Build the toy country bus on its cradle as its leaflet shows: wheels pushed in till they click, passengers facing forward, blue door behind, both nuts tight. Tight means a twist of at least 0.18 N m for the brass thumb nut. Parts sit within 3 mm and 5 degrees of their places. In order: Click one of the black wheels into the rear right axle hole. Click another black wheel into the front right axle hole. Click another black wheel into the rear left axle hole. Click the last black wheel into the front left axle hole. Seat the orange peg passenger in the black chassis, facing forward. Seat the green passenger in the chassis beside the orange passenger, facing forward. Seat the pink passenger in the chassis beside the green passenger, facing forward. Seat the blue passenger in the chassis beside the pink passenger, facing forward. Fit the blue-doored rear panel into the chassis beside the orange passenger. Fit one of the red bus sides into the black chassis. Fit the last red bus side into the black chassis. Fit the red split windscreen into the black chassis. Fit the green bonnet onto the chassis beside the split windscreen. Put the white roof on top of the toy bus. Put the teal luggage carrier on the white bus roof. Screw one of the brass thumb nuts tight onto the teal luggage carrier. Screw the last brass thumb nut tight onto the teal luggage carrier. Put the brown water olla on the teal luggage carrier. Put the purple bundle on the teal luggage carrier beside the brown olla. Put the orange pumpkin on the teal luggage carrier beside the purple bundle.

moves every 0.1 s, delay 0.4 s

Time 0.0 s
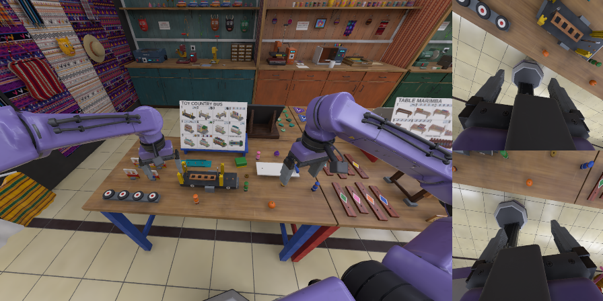C542 R557594324500600500596500529094e624567282 L445610342500600500596500528094e424527266 E484541

hold
B501500496
B505500487
B509500473
R501501501 B514499458
L502501502 B518499446
R502501501 B521499437
R502500500 L502500501 B524498430
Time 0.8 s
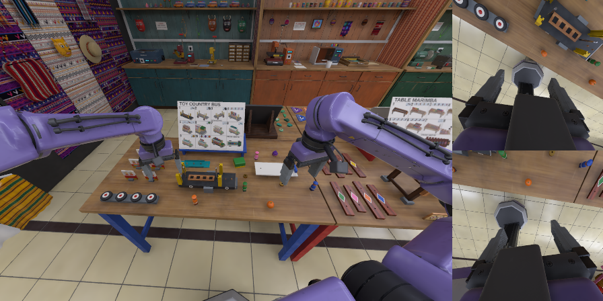C542 R557594325500600500596500528094e624567284 L445610342500600500596500528094e424527265 E484541

B526498423
B527498421
L501500501 B526498423
B525498425
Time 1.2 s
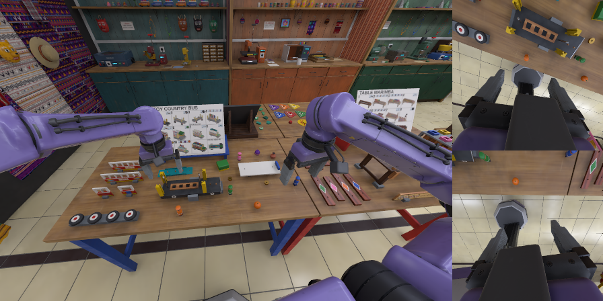C542 R557594324500600500596500529094e623568284 L446611342500600500596500528094e424527262 E484541

B524498430
B521499438
B518499448
B513499460
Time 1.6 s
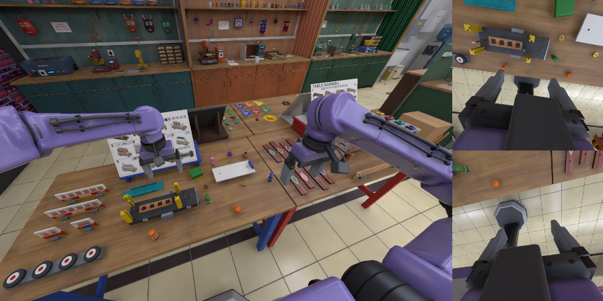C542 R557594324500600500596500528094e623568284 L446611342500600500596500528094e424527262 E484541

R499499499 L498499498 B509499472
B504500487
R498499499 L498499497
L498500498
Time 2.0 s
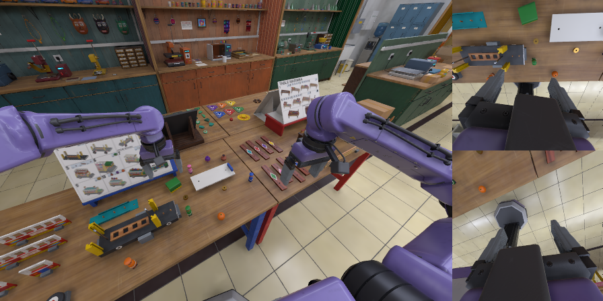C542 R557594324500600500596500528094e623568283 L446610342500600500596500528094e424527264 E484541

hold
hold
hold
hold
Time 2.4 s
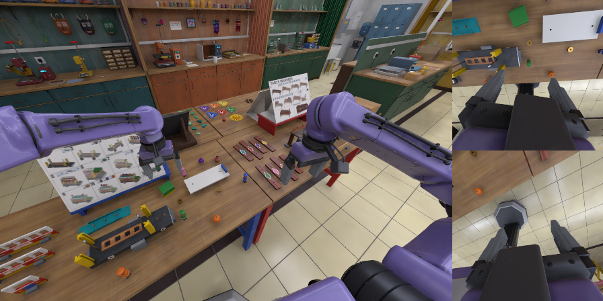C542 R557594324500600500596500529094e624568282 L445610342500600500596500528094e424527266 E484541

hold
hold
L492510483500495500460
L485521467500489500460
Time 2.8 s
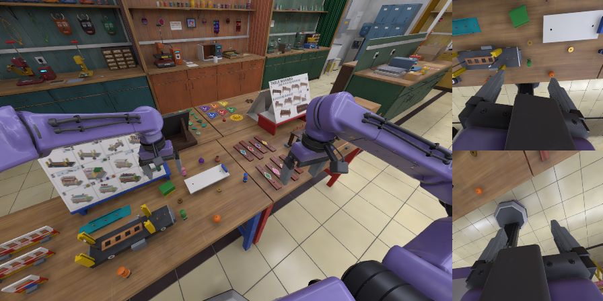C542 R557594324500600500596500528094e624567282 L445611342500600500596500528094e424527266 E484541

L479530452500485500469
L477532447500483500500
L477532446500483500500
L477532446500482500500
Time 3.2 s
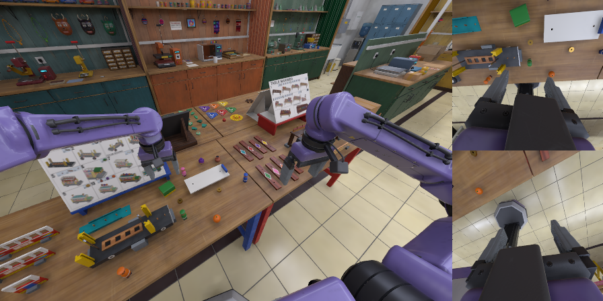C542 R557594324500600500596500528094e624567282 L444612340500600500595500531062e424526265 E484541

L477532447499483500500
L477533447499483500500e493491481
L477533447499483500500e494493484
L477533447500483500500
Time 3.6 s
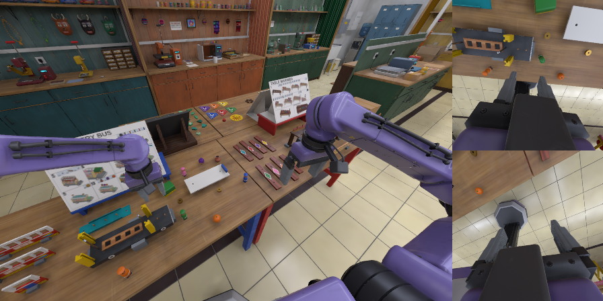C542 R557594324500600500596500529094e624567283 L437622323500600501588500548046e421521257 E484541

L476533447500482500500
L475533448500482500500
L474534450500482500500
L473536453500482500500
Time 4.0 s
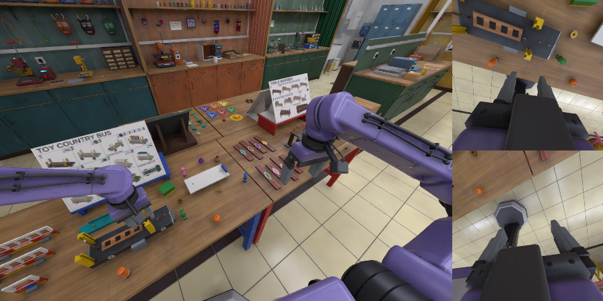C542 R557594324500600500596500528094e624567282 L429633306500600500577500564046e418517250 E484541

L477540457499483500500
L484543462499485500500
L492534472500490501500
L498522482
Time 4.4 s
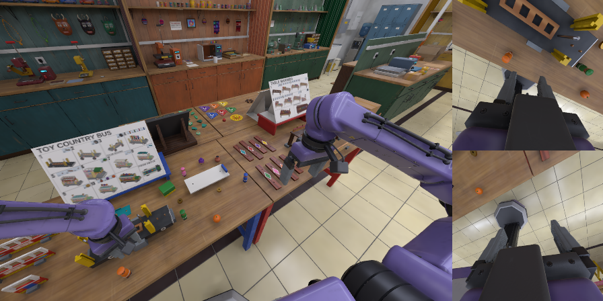C542 R557594324500600500596500528094e624567282 L421644289500600501562499578046e418516248 E484541

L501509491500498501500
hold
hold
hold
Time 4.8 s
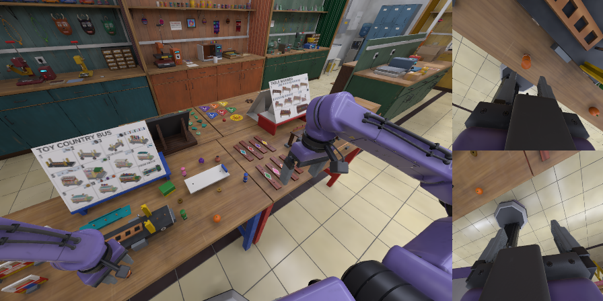C542 R557594324500600500596500528094e624567282 L416657277500600500549500587046e418520255 E484541

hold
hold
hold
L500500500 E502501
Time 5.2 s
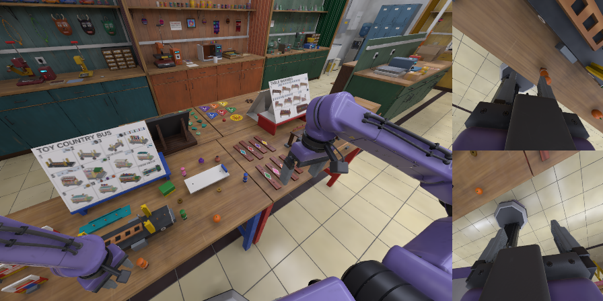C542 R557594324500600500596500528094e624567282 L417659276500600500548500588046e419522257 E484541

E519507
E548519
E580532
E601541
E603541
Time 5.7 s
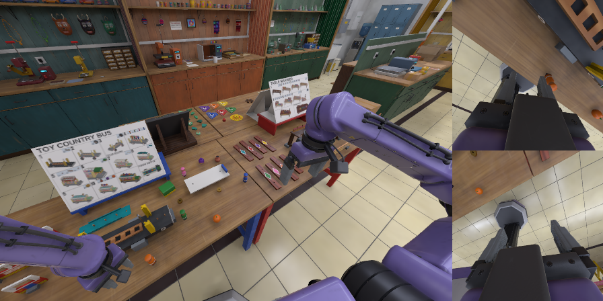C542 R557594324500600500596500528094e624567282 L417658276500600500548500588046e419522257 E484541

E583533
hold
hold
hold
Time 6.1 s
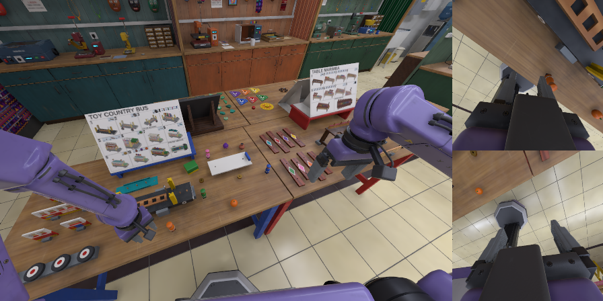C548 R579592308500600500600500503094e634565250 L431657297500600500569500572046e429520279 E498547

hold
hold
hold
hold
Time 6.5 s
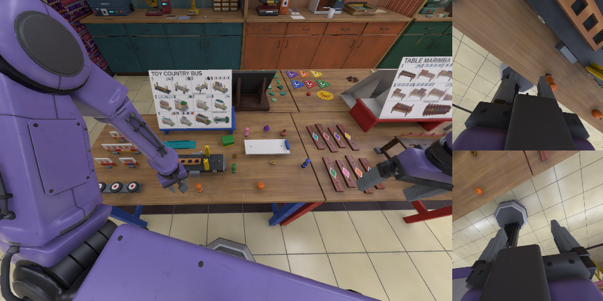C554 R598590285500600500597500475094e634563214 L453654315500600500586500550046e445518298 E514554

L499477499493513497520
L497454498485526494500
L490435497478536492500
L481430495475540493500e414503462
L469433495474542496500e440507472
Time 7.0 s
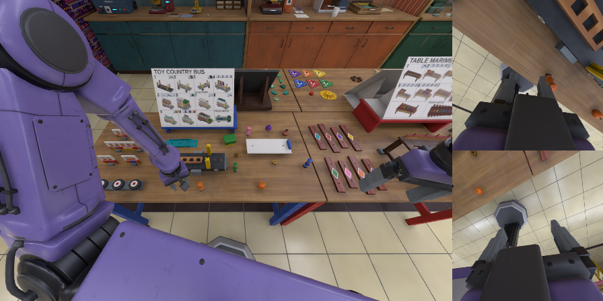C554 R598590284500600500597500474094e634563213 L453654316500600500587500549046e446517299 E515554

L458438497473542499500e465507483
L445451500473542503500e483507497
L433464502473542507500e495507508
L424480504474542510500e501510518
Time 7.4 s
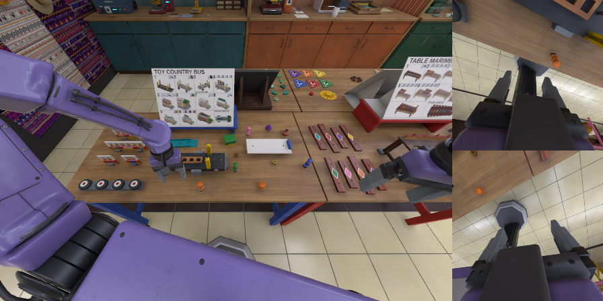C554 R599590284500600500597500474094e634563213 L450635315503597477599500514066e420515288 E515554

L419494506475542513500e504513524
L421511508477542515500e505519532
L426525509478542518500e506525538
L436539509481542521500e509533545
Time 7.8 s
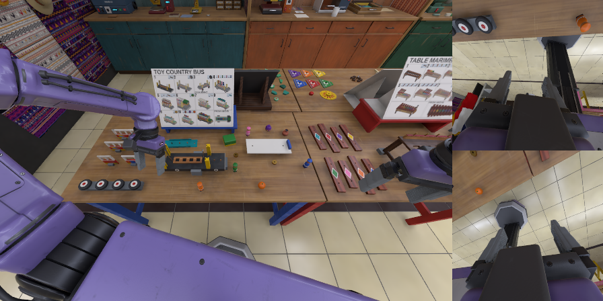C554 R598590284500600500597500474094e633563213 L432619315483587453594500467066e410517284 E515554

L446549510484542523500e516541551
L458557510487543524500e526550556
L469563511490543524500e538560559
L480566511493542524500e549572557
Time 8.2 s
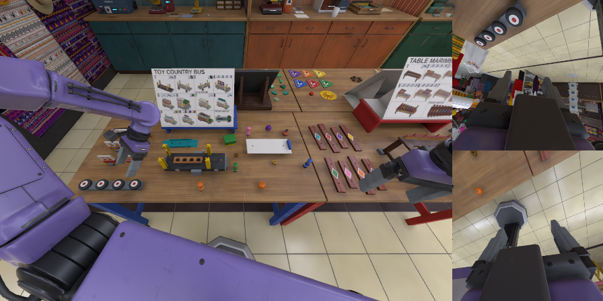C554 R598590284500600500597500474094e634563213 L407623317447568449569500428066e411522293 E515554

L489565509495538522500e554579549
L495551506497528515500e541565532
L499533503
hold
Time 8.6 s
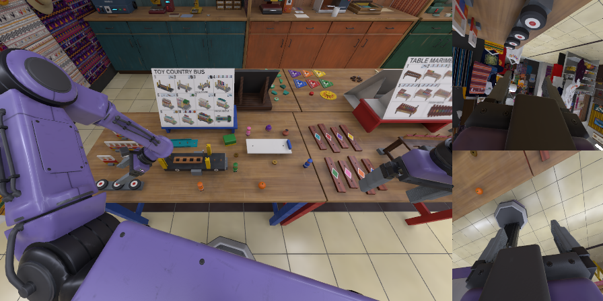C554 R598590284500600500597500474094e634563213 L393641321413542474529501404066e418537310 E515554

hold
hold
hold
hold
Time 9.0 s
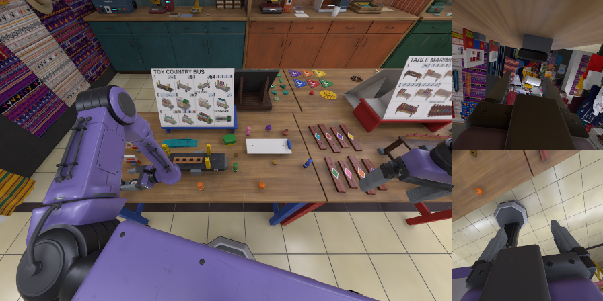C554 R598590284500600500597500474094e633563213 L391656322403525499501499400066e432558323 E515554

hold
hold
L500514499
L500527500501500500500
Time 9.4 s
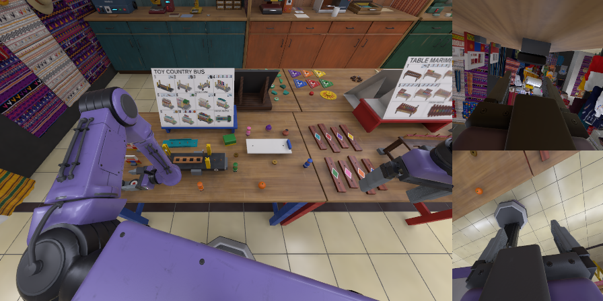C554 R598590284500600500597500474094e634563213 L391657323403526500500500400066e433560323 E515554

L500530500
L500522501
L500511500
hold
hold
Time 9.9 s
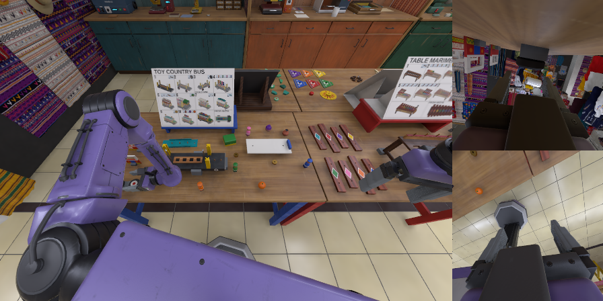C554 R598590284500600500597500474094e634563213 L391660323403526500500500400066e434563324 E515554

hold
L500500500500500500474
hold
L500500500
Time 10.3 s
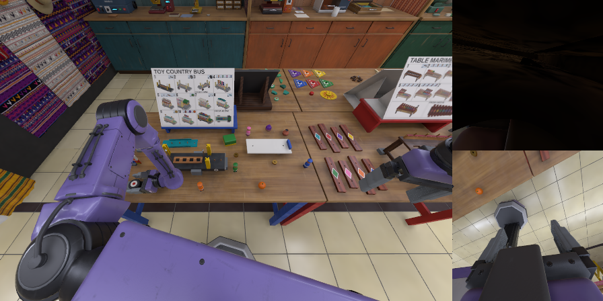C554 R598590284500600500597500474094e634563213 L391666323403526500500500400066e435568325 E515554

hold
hold
hold
L501487500500498497500e489483497
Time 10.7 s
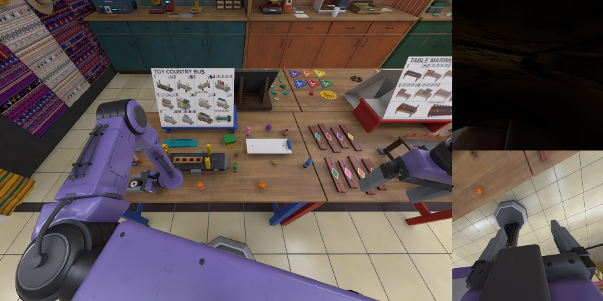C554 R598590284500600500597500474094e634563213 L391666323403526500500501400051e435568325 E515554

L501475499500494493500e478465492
L503465497502485485500e456444481
L506464494503476477500
L511464494506470471500
L517467495508467469500
L526470498511467469500e442460446
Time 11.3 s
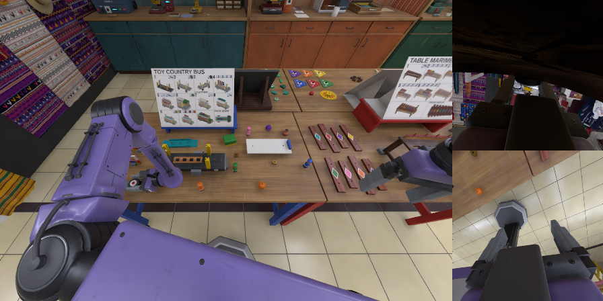C554 R598590284500600500597500474094e634563213 L391663322404528499502501400051e432564324 E515554

L533474501514467470500
L541481504517467471500
L546489506519467473500
L549498508522467475500e468500465
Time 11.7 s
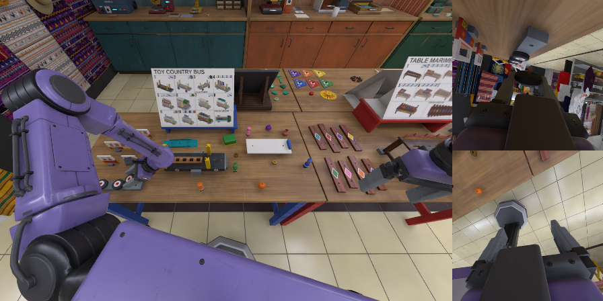C554 R598590284500600500597500474094e634563213 L394651321420555475531502405051e413544312 E515554

L550505510524467477500e470506468
L550510512526467479500e475506472
L548512513528467481500e491494480
L546513514530467485500e511478492
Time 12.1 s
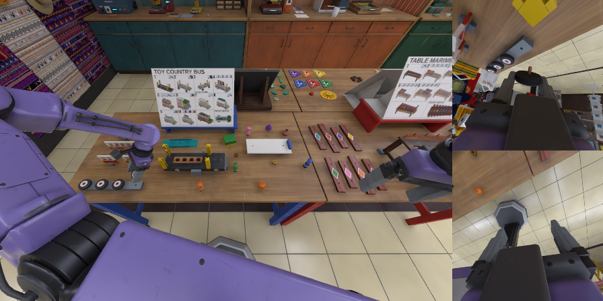C554 R598590284500600500597500474094e634563213 L406644322455582464563501423051e398536296 E515554

L544512515531467488500e526469502
L539510514529471491500e535469510
L533508512526475493500e545470517
L527507508521480495500e543478519
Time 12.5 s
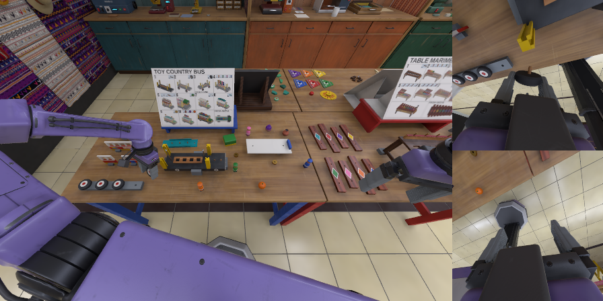C554 R598590284500600500597500474094e634563213 L422647325487597480587501451051e391537287 E515554

L521506505515485496500e532488517
L516504502510490497500e517497511
L509502501506494498500e507500506
L504501501e502501503
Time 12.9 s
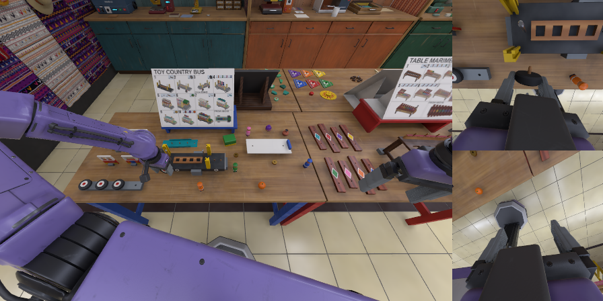C554 R598590284500600500597500474094e633563213 L435650330499599511599502484051e400528290 E515554

hold
hold
hold
hold
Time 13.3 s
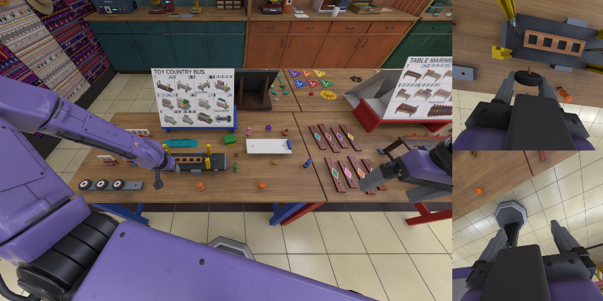C554 R598590284500600500597500474094e633563213 L441652332500597525600500499051e408525294 E515554

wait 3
L499523500
L500544500
L499553500500499500500
L499544501
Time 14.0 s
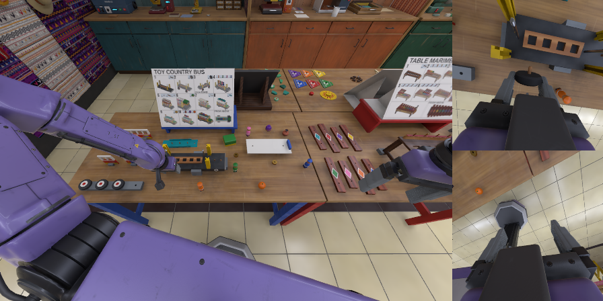C554 R598590284500600500597500474094e634563213 L441652332500597526600500500051e409525294 E515554

L499526501
L500512502
L501503505
L501500508
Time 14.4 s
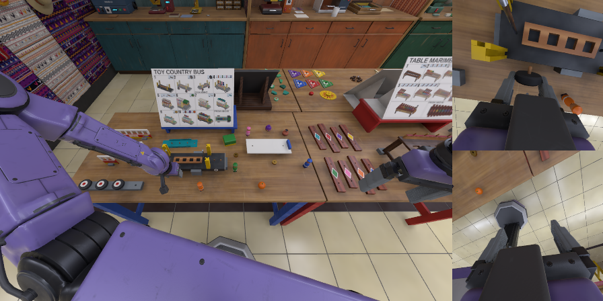C554 R598590284500600500597500474094e634563213 L441664332500597525600500500051e403536301 E515554

L500500508
hold
hold
hold
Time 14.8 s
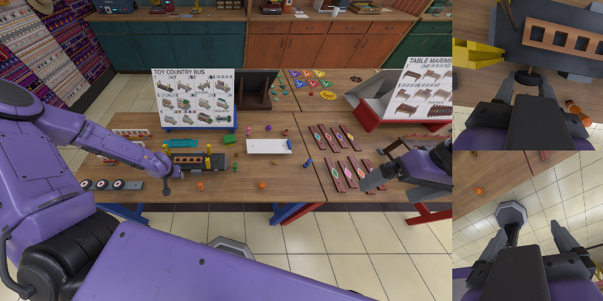C554 R598590284500600500597500474094e634563213 L441669333500597526600500500051e401544304 E515554

hold
L500500504
L500500509
L500500512
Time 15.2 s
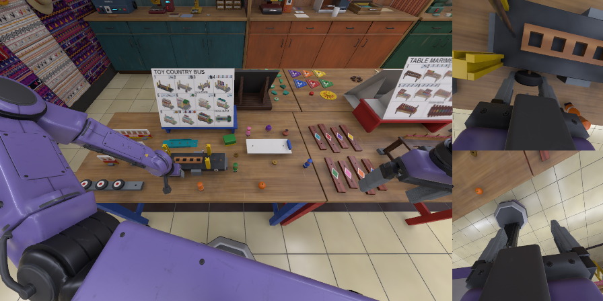C554 R598590284500600500597500474094e634563213 L441669335500597526600500500051e402543304 E515554

L500500511
hold
L500500505
L500500500
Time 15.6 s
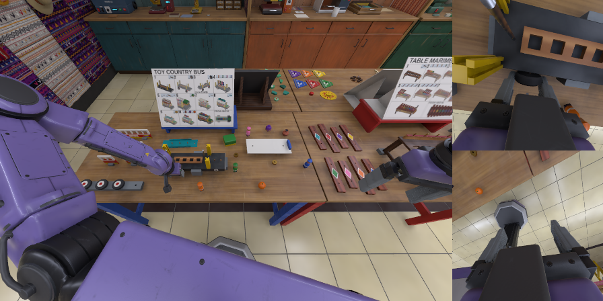C554 R598590284500600500597500474094e634563213 L441669336500597526600500500051e403543305 E515554

L500500495
L500500493
hold
hold
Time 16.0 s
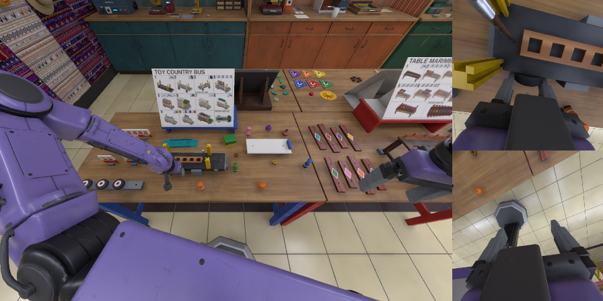C554 R598590284500600500597500474094e634563213 L441669338500597525600500500051e404543307 E515554

hold
L500500498499501500510
L500500500
L500499502
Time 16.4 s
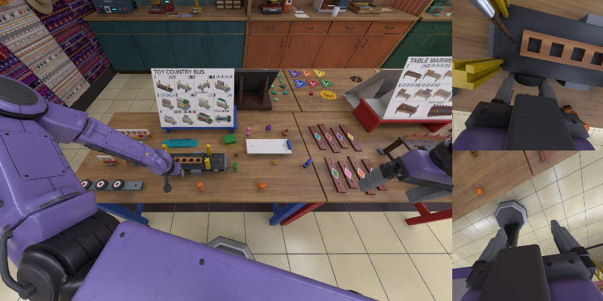C554 R598590284500600500597500474094e634563212 L441669336500596526600500501051e402543304 E515554

L500497502500500500500
L500484499
L499469495499500500500
L494457491496505500500
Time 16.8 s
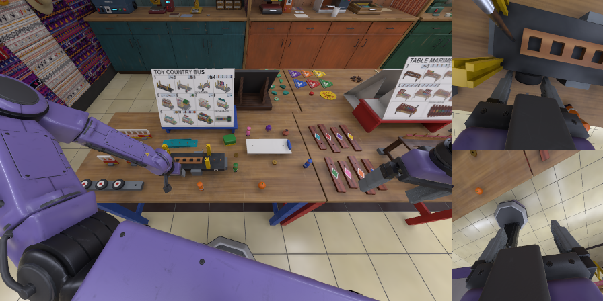C554 R598590284500600500597500474094e634563213 L441669336500597526600500500061e403543305 E515554

L487455489493509501505
L480465491491512502500e540450478
L476478495490514502500e506477478
L475489496489515502500e469503478
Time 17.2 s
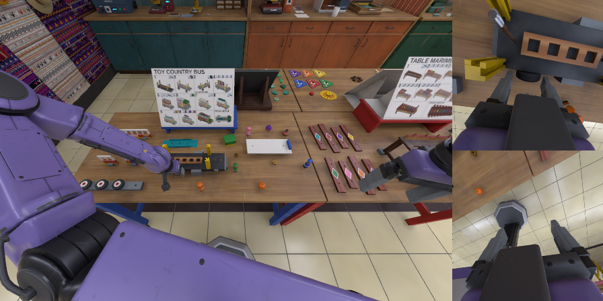C554 R598590284500600500597500474094e634563212 L441663335500597525600500500061e404539303 E515554

L474495494487516501500
L469495491485519503500
L459493487481526506500
L449490485477532510500e485508493
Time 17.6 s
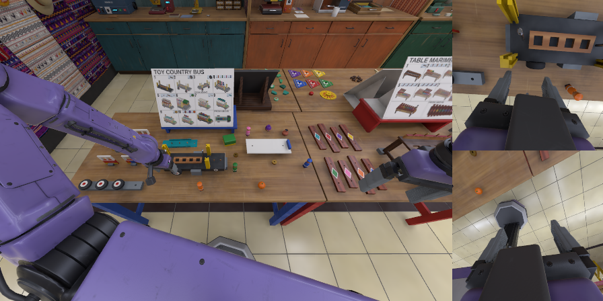C554 R598590284500600500597500474094e633563213 L434652333501599516599502487066e413522296 E515554

L442488484475536513500e500502502
L436487485475538516500e510497509
L433487487476538519500e513497511
L431487488478538522500e515497513
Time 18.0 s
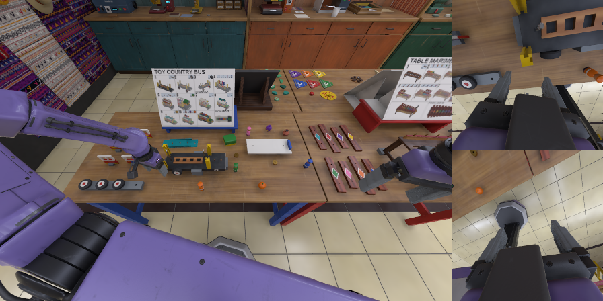C554 R599590284500600500597500474094e634563213 L424650330498600499593501464066e400528288 E515554

L430490489481538525500e518497516
L431495492484539527500e519499520
L434505494487539528500e521506527
L441517497490538529500e522518537
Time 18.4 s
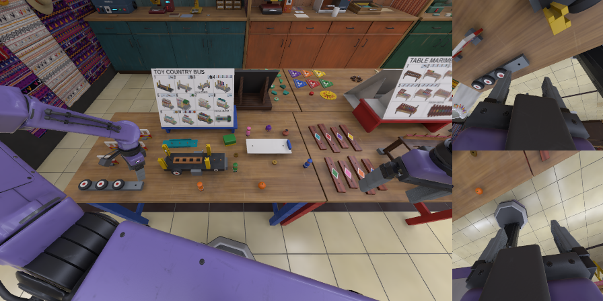C554 R598590284500600500597500474094e634563213 L403646325476594477570500429066e399528288 E515554

L454532500493537529500e524535549
L471539503496533525500e522545550
L487533503e516539537
L496521502500512507500
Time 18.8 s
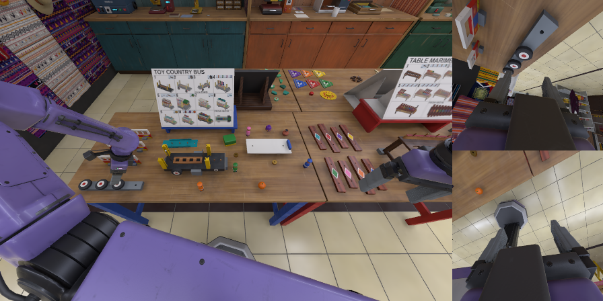C554 R598590284500600500597500474094e634563213 L381646322441578479534500406066e404528294 E515554

L500509501
hold
hold
hold
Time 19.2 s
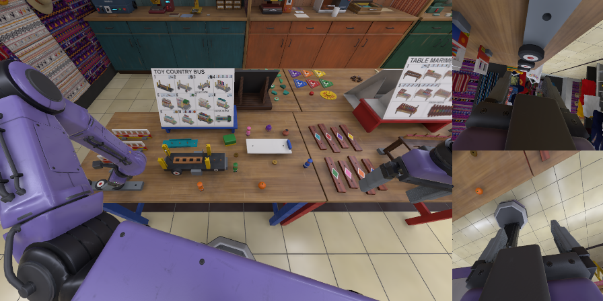C554 R598590284500600500597500474094e634563212 L371656322420559498502499400066e411540308 E515554

hold
hold
hold
L500514500
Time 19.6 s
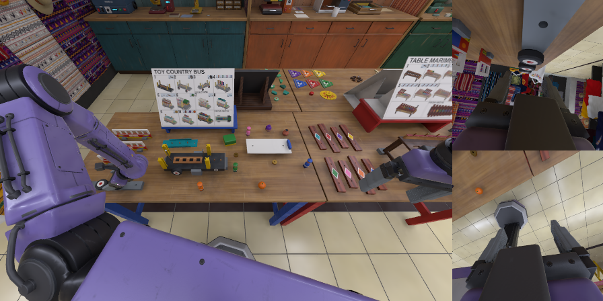C554 R598590284500600500597500474094e634563213 L371658323419559500500500400066e412542311 E515554

L500527501
L500530501e497529512
L500522501501500500500
hold
hold
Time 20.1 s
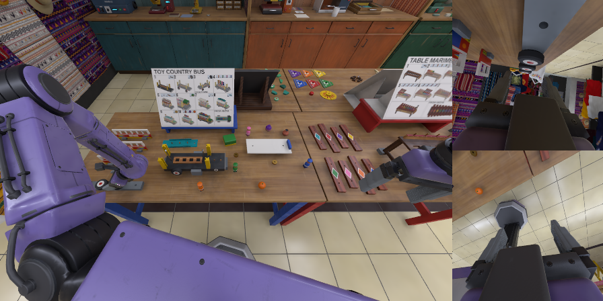C554 R598590284500600500597500474094e634563213 L371658323419559500500500400066e412543311 E515554

hold
hold
L500500500500500500474
hold
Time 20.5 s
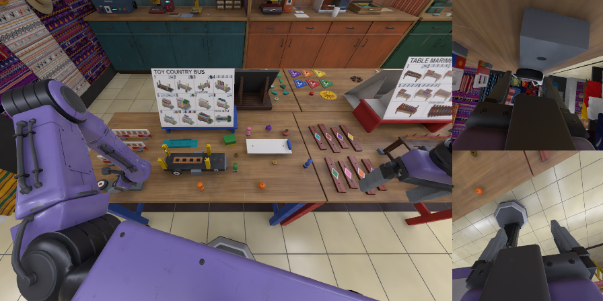C554 R598590284500600500597500474094e634563212 L371667323419559500500500400066e411551314 E515554

hold
hold
L500500500
hold
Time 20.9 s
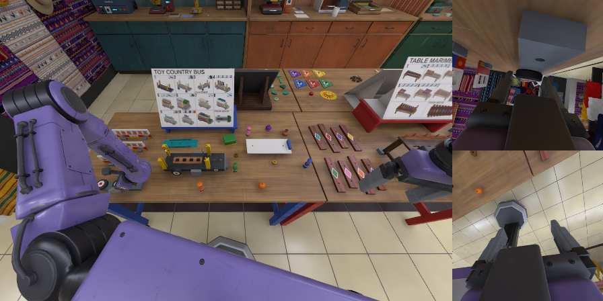C554 R598590284500600500597500474094e634563213 L371667323419559501500501400051e411551314 E515554

hold
Le491501495
Le476503487
Le463507479
Le457511474
Le457514471
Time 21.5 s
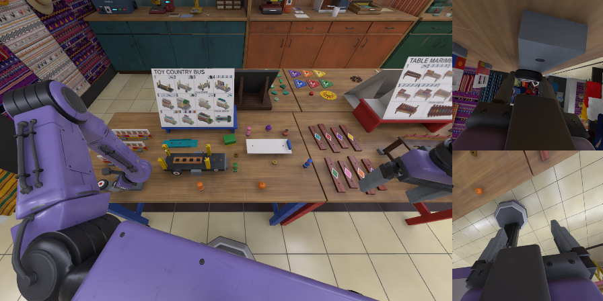C554 R598590284500600500597500474094e634563213 L371667323419559501500501400050e411551314 E515554

Le457518468
Le460521467
L500497500500500500500e464520466
L503484500500498498500e476501470
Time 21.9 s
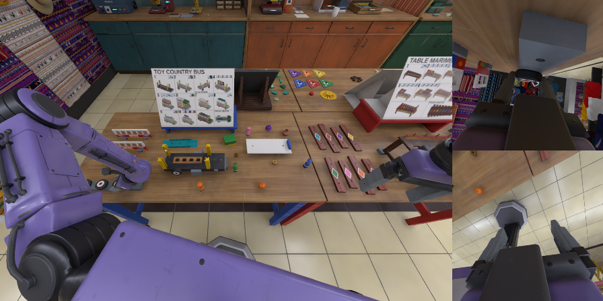C554 R598590284500600500597500474094e634563213 L371667323419559500500500400050e402553309 E515554

L510470499500495494500e490478477
L528463499501488488500e500465483
L548464498502482482500e504465487
L564469498503477478500e504473489
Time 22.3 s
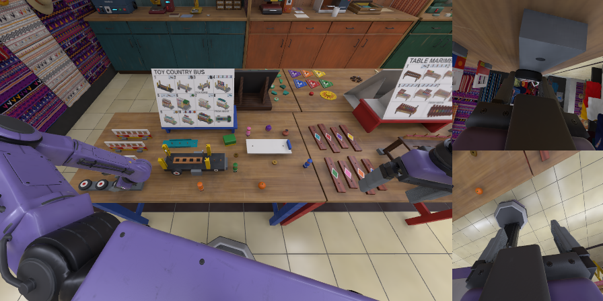C554 R598590284500600500597500474094e634563213 L371666323419559500500500400050e388559298 E515554

L571474499504475477500e503480491
L574476500506475476500e502485491
L575477501507475476500e500488491
L576476503510475476500e499490490
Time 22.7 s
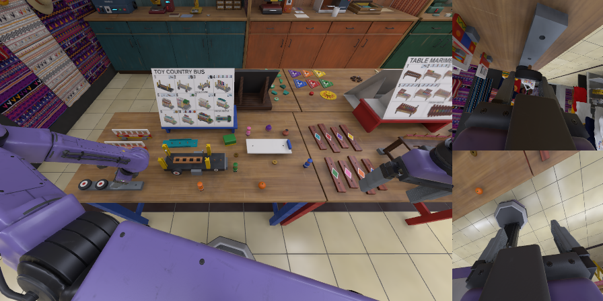C554 R598590284500600500597500474094e634563213 L381655323429570492513501401050e386551291 E515554

L577476503511475477500e498493491
L577476504513475478500e498494491
L577475505514475479500e499495493
L576476507515474480500e499497496
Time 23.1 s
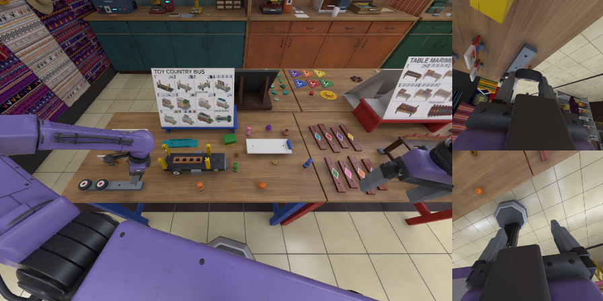C554 R598590284500600500597500474094e634563213 L405647323453586481540501408050e387545288 E515554

L576477509516475481500e500500500
L576479511518475482500e505497506
L576481514519475484500e515489513
L575485516520476485500e528478520
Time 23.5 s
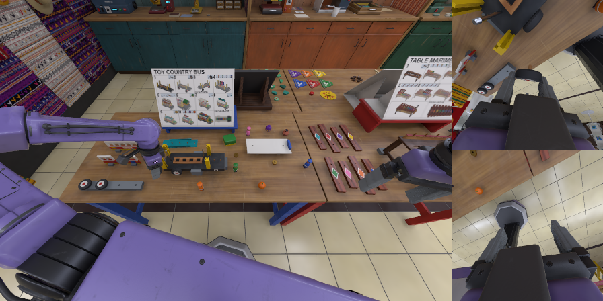C554 R598590284500600500597500474094e634563213 L429640324480597486563502423050e386542285 E515554

L576491517520476487500e543471528
L576499516521477488500e559467534
L574509512521478489500e575468537
L565523506522478490500e585477540
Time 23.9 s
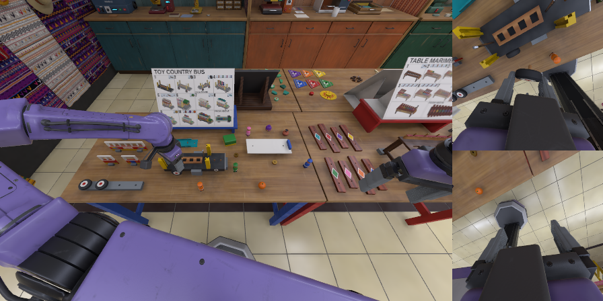C554 R598590284500600500597500474094e634563213 L454633328500600503583502444050e388540287 E515554

L554536500522479491500e590495542
L537548494522479493500e586516544
L522554491521480494500e580534543
L512546492517484495500e562538534
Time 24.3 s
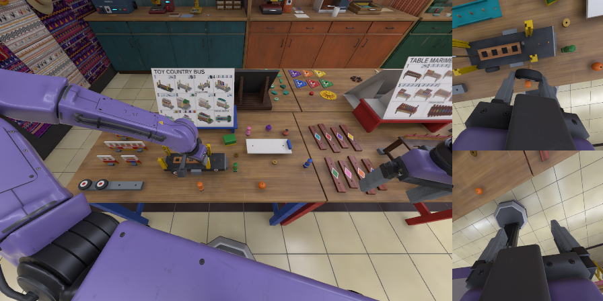C554 R598590284500600500597500474094e634563213 L477632334506596528595503468050e406530297 E515554

L507532494512489496500
L504518496507495497500
L502508497
hold
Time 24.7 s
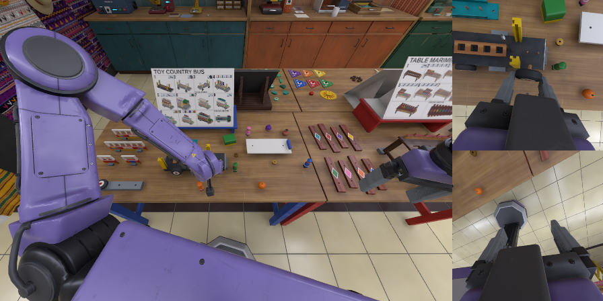C554 R598590284500600500597500474094e633563213 L487647333501586552600503493050e434531311 E515554

hold
hold
hold
hold
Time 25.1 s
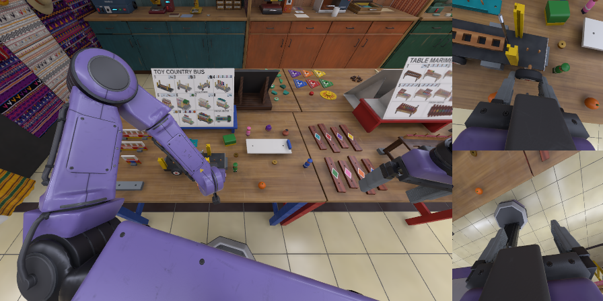C554 R598590284500600500597500474094e634563213 L489653332501581559600500499050e445539317 E515554

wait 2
L500522501502499500500
L500542501503498500500e510548520
L500550501e503562523
L500541500502499500500e490557519
L499524501e485538511
L499511502e484522506
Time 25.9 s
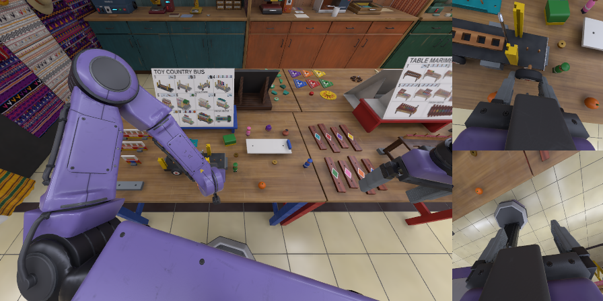C554 R598590284500600500597500474094e634563213 L489654332501581559600500500050e446540317 E515554

L499503506e484511503
L500501508e487509501
L500500508e488504501
hold
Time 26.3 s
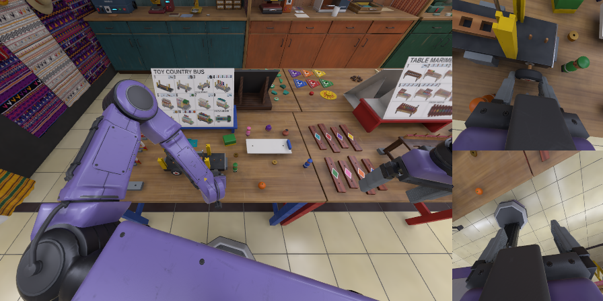C554 R598590284500600500597500474094e634563212 L489669332499579561600500501050e446558323 E515554

hold
hold
hold
L499500505
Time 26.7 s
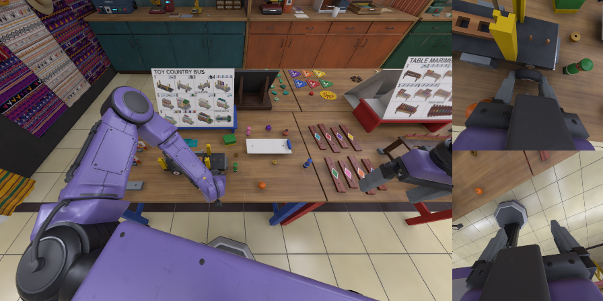C554 R598590284500600500597500474094e634563213 L489669335499579561600500501050e441561325 E515554

L499500509
L499500512
L499500510
L499500507
L499500506
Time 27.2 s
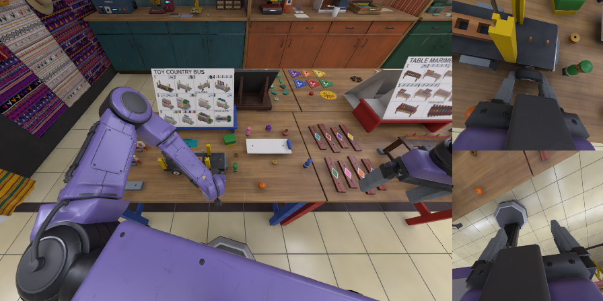C554 R598590284500600500597500474094e633563213 L489669335500579561600500501050e440562325 E515554

L499500501
L499500496
L499500494
hold
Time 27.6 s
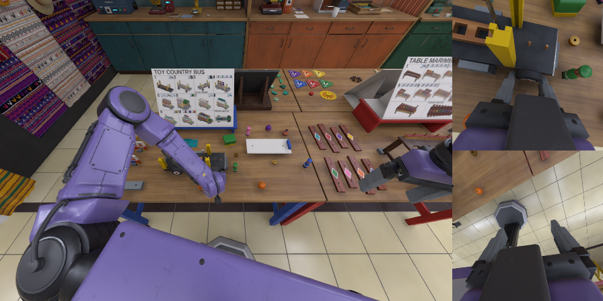C554 R598590284500600500597500474094e633563213 L489669338500579561600500501050e439561325 E515554

hold
hold
hold
hold
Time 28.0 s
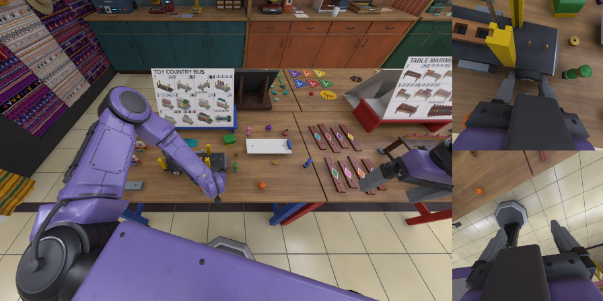C554 R598590284500600500597500474094e634563212 L489669337500579562600500501050e440561324 E515554

L499500498499499500510
L499500500
hold
L500497502
L500485499
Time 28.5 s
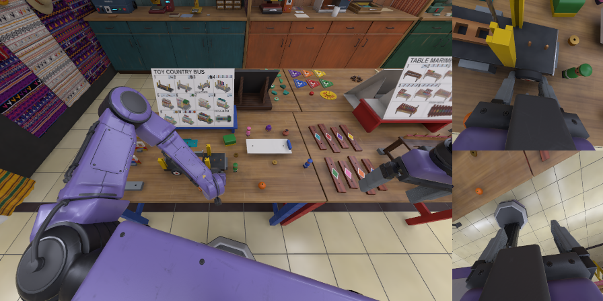C554 R598590284500600500597500474094e634563212 L489669336500579562600500500050e440562324 E515554

L500468496
L500450494
L501440494
L503434499e477454480
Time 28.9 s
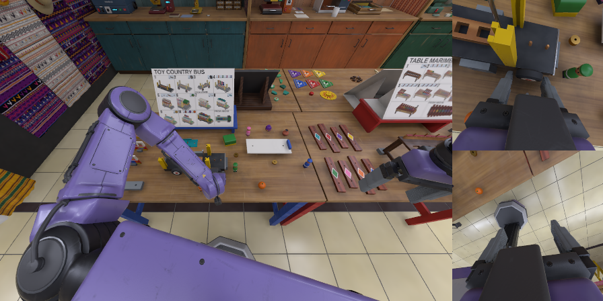C554 R598590284500600500597500474094e634563213 L489669337500579561600500501060e440561325 E515554

L505433504e475456477
L508433509e476460475
L510433511e478463474
L510433510e479467473
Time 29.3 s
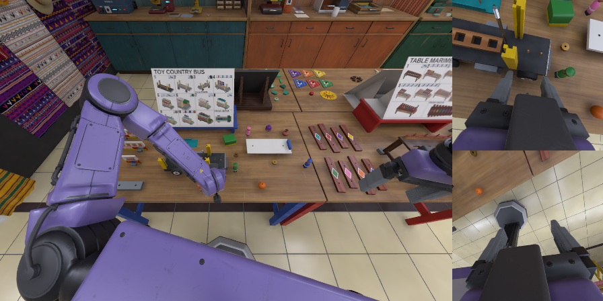C554 R598590284500600500597500474094e634563213 L489656335500579561600500501060e436551322 E515554

L508432507e478471472
L504432504e476474471
L501436501e476478472
L498462498
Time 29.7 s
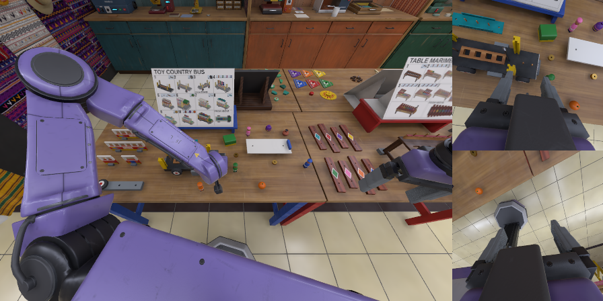C554 R598590284500600500597500474094e634563213 L491634337500579561600500501060e428537314 E515554

L496493496
L491527491
L488544488e507512514
L489538489
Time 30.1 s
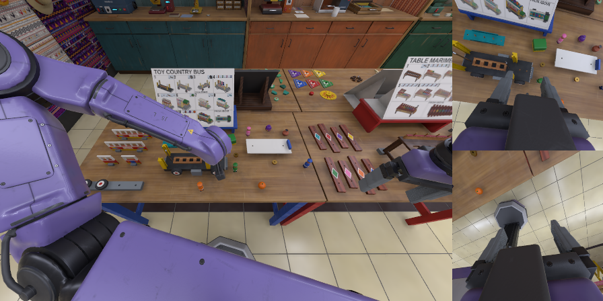C554 R598590284500600500597500474094e634563213 L493612339500579561600500501060e420528305 E515554

L493522493
L497507497
hold
hold
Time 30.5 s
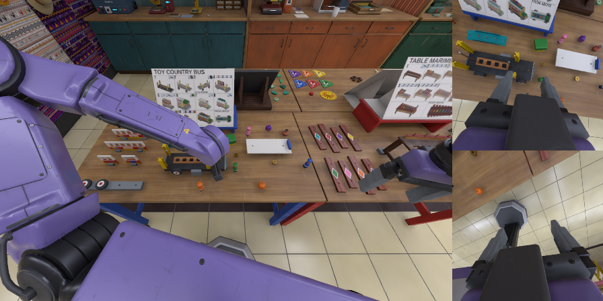C554 R598590284500600500597500474094e634563213 L491615337499579561600500501060e419528304 E515554

hold
hold
L497498503
L493494507501499501500e490504498
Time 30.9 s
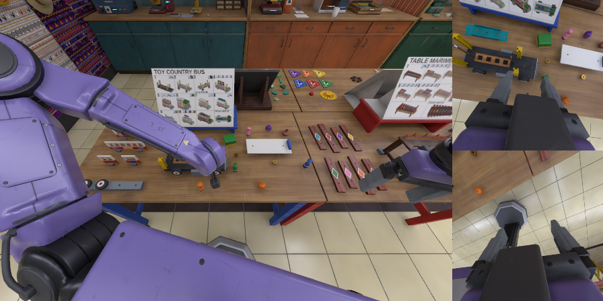C554 R598590284500600500597500474094e634563213 L489621335499579561600500501060e420530306 E515554

L487489514501498502500e481508497
L480485520501497503500e473512495
L471482525500495504500e466516493
L462480529499494506500e460521490
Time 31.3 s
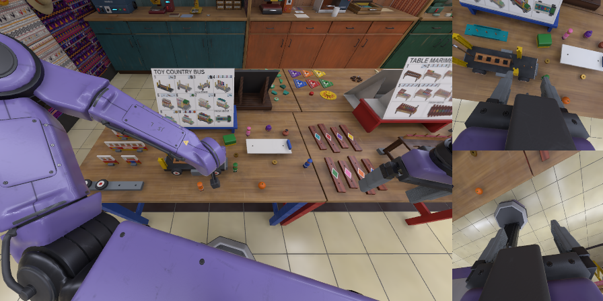C554 R598590284500600500597500474094e634563213 L489621335499579561600500501060e420530306 E515554

L453480530497494507500e455526486
L444481529495494508500e451533482
L435483526492494508500e449537476
L427488521489494507500e450543472
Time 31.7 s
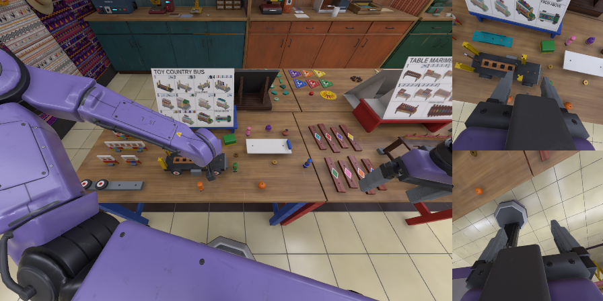C554 R598590284500600500597500474094e633563213 L483616341496578562600503504060e412533305 E515554

L421494515486495507500e451548467
L418501507484497506500e455554463
L418509499481499504500
L420517491479502502500
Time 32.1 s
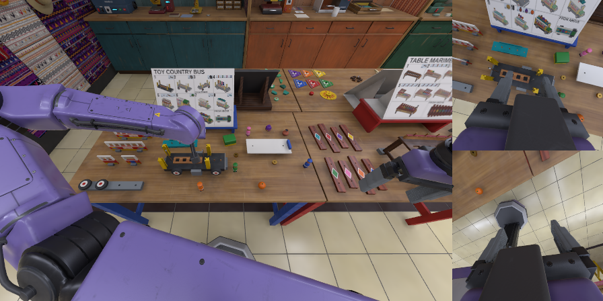C554 R598590284500600500597500474094e634563213 L467610350486581557599511510060e396543299 E515554

L425523484478504499500
L432528478478506497500
L440532473480507494500
L448533471481508493500
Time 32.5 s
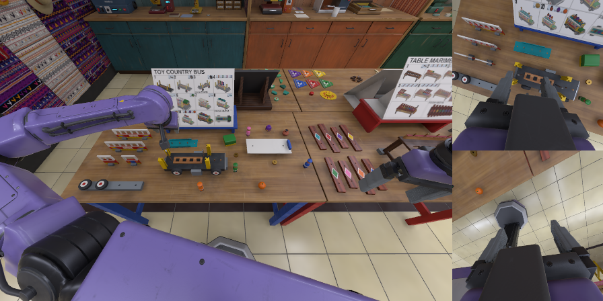C554 R598590284500600500597500474094e634563213 L441609354479588542598519511060e381561288 E515554

L457533470483509492500
L466531471486509492500e503540468
L474528474488509492500e505535473
L481523478491507493500e506529478
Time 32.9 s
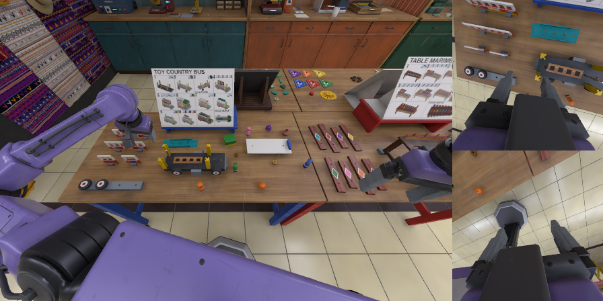C554 R598590284500600500597500474094e634563213 L418617348483596521599517501060e374580273 E515554

L487518483493506494500
L493511489
L497506495
hold
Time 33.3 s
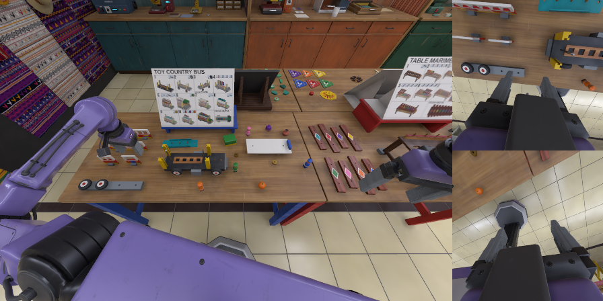C554 R598590284500600500597500474094e634563213 L405627339494600506599506488060e374594262 E515554

hold
hold
L489503496494486500505
L479507492489472500500
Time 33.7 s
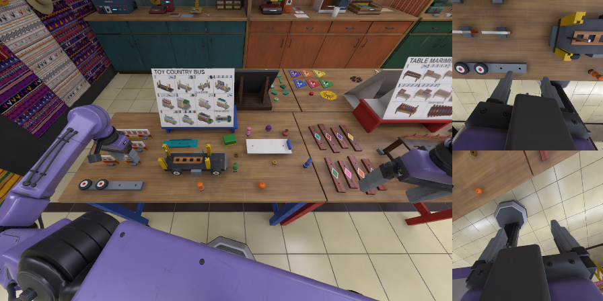C554 R598590284500600500597500474094e634563213 L402632334500600500599500483060e375600258 E515554

L471510489484460499500e493479503
L470511488482456498500e494480503
L470510488482455496500e496485503
L471510489483455494500
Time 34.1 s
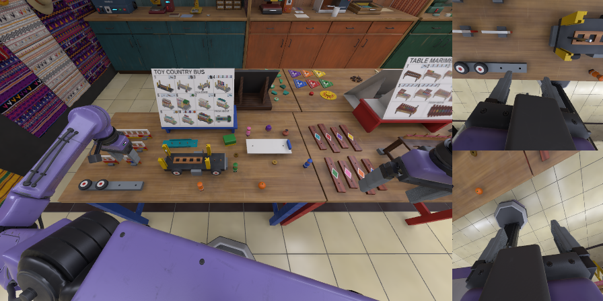C554 R598590284500600500597500474094e634563213 L402633334500600499599500485065e375599258 E515554

L472510490485455491500
L473510491486455490500
L474510492487455488500
L473510493489455486500e500502491
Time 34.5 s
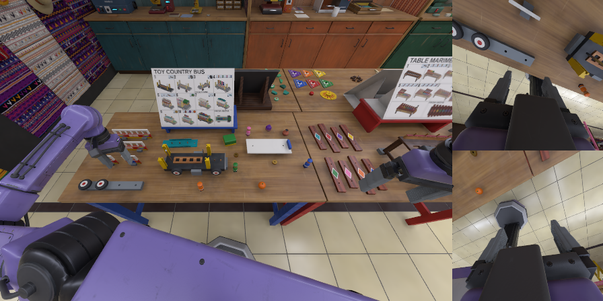C554 R598590284500600500597500474094e634563213 L392636330507598482595499532065e373592259 E515554

L473509494491455485500e501507488
L473509495493455484500e502510485
L473509497495456483500e503512484
L472509498497456482500e504514482
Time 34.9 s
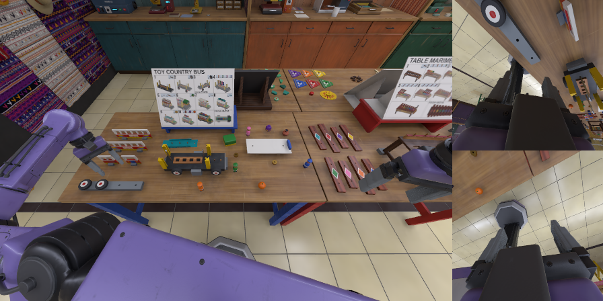C554 R598590284500600500597500474094e634563213 L383639327529592474567500575065e372589258 E515554

L471509499500455482500e506518477
L470509500502455482500e509522473
L469509500505455483500e512526470
L467508501506455484500e515529469
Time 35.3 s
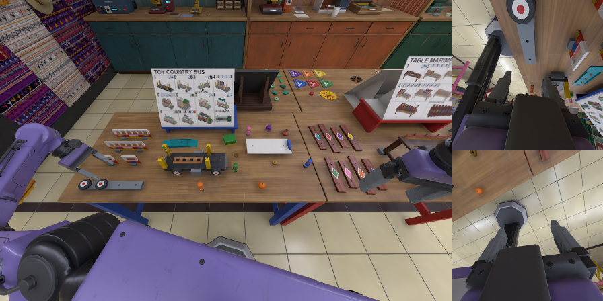C554 R598590284500600500597500474094e634563213 L374642326555582488521500598065e373592253 E515554

L465508501508455485500e519531467
L464508501510455486500e523533466
L463508500513455487500e526530464
L462508500515455489500e525522461
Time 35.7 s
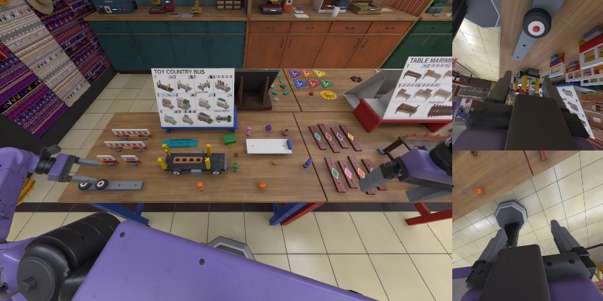C554 R598590284500600500597500474094e634563213 L365645326569569521471500596065e375598246 E515554

L461509499516455491500e524513459
L461510499517455493500e517497458
L465515499517456495500e509483461
L471522498515459497500e503477470
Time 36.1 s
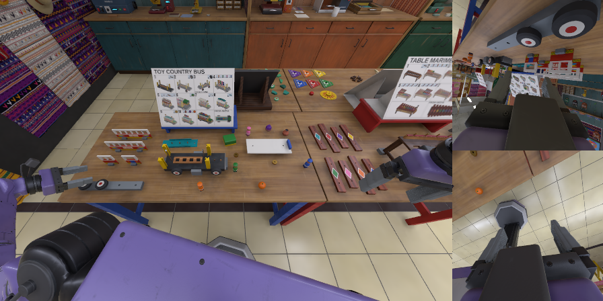C554 R598590284500600500597500474094e634563213 L353648326559553561428500569065e382608235 E515554

L480524496510471499500e500482482
L490520496504483500500e498490493
hold
L500504500500498500500
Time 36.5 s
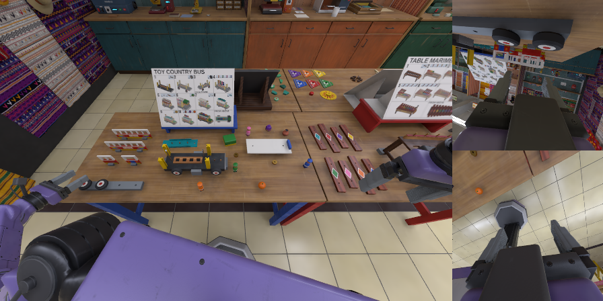C554 R598590284500600500597500474094e634563213 L341650327525534591403500526065e387609222 E515554

hold
hold
hold
hold
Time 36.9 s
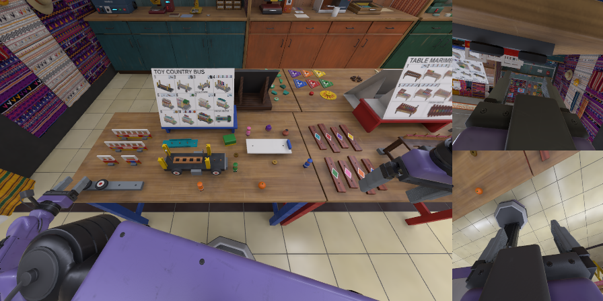C554 R598590284500600500597500474094e634563213 L336657325500526597400500500065e387605218 E515554

hold
L500515501e497504508
L500527501e496508514
L500530501e496508515
L499521501e497505511
L499511500e498502506
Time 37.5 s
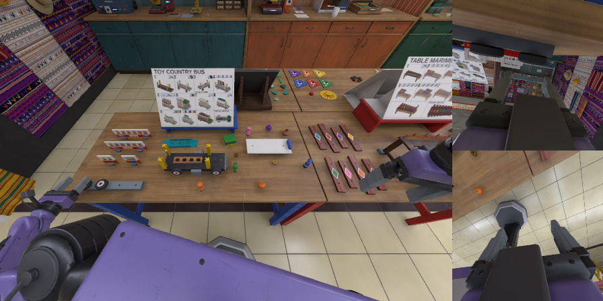C554 R598590284500600500597500474094e634563213 L336657325500526597400500500065e387604218 E515554

L500504500
L501501499500500500500
hold
L500500500
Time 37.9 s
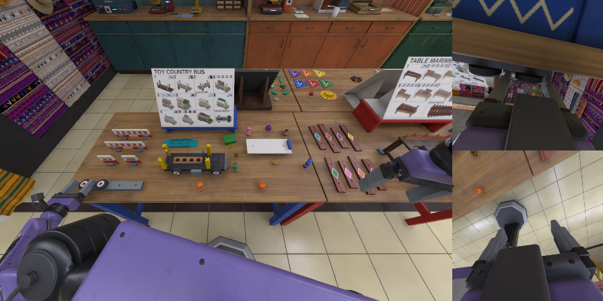C554 R598590284500600500597500474094e634563213 L336666326500526597400500500065e386607222 E515554

L500500500500500500474
hold
hold
hold
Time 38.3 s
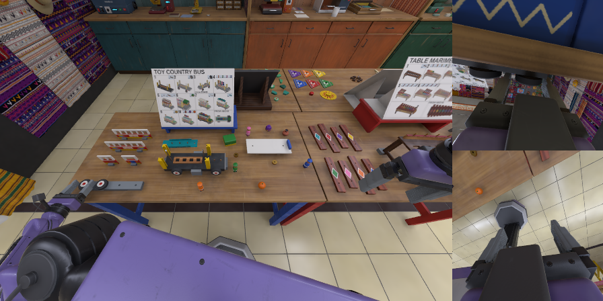C554 R598590284500600500597500474094e634563213 L336666326500526597400500500065e386607223 E515554

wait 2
Le496495502
Le490486504
Le484477508
Le482474511
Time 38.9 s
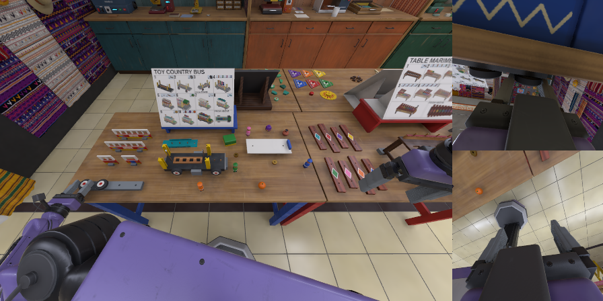C554 R598590284500600500597500474094e634563213 L336666326500526597400500500051e386607223 E515554

Le482473514
Le483473516
Le483473519
Le484473522
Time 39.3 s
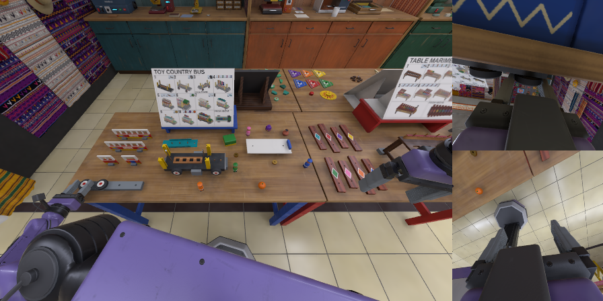C554 R598590284500600500597500474094e634563213 L336666326500526597400500500051e384603224 E515554

Le485474525
Le487474527
Le488477530
L499499500e490478531
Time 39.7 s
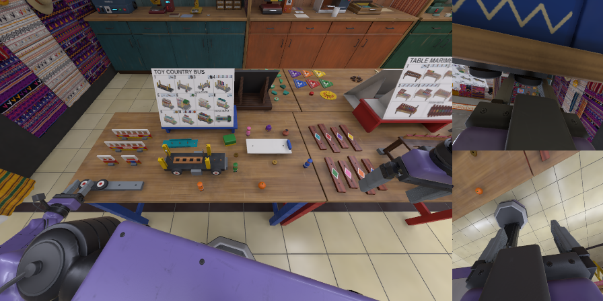C554 R598590284500600500597500474094e634563213 L336666326501526597400500501051e378594228 E515554

L501487501498500500500
L505473503495500500500
L519465510489500500500
L537466519484500500500
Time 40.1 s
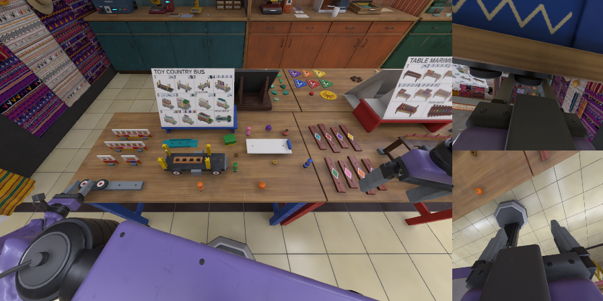C554 R598590284500600500597500474094e634563213 L336666326500526597400500501051e373586237 E515554

L552473527480500500500
L560479531477501500500
L563483531476501500500
L563484530475501500500
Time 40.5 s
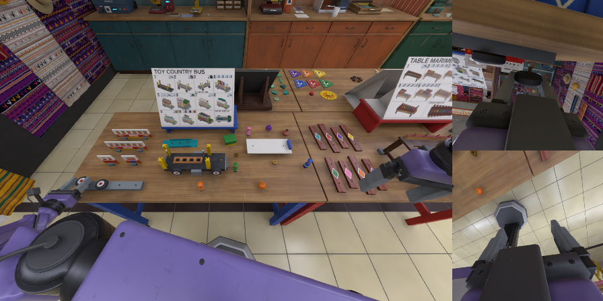C554 R598590284500600500597500474094e634563213 L339659327500533594400500500051e372574240 E515554

L564485529475501500500e501499496
L563484527475501500500e497510503
L564484527475501500500e494510518
L563483527475500500500
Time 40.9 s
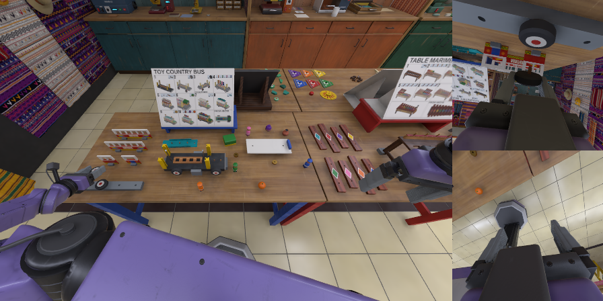C554 R598590284500600500597500474094e634563213 L357652337500556583400500500051e373560237 E515554

L562484528475499500500
L562483528475499500500
L562483527475499500500
L562482527476500500500
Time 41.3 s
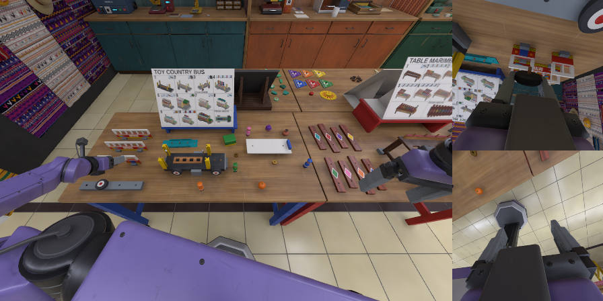C554 R598590284500600500597500474094e634563213 L378647347501576565400500501051e373561238 E515554

L562483527476500500500
L563483527476500500500
L564487527475499500500
L565492527475499500500
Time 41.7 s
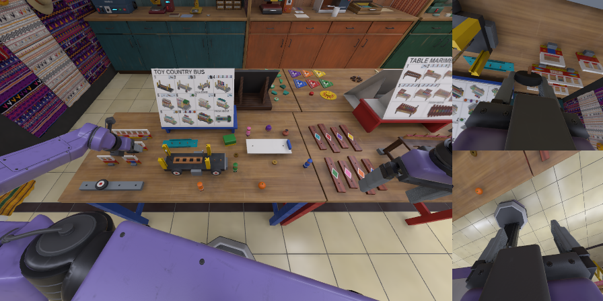C554 R598590284500600500597500474094e634563213 L398641356500591541400500500051e371564255 E515554

L564504526475499500500
L561516524475500500500e558527572
L550533518476500500500
L536544511478500500500
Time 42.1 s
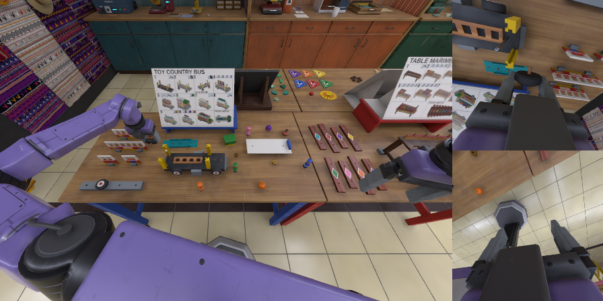C554 R598590284500600500597500474094e634563213 L418636365500599515400500500051e376575280 E515554

L520542505484500500500
L509531501490500500500
L502517500495500500500
L500508499
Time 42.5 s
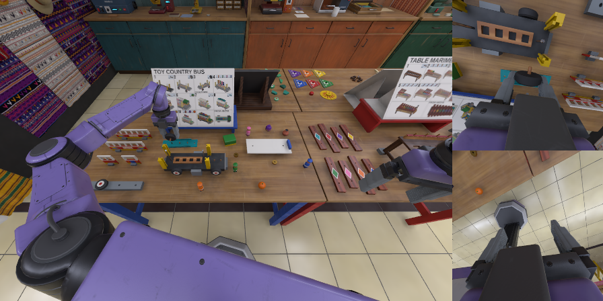C554 R598590284500600500597500474094e633563213 L437642372500599486400500500051e393584305 E515554

hold
hold
hold
hold
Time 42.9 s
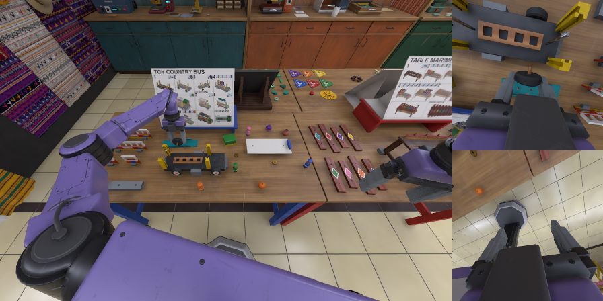C554 R598590284500600500597500474094e634563213 L441652373500597474400500500051e404588312 E515554

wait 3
L501524500
L501545499501499500500
L501554499
L500544499
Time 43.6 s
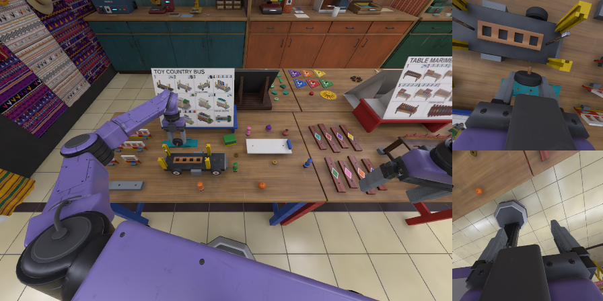C554 R598590284500600500597500474094e634563213 L441652373500597474400500500051e404589312 E515554

L500526498
L500512496
L500503493
L500501491
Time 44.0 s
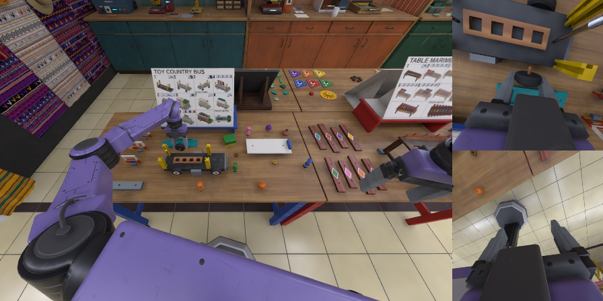C554 R598590284500600500597500474094e634563213 L441664373500597474400500499051e406593312 E515554

L500500493
hold
hold
hold
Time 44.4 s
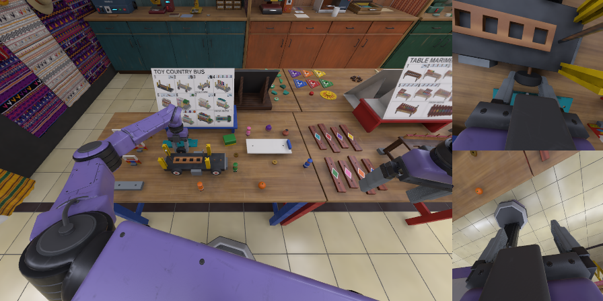C554 R598590284500600500597500474094e634563213 L441669372500597475400500499051e407596312 E515554

L500500494
L500500490
L500500488
L500501489
L501501491
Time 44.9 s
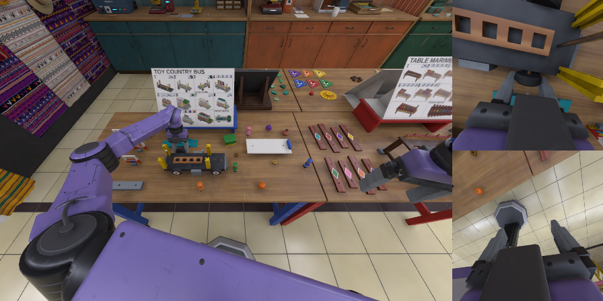C554 R598590284500600500597500474094e634563213 L441669370500597475400500499051e405596311 E515554

L501501493
L501501498
L501501502
L501501503
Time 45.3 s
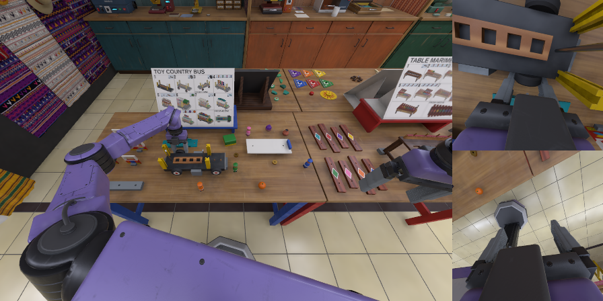C554 R598590284500600500597500474094e634563212 L441669368500597476400500499051e403595309 E515554

hold
L501501503
hold
hold
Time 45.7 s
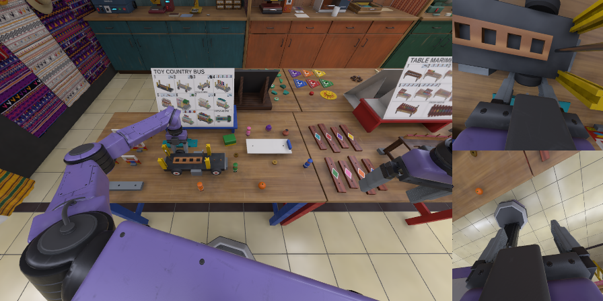C554 R598590284500600500597500474094e634563213 L441669368500597475400500499051e403595309 E515554

hold
L500501500500500500510
hold
L500501499
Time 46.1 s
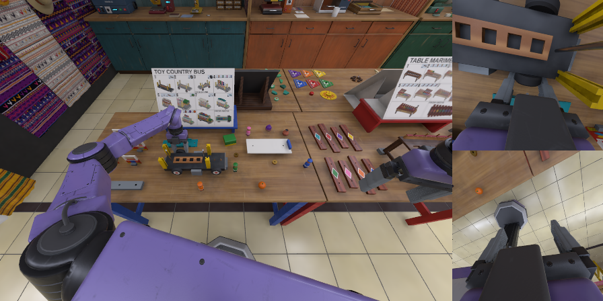C554 R598590284500600500597500474094e634563213 L441669369500597474400500500051e404595310 E515554

L500497499e498502497
L500482502
L500464505501499500500
L499446507504498500500
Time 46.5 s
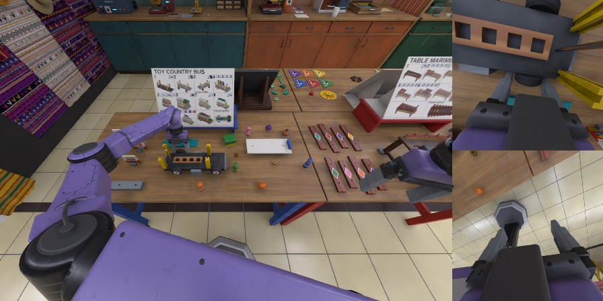C554 R598590284500600500597500474094e634563213 L441669369500597474400500500061e404595310 E515554

L497435505508497500505
L491430501515495501500
L484431496521493501500
L472438488524492502500
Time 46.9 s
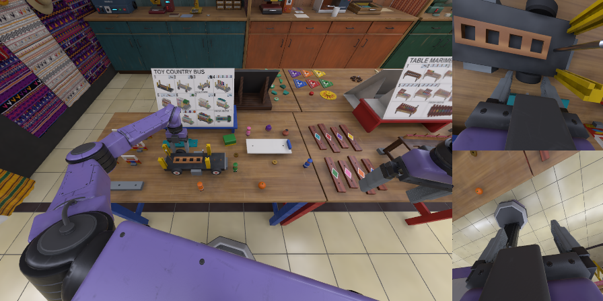C554 R598590284500600500597500474094e634563213 L441665369500597475400500499061e403594310 E515554

L461449481526492502500
L449464475526491503500
L442478471526491504500
L438491468525491504500
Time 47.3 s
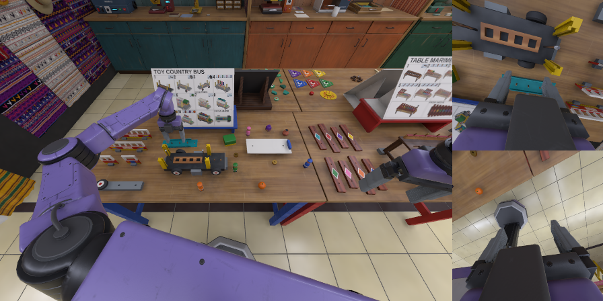C554 R598590284500600500597500474094e633563213 L439643370500599489400500495066e394586305 E515554

L438501466525492505500e475457411
L438508465525492506500e487456413
L438513465525492506500
L438515466525492507500
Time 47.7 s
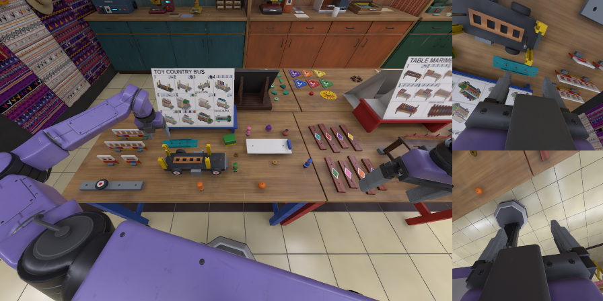C554 R598590284500600500597500474094e634563213 L424629364497598519401500485066e378576284 E515554

L439517466525492507500
L439518466525492508500
L439519465525492508500
L439519465525492509500
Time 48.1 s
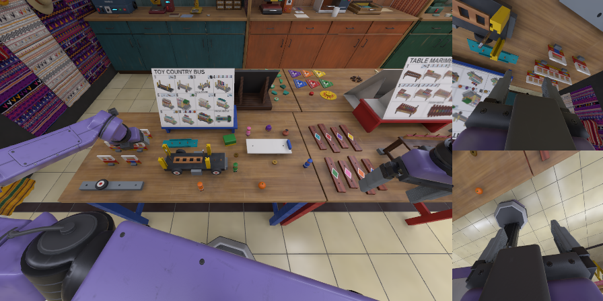C554 R598590284500600500597500474094e634563213 L403631353487588545403499475066e371563256 E515554

L439519464525491509500
Re500500500 L441522465524491510500e527561438
L445528466523491511500e530565450
L456538472521492511500e525561470
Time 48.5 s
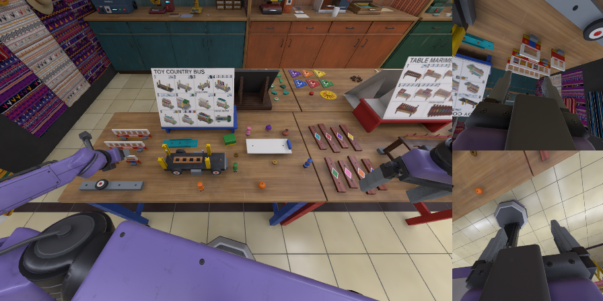C554 R598590284500600500597500474094e634563213 L383636342475570566406499466066e374560234 E515554

L467546478519493511500e518557489
L482541487514496508500e509542501
L492528494509498505500e501522507
L498513498
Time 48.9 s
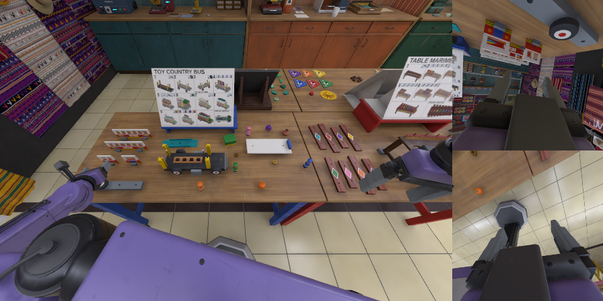C554 R598590284500600500597500474094e634563213 L362643331461546580410500456066e382577214 E515554

L500504500
hold
hold
hold
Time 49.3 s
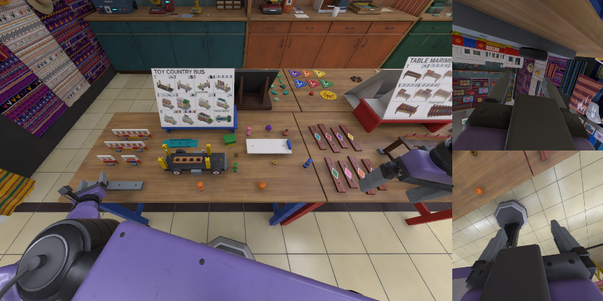C554 R598590284500600500597500474094e634563213 L354656325452527583413500450066e387592211 E515554

hold
hold
L500514500e492499511
L499526501e486500521
L499529501e485501524
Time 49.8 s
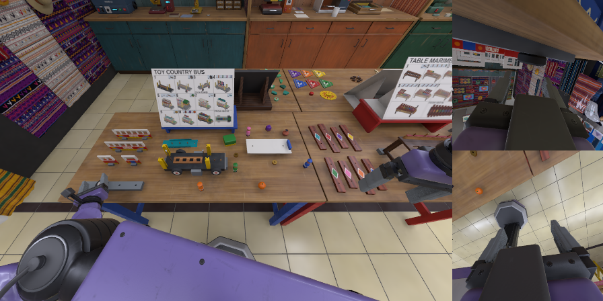C554 R598590284500600500597500474094e634563213 L354658325452526584413500450066e386593212 E515554

L499521501e488499519
L500511500
hold
hold
hold
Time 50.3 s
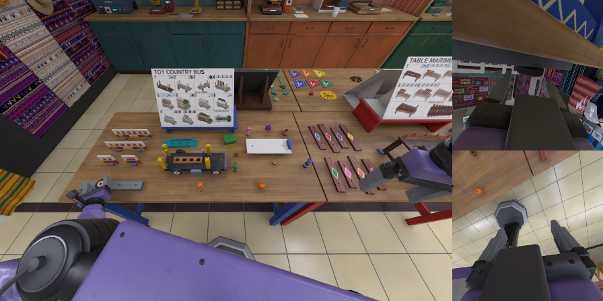C554 R598590284500600500597500474094e634563213 L354663325452526584413500450066e383593217 E515554

L500500500500501500474
hold
hold
L500500500
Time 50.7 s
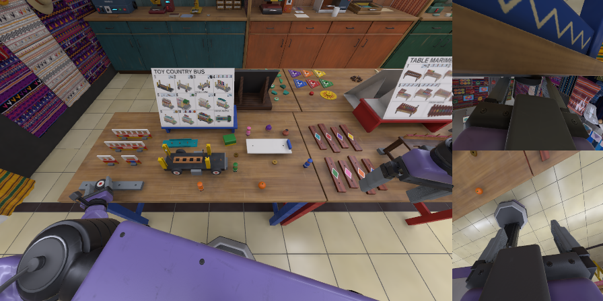C554 R598590284500600500597500474094e634563213 L354666325452526584413500450066e381592220 E515554

hold
hold
L500483500498500499500e493478504
L502465501496501498500e487451507
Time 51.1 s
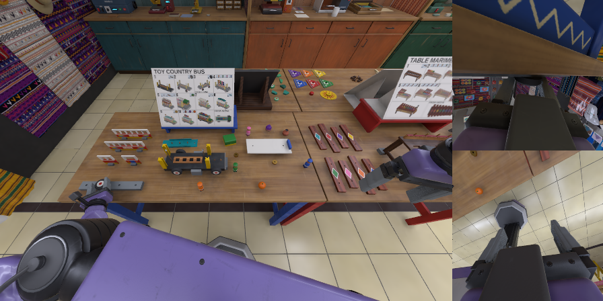C554 R598590284500600500597500474094e634563213 L354666325453526584413500451050e381592220 E515554

Re500499499 L512450506491503496500e486431509
L525446511487504494500e492428509
L540449519484506492500e495430516
L551457525483507491500
L558467531482507491500
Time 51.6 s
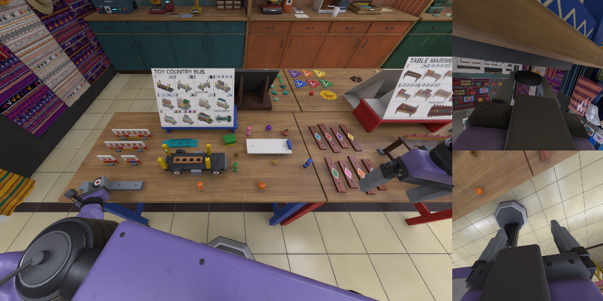C554 R598590284500600500597500474094e634563213 L354660325453529584413500451050e380586220 E515554

L561477535482507491500
L562483538482507492500
L563486538482507492500
L566487535483506493500
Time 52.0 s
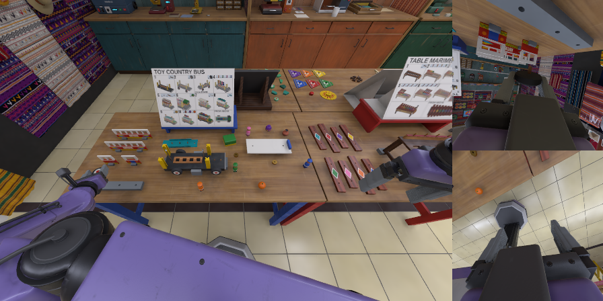C554 R598590284500600500597500474094e633563213 L365644331461547579410500457050e377563225 E515554

L568487530483506493500
L571487523483506493500
L572487517483506494500
L573487514482506494500
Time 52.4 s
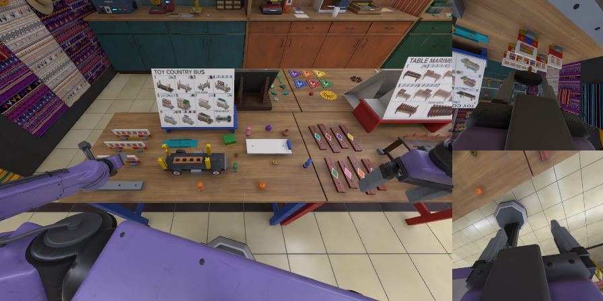C554 R598590284500600500597500474094e634563213 L386638343472565571407499464050e375552240 E515554

L573486514482506494500
L572486515482506494500
L572486516481506494500
L571486518481507495500e526556573
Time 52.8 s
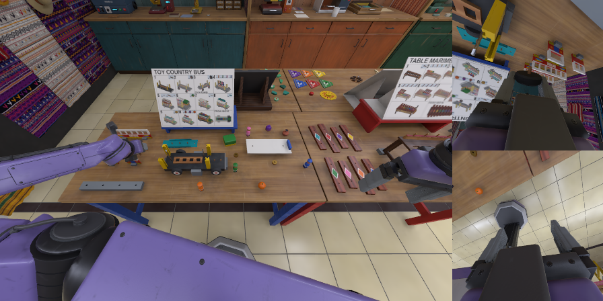C554 R598590284500600500597500474094e634563213 L408634351481579558405499470050e373555255 E515554

L571487520481507495500
L571488521481507496500
L571491522481507497500
L571495522481507497500
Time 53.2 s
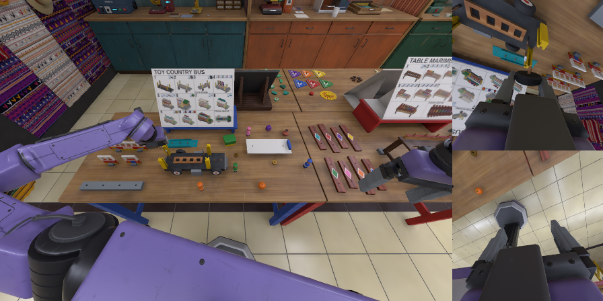C554 R598590284500600500597500474094e634563213 L432629356490590541403500476050e374571275 E515554

L570501523481506497500
L568510522482506497500
L565521521482506498500
L557535518482506498500
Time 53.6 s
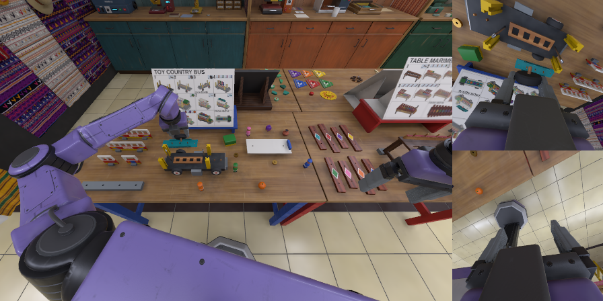C554 R598590284500600500597500474094e634563213 L455626363496598521401500484050e388584299 E515554

L548547515482506498500e566516522
L534556510483506498500e558520514
L522559505484506499500e550520507
L511548501488504499500
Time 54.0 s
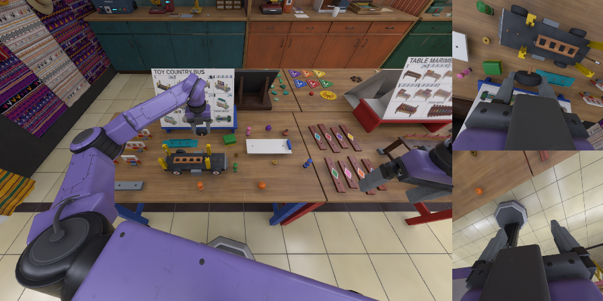C554 R598590284500600500597500474094e634563213 L477629370500600499400500491050e410587316 E515554

L504533500493502500500
L500517499497501500500
hold
hold
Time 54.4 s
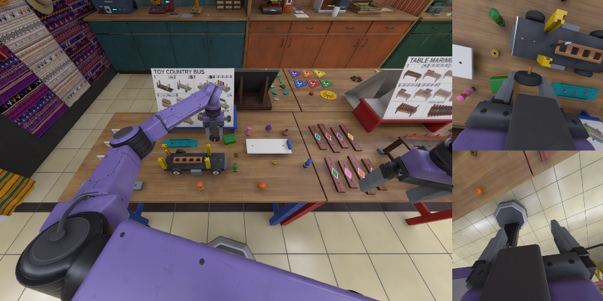C554 R598590284500600500597500474094e633563213 L488646373500598479400500498050e430591322 E515554

L499501500
hold
hold
hold
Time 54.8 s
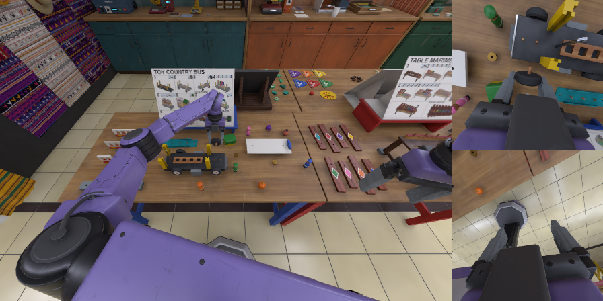C554 R598590284500600500597500474094e634563213 L489652373500597474400500500050e436594322 E515554

L500500500
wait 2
L501523501499500500500
L501544501
L501553500
L501543500
L500526499
L500512496
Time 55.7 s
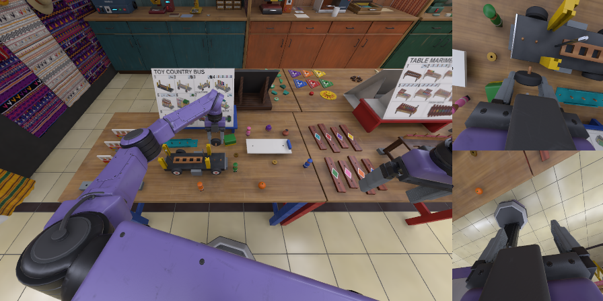C554 R598590284500600500597500474094e634563213 L489653373500597474400500500050e436594322 E515554

L500503493
L500500491
L500500492
hold
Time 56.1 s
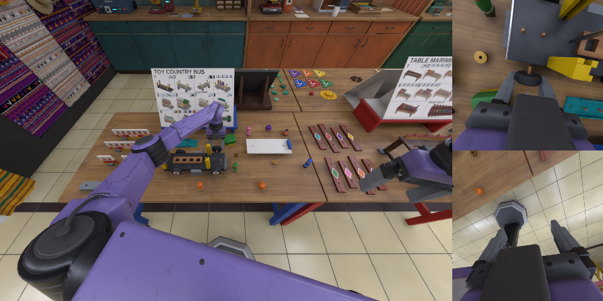C554 R598590284500600500597500474094e634563212 L489668373500596473400500500050e441600320 E515554

hold
hold
hold
L500500496
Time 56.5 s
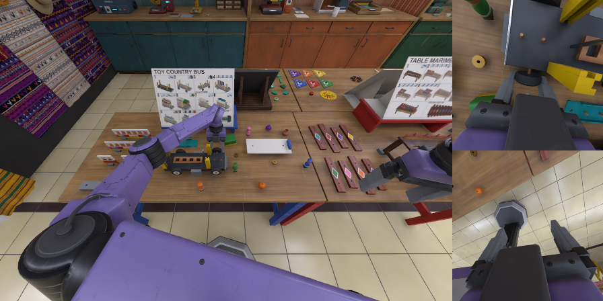C554 R598590284500600500597500474094e634563213 L489669371500596474400500500050e439601320 E515554

L500500491
L500500489
L500500489
hold
L500500495
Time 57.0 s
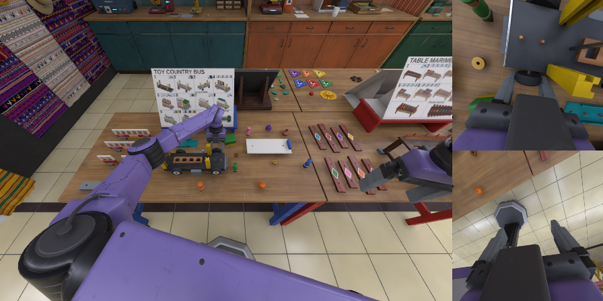C554 R598590284500600500597500474094e634563213 L489669370500596473400500500050e438601320 E515554

L499500501
L499500506
L499500507
hold
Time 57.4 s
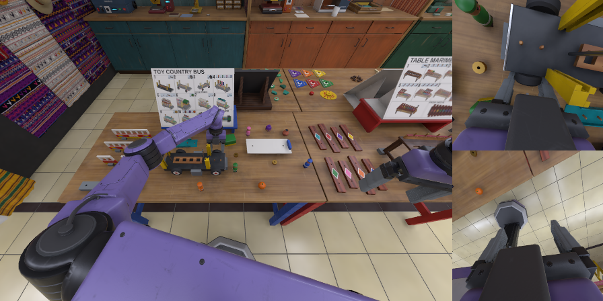C554 R598590284500600500597500474094e633563212 L489669368500597474400500500050e435602319 E515554

hold
hold
hold
L499500502501501500511
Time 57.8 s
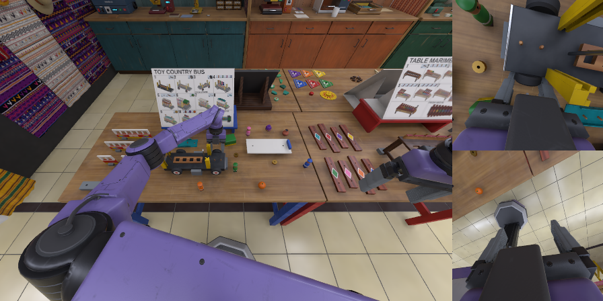C554 R598590284500600500597500474094e634563213 L489669369500596473400500499050e437602320 E515554

L499500500
L500500499
L500497499
L500483501500500500500
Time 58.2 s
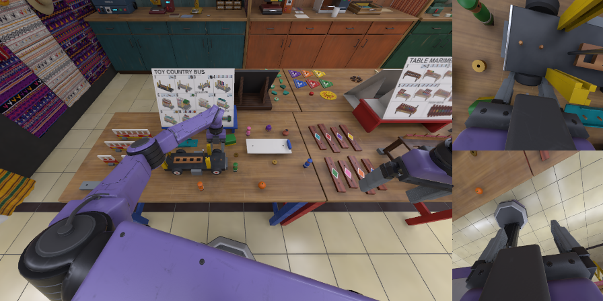C554 R598590284500600500597500474094e634563213 L489669369500596473400500499050e437602320 E515554

L500467504
L500450505500499500500e492480506
L499440504501498500484e489476507
L499433501502496500500e484475505
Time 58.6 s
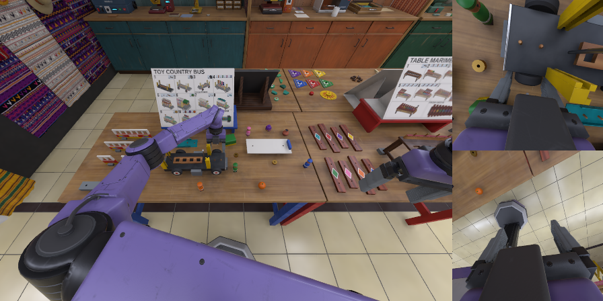C554 R598590284500600500597500474094e634563213 L489669369500596474400500500061e436602320 E515554

L498431496504494500500
L496432490504493500500
L493434484504492501500
L489438475504492501500
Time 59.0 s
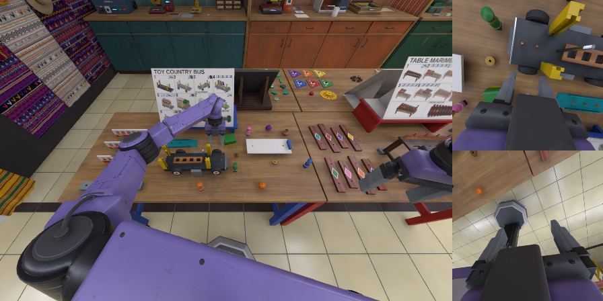C554 R598590284500600500597500474094e634563213 L489653370501597474400500498045e434596321 E515554

L485444466504492501500
L481455456504492501500
L478466448504492501500
L476480442504492501500
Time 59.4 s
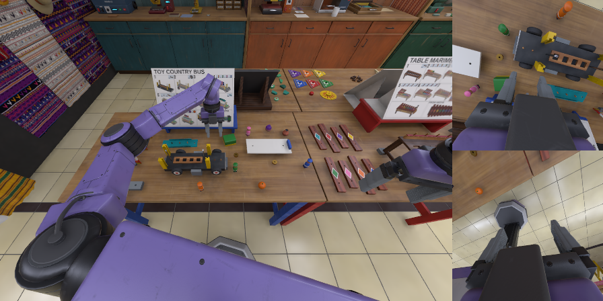C554 R598590284500600500597500474094e634563213 L488631367502598480400500490045e426588322 E515554

L475493439504492501500e457510474
L475509440504492502500
L476525444504492502500e460513468
L479540452504492502500
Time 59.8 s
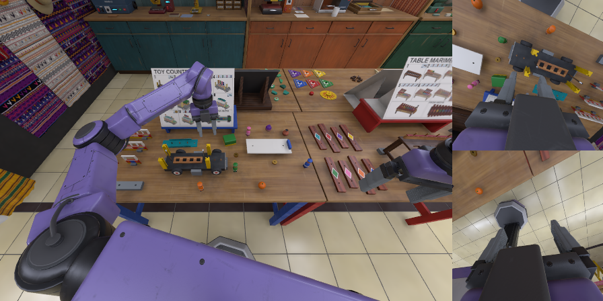C554 R598590284500600500597500474094e634563213 L482616354503599486402500481045e413583319 E515554

L483552461503492502500
L488560472503492502500
L492565481503492502500
L495567488504492502500
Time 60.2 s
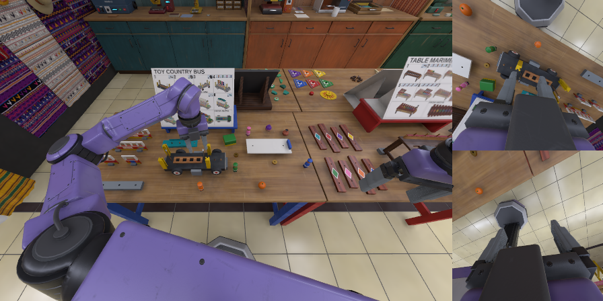C554 R598590284500600500597500474094e634563213 L474619335503600492404500472045e399586310 E515554

L497565493504493501500
L498549496
L499530498502498500500
L500513500
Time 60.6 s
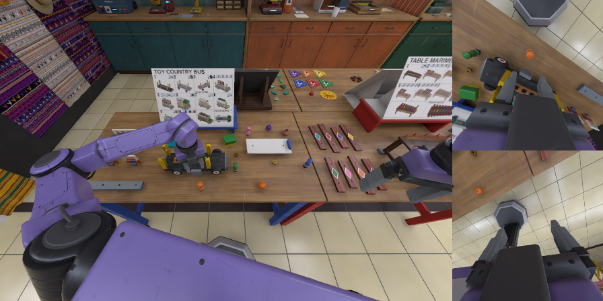C554 R598590284500600500597500474094e634563213 L470639326501600496407499464045e391591301 E515554

hold
L500501500
hold
hold
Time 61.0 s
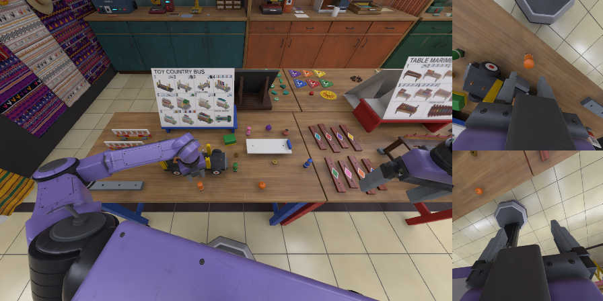C554 R598590284500600500597500474094e634563213 L469654325500600499409500459045e390596297 E515554

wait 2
L505511490e503509498
L509523482500499501500e506517497
L510534480
L507536486
L503529494
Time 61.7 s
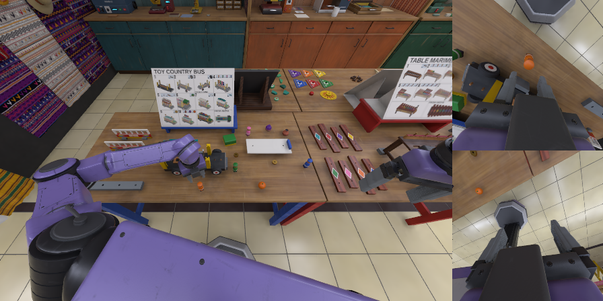C554 R598590284500600500597500474094e634563213 L469655325500600500409500459045e390597297 E515554

L501520498
hold
hold
L500501500
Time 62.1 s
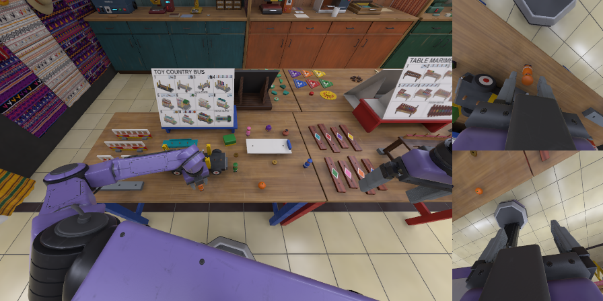C554 R598590284500600500597500474094e634563213 L472664320499600500409499458045e392602296 E515554

hold
L500500500500500500465
hold
hold
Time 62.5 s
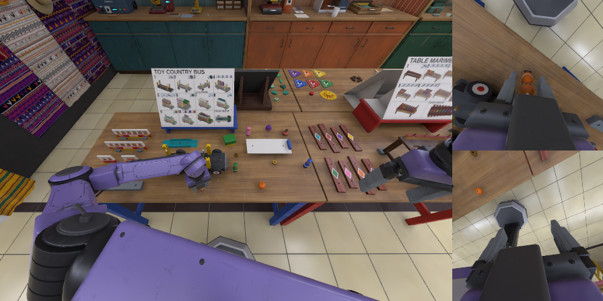C554 R598590284500600500597500474094e634563213 L472669319499600500409499458045e393604295 E515554

hold
hold
hold
L497484503500494500500
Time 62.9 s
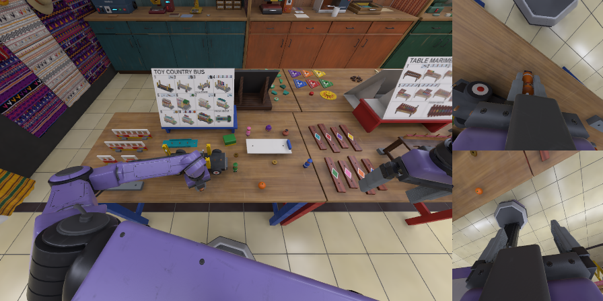C554 R598590284500600500597500474094e634563213 L472669319499600500409499458022e393604295 E515554

L492468508500487500500
L482458519500477500500
L471459530500469500500
L463463538499463500500
L459465543500461500500
L458466544500460500500e486470494
L458467544500460500500
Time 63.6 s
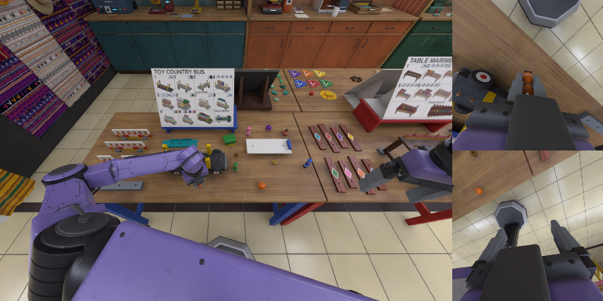C554 R598590284500600500597500474094e634563213 L470661321500600500415500448022e390601295 E515554

L459468544500461500500
L460471541500463500500
L465482536500467501500e498489500
L472495529500472501500e499492501
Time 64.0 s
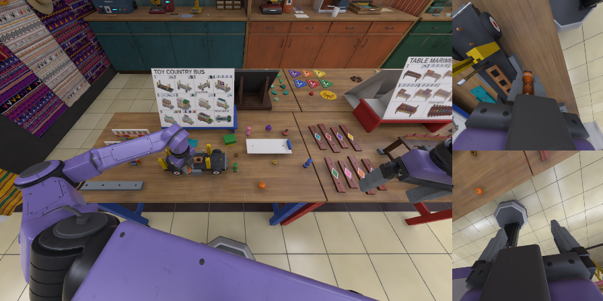C554 R598590284500600500597500474094e634563213 L458649334500600499444499417022e385592293 E515554

L482513519500481501500e501501501
L491525510500490500500e501505500
L497528503
L499522500
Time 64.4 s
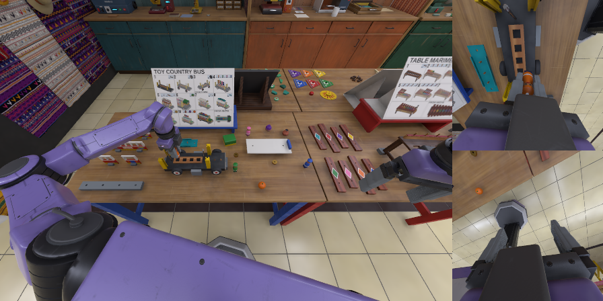C554 R598590284500600500597500474094e634563213 L445640348500600499483499401022e383586292 E515554

L500513499
hold
hold
hold
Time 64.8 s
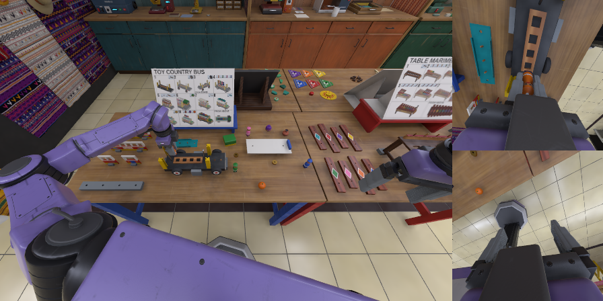C554 R598590284500600500597500474094e634563213 L440645353500600499500499400022e383586292 E515554

hold
hold
hold
hold
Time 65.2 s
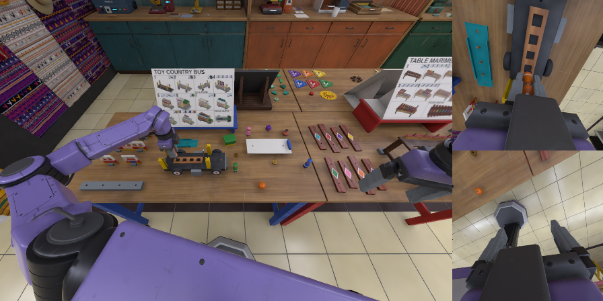C554 R598590284500600500597500474094e634563213 L440649353500600499500499400022e383587292 E515554

hold
L501510500500499500500
L502518500501499500500
L502522499
L502518499
L501515499
L500512500
L500508500
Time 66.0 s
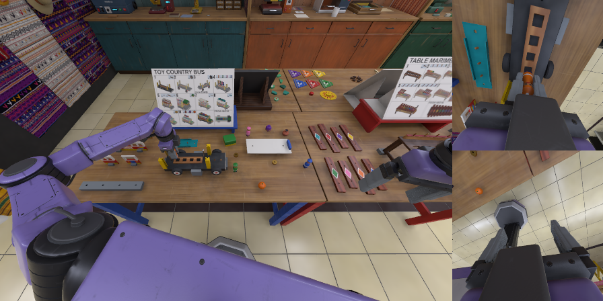C554 R598590284500600500597500474094e634563213 L440652353500600499501499400022e383588292 E515554

hold
hold
hold
L500502500500500500512
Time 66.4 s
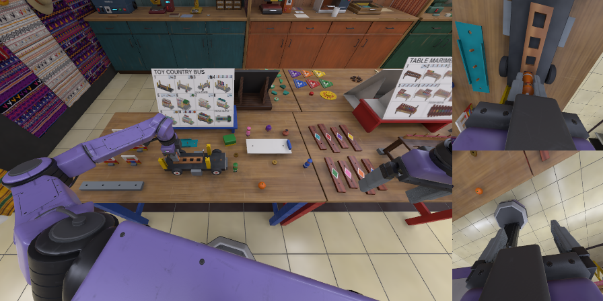C554 R598590284500600500597500474094e634563213 L441657353500600500501500400022e384589292 E515554

hold
hold
hold
L500497500
L500486500
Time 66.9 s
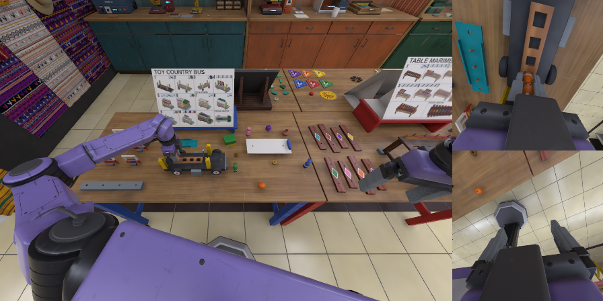C554 R598590284500600500597500474094e634563213 L441657353500600500501500400029e384590292 E515554

L500473500
L502457500
L507448499499499500512
L522451497499498500500
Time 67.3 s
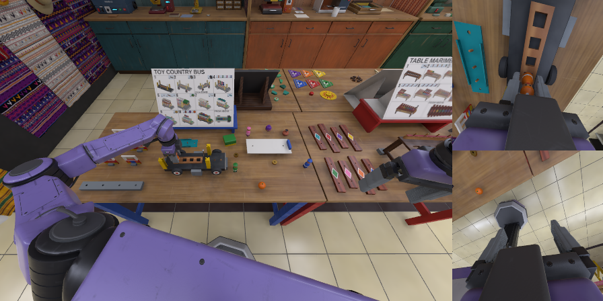C554 R598590284500600500597500474094e634563213 L441658353500600500501500400034e384590292 E515554

L539463494e516504521
L555478492500497500500e525514528
L563489491500497500500
L566495491500497500500
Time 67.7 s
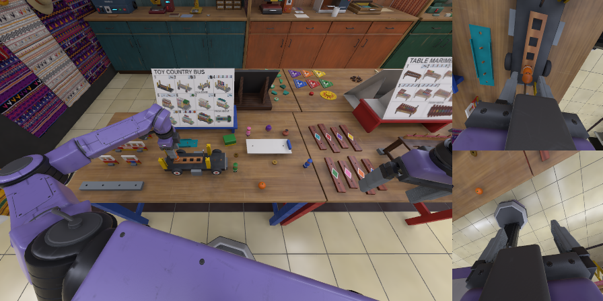C554 R598590284500600500597500474094e634563213 L442644353500600500501500400046e383586292 E515554

L566498491500497500500
L566498491
L566499490500497500500
L567502490
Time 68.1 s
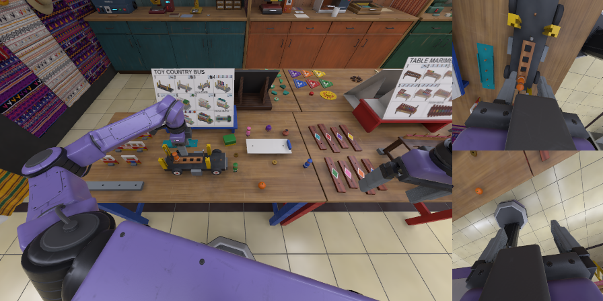C554 R598590284500600500597500474094e634563213 L459636350500600500505500400046e390589300 E515554

L566507490500497500500
L563516491500497499500
L557527492500497499500
L544542493500497499500e538529502
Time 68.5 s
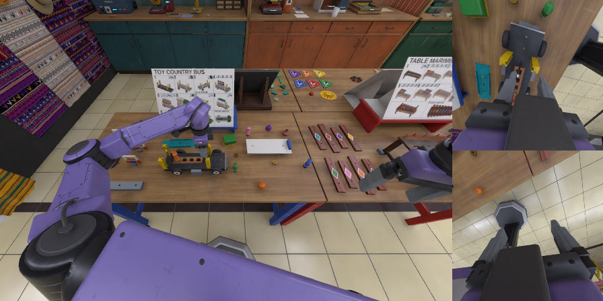C554 R598590284500600500597500474094e634563213 L480636347500600500508500400046e404593311 E515554

L530550495
L516543497
L506528499501499500500
L501513500
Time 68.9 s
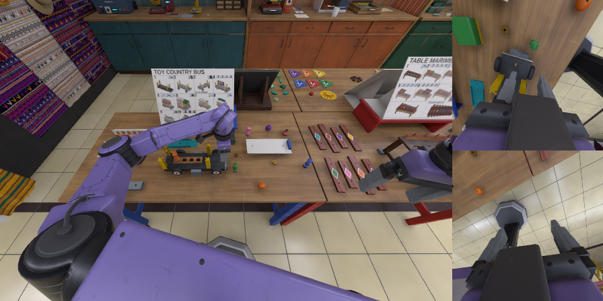C554 R598590284500600500597500474094e633563213 L501642344500600499511499401046e420597318 E515554

hold
hold
hold
hold
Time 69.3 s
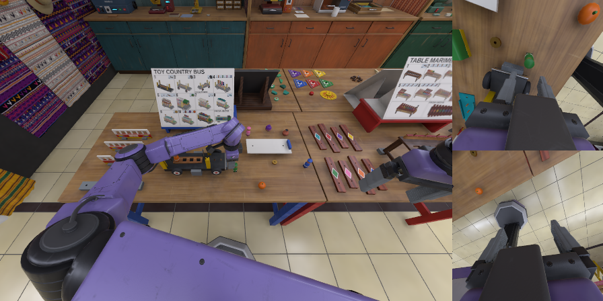C554 R598590284500600500597500474094e634563213 L507654343499600499513499401046e428605316 E515554

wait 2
L511511502500500499500
L521522503500499499500
L522534503
L516537502
L507530501
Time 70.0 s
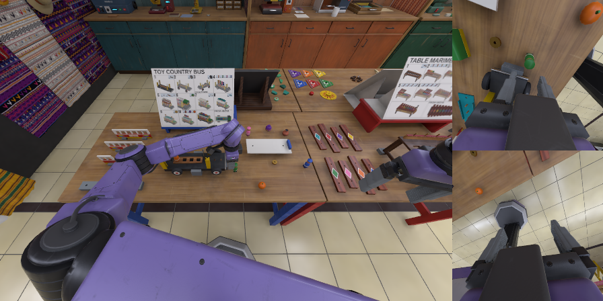C554 R598590284500600500597500474094e634563213 L506655343499600500513500401046e427606316 E515554

L502521500
hold
hold
hold
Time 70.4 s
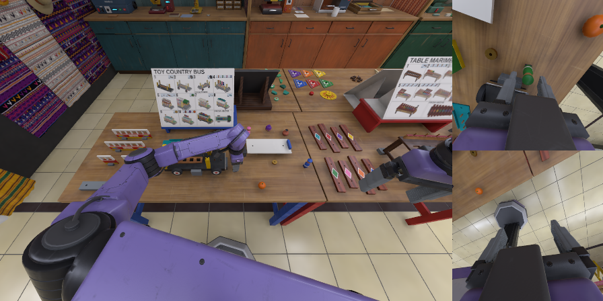C554 R598590284500600500597500474094e633563213 L512663344500600499514499401046e433610315 E515554

hold
L500500500500500500465
hold
hold
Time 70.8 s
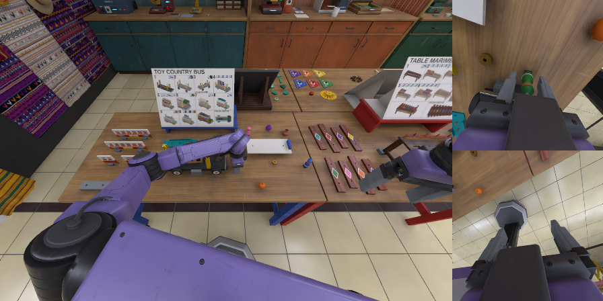C554 R598590284500600500597500474094e634563213 L513669344500600500514500401046e435612314 E515554

hold
hold
hold
L499485500500508500500
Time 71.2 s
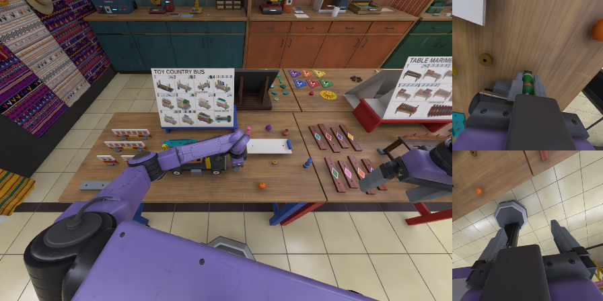C554 R598590284500600500597500474094e634563213 L513669344500600500514500401022e435612314 E515554

L498470500500517500500
L495456501500530500500
L492453501500540500500
L487453502500547500500
L482455502499550500500
L476457503499551500500
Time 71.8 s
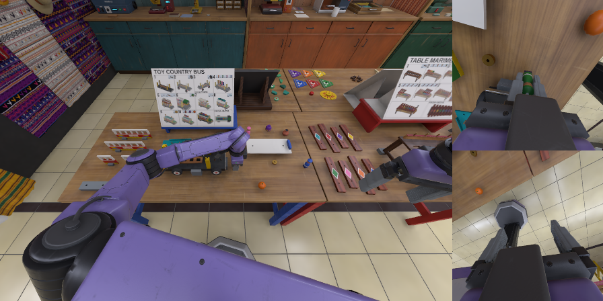C554 R598590284500600500597500474094e634563213 L513663344500600500503500400022e434610315 E515554

L470460504499551500500e473468503
L465465504500551500500
L461469505500551500500
L458474505500551500500
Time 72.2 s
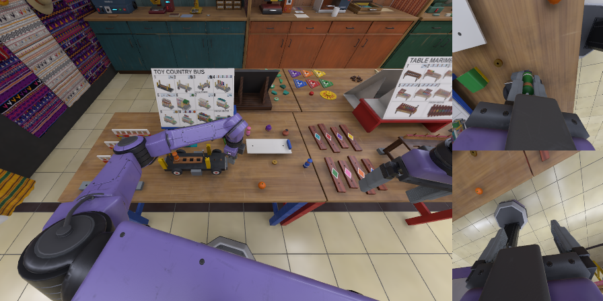C554 R598590284500600500597500474094e634563213 L508648345501600500453500412022e429599320 E515554

L456477506500551501500
L454481506499551501500
L453483506499551501500
L452486506499551500500
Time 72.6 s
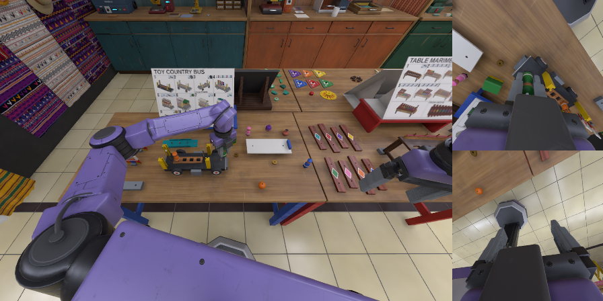C554 R598590284500600500597500474094e634563213 L497637346501600500412500452022e419589320 E515554

L452488506500551500500e466487478
L451491506500551500500
L451493506500551500500
L451498506500551500500
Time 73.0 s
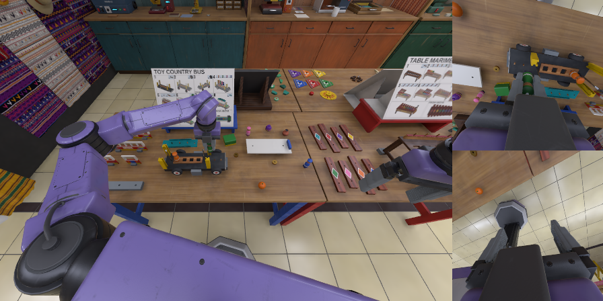C554 R598590284500600500597500474094e634563213 L482630348500600499400500508022e407580316 E515554

L452504506500551500500
L456514505500552500500
L462523505500551500500
L472530503500547500500
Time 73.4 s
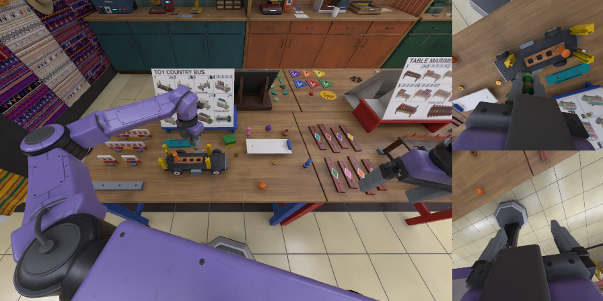C554 R598590284500600500597500474094e634563213 L466628350500600500421500561022e396576308 E515554

L482534502500541500500
L490537501500529500500
L496537500
L499532500500507500500
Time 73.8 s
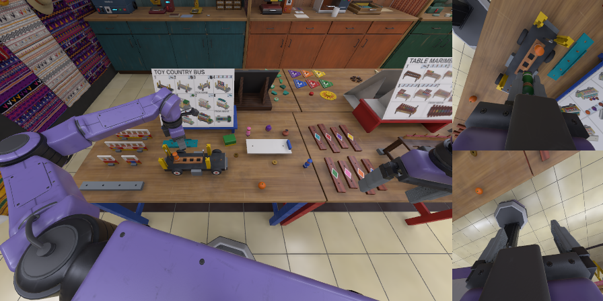C554 R598590284500600500597500474094e634563213 L452632352500600500467500594022e388574300 E515554

L500523500
L500514500
hold
hold
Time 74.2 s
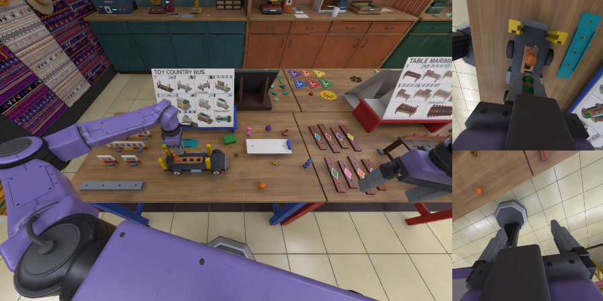C554 R598590284500600500597500474094e634563213 L449644353500600499498501600022e386576298 E515554

hold
hold
hold
hold
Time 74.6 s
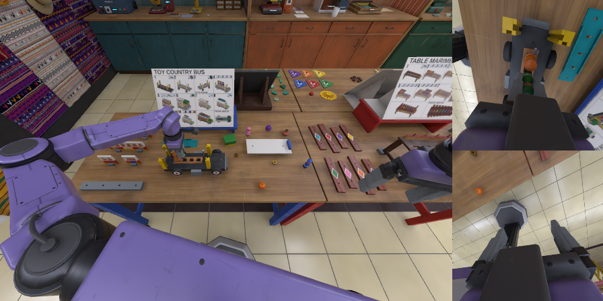C554 R598590284500600500597500474094e634563213 L449649353500600500499500600022e387578299 E515554

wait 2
L501509500501500501500e501505501
L501518500e502508502
L501522499e503511502
L500519500e502506502
L500515500e502506501
L500512500e501503501
L500508499
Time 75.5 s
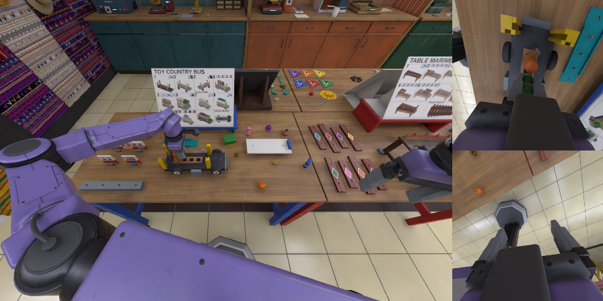C554 R598590284500600500597500474094e634563213 L449652353499600500499500600022e387578299 E515554

hold
hold
hold
L500502500500499500512
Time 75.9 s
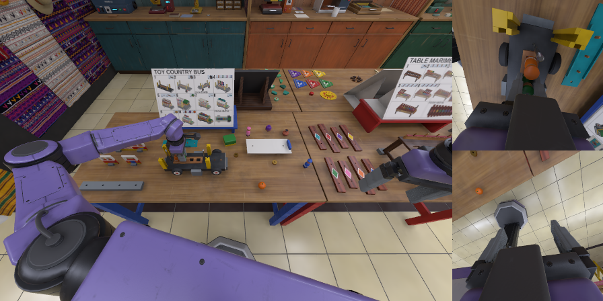C554 R598590284500600500597500474094e634563213 L449657353499600500499500600022e388581300 E515554

hold
hold
hold
L500498500
L500487500
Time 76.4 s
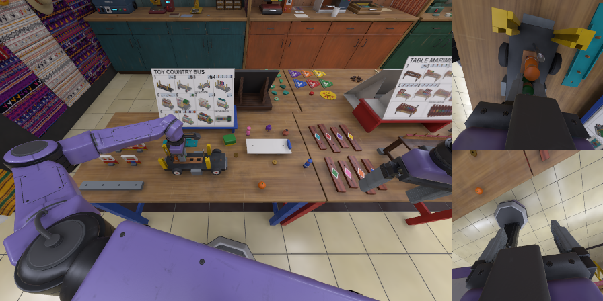C554 R598590284500600500597500474094e634563213 L449657353499600501499499600023e388581300 E515554

L500474499
L498459497
L495452491
L487452479
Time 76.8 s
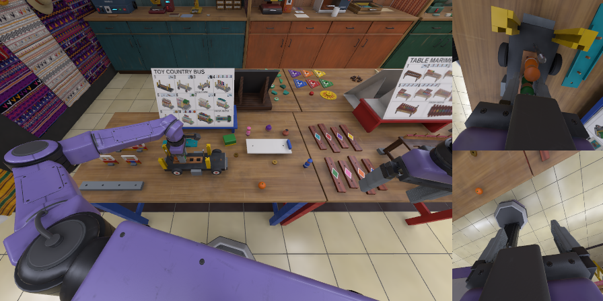C554 R598590284500600500597500474094e634563213 L449658353499600501498499600034e388581300 E515554

L479457466499500500500
L473462457
L471464453
L471465452
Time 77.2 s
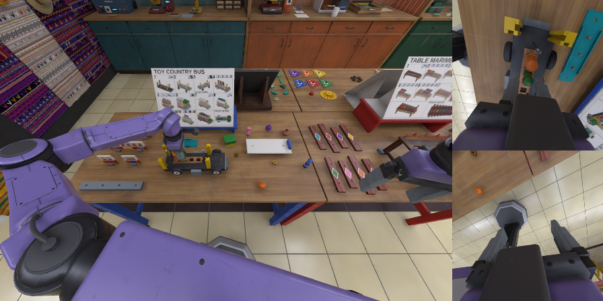C554 R598590284500600500597500474094e634563213 L449647352499600501498499600034e386577297 E515554

L472467454498500499500
L480477466
L489487481
hold
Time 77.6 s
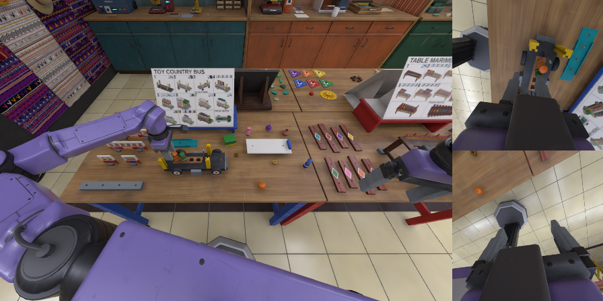C554 R598590284500600500597500474094e634563213 L441633340499600501498499600034e378574285 E515554

hold
hold
hold
B500500503
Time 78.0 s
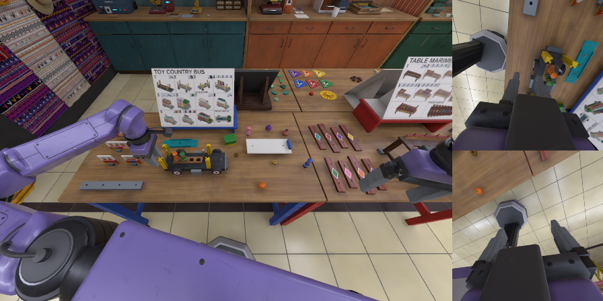C554 R598590284500600500597500474094e634563213 L434625328500600500499500600034e373574271 E515554

B500500509
B500500520
L499500500 B500500531
R499500501 B500500542
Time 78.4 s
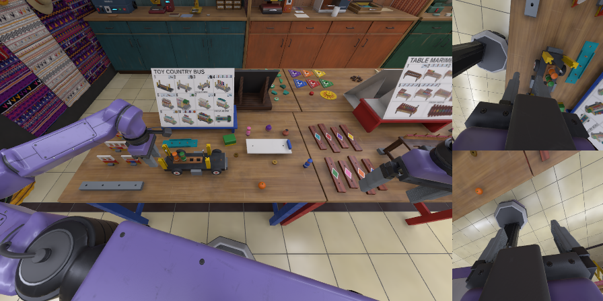C554 R598590284500600500597500474094e634563213 L434625328500600499498501600034e373574270 E515554

B500500551
L499500499 B500500560
R499500501 B500500567
B500500573
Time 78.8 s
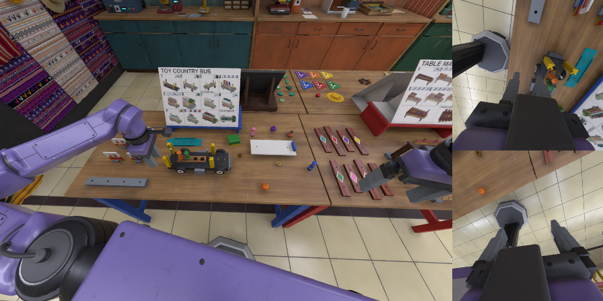C554 R598590284500600500597500474094e633563213 L434624328500600499498501600034e372574270 E515554

L499500500 B500500578
B500500582
B500500584
B500500585
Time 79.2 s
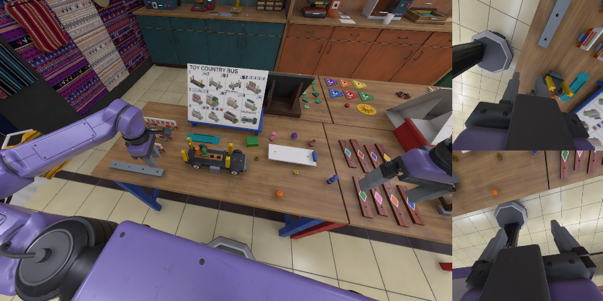C554 R598590284500600500597500474094e634563213 L433624327500600499498501600034e372574270 E515554

B500500584
B500500582
B500500578
B500500574
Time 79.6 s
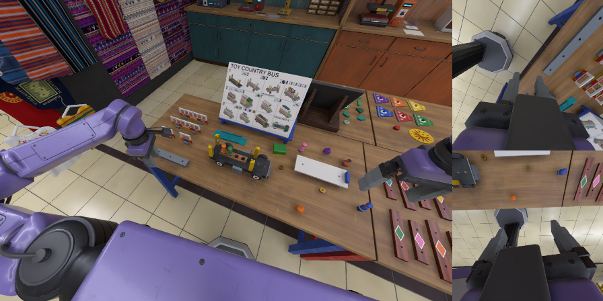C554 R598590284500600500597500474094e634563213 L433625327500600499498501600034e372574270 E515554

B500500568
B500500560
B500500551
L501500500 B500500542
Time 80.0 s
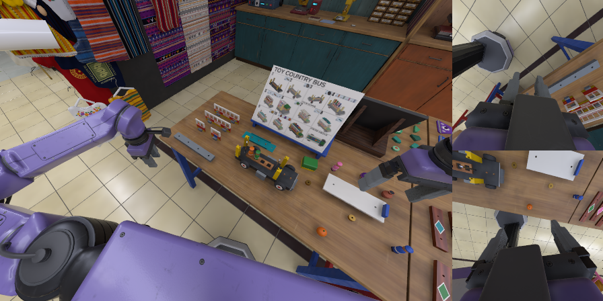C554 R598590284500600500597500474094e634563213 L433625327500600499498501600034e372574270 E515554

R501500499 B500500533
B500500522
L501500500 B500500511
R501500499 B505500503
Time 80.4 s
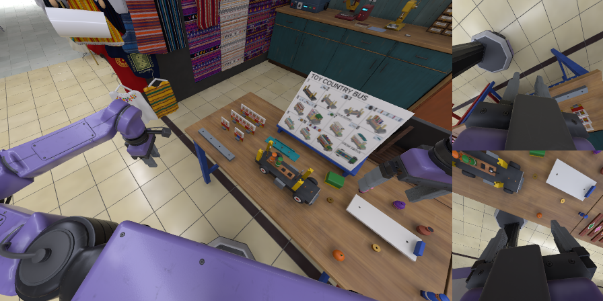C554 R598590284500600500597500474094e634562213 L433625327500600499498501600034e373574270 E515554

B516500500
B530500499
B543500499
B554500499
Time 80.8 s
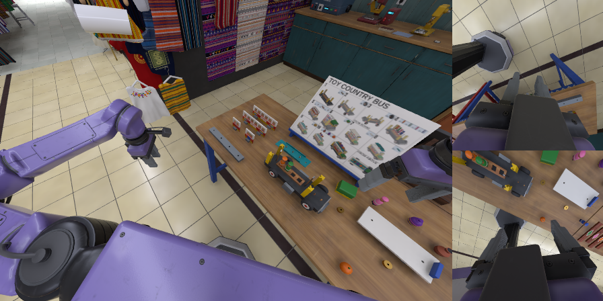C554 R598590284500600500597500474094e634563213 L434625328500600499498501600034e373574270 E515554

B562500500
B565500500
B563500500
B558500500
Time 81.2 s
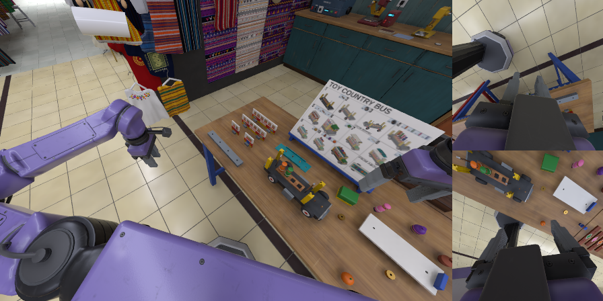C554 R598590284500600501597500474094e634563214 L434624328500600500498500600034e373574272 E515554

L500499499 B550500500
B539500500
B525500500
B511500499
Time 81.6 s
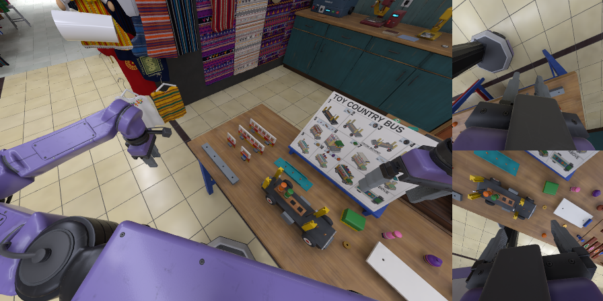C554 R598590284500600500597500474094e633563212 L434625327500600499498501600034e372574270 E515554

B502500493
R499498495 B499500481
R500499497 B499500466
L502501502 B499500453
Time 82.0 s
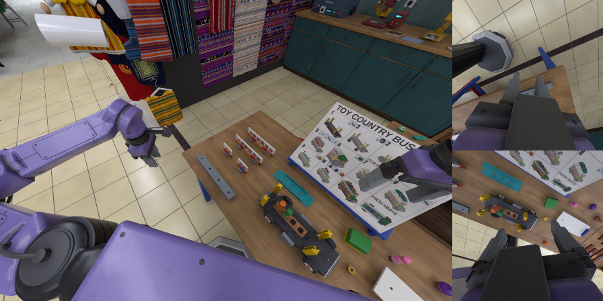C554 R598590284500600500597500474094e633563211 L434625327500600499498501600034e372574269 E515554

L503501502500501501500 B500500442
L502500501 B500500433
R501500498 B500500426
B500500422
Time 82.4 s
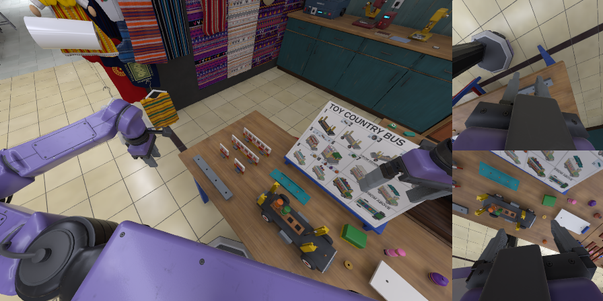C554 R599590284500600500597500474094e634563214 L434624328500600500498500600034e373574271 E515554

B500500420
B500500420
R500500500 B500500423
B500500429
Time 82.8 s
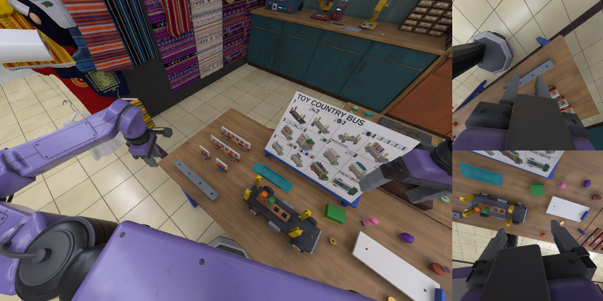C554 R599590284500600500597500474094e634563212 L434625328500600500499500600034e373574271 E515554

B500500437
B500500446
B500500458
R499499501 B500500471
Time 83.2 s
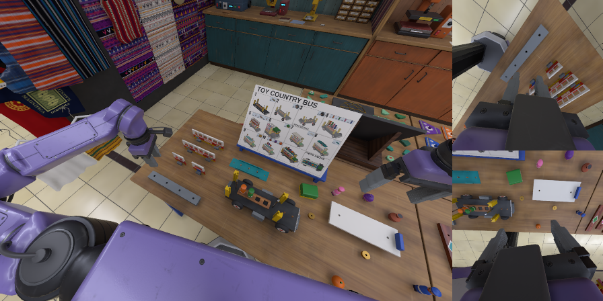C554 R599590283500600500597500474094e634563212 L434625328500600500499500600034e373574271 E515554

L499500499 B500500485
R498499501 L498500499
R499500501
hold
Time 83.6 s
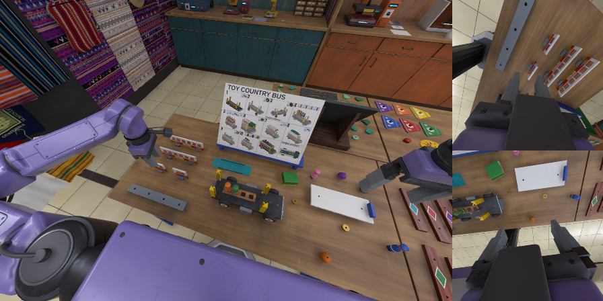C554 R599590283500600500597500474094e633563213 L434625328499600500499500600034e373574271 E515554

hold
hold
R500500500
hold
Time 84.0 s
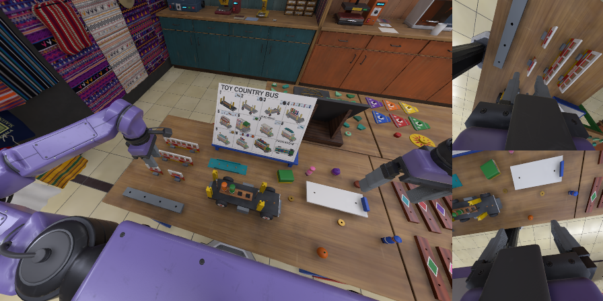C554 R598590284500600500597500474094e634563213 L434625328500600500499500600034e373574271 E515554

hold
R503517514500495500460
R506534529500491500460
R508549541500487500463
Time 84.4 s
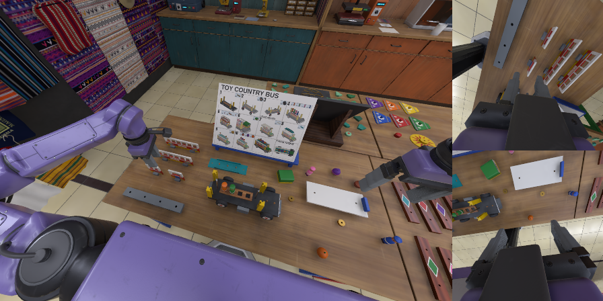C554 R598590284500600500597500474094e634563213 L434625328500600500499500600034e373574271 E515554

R509553546500486500500
R509554547501485500500
R508554546501485500500
R508554546501485500500
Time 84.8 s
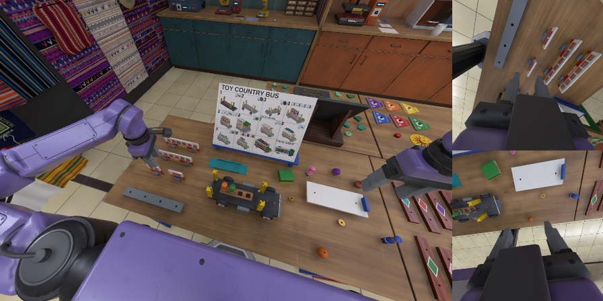C554 R599594287500600500598500478054e634562215 L434624328500600500499500600034e373574271 E515554

R508554546501485500500e495502542
R509555546502485500500
R509555546502485500500
R509555546502485500500
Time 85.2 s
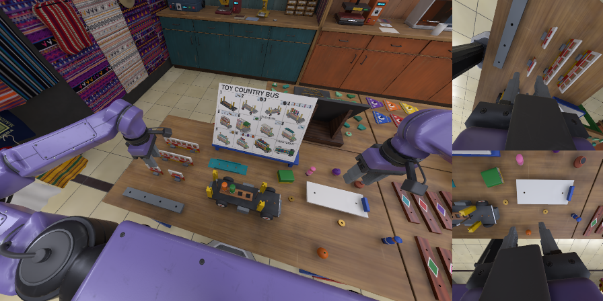C554 R602611302500600499600500494046e633559225 L434625328500600500499500600034e373574270 E515554

R509555545502485500500
R507557540501485500500e486522542
R506558532501486499500e487526535
R504546520501490499500
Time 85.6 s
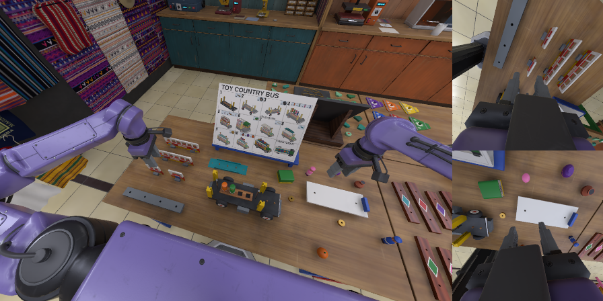C554 R605629317500600499599501510046e631560239 L434625328500600500499500600034e373574270 E515554

R502529510
R501512504502498500500
hold
hold
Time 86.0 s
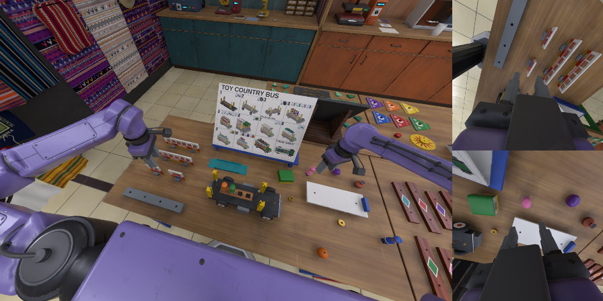C554 R607647330500600499596501527046e627566254 L434625328500600500499500600034e373574270 E515554

hold
hold
hold
hold
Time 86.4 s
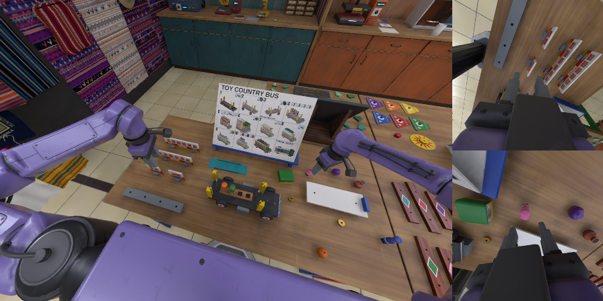C554 R608655333500600500595500531046e625569257 L434625328500600500499500600034e373574271 E515554

R496511510500501500500
R493523519500503500500
R492534520
R495537515
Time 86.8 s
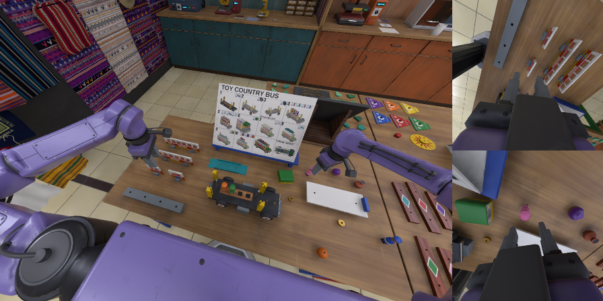C554 R608655333500600500595500531046e625569257 L434625328500600500499500600034e373574270 E515554

R497530507
R499520502
hold
R501504500
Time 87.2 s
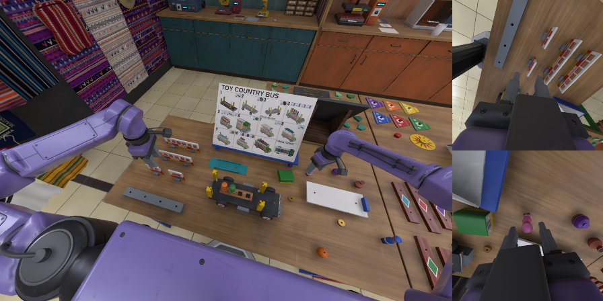C554 R606662338500600500596500529046e622572262 L434625328500600500499500600034e373574270 E515554

hold
hold
hold
R500500500500500500465
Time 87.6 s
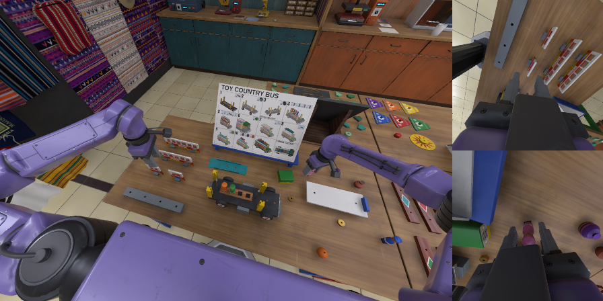C554 R605669339500600500596500529046e619575266 L434625328500600500499500600034e373574271 E515554

hold
hold
hold
hold
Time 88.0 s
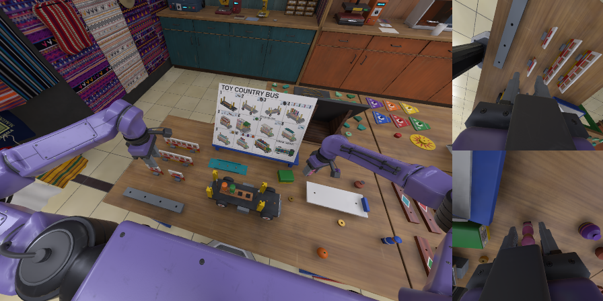C554 R605669339500600500596500529046e619575266 L434625328500600500499500600034e373574270 E515554

hold
R498481499500497500500e505494494
R495463498500494500500e507486491
R485447495500489500500e509478487
R472443490500485500500
R458450485499482500500
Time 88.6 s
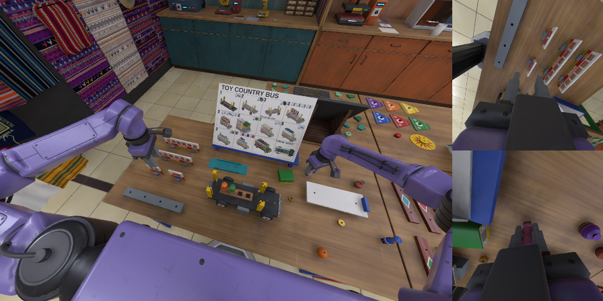C554 R605669339500600500596500529022e619575266 L434625328500600500499500600034e373574271 E515554

R446458481499481500500
R439470479499481500500e497483501
R435477478499481500500e494488506
R433482477499481501500
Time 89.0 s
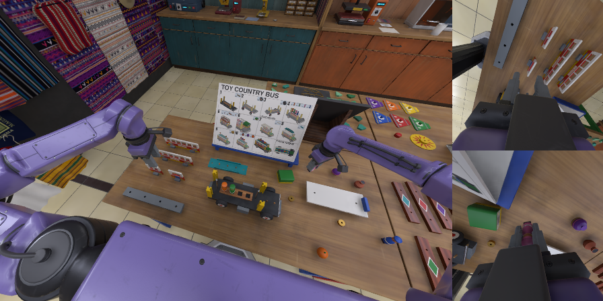C554 R600653337500600501591499540022e622569262 L434624328500600500499500600034e373574271 E515554

R432485476499481501500
R431486476500481501500
R432487476500481500500e481489520
R432487477500481500500e478490522
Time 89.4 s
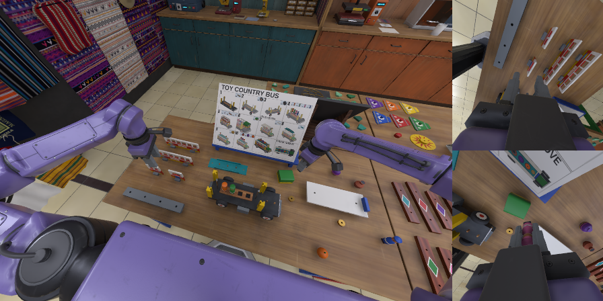C554 R581643331501600500581499559022e622563261 L434625328500600500499500600034e373574271 E515554

R432486477500481500500e474490524
R432487477500481500500e471489525
R432487476500481501500e466490526
R432491476499481501500e462492527
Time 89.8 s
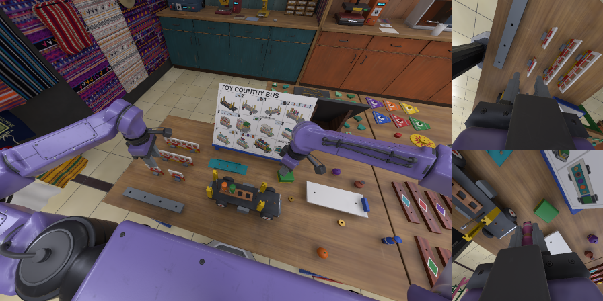C554 R558638323500600500566499575022e617559266 L434625328500600500499500600034e373574271 E515554

R434496477499481501500e460496527
R444510481500482500500e464505525
R458524485500484500500e469515522
R475535491500489501500e480522516
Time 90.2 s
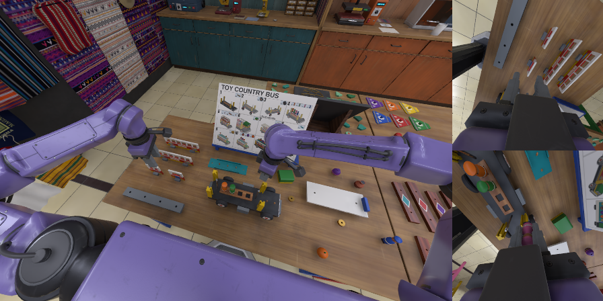C554 R536634316501600501549499587022e607555275 L434624328499600500499500600034e373574271 E515554

R488538496500494501500e489524511
R497533499
R500525499
R501514499
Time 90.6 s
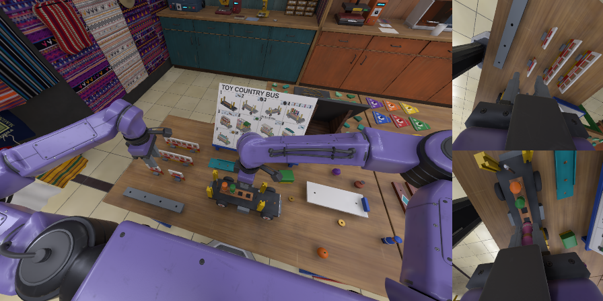C554 R519637310501600500530500595022e595556283 L434625328500600500499500600034e373574271 E515554

hold
R500502500
hold
hold
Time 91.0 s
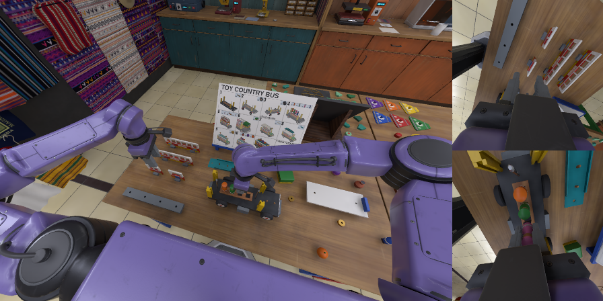C554 R516648309500600500527500596022e592562286 L434625328500600500499500600034e373574270 E515554

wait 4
R501510500
R501518500
R501522500
R500518500500500501500e501513501
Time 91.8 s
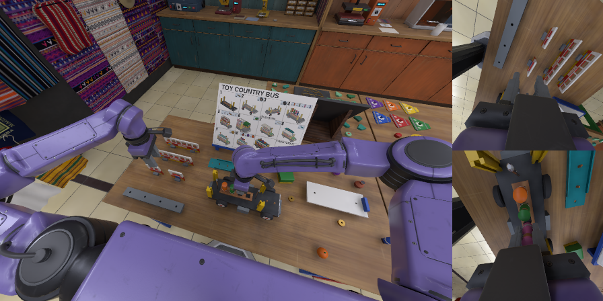C554 R517649309500600500527500596022e592563287 L434625328500600500499500600034e373574271 E515554

R500514500e500511501
R500511500e500511501
R500508500
hold
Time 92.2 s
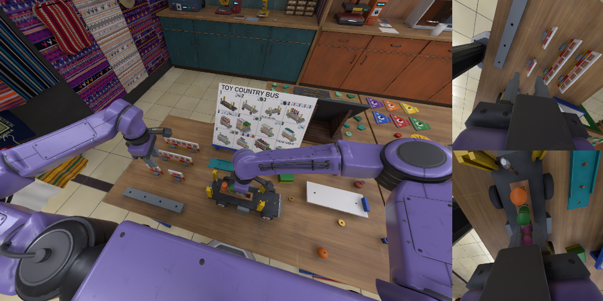C554 R517654309500600500527500596022e591565287 L434625328500600500499500600034e373574271 E515554

hold
hold
hold
R500502500500500500512
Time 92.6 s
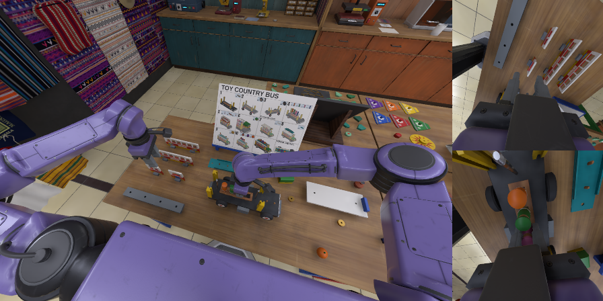C554 R517658309499600500527500596022e591569288 L434625328500600500499500600034e373574271 E515554

hold
hold
hold
R500492499
R501478500
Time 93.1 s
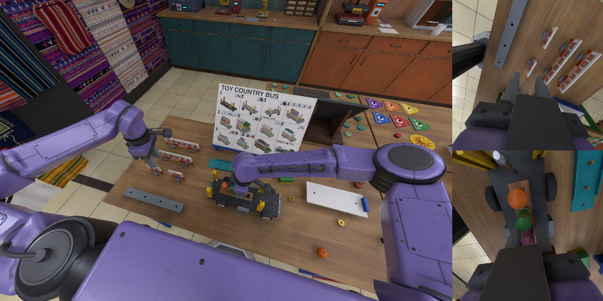C554 R517658309500600500527500596034e591570288 L434625328500600500499500600034e373574271 E515554

R503461500e507477494
R507446499500499500500e513468489
R519448494500498500512e524470482
R539462488e538478473
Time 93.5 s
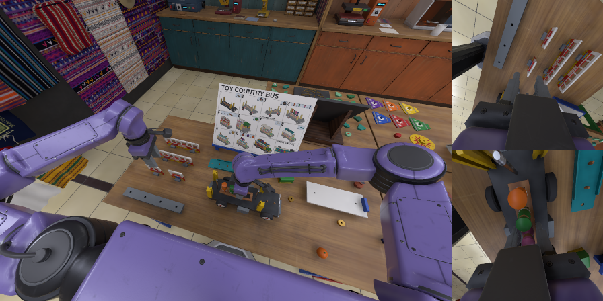C554 R517657309500600500527500596034e591570288 L434625328500600500499500600034e373574271 E515554

R556481483500497500500e550489464
R567495479499497500500e557500456
R571501478499497500500e556507450
R571504478499497499500e556510443
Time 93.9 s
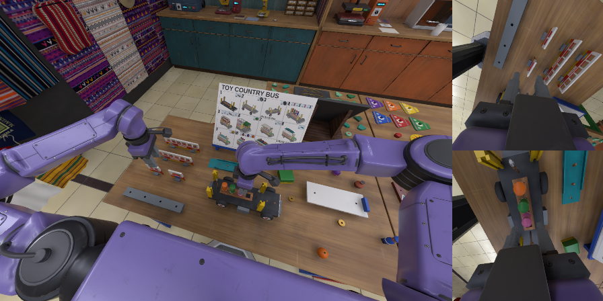C554 R520641308499600501526500596046e595560284 L434625328500600500499500600034e373574270 E515554

R570505478499497499500e549512439
R570506478500497499500e544514433
R571506478499497499500e539517428
R571506478500497499500e532520424
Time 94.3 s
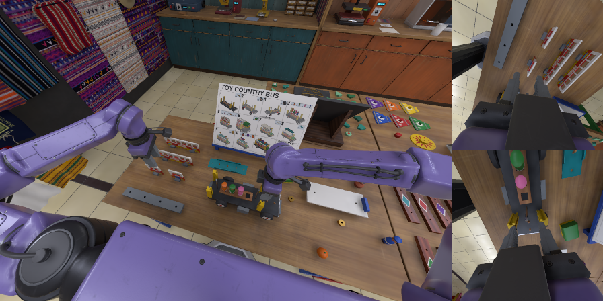C554 R541638302499600501523500597046e612558271 L434624328500600500499500600034e372574270 E515554

R571506478499496499500e525522422
R571506478
R571506478499497499500
R571506478499497499500
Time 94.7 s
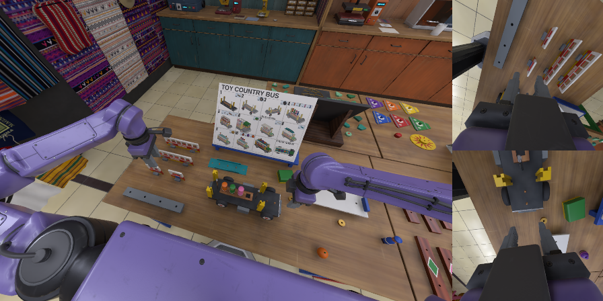C554 R564640295499600501520500598046e628563250 L434625328500600500499500600034e373574270 E515554

R571506478500497499500
R571506478500497499500
R571506478500497499500
R572506478499497499500
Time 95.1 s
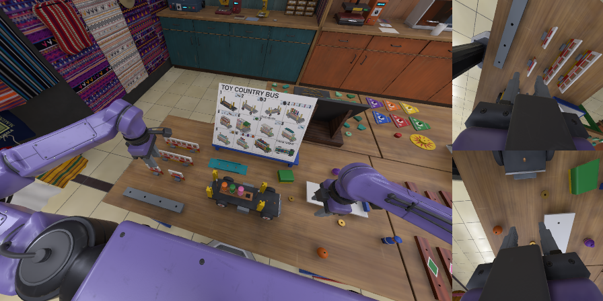C554 R586642288499600500516500599046e635570224 L434625328500600500499500600034e373574271 E515554

R572506478499497499500
R572506478499497499500
R572506478499496499500
R571506478
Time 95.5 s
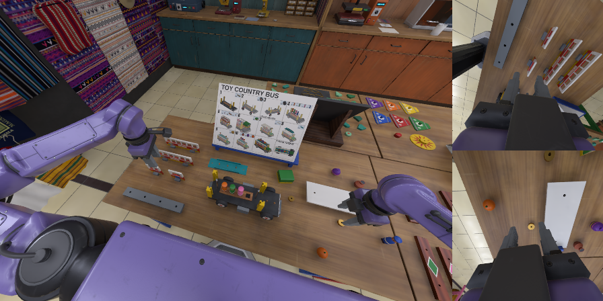C554 R609643282499600501513499599046e632578203 L434625328500600500499500600034e373574271 E515554

R571506478500497499500
R572506478500497499500
R568511479500497499500
R562521481500497499500
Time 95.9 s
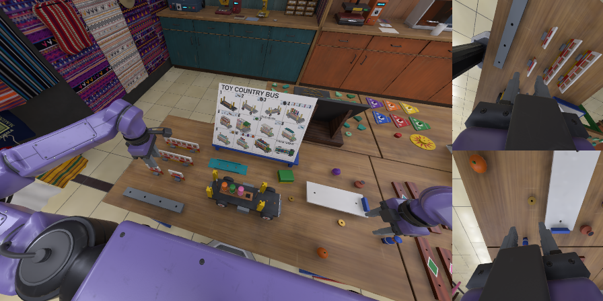C554 R632645275499600500509500600046e628582192 L434625328500600500499500600034e373574271 E515554

R547526485500497499500
R529522490
R513513495
R504506498
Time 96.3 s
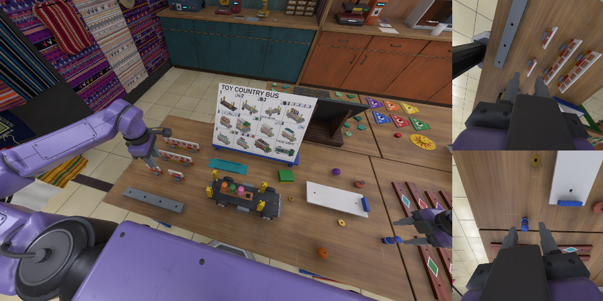C554 R655648268499600500506500600046e627584189 L434625328500600500499500600034e373574271 E515554

hold
hold
hold
hold
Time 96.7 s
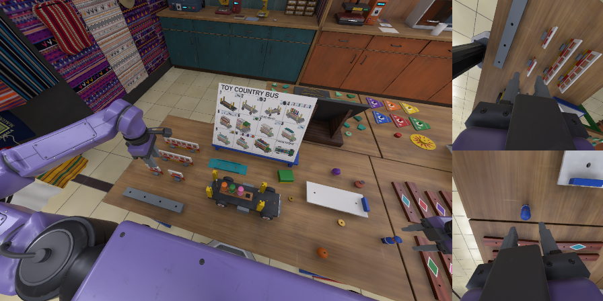C554 R664654265500600500503500600046e627584191 L434625328500600500499500600034e372574271 E515554

hold
hold
R489511501500502500500
R480522502500504501500
R479534502500505501500
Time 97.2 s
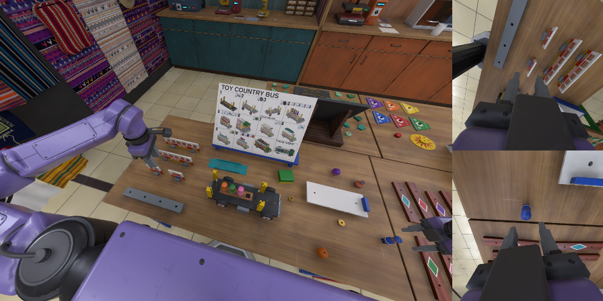C554 R664655265500600500503500600046e627584191 L434625328500600500499500600034e373574271 E515554

R485536501
R493530500
R497520500
hold
hold
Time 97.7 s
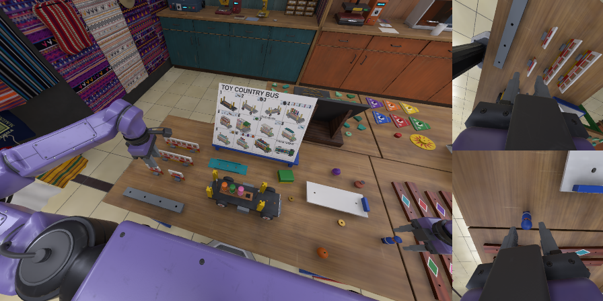C554 R660660265500600500507500600046e628584191 L434625328500600500499500600034e373574271 E515554

R500501500
hold
R500500500500500500465
hold
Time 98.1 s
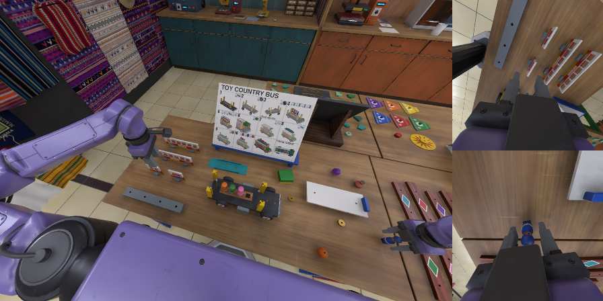C554 R658668265499600500508500600046e628583193 L434625328500600500499500600034e372574271 E515554

hold
hold
hold
hold
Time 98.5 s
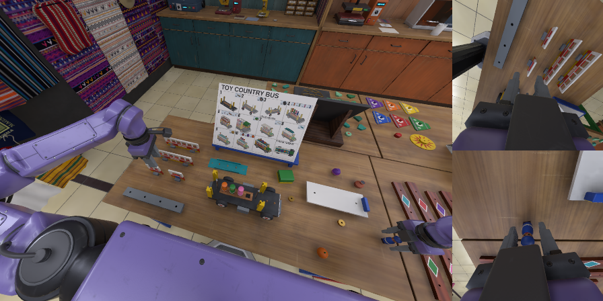C554 R658669265499600500508500600032e628583193 L434625328500600500499500600034e373574271 E515554

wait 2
R495483502500494500500
R487468504500487500500
R469461510500476500500
R453464514499469500500
R440470518499464500500
R435473520499462500500
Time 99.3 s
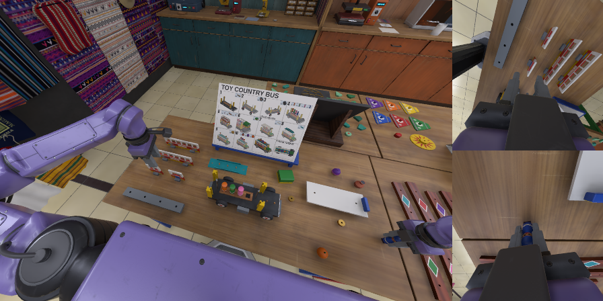C554 R658668265499600500507500600022e628584192 L434625328500600500499500600034e373574271 E515554

R434476520500461500500
R433476520500460501500
R433476520500460501500
R432476520500460501500
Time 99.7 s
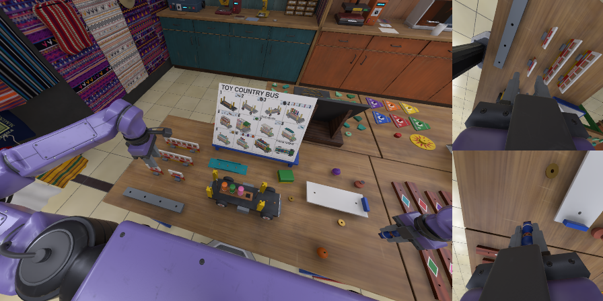C554 R645656270500600500477500597022e627584190 L434625328500600500499500600034e373574271 E515554

R433476521500461501500
R433476521500461501500
R433476521500461501500
R433476521500461501500
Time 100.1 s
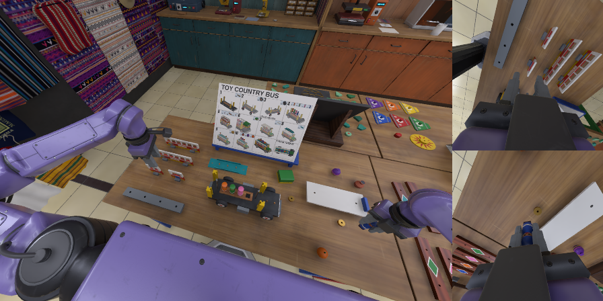C554 R624648276500600500438500578022e629582193 L434625328499600500499500600034e373574271 E515554

R433476521500461500500
R433476522500461500500
R432476521500461501500
R432476519499461501500
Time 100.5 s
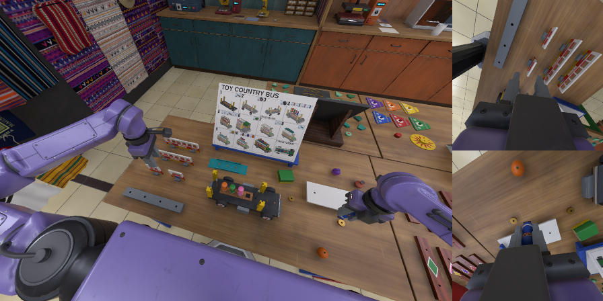C554 R602640283500600500410500544022e633576206 L434625328499600500499500600034e373574271 E515554

R432477518499461501500
R432477519500461501500e473473568
R431480520500461501500e467478567
R430483520500460501500e462484565
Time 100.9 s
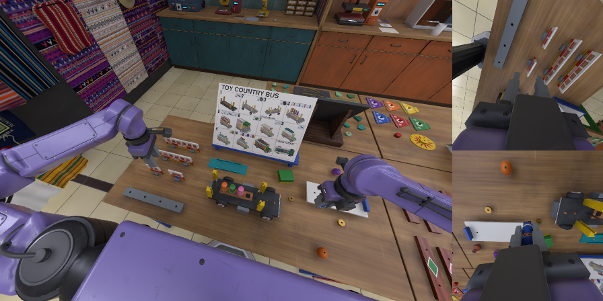C554 R581632290501600500400501501022e634565227 L434625328499600500499500600034e373574271 E515554

R429490521500460501500e457490564
R430498521500460502500e453500561
R434515519500461502500
R442531517500461502500
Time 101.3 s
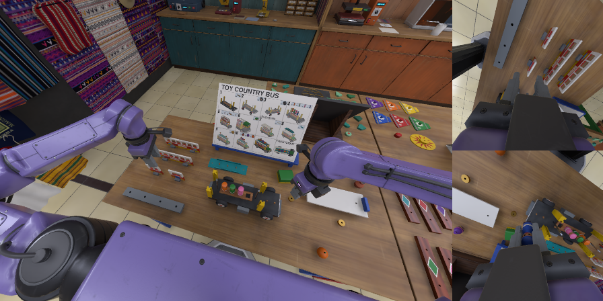C554 R559625296501600499409501459022e626555250 L434624328499600500499500600034e373574271 E515554

R458544512500464501500
R473550508501468501500
R486550504501478501500e489539515
R494546501501487501500
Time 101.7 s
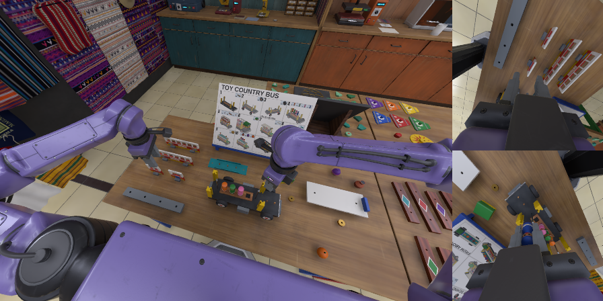C554 R537623303501600499436500423022e612553270 L434625328499600500499500600034e373574271 E515554

R498536500
R500525500
R500514500
hold
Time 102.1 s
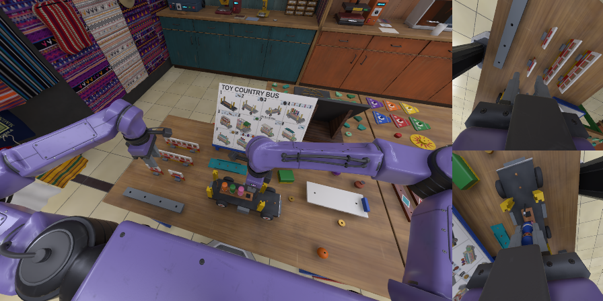C554 R526638306501600499468500405022e603564280 L434625328500600500499500600034e373574270 E515554

hold
hold
hold
hold
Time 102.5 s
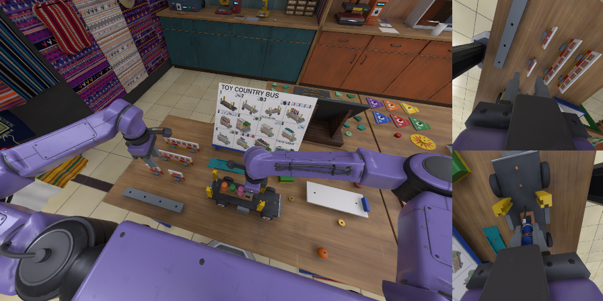C554 R525648307501600500472500404022e602571282 L434624328500600500499500600034e373574270 E515554

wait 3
R500510500
R499519501500499499500
R499522501
R499518501
R500514500500500500500e500511500
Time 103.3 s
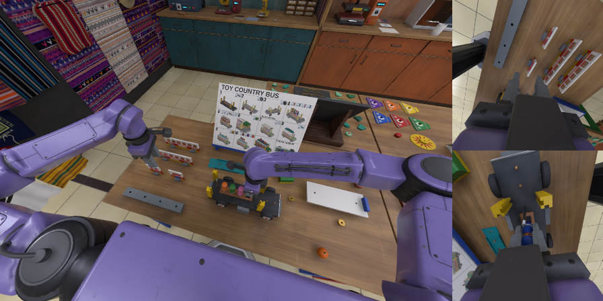C554 R525648307501600500472500404022e602571282 L434624328500600500499500600034e373574271 E515554

R500512499
R500508499
R500505500
hold
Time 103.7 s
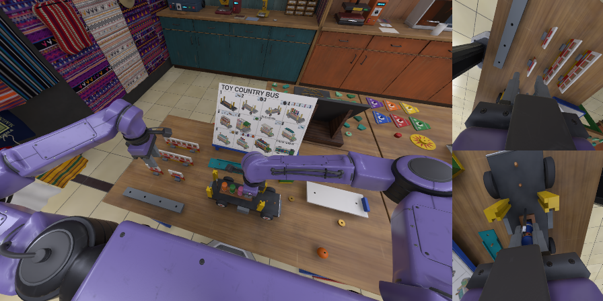C554 R525655307502600500473500404022e600574283 L434625328500600500499500600034e373574270 E515554

hold
R500501500500500500512
hold
hold
hold
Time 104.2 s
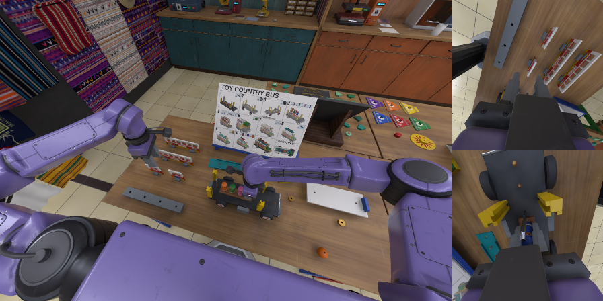C554 R525657307502600499473500404022e600576283 L434624328500600500499500600034e373574271 E515554

R500492500 L503508501500503500503
R500480500 L508523504500507500500
R501464500 L513539508500512500500
R503451500500502500500e508470494 L515547510500514500500
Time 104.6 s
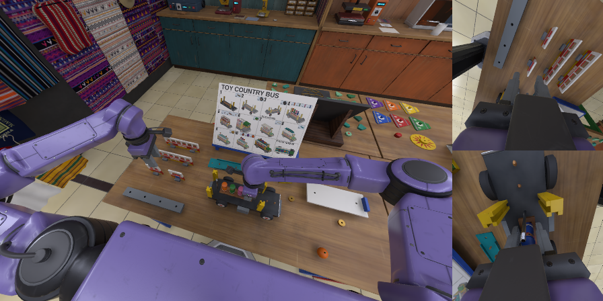C554 R525657307502600499473500404034e600576283 L434624328500600500499500600034e373574270 E515554

R513448497500505500500e516469487 L516550510500515499500
R529454491500508500500e529474476 L516550509501516499500
R545466485499511500500e540481465 L515543508501514499500
R556477482499512500500 L512531505501510500500
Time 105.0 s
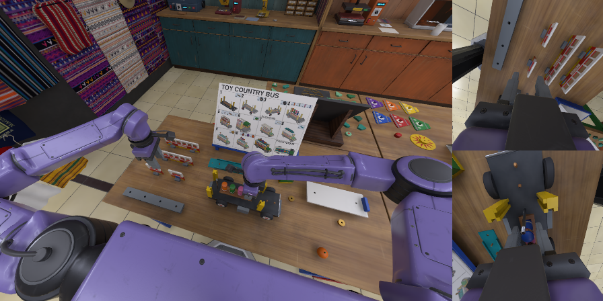C554 R525652307501600500473500404034e601573283 L436630329499600500505500600037e373574273 E515554

R562486480499513500500 L507518503501506500500
R564490480500513500500 L503508502
R564491480500513500500
R564491480500513500500e538508432 L500501500
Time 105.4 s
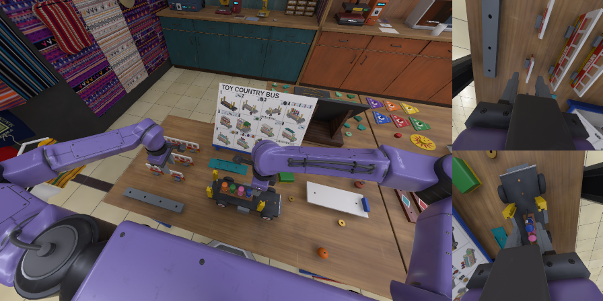C554 R532637305501600500466500406034e609564276 L441646332500600499522501597037e377575281 E515554

R565491480499513500500
R565491481499513500500
R566491481499513499500
R565491481499513499500
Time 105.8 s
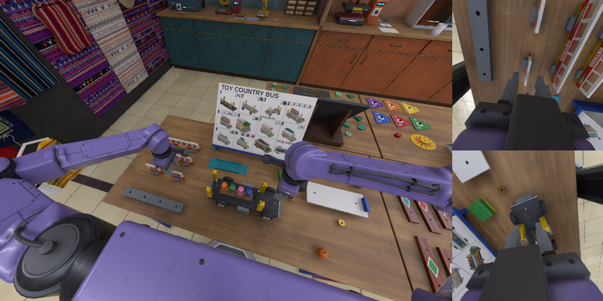C554 R552633298500600500453500412034e624562258 L442651333500600500528500596037e377576284 E515554

R565491480499514499500
R564491478500513500500
R564492477500513500500
R564492477500513499500
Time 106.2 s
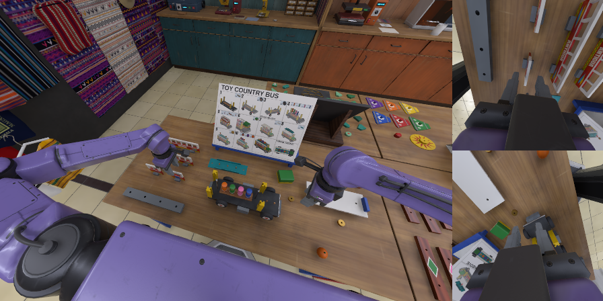C554 R573630292499600500441500419034e633566234 L442651333500600500528500596037e377576284 E515554

R554493482499511499500
R534496488
R516498495
hold
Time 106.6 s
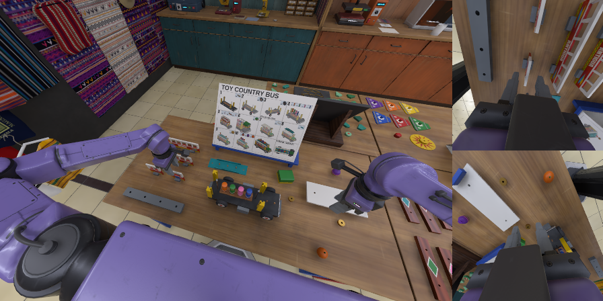C554 R594626286499600501430500429034e634573212 L442651333500600500528500596037e377576284 E515554

hold
hold
L500510500
L500520500
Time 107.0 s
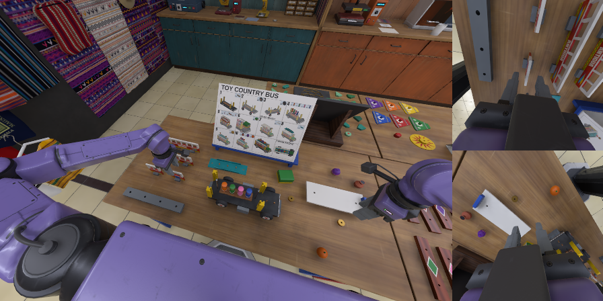C554 R607625281499600500423500436034e632577201 L442651333500600500528500596037e377576284 E515554

L500522501
L500517501500501500500
hold
hold
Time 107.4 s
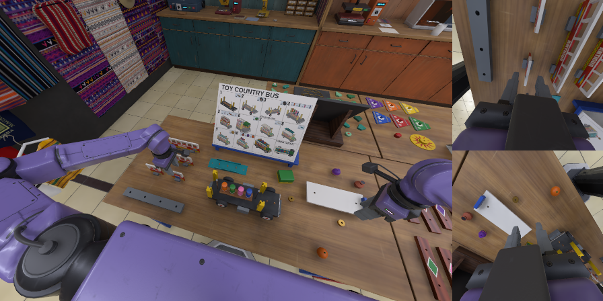C554 R608625281500600500423500436034e632577201 L442652333500600500528500596037e377576284 E515554

L500501500
hold
L500500500500500500463
hold
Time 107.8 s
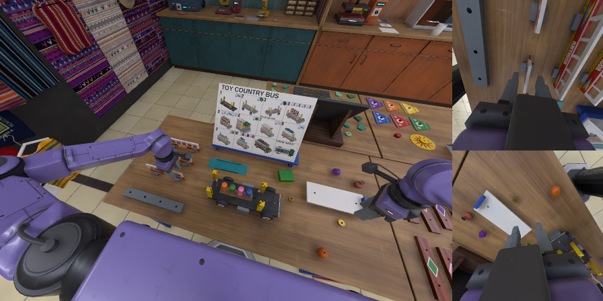C554 R608625281500600500423500436034e632577201 L442658333500600500528500596037e378577285 E515554

hold
hold
L500500500
hold
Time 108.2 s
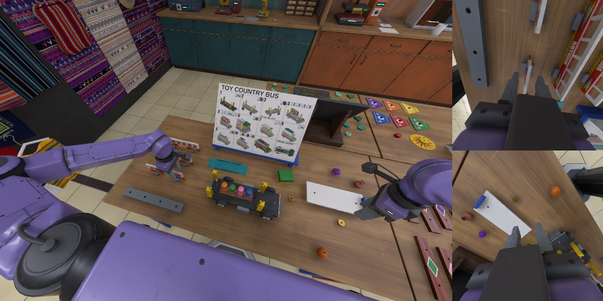C554 R608625281500600500423500436034e632577201 L442658333500600500528500596026e378577286 E515554

hold
L501485500500503500500
L505469498500509500500
L516457494500522500500
L530454489500535500500
L542457485499544500500
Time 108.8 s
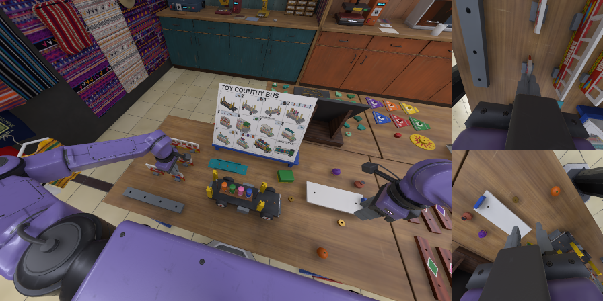C554 R608625281500600500423500436034e632577201 L442658333500600500528500596005e378577286 E515554

L549460483499548500500
L552463481499549500500e521493535
L553463481500550500500
L553463480500550500500
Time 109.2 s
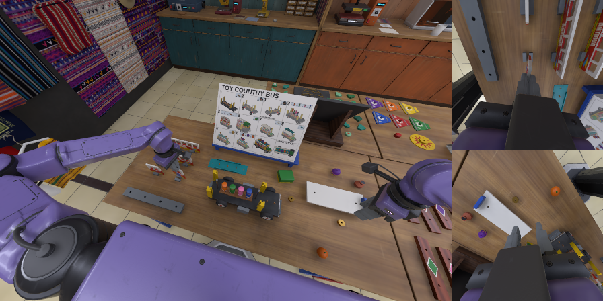C554 R608625281500600500423500436034e632577201 L448645331500600501552499585005e378576286 E515554

L553464481500549500500
L550466481500546500500
L546472483499542500500
L537486486499536499500
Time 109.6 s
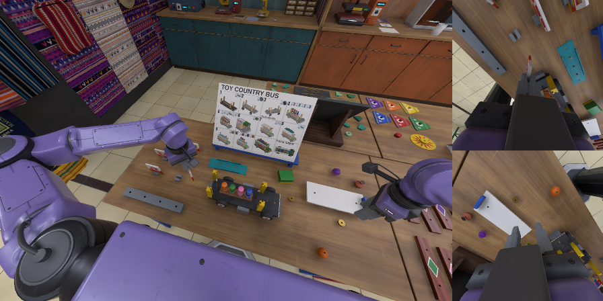C554 R608624281500600500423500436034e632577201 L465632325500600500589500545005e385573296 E515554

L528501490499529499500e525497518
L517510494500519499500e514504511
R499500500 L508512497
hold
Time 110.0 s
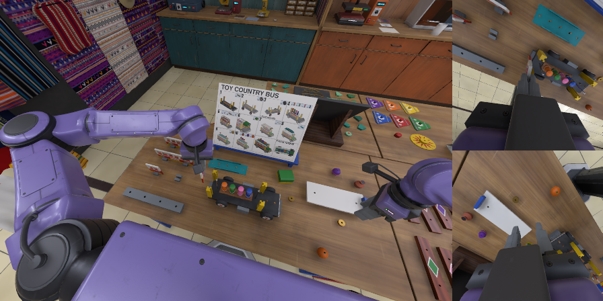C554 R608624281500600500423500436034e632577201 L481622319499600500600501494005e396566308 E515554

hold
hold
hold
hold
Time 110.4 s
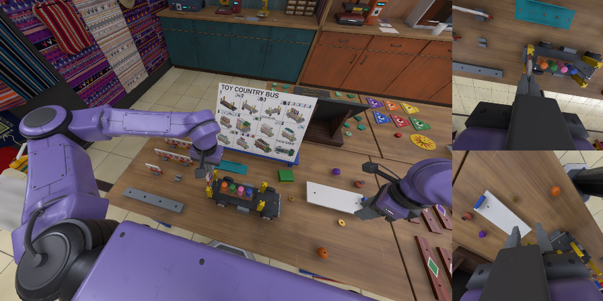C554 R608624281500600500423500436034e632577201 L487624317500600500596500473005e403566313 E515554

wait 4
L500504500
L501508500499500500500
L501511499
L501510500
L500509500
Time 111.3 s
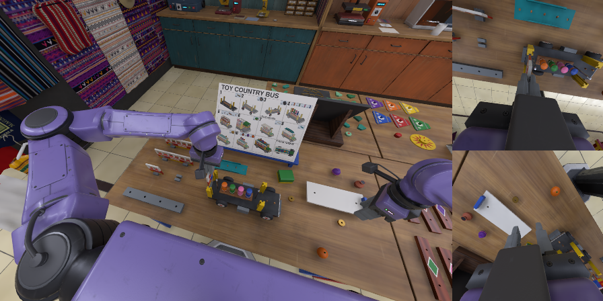C554 R608625281500600500423500436034e632577201 L487625317500600500596500473005e403566313 E515554

L500508500
L500506500
hold
hold
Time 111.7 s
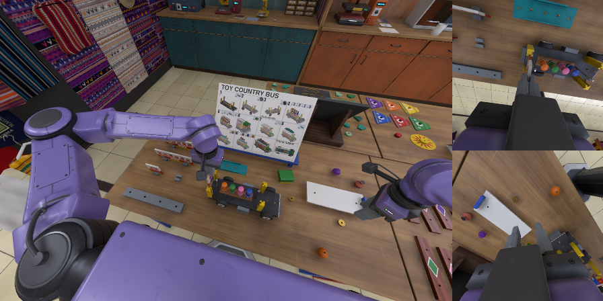C554 R608625281500600500423500436034e632577201 L487628317500600499596500473005e403568313 E515554

hold
L500510499
L500521499
L500530499
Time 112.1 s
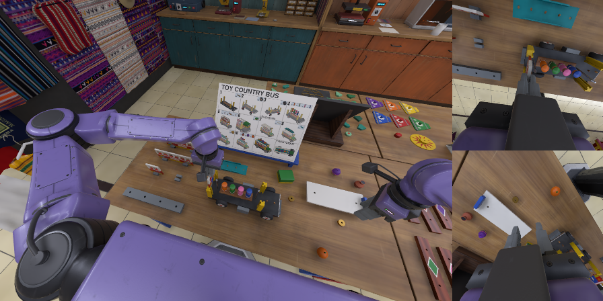C554 R608625281500600500423500436034e632577201 L487630317500600499596500473005e403568313 E515554

L500532500
L500532500
L500531500
L500524500e502513501
L500516500
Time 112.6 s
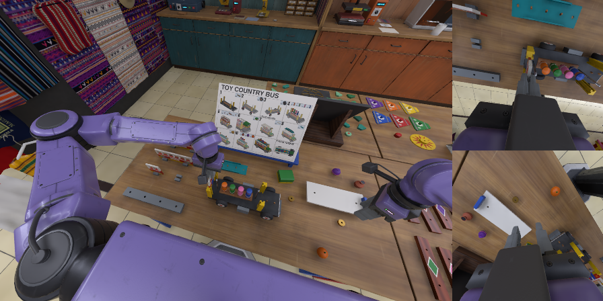C554 R608625281500600500423500436034e632577201 L487635317500600499596500473005e404570314 E515554

L500508500
hold
hold
L500501500500500500510
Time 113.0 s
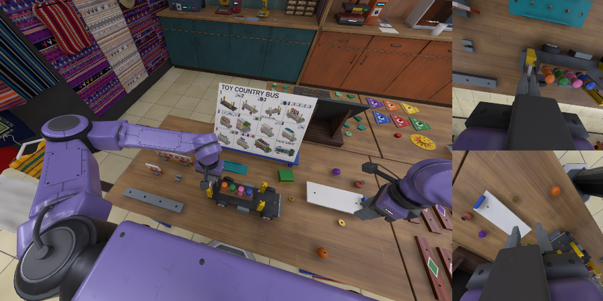C554 R608624281500600500423500436034e632577201 L487645317500600499596500473005e405574315 E515554

L500501500500500500506
hold
hold
L503499499
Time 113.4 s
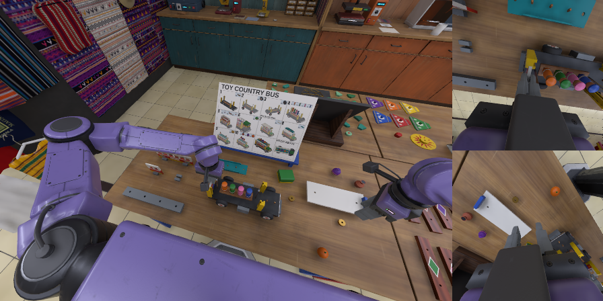C554 R608624281500600500423500436034e632577201 L487646317500600500596500473005e405575315 E515554

L502486499
L500473501500499500500
L488470510500490500500
L473477521500479500525
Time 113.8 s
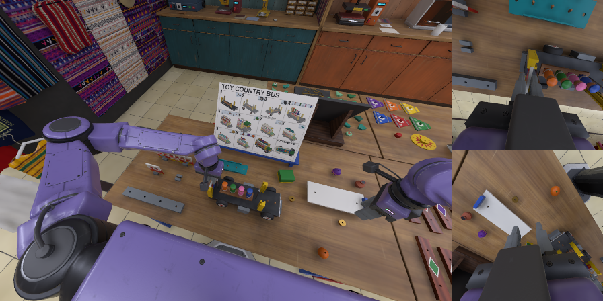C554 R608624281500600500423500436034e633577201 L487646317501600500596499473013e405575314 E515554

L459488531500469500500
L452496537500463500500
L449501540500460500500
L448503541500460501500
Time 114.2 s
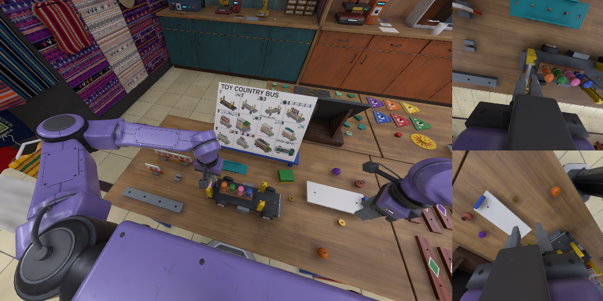C554 R608624281500600500423500436034e632577201 L486640318501600500597499475011e402572313 E515554

L448503541500459501500
L447503541500459501500
L447503541500459501500
L447504541500459501500
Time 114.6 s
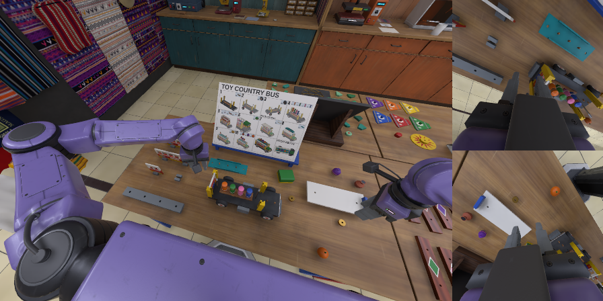C554 R608624281500600500423500436034e632577201 L473637329501600500599499513036e392572305 E515554

L448507540500459501500
L450513539500459500500
L458527532500461500500
L468538525501464501500
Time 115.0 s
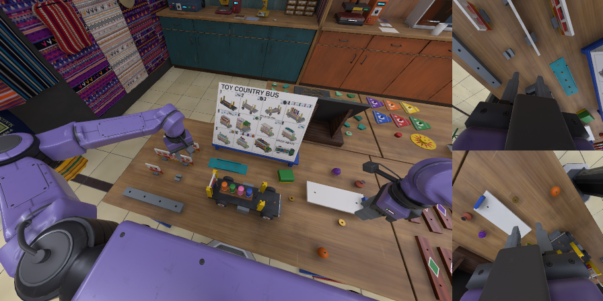C554 R608624281500600500423500436034e632577201 L455638342501600500583500556036e385573297 E515554

L481536515501475501500
L491525507501486501500
hold
hold
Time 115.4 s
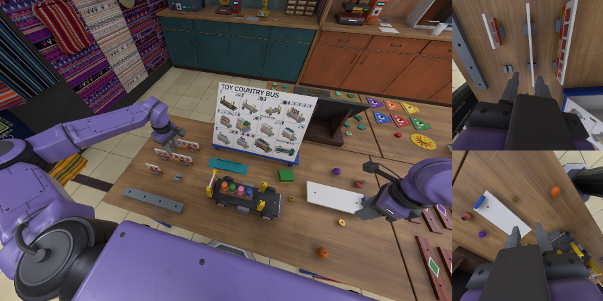C554 R608624281500600500423500436034e632577201 L439642355501600499549500587036e383574294 E515554

hold
hold
hold
hold
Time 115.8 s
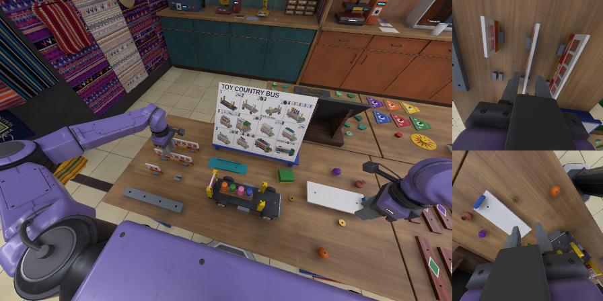C554 R608624281500600500423500436034e632577201 L434651359500600500528500596036e384575295 E515554

hold
L501514500e502507501
L501527500
L501530500
L500522500
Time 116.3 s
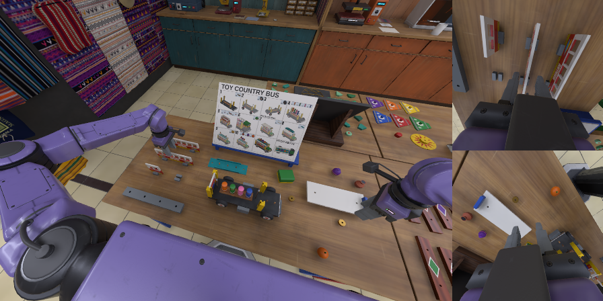C554 R608624281500600500423500436034e632577201 L434651359500600500528500596036e384575295 E515554

hold
L500504499
hold
hold
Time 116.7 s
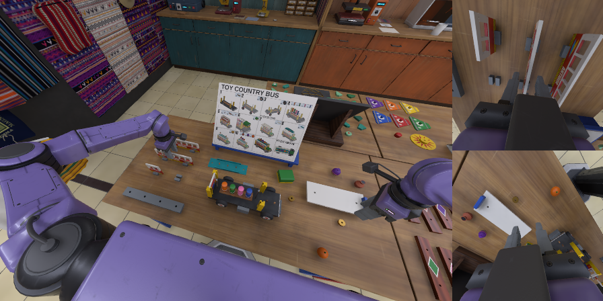C554 R608624281500600500423500436034e632577201 L434659359500600500528500596036e385578296 E515554

L500500500500500500464
hold
L500500500
hold
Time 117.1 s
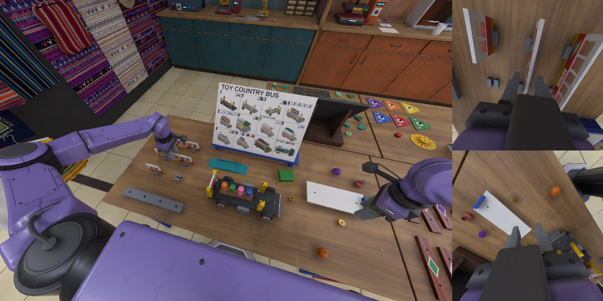C554 R608624281500600500423500436034e632577201 L434661359500600500528500596036e385579296 E515554

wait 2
L502484499
L506469497
L520459490
L535459483
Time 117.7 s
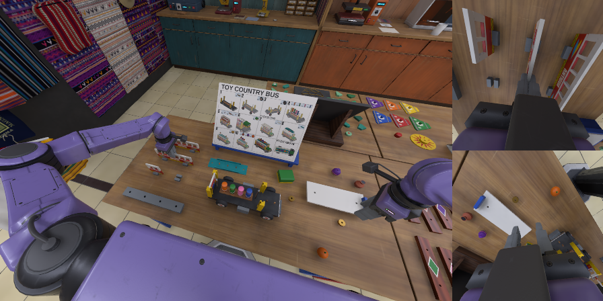C554 R608624281500600500423500436034e632577201 L434661359500600500528500596005e385579296 E515554

L549464476
L556469473499500500500
L559473471e516496518
L559474471e520497521
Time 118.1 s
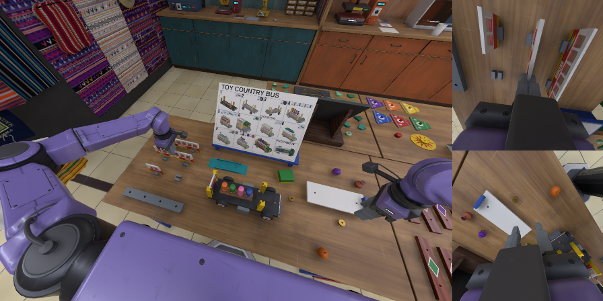C554 R608624281500600500423500436034e632577201 L438652357500600501528500596005e384577295 E515554

L560473470e522496524
L560473470e527494527
L560474470e530495528
L560474471
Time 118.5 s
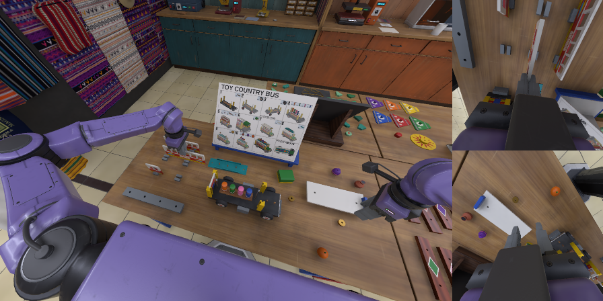C554 R608624281500600500423500436034e632577201 L455641349500600500528500596005e387574299 E515554

L560474471
L560473471
L560473470500499499500
L560474470
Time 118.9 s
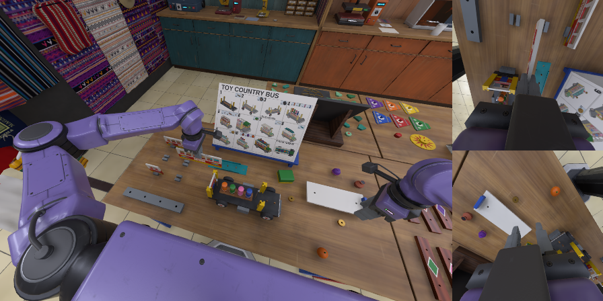C554 R608625281500600500423500436034e632577201 L475633339500600500528500596005e396573308 E515554

L560481470
L558490471e555498518
L546507477e546509513
L532521485
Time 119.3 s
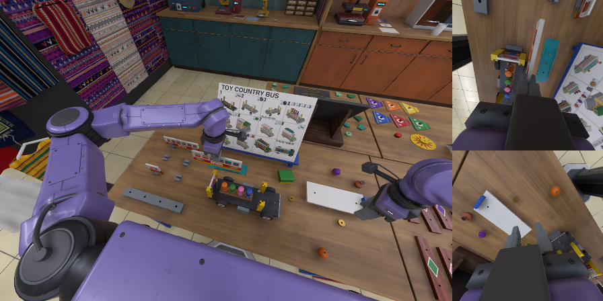C554 R608625281500600500423500436034e632577201 L495624329500600500527500596005e410570317 E515554

L516524492
L506518497
L501509499
L500504500500500500500
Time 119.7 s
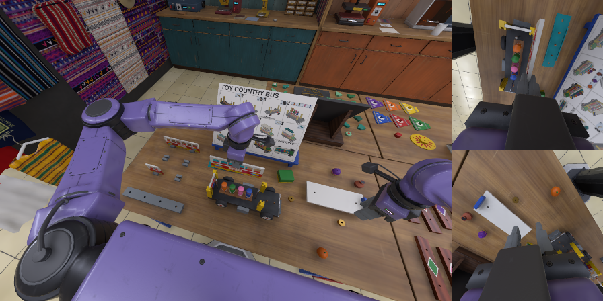C554 R608625281500600500423500436034e632577201 L512622321500600500527500596005e427569324 E515554

L500501500
hold
hold
hold
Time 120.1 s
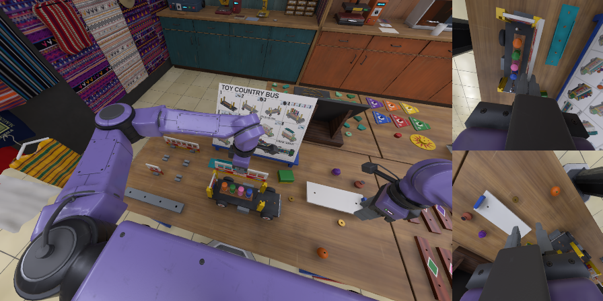C554 R608625281500600500423500436034e632577201 L515628319501600500527500596005e431573325 E515554

hold
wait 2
L500503500
L500506500
L499509500
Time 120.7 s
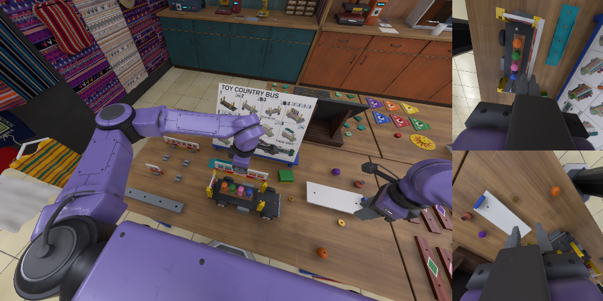C554 R608625281500600500423500436034e632577201 L515628319500600500527500596005e431573325 E515554

L500509500
L500509500501500500500
L500508500
L500506500
hold
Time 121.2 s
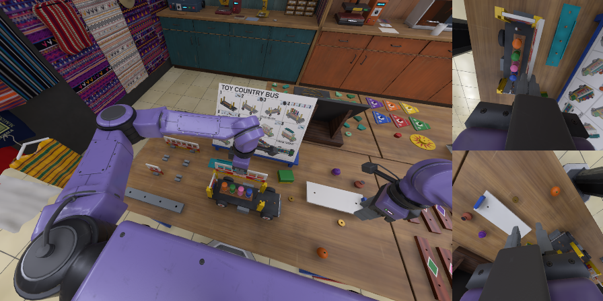C554 R608625281500600500423500436034e632577201 L515630319500600500527500596005e431574325 E515554

hold
hold
L500510500
L500520500
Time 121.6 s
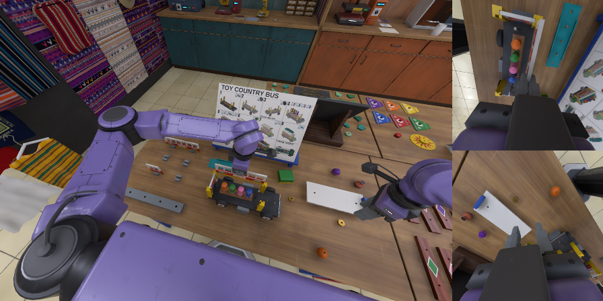C554 R608625281500600500423500436034e632577201 L515633319500600501527499596005e431575325 E515554

L500529500
L499532500
L499532500
L499531500
L500524499
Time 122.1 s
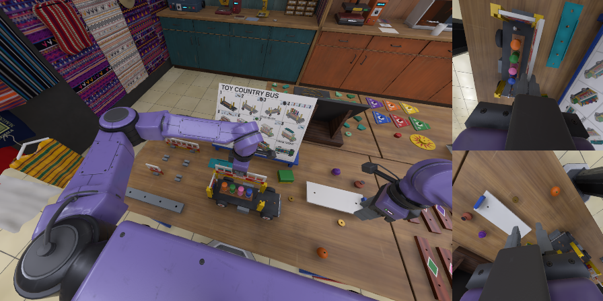C554 R608625281500600500423500436034e632577201 L515635319500600501527499596005e432576325 E515554

L500516500
L500508500
L500503500
hold
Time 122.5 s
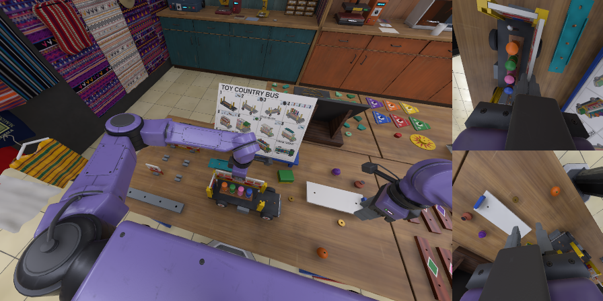C554 R608625281500600500423500436034e632577201 L515646319500600500527500596005e432581324 E515554

hold
L500500500500500500511
hold
hold
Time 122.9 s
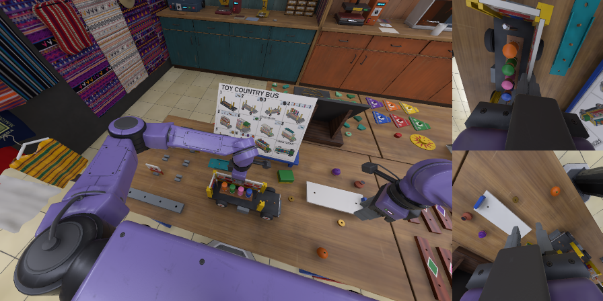C554 R608625281500600500423500436034e632577201 L515650319500600501527499596005e432583324 E515554

hold
L500492500
L499476500
L490469508500500500520e487487499
L475474520
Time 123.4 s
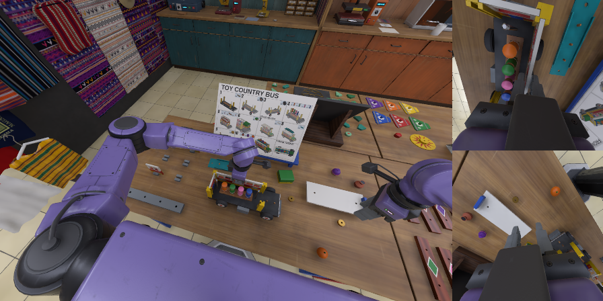C554 R608625281500600500423500436034e632577201 L515650319500600501527499596016e432583324 E515554

L460486532
L450494540
L446498543
L445499544
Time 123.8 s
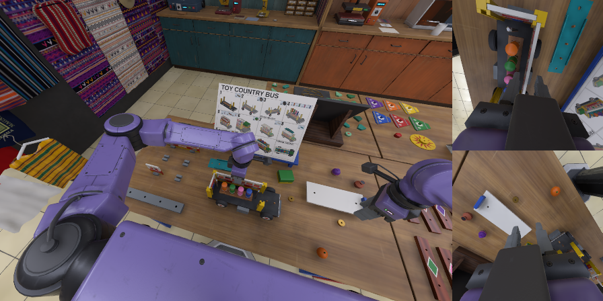C554 R608625281500600500423500436034e632577201 L514643320500600501527499596036e431581324 E515554

L445499544
L446499544e465496482
L445499544e469498482
L445499544
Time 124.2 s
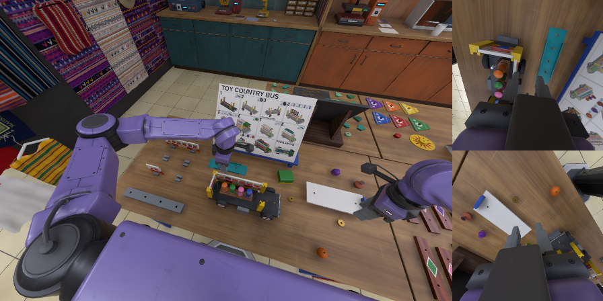C554 R608625281500600500423500436034e632577201 L499641333500600501527499596036e418578321 E515554

L445499545
L445499544500501500500
L446499544
L446498544
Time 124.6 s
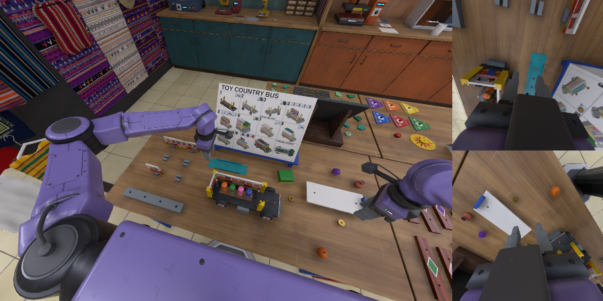C554 R608625281500600500423500436034e632577201 L481640348500600501527499596036e405576315 E515554

L445501544
L446505544
L451516540
L460532533500500501500e505512503
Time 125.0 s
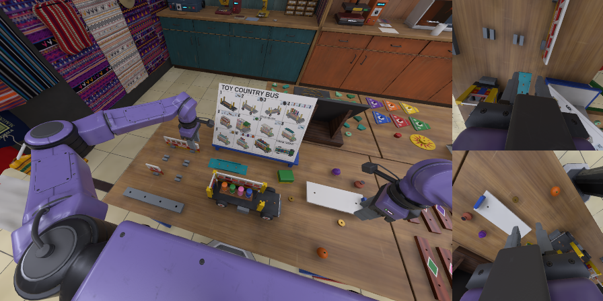C554 R608625281500600500423500436034e632577201 L463640362501600500528500596036e398575310 E515554

L472538522e507516505
L485531512
L494517505
L499507500
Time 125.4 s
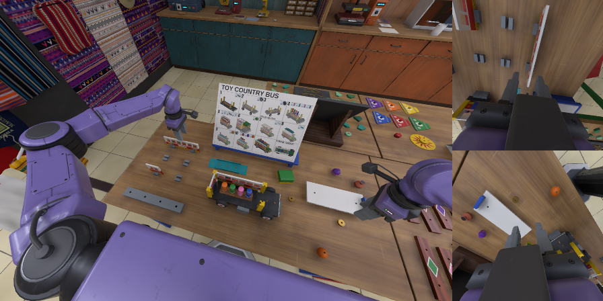C554 R608625281500600500423500436034e632577201 L446643376501600500528500596036e397574309 E515554

hold
hold
hold
hold
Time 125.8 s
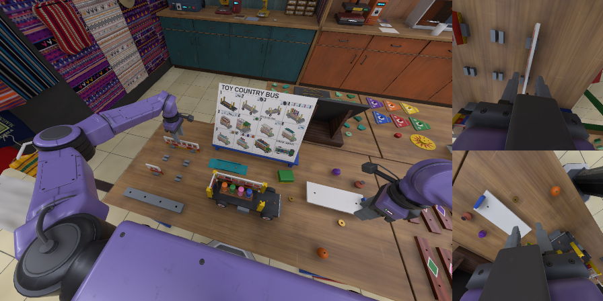C554 R608625281500600500423500436034e632577201 L440652380500600499528501596036e399578310 E515554

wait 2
L501514500
L501527501
L501530501
L500521501
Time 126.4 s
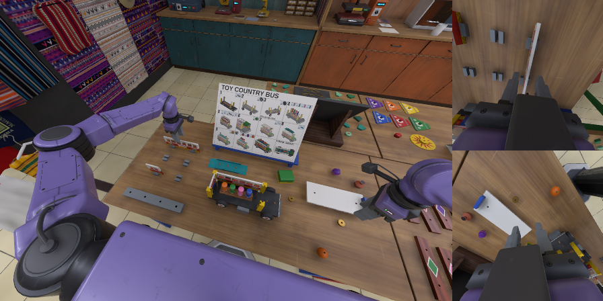C554 R608625281500600500423500436034e632577201 L440652380500600500528500596036e398579310 E515554

L500510500
hold
hold
L500501500
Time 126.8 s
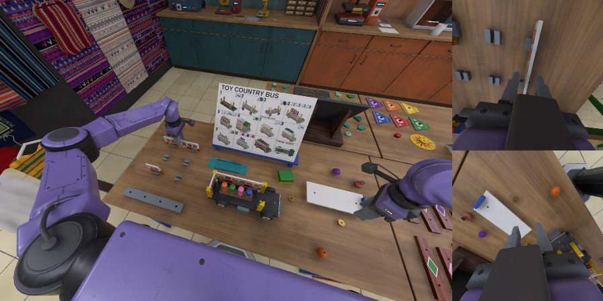C554 R608625281500600500423500436034e632577201 L441660380500600500528500596036e400581311 E515554

L500501500500500500464
hold
hold
L500499500
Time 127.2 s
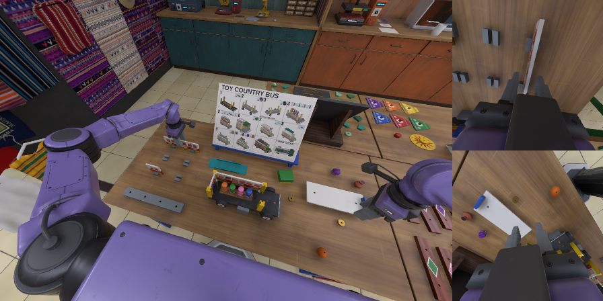C554 R608625281500600500423500436034e632577201 L441661381500600500528500596036e400582311 E515554

hold
hold
hold
L500500500
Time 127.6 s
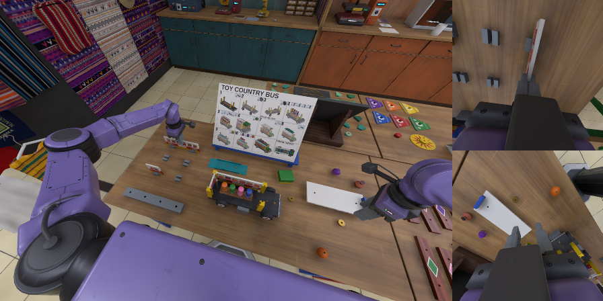C554 R608625281500600500423500436034e632577201 L441661380500600500528500596005e400582311 E515554

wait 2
L500484499
L502468498
L507451493
L514444484
L522446474500500500500
L530452465
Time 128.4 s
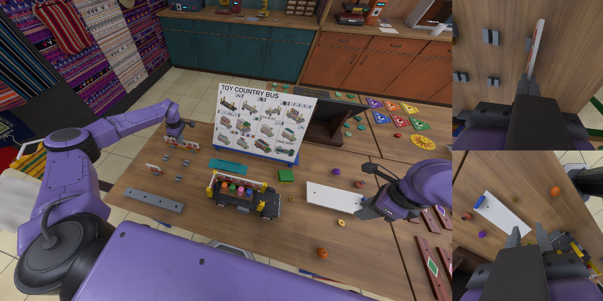C554 R608625281500600500423500436034e632577201 L441659380500600500528500596005e400582311 E515554

L537463457e490492492
L541471452
L544478449
L545482448
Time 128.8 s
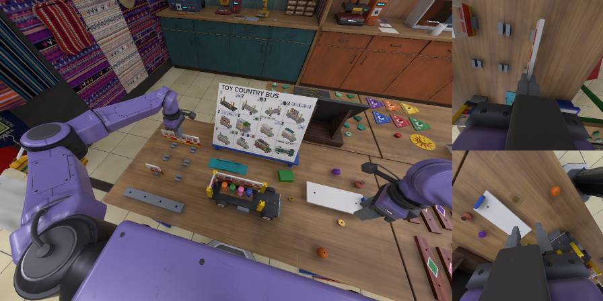C554 R608625281500600500423500436034e632577201 L445642375500600501528499596005e396575309 E515554

L546484448
L546485447
L546485447
L546485447
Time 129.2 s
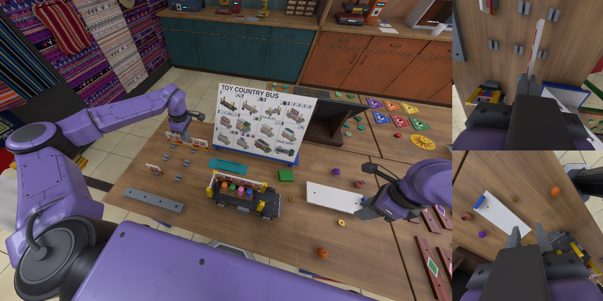C554 R608625281500600500423500436034e632577201 L458633360500600501528499596005e394572306 E515554

L546485447
L545485447e525498518
L545485447
L545486448
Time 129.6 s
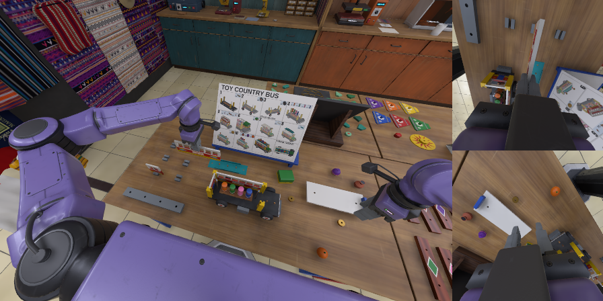C554 R608625281500600500423500436034e632577201 L473628343500600501528499596005e396571308 E515554

L545486448499499500500
L545487448
L545494448
L543503450
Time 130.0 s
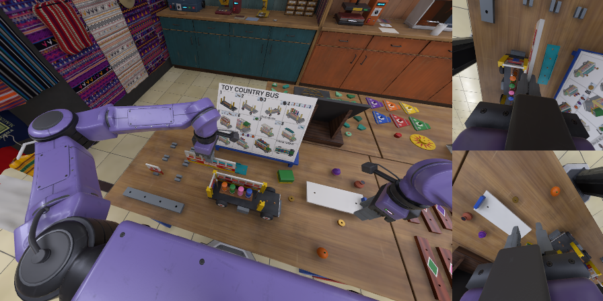C554 R608625281500600500423500436034e632577201 L488622326500600501528499596005e404569314 E515554

L533517461
L522526474e529518508
L511526488e513519504
L504519495
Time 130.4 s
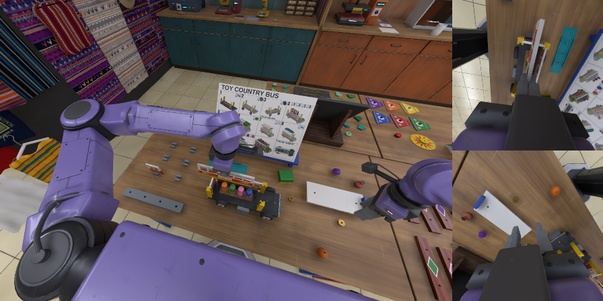C554 R608625281500600500423500436034e632577201 L503619309499600500527500596005e418567321 E515554

hold
hold
hold
hold
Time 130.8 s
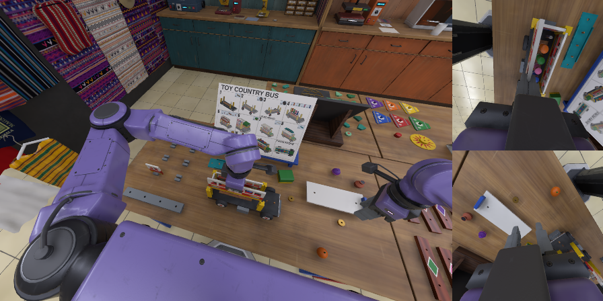C554 R608625281500600500423500436034e632577201 L510626301499600500527500596005e429572324 E515554

hold
hold
hold
hold
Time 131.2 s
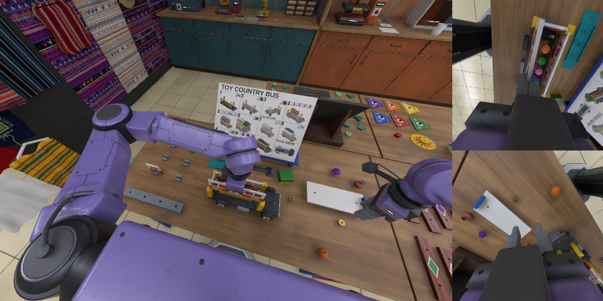C554 R608624281500600500423500436034e632577201 L510627301500600500527500596005e430573324 E515554

L500500500
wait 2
L500504500
L500507500
L500509500
L499509500
L499509500
L499509500
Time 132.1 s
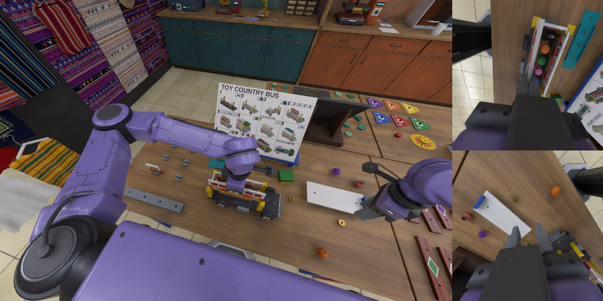C554 R608624281500600500423500436034e632577201 L510628301500600500527500596005e430573324 E515554

L500506500
hold
hold
hold
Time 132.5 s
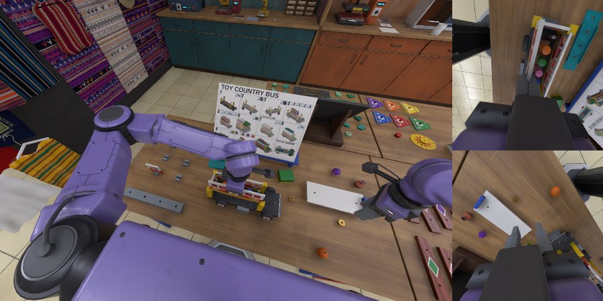C554 R608624281500600500423500436034e632577201 L510631301500600500527500596005e430575324 E515554

L500510499
L500521500
L500529500
L500532500
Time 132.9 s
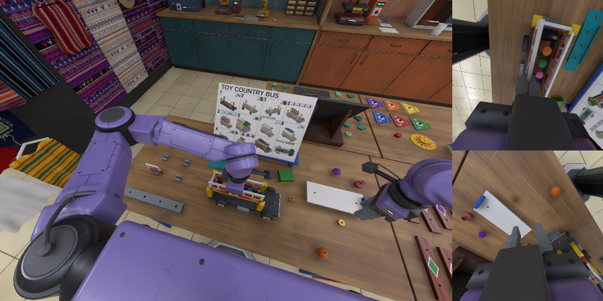C554 R608624281500600500423500436034e632577201 L510632301500600500527500596005e430575324 E515554

L499532500
L500531500501500499500
L500524500
L500516500
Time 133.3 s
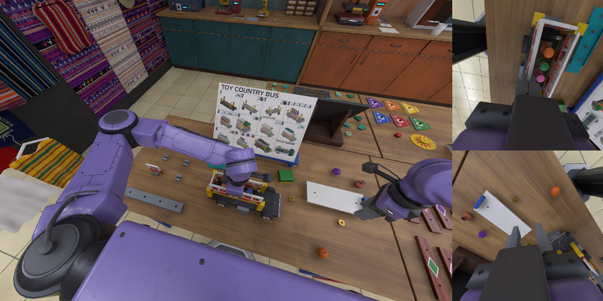C554 R608624281500600500423500436034e632577201 L510639301500600500527500596005e430578324 E515554

hold
hold
hold
hold
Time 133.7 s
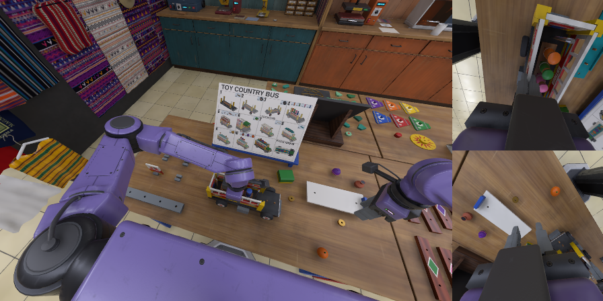C554 R608624281500600500423500436034e632577201 L510648301500600501527499596005e430583324 E515554

L500500500500500500511
hold
hold
hold
L499491500
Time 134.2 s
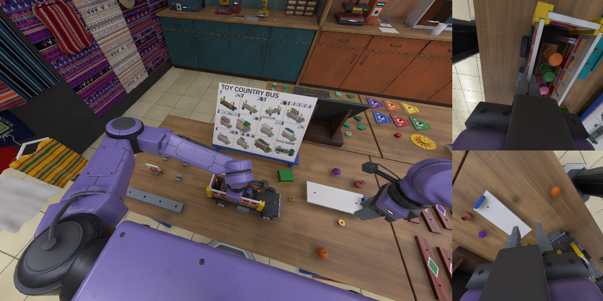C554 R608624281500600500423500436034e632577201 L510650301500600501527499596005e430583324 E515554

L499475500
L492462504500500500520e489484499
L479458509
L462467516
L448481522
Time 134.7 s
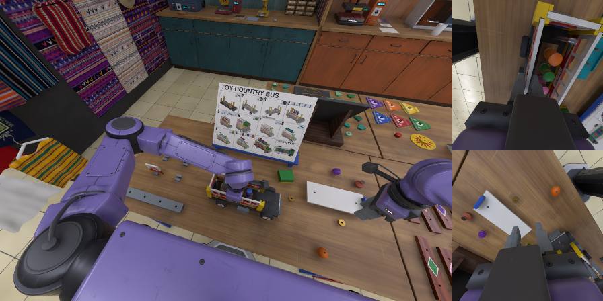C554 R608624281500600500423500436034e632577201 L510649301500600500527500596016e430583324 E515554

L440493526
L436500529
L436502530
L436503530e441498454
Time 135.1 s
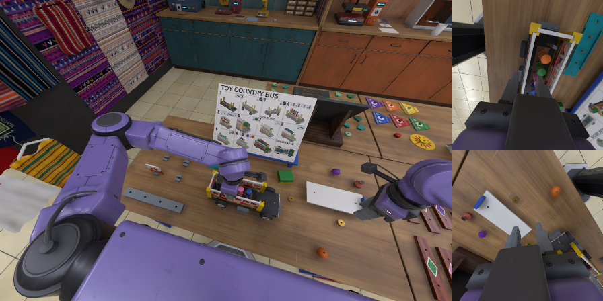C554 R608625281500600500423500436034e632577201 L505638303500600501527499596036e423578323 E515554

L436503529
L435503527
L433503525
L433503524
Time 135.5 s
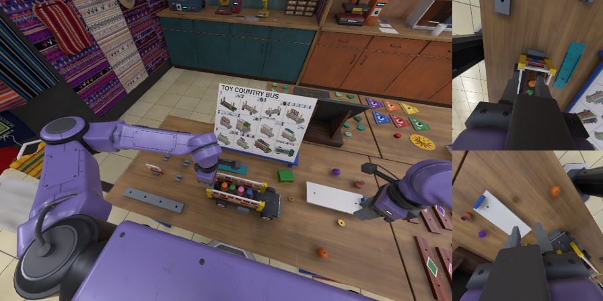C554 R608625281500600500423500436034e632577201 L485636312501600501527499596036e401575312 E515554

L433503524
L433503524
L433504525
L433504526
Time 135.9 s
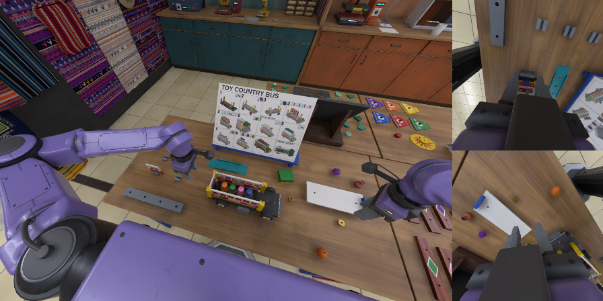C554 R608625281500600500423500436034e632577201 L464636321501600500527499596036e384574295 E515554

L434506527
L435509527
L441519524
L452535520
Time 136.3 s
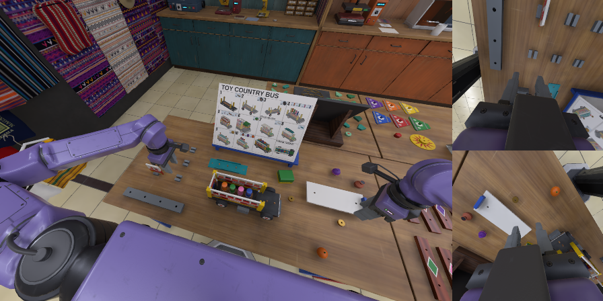C554 R608625281500600500423500436034e632577201 L443637329501600501527499596036e375575279 E515554

L466540513
L481532507
L492518503
hold
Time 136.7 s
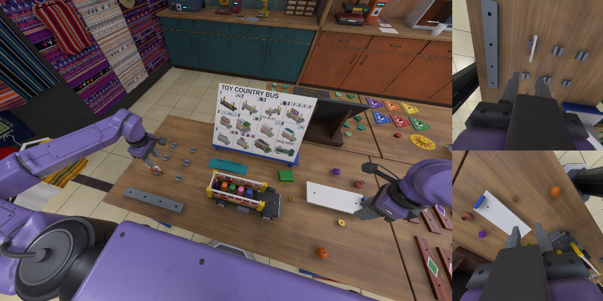C554 R608625281500600500423500436034e632577201 L422640338501600500527499596036e373575270 E515554

L500503500500500500500
hold
hold
L500500500
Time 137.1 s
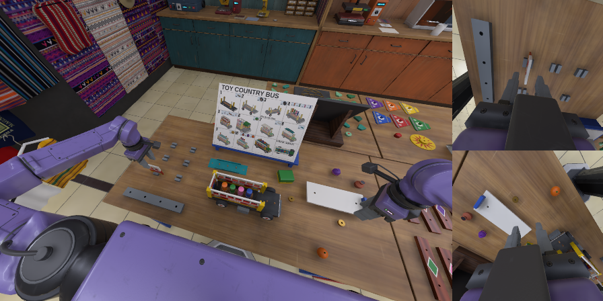C554 R608625281500600500423500436034e632577201 L414651341500600500527500596036e373576270 E515554

hold
hold
hold
L500511500500501500500
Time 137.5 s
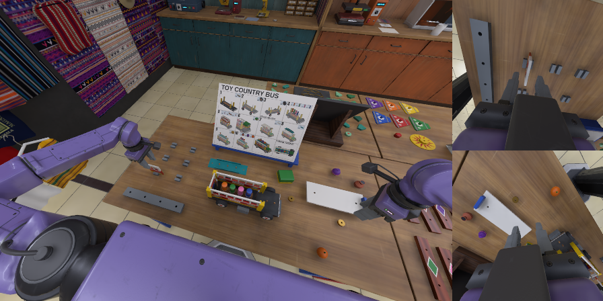C554 R608625281500600500423500436034e632577201 L414651341500600500527500596036e373576271 E515554

L500520500
L499523500500501501500
L499517500
L500509500
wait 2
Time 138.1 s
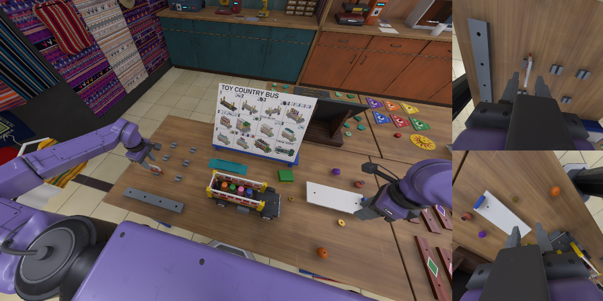C554 R608625281500600500423500436034e632577201 L414654341500600500528500596036e373576271 E515554

L500500500
L500500500500500500464
hold
hold
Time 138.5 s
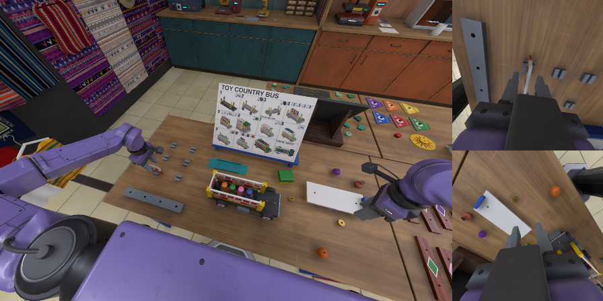C554 R608625281500600500423500436034e632577201 L414658341499600500528500596036e373576273 E515554

hold
hold
hold
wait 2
L500484500500502500500
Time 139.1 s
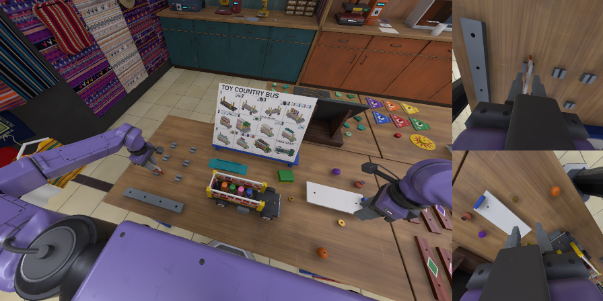C554 R608625281500600500423500436034e632577201 L414658341499600500528500596007e373576273 E515554

L502466500500504500500
L508448498500510500500
L516440495500515500500
L527439491499519500500
L538443488499521500500
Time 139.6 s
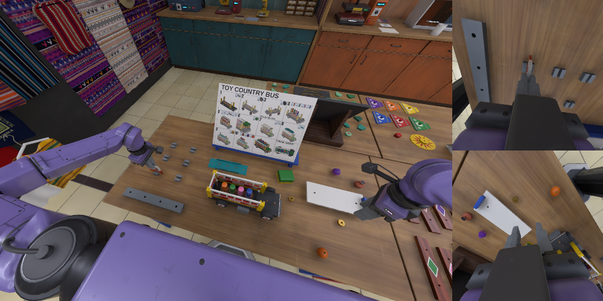C554 R608625281500600500423500436034e632577201 L414656341499600500529500596005e373576272 E515554

L549452484499522500500
L557461482499522500500
L563470480499522500500
L566477479499522500500
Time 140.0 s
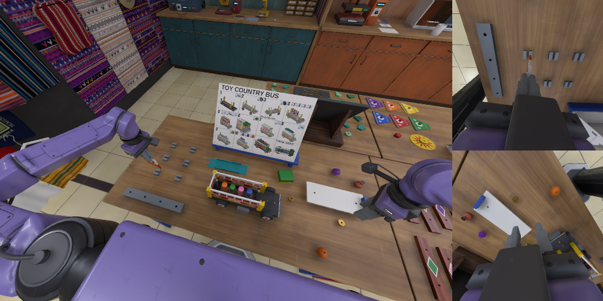C554 R608625281500600500423500436034e632577201 L419637340500600501544499590005e372576270 E515554

L568484479500522500500e519492544
L569487479500522499500e524494548
L570490478500522499500
L570492478499521499500
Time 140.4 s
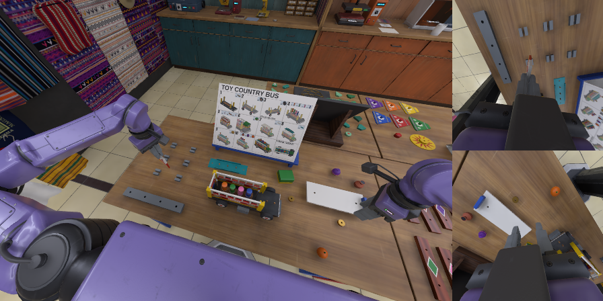C554 R608625281500600500423500436034e632577201 L437624334499600500565500576005e374574277 E515554

L570493478499521499500
L570493478499521499500
L571493478500522499500
L571493478500522499500e560492545
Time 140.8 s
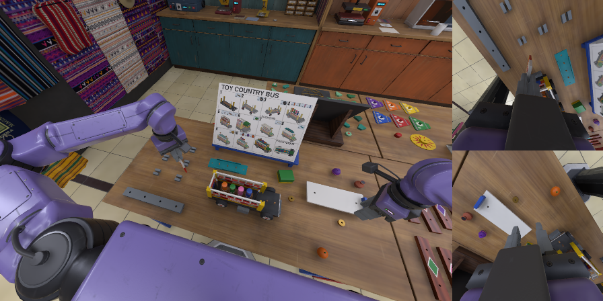C554 R608624281500600500423500436034e632577201 L460620327499600501581500558005e382571292 E515554

L571493478500522499500e566495541
L570492478500521499500
L571493478500521499500
L571493478500522499500
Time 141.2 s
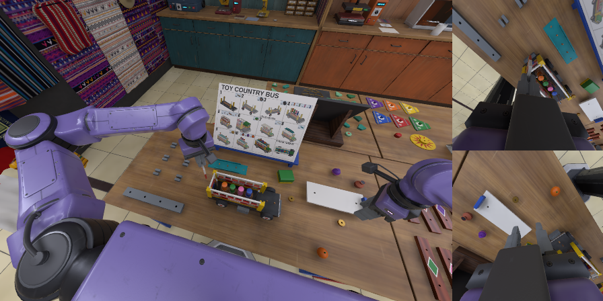C554 R608625281500600500423500436034e632577201 L482618320499600500593501537005e397568309 E515554

L571493477500522499500
L570494477499522499500
L569502478500522499500e571499503
L565511480500521499500
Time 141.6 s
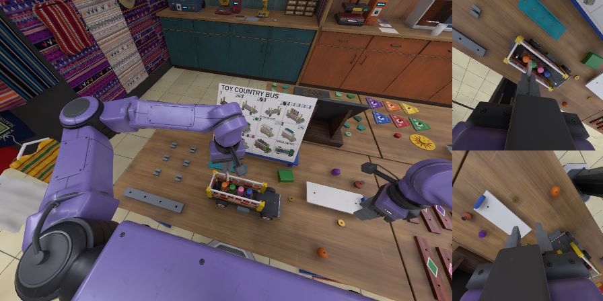C554 R608625281500600500423500436034e632577201 L505616313499600500599501514005e419566321 E515554

L550524484500518499500
L533531490500514499500
L516529495500509499500
L506521499
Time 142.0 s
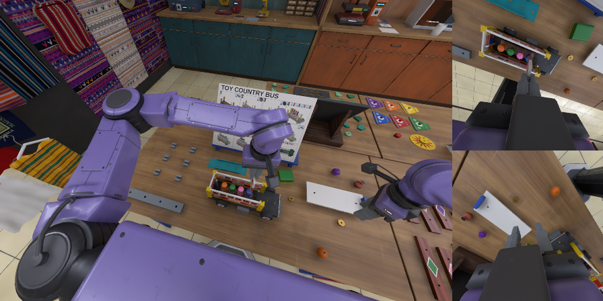C554 R608625281500600500423500436034e632577201 L527614306499600500599501489005e443562325 E515554

L501511500
L500505500
hold
hold
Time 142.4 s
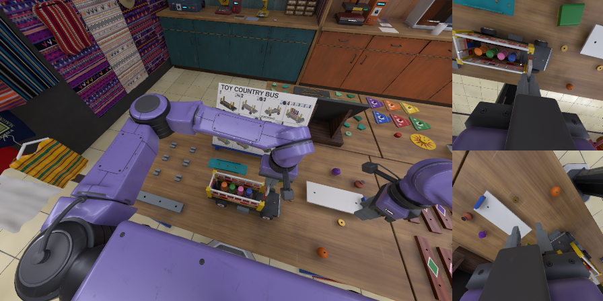C554 R608625281500600500423500436034e632577201 L538623303499600500597501474005e457566324 E515554

hold
hold
hold
hold
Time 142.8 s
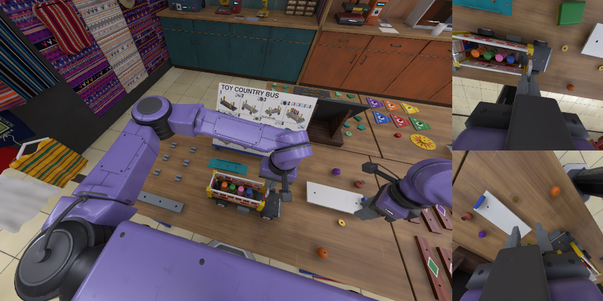C554 R608624281500600500423500436034e632577201 L538624303500600500596500473005e457567324 E515554

hold
L499504500
L499508500
L498510500
L499510500
L499509500
L500509500
hold
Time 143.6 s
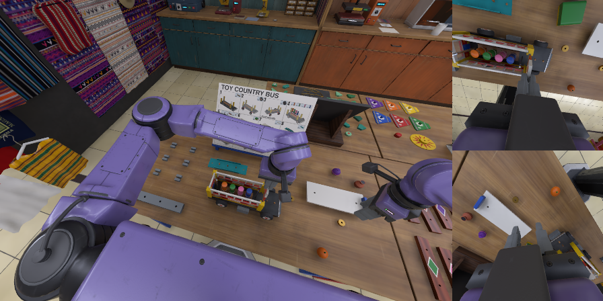C554 R608624281500600500423500436034e632577201 L538626303500600500596500473005e457568324 E515554

hold
hold
hold
L500511499
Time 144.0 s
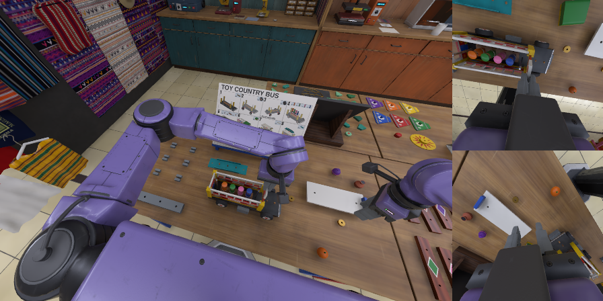C554 R608624281500600500423500436034e632577201 L538629303500600500596500473005e457569324 E515554

L500521500
L500530500
L500532500
L500532500
L499531500e501520499
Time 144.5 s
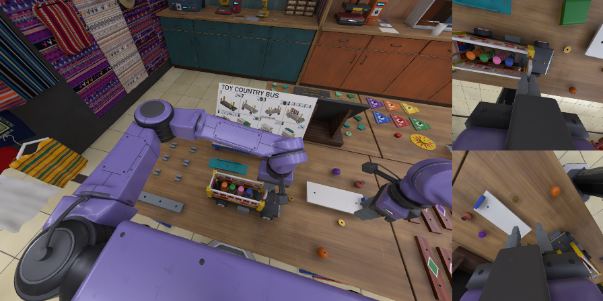C554 R608624281500600500423500436034e632577201 L538631303500600500596500473005e457570324 E515554

L499524500
L499516500
L500508500
hold
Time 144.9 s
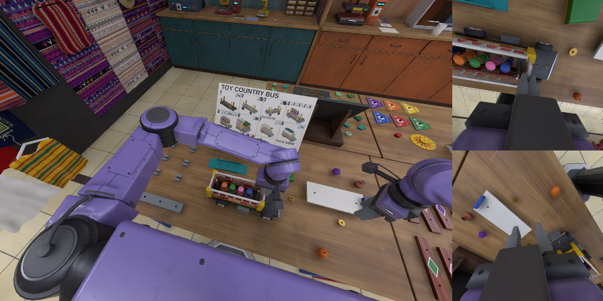C554 R608624281500600500423500436034e632577201 L538641303500600500596500473005e458575324 E515554

hold
hold
hold
L500501500499501500510
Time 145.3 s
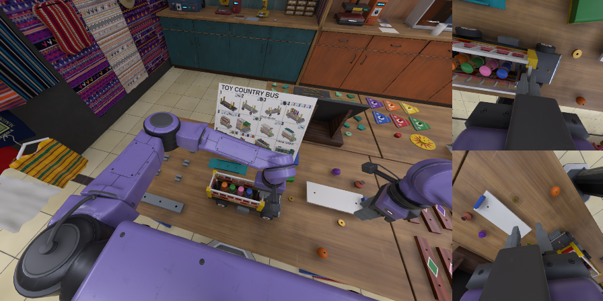C554 R608625281500600500423500436034e632577201 L538647303500600500596500473005e458580324 E515554

L500501500499501500506
hold
hold
R495503508500509500532 L499491500
R488511520500525500500 L499476500
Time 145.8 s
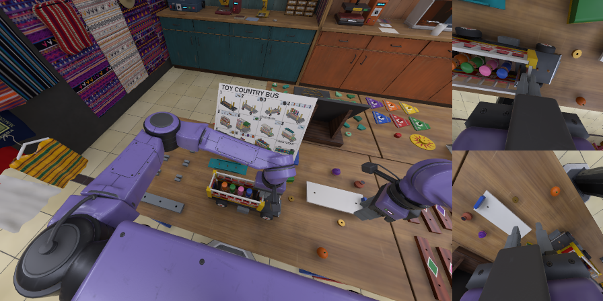C554 R608625281500600500423500436034e632577201 L538647303500600500596500473013e458580324 E515554

R481518532500539500500 L493461502500498500500
R477522540500547500500 L482453505500495500500
R475523543500550500500 L467459508500492500500
R475523543501551499500e501486556 L452471511500491500500
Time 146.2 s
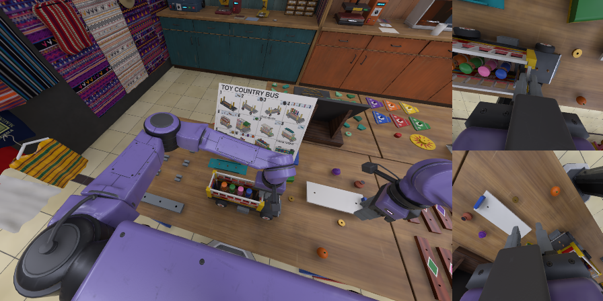C554 R607625282500600500422500437038e632577202 L538647303500600500596500473010e458580324 E515554

R474523543501551499500e498490555 L440484513500490501500
R474523543501551499500 L434492515500489501500
R475523543501551500500 L432495516500489501500e429500491
R475523543501552500500 L432496516500489501500
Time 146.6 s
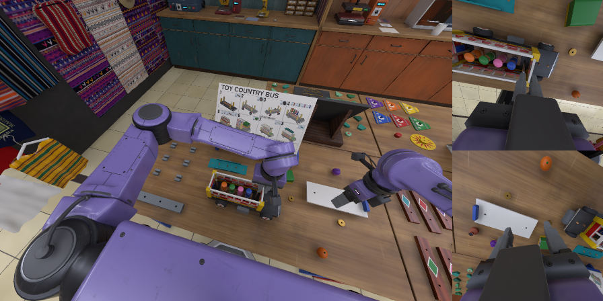C554 R601631293500600499402499480066e634571216 L533634304500600500597500477011e452572325 E515554

R475523543501552500500 L432497516500489501500
R475523543501552500500e480498552 L432497515500489501500
R475524543501551500500e478501549 L432497515499489500500
R475525543501551500500e474504549 L432497516499489500500
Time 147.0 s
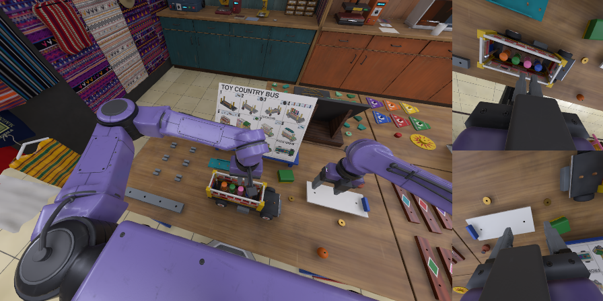C554 R593639307500600499407501536066e633567235 L514629308500600500599500488011e431570325 E515554

R477528539501550499500e473505545 L433496517500489501500
R481534533501549499500e474509539 L433496518500489501500
R487534523501540500500 L433496518500488501500
R493526514501525500500 L433496518500489501500
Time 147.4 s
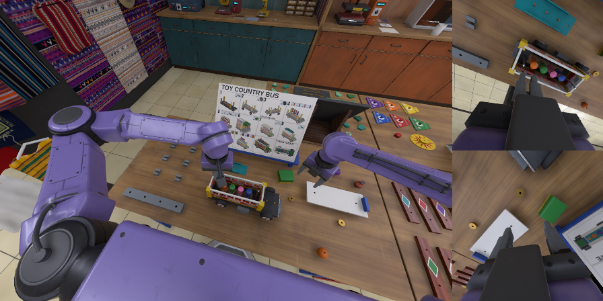C554 R585646321500600499442501582066e627566253 L492628314501600500600499500011e408570316 E515554

R497515506 L433496516500489501500
L432496513500489501500
R500502500501501500500 L432497512500489501500
L431497512500489501500
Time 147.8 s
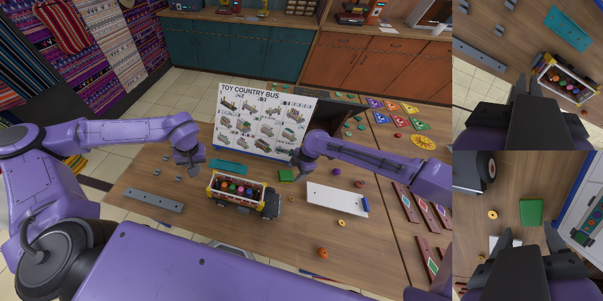C554 R579656332500600499492501600066e619568266 L471626320501600500599499513011e388570300 E515554

L443498511500491501500
L463499507
L483500503500497501500
hold
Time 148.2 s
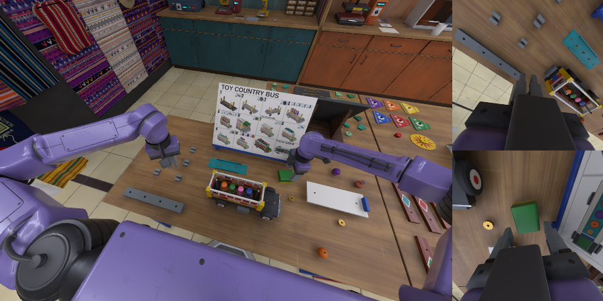C554 R578660334500600499502501600066e617570269 L449625325501600500597499525011e376573281 E515554

L499500501
hold
hold
hold
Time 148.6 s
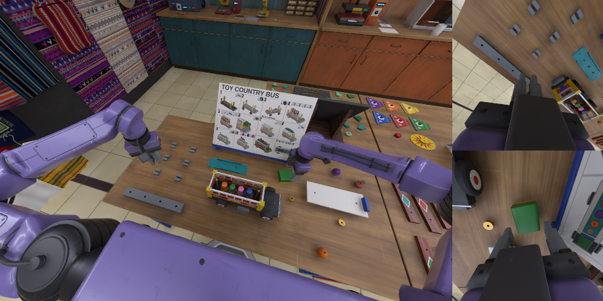C554 R578660334500600500503500600066e617570268 L434624327501600500595499532011e373575270 E515554

R494508500
R488515500
R488522499
R492523500
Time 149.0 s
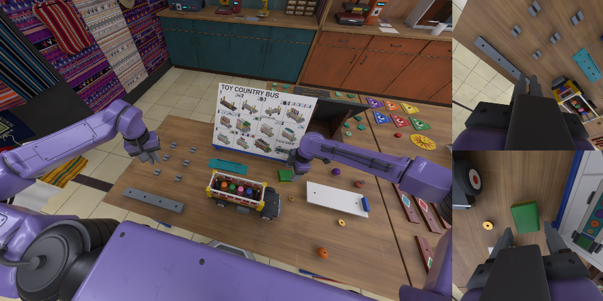C554 R578660334500600500503500600066e617570268 L434624328500600500594500533011e373575270 E515554

R496520500
R499515500
R500508500
hold
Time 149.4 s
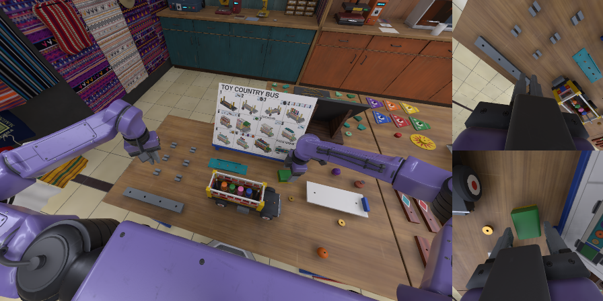C554 R575664334500600500502500600066e615571270 L434624328500600500594500533011e372575270 E515554

hold
hold
R500500500500499500478
hold
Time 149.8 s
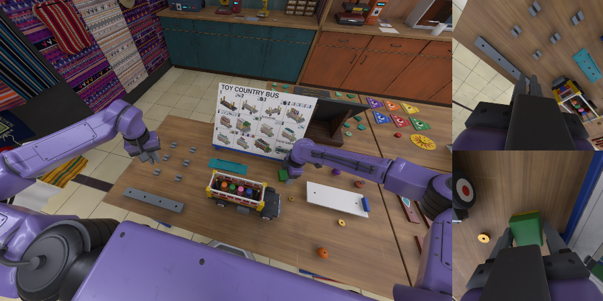C554 R574670334500600500503500600066e614574272 L434624328500600500594500533011e373575270 E515554

hold
hold
hold
hold
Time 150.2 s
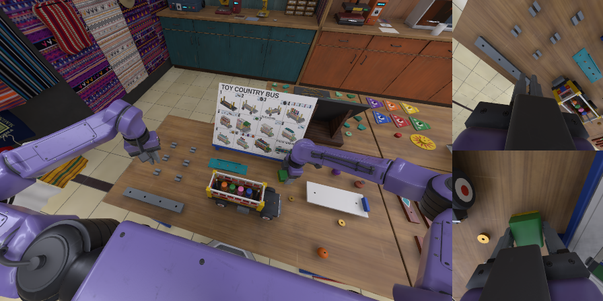C554 R574670334500600500502500600055e614574272 L434624328500600500594500533011e373575270 E515554

R499484498500502500500e504494496
R496467495500503500500e508485491
R490454485500506500500
R482452473500507500500
R474458462500509500500
R469464455499509500500e508474485
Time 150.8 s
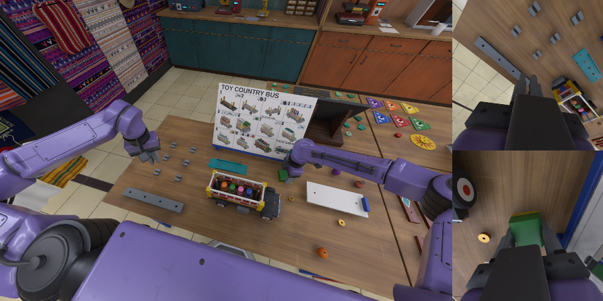C554 R574668333500600500503500600055e614574272 L434625327500600500594500533011e373575270 E515554

R466471450499509500500e505477487
R464474448499509500500e502478490
R464477447499509500500e500479492
R465482448499509500500e498481496
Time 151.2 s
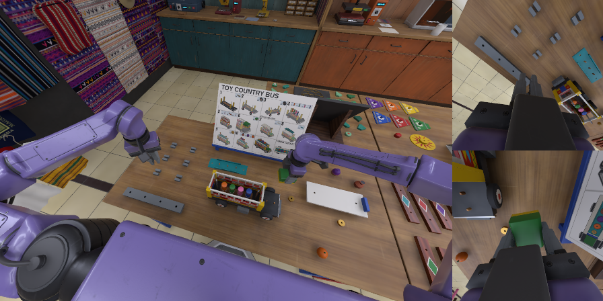C554 R568653325500600501511499599055e618565267 L434625328500600500594500533011e373575270 E515554

R472497459499508500500
R481512472
R490521485499503501500
R496520493
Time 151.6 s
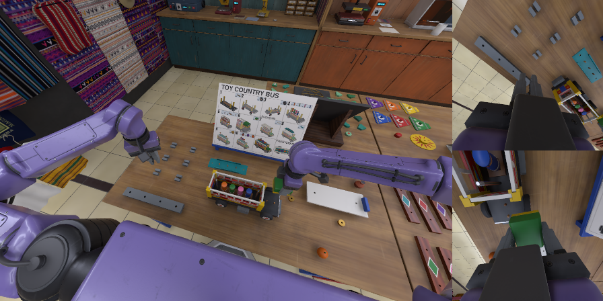C554 R557645309500600501521499598055e619557263 L434624328500600500594500533011e373575270 E515554

R499513498
hold
hold
hold
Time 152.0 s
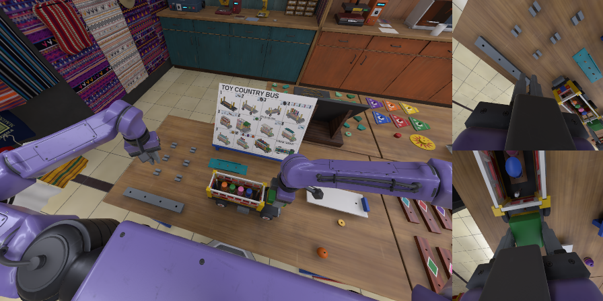C554 R551648300500600500527500596055e618556264 L434625328500600500594500533011e373575270 E515554

hold
hold
hold
hold
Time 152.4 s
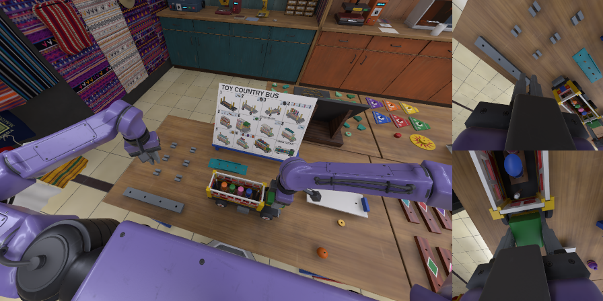C554 R550650299500600500527500596055e617557265 L434625328500600500594500533011e373575270 E515554

hold
R496509501
R493517502500501499500
R493521502e492512513
R496518502
R498514500
R500511499
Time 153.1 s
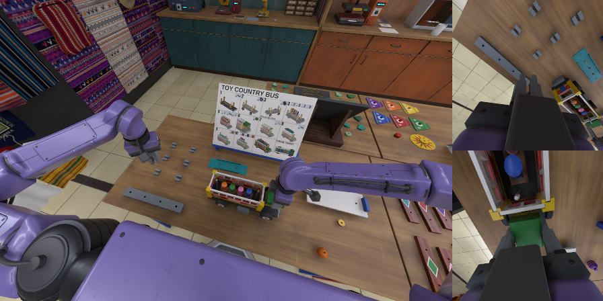C554 R550652300500600500527500596055e617558266 L434625328500600500594500533011e373575270 E515554

R501508499
hold
hold
R500501500500500500500
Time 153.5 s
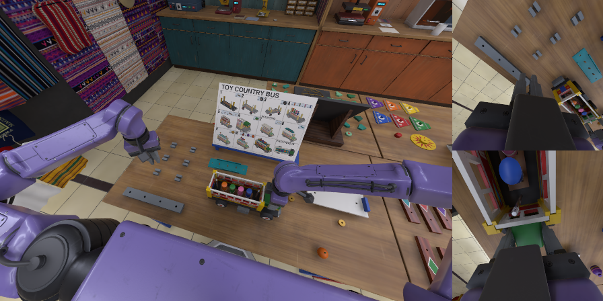C554 R548657300501600500528500596055e615561269 L434624328500600500594500533011e373575270 E515554

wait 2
R500502500500500500511
hold
R500501501
hold
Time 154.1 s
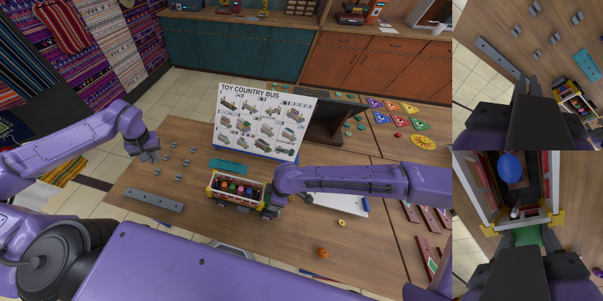C554 R548658300500600500528500596055e615562270 L434624328500600500594500533011e373575270 E515554

R500491500
R500475500
R509466500500496500500e511484483
R526468499500489500500e521490470
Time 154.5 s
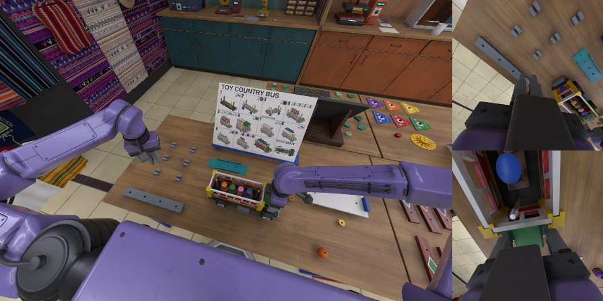C554 R548659300500600500528500596066e615562270 L434624328500600500594500533011e373575270 E515554

R545480498500481500470e531501457
R560491498500474500500e536509447
R569498498500470500500e533516443
R572501498500469500500e530519439
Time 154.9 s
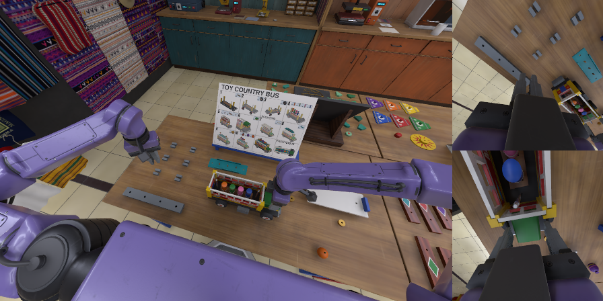C554 R550652300500600500526500597066e616559268 L434625328500600500594500533011e373575270 E515554

R573502498500468499500e523520442
R573503498500468499500e518520444
R573503498499468499500e513518449
R574503498499468499500
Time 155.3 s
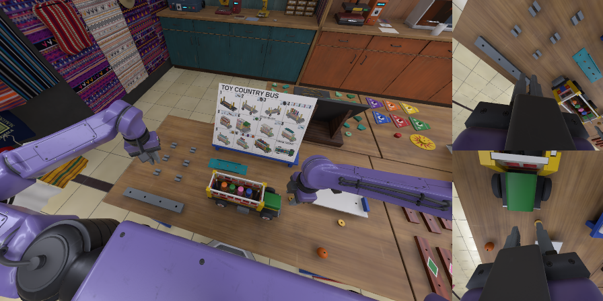C554 R568648300500600500497500600036e626560252 L434625328500600500594500533011e372575270 E515554

R574503498499468499500
R574503498500468499500
R574503498500468500500
R574502498500468500500
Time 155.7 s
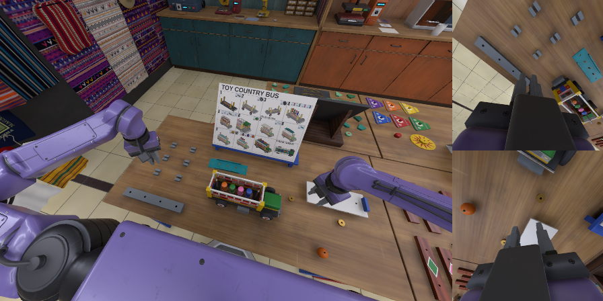C554 R592649299500600500462500593036e634566233 L434625328500600500594500533011e373575270 E515554

R574502498500468499500
R573502498500469499500
R570508498500469499500
R563519499500470500500
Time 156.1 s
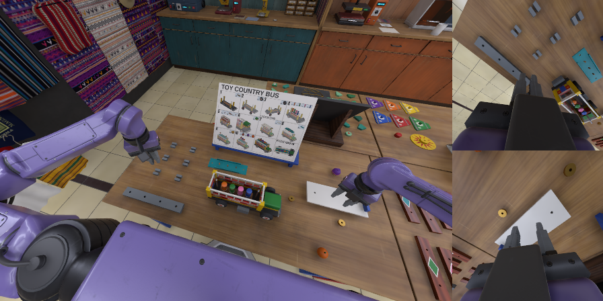C554 R616649299499600500432500573036e635571221 L434624328500600500594500533011e373575270 E515554

R548524499500475499500
R530521500501484499500
R513513500
hold
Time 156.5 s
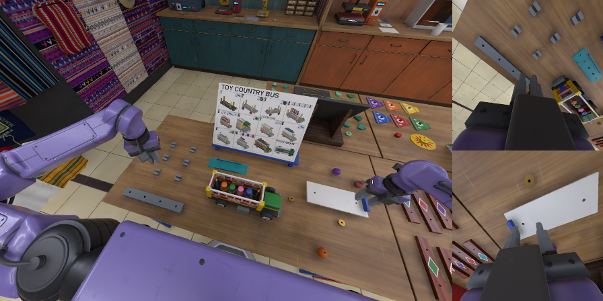C554 R639651298499600500411500545036e635572217 L434624328500600500594500533011e373575270 E515554

hold
hold
hold
hold
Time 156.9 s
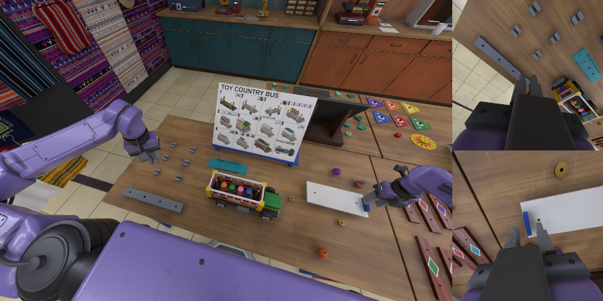C554 R649657298500600500404500528036e635572220 L434624328500600500594500533011e372575270 E515554

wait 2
R500512500499500500500
R501523501
R501526501
R501520501
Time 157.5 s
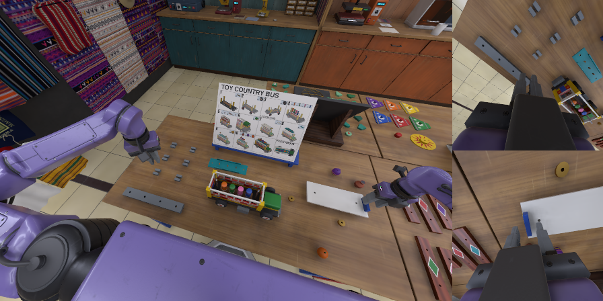C554 R649657298500600500404500528036e635572220 L434624328500600500594500533011e373575270 E515554

hold
hold
hold
hold
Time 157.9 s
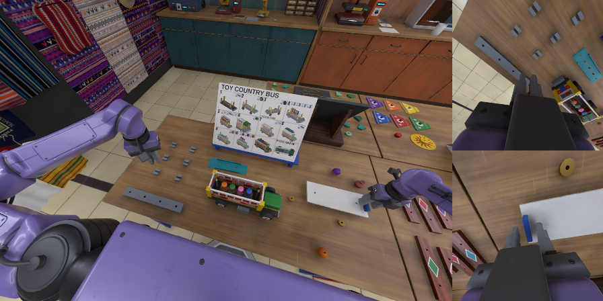C554 R649663298500600499404500528036e635573223 L434624328500600500594500533011e372575270 E515554

R500500500500500500464
hold
hold
hold
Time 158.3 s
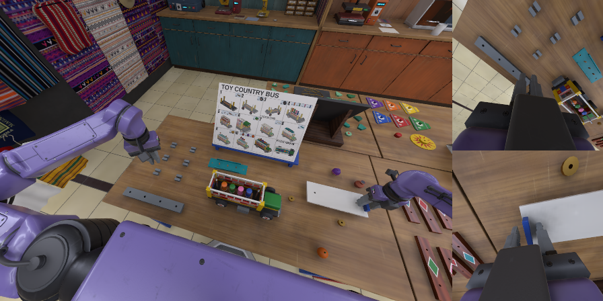C554 R649665298500600499404500528036e635573225 L434624328500600500594500533011e373575270 E515554

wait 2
R498482500
R494464500
R484448501
R472444501
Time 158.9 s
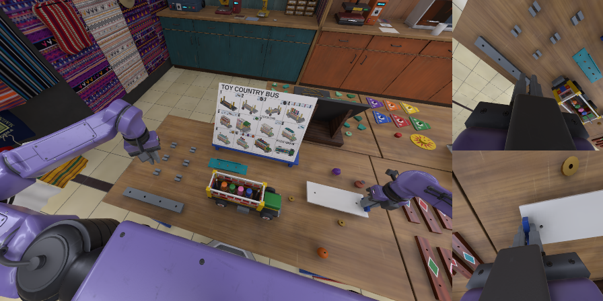C554 R649665298500600499404500528011e635573224 L434624328500600500594500533011e373575270 E515554

R458449502
R448456503
R439467503
R435474503
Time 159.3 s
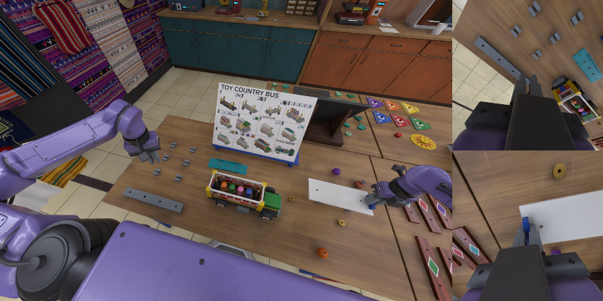C554 R646654298500600500404500528011e635572220 L434624328500600500594500533011e372575270 E515554

R432479502
R430481502e501494514
R430483502e500492519
R429484502500499501500e499487524
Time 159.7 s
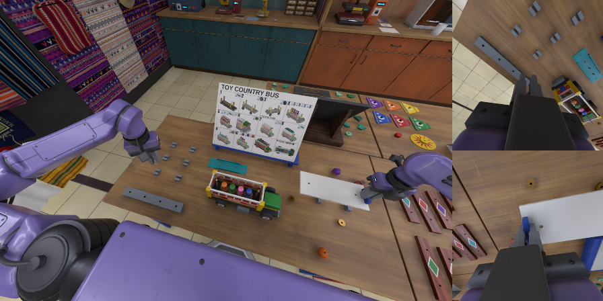C554 R630641299501600500404501528011e635571216 L434624328500600500594500533011e372575270 E515554

R430485503e497484531
R430484503e494478536
R430485502e492477539
R430484502e487474544
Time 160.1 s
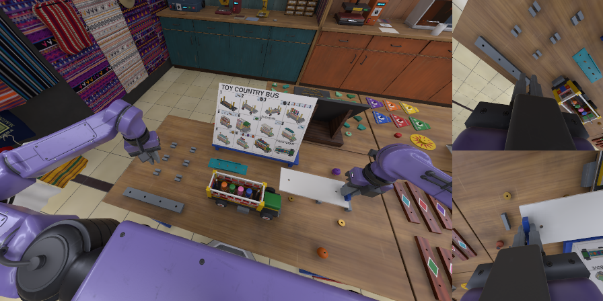C554 R608635300501600499404501528011e635569221 L434625328500600500594500533011e373575270 E515554

R429484502e483474547
R430484502
R429484502
R430486503
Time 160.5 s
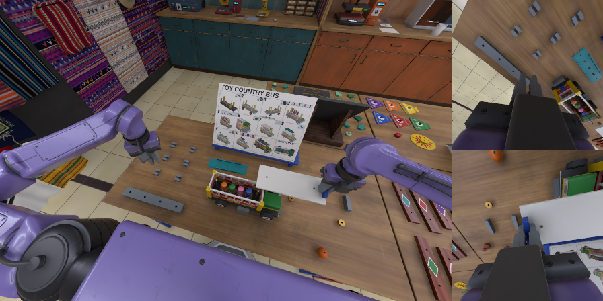C554 R585630301501600500404501527011e633563232 L434625328500600500594500533011e373575270 E515554

R430492503e464478551
R434502503
R448516502
R465526501
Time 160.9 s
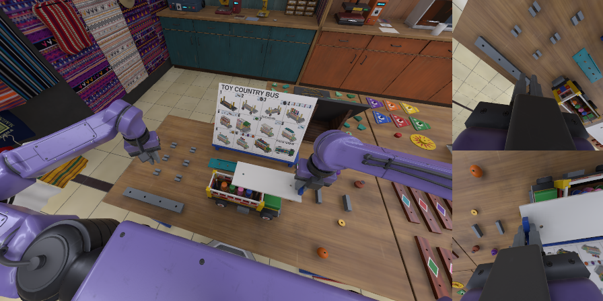C554 R563625302501600500404501527011e627553248 L434624328500600500594500533011e373575270 E515554

R482526500
R493518500
R498509500
hold
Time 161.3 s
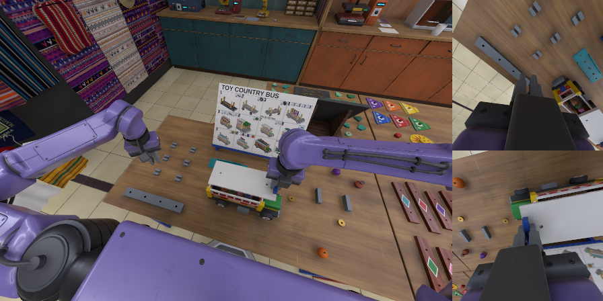C554 R543626303501600499404501527011e615547264 L434625328500600500594500533011e373575270 E515554

hold
hold
hold
hold
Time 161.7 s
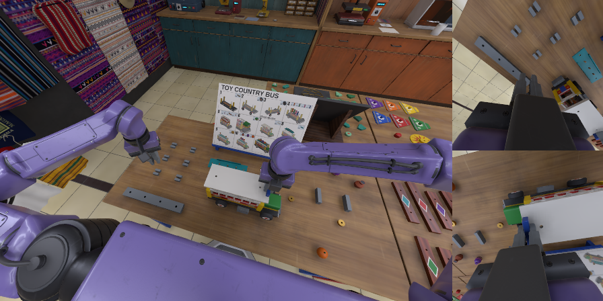C554 R540632303500600499404500527011e611549269 L434625328500600500594500533011e372575270 E515554

hold
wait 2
R500505500
R500510500500500501500
R500513499
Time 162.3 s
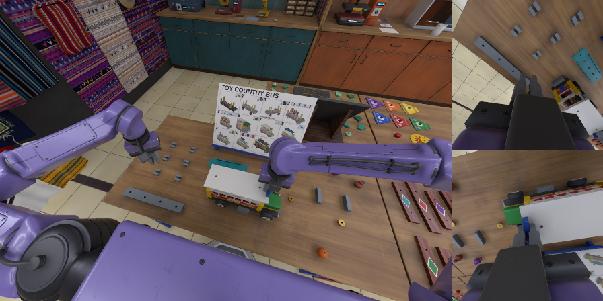C554 R540632303500600500404500527011e611550269 L434625328500600500594500533011e373575270 E515554

R500511500
R500510500
R500509500e501508502
hold
hold
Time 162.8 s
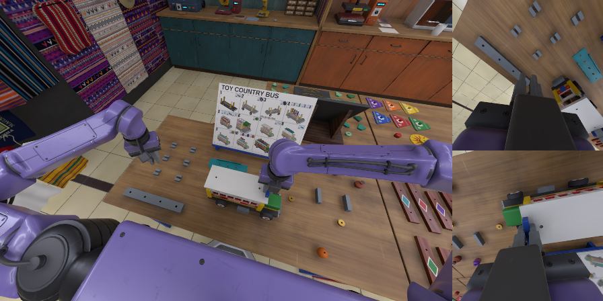C554 R540635303500600499404500527011e611551270 L434625328500600500594500533011e373575270 E515554

hold
hold
R500503500
R500507500
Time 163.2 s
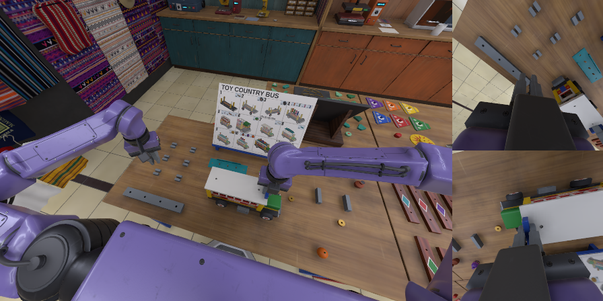C554 R540638303500600499404500527011e611553270 L434625328500600500594500533011e373575270 E515554

R500510500
R500510500
R500507500
hold
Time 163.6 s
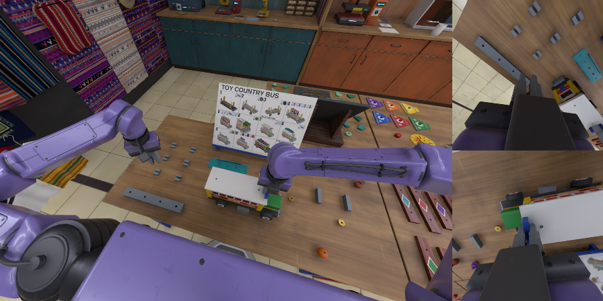C554 R540639303500600499404500527011e611553270 L434625328500600500594500533011e373575270 E515554

hold
hold
R500501500500500500511
hold
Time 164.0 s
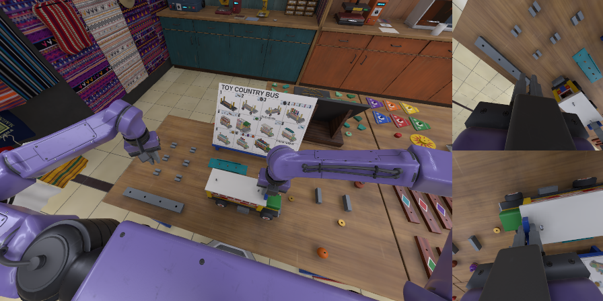C554 R540642303500600499404500527011e611555271 L434625328500600500594500533011e373575270 E515554

hold
hold
R501491499 L511503503500496500540
R502475499 L530508510500490500540
R514467496e515486479 L548514516500483500540
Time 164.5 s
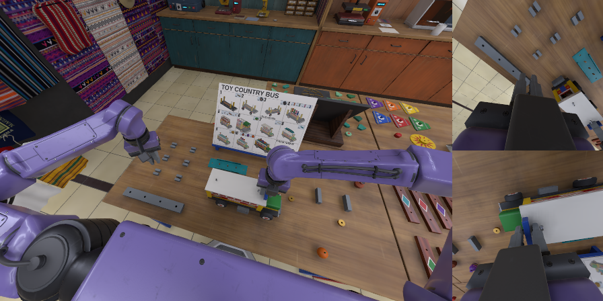C554 R540642303500600499404500527022e611555271 L434625328500600500594500533011e373575270 E515554

R534471490e529493463 L559517519500480500525
R554481484e541503447 L563519520500478500500e533494563
R565488480e545510436 L565518520500478500500e538499561
R569490478e542516429 L565518519500478499500
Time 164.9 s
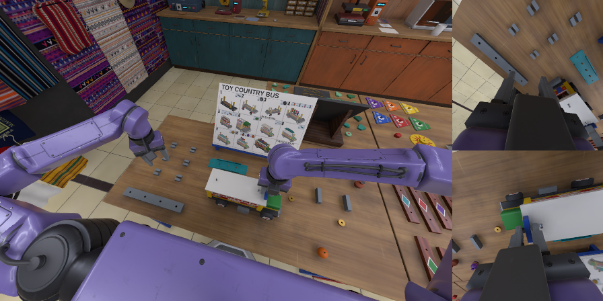C554 R540638303500600500404500527022e612553271 L439626329500600500592500539051e374575274 E515554

R569491478e536522426 L564518520500478499500
R569492479 L563519520501478499500
R569492480 L563520520501478499500
R570493479 L562522520501478499500
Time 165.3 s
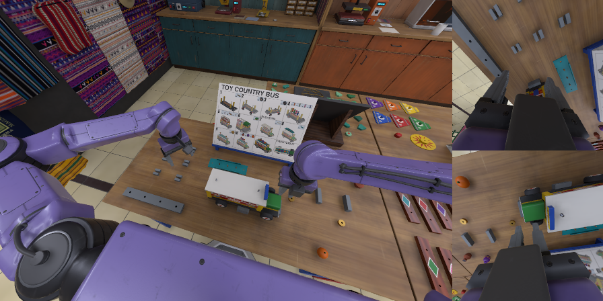C554 R556631298499600500404499527022e622553256 L458632336499600500580501560076e383572294 E515554

R569492477 L561525519501477499500
R569492475 L557531518501477499500
R568492475 L552539517501478499500
R557494480 L542548514501478499500
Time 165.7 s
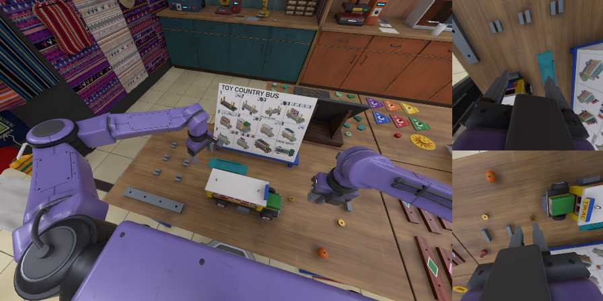C554 R579628291499600500404499527022e633561231 L479639342499600499563501577076e399574311 E515554

R537497487 L531556510501479499500
R517499494 L519553506501483499500e524534501
L509538504
R500500500500500499500 L503521502501495499500
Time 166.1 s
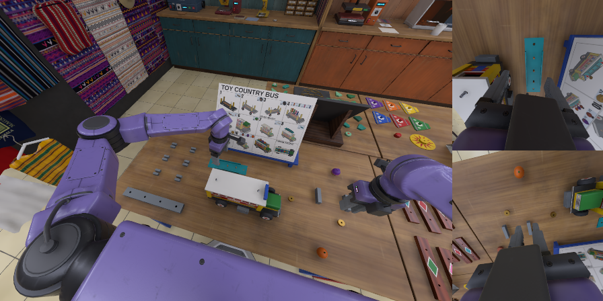C554 R601625284499600500404499527022e634574208 L497649348499600499542501591076e417579321 E515554

hold
R500500499
L500500500500500500500
hold
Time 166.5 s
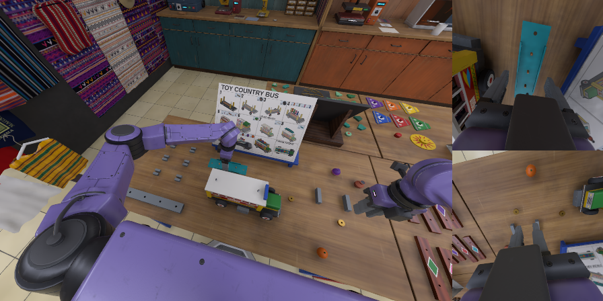C554 R607625281499600500404499527022e632580201 L504664350500600500525500597076e427589322 E515554

hold
hold
hold
L500513500
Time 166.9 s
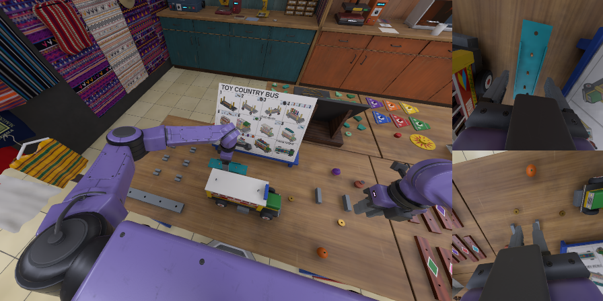C554 R607625281500600500404500527022e632580201 L504666350500600500524500597076e427591322 E515554

L500525500
L500529500
L500521500
L500510500
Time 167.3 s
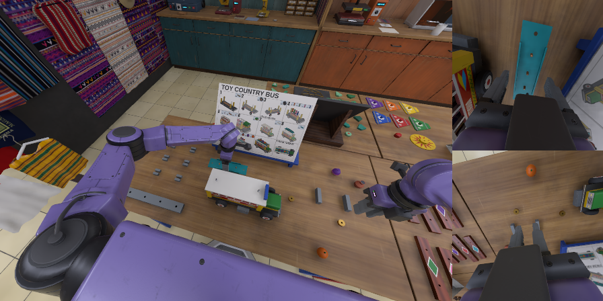C554 R608625281500600500404500527022e632580201 L504666350500600500524500597076e427591322 E515554

L500504500
hold
hold
hold
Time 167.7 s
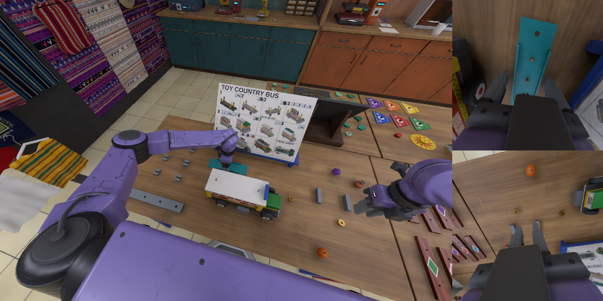C554 R608625281500600500404500527022e632580201 L504673350500600500524500597076e429594321 E515554

L500500500500500500468
hold
hold
hold
hold
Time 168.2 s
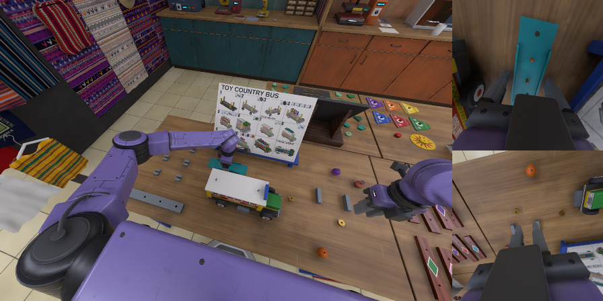C554 R608625281500600500404500527022e632580201 L504674350500600500524500597076e429595321 E515554

hold
L500483499
L500465498
L501447495500501500500
L501439491
L503437483
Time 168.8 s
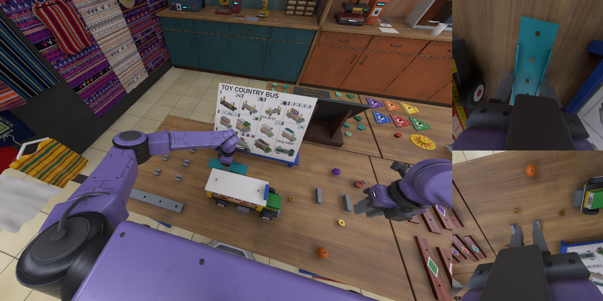C554 R608625281500600500404500527022e632580201 L504674350500600500524500597055e429595321 E515554

L505438475e492474502
L507444465
L509451457499501500500
L511459448
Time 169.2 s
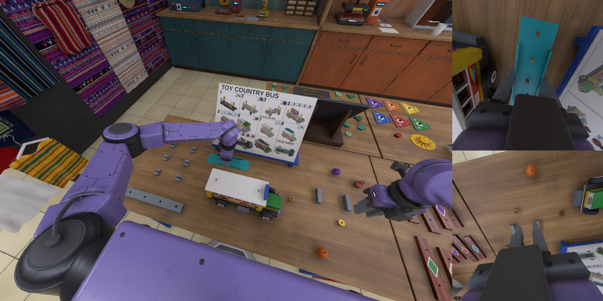C554 R608625281500600500404500527022e632580201 L504658349500600500525500597055e426588322 E515554

L512466443
L513472439500501501500
L513478439
L512491448
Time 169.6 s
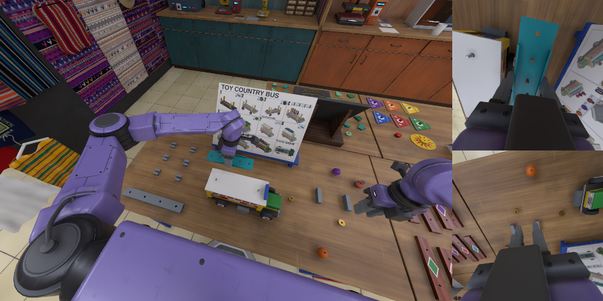C554 R608624281500600500404500527022e632580201 L506640338501600500526499597055e424579323 E515554

L509504459499501500500
L505512476e509512501
L502512488
hold
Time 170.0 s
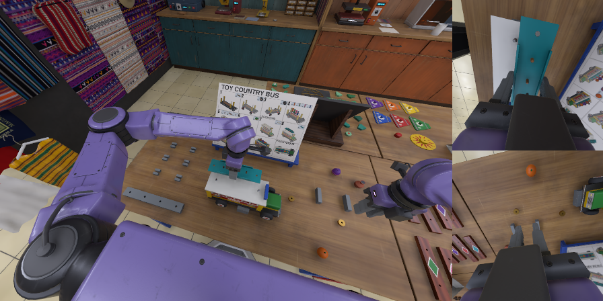C554 R608624281500600500404500527022e632580201 L511631318500600501526499596055e426575324 E515554

hold
hold
L500500500
hold
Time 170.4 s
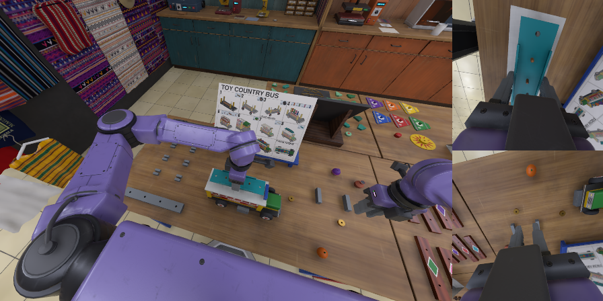C554 R608625281500600500404500527022e632580201 L512634310500600500527500596055e429578324 E515554

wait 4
L500507499
L500513499
L500517499
L500516500
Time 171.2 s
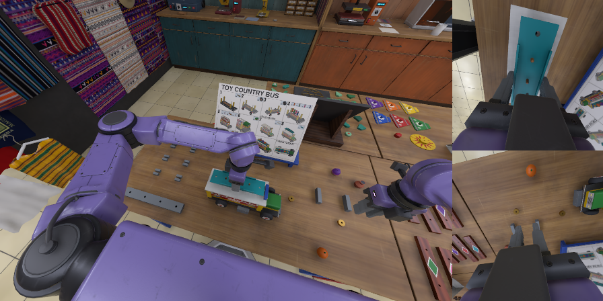C554 R608625281500600500404500527022e632580201 L512634310500600500527500596055e429578324 E515554

L499515500
L499514500
hold
L500505500
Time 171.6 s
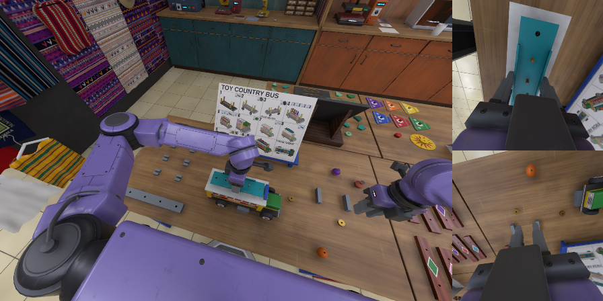C554 R608625281500600500404500527022e632580201 L512638310500600500527500596055e430580324 E515554

hold
hold
L500502500500499500511
hold
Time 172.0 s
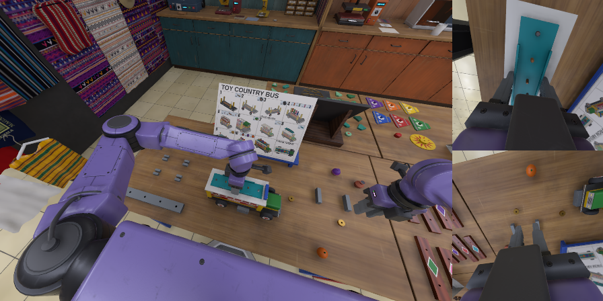C554 R608625281500600500404500527022e632580201 L512642310500600500527500596055e429582324 E515554

hold
hold
R498502502500501500524 L500498500
R487514512500506500500 L499484500
R475529523500512500500 L495470501
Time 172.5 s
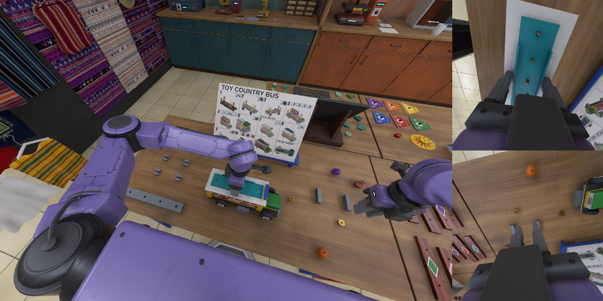C554 R608625281500600500404500527022e632580201 L512642310500600500527500596066e430582324 E515554

R465540532500517500500 L477468506
R460545536500519500500 L457476510
R458546537501520500500e500470570 L441486514e438491479
R457546536501520500500e494478574 L433490514e432495472
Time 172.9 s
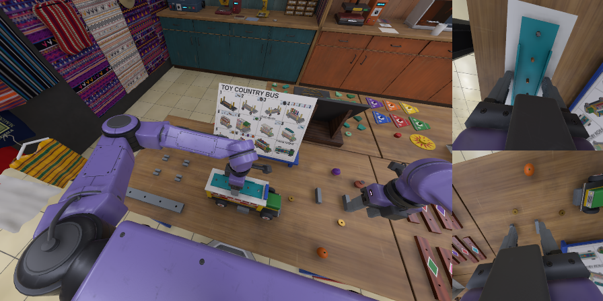C554 R606627283500600500405500530046e632579203 L512640310500600500526500596066e429582324 E515554

R457547536501520500500e488487575 L431492515
R459548535501520500500 L431492515
R464552532501519500500 L432492516
R470554526502518501500 L431492517
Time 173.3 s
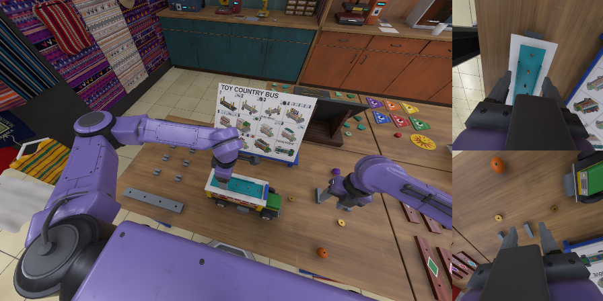C554 R593641294500600499413501550046e634567221 L499632313501600500526500596066e418576321 E515554

R480543516502513501500 L431492517
R489527508 L431492516
L431492514
L431492512
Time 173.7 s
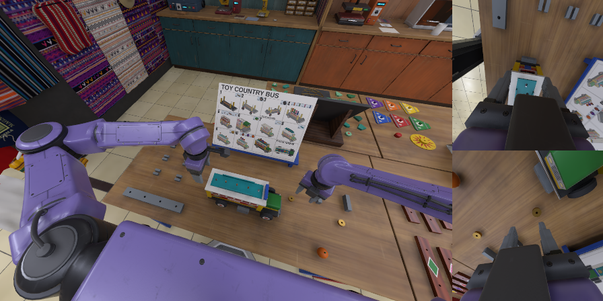C554 R581657305501600499426502568046e630564246 L477629318501600500526500596066e396574308 E515554

R500501500 L430492512
L434493512
L451495509
L473498505
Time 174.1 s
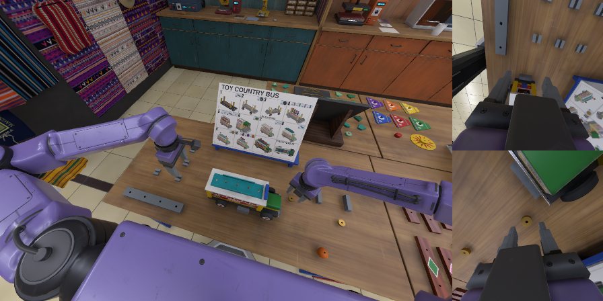C554 R577666308500600500433500574046e626567256 L455627324501600500526500596066e380573289 E515554

hold
hold
hold
hold
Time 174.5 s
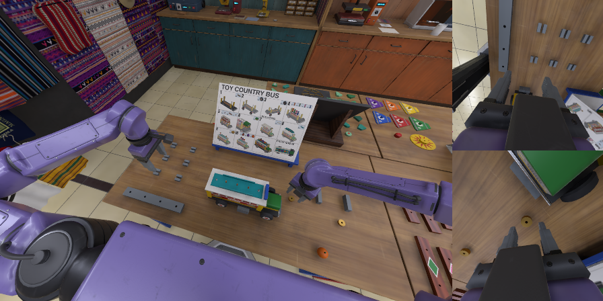C554 R577666309500600500433500574046e626567256 L435625327501600500526500596066e373574272 E515554

hold
R497511497499508500500e499508503
R495521494499516500500 Le499499500
R495524494499515500500
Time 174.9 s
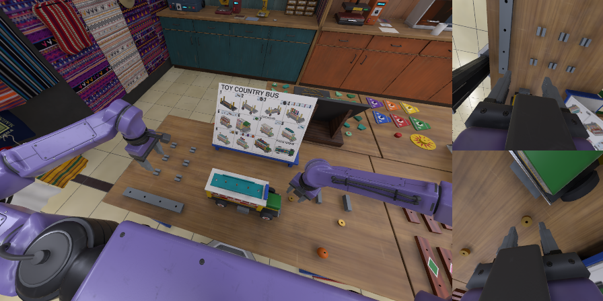C554 R577666308500600500433500574046e625567256 L434624328500600500526500596066e372574270 E515554

R497517497
R499509498
R500504499501501500467
hold
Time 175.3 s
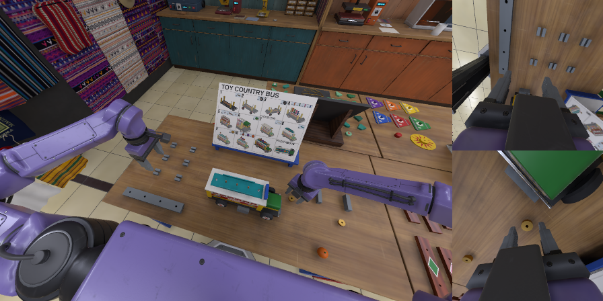C554 R576670307500600499440500580046e625568257 L434624328500600500526500596066e373574270 E515554

hold
hold
hold
hold
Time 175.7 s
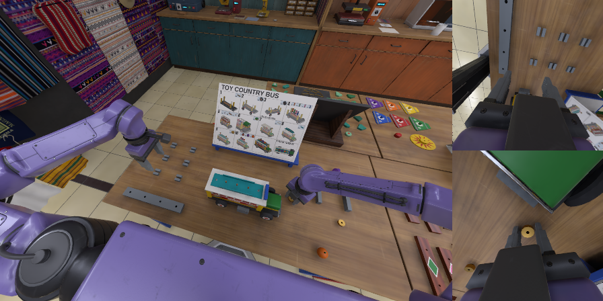C554 R576674307500600500444500583025e624570258 L434625328500600500526500596066e373574270 E515554

R499483500500502500500
R498465500500505500500
R494446501500509500500e503475489
R490438501499512500500e502472489
R483436502499514500500e498469493
R477437503499515500500e493468499
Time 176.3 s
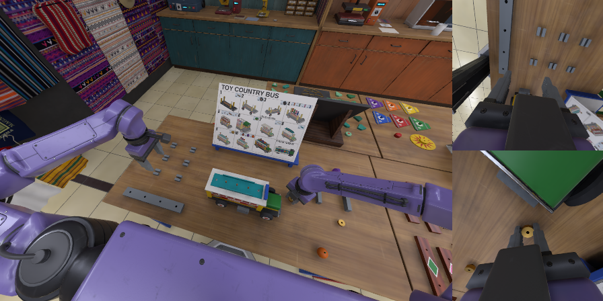C554 R576673307500600500445500583025e625570258 L434625328500600500526500596066e373574270 E515554

R468441503499515499500e487467508
R459446504499515499500
R450453505500515500500
R444461506500515500500
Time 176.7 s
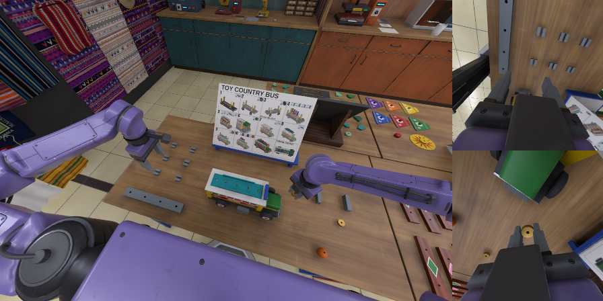C554 R573655307499600500455499589025e626561254 L434625328500600500526500596066e373574271 E515554

R439470506500515501500e460472532
R436476507500515501500e455476534
R434483507500515501500e452481534
R433487507500515501500e448483533
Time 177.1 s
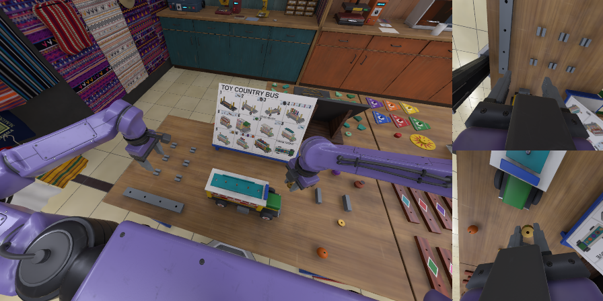C554 R561637309500600500471500596025e620550258 L434625328500600500526500596066e372574270 E515554

R432491507500515501500e444486531
R431492507500515501500e442489527
R431494507500515500500e440492524
R431494507501515500500e439495520
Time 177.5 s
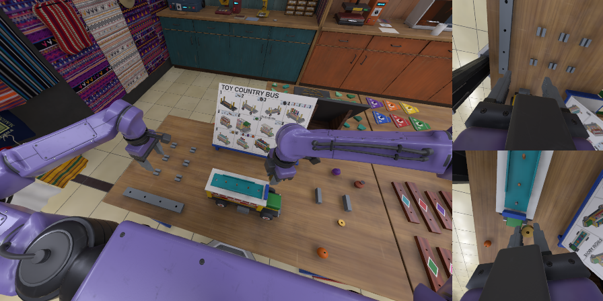C554 R541628311500600500488500599025e606541269 L434625328500600500526500596066e373574270 E515554

R431495507501515501500
R434497507501515501500
R445506506501513501500
R460516505501511501500
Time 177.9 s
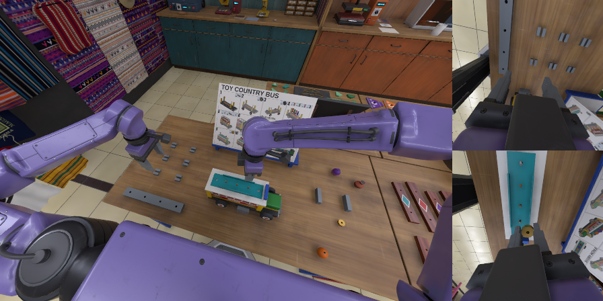C554 R519625313500600499505501600025e587537278 L434625328500600500526500596066e373574270 E515554

R477519503
R490515502
hold
hold
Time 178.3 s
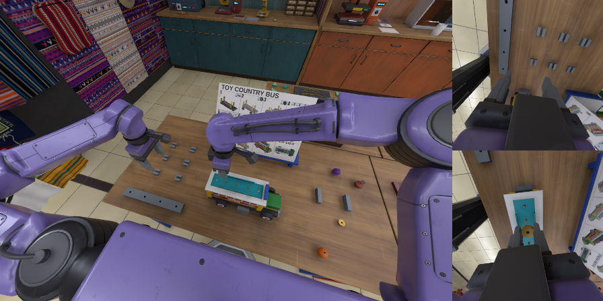C554 R498624315501600500522500598025e568536283 L434625328500600500526500596066e373574270 E515554

R501501500500500500500
hold
hold
hold
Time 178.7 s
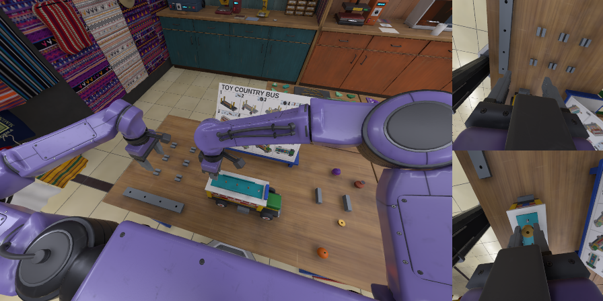C554 R492629316500600500527500596025e561539284 L434625328500600500526500596066e373574270 E515554

hold
hold
hold
R500506500e501506503
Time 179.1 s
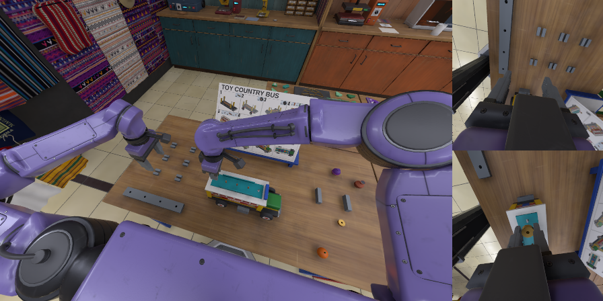C554 R492630316500600500527500596025e561539285 L434625328500600500526500596066e373574270 E515554

R501514500
R501520499
R501521499
R500517499
R501513499
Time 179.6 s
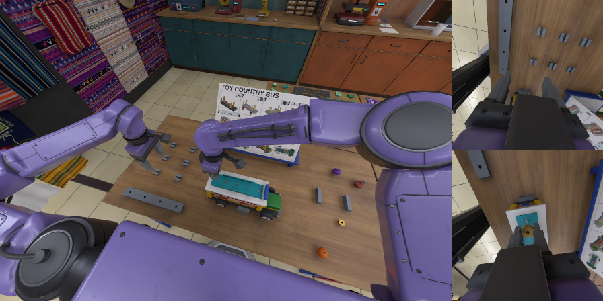C554 R492630316500600500527500596025e561539285 L434625328500600500526500596066e373574270 E515554

R501510500
R501508500
R500505500
R500503500
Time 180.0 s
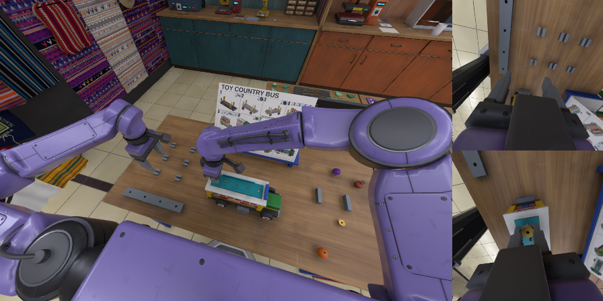C554 R492637316500600500527500596025e560542286 L434624328500600500526500596066e373574270 E515554

hold
hold
R500501500500524499500
R500501499500547499500e485485492
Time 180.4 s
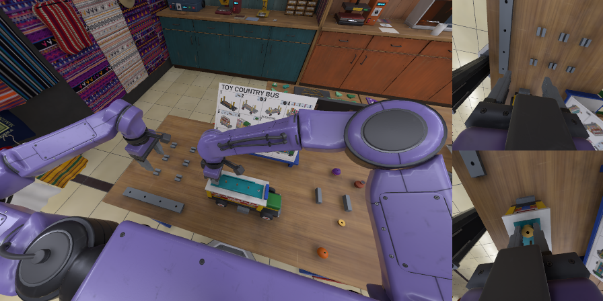C554 R492639316500600500527500596025e560544287 L434624328500600500526500596066e373574270 E515554

R500501499500567499500
R500501499500573500500e478480487
R499501499500575500500e485488491
R499501499500575500500e491494495
R499501499500575500500e497500500
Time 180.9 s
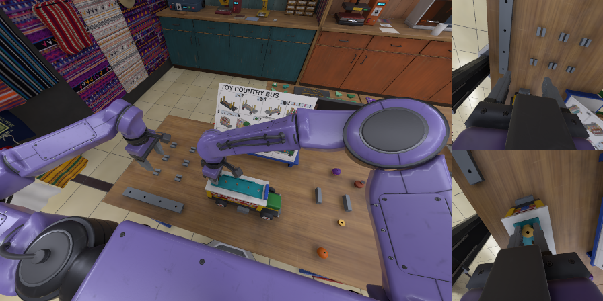C554 R492639316500600500546500589025e557541286 L434624328500600500526500596066e372574270 E515554

R499501499500575500500e498500500
R499501500500575500500e500502502
R498501500500575500500e499502501
R498501500500575500500e497500499
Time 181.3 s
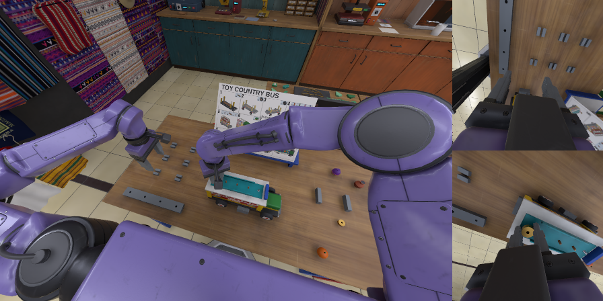C554 R492639316500600500597500526025e552537283 L434625328500600500526500596066e373574270 E515554

R498501500500571500500e493497496
R498501500500551500500
R498501500500529500500
hold
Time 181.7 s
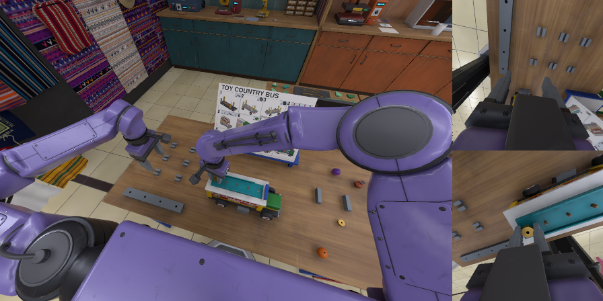C554 R492640316500600500583500445025e552537283 L434625328500600500526500596066e373574270 E515554

hold
hold
hold
R499500500500475500510e511508507
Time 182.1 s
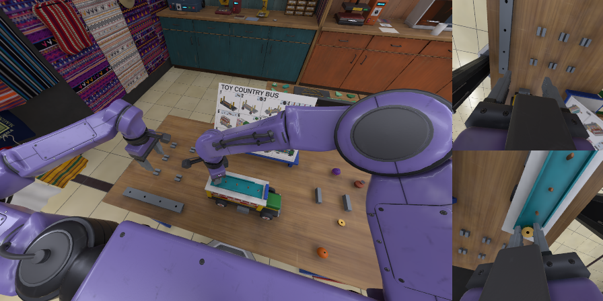C554 R491639316500600500533500406025e550535282 L434624328500600500526500596066e372574271 E515554

R500500500500450500507
R501500501500430500500e526521516
R501499501500424500500
R501499500500423500500e525526515
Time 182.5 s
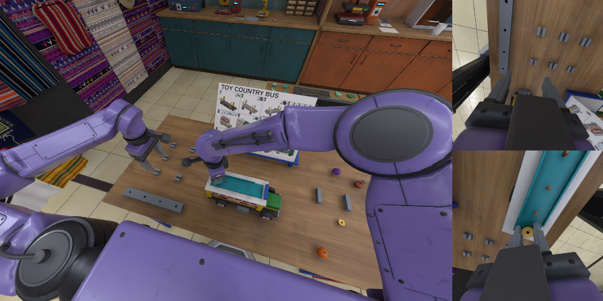C554 R491639316500600500530500405025e550535281 L434624328500600500526500596066e372574271 E515554

R500500500500423500500
R500500500500423500500e522530513
R500500500500423500500
R500500500500423500500e518532510
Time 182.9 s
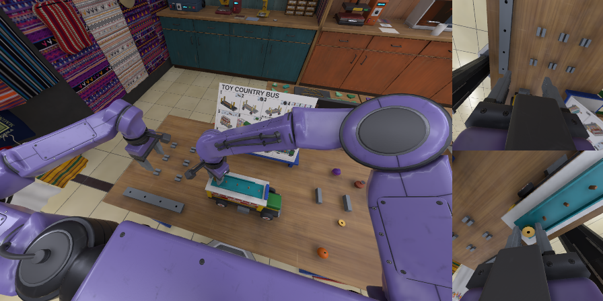C554 R492639316501600500581499441032e556541285 L434625328500600500526500596066e373574270 E515554

R501500500500423500500
R500500500500423500500e514531507
R500500501500423500500
R500500500500422500500e509531505
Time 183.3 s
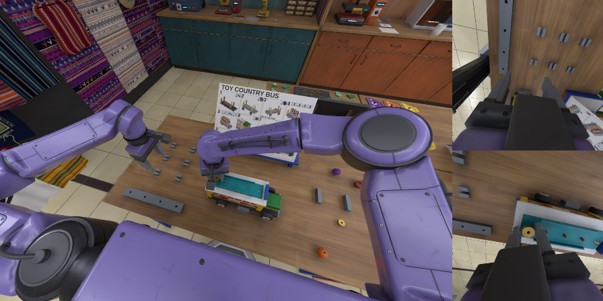C554 R492639316500600500597500525032e564550290 L434625328500600500526500596066e373574270 E515554

R500500500500422499500
R500501500500422500500e506530503
R500500500500423500500
R501500500500423500500e506528501
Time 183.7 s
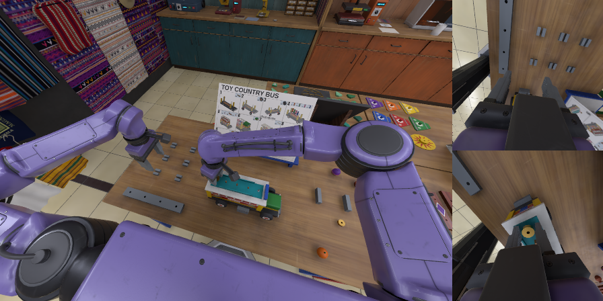C554 R492639316500600500543500590032e568559292 L434625328500600500526500596066e373574270 E515554

R501500500500423500500
R500500499500423500500e504530499
R500500500500423500500
R500500500500423500500e501527498
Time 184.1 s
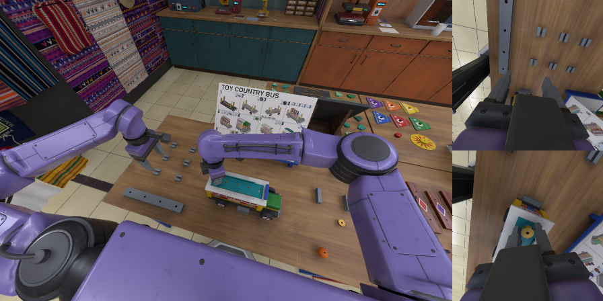C554 R492639316500600500458500591032e571568293 L434625328500600500526500596066e373574270 E515554

R500501500501423500500
R500501500500422500500e500526497
R500500500500426500500
R500500500500447500500e499519497
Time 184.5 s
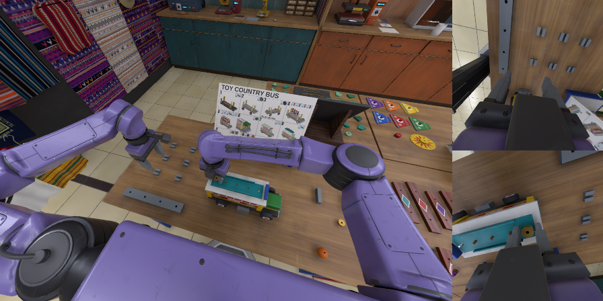C554 R492640316500600500403500526032e572578293 L434625328500600500526500596066e373574270 E515554

R500500500500475500482
R500500499501514500500
R500500500500545500500e502486502
R500500500500566500500e501480503
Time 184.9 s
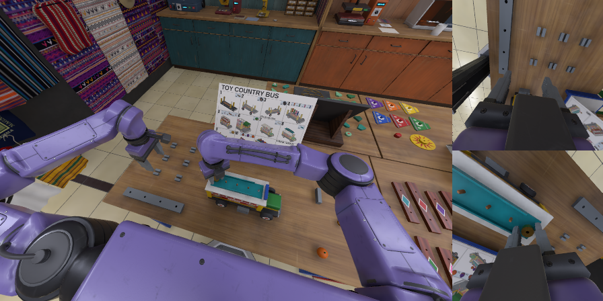C554 R492639316500600500418500443032e572585292 L434625328500600500526500596066e373574270 E515554

R500500500500575500500
R500500499500578500500e501477502
R500500499500578500500
R499500499500578500500e498476502
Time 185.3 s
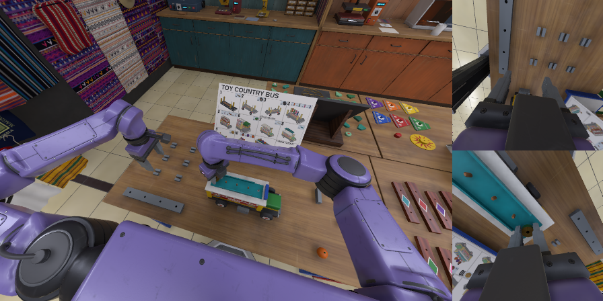C554 R492639316500600500421500439023e572586292 L434625328500600500526500596066e372574270 E515554

R499500499500578500500
R499500499501578500500e496475500
R499500500501578500500
R499500500500578500500e493475499
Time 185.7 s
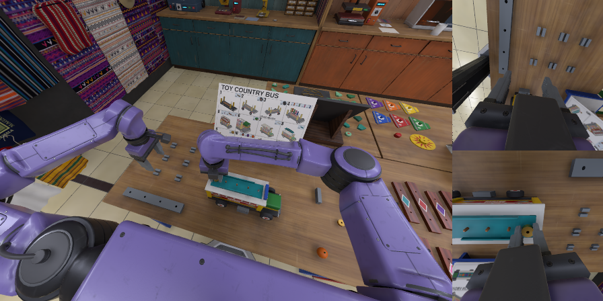C554 R492640316500600500402500520023e572578293 L434625328500600500526500596066e373574270 E515554

R499500500500578501500
R499500500501578500500e492473497
R499500500501578500500
R499500501500578500500e489473495
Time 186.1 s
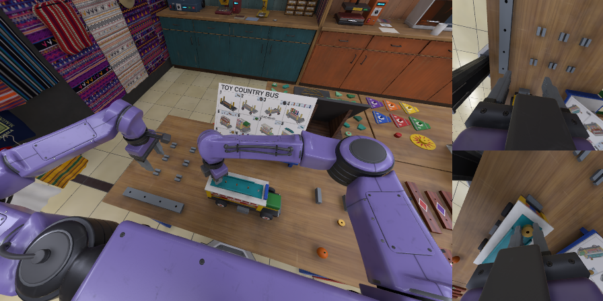C554 R492639316500600500453500588023e571569293 L434625328500600500526500596066e372574270 E515554

R499500501501578500500
R499500501501578500500e486473493
R499500501501578500500
R499500501501578500500e483473490
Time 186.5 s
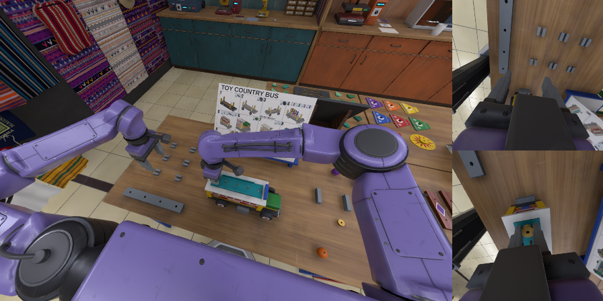C554 R492640316500600500539500592023e568560292 L434625328500600500526500596066e372574271 E515554

R499500501501578500500
R500500501501578500500e479473487
R500500501501574500500
R500500501501553500500
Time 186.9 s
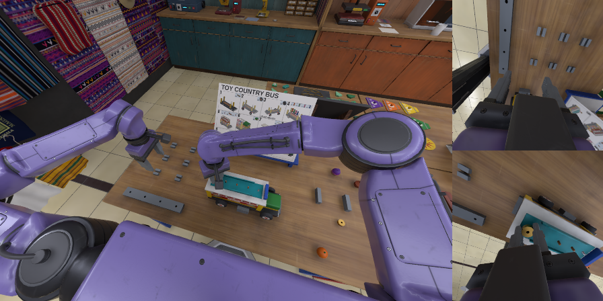C554 R492640316500600500596500529023e564551290 L434625328500600500526500596066e372574271 E515554

R500500501501529500500
hold
hold
hold
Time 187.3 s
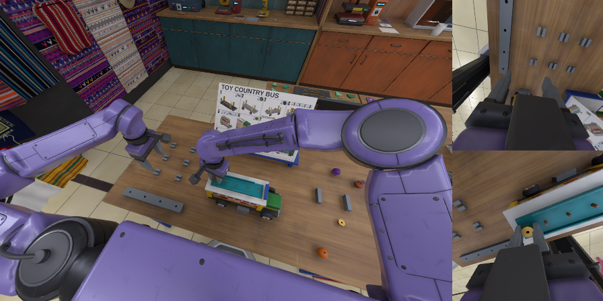C554 R492639316500600500583500445023e557541286 L434624328500600500526500596066e373574271 E515554

hold
R500500501500476500510e510509506
R500500501500451500509
R501500501500431500500e522525514
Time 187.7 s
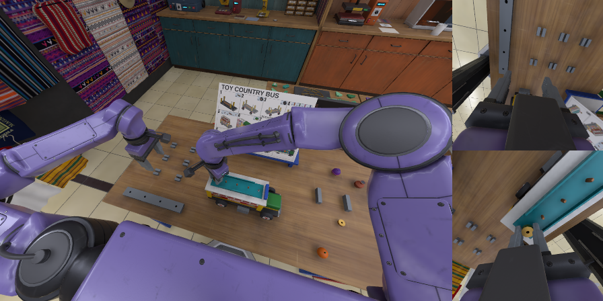C554 R492639316500600500567500426023e555539284 L434624328500600500526500596066e373574270 E515554

R501500500500424500500
R501500500500423500500e522529512
R500500500500423500500
R500501500500423500500e517532510
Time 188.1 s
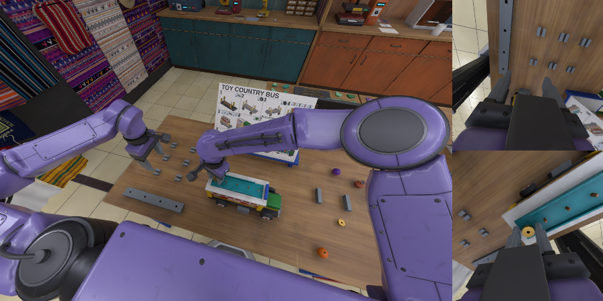C554 R492639316500600500586500449032e557541286 L434625328500600500526500596066e373574270 E515554

R500500500500422500500
R500501500500422500500e514531507
R500500500500422500500e511531506
R500500500500422500500
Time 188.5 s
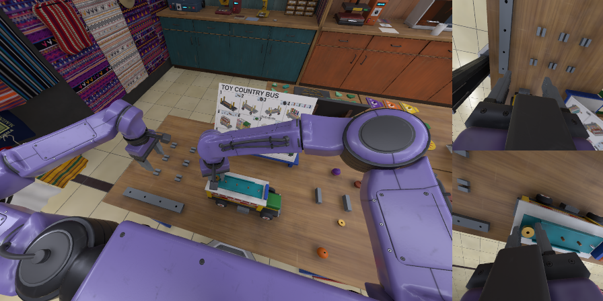C554 R492639316500600500594500533032e564550290 L434625328500600500526500596066e373574270 E515554

R500500500500423500500e509528503
R500500500500423500500e508527502
R500501500501422499500e505530502
R500500500501422500500
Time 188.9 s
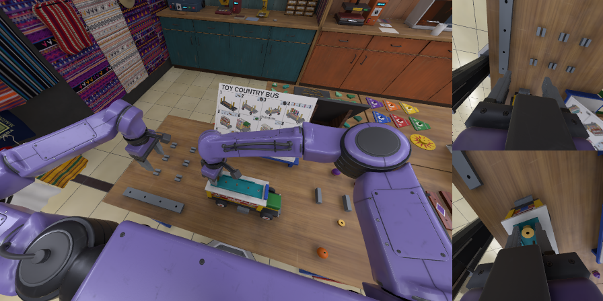C554 R492640316500600500534500594032e568560292 L434625328500600500526500596066e373574270 E515554

R500500500500422500500e504526500
R500500500500422500500e504526499
R500500499500422499500e501526499
R500500500500422500500e501527498
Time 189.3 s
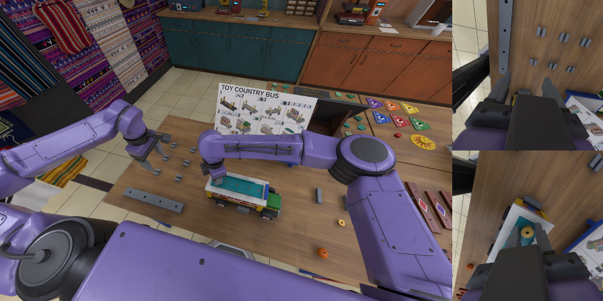C554 R492640316500600500449500586032e571569293 L434625328500600500526500596066e373574270 E515554

R500500500500423500500
R501500500500423500500e499525497
R501501500500426500500
R501501500500446500500e499519497
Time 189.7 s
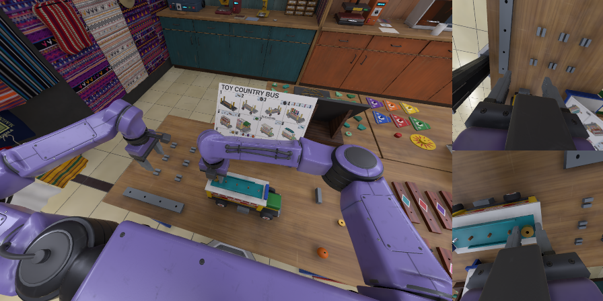C554 R492639316500600500401500516032e572577293 L434624328500600500526500596066e373574270 E515554

R500500500500474500482
R500500499501514500500
R500500500501546500500e502486502
R500499500501567500500e501480503
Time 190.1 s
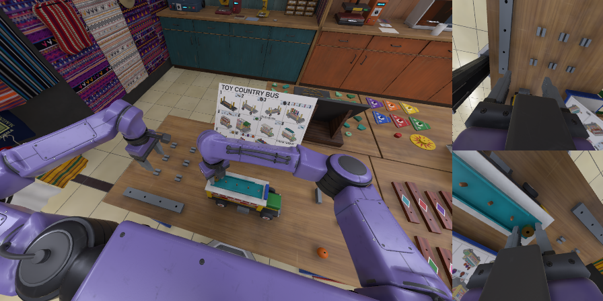C554 R492640316500600500423500436032e572586292 L434625328500600500526500596066e373574270 E515554

R500500499500575500500
R500500499500577500500e498476503
R500500499500578500500
R500500499500578500500e498474502
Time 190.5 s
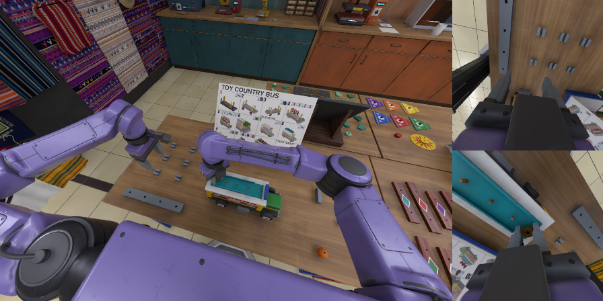C554 R492640316500600500415500447023e572586292 L434625328500600500526500596066e373574270 E515554

R499500499500578500500e496476501
R499500499500578500500
R499500500500578500500e496474499
R499500500500578500500
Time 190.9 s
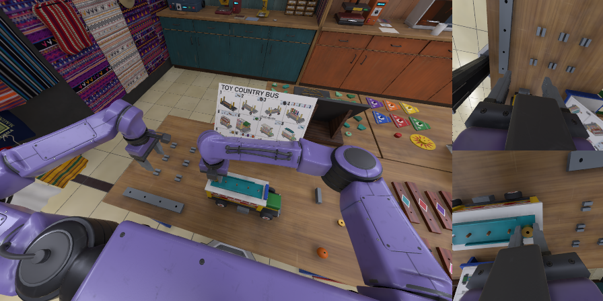C554 R492640316500600500405500531023e572578293 L434625328500600500526500596066e372574270 E515554

R499500500500578500500e493474498
R499500500500578500500
R499500500501578500500e491472496
R499500500501578500500e489472495
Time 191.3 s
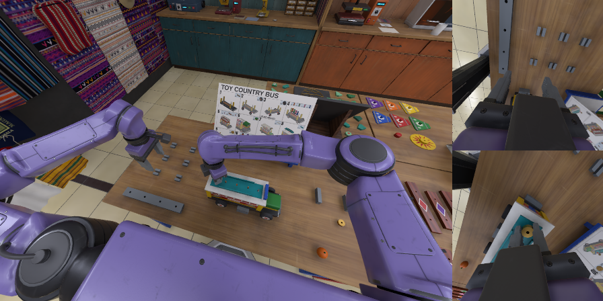C554 R492640316500600500463500593023e571569293 L434625328500600500526500596066e372574270 E515554

R499500501501578500500
R499500501500578500500e487472493
R499500501501578501500
R499500501501578500500e484473491
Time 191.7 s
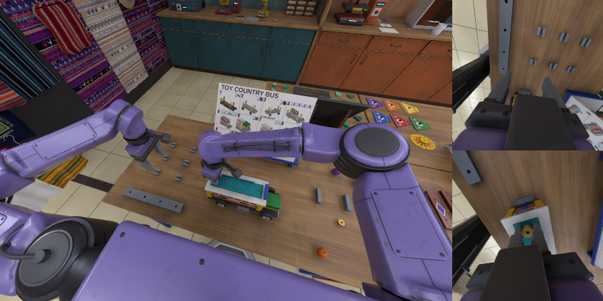C554 R492640316500600500549500587023e568560292 L434625328500600500526500596066e372574271 E515554

R499500501501578500500
R500500501501578500500e480474488
R500500501501574500500
R500500501501553500500
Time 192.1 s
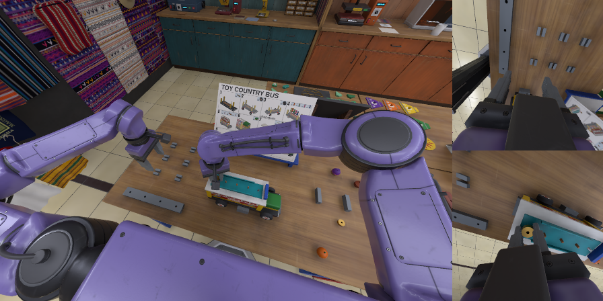C554 R492640316500600500598500518023e564551290 L434625328500600500526500596066e372574271 E515554

R500500501501529500500
R500500501500511500500
R500500501500503500500
hold
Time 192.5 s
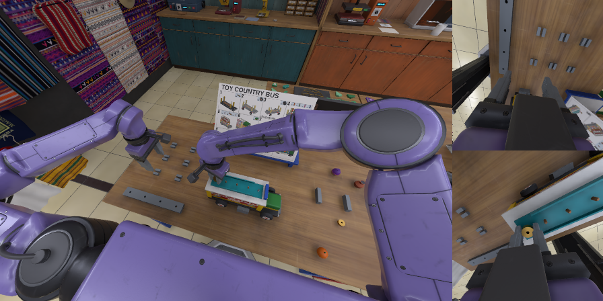C554 R492640316500600500578500437023e558542286 L434625328500600500526500596066e373574271 E515554

hold
R500500501500475500510e509509506
R500500501500451500509
R500500500500431500500e522525513
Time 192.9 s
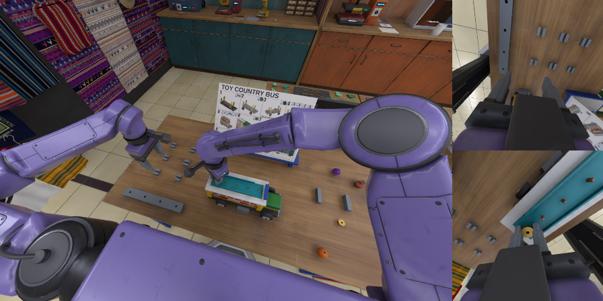C554 R492640316500600500566500425023e555539285 L434625328500600500526500596066e373574271 E515554

R501500500500424500500
R501500500500422500500e522530512
R500499500500422500500e519531511
R500500500500422500500
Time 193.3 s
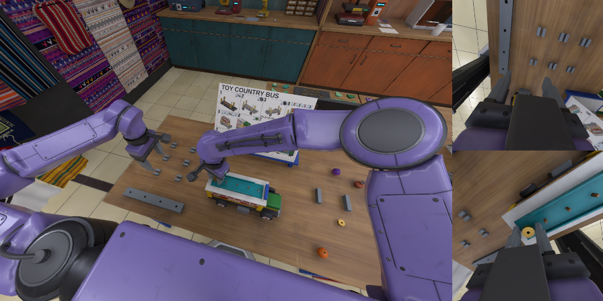C554 R492640316500600500586500449032e557542286 L434625328500600500526500596066e373574270 E515554

R500500500500423499500e513531508
R500500500500423499500
R500500500500422500500e512530505
R500500500500422500500e510529504
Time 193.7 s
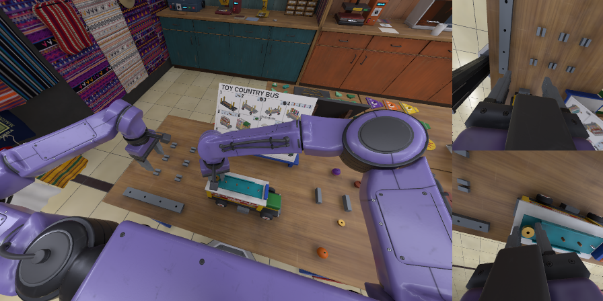C554 R492640316500600500594500533032e564551290 L434625328500600500526500596066e373574270 E515554

R500500500500422500500
R500500500500422500500e508528502
R500500500500422500500e507527501
R500501500500423500500e505529501 Le500499501
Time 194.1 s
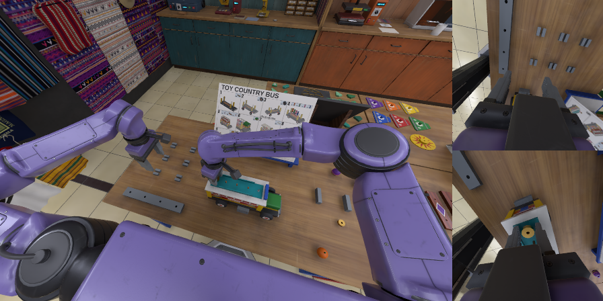C554 R492640316500600500534500594032e568560292 L434625328500600500526500596066e373574270 E515554

R500501500500423500500e503528500
R500500500500422499500
R501500500501422500500e501526499
R500500500501422500500
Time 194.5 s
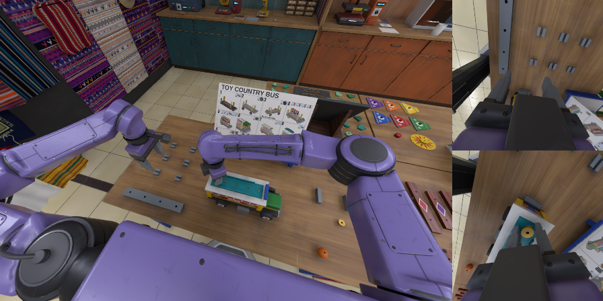C554 R492639316500600500449500586032e571569293 L434624328500600500526500596066e373574270 E515554

R500500499500422500500e501528497
R500500500500422500500
R501500500500426500500e499525496
R501500500500447500500
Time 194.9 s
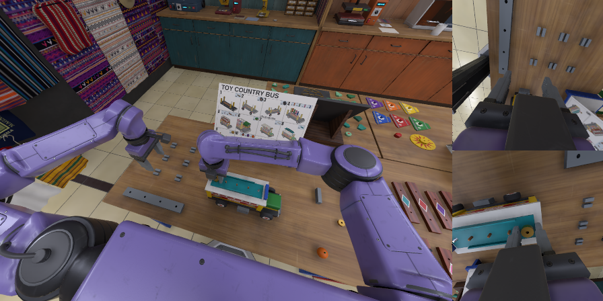C554 R492640316500600500401500516032e572578293 L434625328500600500526500596066e373574270 E515554

R500500500500475500482
R500500500500514500500e500496501
R500500500500545500500e499486503
R500500500500566500500e502480503
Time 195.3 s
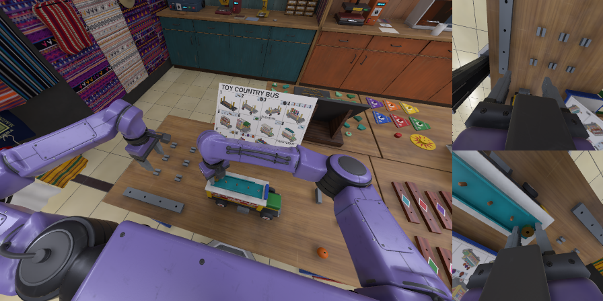C554 R492640316500600500424500435032e572586292 L434625328500600500526500596066e373574270 E515554

R500500500500575500500e501477503
R500500500500578500500
R500500500500578500500e500475502
R500500500500578500500
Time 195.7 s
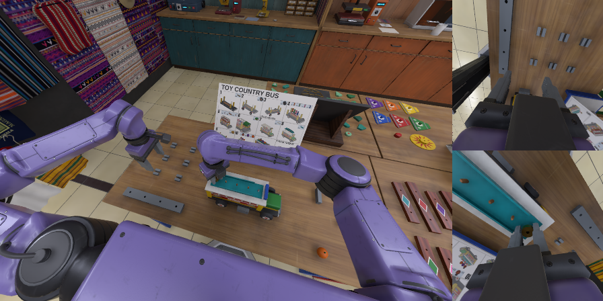C554 R492640316500600500415500447023e572587292 L434625328500600500526500596066e373574270 E515554

R500500500500578500500e497476501
R499500500500578500500
R499500500500578500500e494476500
R499500500500578500500
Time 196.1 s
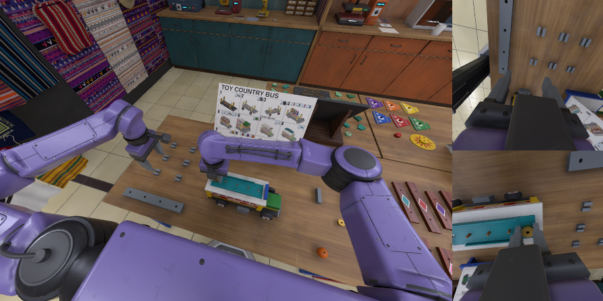C554 R492640316500600500405500531023e572578293 L434625328500600500526500596066e372574270 E515554

R499500500500578500500e493474498
R499501500500578500500e492472497
R499501500500578500500e490475497
R499501500500578500500
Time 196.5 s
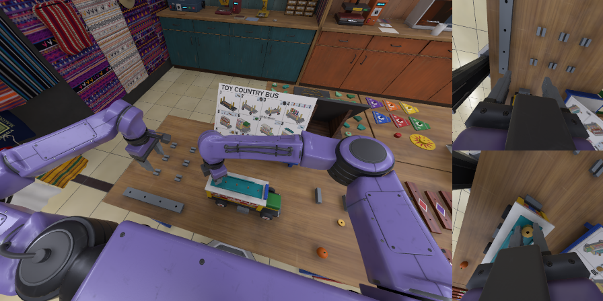C554 R492640316500600500463500593023e571570293 L434625328500600500526500596066e372574270 E515554

R499501500500578500500e486473495
R499501501500578500500
R499501501500578500500e485473492
R499501501500578500500
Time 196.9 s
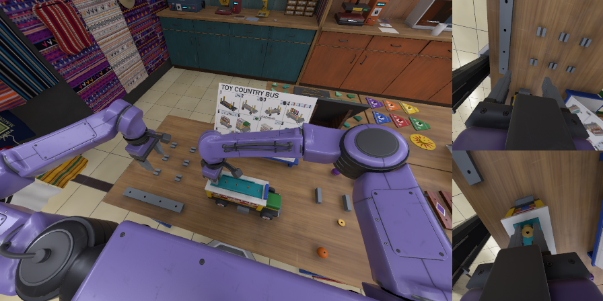C554 R492640316500600500549500587023e569561292 L434625328500600500526500596066e372574271 E515554

R500501501501578500500e481473490
R500501501501578500500
R500501501501574500500e479475488
R500500501500553500500
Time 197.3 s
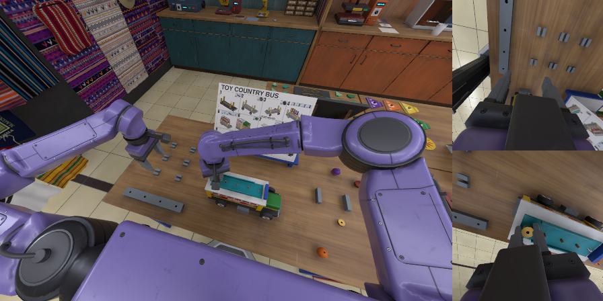C554 R492640316500600500598500518023e564551290 L434625328500600500526500596066e372574271 E515554

R500500501500530500500
hold
hold
hold
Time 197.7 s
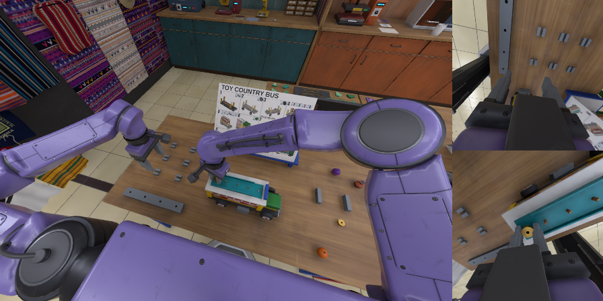C554 R492640316500600500578500437023e558542287 L434625328500600500526500596066e373574271 E515554

hold
R500500501500475500510
R500500501500450500509e515517509
R500501500500430499500e520526513
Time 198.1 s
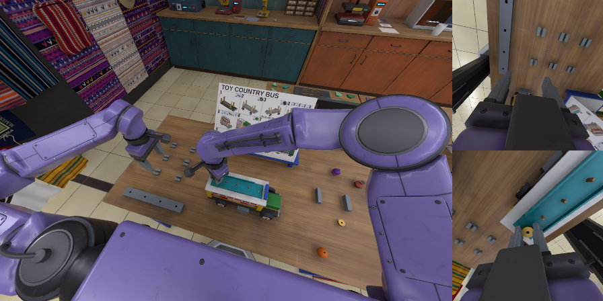C554 R492640316500600500566500425023e556540285 L434625328500600500526500596066e373574270 E515554

R500501500500424500500
R501500499500423500500e520528511
R500500500500423500500e518530510
R500500499500422500500
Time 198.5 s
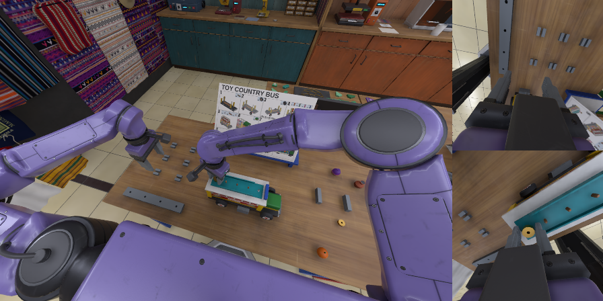C554 R492640316500600500586500449032e558542286 L434625328500600500526500596066e373574270 E515554

R500500500500422499500e514530507
R500500500500422500500
R500500500500423500500e511530505
R500500500500423500500
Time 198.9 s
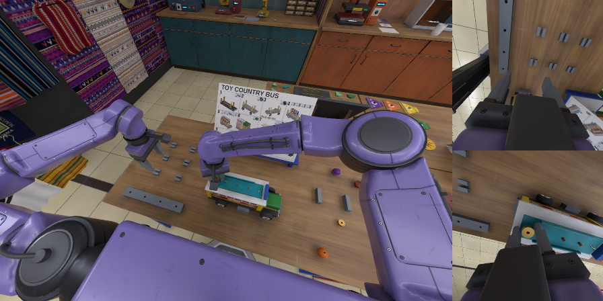C554 R492640316500600500594500533032e564551290 L434625328500600500526500596066e373574270 E515554

R500500500500422500500e509529503
R500500500500422500500e508529502
R500501500500422500500
R500501500501422500500e505527501
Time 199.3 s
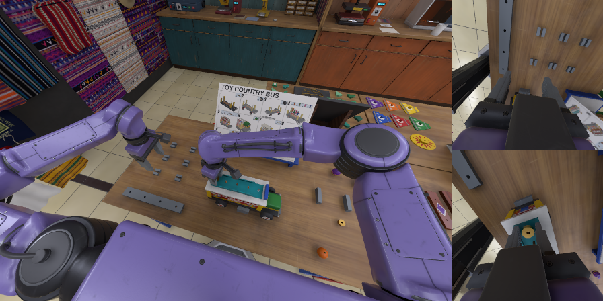C554 R492640316500600500534500594032e568560292 L434624328500600500526500596066e373574270 E515554

R500500500501422500500e502528500
R500500500501422500500
R500499500500423499500e502527498
R501501500500423499500
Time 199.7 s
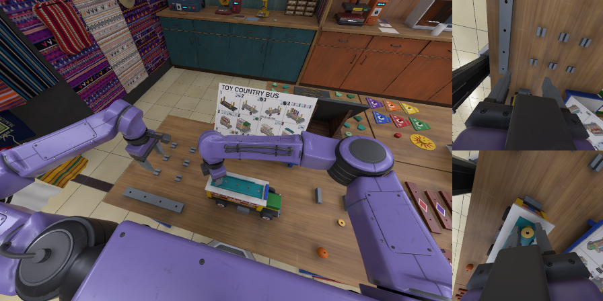C554 R492640316500600500449500586032e571570293 L434625328500600500526500596066e373574270 E515554

R500500500500422500500e500527497
R500500500500422500500
R500500500500426500500e499524496
R501500499500447500500
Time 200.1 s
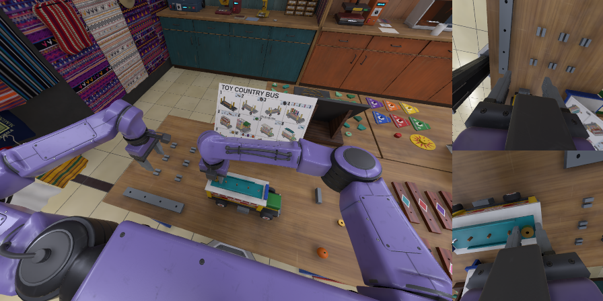C554 R492640316500600500401500516032e572578293 L434625328500600500526500596066e373574270 E515554

R500500500500474500482
R500500500500514500500
R500500500500545500500e500485503
R500500500500567500500e502480503
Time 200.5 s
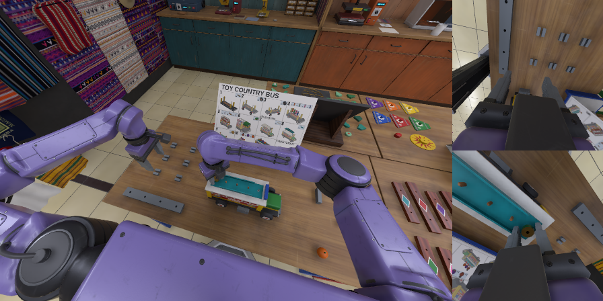C554 R492640316500600500423500436032e572586292 L434625328500600500526500596066e373574270 E515554

R500500500500575500500
R500500499500578500500e499477503
R500500499500578500500
R500500499500578500500e497477502
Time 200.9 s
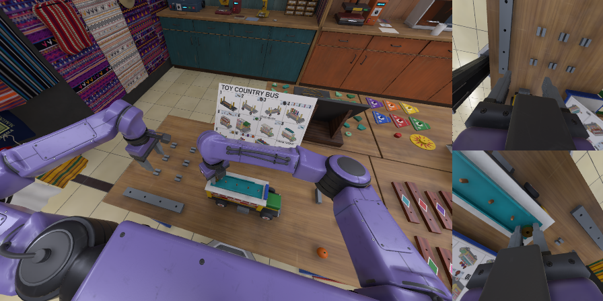C554 R492640316500600500415500447023e572586292 L434625328500600500526500596066e372574270 E515554

R500500499500578500500
R499500499500578500500e495477501
R499500500500578500500
R499500500500578500500e494474499
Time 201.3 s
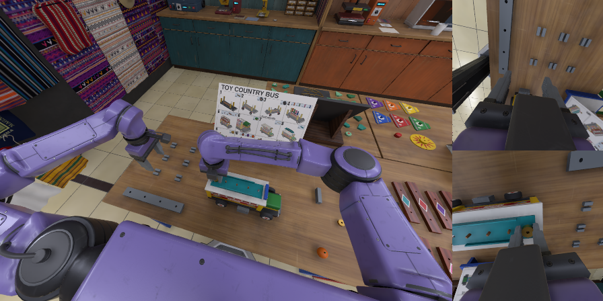C554 R492640316500600500405500531023e572579293 L434625328500600500526500596066e372574270 E515554

R499500500500578500500e493472498
R499500500500578500500e493473497
R499500500500578500500e490474497
R499501500500578500500
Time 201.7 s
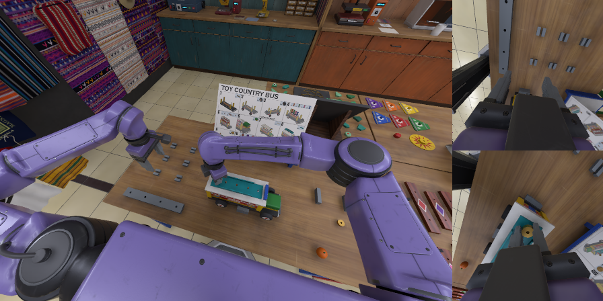C554 R492641316500600500464500593023e571572293 L434626328500600500526500596066e372574270 E515554

R499501500500578500500e487472495
R499501501500578500500
R499501501500577500500e485473493
R499501501501578500500e483473491
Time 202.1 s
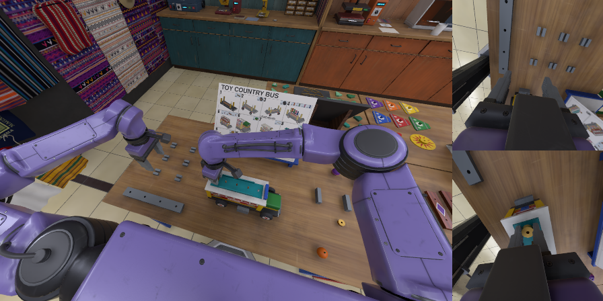C554 R492640316500600500549500587023e569562292 L434625328500600500526500596066e372574270 E515554

R500501501501578500500
R500501501501578500500e479473488
R500501501500574500500
R500500501500553500500
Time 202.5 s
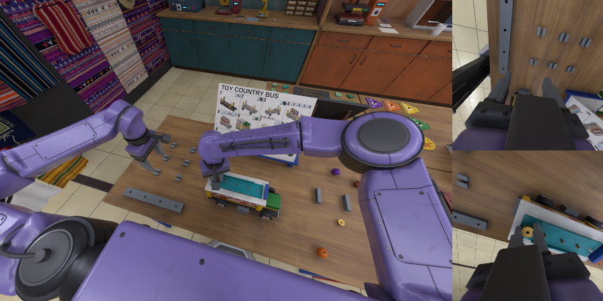C554 R492640316500600500598500518023e564552291 L434625328500600500526500596066e372574271 E515554

R500500501500530500500
hold
hold
hold
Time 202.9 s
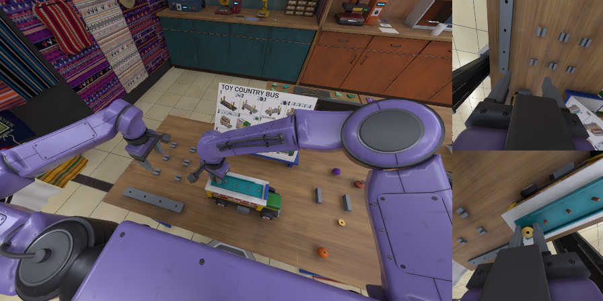C554 R492640316500600500578500437023e558543287 L434624328500600500526500596066e373574271 E515554

hold
R500500501500476499510e508510506
R500500501500452499509
R500500500500433500500e520525513
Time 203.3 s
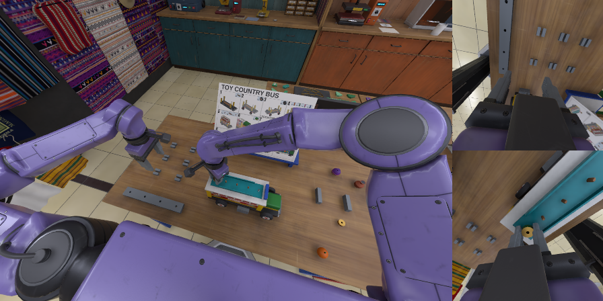C554 R492640316500600500566500425023e556540285 L434624328500600500526500596066e373574270 E515554

R501501500500427500500
R501501499500425500500e520529511
R500500500500425500500
R500500499500425500500e516531509
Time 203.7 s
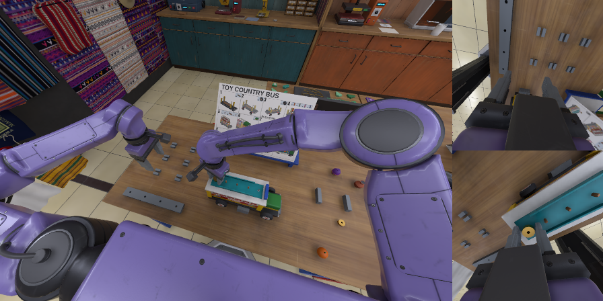C554 R492640316500600500585500448032e558542286 L434625328500600500526500596066e373574270 E515554

R500500500500425500500
R500500500500425500500e514529506
R500500500500425500500
R500500500500425500500e509528504
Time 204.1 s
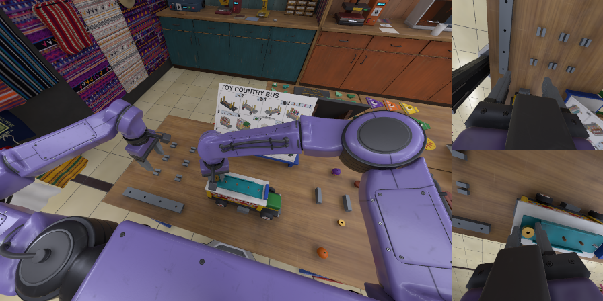C554 R492640316500600500596500529032e564551290 L434625328500600500526500596066e373574270 E515554

R500500500500425500500e508528503
R500501500500425499500e508530502
R500500500501425499500
R500500500501425500500e505526501
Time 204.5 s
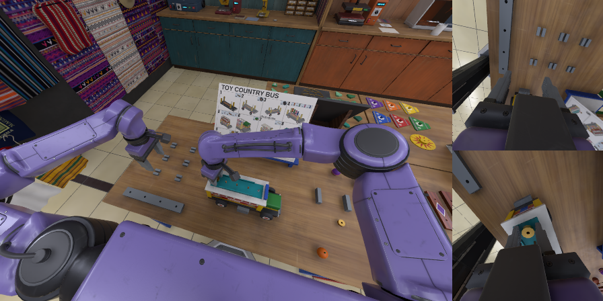C554 R492640316500600500541500591032e568561292 L434625328500600500526500596066e373574270 E515554

R500500500500425500500
R500500500500425500500e504527499
R500500500500425500500
R500501500500425500500e502526498
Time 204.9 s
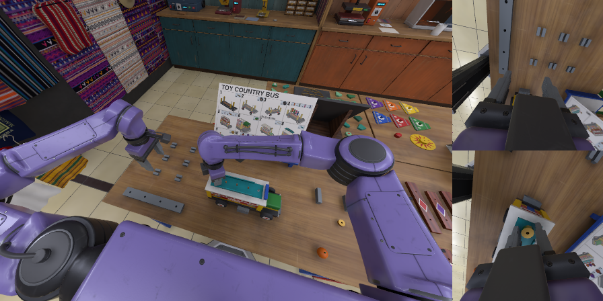C554 R492640316500600500458500591032e571570293 L434625328500600500526500596066e373574270 E515554

R501501500500425499500e502525497
R501500500500425499500
R500500500500425500500e500525496
R500500500500425500500
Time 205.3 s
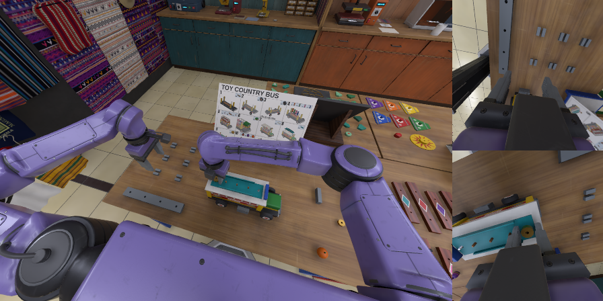C554 R492640316500600500404500529032e572578293 L434625328500600500526500596066e373574270 E515554

R500501499500425500500e498525495
R500500500500425500500
R500500499500429500500e496522495
R500500500500448500500
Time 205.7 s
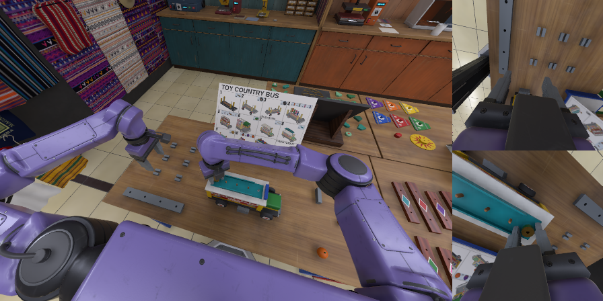C554 R492640316500600500415500447032e572585292 L434625328500600500526500596066e373574270 E515554

R500500500500475500482
R500500500500514500500e500497501
R500500500500546500500
R500500500500567500500e502480505
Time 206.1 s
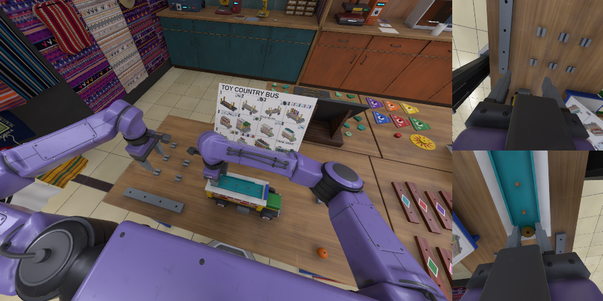C554 R492640316500600500482500402032e571593290 L434625328500600500526500596066e373574270 E515554

R500500500500575500500e502478505
R500500500500577500500e502479504
R500500500500578500500
R500500500500578500500e500475504
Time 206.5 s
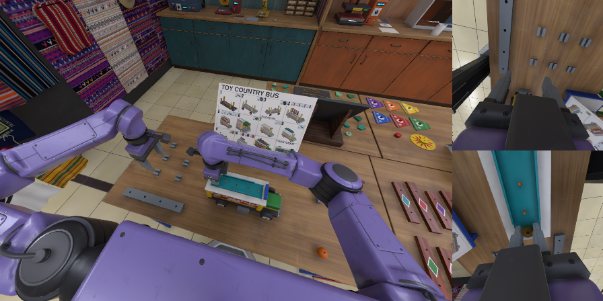C554 R492640316500600500467500405023e571593290 L434625328500600500526500596066e373574270 E515554

R500500500500578500500e501475503
R500500500500578500500e500478502
R500500499500578500500
R500500499500578500500e498475502
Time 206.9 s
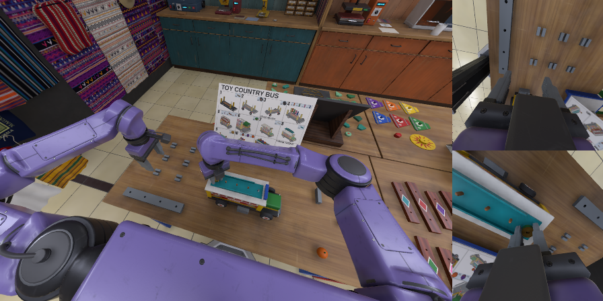C554 R492641316500600500407500464023e572586292 L434625328500600500526500596066e372574270 E515554

R499500500500578500500e495474501
R499500500500578500500e496476500
R499500500501578500500
R499500500501578500500e492474499
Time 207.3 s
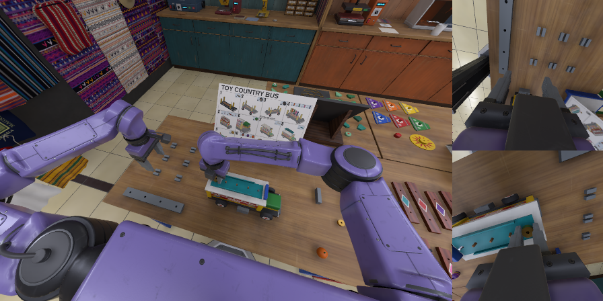C554 R492641316500600500413500549023e572578293 L434625328500600500526500596066e372574270 E515554

R499500500500578500500
R499500500500578500500e491474497
R499500500500578500500
R499500500500578500500e489473495
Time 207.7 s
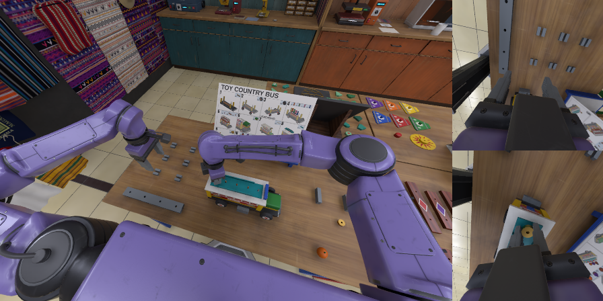C554 R492640316500600500483500598023e571569293 L434625328500600500526500596066e372574270 E515554

R499500501500574500500
R499500501501554500500
hold
R500500500
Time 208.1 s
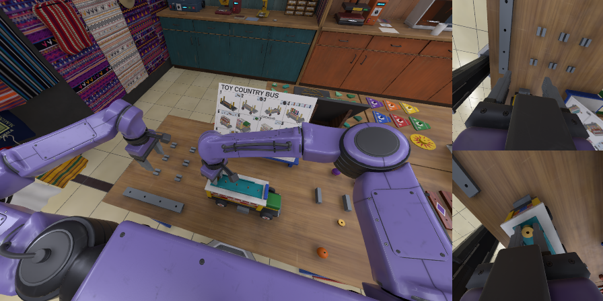C554 R492640316500600500565500576023e568560292 L434624328500600500526500596066e372574270 E515554

hold
hold
hold
R500500499500525500500e496494498
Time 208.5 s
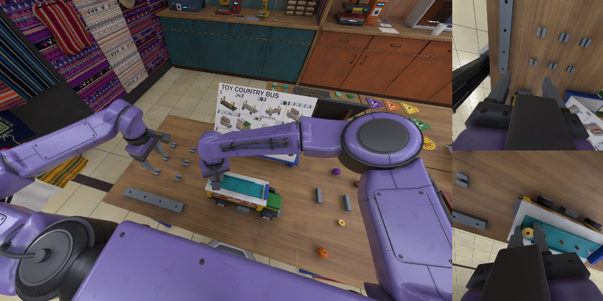C554 R492640316500600501596499530024e564552290 L434625328500600500526500596066e373574270 E515554

R500500499500546500500
R500500500500546500500
hold
hold
hold
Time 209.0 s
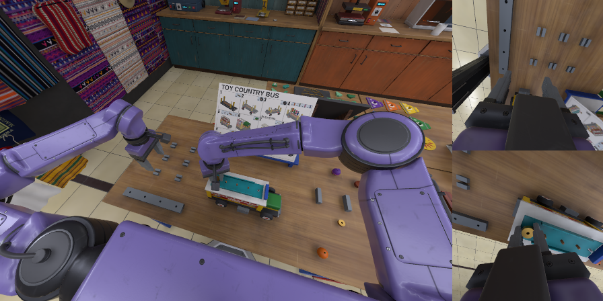C554 R492640316500600501597500524025e564552290 L434625328500600500526500596066e373574270 E515554

hold
hold
R500500500500517500500e498496499
R500500500500532501500
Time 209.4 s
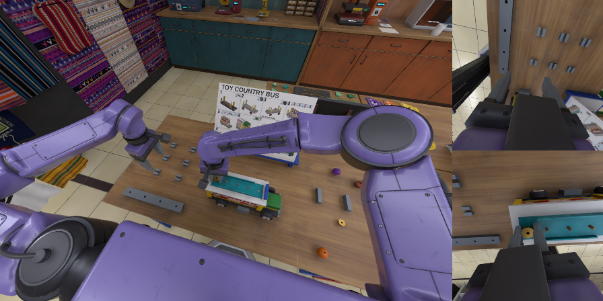C554 R492640316501600500599499485024e561547289 L434624328500600500526500596066e373574270 E515554

R500500500500532500500
R500500499500520500500
hold
hold
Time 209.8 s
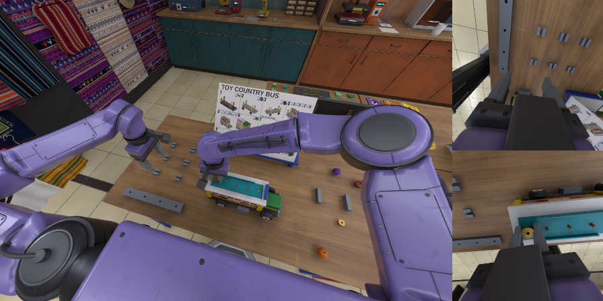C554 R492641316501600500597500476024e561547289 L434625328500600500526500596066e373574270 E515554

hold
hold
R500499500500518500500e497496498
R500499500500533500500
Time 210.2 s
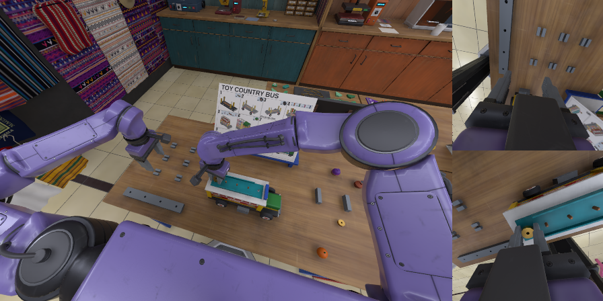C554 R492641316501600500589500455024e559545288 L434625328500600500526500596066e373574270 E515554

R500499500500532500500
R500499500500520500500
hold
hold
hold
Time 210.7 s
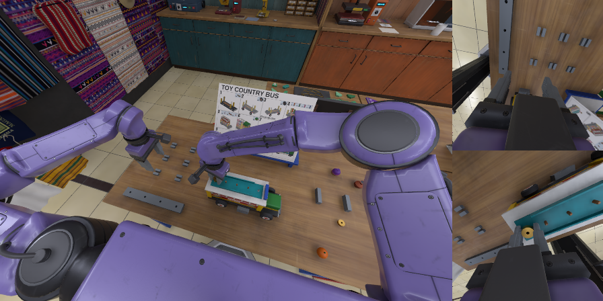C554 R492641316500600500582500443025e558544287 L434625328500600500526500596066e373574270 E515554

hold
hold
hold
hold
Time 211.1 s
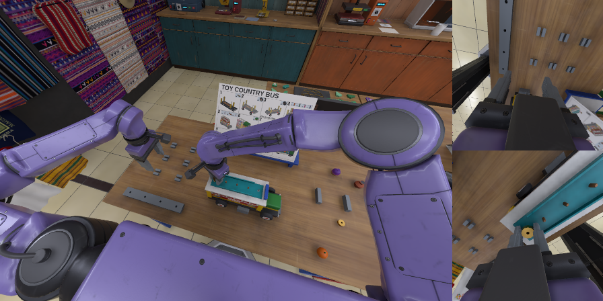C554 R492641316500600500571500429025e557542286 L434625328500600500526500596066e373574270 E515554

hold
R500499500500500500510
R500499500500500500506
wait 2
R500491500
R501476500
R511469497501502500515e517481490
R530474491500504500500e531478488
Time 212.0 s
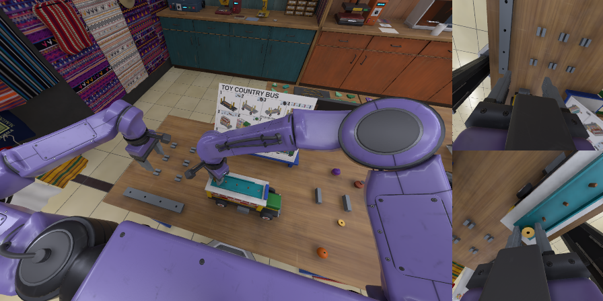C554 R492641316500600500571500429031e557542286 L434625328500600500526500596066e373574270 E515554

R549486486500505500500e543479486
R562496483500506500500e550481483
R567501482500507500500e552483480
R568503481499508500500e552486477
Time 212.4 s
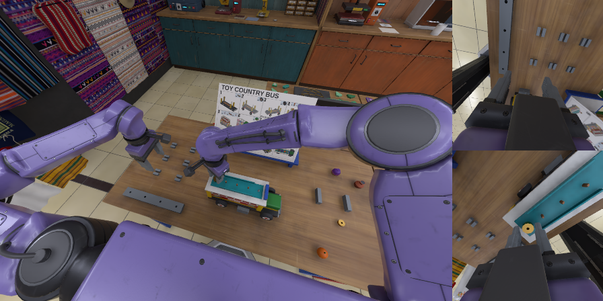C554 R492635316500600500571500429044e558538284 L434625328500600500526500596066e373574270 E515554

R568503481499508500500e551488475
R568504480499507500500e551491472
R568504481499507500500e551493468
R569504480499507499500e550497465
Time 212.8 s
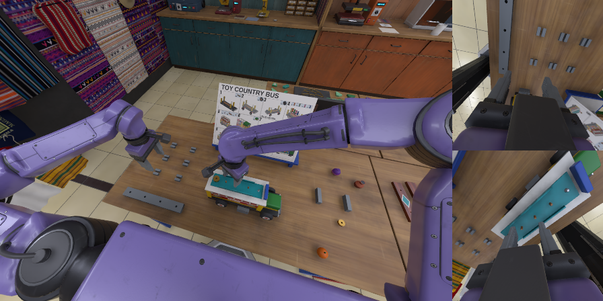C554 R509631311500600501566501425046e573532279 L434625328500600500526500596066e372574270 E515554

R569504481499508499500e549499461
R569503481500507499500e548502457
R569504481500507499500e547505454
R568504480499507499500e545509451
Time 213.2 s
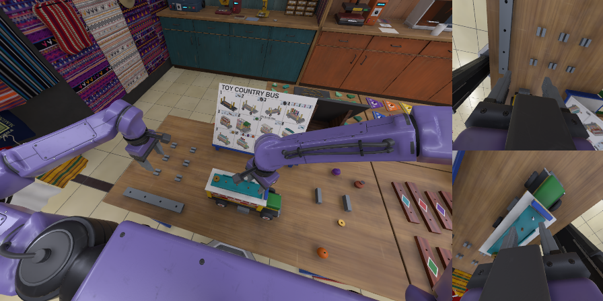C554 R532633305499600501559501420046e590528270 L434625328500600500526500596066e373574270 E515554

R569504480499508499500e542513447
R568504480499508499500e540517443
R568504481499508499500e536521441
R568506480499507499500
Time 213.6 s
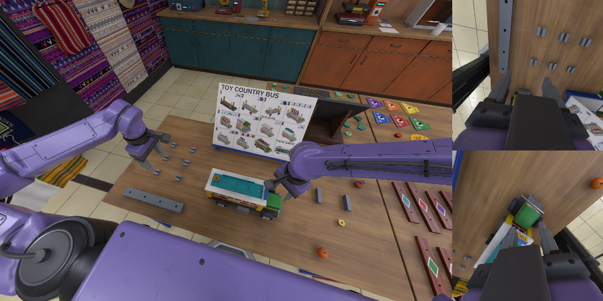C554 R554633299499600501553501415046e607528256 L434625328500600500526500596066e373574270 E515554

R568509481499507499500
R567513481499507499500e520528446
R564520481499507499500e513522457
R562527482499507499500e502503475
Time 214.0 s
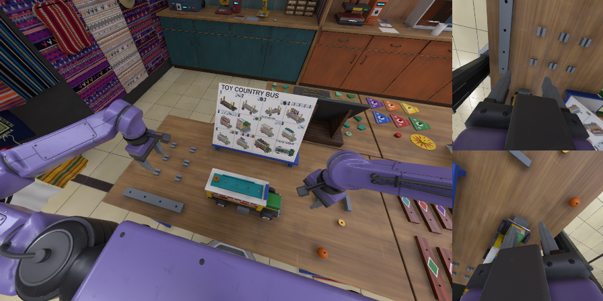C554 R576634293499600501545501411046e621534238 L434625328500600500526500596066e373574270 E515554

R557537483499507499500e495489497
R552545485499508499500e493485516
R541553488500508499500e499498526
R529560492500507499500e507517528
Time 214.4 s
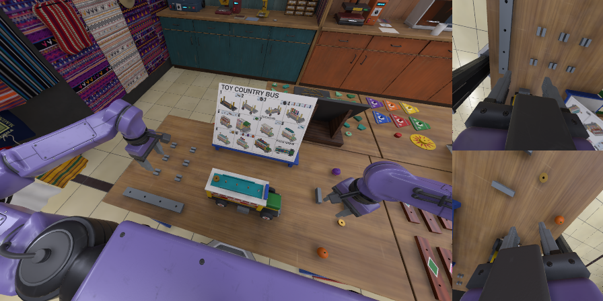C554 R597638287499600501538501407046e628543220 L434625328500600500526500596066e373574270 E515554

R518555495500505499500e511526522
R509540497
R504521498
hold
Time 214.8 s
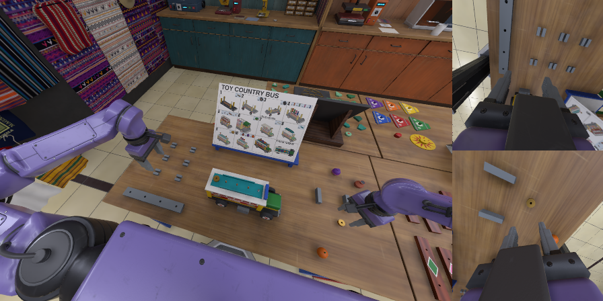C554 R614651283499600500530500404046e627541221 L434625328500600500526500596066e373574270 E515554

hold
hold
hold
hold
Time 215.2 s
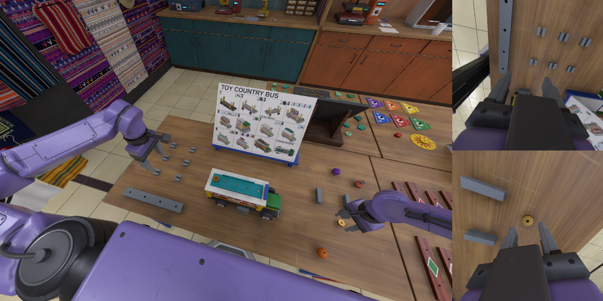C554 R618666281499600499525500403046e629548227 L434625328500600500526500596066e372574270 E515554

hold
hold
R505510501500507500500
R509520502500512500500
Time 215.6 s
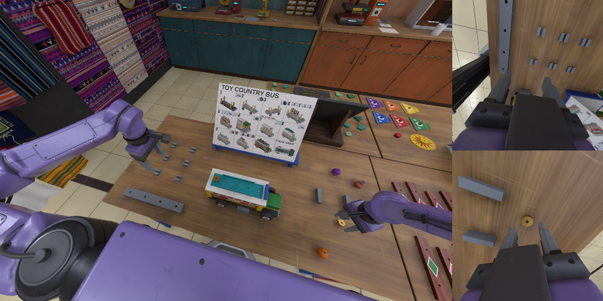C554 R619667281500600500525500403046e630548227 L434625328500600500526500596066e373574270 E515554

R510523501500511500500
R506517501
R502509500501502499500
R500503500e501504499
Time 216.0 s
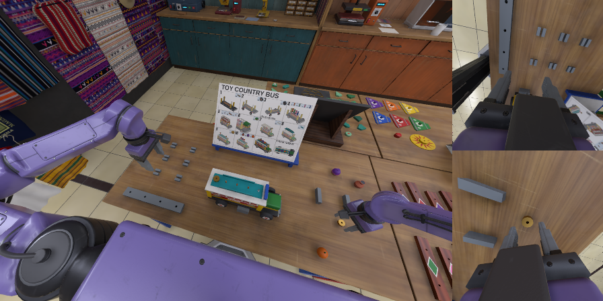C554 R620668282500600500522500402046e630548228 L434625328500600500526500596066e373574270 E515554

Re501503498
hold
hold
R500500500500500501468
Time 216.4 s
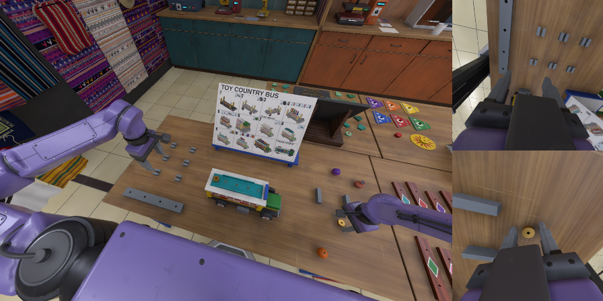C554 R621674282500600500514500401046e631552231 L434625328500600500526500596066e372574270 E515554

R500500500
hold
hold
hold
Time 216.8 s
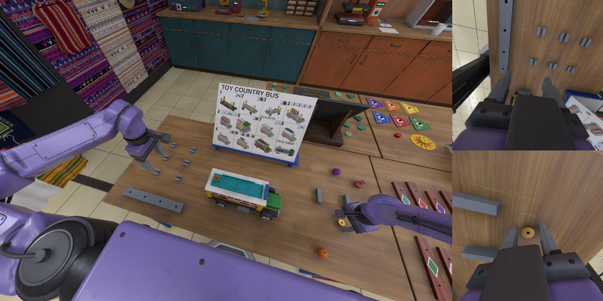C554 R621674282501600500514500401046e631553230 L434625328500600500526500596066e372574270 E515554

hold
R495483501
R488468503500501500500
R473458507e488468500
R457460510499502500500e486469509
R445465514499502500500e484472519
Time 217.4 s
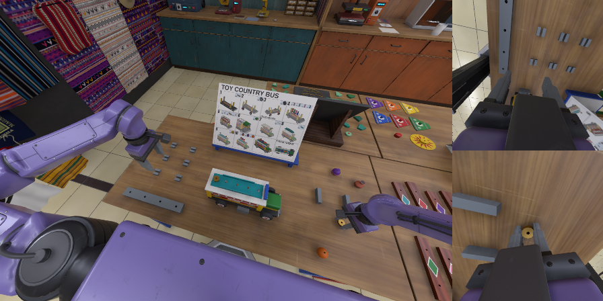C554 R621674282500600500514500401025e631553230 L434625328500600500526500596066e373574270 E515554

R440468516499502500500e482474525
R438470516500502500500e480475528
R437470515e477476528
R437470515500502501500e474476529
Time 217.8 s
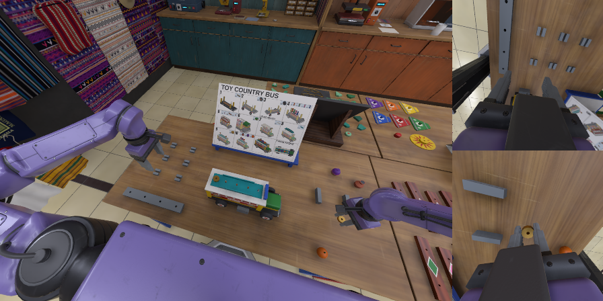C554 R614663284500600501513501401025e628545230 L434625328500600500526500596066e373574271 E515554

R436470516500502501500e472477529
R436470516500502501500e470478529
R436470517500502501500e468480527
R437470516500502501500e466481525
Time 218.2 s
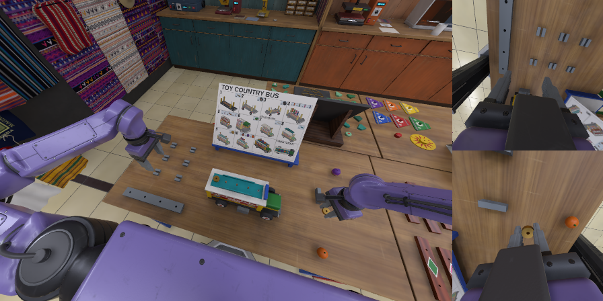C554 R595652289501600500511500401025e621536238 L434625328500600500526500596066e373574270 E515554

R437470516500502501500e465483524
R437470516501502501500e464484522
R436470516501502501500e463486521
R436470517e461486519
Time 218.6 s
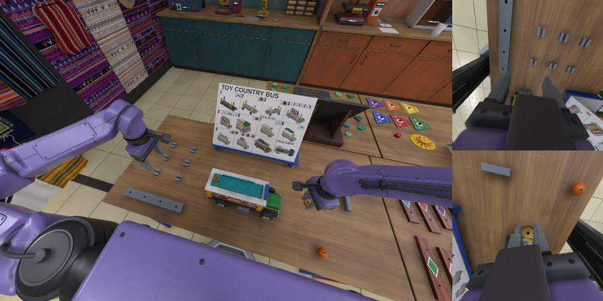C554 R574643294501600500509500400025e611528248 L434625328500600500526500596066e373574270 E515554

R437473516500502502500e452484516
R445486514e449485516
R457500511e451490515
R473509508500501501500
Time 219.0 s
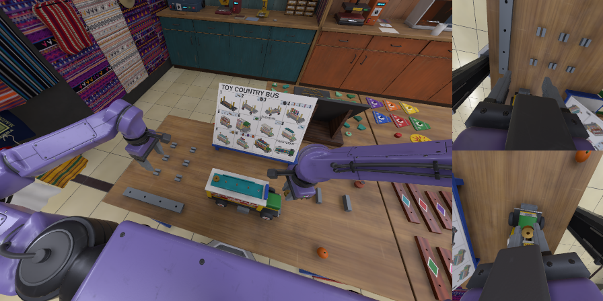C554 R554633299501600500506500400025e599522256 L434625328500600500526500596066e373574270 E515554

R487510505
hold
hold
hold
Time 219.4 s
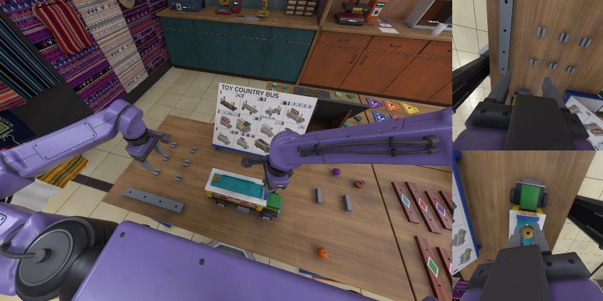C554 R536627303500600500505500400025e584517262 L434625328500600500526500596066e373574270 E515554

hold
hold
hold
hold
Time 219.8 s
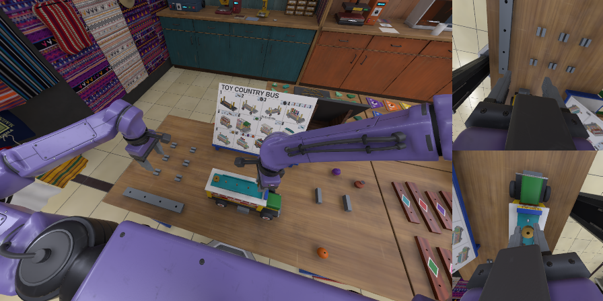C554 R533630305500600500504500400025e579517264 L434625328500600500526500596066e373574270 E515554

hold
hold
hold
R500507500
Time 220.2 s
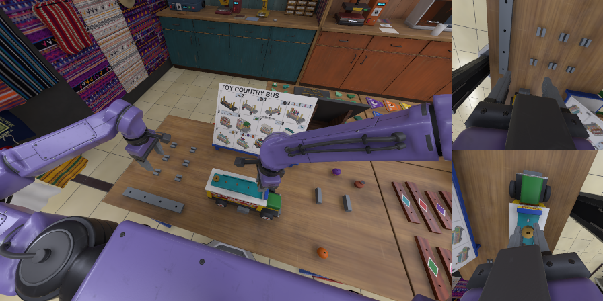C554 R533630305500600500504500400025e579517264 L434625328500600500526500596066e373574270 E515554

R501514499501500500500e490501505
R501520499e483501506
R501521499e483501507
R500517499501500501500
R500513499
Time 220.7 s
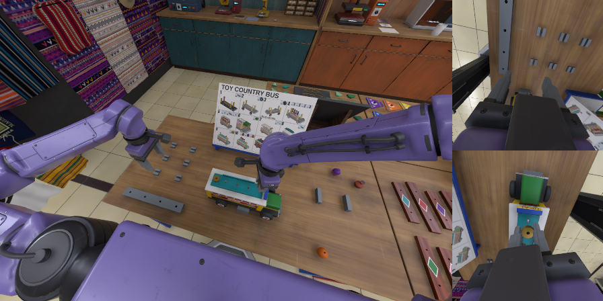C554 R533631305500600500504500400025e579518264 L434625328500600500526500596066e373574270 E515554

R500510499
R500508500
R500505500
hold
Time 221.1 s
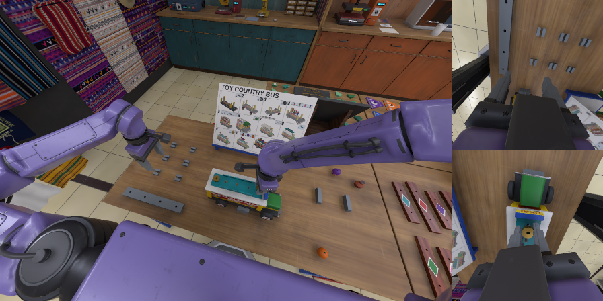C554 R533637304499600501504501400025e574518266 L434625328500600500526500596066e373574270 E515554

hold
R500501500500518500500e476492494
R500501500500537500500e459487489
R500501500500552499500e447486485
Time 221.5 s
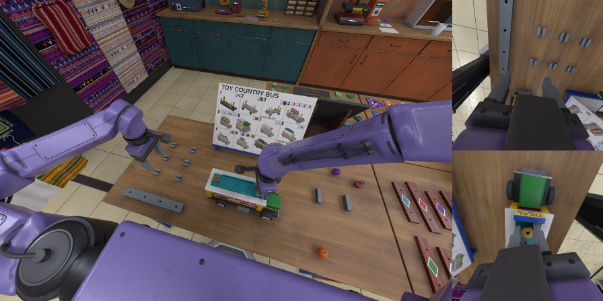C554 R533639304499600501504501400025e572519268 L434625328500600500526500596066e373574270 E515554

R500501500500554499500
R500501500500540499500
R501501500501523500500
hold
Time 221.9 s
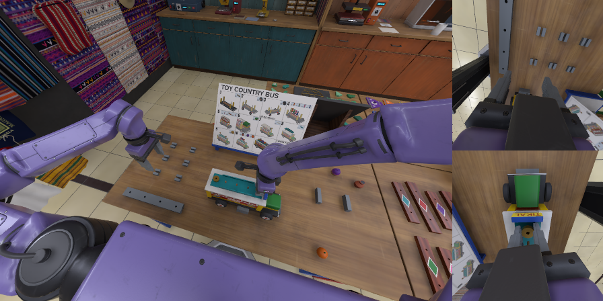C554 R532640304499600501482501402025e567517267 L434625328500600500526500596066e372574270 E515554

hold
hold
R501501500500500499510
R501501500500500499508
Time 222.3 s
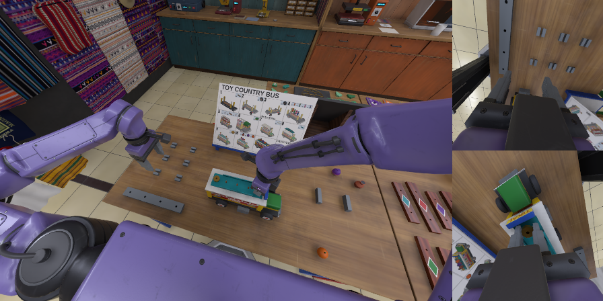C554 R533640304500600501442501418023e556515263 L434625328500600500526500596066e373574270 E515554

hold
hold
R500498500
R500490500
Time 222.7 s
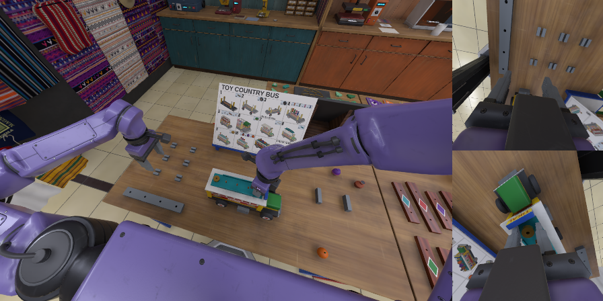C554 R533640304500600502441501419033e556515263 L434625328500600500526500596066e373574270 E515554

R500483500500496500500
R500484500500476500500
R501490499500454500469
R501497499499436499500
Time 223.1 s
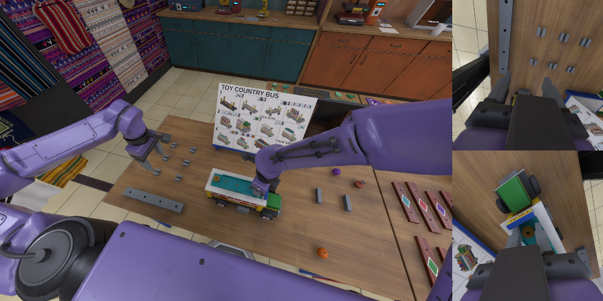C554 R533640304501600502441502419031e555515263 L434625328500600500526500596066e373574270 E515554

R501499500499429499500e538509512
R500500501500426499500
R500500501500426499500e542516514
R500500500500426499500
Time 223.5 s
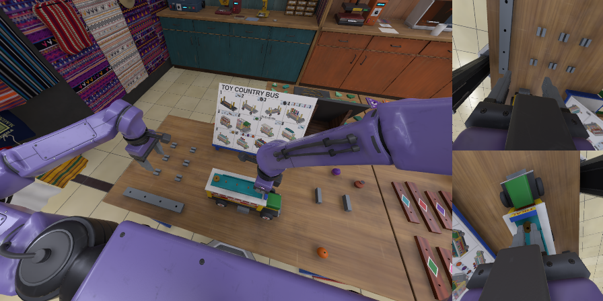C554 R533635304500600502468502405000e559513261 L434625328500600500526500596066e373574271 E515554

R500500500500426499500
R500500500500426499500e539524512
R500500500500426499500
R500500500500426499500e537528511
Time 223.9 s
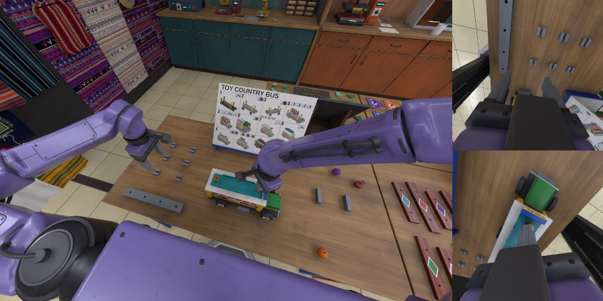C554 R533635304500600502549501413000e571516265 L434625328500600500526500596066e373574270 E515554

R501500501500427499500
R501500500500426499500e530530509
R500500500500426498500
R500500500500426498500e525530507
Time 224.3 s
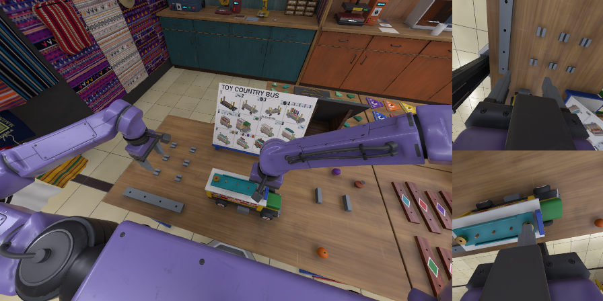C554 R533635304500600502598500478000e584523269 L434625328500600500526500596066e373574270 E515554

R500500500500426499500
R500500500500426499500e521529505
R500500500500426499500
R500500500500426499500e516528504
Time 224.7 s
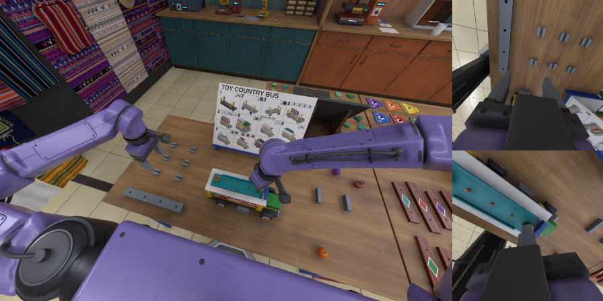C554 R533635304500600502581499558000e594533271 L434625328500600500526500596066e373574270 E515554

R500500500500426499500
R500500500500426499500e513528503
R500500500500430499500
R500500500500449499500
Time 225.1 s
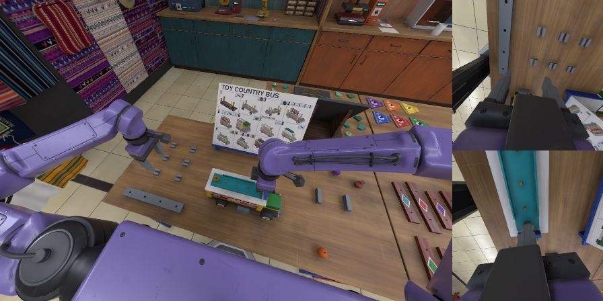C554 R533635304500600502511498599000e601542273 L434625328500600500526500596066e373574270 E515554

hold
hold
hold
hold
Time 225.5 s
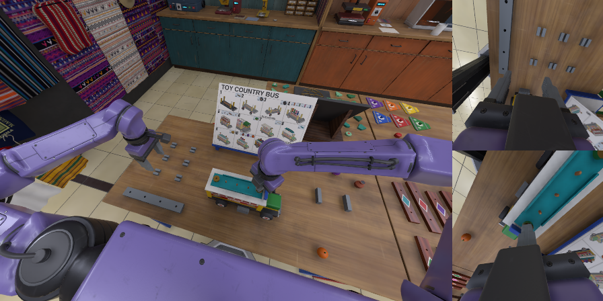C554 R533635304500600501435499576000e606550274 L434625328500600500526500596066e373574270 E515554

R500500500500500500500
hold
R500502500
R500504500e502505501
R500507499
R500508500
R500507500500513500500
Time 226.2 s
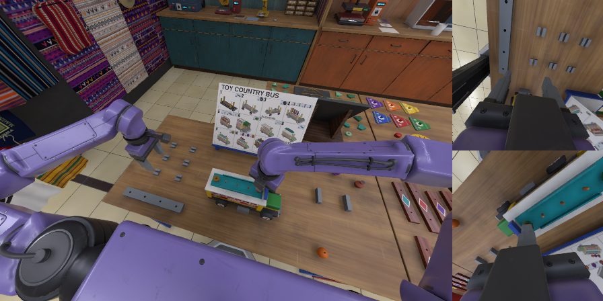C554 R533635304500600501424499565000e606552274 L434625328500600500526500596066e373574270 E515554

R500504500500537500500e495491501
R500504500500559501500e492484500
R500504500500573501500e489479499
R500504500500577501500e487476499
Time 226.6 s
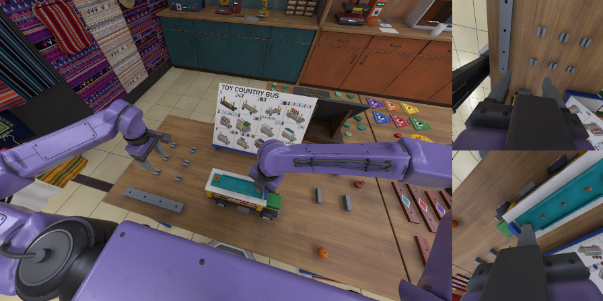C554 R533637304500600501424499565000e607554275 L434625328500600500526500596066e373574270 E515554

R500504500500579501500e484474498
R500504500500579501500e482473498
R500504500500580501500e480473497
R500504500500580501500e478473497
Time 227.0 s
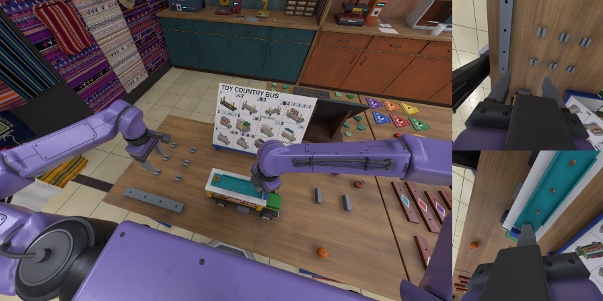C554 R533637305500600501466499594000e604550275 L434625328500600500526500596066e373574271 E515554

R500504500500580501500e476472496
R500504501500579501500e473472496
R500504501500579501500e470472495
R500504501500579501500e467472493
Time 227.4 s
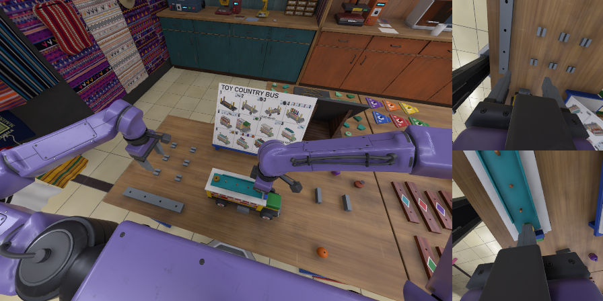C554 R533637305500600502551499586000e599540274 L434625328500600500526500596066e373574271 E515554

R501504501501580501500e464472492
R501504501501580501500e461473491
R501504501501580501500e459475490
R501504500500579501500e457478489
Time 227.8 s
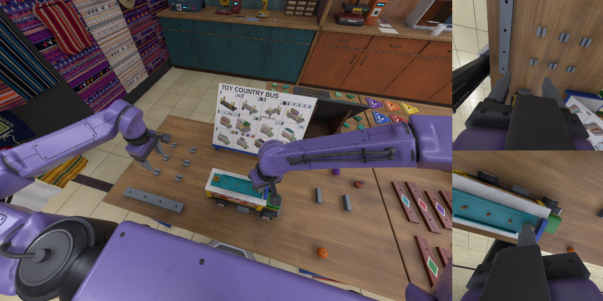C554 R533637305500600501599500515000e591531273 L434625328500600500526500596066e373574271 E515554

R501504500500579501500e456481489
R501504500500579500500e455483488
R501504500501580500500e449485486
R501504500501566500500e453489487
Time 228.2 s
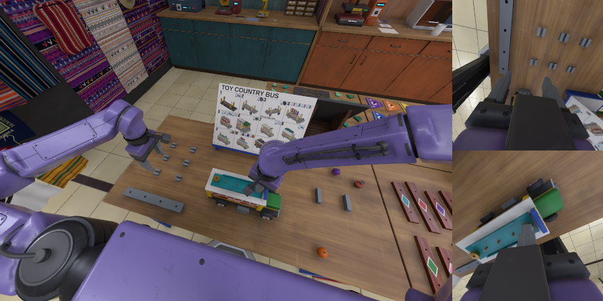C554 R533637305500600501574501432000e580522269 L434625328500600500526500596066e373574271 E515554

R501504500501543500500
hold
hold
hold
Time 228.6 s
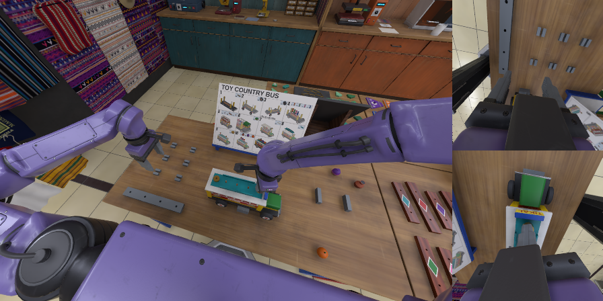C554 R533637305500600501494501400000e567516265 L434625328500600500526500596066e373574271 E515554

hold
R501500500
R501497500500496500500
R501496500500476500500
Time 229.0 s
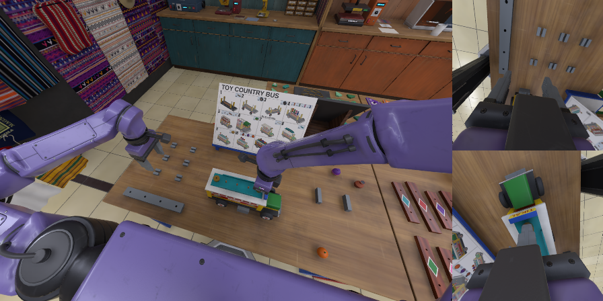C554 R533637305500600502458501409000e559514263 L434625328500600500526500596066e373574271 E515554

R501496500500452499500
R500498499500433499500e535509511
R500500500500425499500
R500500501500422499500e544517515
R501500501500422499500
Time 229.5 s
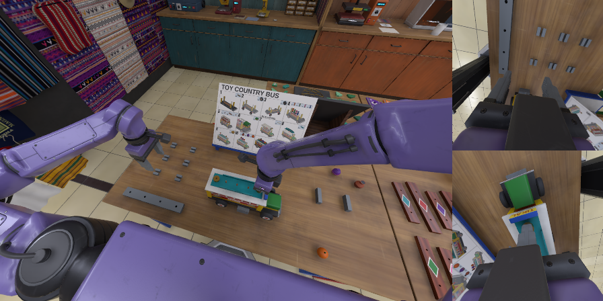C554 R533636304500600501464501407000e560514262 L434625327500600500526500596066e373574270 E515554

R500500500500422499500e542523513
R500500500500422499500
R500500500500422499500e539528512
R500500501500422499500
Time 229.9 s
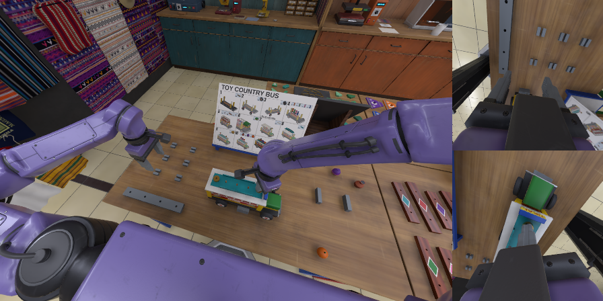C554 R533636304500600501541501409000e572517266 L434625328500600500526500596066e373574270 E515554

R501501500500422499500e533531510
R501501500500422499500e530531508
R501500500500422498500e527532507
R500500500500422498500
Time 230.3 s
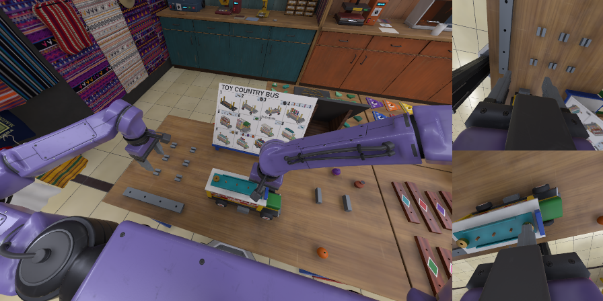C554 R533636304500600502597500475000e585525270 L434625328500600500526500596066e373574270 E515554

R500500500500422499500e521529505
R500500500500422499500e519529505
R500500500500422499500
R500501500500422499500e515529504
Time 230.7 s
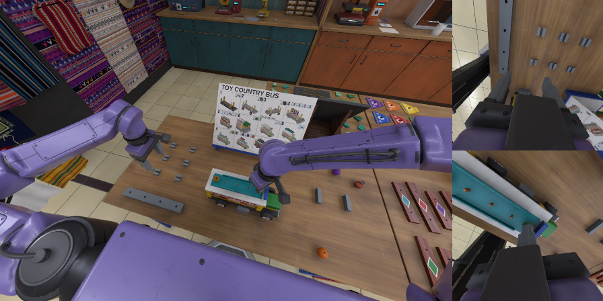C554 R533636304500600501581499559000e596535272 L434625328500600500526500596066e373574270 E515554

R500501500500422499500
R500501500500426499500e512528502
R500503500500446499500
R500506500500474499500
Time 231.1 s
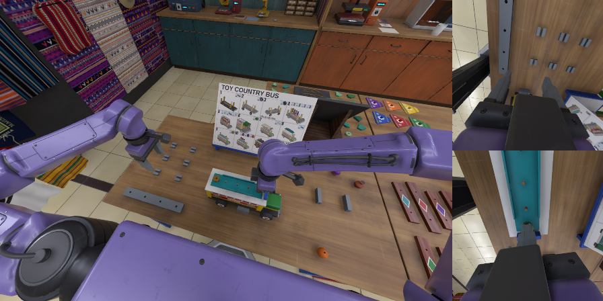C554 R533636304500600502506498600000e602544274 L434625328500600500526500596066e373574270 E515554

R500506500500514500500
R500504500500546501500e494488500
R500503499500567501500e491481499
R500503499500576501500
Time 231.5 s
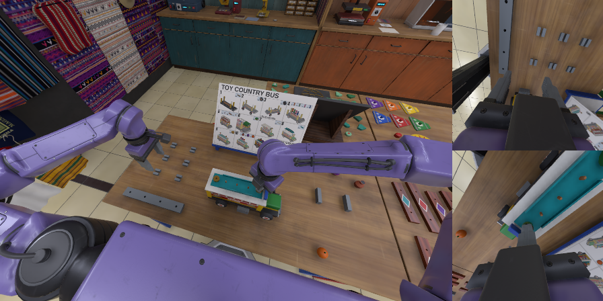C554 R533636304500600501431499572000e606553275 L434625328500600500526500596066e373574270 E515554

R500503500500579501500e485475499
R500503500500580501500
R500503500500580501500e482474498
R500503500500580501500
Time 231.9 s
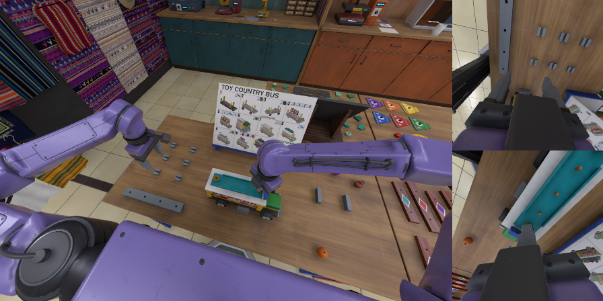C554 R533637305500600501456499590000e605550275 L434624328500600500526500596066e373574271 E515554

R500503500500580501500e477473496
R500503500500580501500
R500503501500580501500e472473495
R500503501500580501500
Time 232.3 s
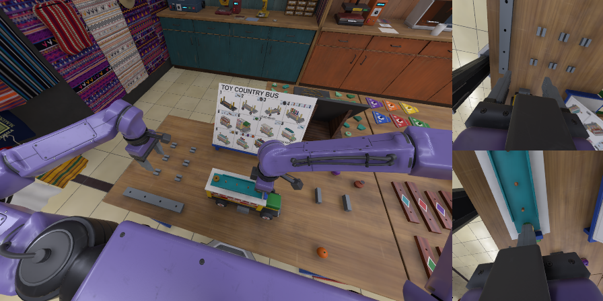C554 R533637305500600502541499591000e600541274 L434625328500600500526500596066e373574271 E515554

R500503501501580501500e467473493
R500503501501580501500
R501503501501580501500e461475490
R501503501500580501500
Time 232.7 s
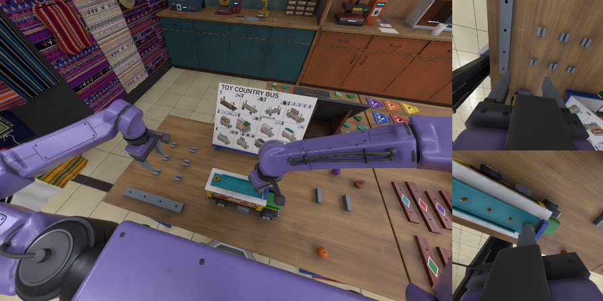C554 R533637304500600501597499526000e592532273 L434625328500600500526500596066e373574271 E515554

R501503501500581501500e457479489
R501503501501581500500
R501503501501580500500
R501503501501576500500
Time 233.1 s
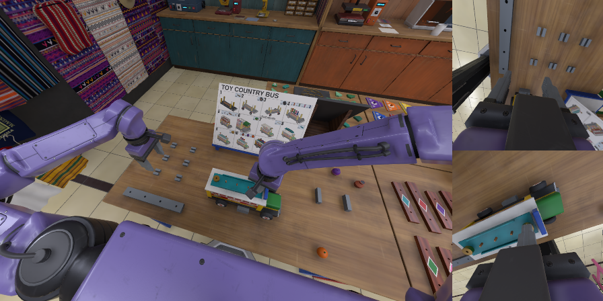C554 R533637304500600501581501442000e581523270 L434625328500600500526500596066e373574271 E515554

R501503501501555500500
R501503501501532500500
hold
hold
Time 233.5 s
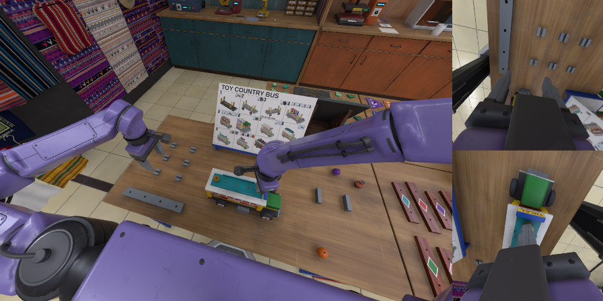C554 R533637304500600501506501400000e568516266 L434625328500600500526500596066e373574271 E515554

hold
hold
R502500500
R502497500500497500500
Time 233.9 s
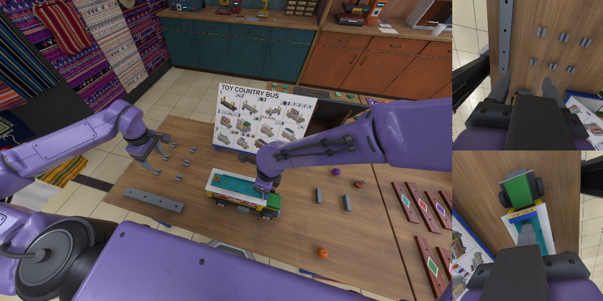C554 R533637305500600501459501409000e560514263 L434625328500600500526500596066e373574271 E515554

R502496500500476500500
R501497500500452499500
R500498500500433499500
R500500500500425499500e538513512
R500500501500423499500
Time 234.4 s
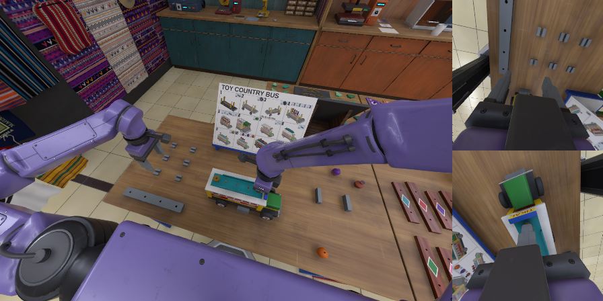C554 R533637304500600501459501409000e560514262 L434625328500600500526500596066e373574270 E515554

R500500501500422499500e544520514
R500500500500422499500
R500500500500422499500e542526513
R500500500500422499500
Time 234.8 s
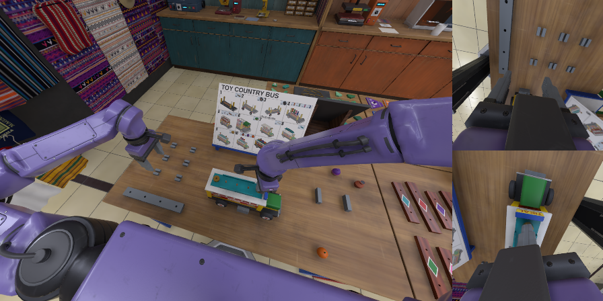C554 R533636304500600501520501402000e568516265 L434625328500600500526500596066e373574270 E515554

R500500500500422499500e537530510
R501500500500422499500
R501501500500422499500e530531509
R501501500500422499500
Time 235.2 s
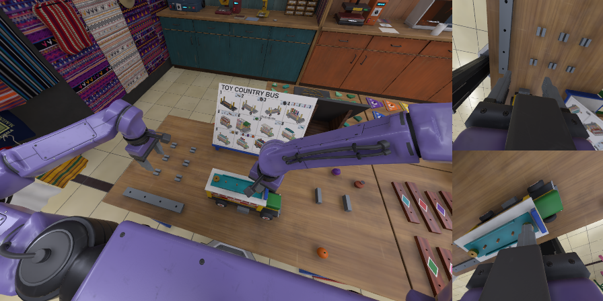C554 R533636304500600501589500454000e582523269 L434625328500600500526500596066e373574270 E515554

R500500500500422498500e524531507
R500500500500422498500
R500500501500422498500e519531505
R500500501500422499500
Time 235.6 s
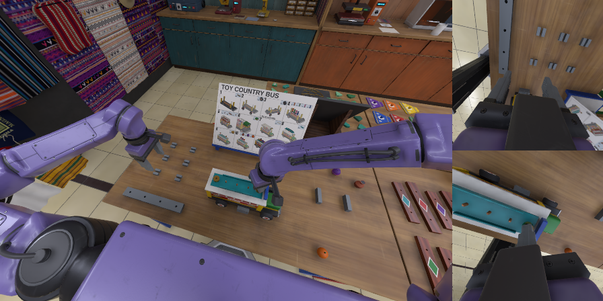C554 R533636304500600502592499540000e593532272 L434625328500600500526500596066e373574270 E515554

R500500500500422499500e516529503
R500500500500422499500
R500501499500426499500e512525502
R500504500500446499500
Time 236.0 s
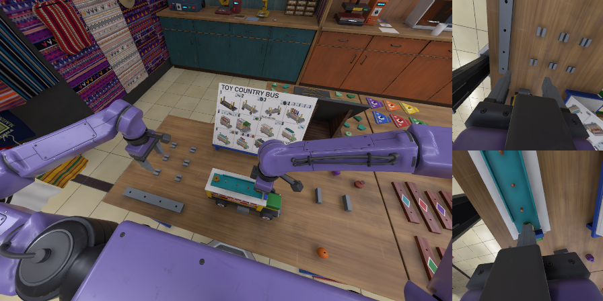C554 R533636304500600502527498596000e601542274 L434625328500600500526500596066e373574270 E515554

R500507500500474499500
R500506500500514500500e498500502
R500504499500546501500e494488500
R500504499500567501500e490481500
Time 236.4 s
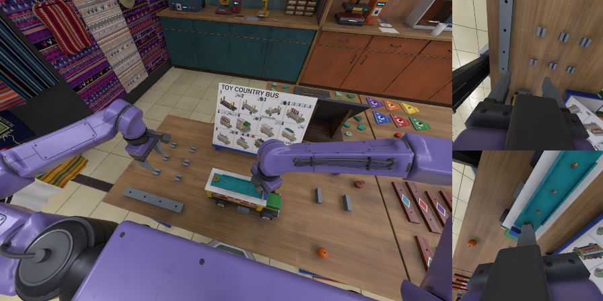C554 R533636304500600502444499583000e605550275 L434625328500600500526500596066e373574270 E515554

R500504499500576501500e487477499
R500504499500579501500e485475499
R500504500500580501500e483474498
R500504500500580501500e481473498
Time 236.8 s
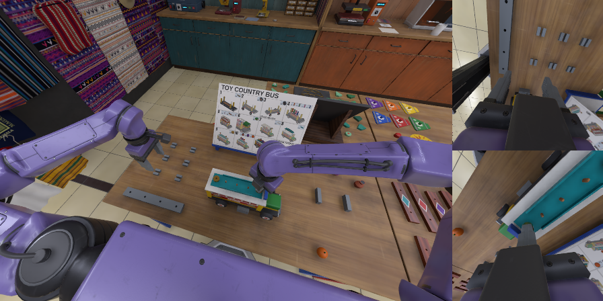C554 R533637305500600502439499579000e606552275 L434625328500600500526500596066e373574271 E515554

R500504500500580501500e479472497
R500504500500580501500e477472497
R500504501500580501500e474471496
R500504501500581502500e471471494
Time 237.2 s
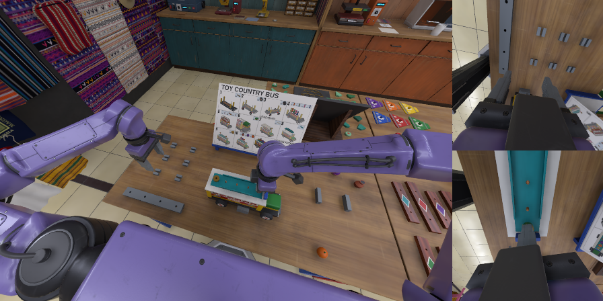C554 R533637305500600502520498598000e601544275 L434625328500600500526500596066e373574271 E515554

R500504501500581501500e468471493
R500504501501580501500e466472492
R501504501501580501500e463473492
R501504501501580501500e460474490
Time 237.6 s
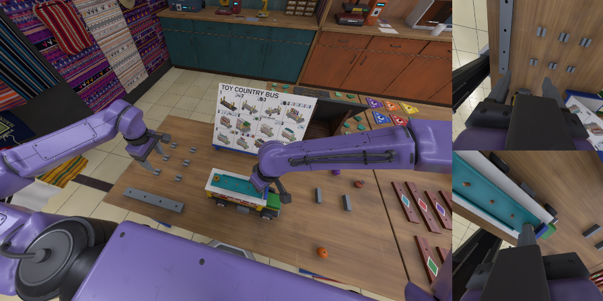C554 R533637305501600501588499547000e594535273 L434625328500600500526500596066e373574271 E515554

R501504501501580501500e457476489
R501504501500580501500e456479489
R501504501500580500500e455481488
R501504501500580500500e453484488
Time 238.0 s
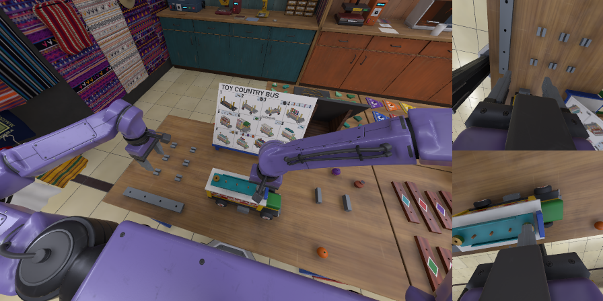C554 R533637305500600501592500461000e585525271 L434625328500600500526500596066e373574271 E515554

R502504500501576500500e449486486
R502504500501556500500e460490488
R502504500501532500500
hold
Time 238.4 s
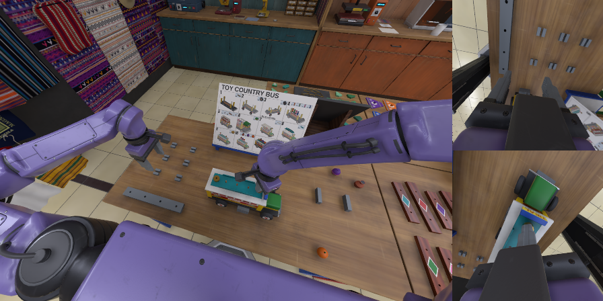C554 R533637304500600501528501404000e572518267 L434625328500600500526500596066e373574271 E515554

hold
hold
hold
R502500500
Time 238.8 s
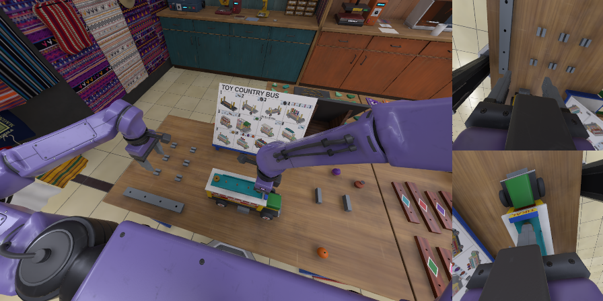C554 R533637305500600501462501408000e560514263 L434625328500600500526500596066e373574271 E515554

R502497500500497499500
R502497500500477499500
R501497500501452499500e525503506
R500499500500433500500
R500499500500425499500
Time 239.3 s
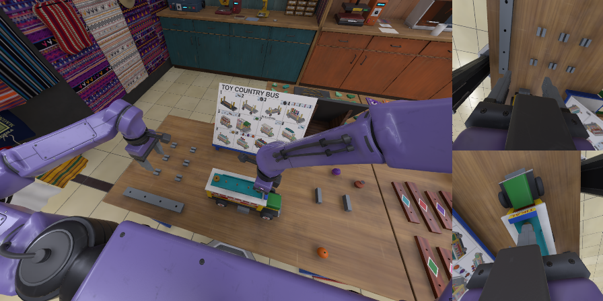C554 R533637305500600501459501409000e559514263 L434625328500600500526500596066e373574271 E515554

R501500501500423499500e541516513
R500500500500422499500
R500500500500422499500e543523513
R500500500500422499500
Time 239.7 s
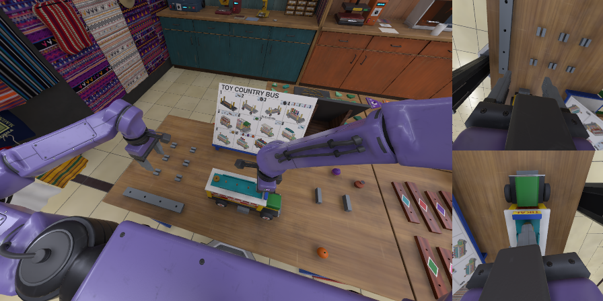C554 R533636304500600501499501400000e565515264 L434625328500600500526500596066e373574270 E515554

R500500500500422499500e540528512
R500500500500422499500
R500500500500422499500e534531510
R501501501500422499500
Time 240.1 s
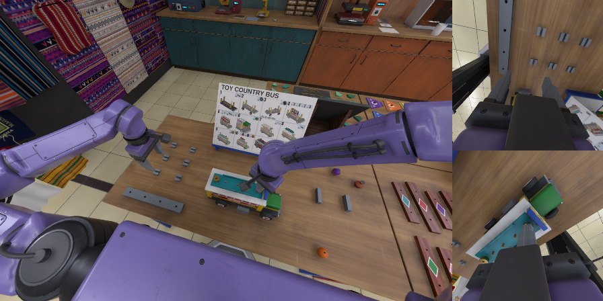C554 R533636304500600502576501436000e578520268 L434625328500600500526500596066e373574270 E515554

R501501500500422498500e527532508
R500500500500423498500
R500500500500422498500e522530505
R500500500500422499500
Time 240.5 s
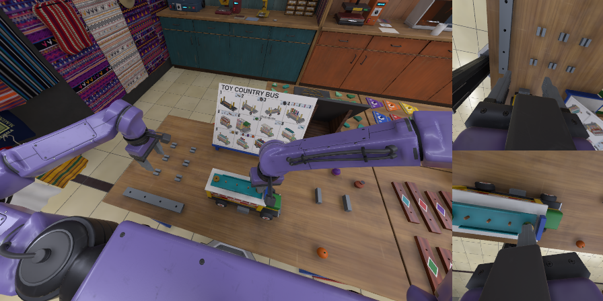C554 R533636304500600502598500519000e590530271 L434625328500600500526500596066e373574270 E515554

R500500500500422499500e518530504
R500500500500422499500
R500500500500422499500e514528503
R501501500500426499500
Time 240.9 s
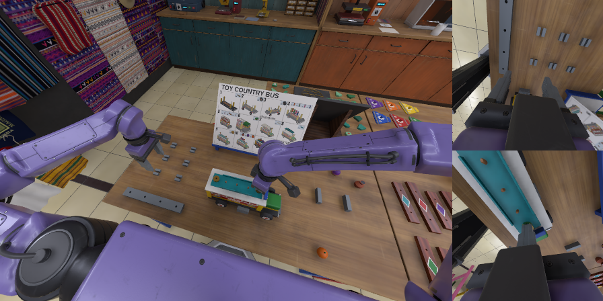C554 R533636304500600502548498588000e599539273 L434625328500600500526500596066e373574270 E515554

R500504500500446499500
R500507500500474499500e503514503
R500506500500513500500e498501502
R500504500500546501500e494489500
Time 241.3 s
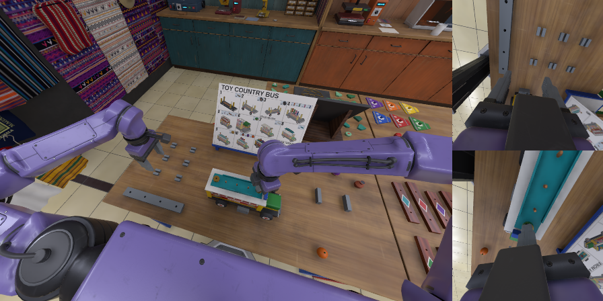C554 R533636304500600502462498593000e604549274 L434625328500600500526500596066e373574270 E515554

R500504500500568501500e489481500
R500504500500577501500e487476499
R500504500500579501500e484474499
R500504500500580501500e482473498
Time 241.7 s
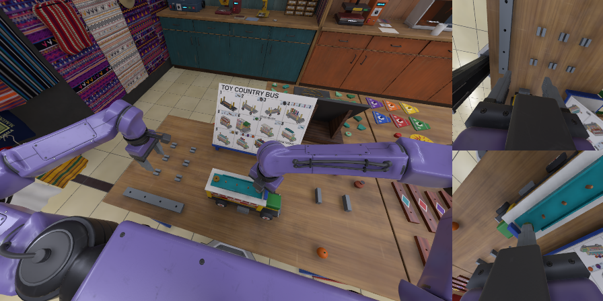C554 R533637305500600502428499570000e606553275 L434625328500600500526500596066e373574270 E515554

R500504500500580501500e481473498
R500504500500580501500e479473497
R500504501500580501500e476472497
R500504501500580501500e474471496
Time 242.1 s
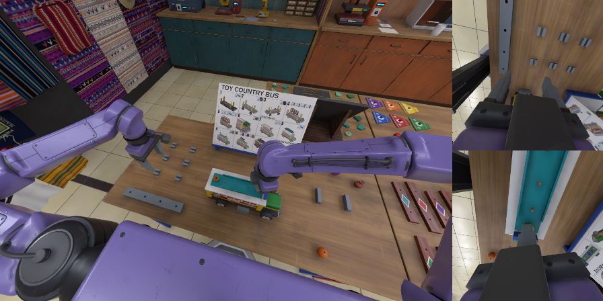C554 R533637305500600502498498600000e603546275 L434625328500600500526500596066e373574271 E515554

R500504501500580501500e471471495
R501504501500580501500e468471493
R501504501501580501500e465472492
R501504501501580501500e462473491
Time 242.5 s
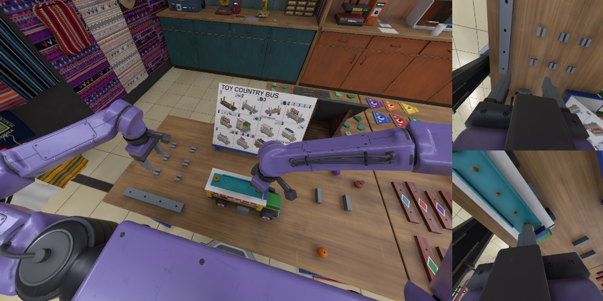C554 R533637305500600501576499565000e596537274 L434625328500600500526500596066e373574271 E515554

R501504501501581501500e460474491
R501504501500581501500e457476490
R502504501500580501500e456479489
R502504500500580500500e455482488
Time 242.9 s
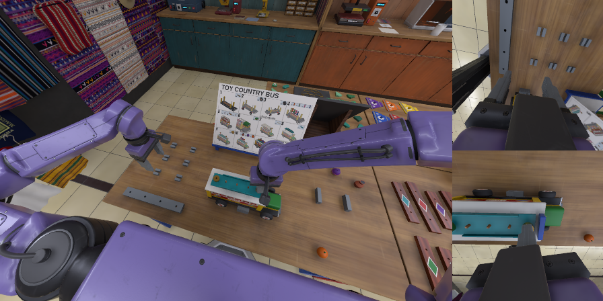C554 R533637305500600501598500482000e587528272 L434625328500600500526500596066e373574271 E515554

R502504500501580500500e455485488
R502504500501576500500e450487486
R502504500501556500500e459491489
hold
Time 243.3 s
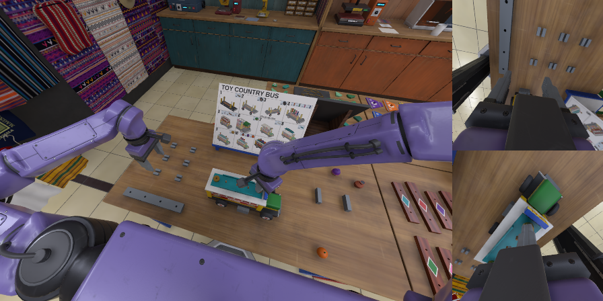C554 R533638305500600501548501412000e575520268 L434625328500600500526500596066e373574271 E515554

hold
hold
R502504500500502500500
hold
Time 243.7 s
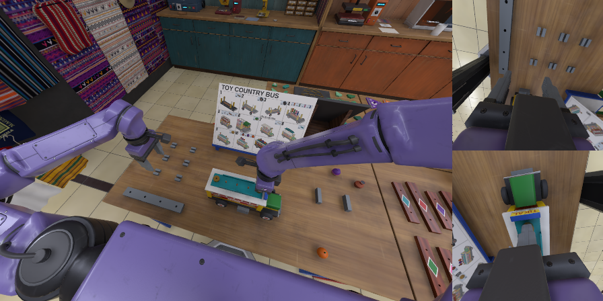C554 R533637305500600501469501405000e561515263 L434625328500600500526500596066e373574270 E515554

R502502500
R502499499
R502497499500488500500
R501497499500464499500
R500497500500442499500e529506508
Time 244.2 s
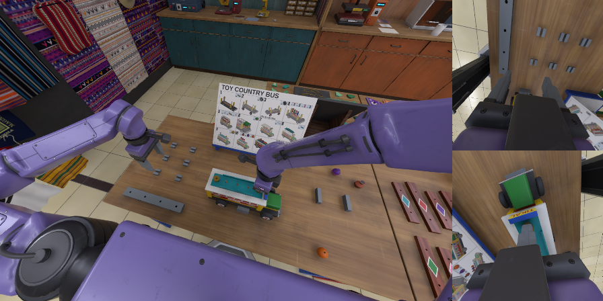C554 R533638305500600501459501409000e559514263 L434625328500600500526500596066e373574271 E515554

R500499500500428499500
R500500501500424499500e542515513
R501500501500422499500
R501500501500422499500e543521513
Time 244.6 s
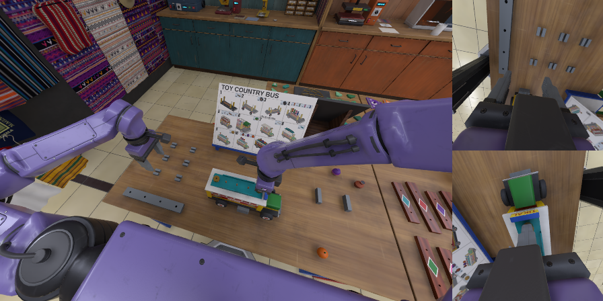C554 R533637304500600501479501402000e561514262 L434625328500600500526500596066e373574270 E515554

R501500500500422499500
R500500500500422499500e540526513
R500501500500422499500
R500501500500422499500e535530511
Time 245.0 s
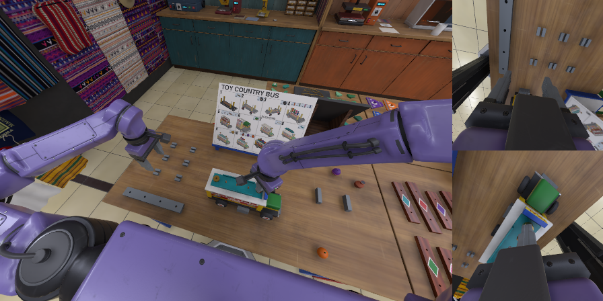C554 R533636304500600501560501420000e573518266 L434624328500600500526500596066e373574270 E515554

R500500501500422499500
R500500500500422499500e529531507
R500500500500422499500
R500500500500422498500e524532506
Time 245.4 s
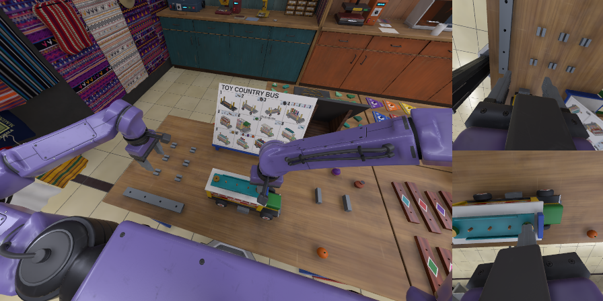C554 R533637304500600502600500496000e586526270 L434625328500600500526500596066e373574270 E515554

R500500500500422498500
R500500500500422499500e520530504
R500501500500422499500
R500501500500422499500e515528503
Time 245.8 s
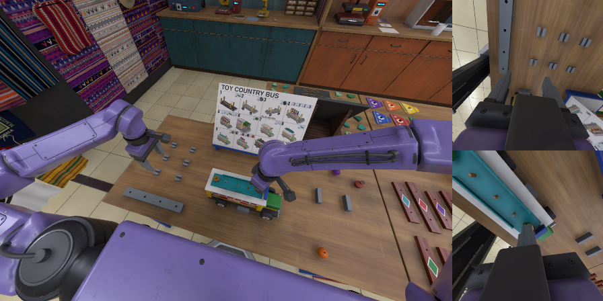C554 R533637304500600502566499575000e596536273 L434625328500600500526500596066e373574270 E515554

R500500500500422499500
R501502500500435499500e510524502
R501505500500458499500
R501507500500494500500
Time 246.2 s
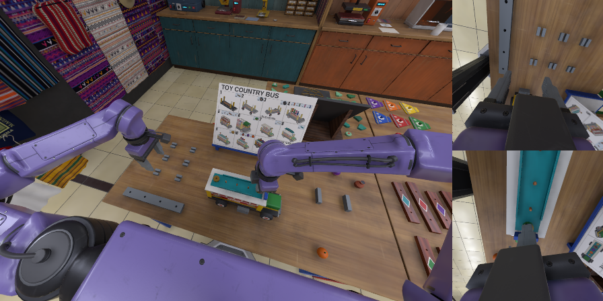C554 R533637304500600502484498599000e603545274 L434625328500600500526500596066e373574270 E515554

R500505500500531500500e496493501
R500504500500559501500e491483500
R500504500500573501500e488479500
R500504500500578501500e486476499
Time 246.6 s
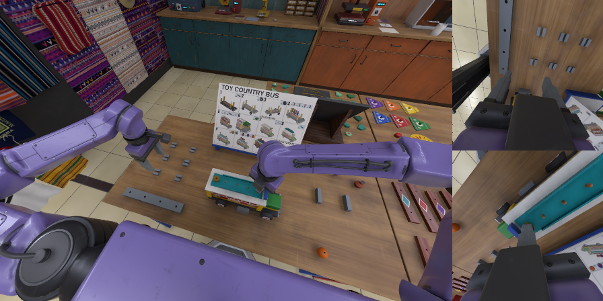C554 R533637304500600502426499567000e606553275 L434625328500600500526500596066e373574270 E515554

R500504500500580501500e483475499
R500504501500580501500e481474499
R500504501500580501500e479473498
R500504501500580501500e477472497
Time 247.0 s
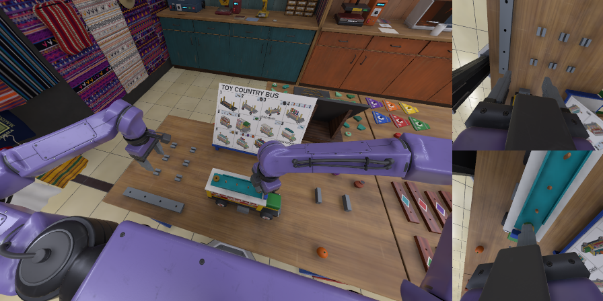C554 R533638305500600502476498597000e604549275 L434625328500600500526500596066e373574271 E515554

R500504501500581501500e475472496
R501504501500581501500e472472495
R501504501500580501500e469471494
R501504501501580501500e466472493
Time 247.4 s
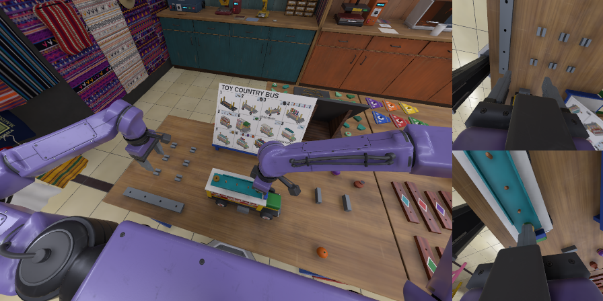C554 R533638305500600501560499580000e599540275 L434625328500600500526500596066e373574271 E515554

R501504501501580500500e463472492
R502504501501580500500e460474491
R502504501500580501500e458475490
R502504500500580501500e456477489
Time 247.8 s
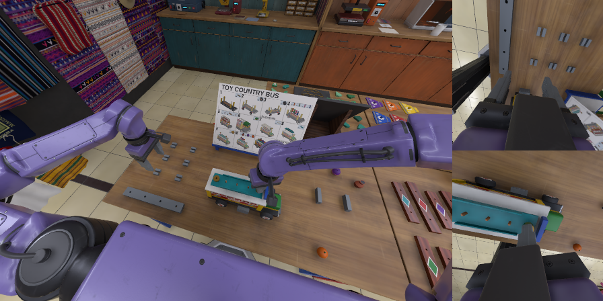C554 R533638304500600501600500504000e591531273 L434625328500600500526500596066e373574271 E515554

R502504500500581501500e455480489
R502504500501581500500e455483488
R502504500501581500500e452486487
R502504500501567500500e454489487
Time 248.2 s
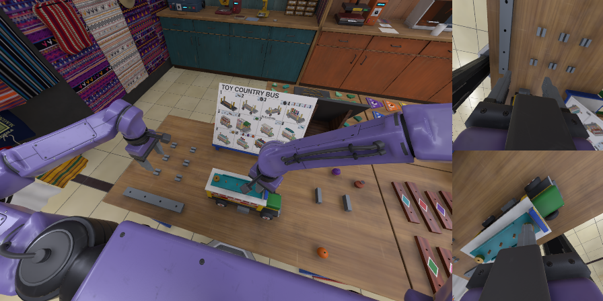C554 R533638305500600501567501425000e580522269 L434625328500600500526500596066e373574271 E515554

R502504499500543500500
hold
hold
hold
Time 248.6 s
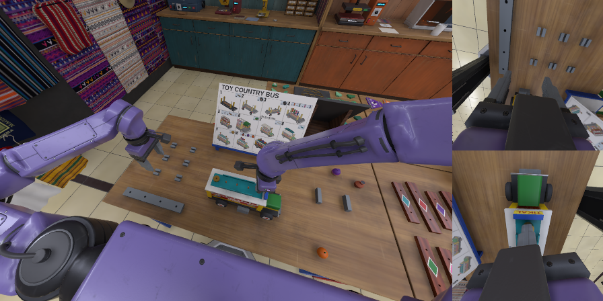C554 R533638305500600501484501401000e566516265 L434625328500600500526500596066e373574270 E515554

hold
R502501499
R502498499500498500500
R501497499500477499500
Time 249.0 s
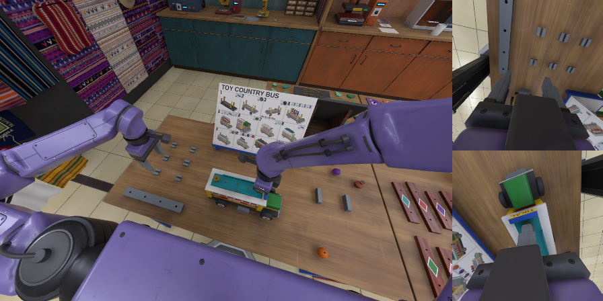C554 R533638305500600501459501409000e559514263 L434625328500600500526500596066e373574270 E515554

R501497500500453499500
R500498500500433499500e534508510
R500500500500425499500
R501500501500423499500e544516514
R501501500500422499500
R501500500500422499500
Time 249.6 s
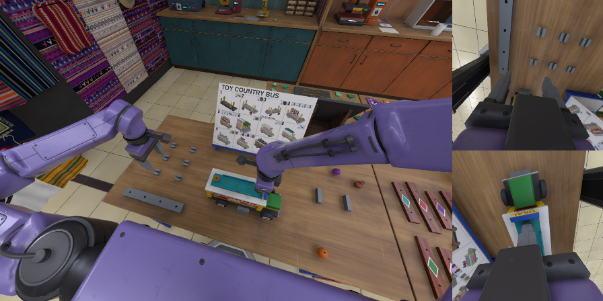C554 R533637304501600501479501402000e561514263 L434625328500600500526500596066e373574270 E515554

R500500500500422499500e541525512
R500500500500422499500
R500500501500422499500e538530511
R500500501500422499500
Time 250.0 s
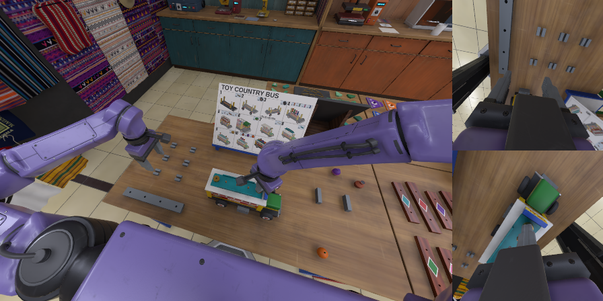C554 R533637304501600501560501420000e574519267 L434625328500600500526500596066e373574270 E515554

R500500500500422499500e531531508
R500500500500422499500
R500501500500422498500e526531506
R500500500500422498500
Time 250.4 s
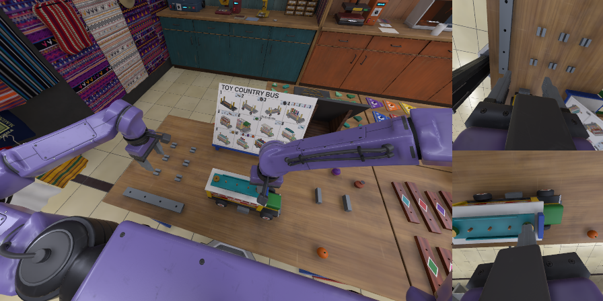C554 R533637304500600502600500496000e587527271 L434625328500600500526500596066e373574270 E515554

R500501500500422498500e520530505
R500500500500422499500
R500500500499422499500e517529503
R500500500500422499500
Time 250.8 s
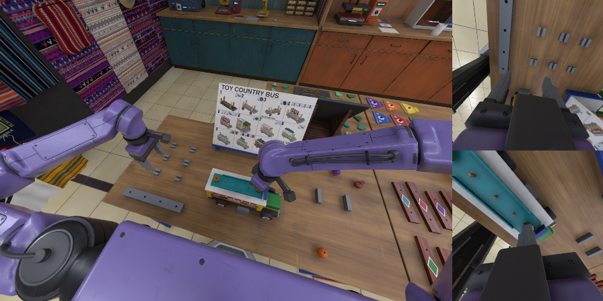C554 R533637304500600502566499575000e597537273 L434625328500600500526500596066e373574270 E515554

R500501500500426499500e511527503
R501504500500446499500
R500506500500474499500
R500506500500514500500
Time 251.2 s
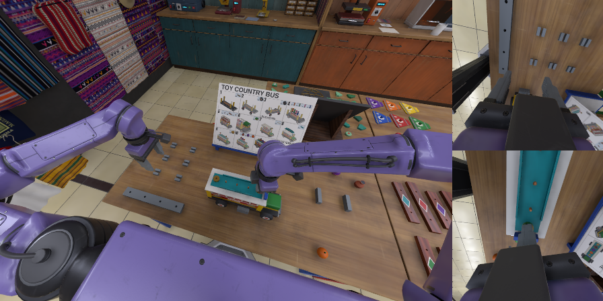C554 R533637304500600502484498599000e603546274 L434625328500600500526500596066e373574270 E515554

R500504500500546501500e494488500
R500505500500567501500e490482500
R500505500500576501500e489479499
R500505500500579501500e484475499
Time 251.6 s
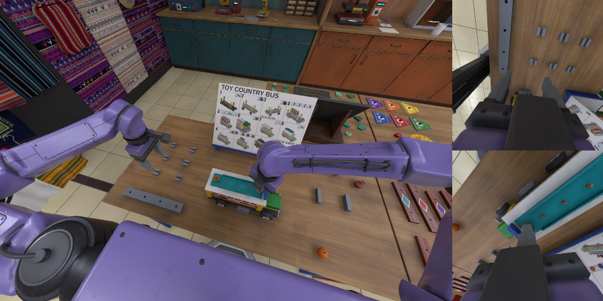C554 R533638304500600501426499567000e606553275 L434625328500600500526500596066e373574270 E515554

R500505500500580501500e482474499
R500505500500581501500e480473498
R500505501500581501500e478473498
R500505501500580501500e476473497
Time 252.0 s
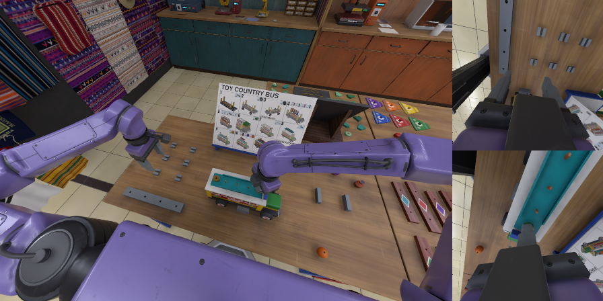C554 R533638305500600501476499597000e604548275 L434625328500600500526500596066e373574271 E515554

R500505501500580501500e473472496
R501505501500580501500e471472495
R501505501500580501500e468472494
R501505501500580501500e465472493
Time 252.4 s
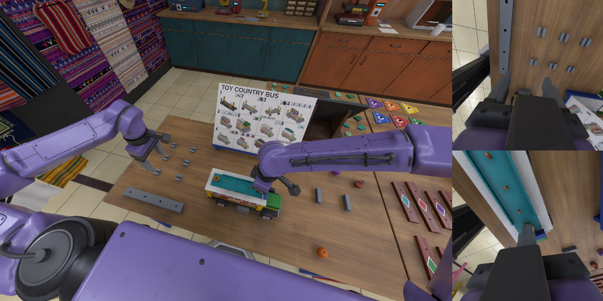C554 R533638305500600501560499580000e598539274 L434625328500600500526500596066e373574271 E515554

R501505501501580500500e461473492
R502505501501581500500e459474491
R501505501501581500500e457477490
R501505501501581501500
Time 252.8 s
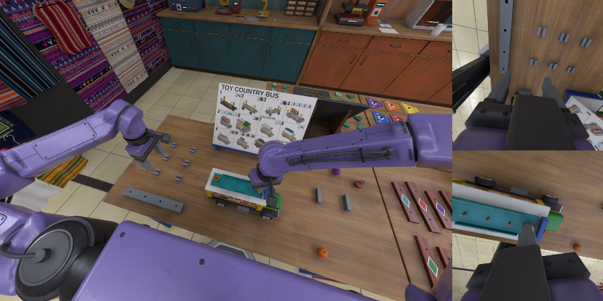C554 R533638305500600501600500504000e590530272 L434625328500600500526500596066e373574271 E515554

R500505502501580501500
R500505503501580501500e454485488
R500505503501576500500e451488487
R500505503501556500500e461492490
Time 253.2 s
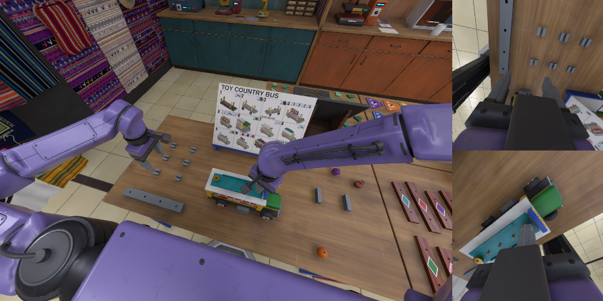C554 R533638304500600501566500425000e578521269 L434625328500600500526500596066e372574271 E515554

R500505503501532500500e473496494
Re487499499
hold
hold
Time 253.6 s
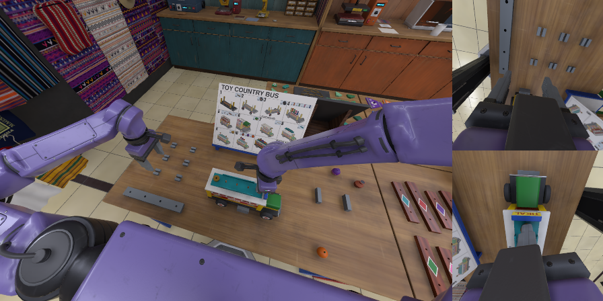C554 R533638304500600500485500401000e564516265 L434624328500600500526500596066e373574271 E515554

hold
R500501503
R500498503501497500533
R500498503501479500500
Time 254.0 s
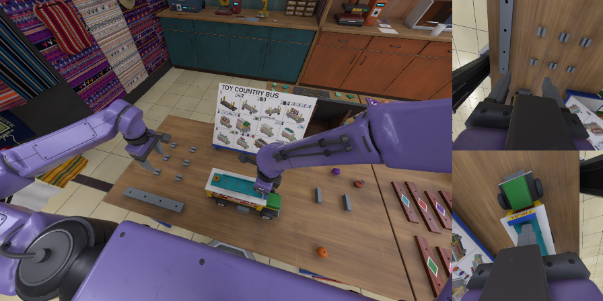C554 R533638304500600501458501409000e558514263 L434624328500600500526500596066e373574271 E515554

R500498502501458500500
R500499500500441500500e532507510
R500499499500434500500
R499500500500433500500e540514513
R499500501500433500500
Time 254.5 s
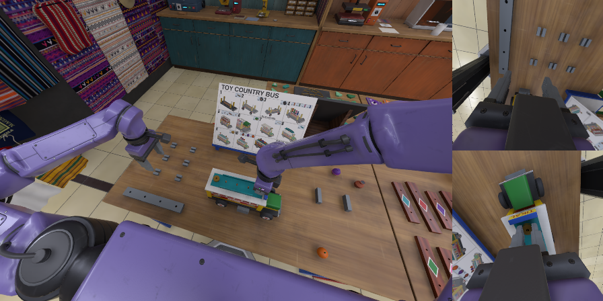C554 R533637304500600501463501407032e559514262 L434625327500600500526500596066e373574270 E515554

R499500501500433500500
R499500500500432500500e538521512
R500500500500432500500
R500500500500432500500
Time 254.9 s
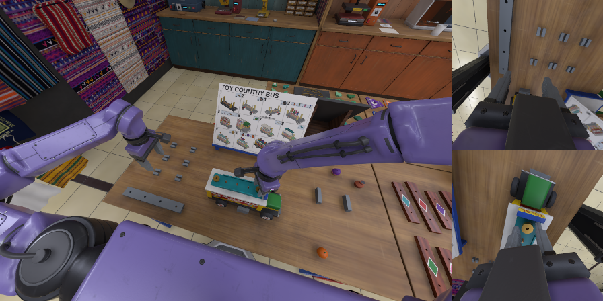C554 R533637304500600501531501405033e569517266 L434625328500600500526500596066e373574271 E515554

R500501500500432500500e531526510
R499501500500432500500
R499500500500432500500e528528508
R499500500500433500500
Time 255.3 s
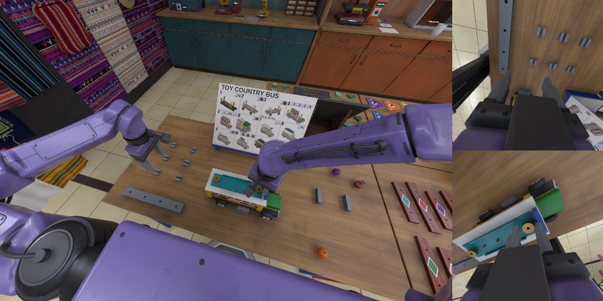C554 R532637304499600500589501453033e582523270 L434625328500600500526500596066e373574270 E515554

R500500500500433500500e522528506
R500500500501432500500
R500500500501432500500e519527505
R499500500501432500500
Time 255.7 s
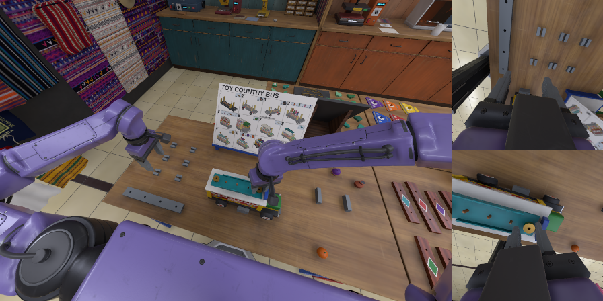C554 R532637304499600500596501529033e591532273 L434625328500600500526500596066e373574270 E515554

R499501500500432500500e515526505
R499502500500436500500
R500507500500454500500
R500511500500474500500
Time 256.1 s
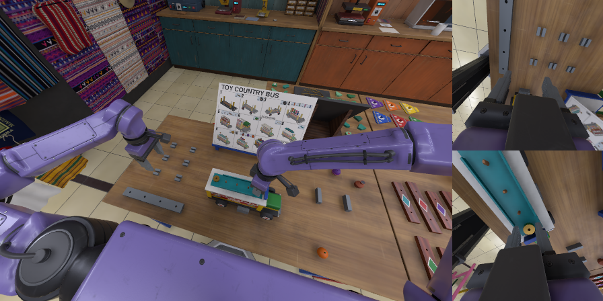C554 R532637304499600500549500587033e598540274 L434624328500600500526500596066e373574270 E515554

R500511500
R500507500500498500481
hold
hold
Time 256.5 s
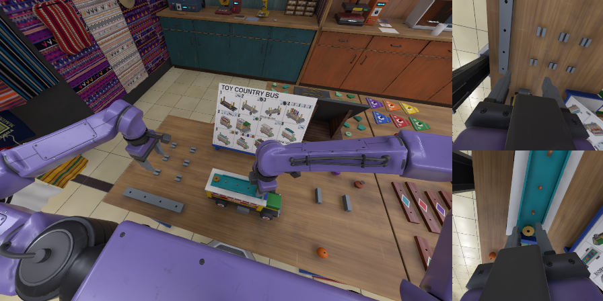C554 R532638304500600500480500598033e603548276 L434625328500600500526500596066e373574270 E515554

hold
hold
hold
R500501501500521500500e498497500
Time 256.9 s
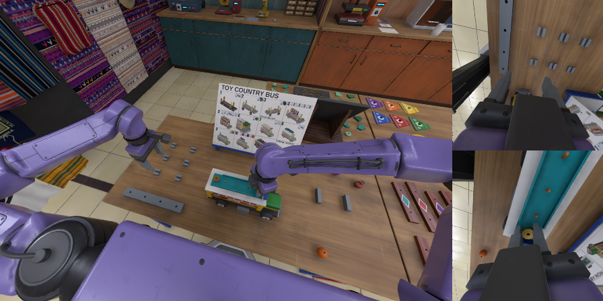C554 R532640304500600500472500596023e602550277 L434625328500600500526500596066e373574271 E515554

R500501502500541500500
R500501503500558500500e489483499
R500501503500561500500
R500501503500546500500
hold
R501500501500510500500
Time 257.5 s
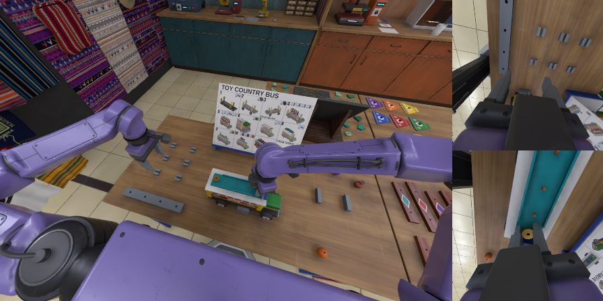C554 R532640304500600500488500599023e602549277 L434625328500600500526500596066e373574270 E515554

hold
hold
hold
R501500501500500499510
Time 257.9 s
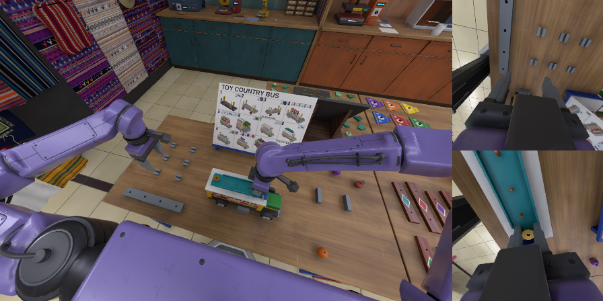C554 R532640305500600500541501591025e598543276 L434624328500600500526500596066e373574271 E515554

R501500501500500500506
Re501502501
hold
R500491499
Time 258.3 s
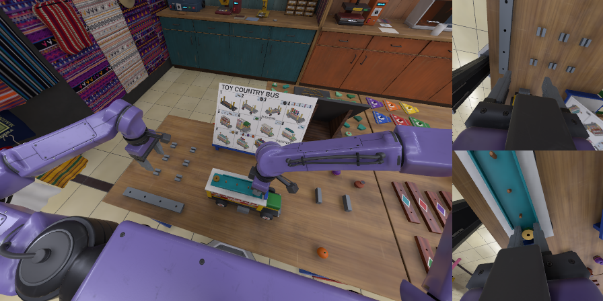C554 R532640305499600500543501590025e598543276 L434624328500600500526500596066e373574270 E515554

R500476499
R511470501501500500525e513488483
R531479504501499499500e527496476
R551494506500498500500e539508471
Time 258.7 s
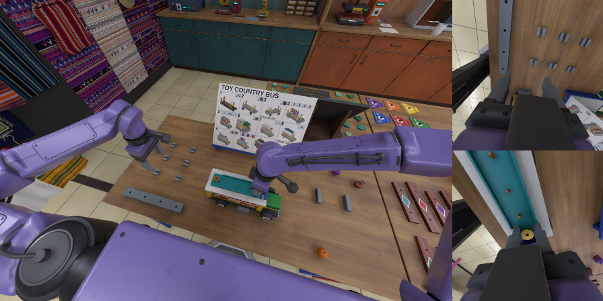C554 R532641305500600500543501590031e598543276 L434625328500600500526500596066e373574270 E515554

R564505508e543515468
R569510509499497500500e543518466
R570512509e539520465
R569513508500497499500e535521465
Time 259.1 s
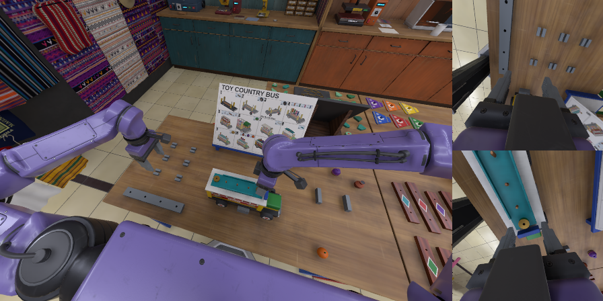C554 R537633306500600501543499590056e603540272 L434625328500600500526500596066e373574270 E515554

R569513508e532523464
R570513508500497499500
R571513509
R571513509500498499500
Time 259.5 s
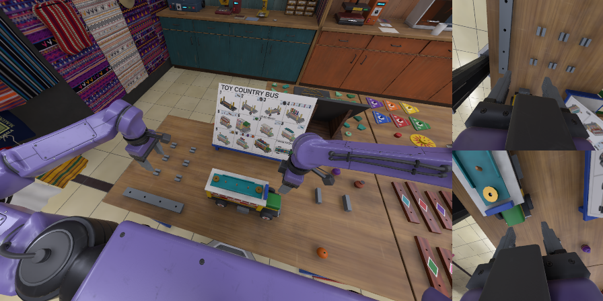C554 R559636309499600500540501591056e616546261 L434625328500600500526500596066e372574270 E515554

R571513509500498499500
R570513509500497499500e513519477
R570512509
R571513509500498499500
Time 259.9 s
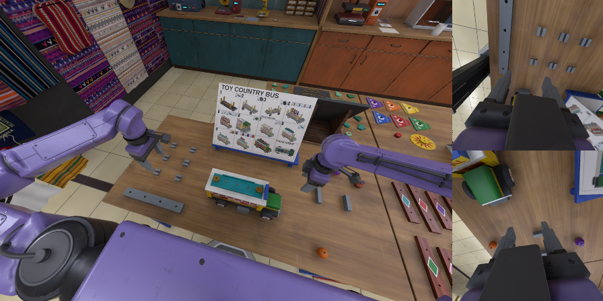C554 R581640312499600500538500593056e626553249 L434625328500600500526500596066e372574270 E515554

R571512510500498499500
R570513509500497500500
R570512509
R570512509501498500500e501513504
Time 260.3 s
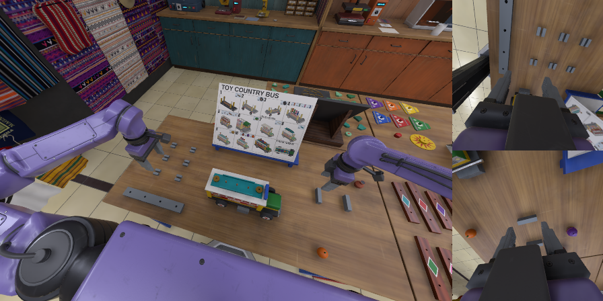C554 R604644314499600500535501594056e630559241 L434625328500600500526500596066e373574270 E515554

R570512510501498499500e499512508
R570512510501497499500e497513514
R570512510e495515522
R566517510501498499500
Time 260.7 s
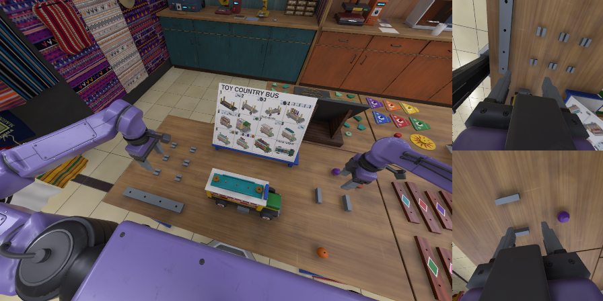C554 R627648317499600499533501595056e632562239 L434625328500600500526500596066e373574270 E515554

R558527509500498499500
R543530507501498499500
R525524505
R511514503
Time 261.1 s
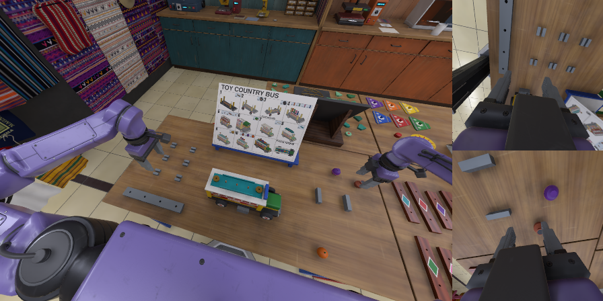C554 R650652320499600499530501595056e631567244 L434625328500600500526500596066e372574270 E515554

hold
hold
hold
hold
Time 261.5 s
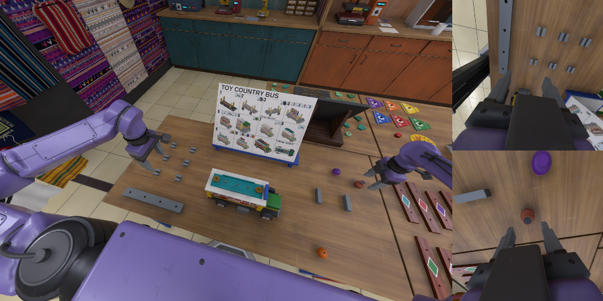C554 R664661322499600500528501596056e627574253 L434625327500600500526500596066e372574270 E515554

hold
hold
hold
R493508502
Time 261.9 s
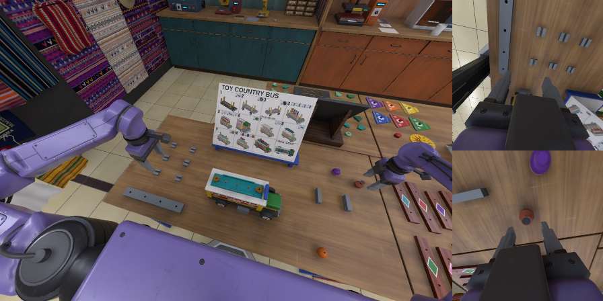C554 R664661322500600500528500596056e627575254 L434625328500600500526500596066e373574270 E515554

R487516504499500500500
R486524504
R491526503
R496522501
R499516500
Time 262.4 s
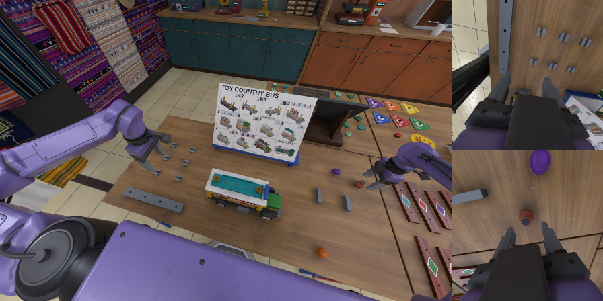C554 R663663323500600500528500596056e627575254 L434625328500600500526500596066e373574270 E515554

R500509500
hold
hold
hold
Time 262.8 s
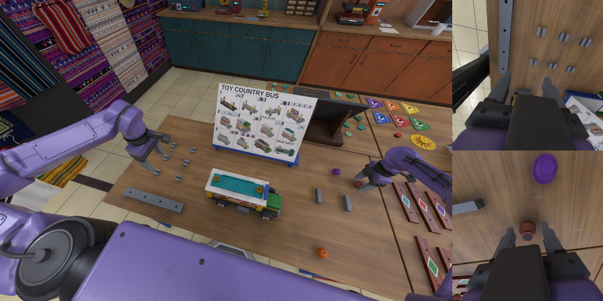C554 R660670323500600499528501596056e625579257 L434625328500600500526500596066e373574270 E515554

R500500500500500499468
hold
hold
hold
hold
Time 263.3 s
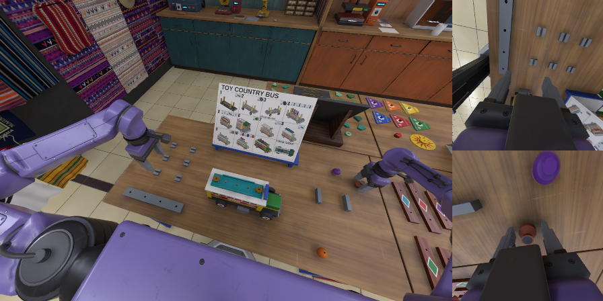C554 R660672323500600499528501596056e625580257 L434625328500600500526500596066e373574270 E515554

hold
R494483499
R485468499
R466461498e514471475
R448466496
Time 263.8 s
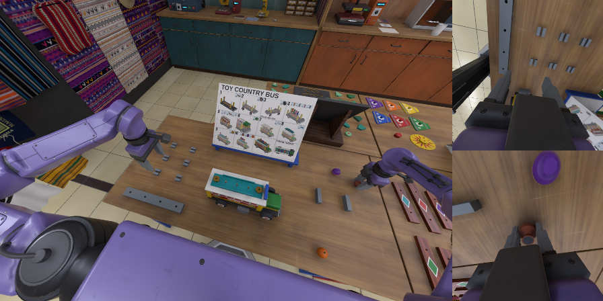C554 R660672323501600499528500596034e625580257 L434625328500600500526500596066e373574270 E515554

R435474495
R430478495
R428480495
R427481495
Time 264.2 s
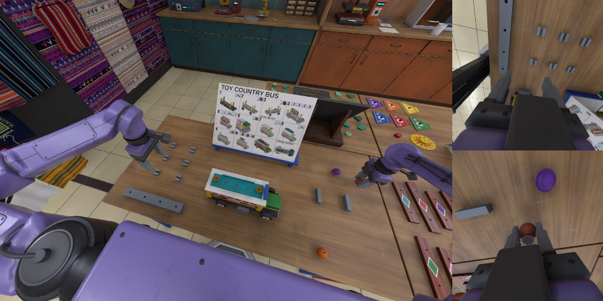C554 R654663323501600500528500596034e627573253 L434625328500600500526500596066e372574270 E515554

R427481495e499485497
R428481495
R428480495
R428480495500499501500
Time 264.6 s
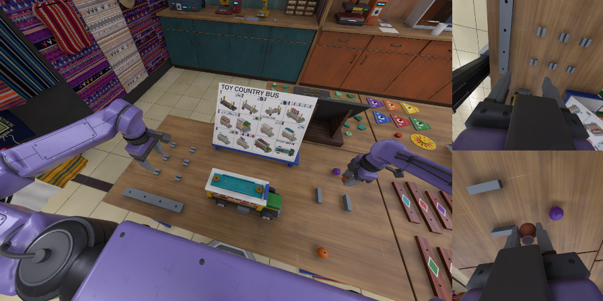C554 R632656322501600500528500596034e630565246 L434624328500600500526500596066e373574270 E515554

R427481495e489483516
R427481495e486483520
R428481495e483482524
R428481495e479480527
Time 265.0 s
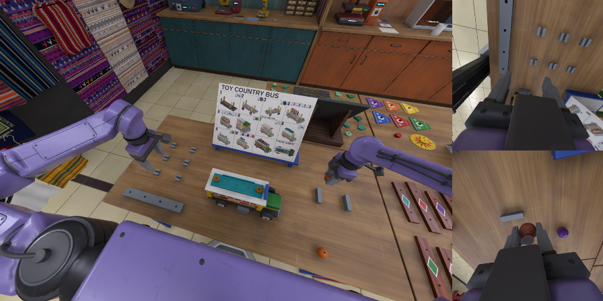C554 R609650320501600500528500596034e629561246 L434625328500600500526500596066e373574270 E515554

R429481495e476479528
R428481495e472480530
R428480495e468480531
R428480495e464480531
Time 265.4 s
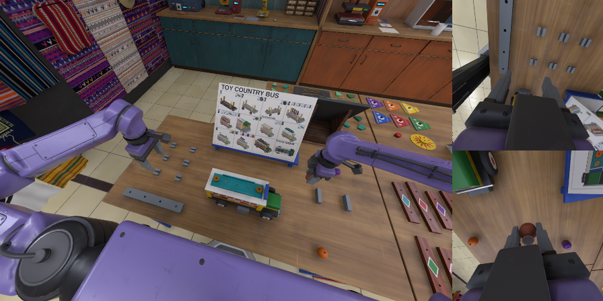C554 R585643319501600500528500596034e625554252 L434625328500600500526500596066e373574270 E515554

R429481495e461481530
R429481495e458482529
R429481495e455483527
R429481495e452485526
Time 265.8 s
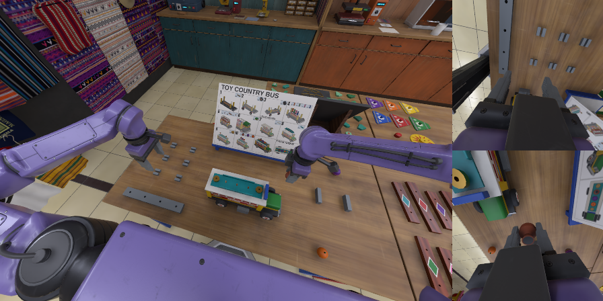C554 R562637318501600500528500596034e616548262 L434625328500600500526500596066e373574270 E515554

R429481495e450487523
R429481495e448489521
R428481495e446491518
R430484496e446494516
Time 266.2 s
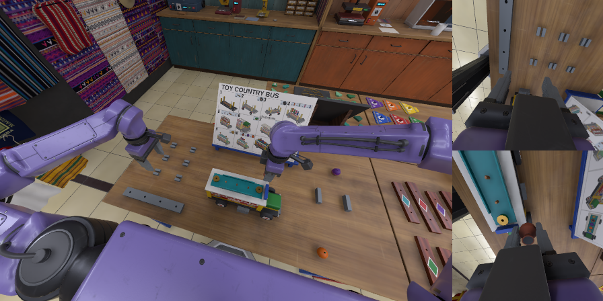C554 R539631316501600500528500596034e603541272 L434625328500600500526500596066e373574270 E515554

R442497496
R458511497
R477518498
R490516500
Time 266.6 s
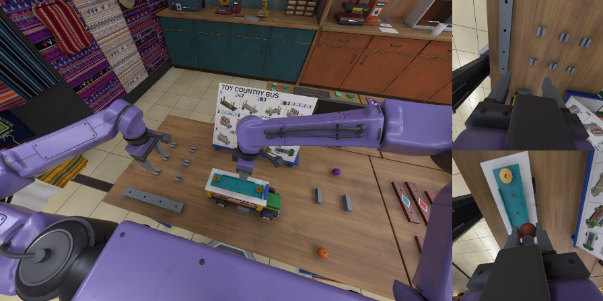C554 R515625314501600500528500596034e586537279 L434625328500600500526500596066e373574270 E515554

R498510501
hold
hold
hold
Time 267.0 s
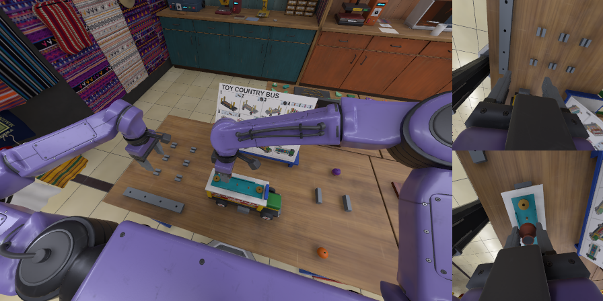C554 R502627313501600500528500596034e573538283 L434625328500600500526500596066e373574270 E515554

hold
hold
hold
hold
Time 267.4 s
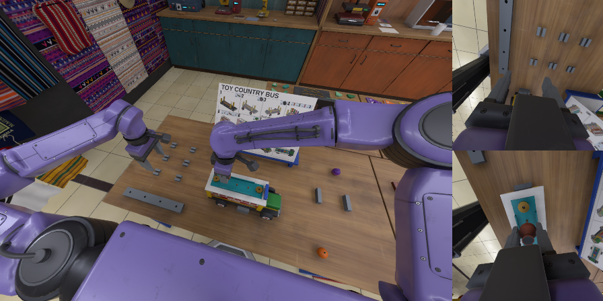C554 R501629314500600500527500596034e571539284 L434625328500600500526500596066e373574270 E515554

hold
R500510499499500499500
R500520498
R500524498
R500521499e498512506
R500516499
R501514499
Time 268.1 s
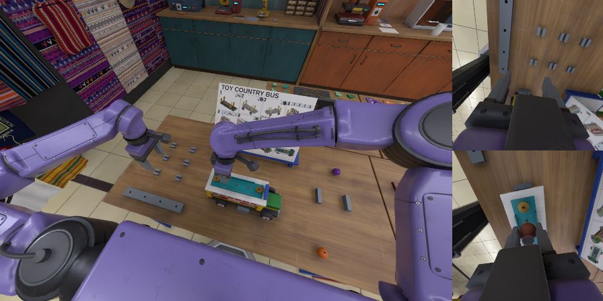C554 R501630314500600500527500596034e571539284 L434625328500600500526500596066e373574270 E515554

hold
hold
hold
R500501500500500500511
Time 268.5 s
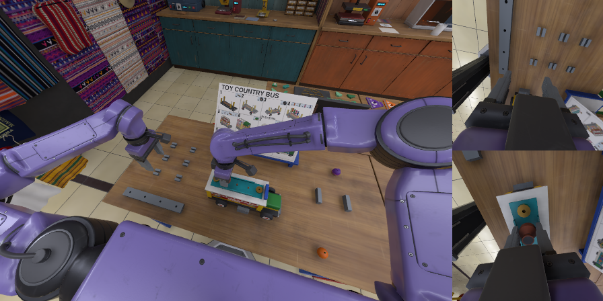C554 R501637313501600499527501596034e570542286 L434625328500600500526500596066e373574270 E515554

hold
hold
hold
R500498500
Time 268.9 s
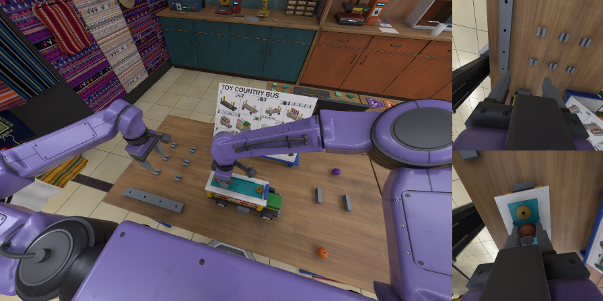C554 R501639313501600499527501596034e570543287 L434625328500600500526500596066e373574270 E515554

R500485500
R503470500
R518468503
R536477506500500500510e534490488
R554492509e546498488
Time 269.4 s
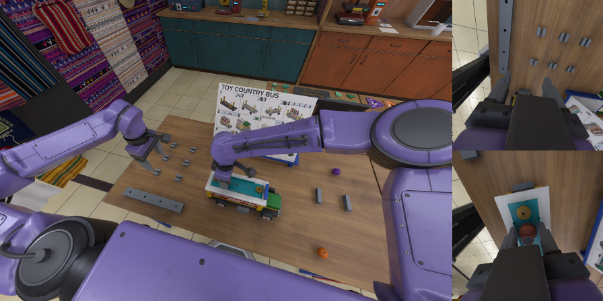C554 R501639313501600499528501596046e569543287 L434625328500600500526500596066e373574270 E515554

R565502512e552504487
R571509513e552507485
R571511513e551509482
R571511512e549511479
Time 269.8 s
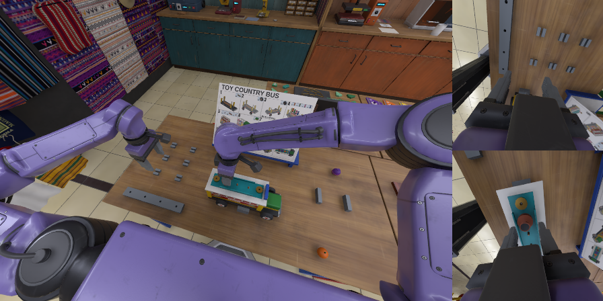C554 R506630314501600499527500596050e575539284 L434625328500600500526500596066e373574271 E515554

R571511512e547513477
R572510513e543514476
R572511513e540515475
R572511513e536515475
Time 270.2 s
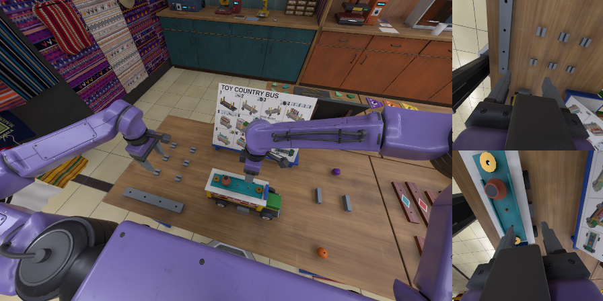C554 R527632318500600499527501596055e591541278 L434625328500600500526500596066e372574270 E515554

R572511513e533516475
R572510513e530517476
R572511513
R572510513
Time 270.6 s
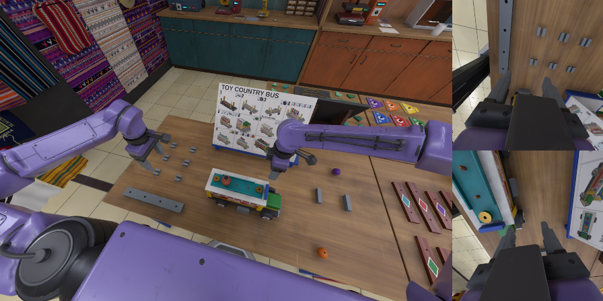C554 R551635322500600499527501596055e607545271 L434625328500600500526500596066e373574270 E515554

R572511513
R572511513501500500500
R571510513e514518487
R572510513e511519491
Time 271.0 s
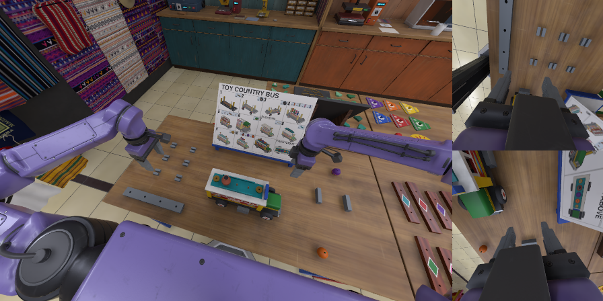C554 R574639327500600499527501596055e617551263 L434625328500600500526500596066e373574270 E515554

R572510513e508519495
R572511513e504518500
R571511513e501518505
R570514513e498521509
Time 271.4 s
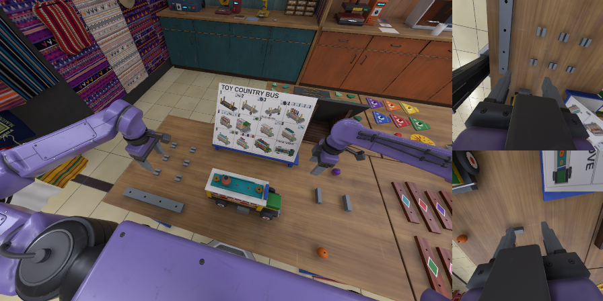C554 R598642331500600499527501596055e622556257 L434625328500600500526500596066e373574270 E515554

R567518513
R557532511
R543543509
R525540506
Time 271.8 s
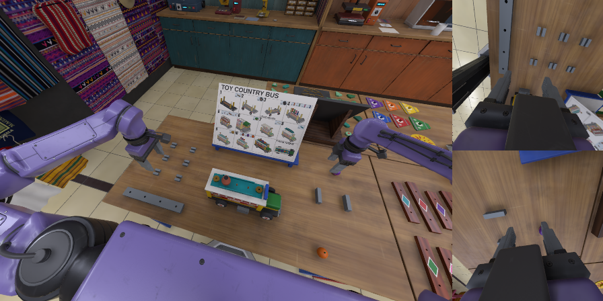C554 R621646335500600499527501596055e624562257 L434625328500600500526500596066e372574270 E515554

R512527504501501499500
hold
hold
hold
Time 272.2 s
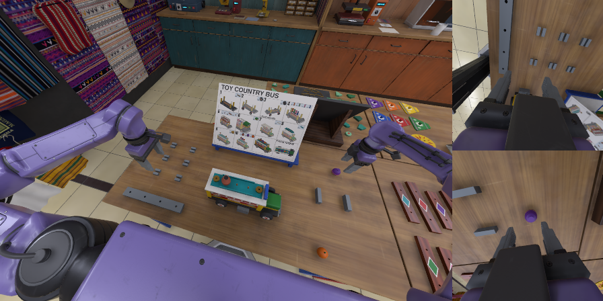C554 R641654338499600499527501596055e622571263 L434625328500600500526500596066e372574270 E515554

hold
hold
hold
hold
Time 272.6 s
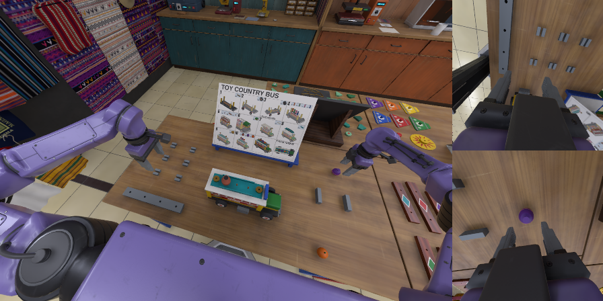C554 R644661339500600500528500596055e620575265 L434625328500600500526500596066e373574270 E515554

R492508502
R487516504
R486525504
R491527502
R496522501
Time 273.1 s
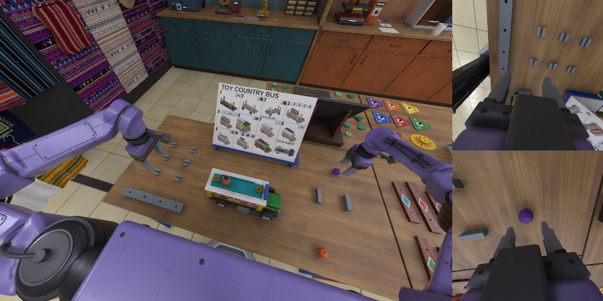C554 R644661339500600500528500596055e620575265 L434625328500600500526500596066e373574270 E515554

R499516500
R500508500
hold
hold
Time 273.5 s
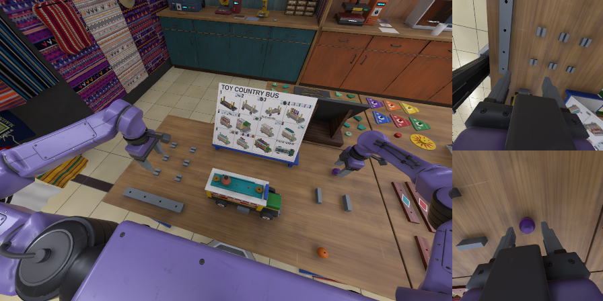C554 R641668341500600500528500596055e618578267 L434625328500600500526500596066e373574270 E515554

R500500500
R500500500500499500468
hold
hold
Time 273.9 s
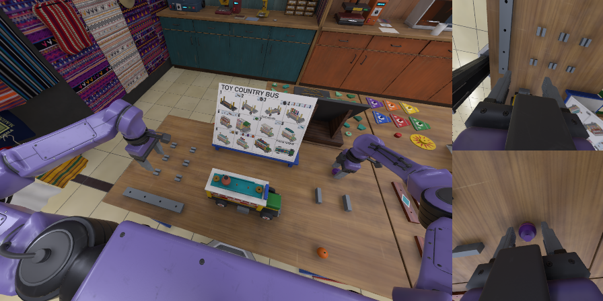C554 R640672341500600500528500596055e617581268 L434625328500600500526500596066e373574270 E515554

hold
hold
hold
R494483499
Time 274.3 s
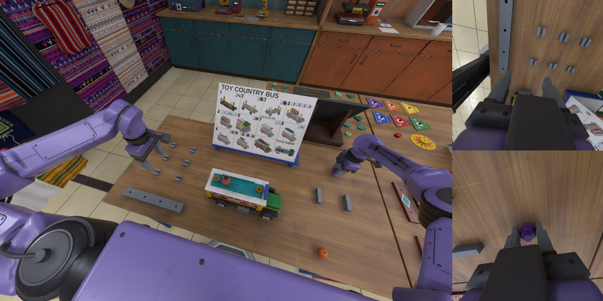C554 R640672341500600500528500596035e617581268 L434625328500600500526500596066e373574270 E515554

R486468497
R469460493e517465479
R452464488e516467477
R440471485
R434475484
R432477484
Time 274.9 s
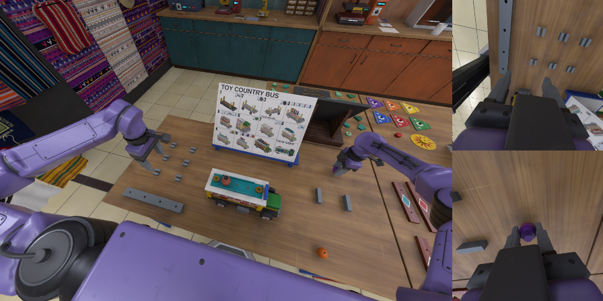C554 R638666340500600500527499596035e618577267 L434625327500600500526500596066e372574270 E515554

R432478483
R431478483e498480497
R431477483
R431477483
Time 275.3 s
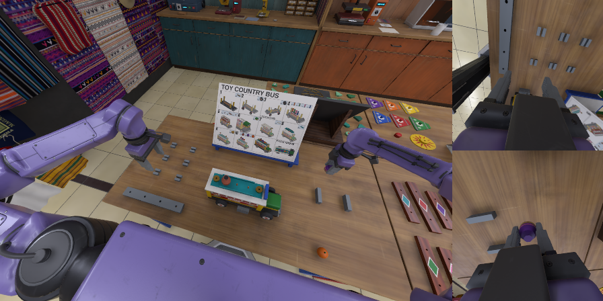C554 R619656336501600501527499596035e623566260 L434624328500600500526500596066e373574270 E515554

R432477484
R432478483
R431478483e483479513
R431478483e480480515
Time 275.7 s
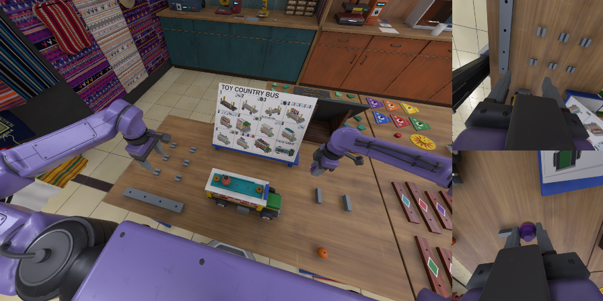C554 R597649331501600501527499596035e623559259 L434625328500600500526500596066e373574270 E515554

R432477483e477480517
R433477484e473478518
R432477484e469478519
R432478484e466479519
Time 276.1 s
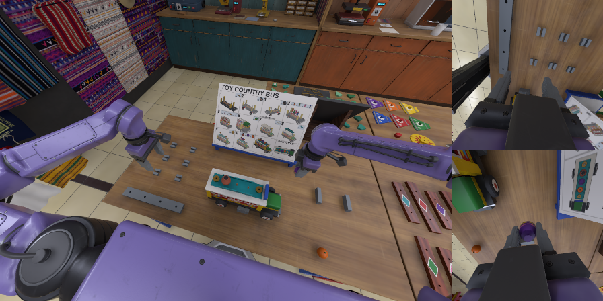C554 R575642325501600500527500596035e618551262 L434625328500600500526500596066e373574270 E515554

R432478484e463479519
R433478484e460480518
R433478483e458481516
R433478483e456483515
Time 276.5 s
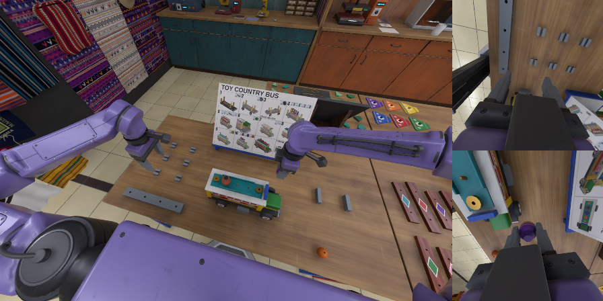C554 R553634320501600500528500596035e610544268 L434625328500600500526500596066e373574270 E515554

R434481484e455486514
R445495487
R460509490
R478517494
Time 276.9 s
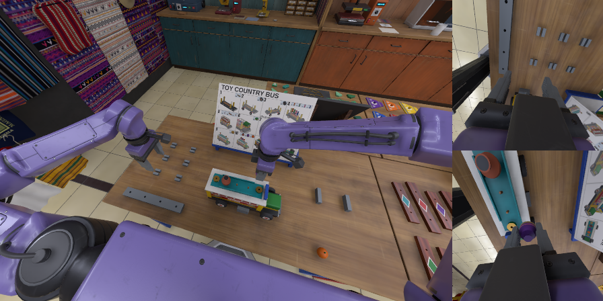C554 R531627315501600500528500596035e597537274 L434625328500600500526500596066e373574270 E515554

R491516498
R498510500
hold
hold
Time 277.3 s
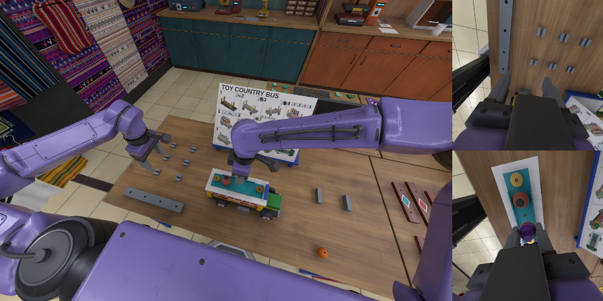C554 R514626311501600500527500596035e583534278 L434625328500600500526500596066e373574270 E515554

hold
hold
hold
hold
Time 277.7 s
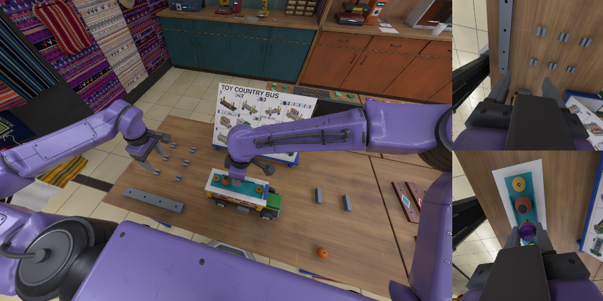C554 R512629310500600500527500596035e580536280 L434625328500600500526500596066e372574270 E515554

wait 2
R500510499
R501520499
R501524499
R501520500
R500516500e498509506
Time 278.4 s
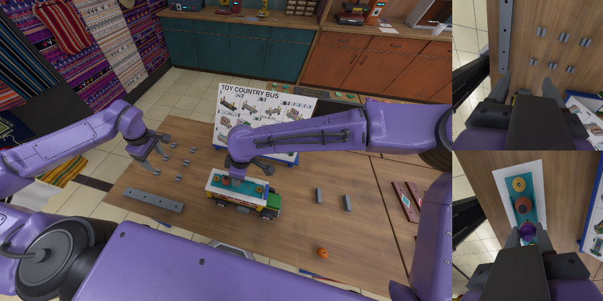C554 R512629310500600500527500596035e580536280 L434625328500600500526500596066e373574270 E515554

R500514499e499509505
R500510500
hold
hold
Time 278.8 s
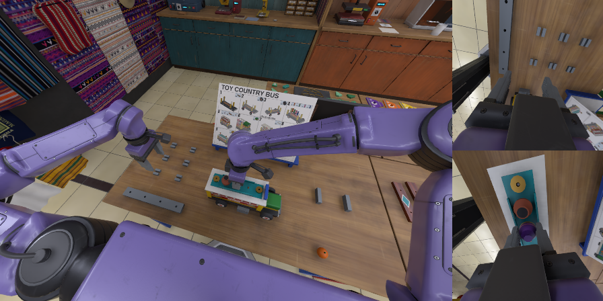C554 R512636310500600500527500596035e579538282 L434625328500600500526500596066e373574270 E515554

hold
hold
R500502500500500500511
hold
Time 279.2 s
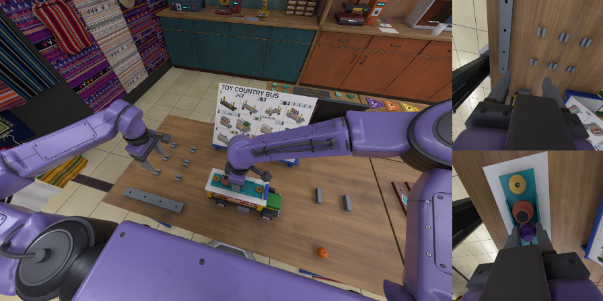C554 R512639310500600500527500596035e579540284 L434625328500600500526500596066e373574271 E515554

hold
hold
R500494500
R500482500
R500467500
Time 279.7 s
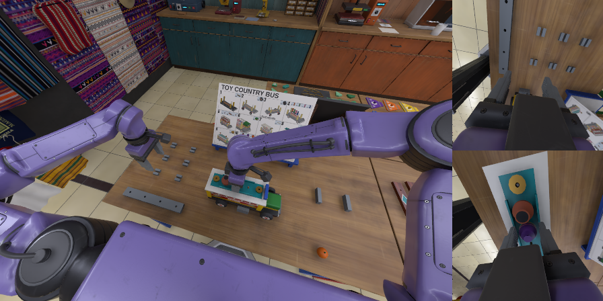C554 R512639310500600500527500596046e578540283 L434625328500600500526500596066e373574270 E515554

R500453500e509480485
R500455499e508482486
R501469499
hold
hold
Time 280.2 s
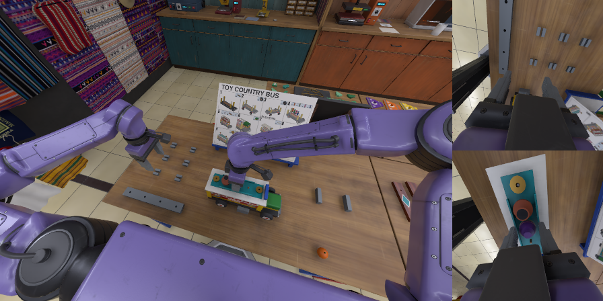C554 R512635310500600500527500596046e579538282 L434625327500600500526500596066e373574270 E515554

hold
hold
R500500500
hold
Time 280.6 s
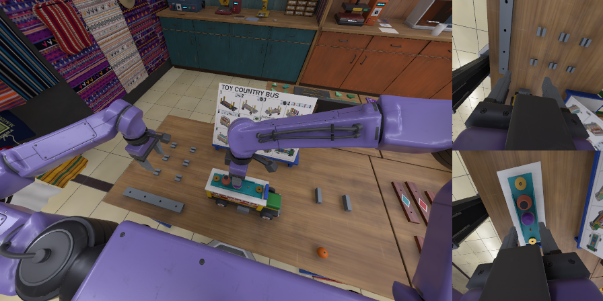C554 R512623310500600500527500596046e582533278 L434625328500600500526500596066e373574271 E515554

B500500496
B500500484
B500500466
L502499500500501500500 B500500449
R503500500 L503499501 B500500438
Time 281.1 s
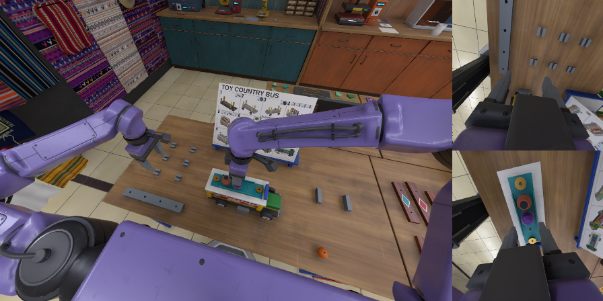C554 R512623310500600500527500596046e582533278 L434625328500600500526500596066e373574270 E515554

B500500431
B500500430
B500500435
B500500445
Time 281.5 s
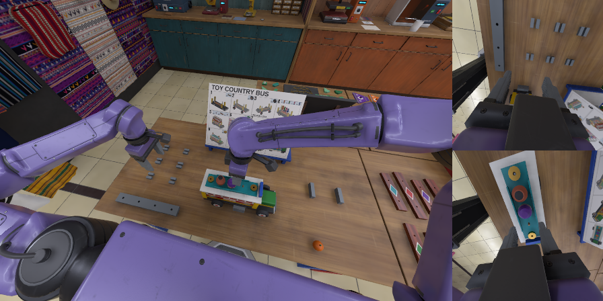C554 R512623310500600500527500596046e582533278 L434625328500600500527500596066e373574270 E515554

B500500458
L499500499 B500500475
hold
R498500500 L498500499
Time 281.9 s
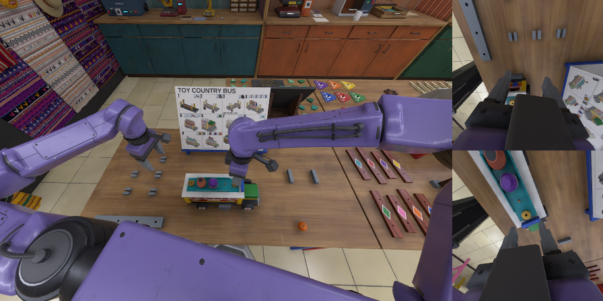C554 R512623310500600500527500596046e582533278 L434624328500600500527500596066e373574271 E515554

hold
hold
hold
hold
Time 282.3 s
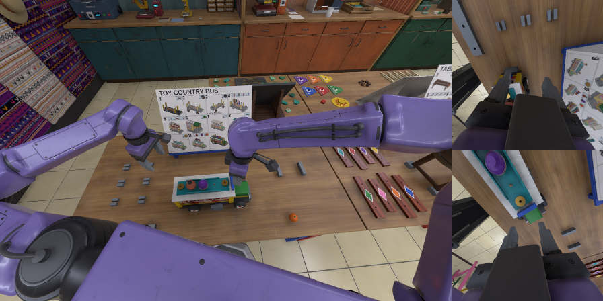C554 R512623310500600500527500596046e581533278 L434624328500600500527500596066e372574271 E515554

R519509493500497500510
R538518486500494500500
R554525480500492500500e547509485
R560528478500491500500e551513481
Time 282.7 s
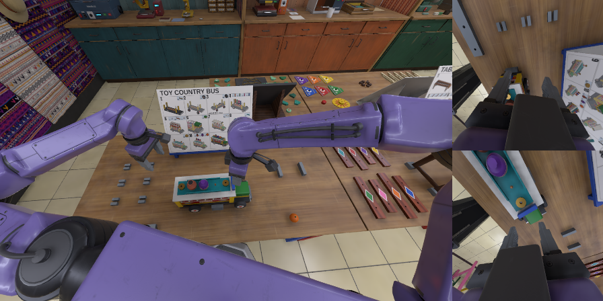C554 R512623310500600500527500596046e582533278 L434625328500600500527500596066e373574270 E515554

R561528477500491500500e551515478
R560529477500491500500e550517474
R559528477500491500500e549519470
R559528477500491499500e547520467
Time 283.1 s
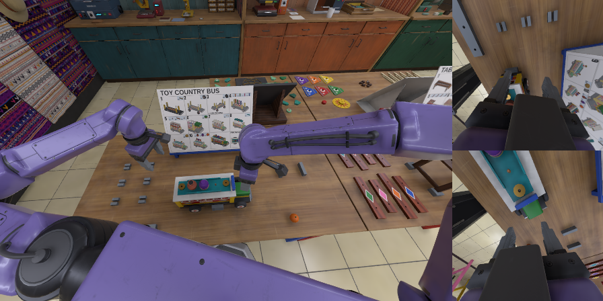C554 R522627307500600500523500597056e590534275 L434625328500600500527500596066e373574270 E515554

R559528477500491499500e545522463
R560528477500491499500e543525458
R560529478500491499500e542528453
R559530479500491499500
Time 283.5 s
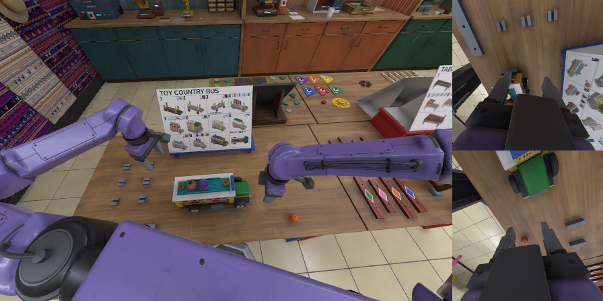C554 R541637300499600500513500599056e607540267 L434625328500600500527500596066e373574270 E515554

R552536480499492499500
R544541483499492499500
R528535489
R515524495500497499500
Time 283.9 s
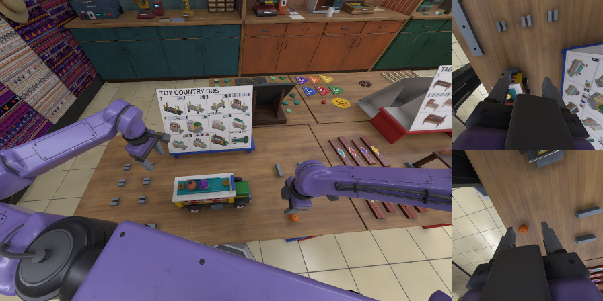C554 R560646293499600501502499600056e621548254 L434625328500600500527500596066e372574270 E515554

R505511498
hold
hold
hold
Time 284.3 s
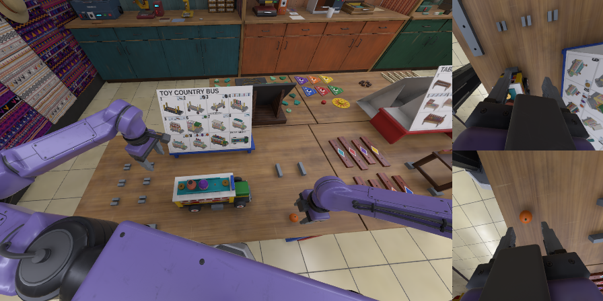C554 R575658287499600500493500600056e629557243 L434625328500600500527500596066e372574270 E515554

hold
hold
hold
R493508500e498505509
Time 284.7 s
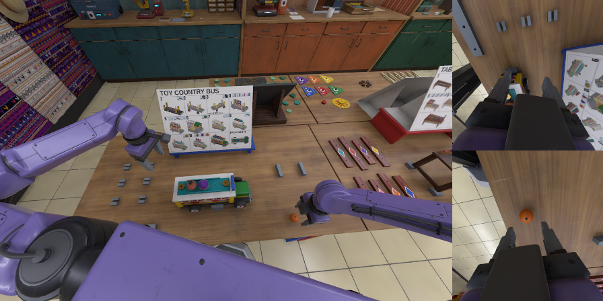C554 R577661286500600500492500600056e630558242 L434625328500600500527500596066e373574270 E515554

R487517499
R487526499
R491528500
R496523500
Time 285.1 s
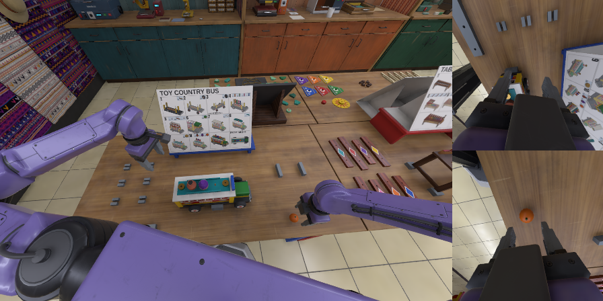C554 R577661286500600500493500600056e630558242 L434625328500600500527500596066e373574270 E515554

R499516500
R500508500
hold
hold
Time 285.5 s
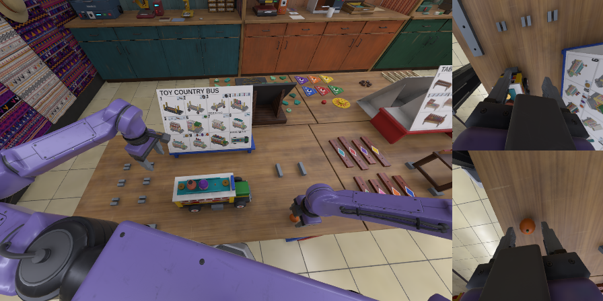C554 R573668286500600500492500600056e628561249 L434624328500600500527500596066e373574270 E515554

R500500500
R500500500500500500468
hold
hold
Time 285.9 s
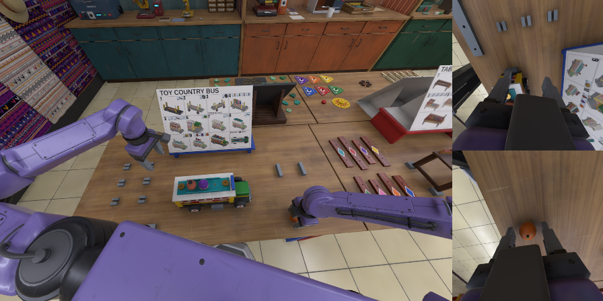C554 R573671286500600500493500600056e627562252 L434624328500600500527500596066e373574270 E515554

hold
hold
hold
R498483500
R494466502e503484488
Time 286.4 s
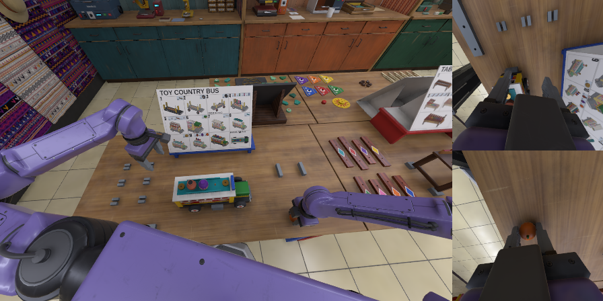C554 R573671286500600500493500600035e627562252 L434624328500600500527500596066e373574270 E515554

R482452505
R469450509
R455456512
R446462516e468473539
R441468517
R440470518500499501500
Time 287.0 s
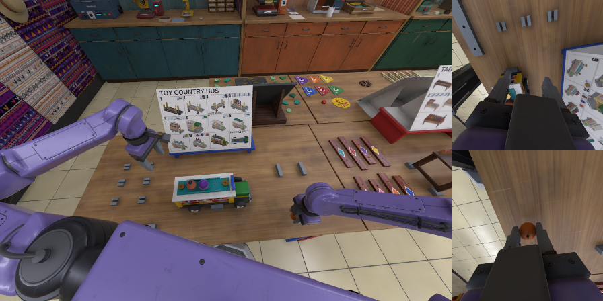C554 R571663287500600500493500600035e627559249 L434624328500600500527500596066e372574270 E515554

R439472517e456481538
R439472517e455483534
R438472517e453486531
R438472518e451488528
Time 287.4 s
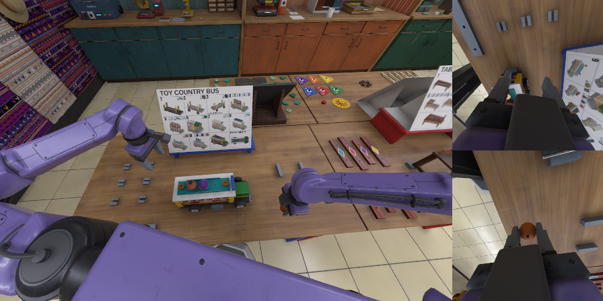C554 R555650291501600500493500600035e618549260 L434625328500600500527500596066e373574270 E515554

R438472518e451489524
R438472518e451491521
R438472518e451493518
R438472518e450495516
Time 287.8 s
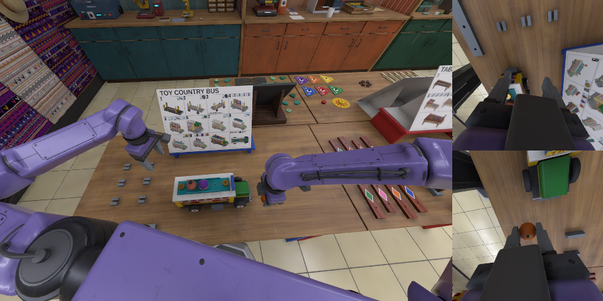C554 R536641297501600500492500600035e603543272 L434624328500600500527500596066e373574270 E515554

R438472518e449496513
R440475517e449499511
R450490514e456505510
R463506511e466511510
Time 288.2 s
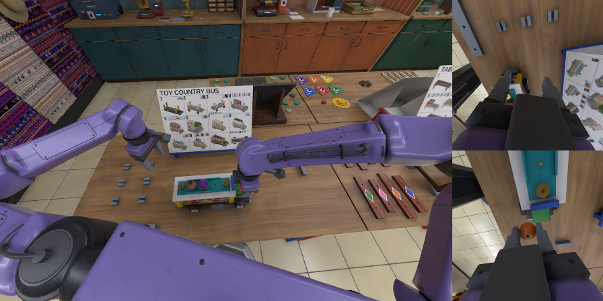C554 R516631303501600500492500600035e587539280 L434624328500600500527500596066e373574270 E515554

R480515506
R492515504
R499510502
hold
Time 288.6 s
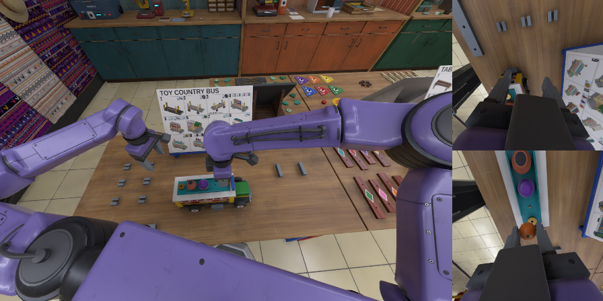C554 R496624309500600500492500600035e570538284 L434624328500600500527500596066e373574270 E515554

hold
hold
hold
hold
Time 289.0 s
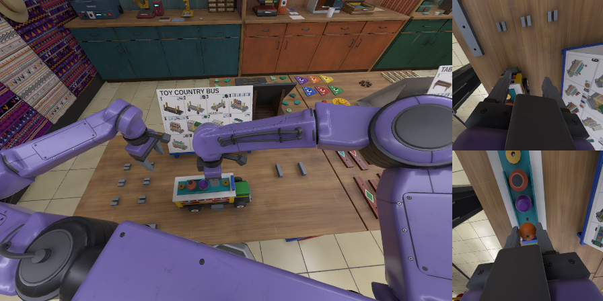C554 R491628310500600500492500600035e565541286 L434624328500600500527500596066e373574270 E515554

hold
hold
hold
R500511499
R500521499499500499500
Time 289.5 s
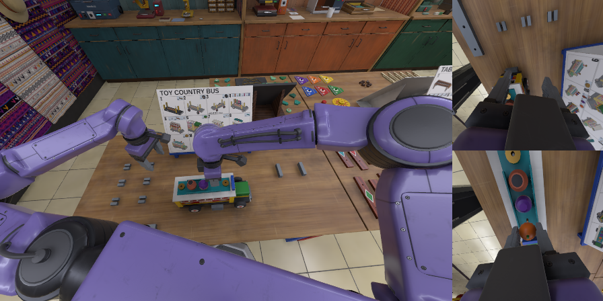C554 R491629310500600500492500600035e565542286 L434624328500600500527500596066e373574270 E515554

R501525499
R501521500
R500516500
R500514500
hold
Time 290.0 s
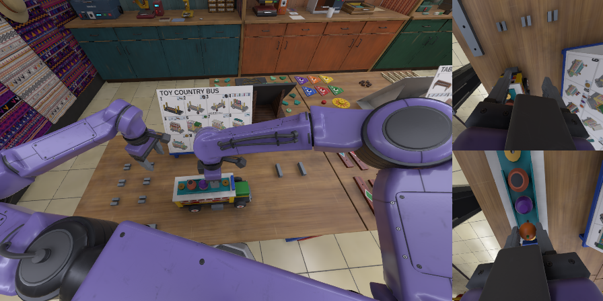C554 R491632310500600500492501600035e564543287 L434624328500600500527500596066e373574270 E515554

R500505500
hold
hold
R500502500500500500511
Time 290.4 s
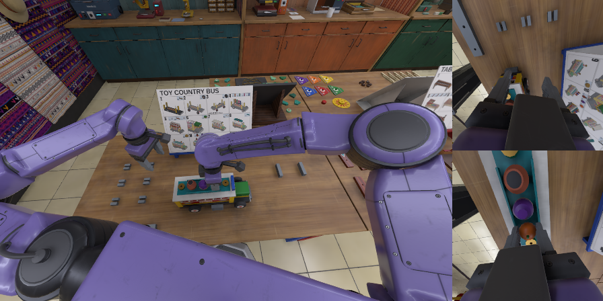C554 R491638310501600499492501600035e563546288 L434624328500600500527500596066e373574270 E515554

hold
R500501500
hold
R500492500e504499500
R500478500e507493497
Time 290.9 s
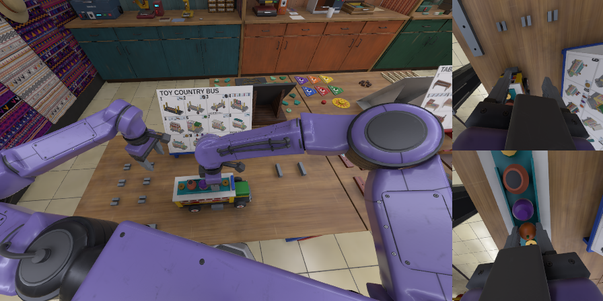C554 R491639310501600499492501600045e562546288 L434624328500600500527500596066e373574270 E515554

R508468498
R523467495
R539475490500499500504
R554485486e551484483
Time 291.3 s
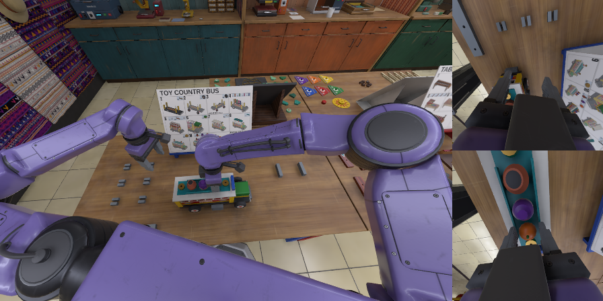C554 R491638310501600499492501600046e563546288 L434625328500600500527500596066e373574270 E515554

R563493484e558489480
R567497483e561493476
R567499483e561495472
R567499482e560498467
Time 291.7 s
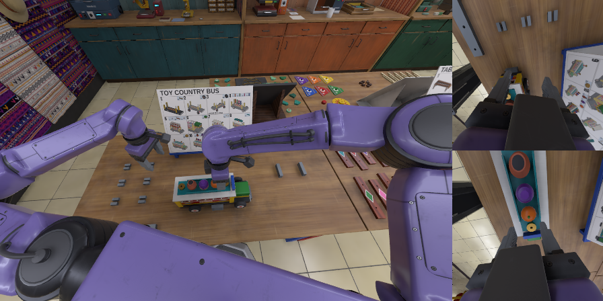C554 R499628309500600500491500600050e570541285 L434625328500600500527500596066e373574270 E515554

R567499482e560500462
R568499482e558504457
R568499483e556508453
R568499484e554513448
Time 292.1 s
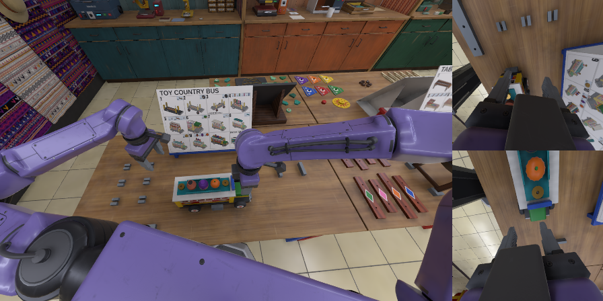C554 R520627303500600500491500600050e589537278 L434624328500600500527500596066e373574270 E515554

R568499484e551517443
R568499485e548521438
R568499486e543528436
R568499488
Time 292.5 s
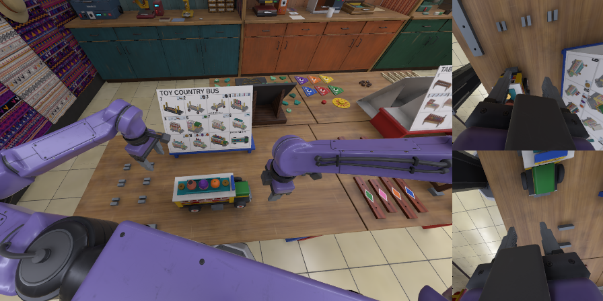C554 R542626298500600500491500600050e608538264 L434624328500600500527500596066e373574270 E515554

R569499487500500499500
R568499485
R567499481
R566499478
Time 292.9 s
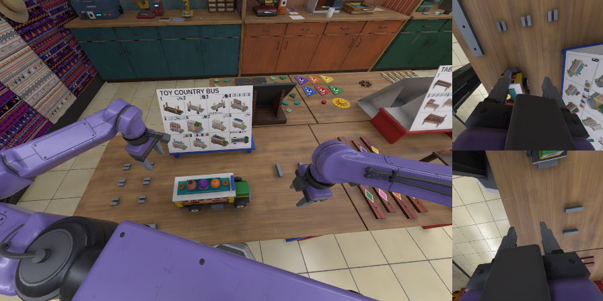C554 R564626293500600500491500600050e625545245 L434624328500600500527500596066e373574270 E515554

R565499476
R565499477
R555500482499500499500
R536501489
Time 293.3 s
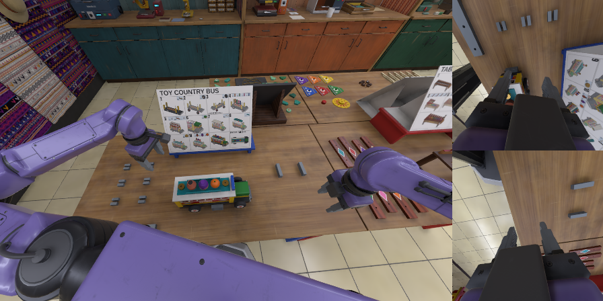C554 R586625289499600501491499600050e633559222 L434624328500600500527500596066e373574270 E515554

R517501495
hold
hold
hold
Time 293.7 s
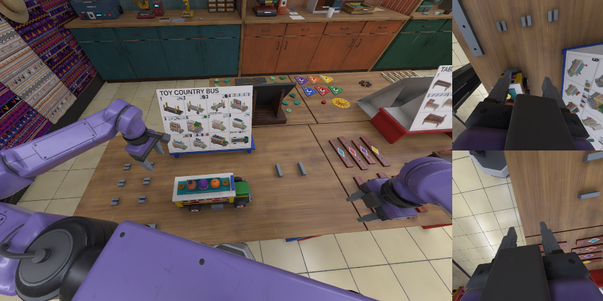C554 R605624282499600501491499600050e632581204 L434624328500600500527500596066e372574271 E515554

hold
hold
hold
hold
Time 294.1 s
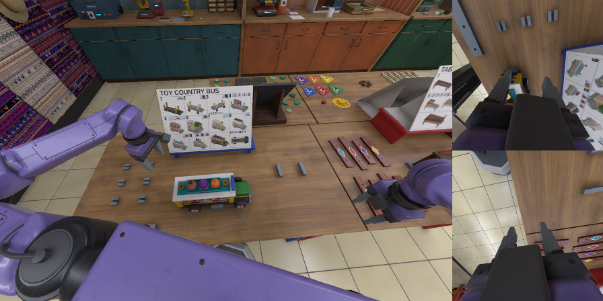C554 R608624281500600500491500600050e632584201 L434625328500600500527500596066e373574270 E515554

hold
hold
hold
hold
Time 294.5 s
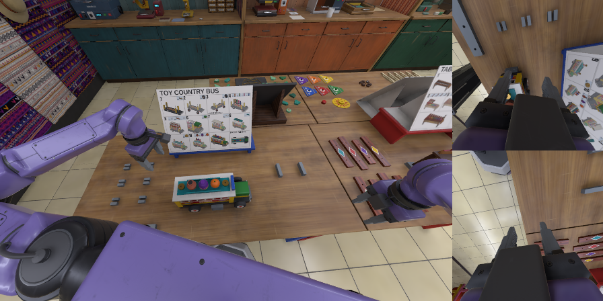C554 R608625281500600500491500600050e632584202 L434624328500600500527500596066e373574270 E515554

hold
hold
hold
hold
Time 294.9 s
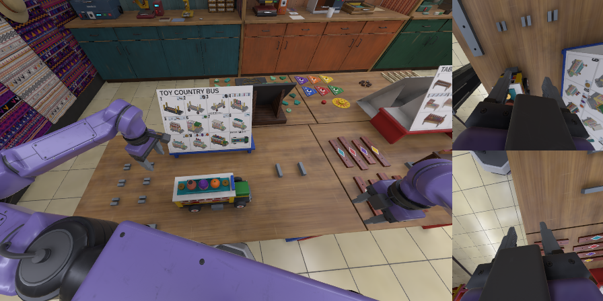C554 R608625281500600500491500600050e632584202 L434624328500600500527500596066e373574270 E515554

done
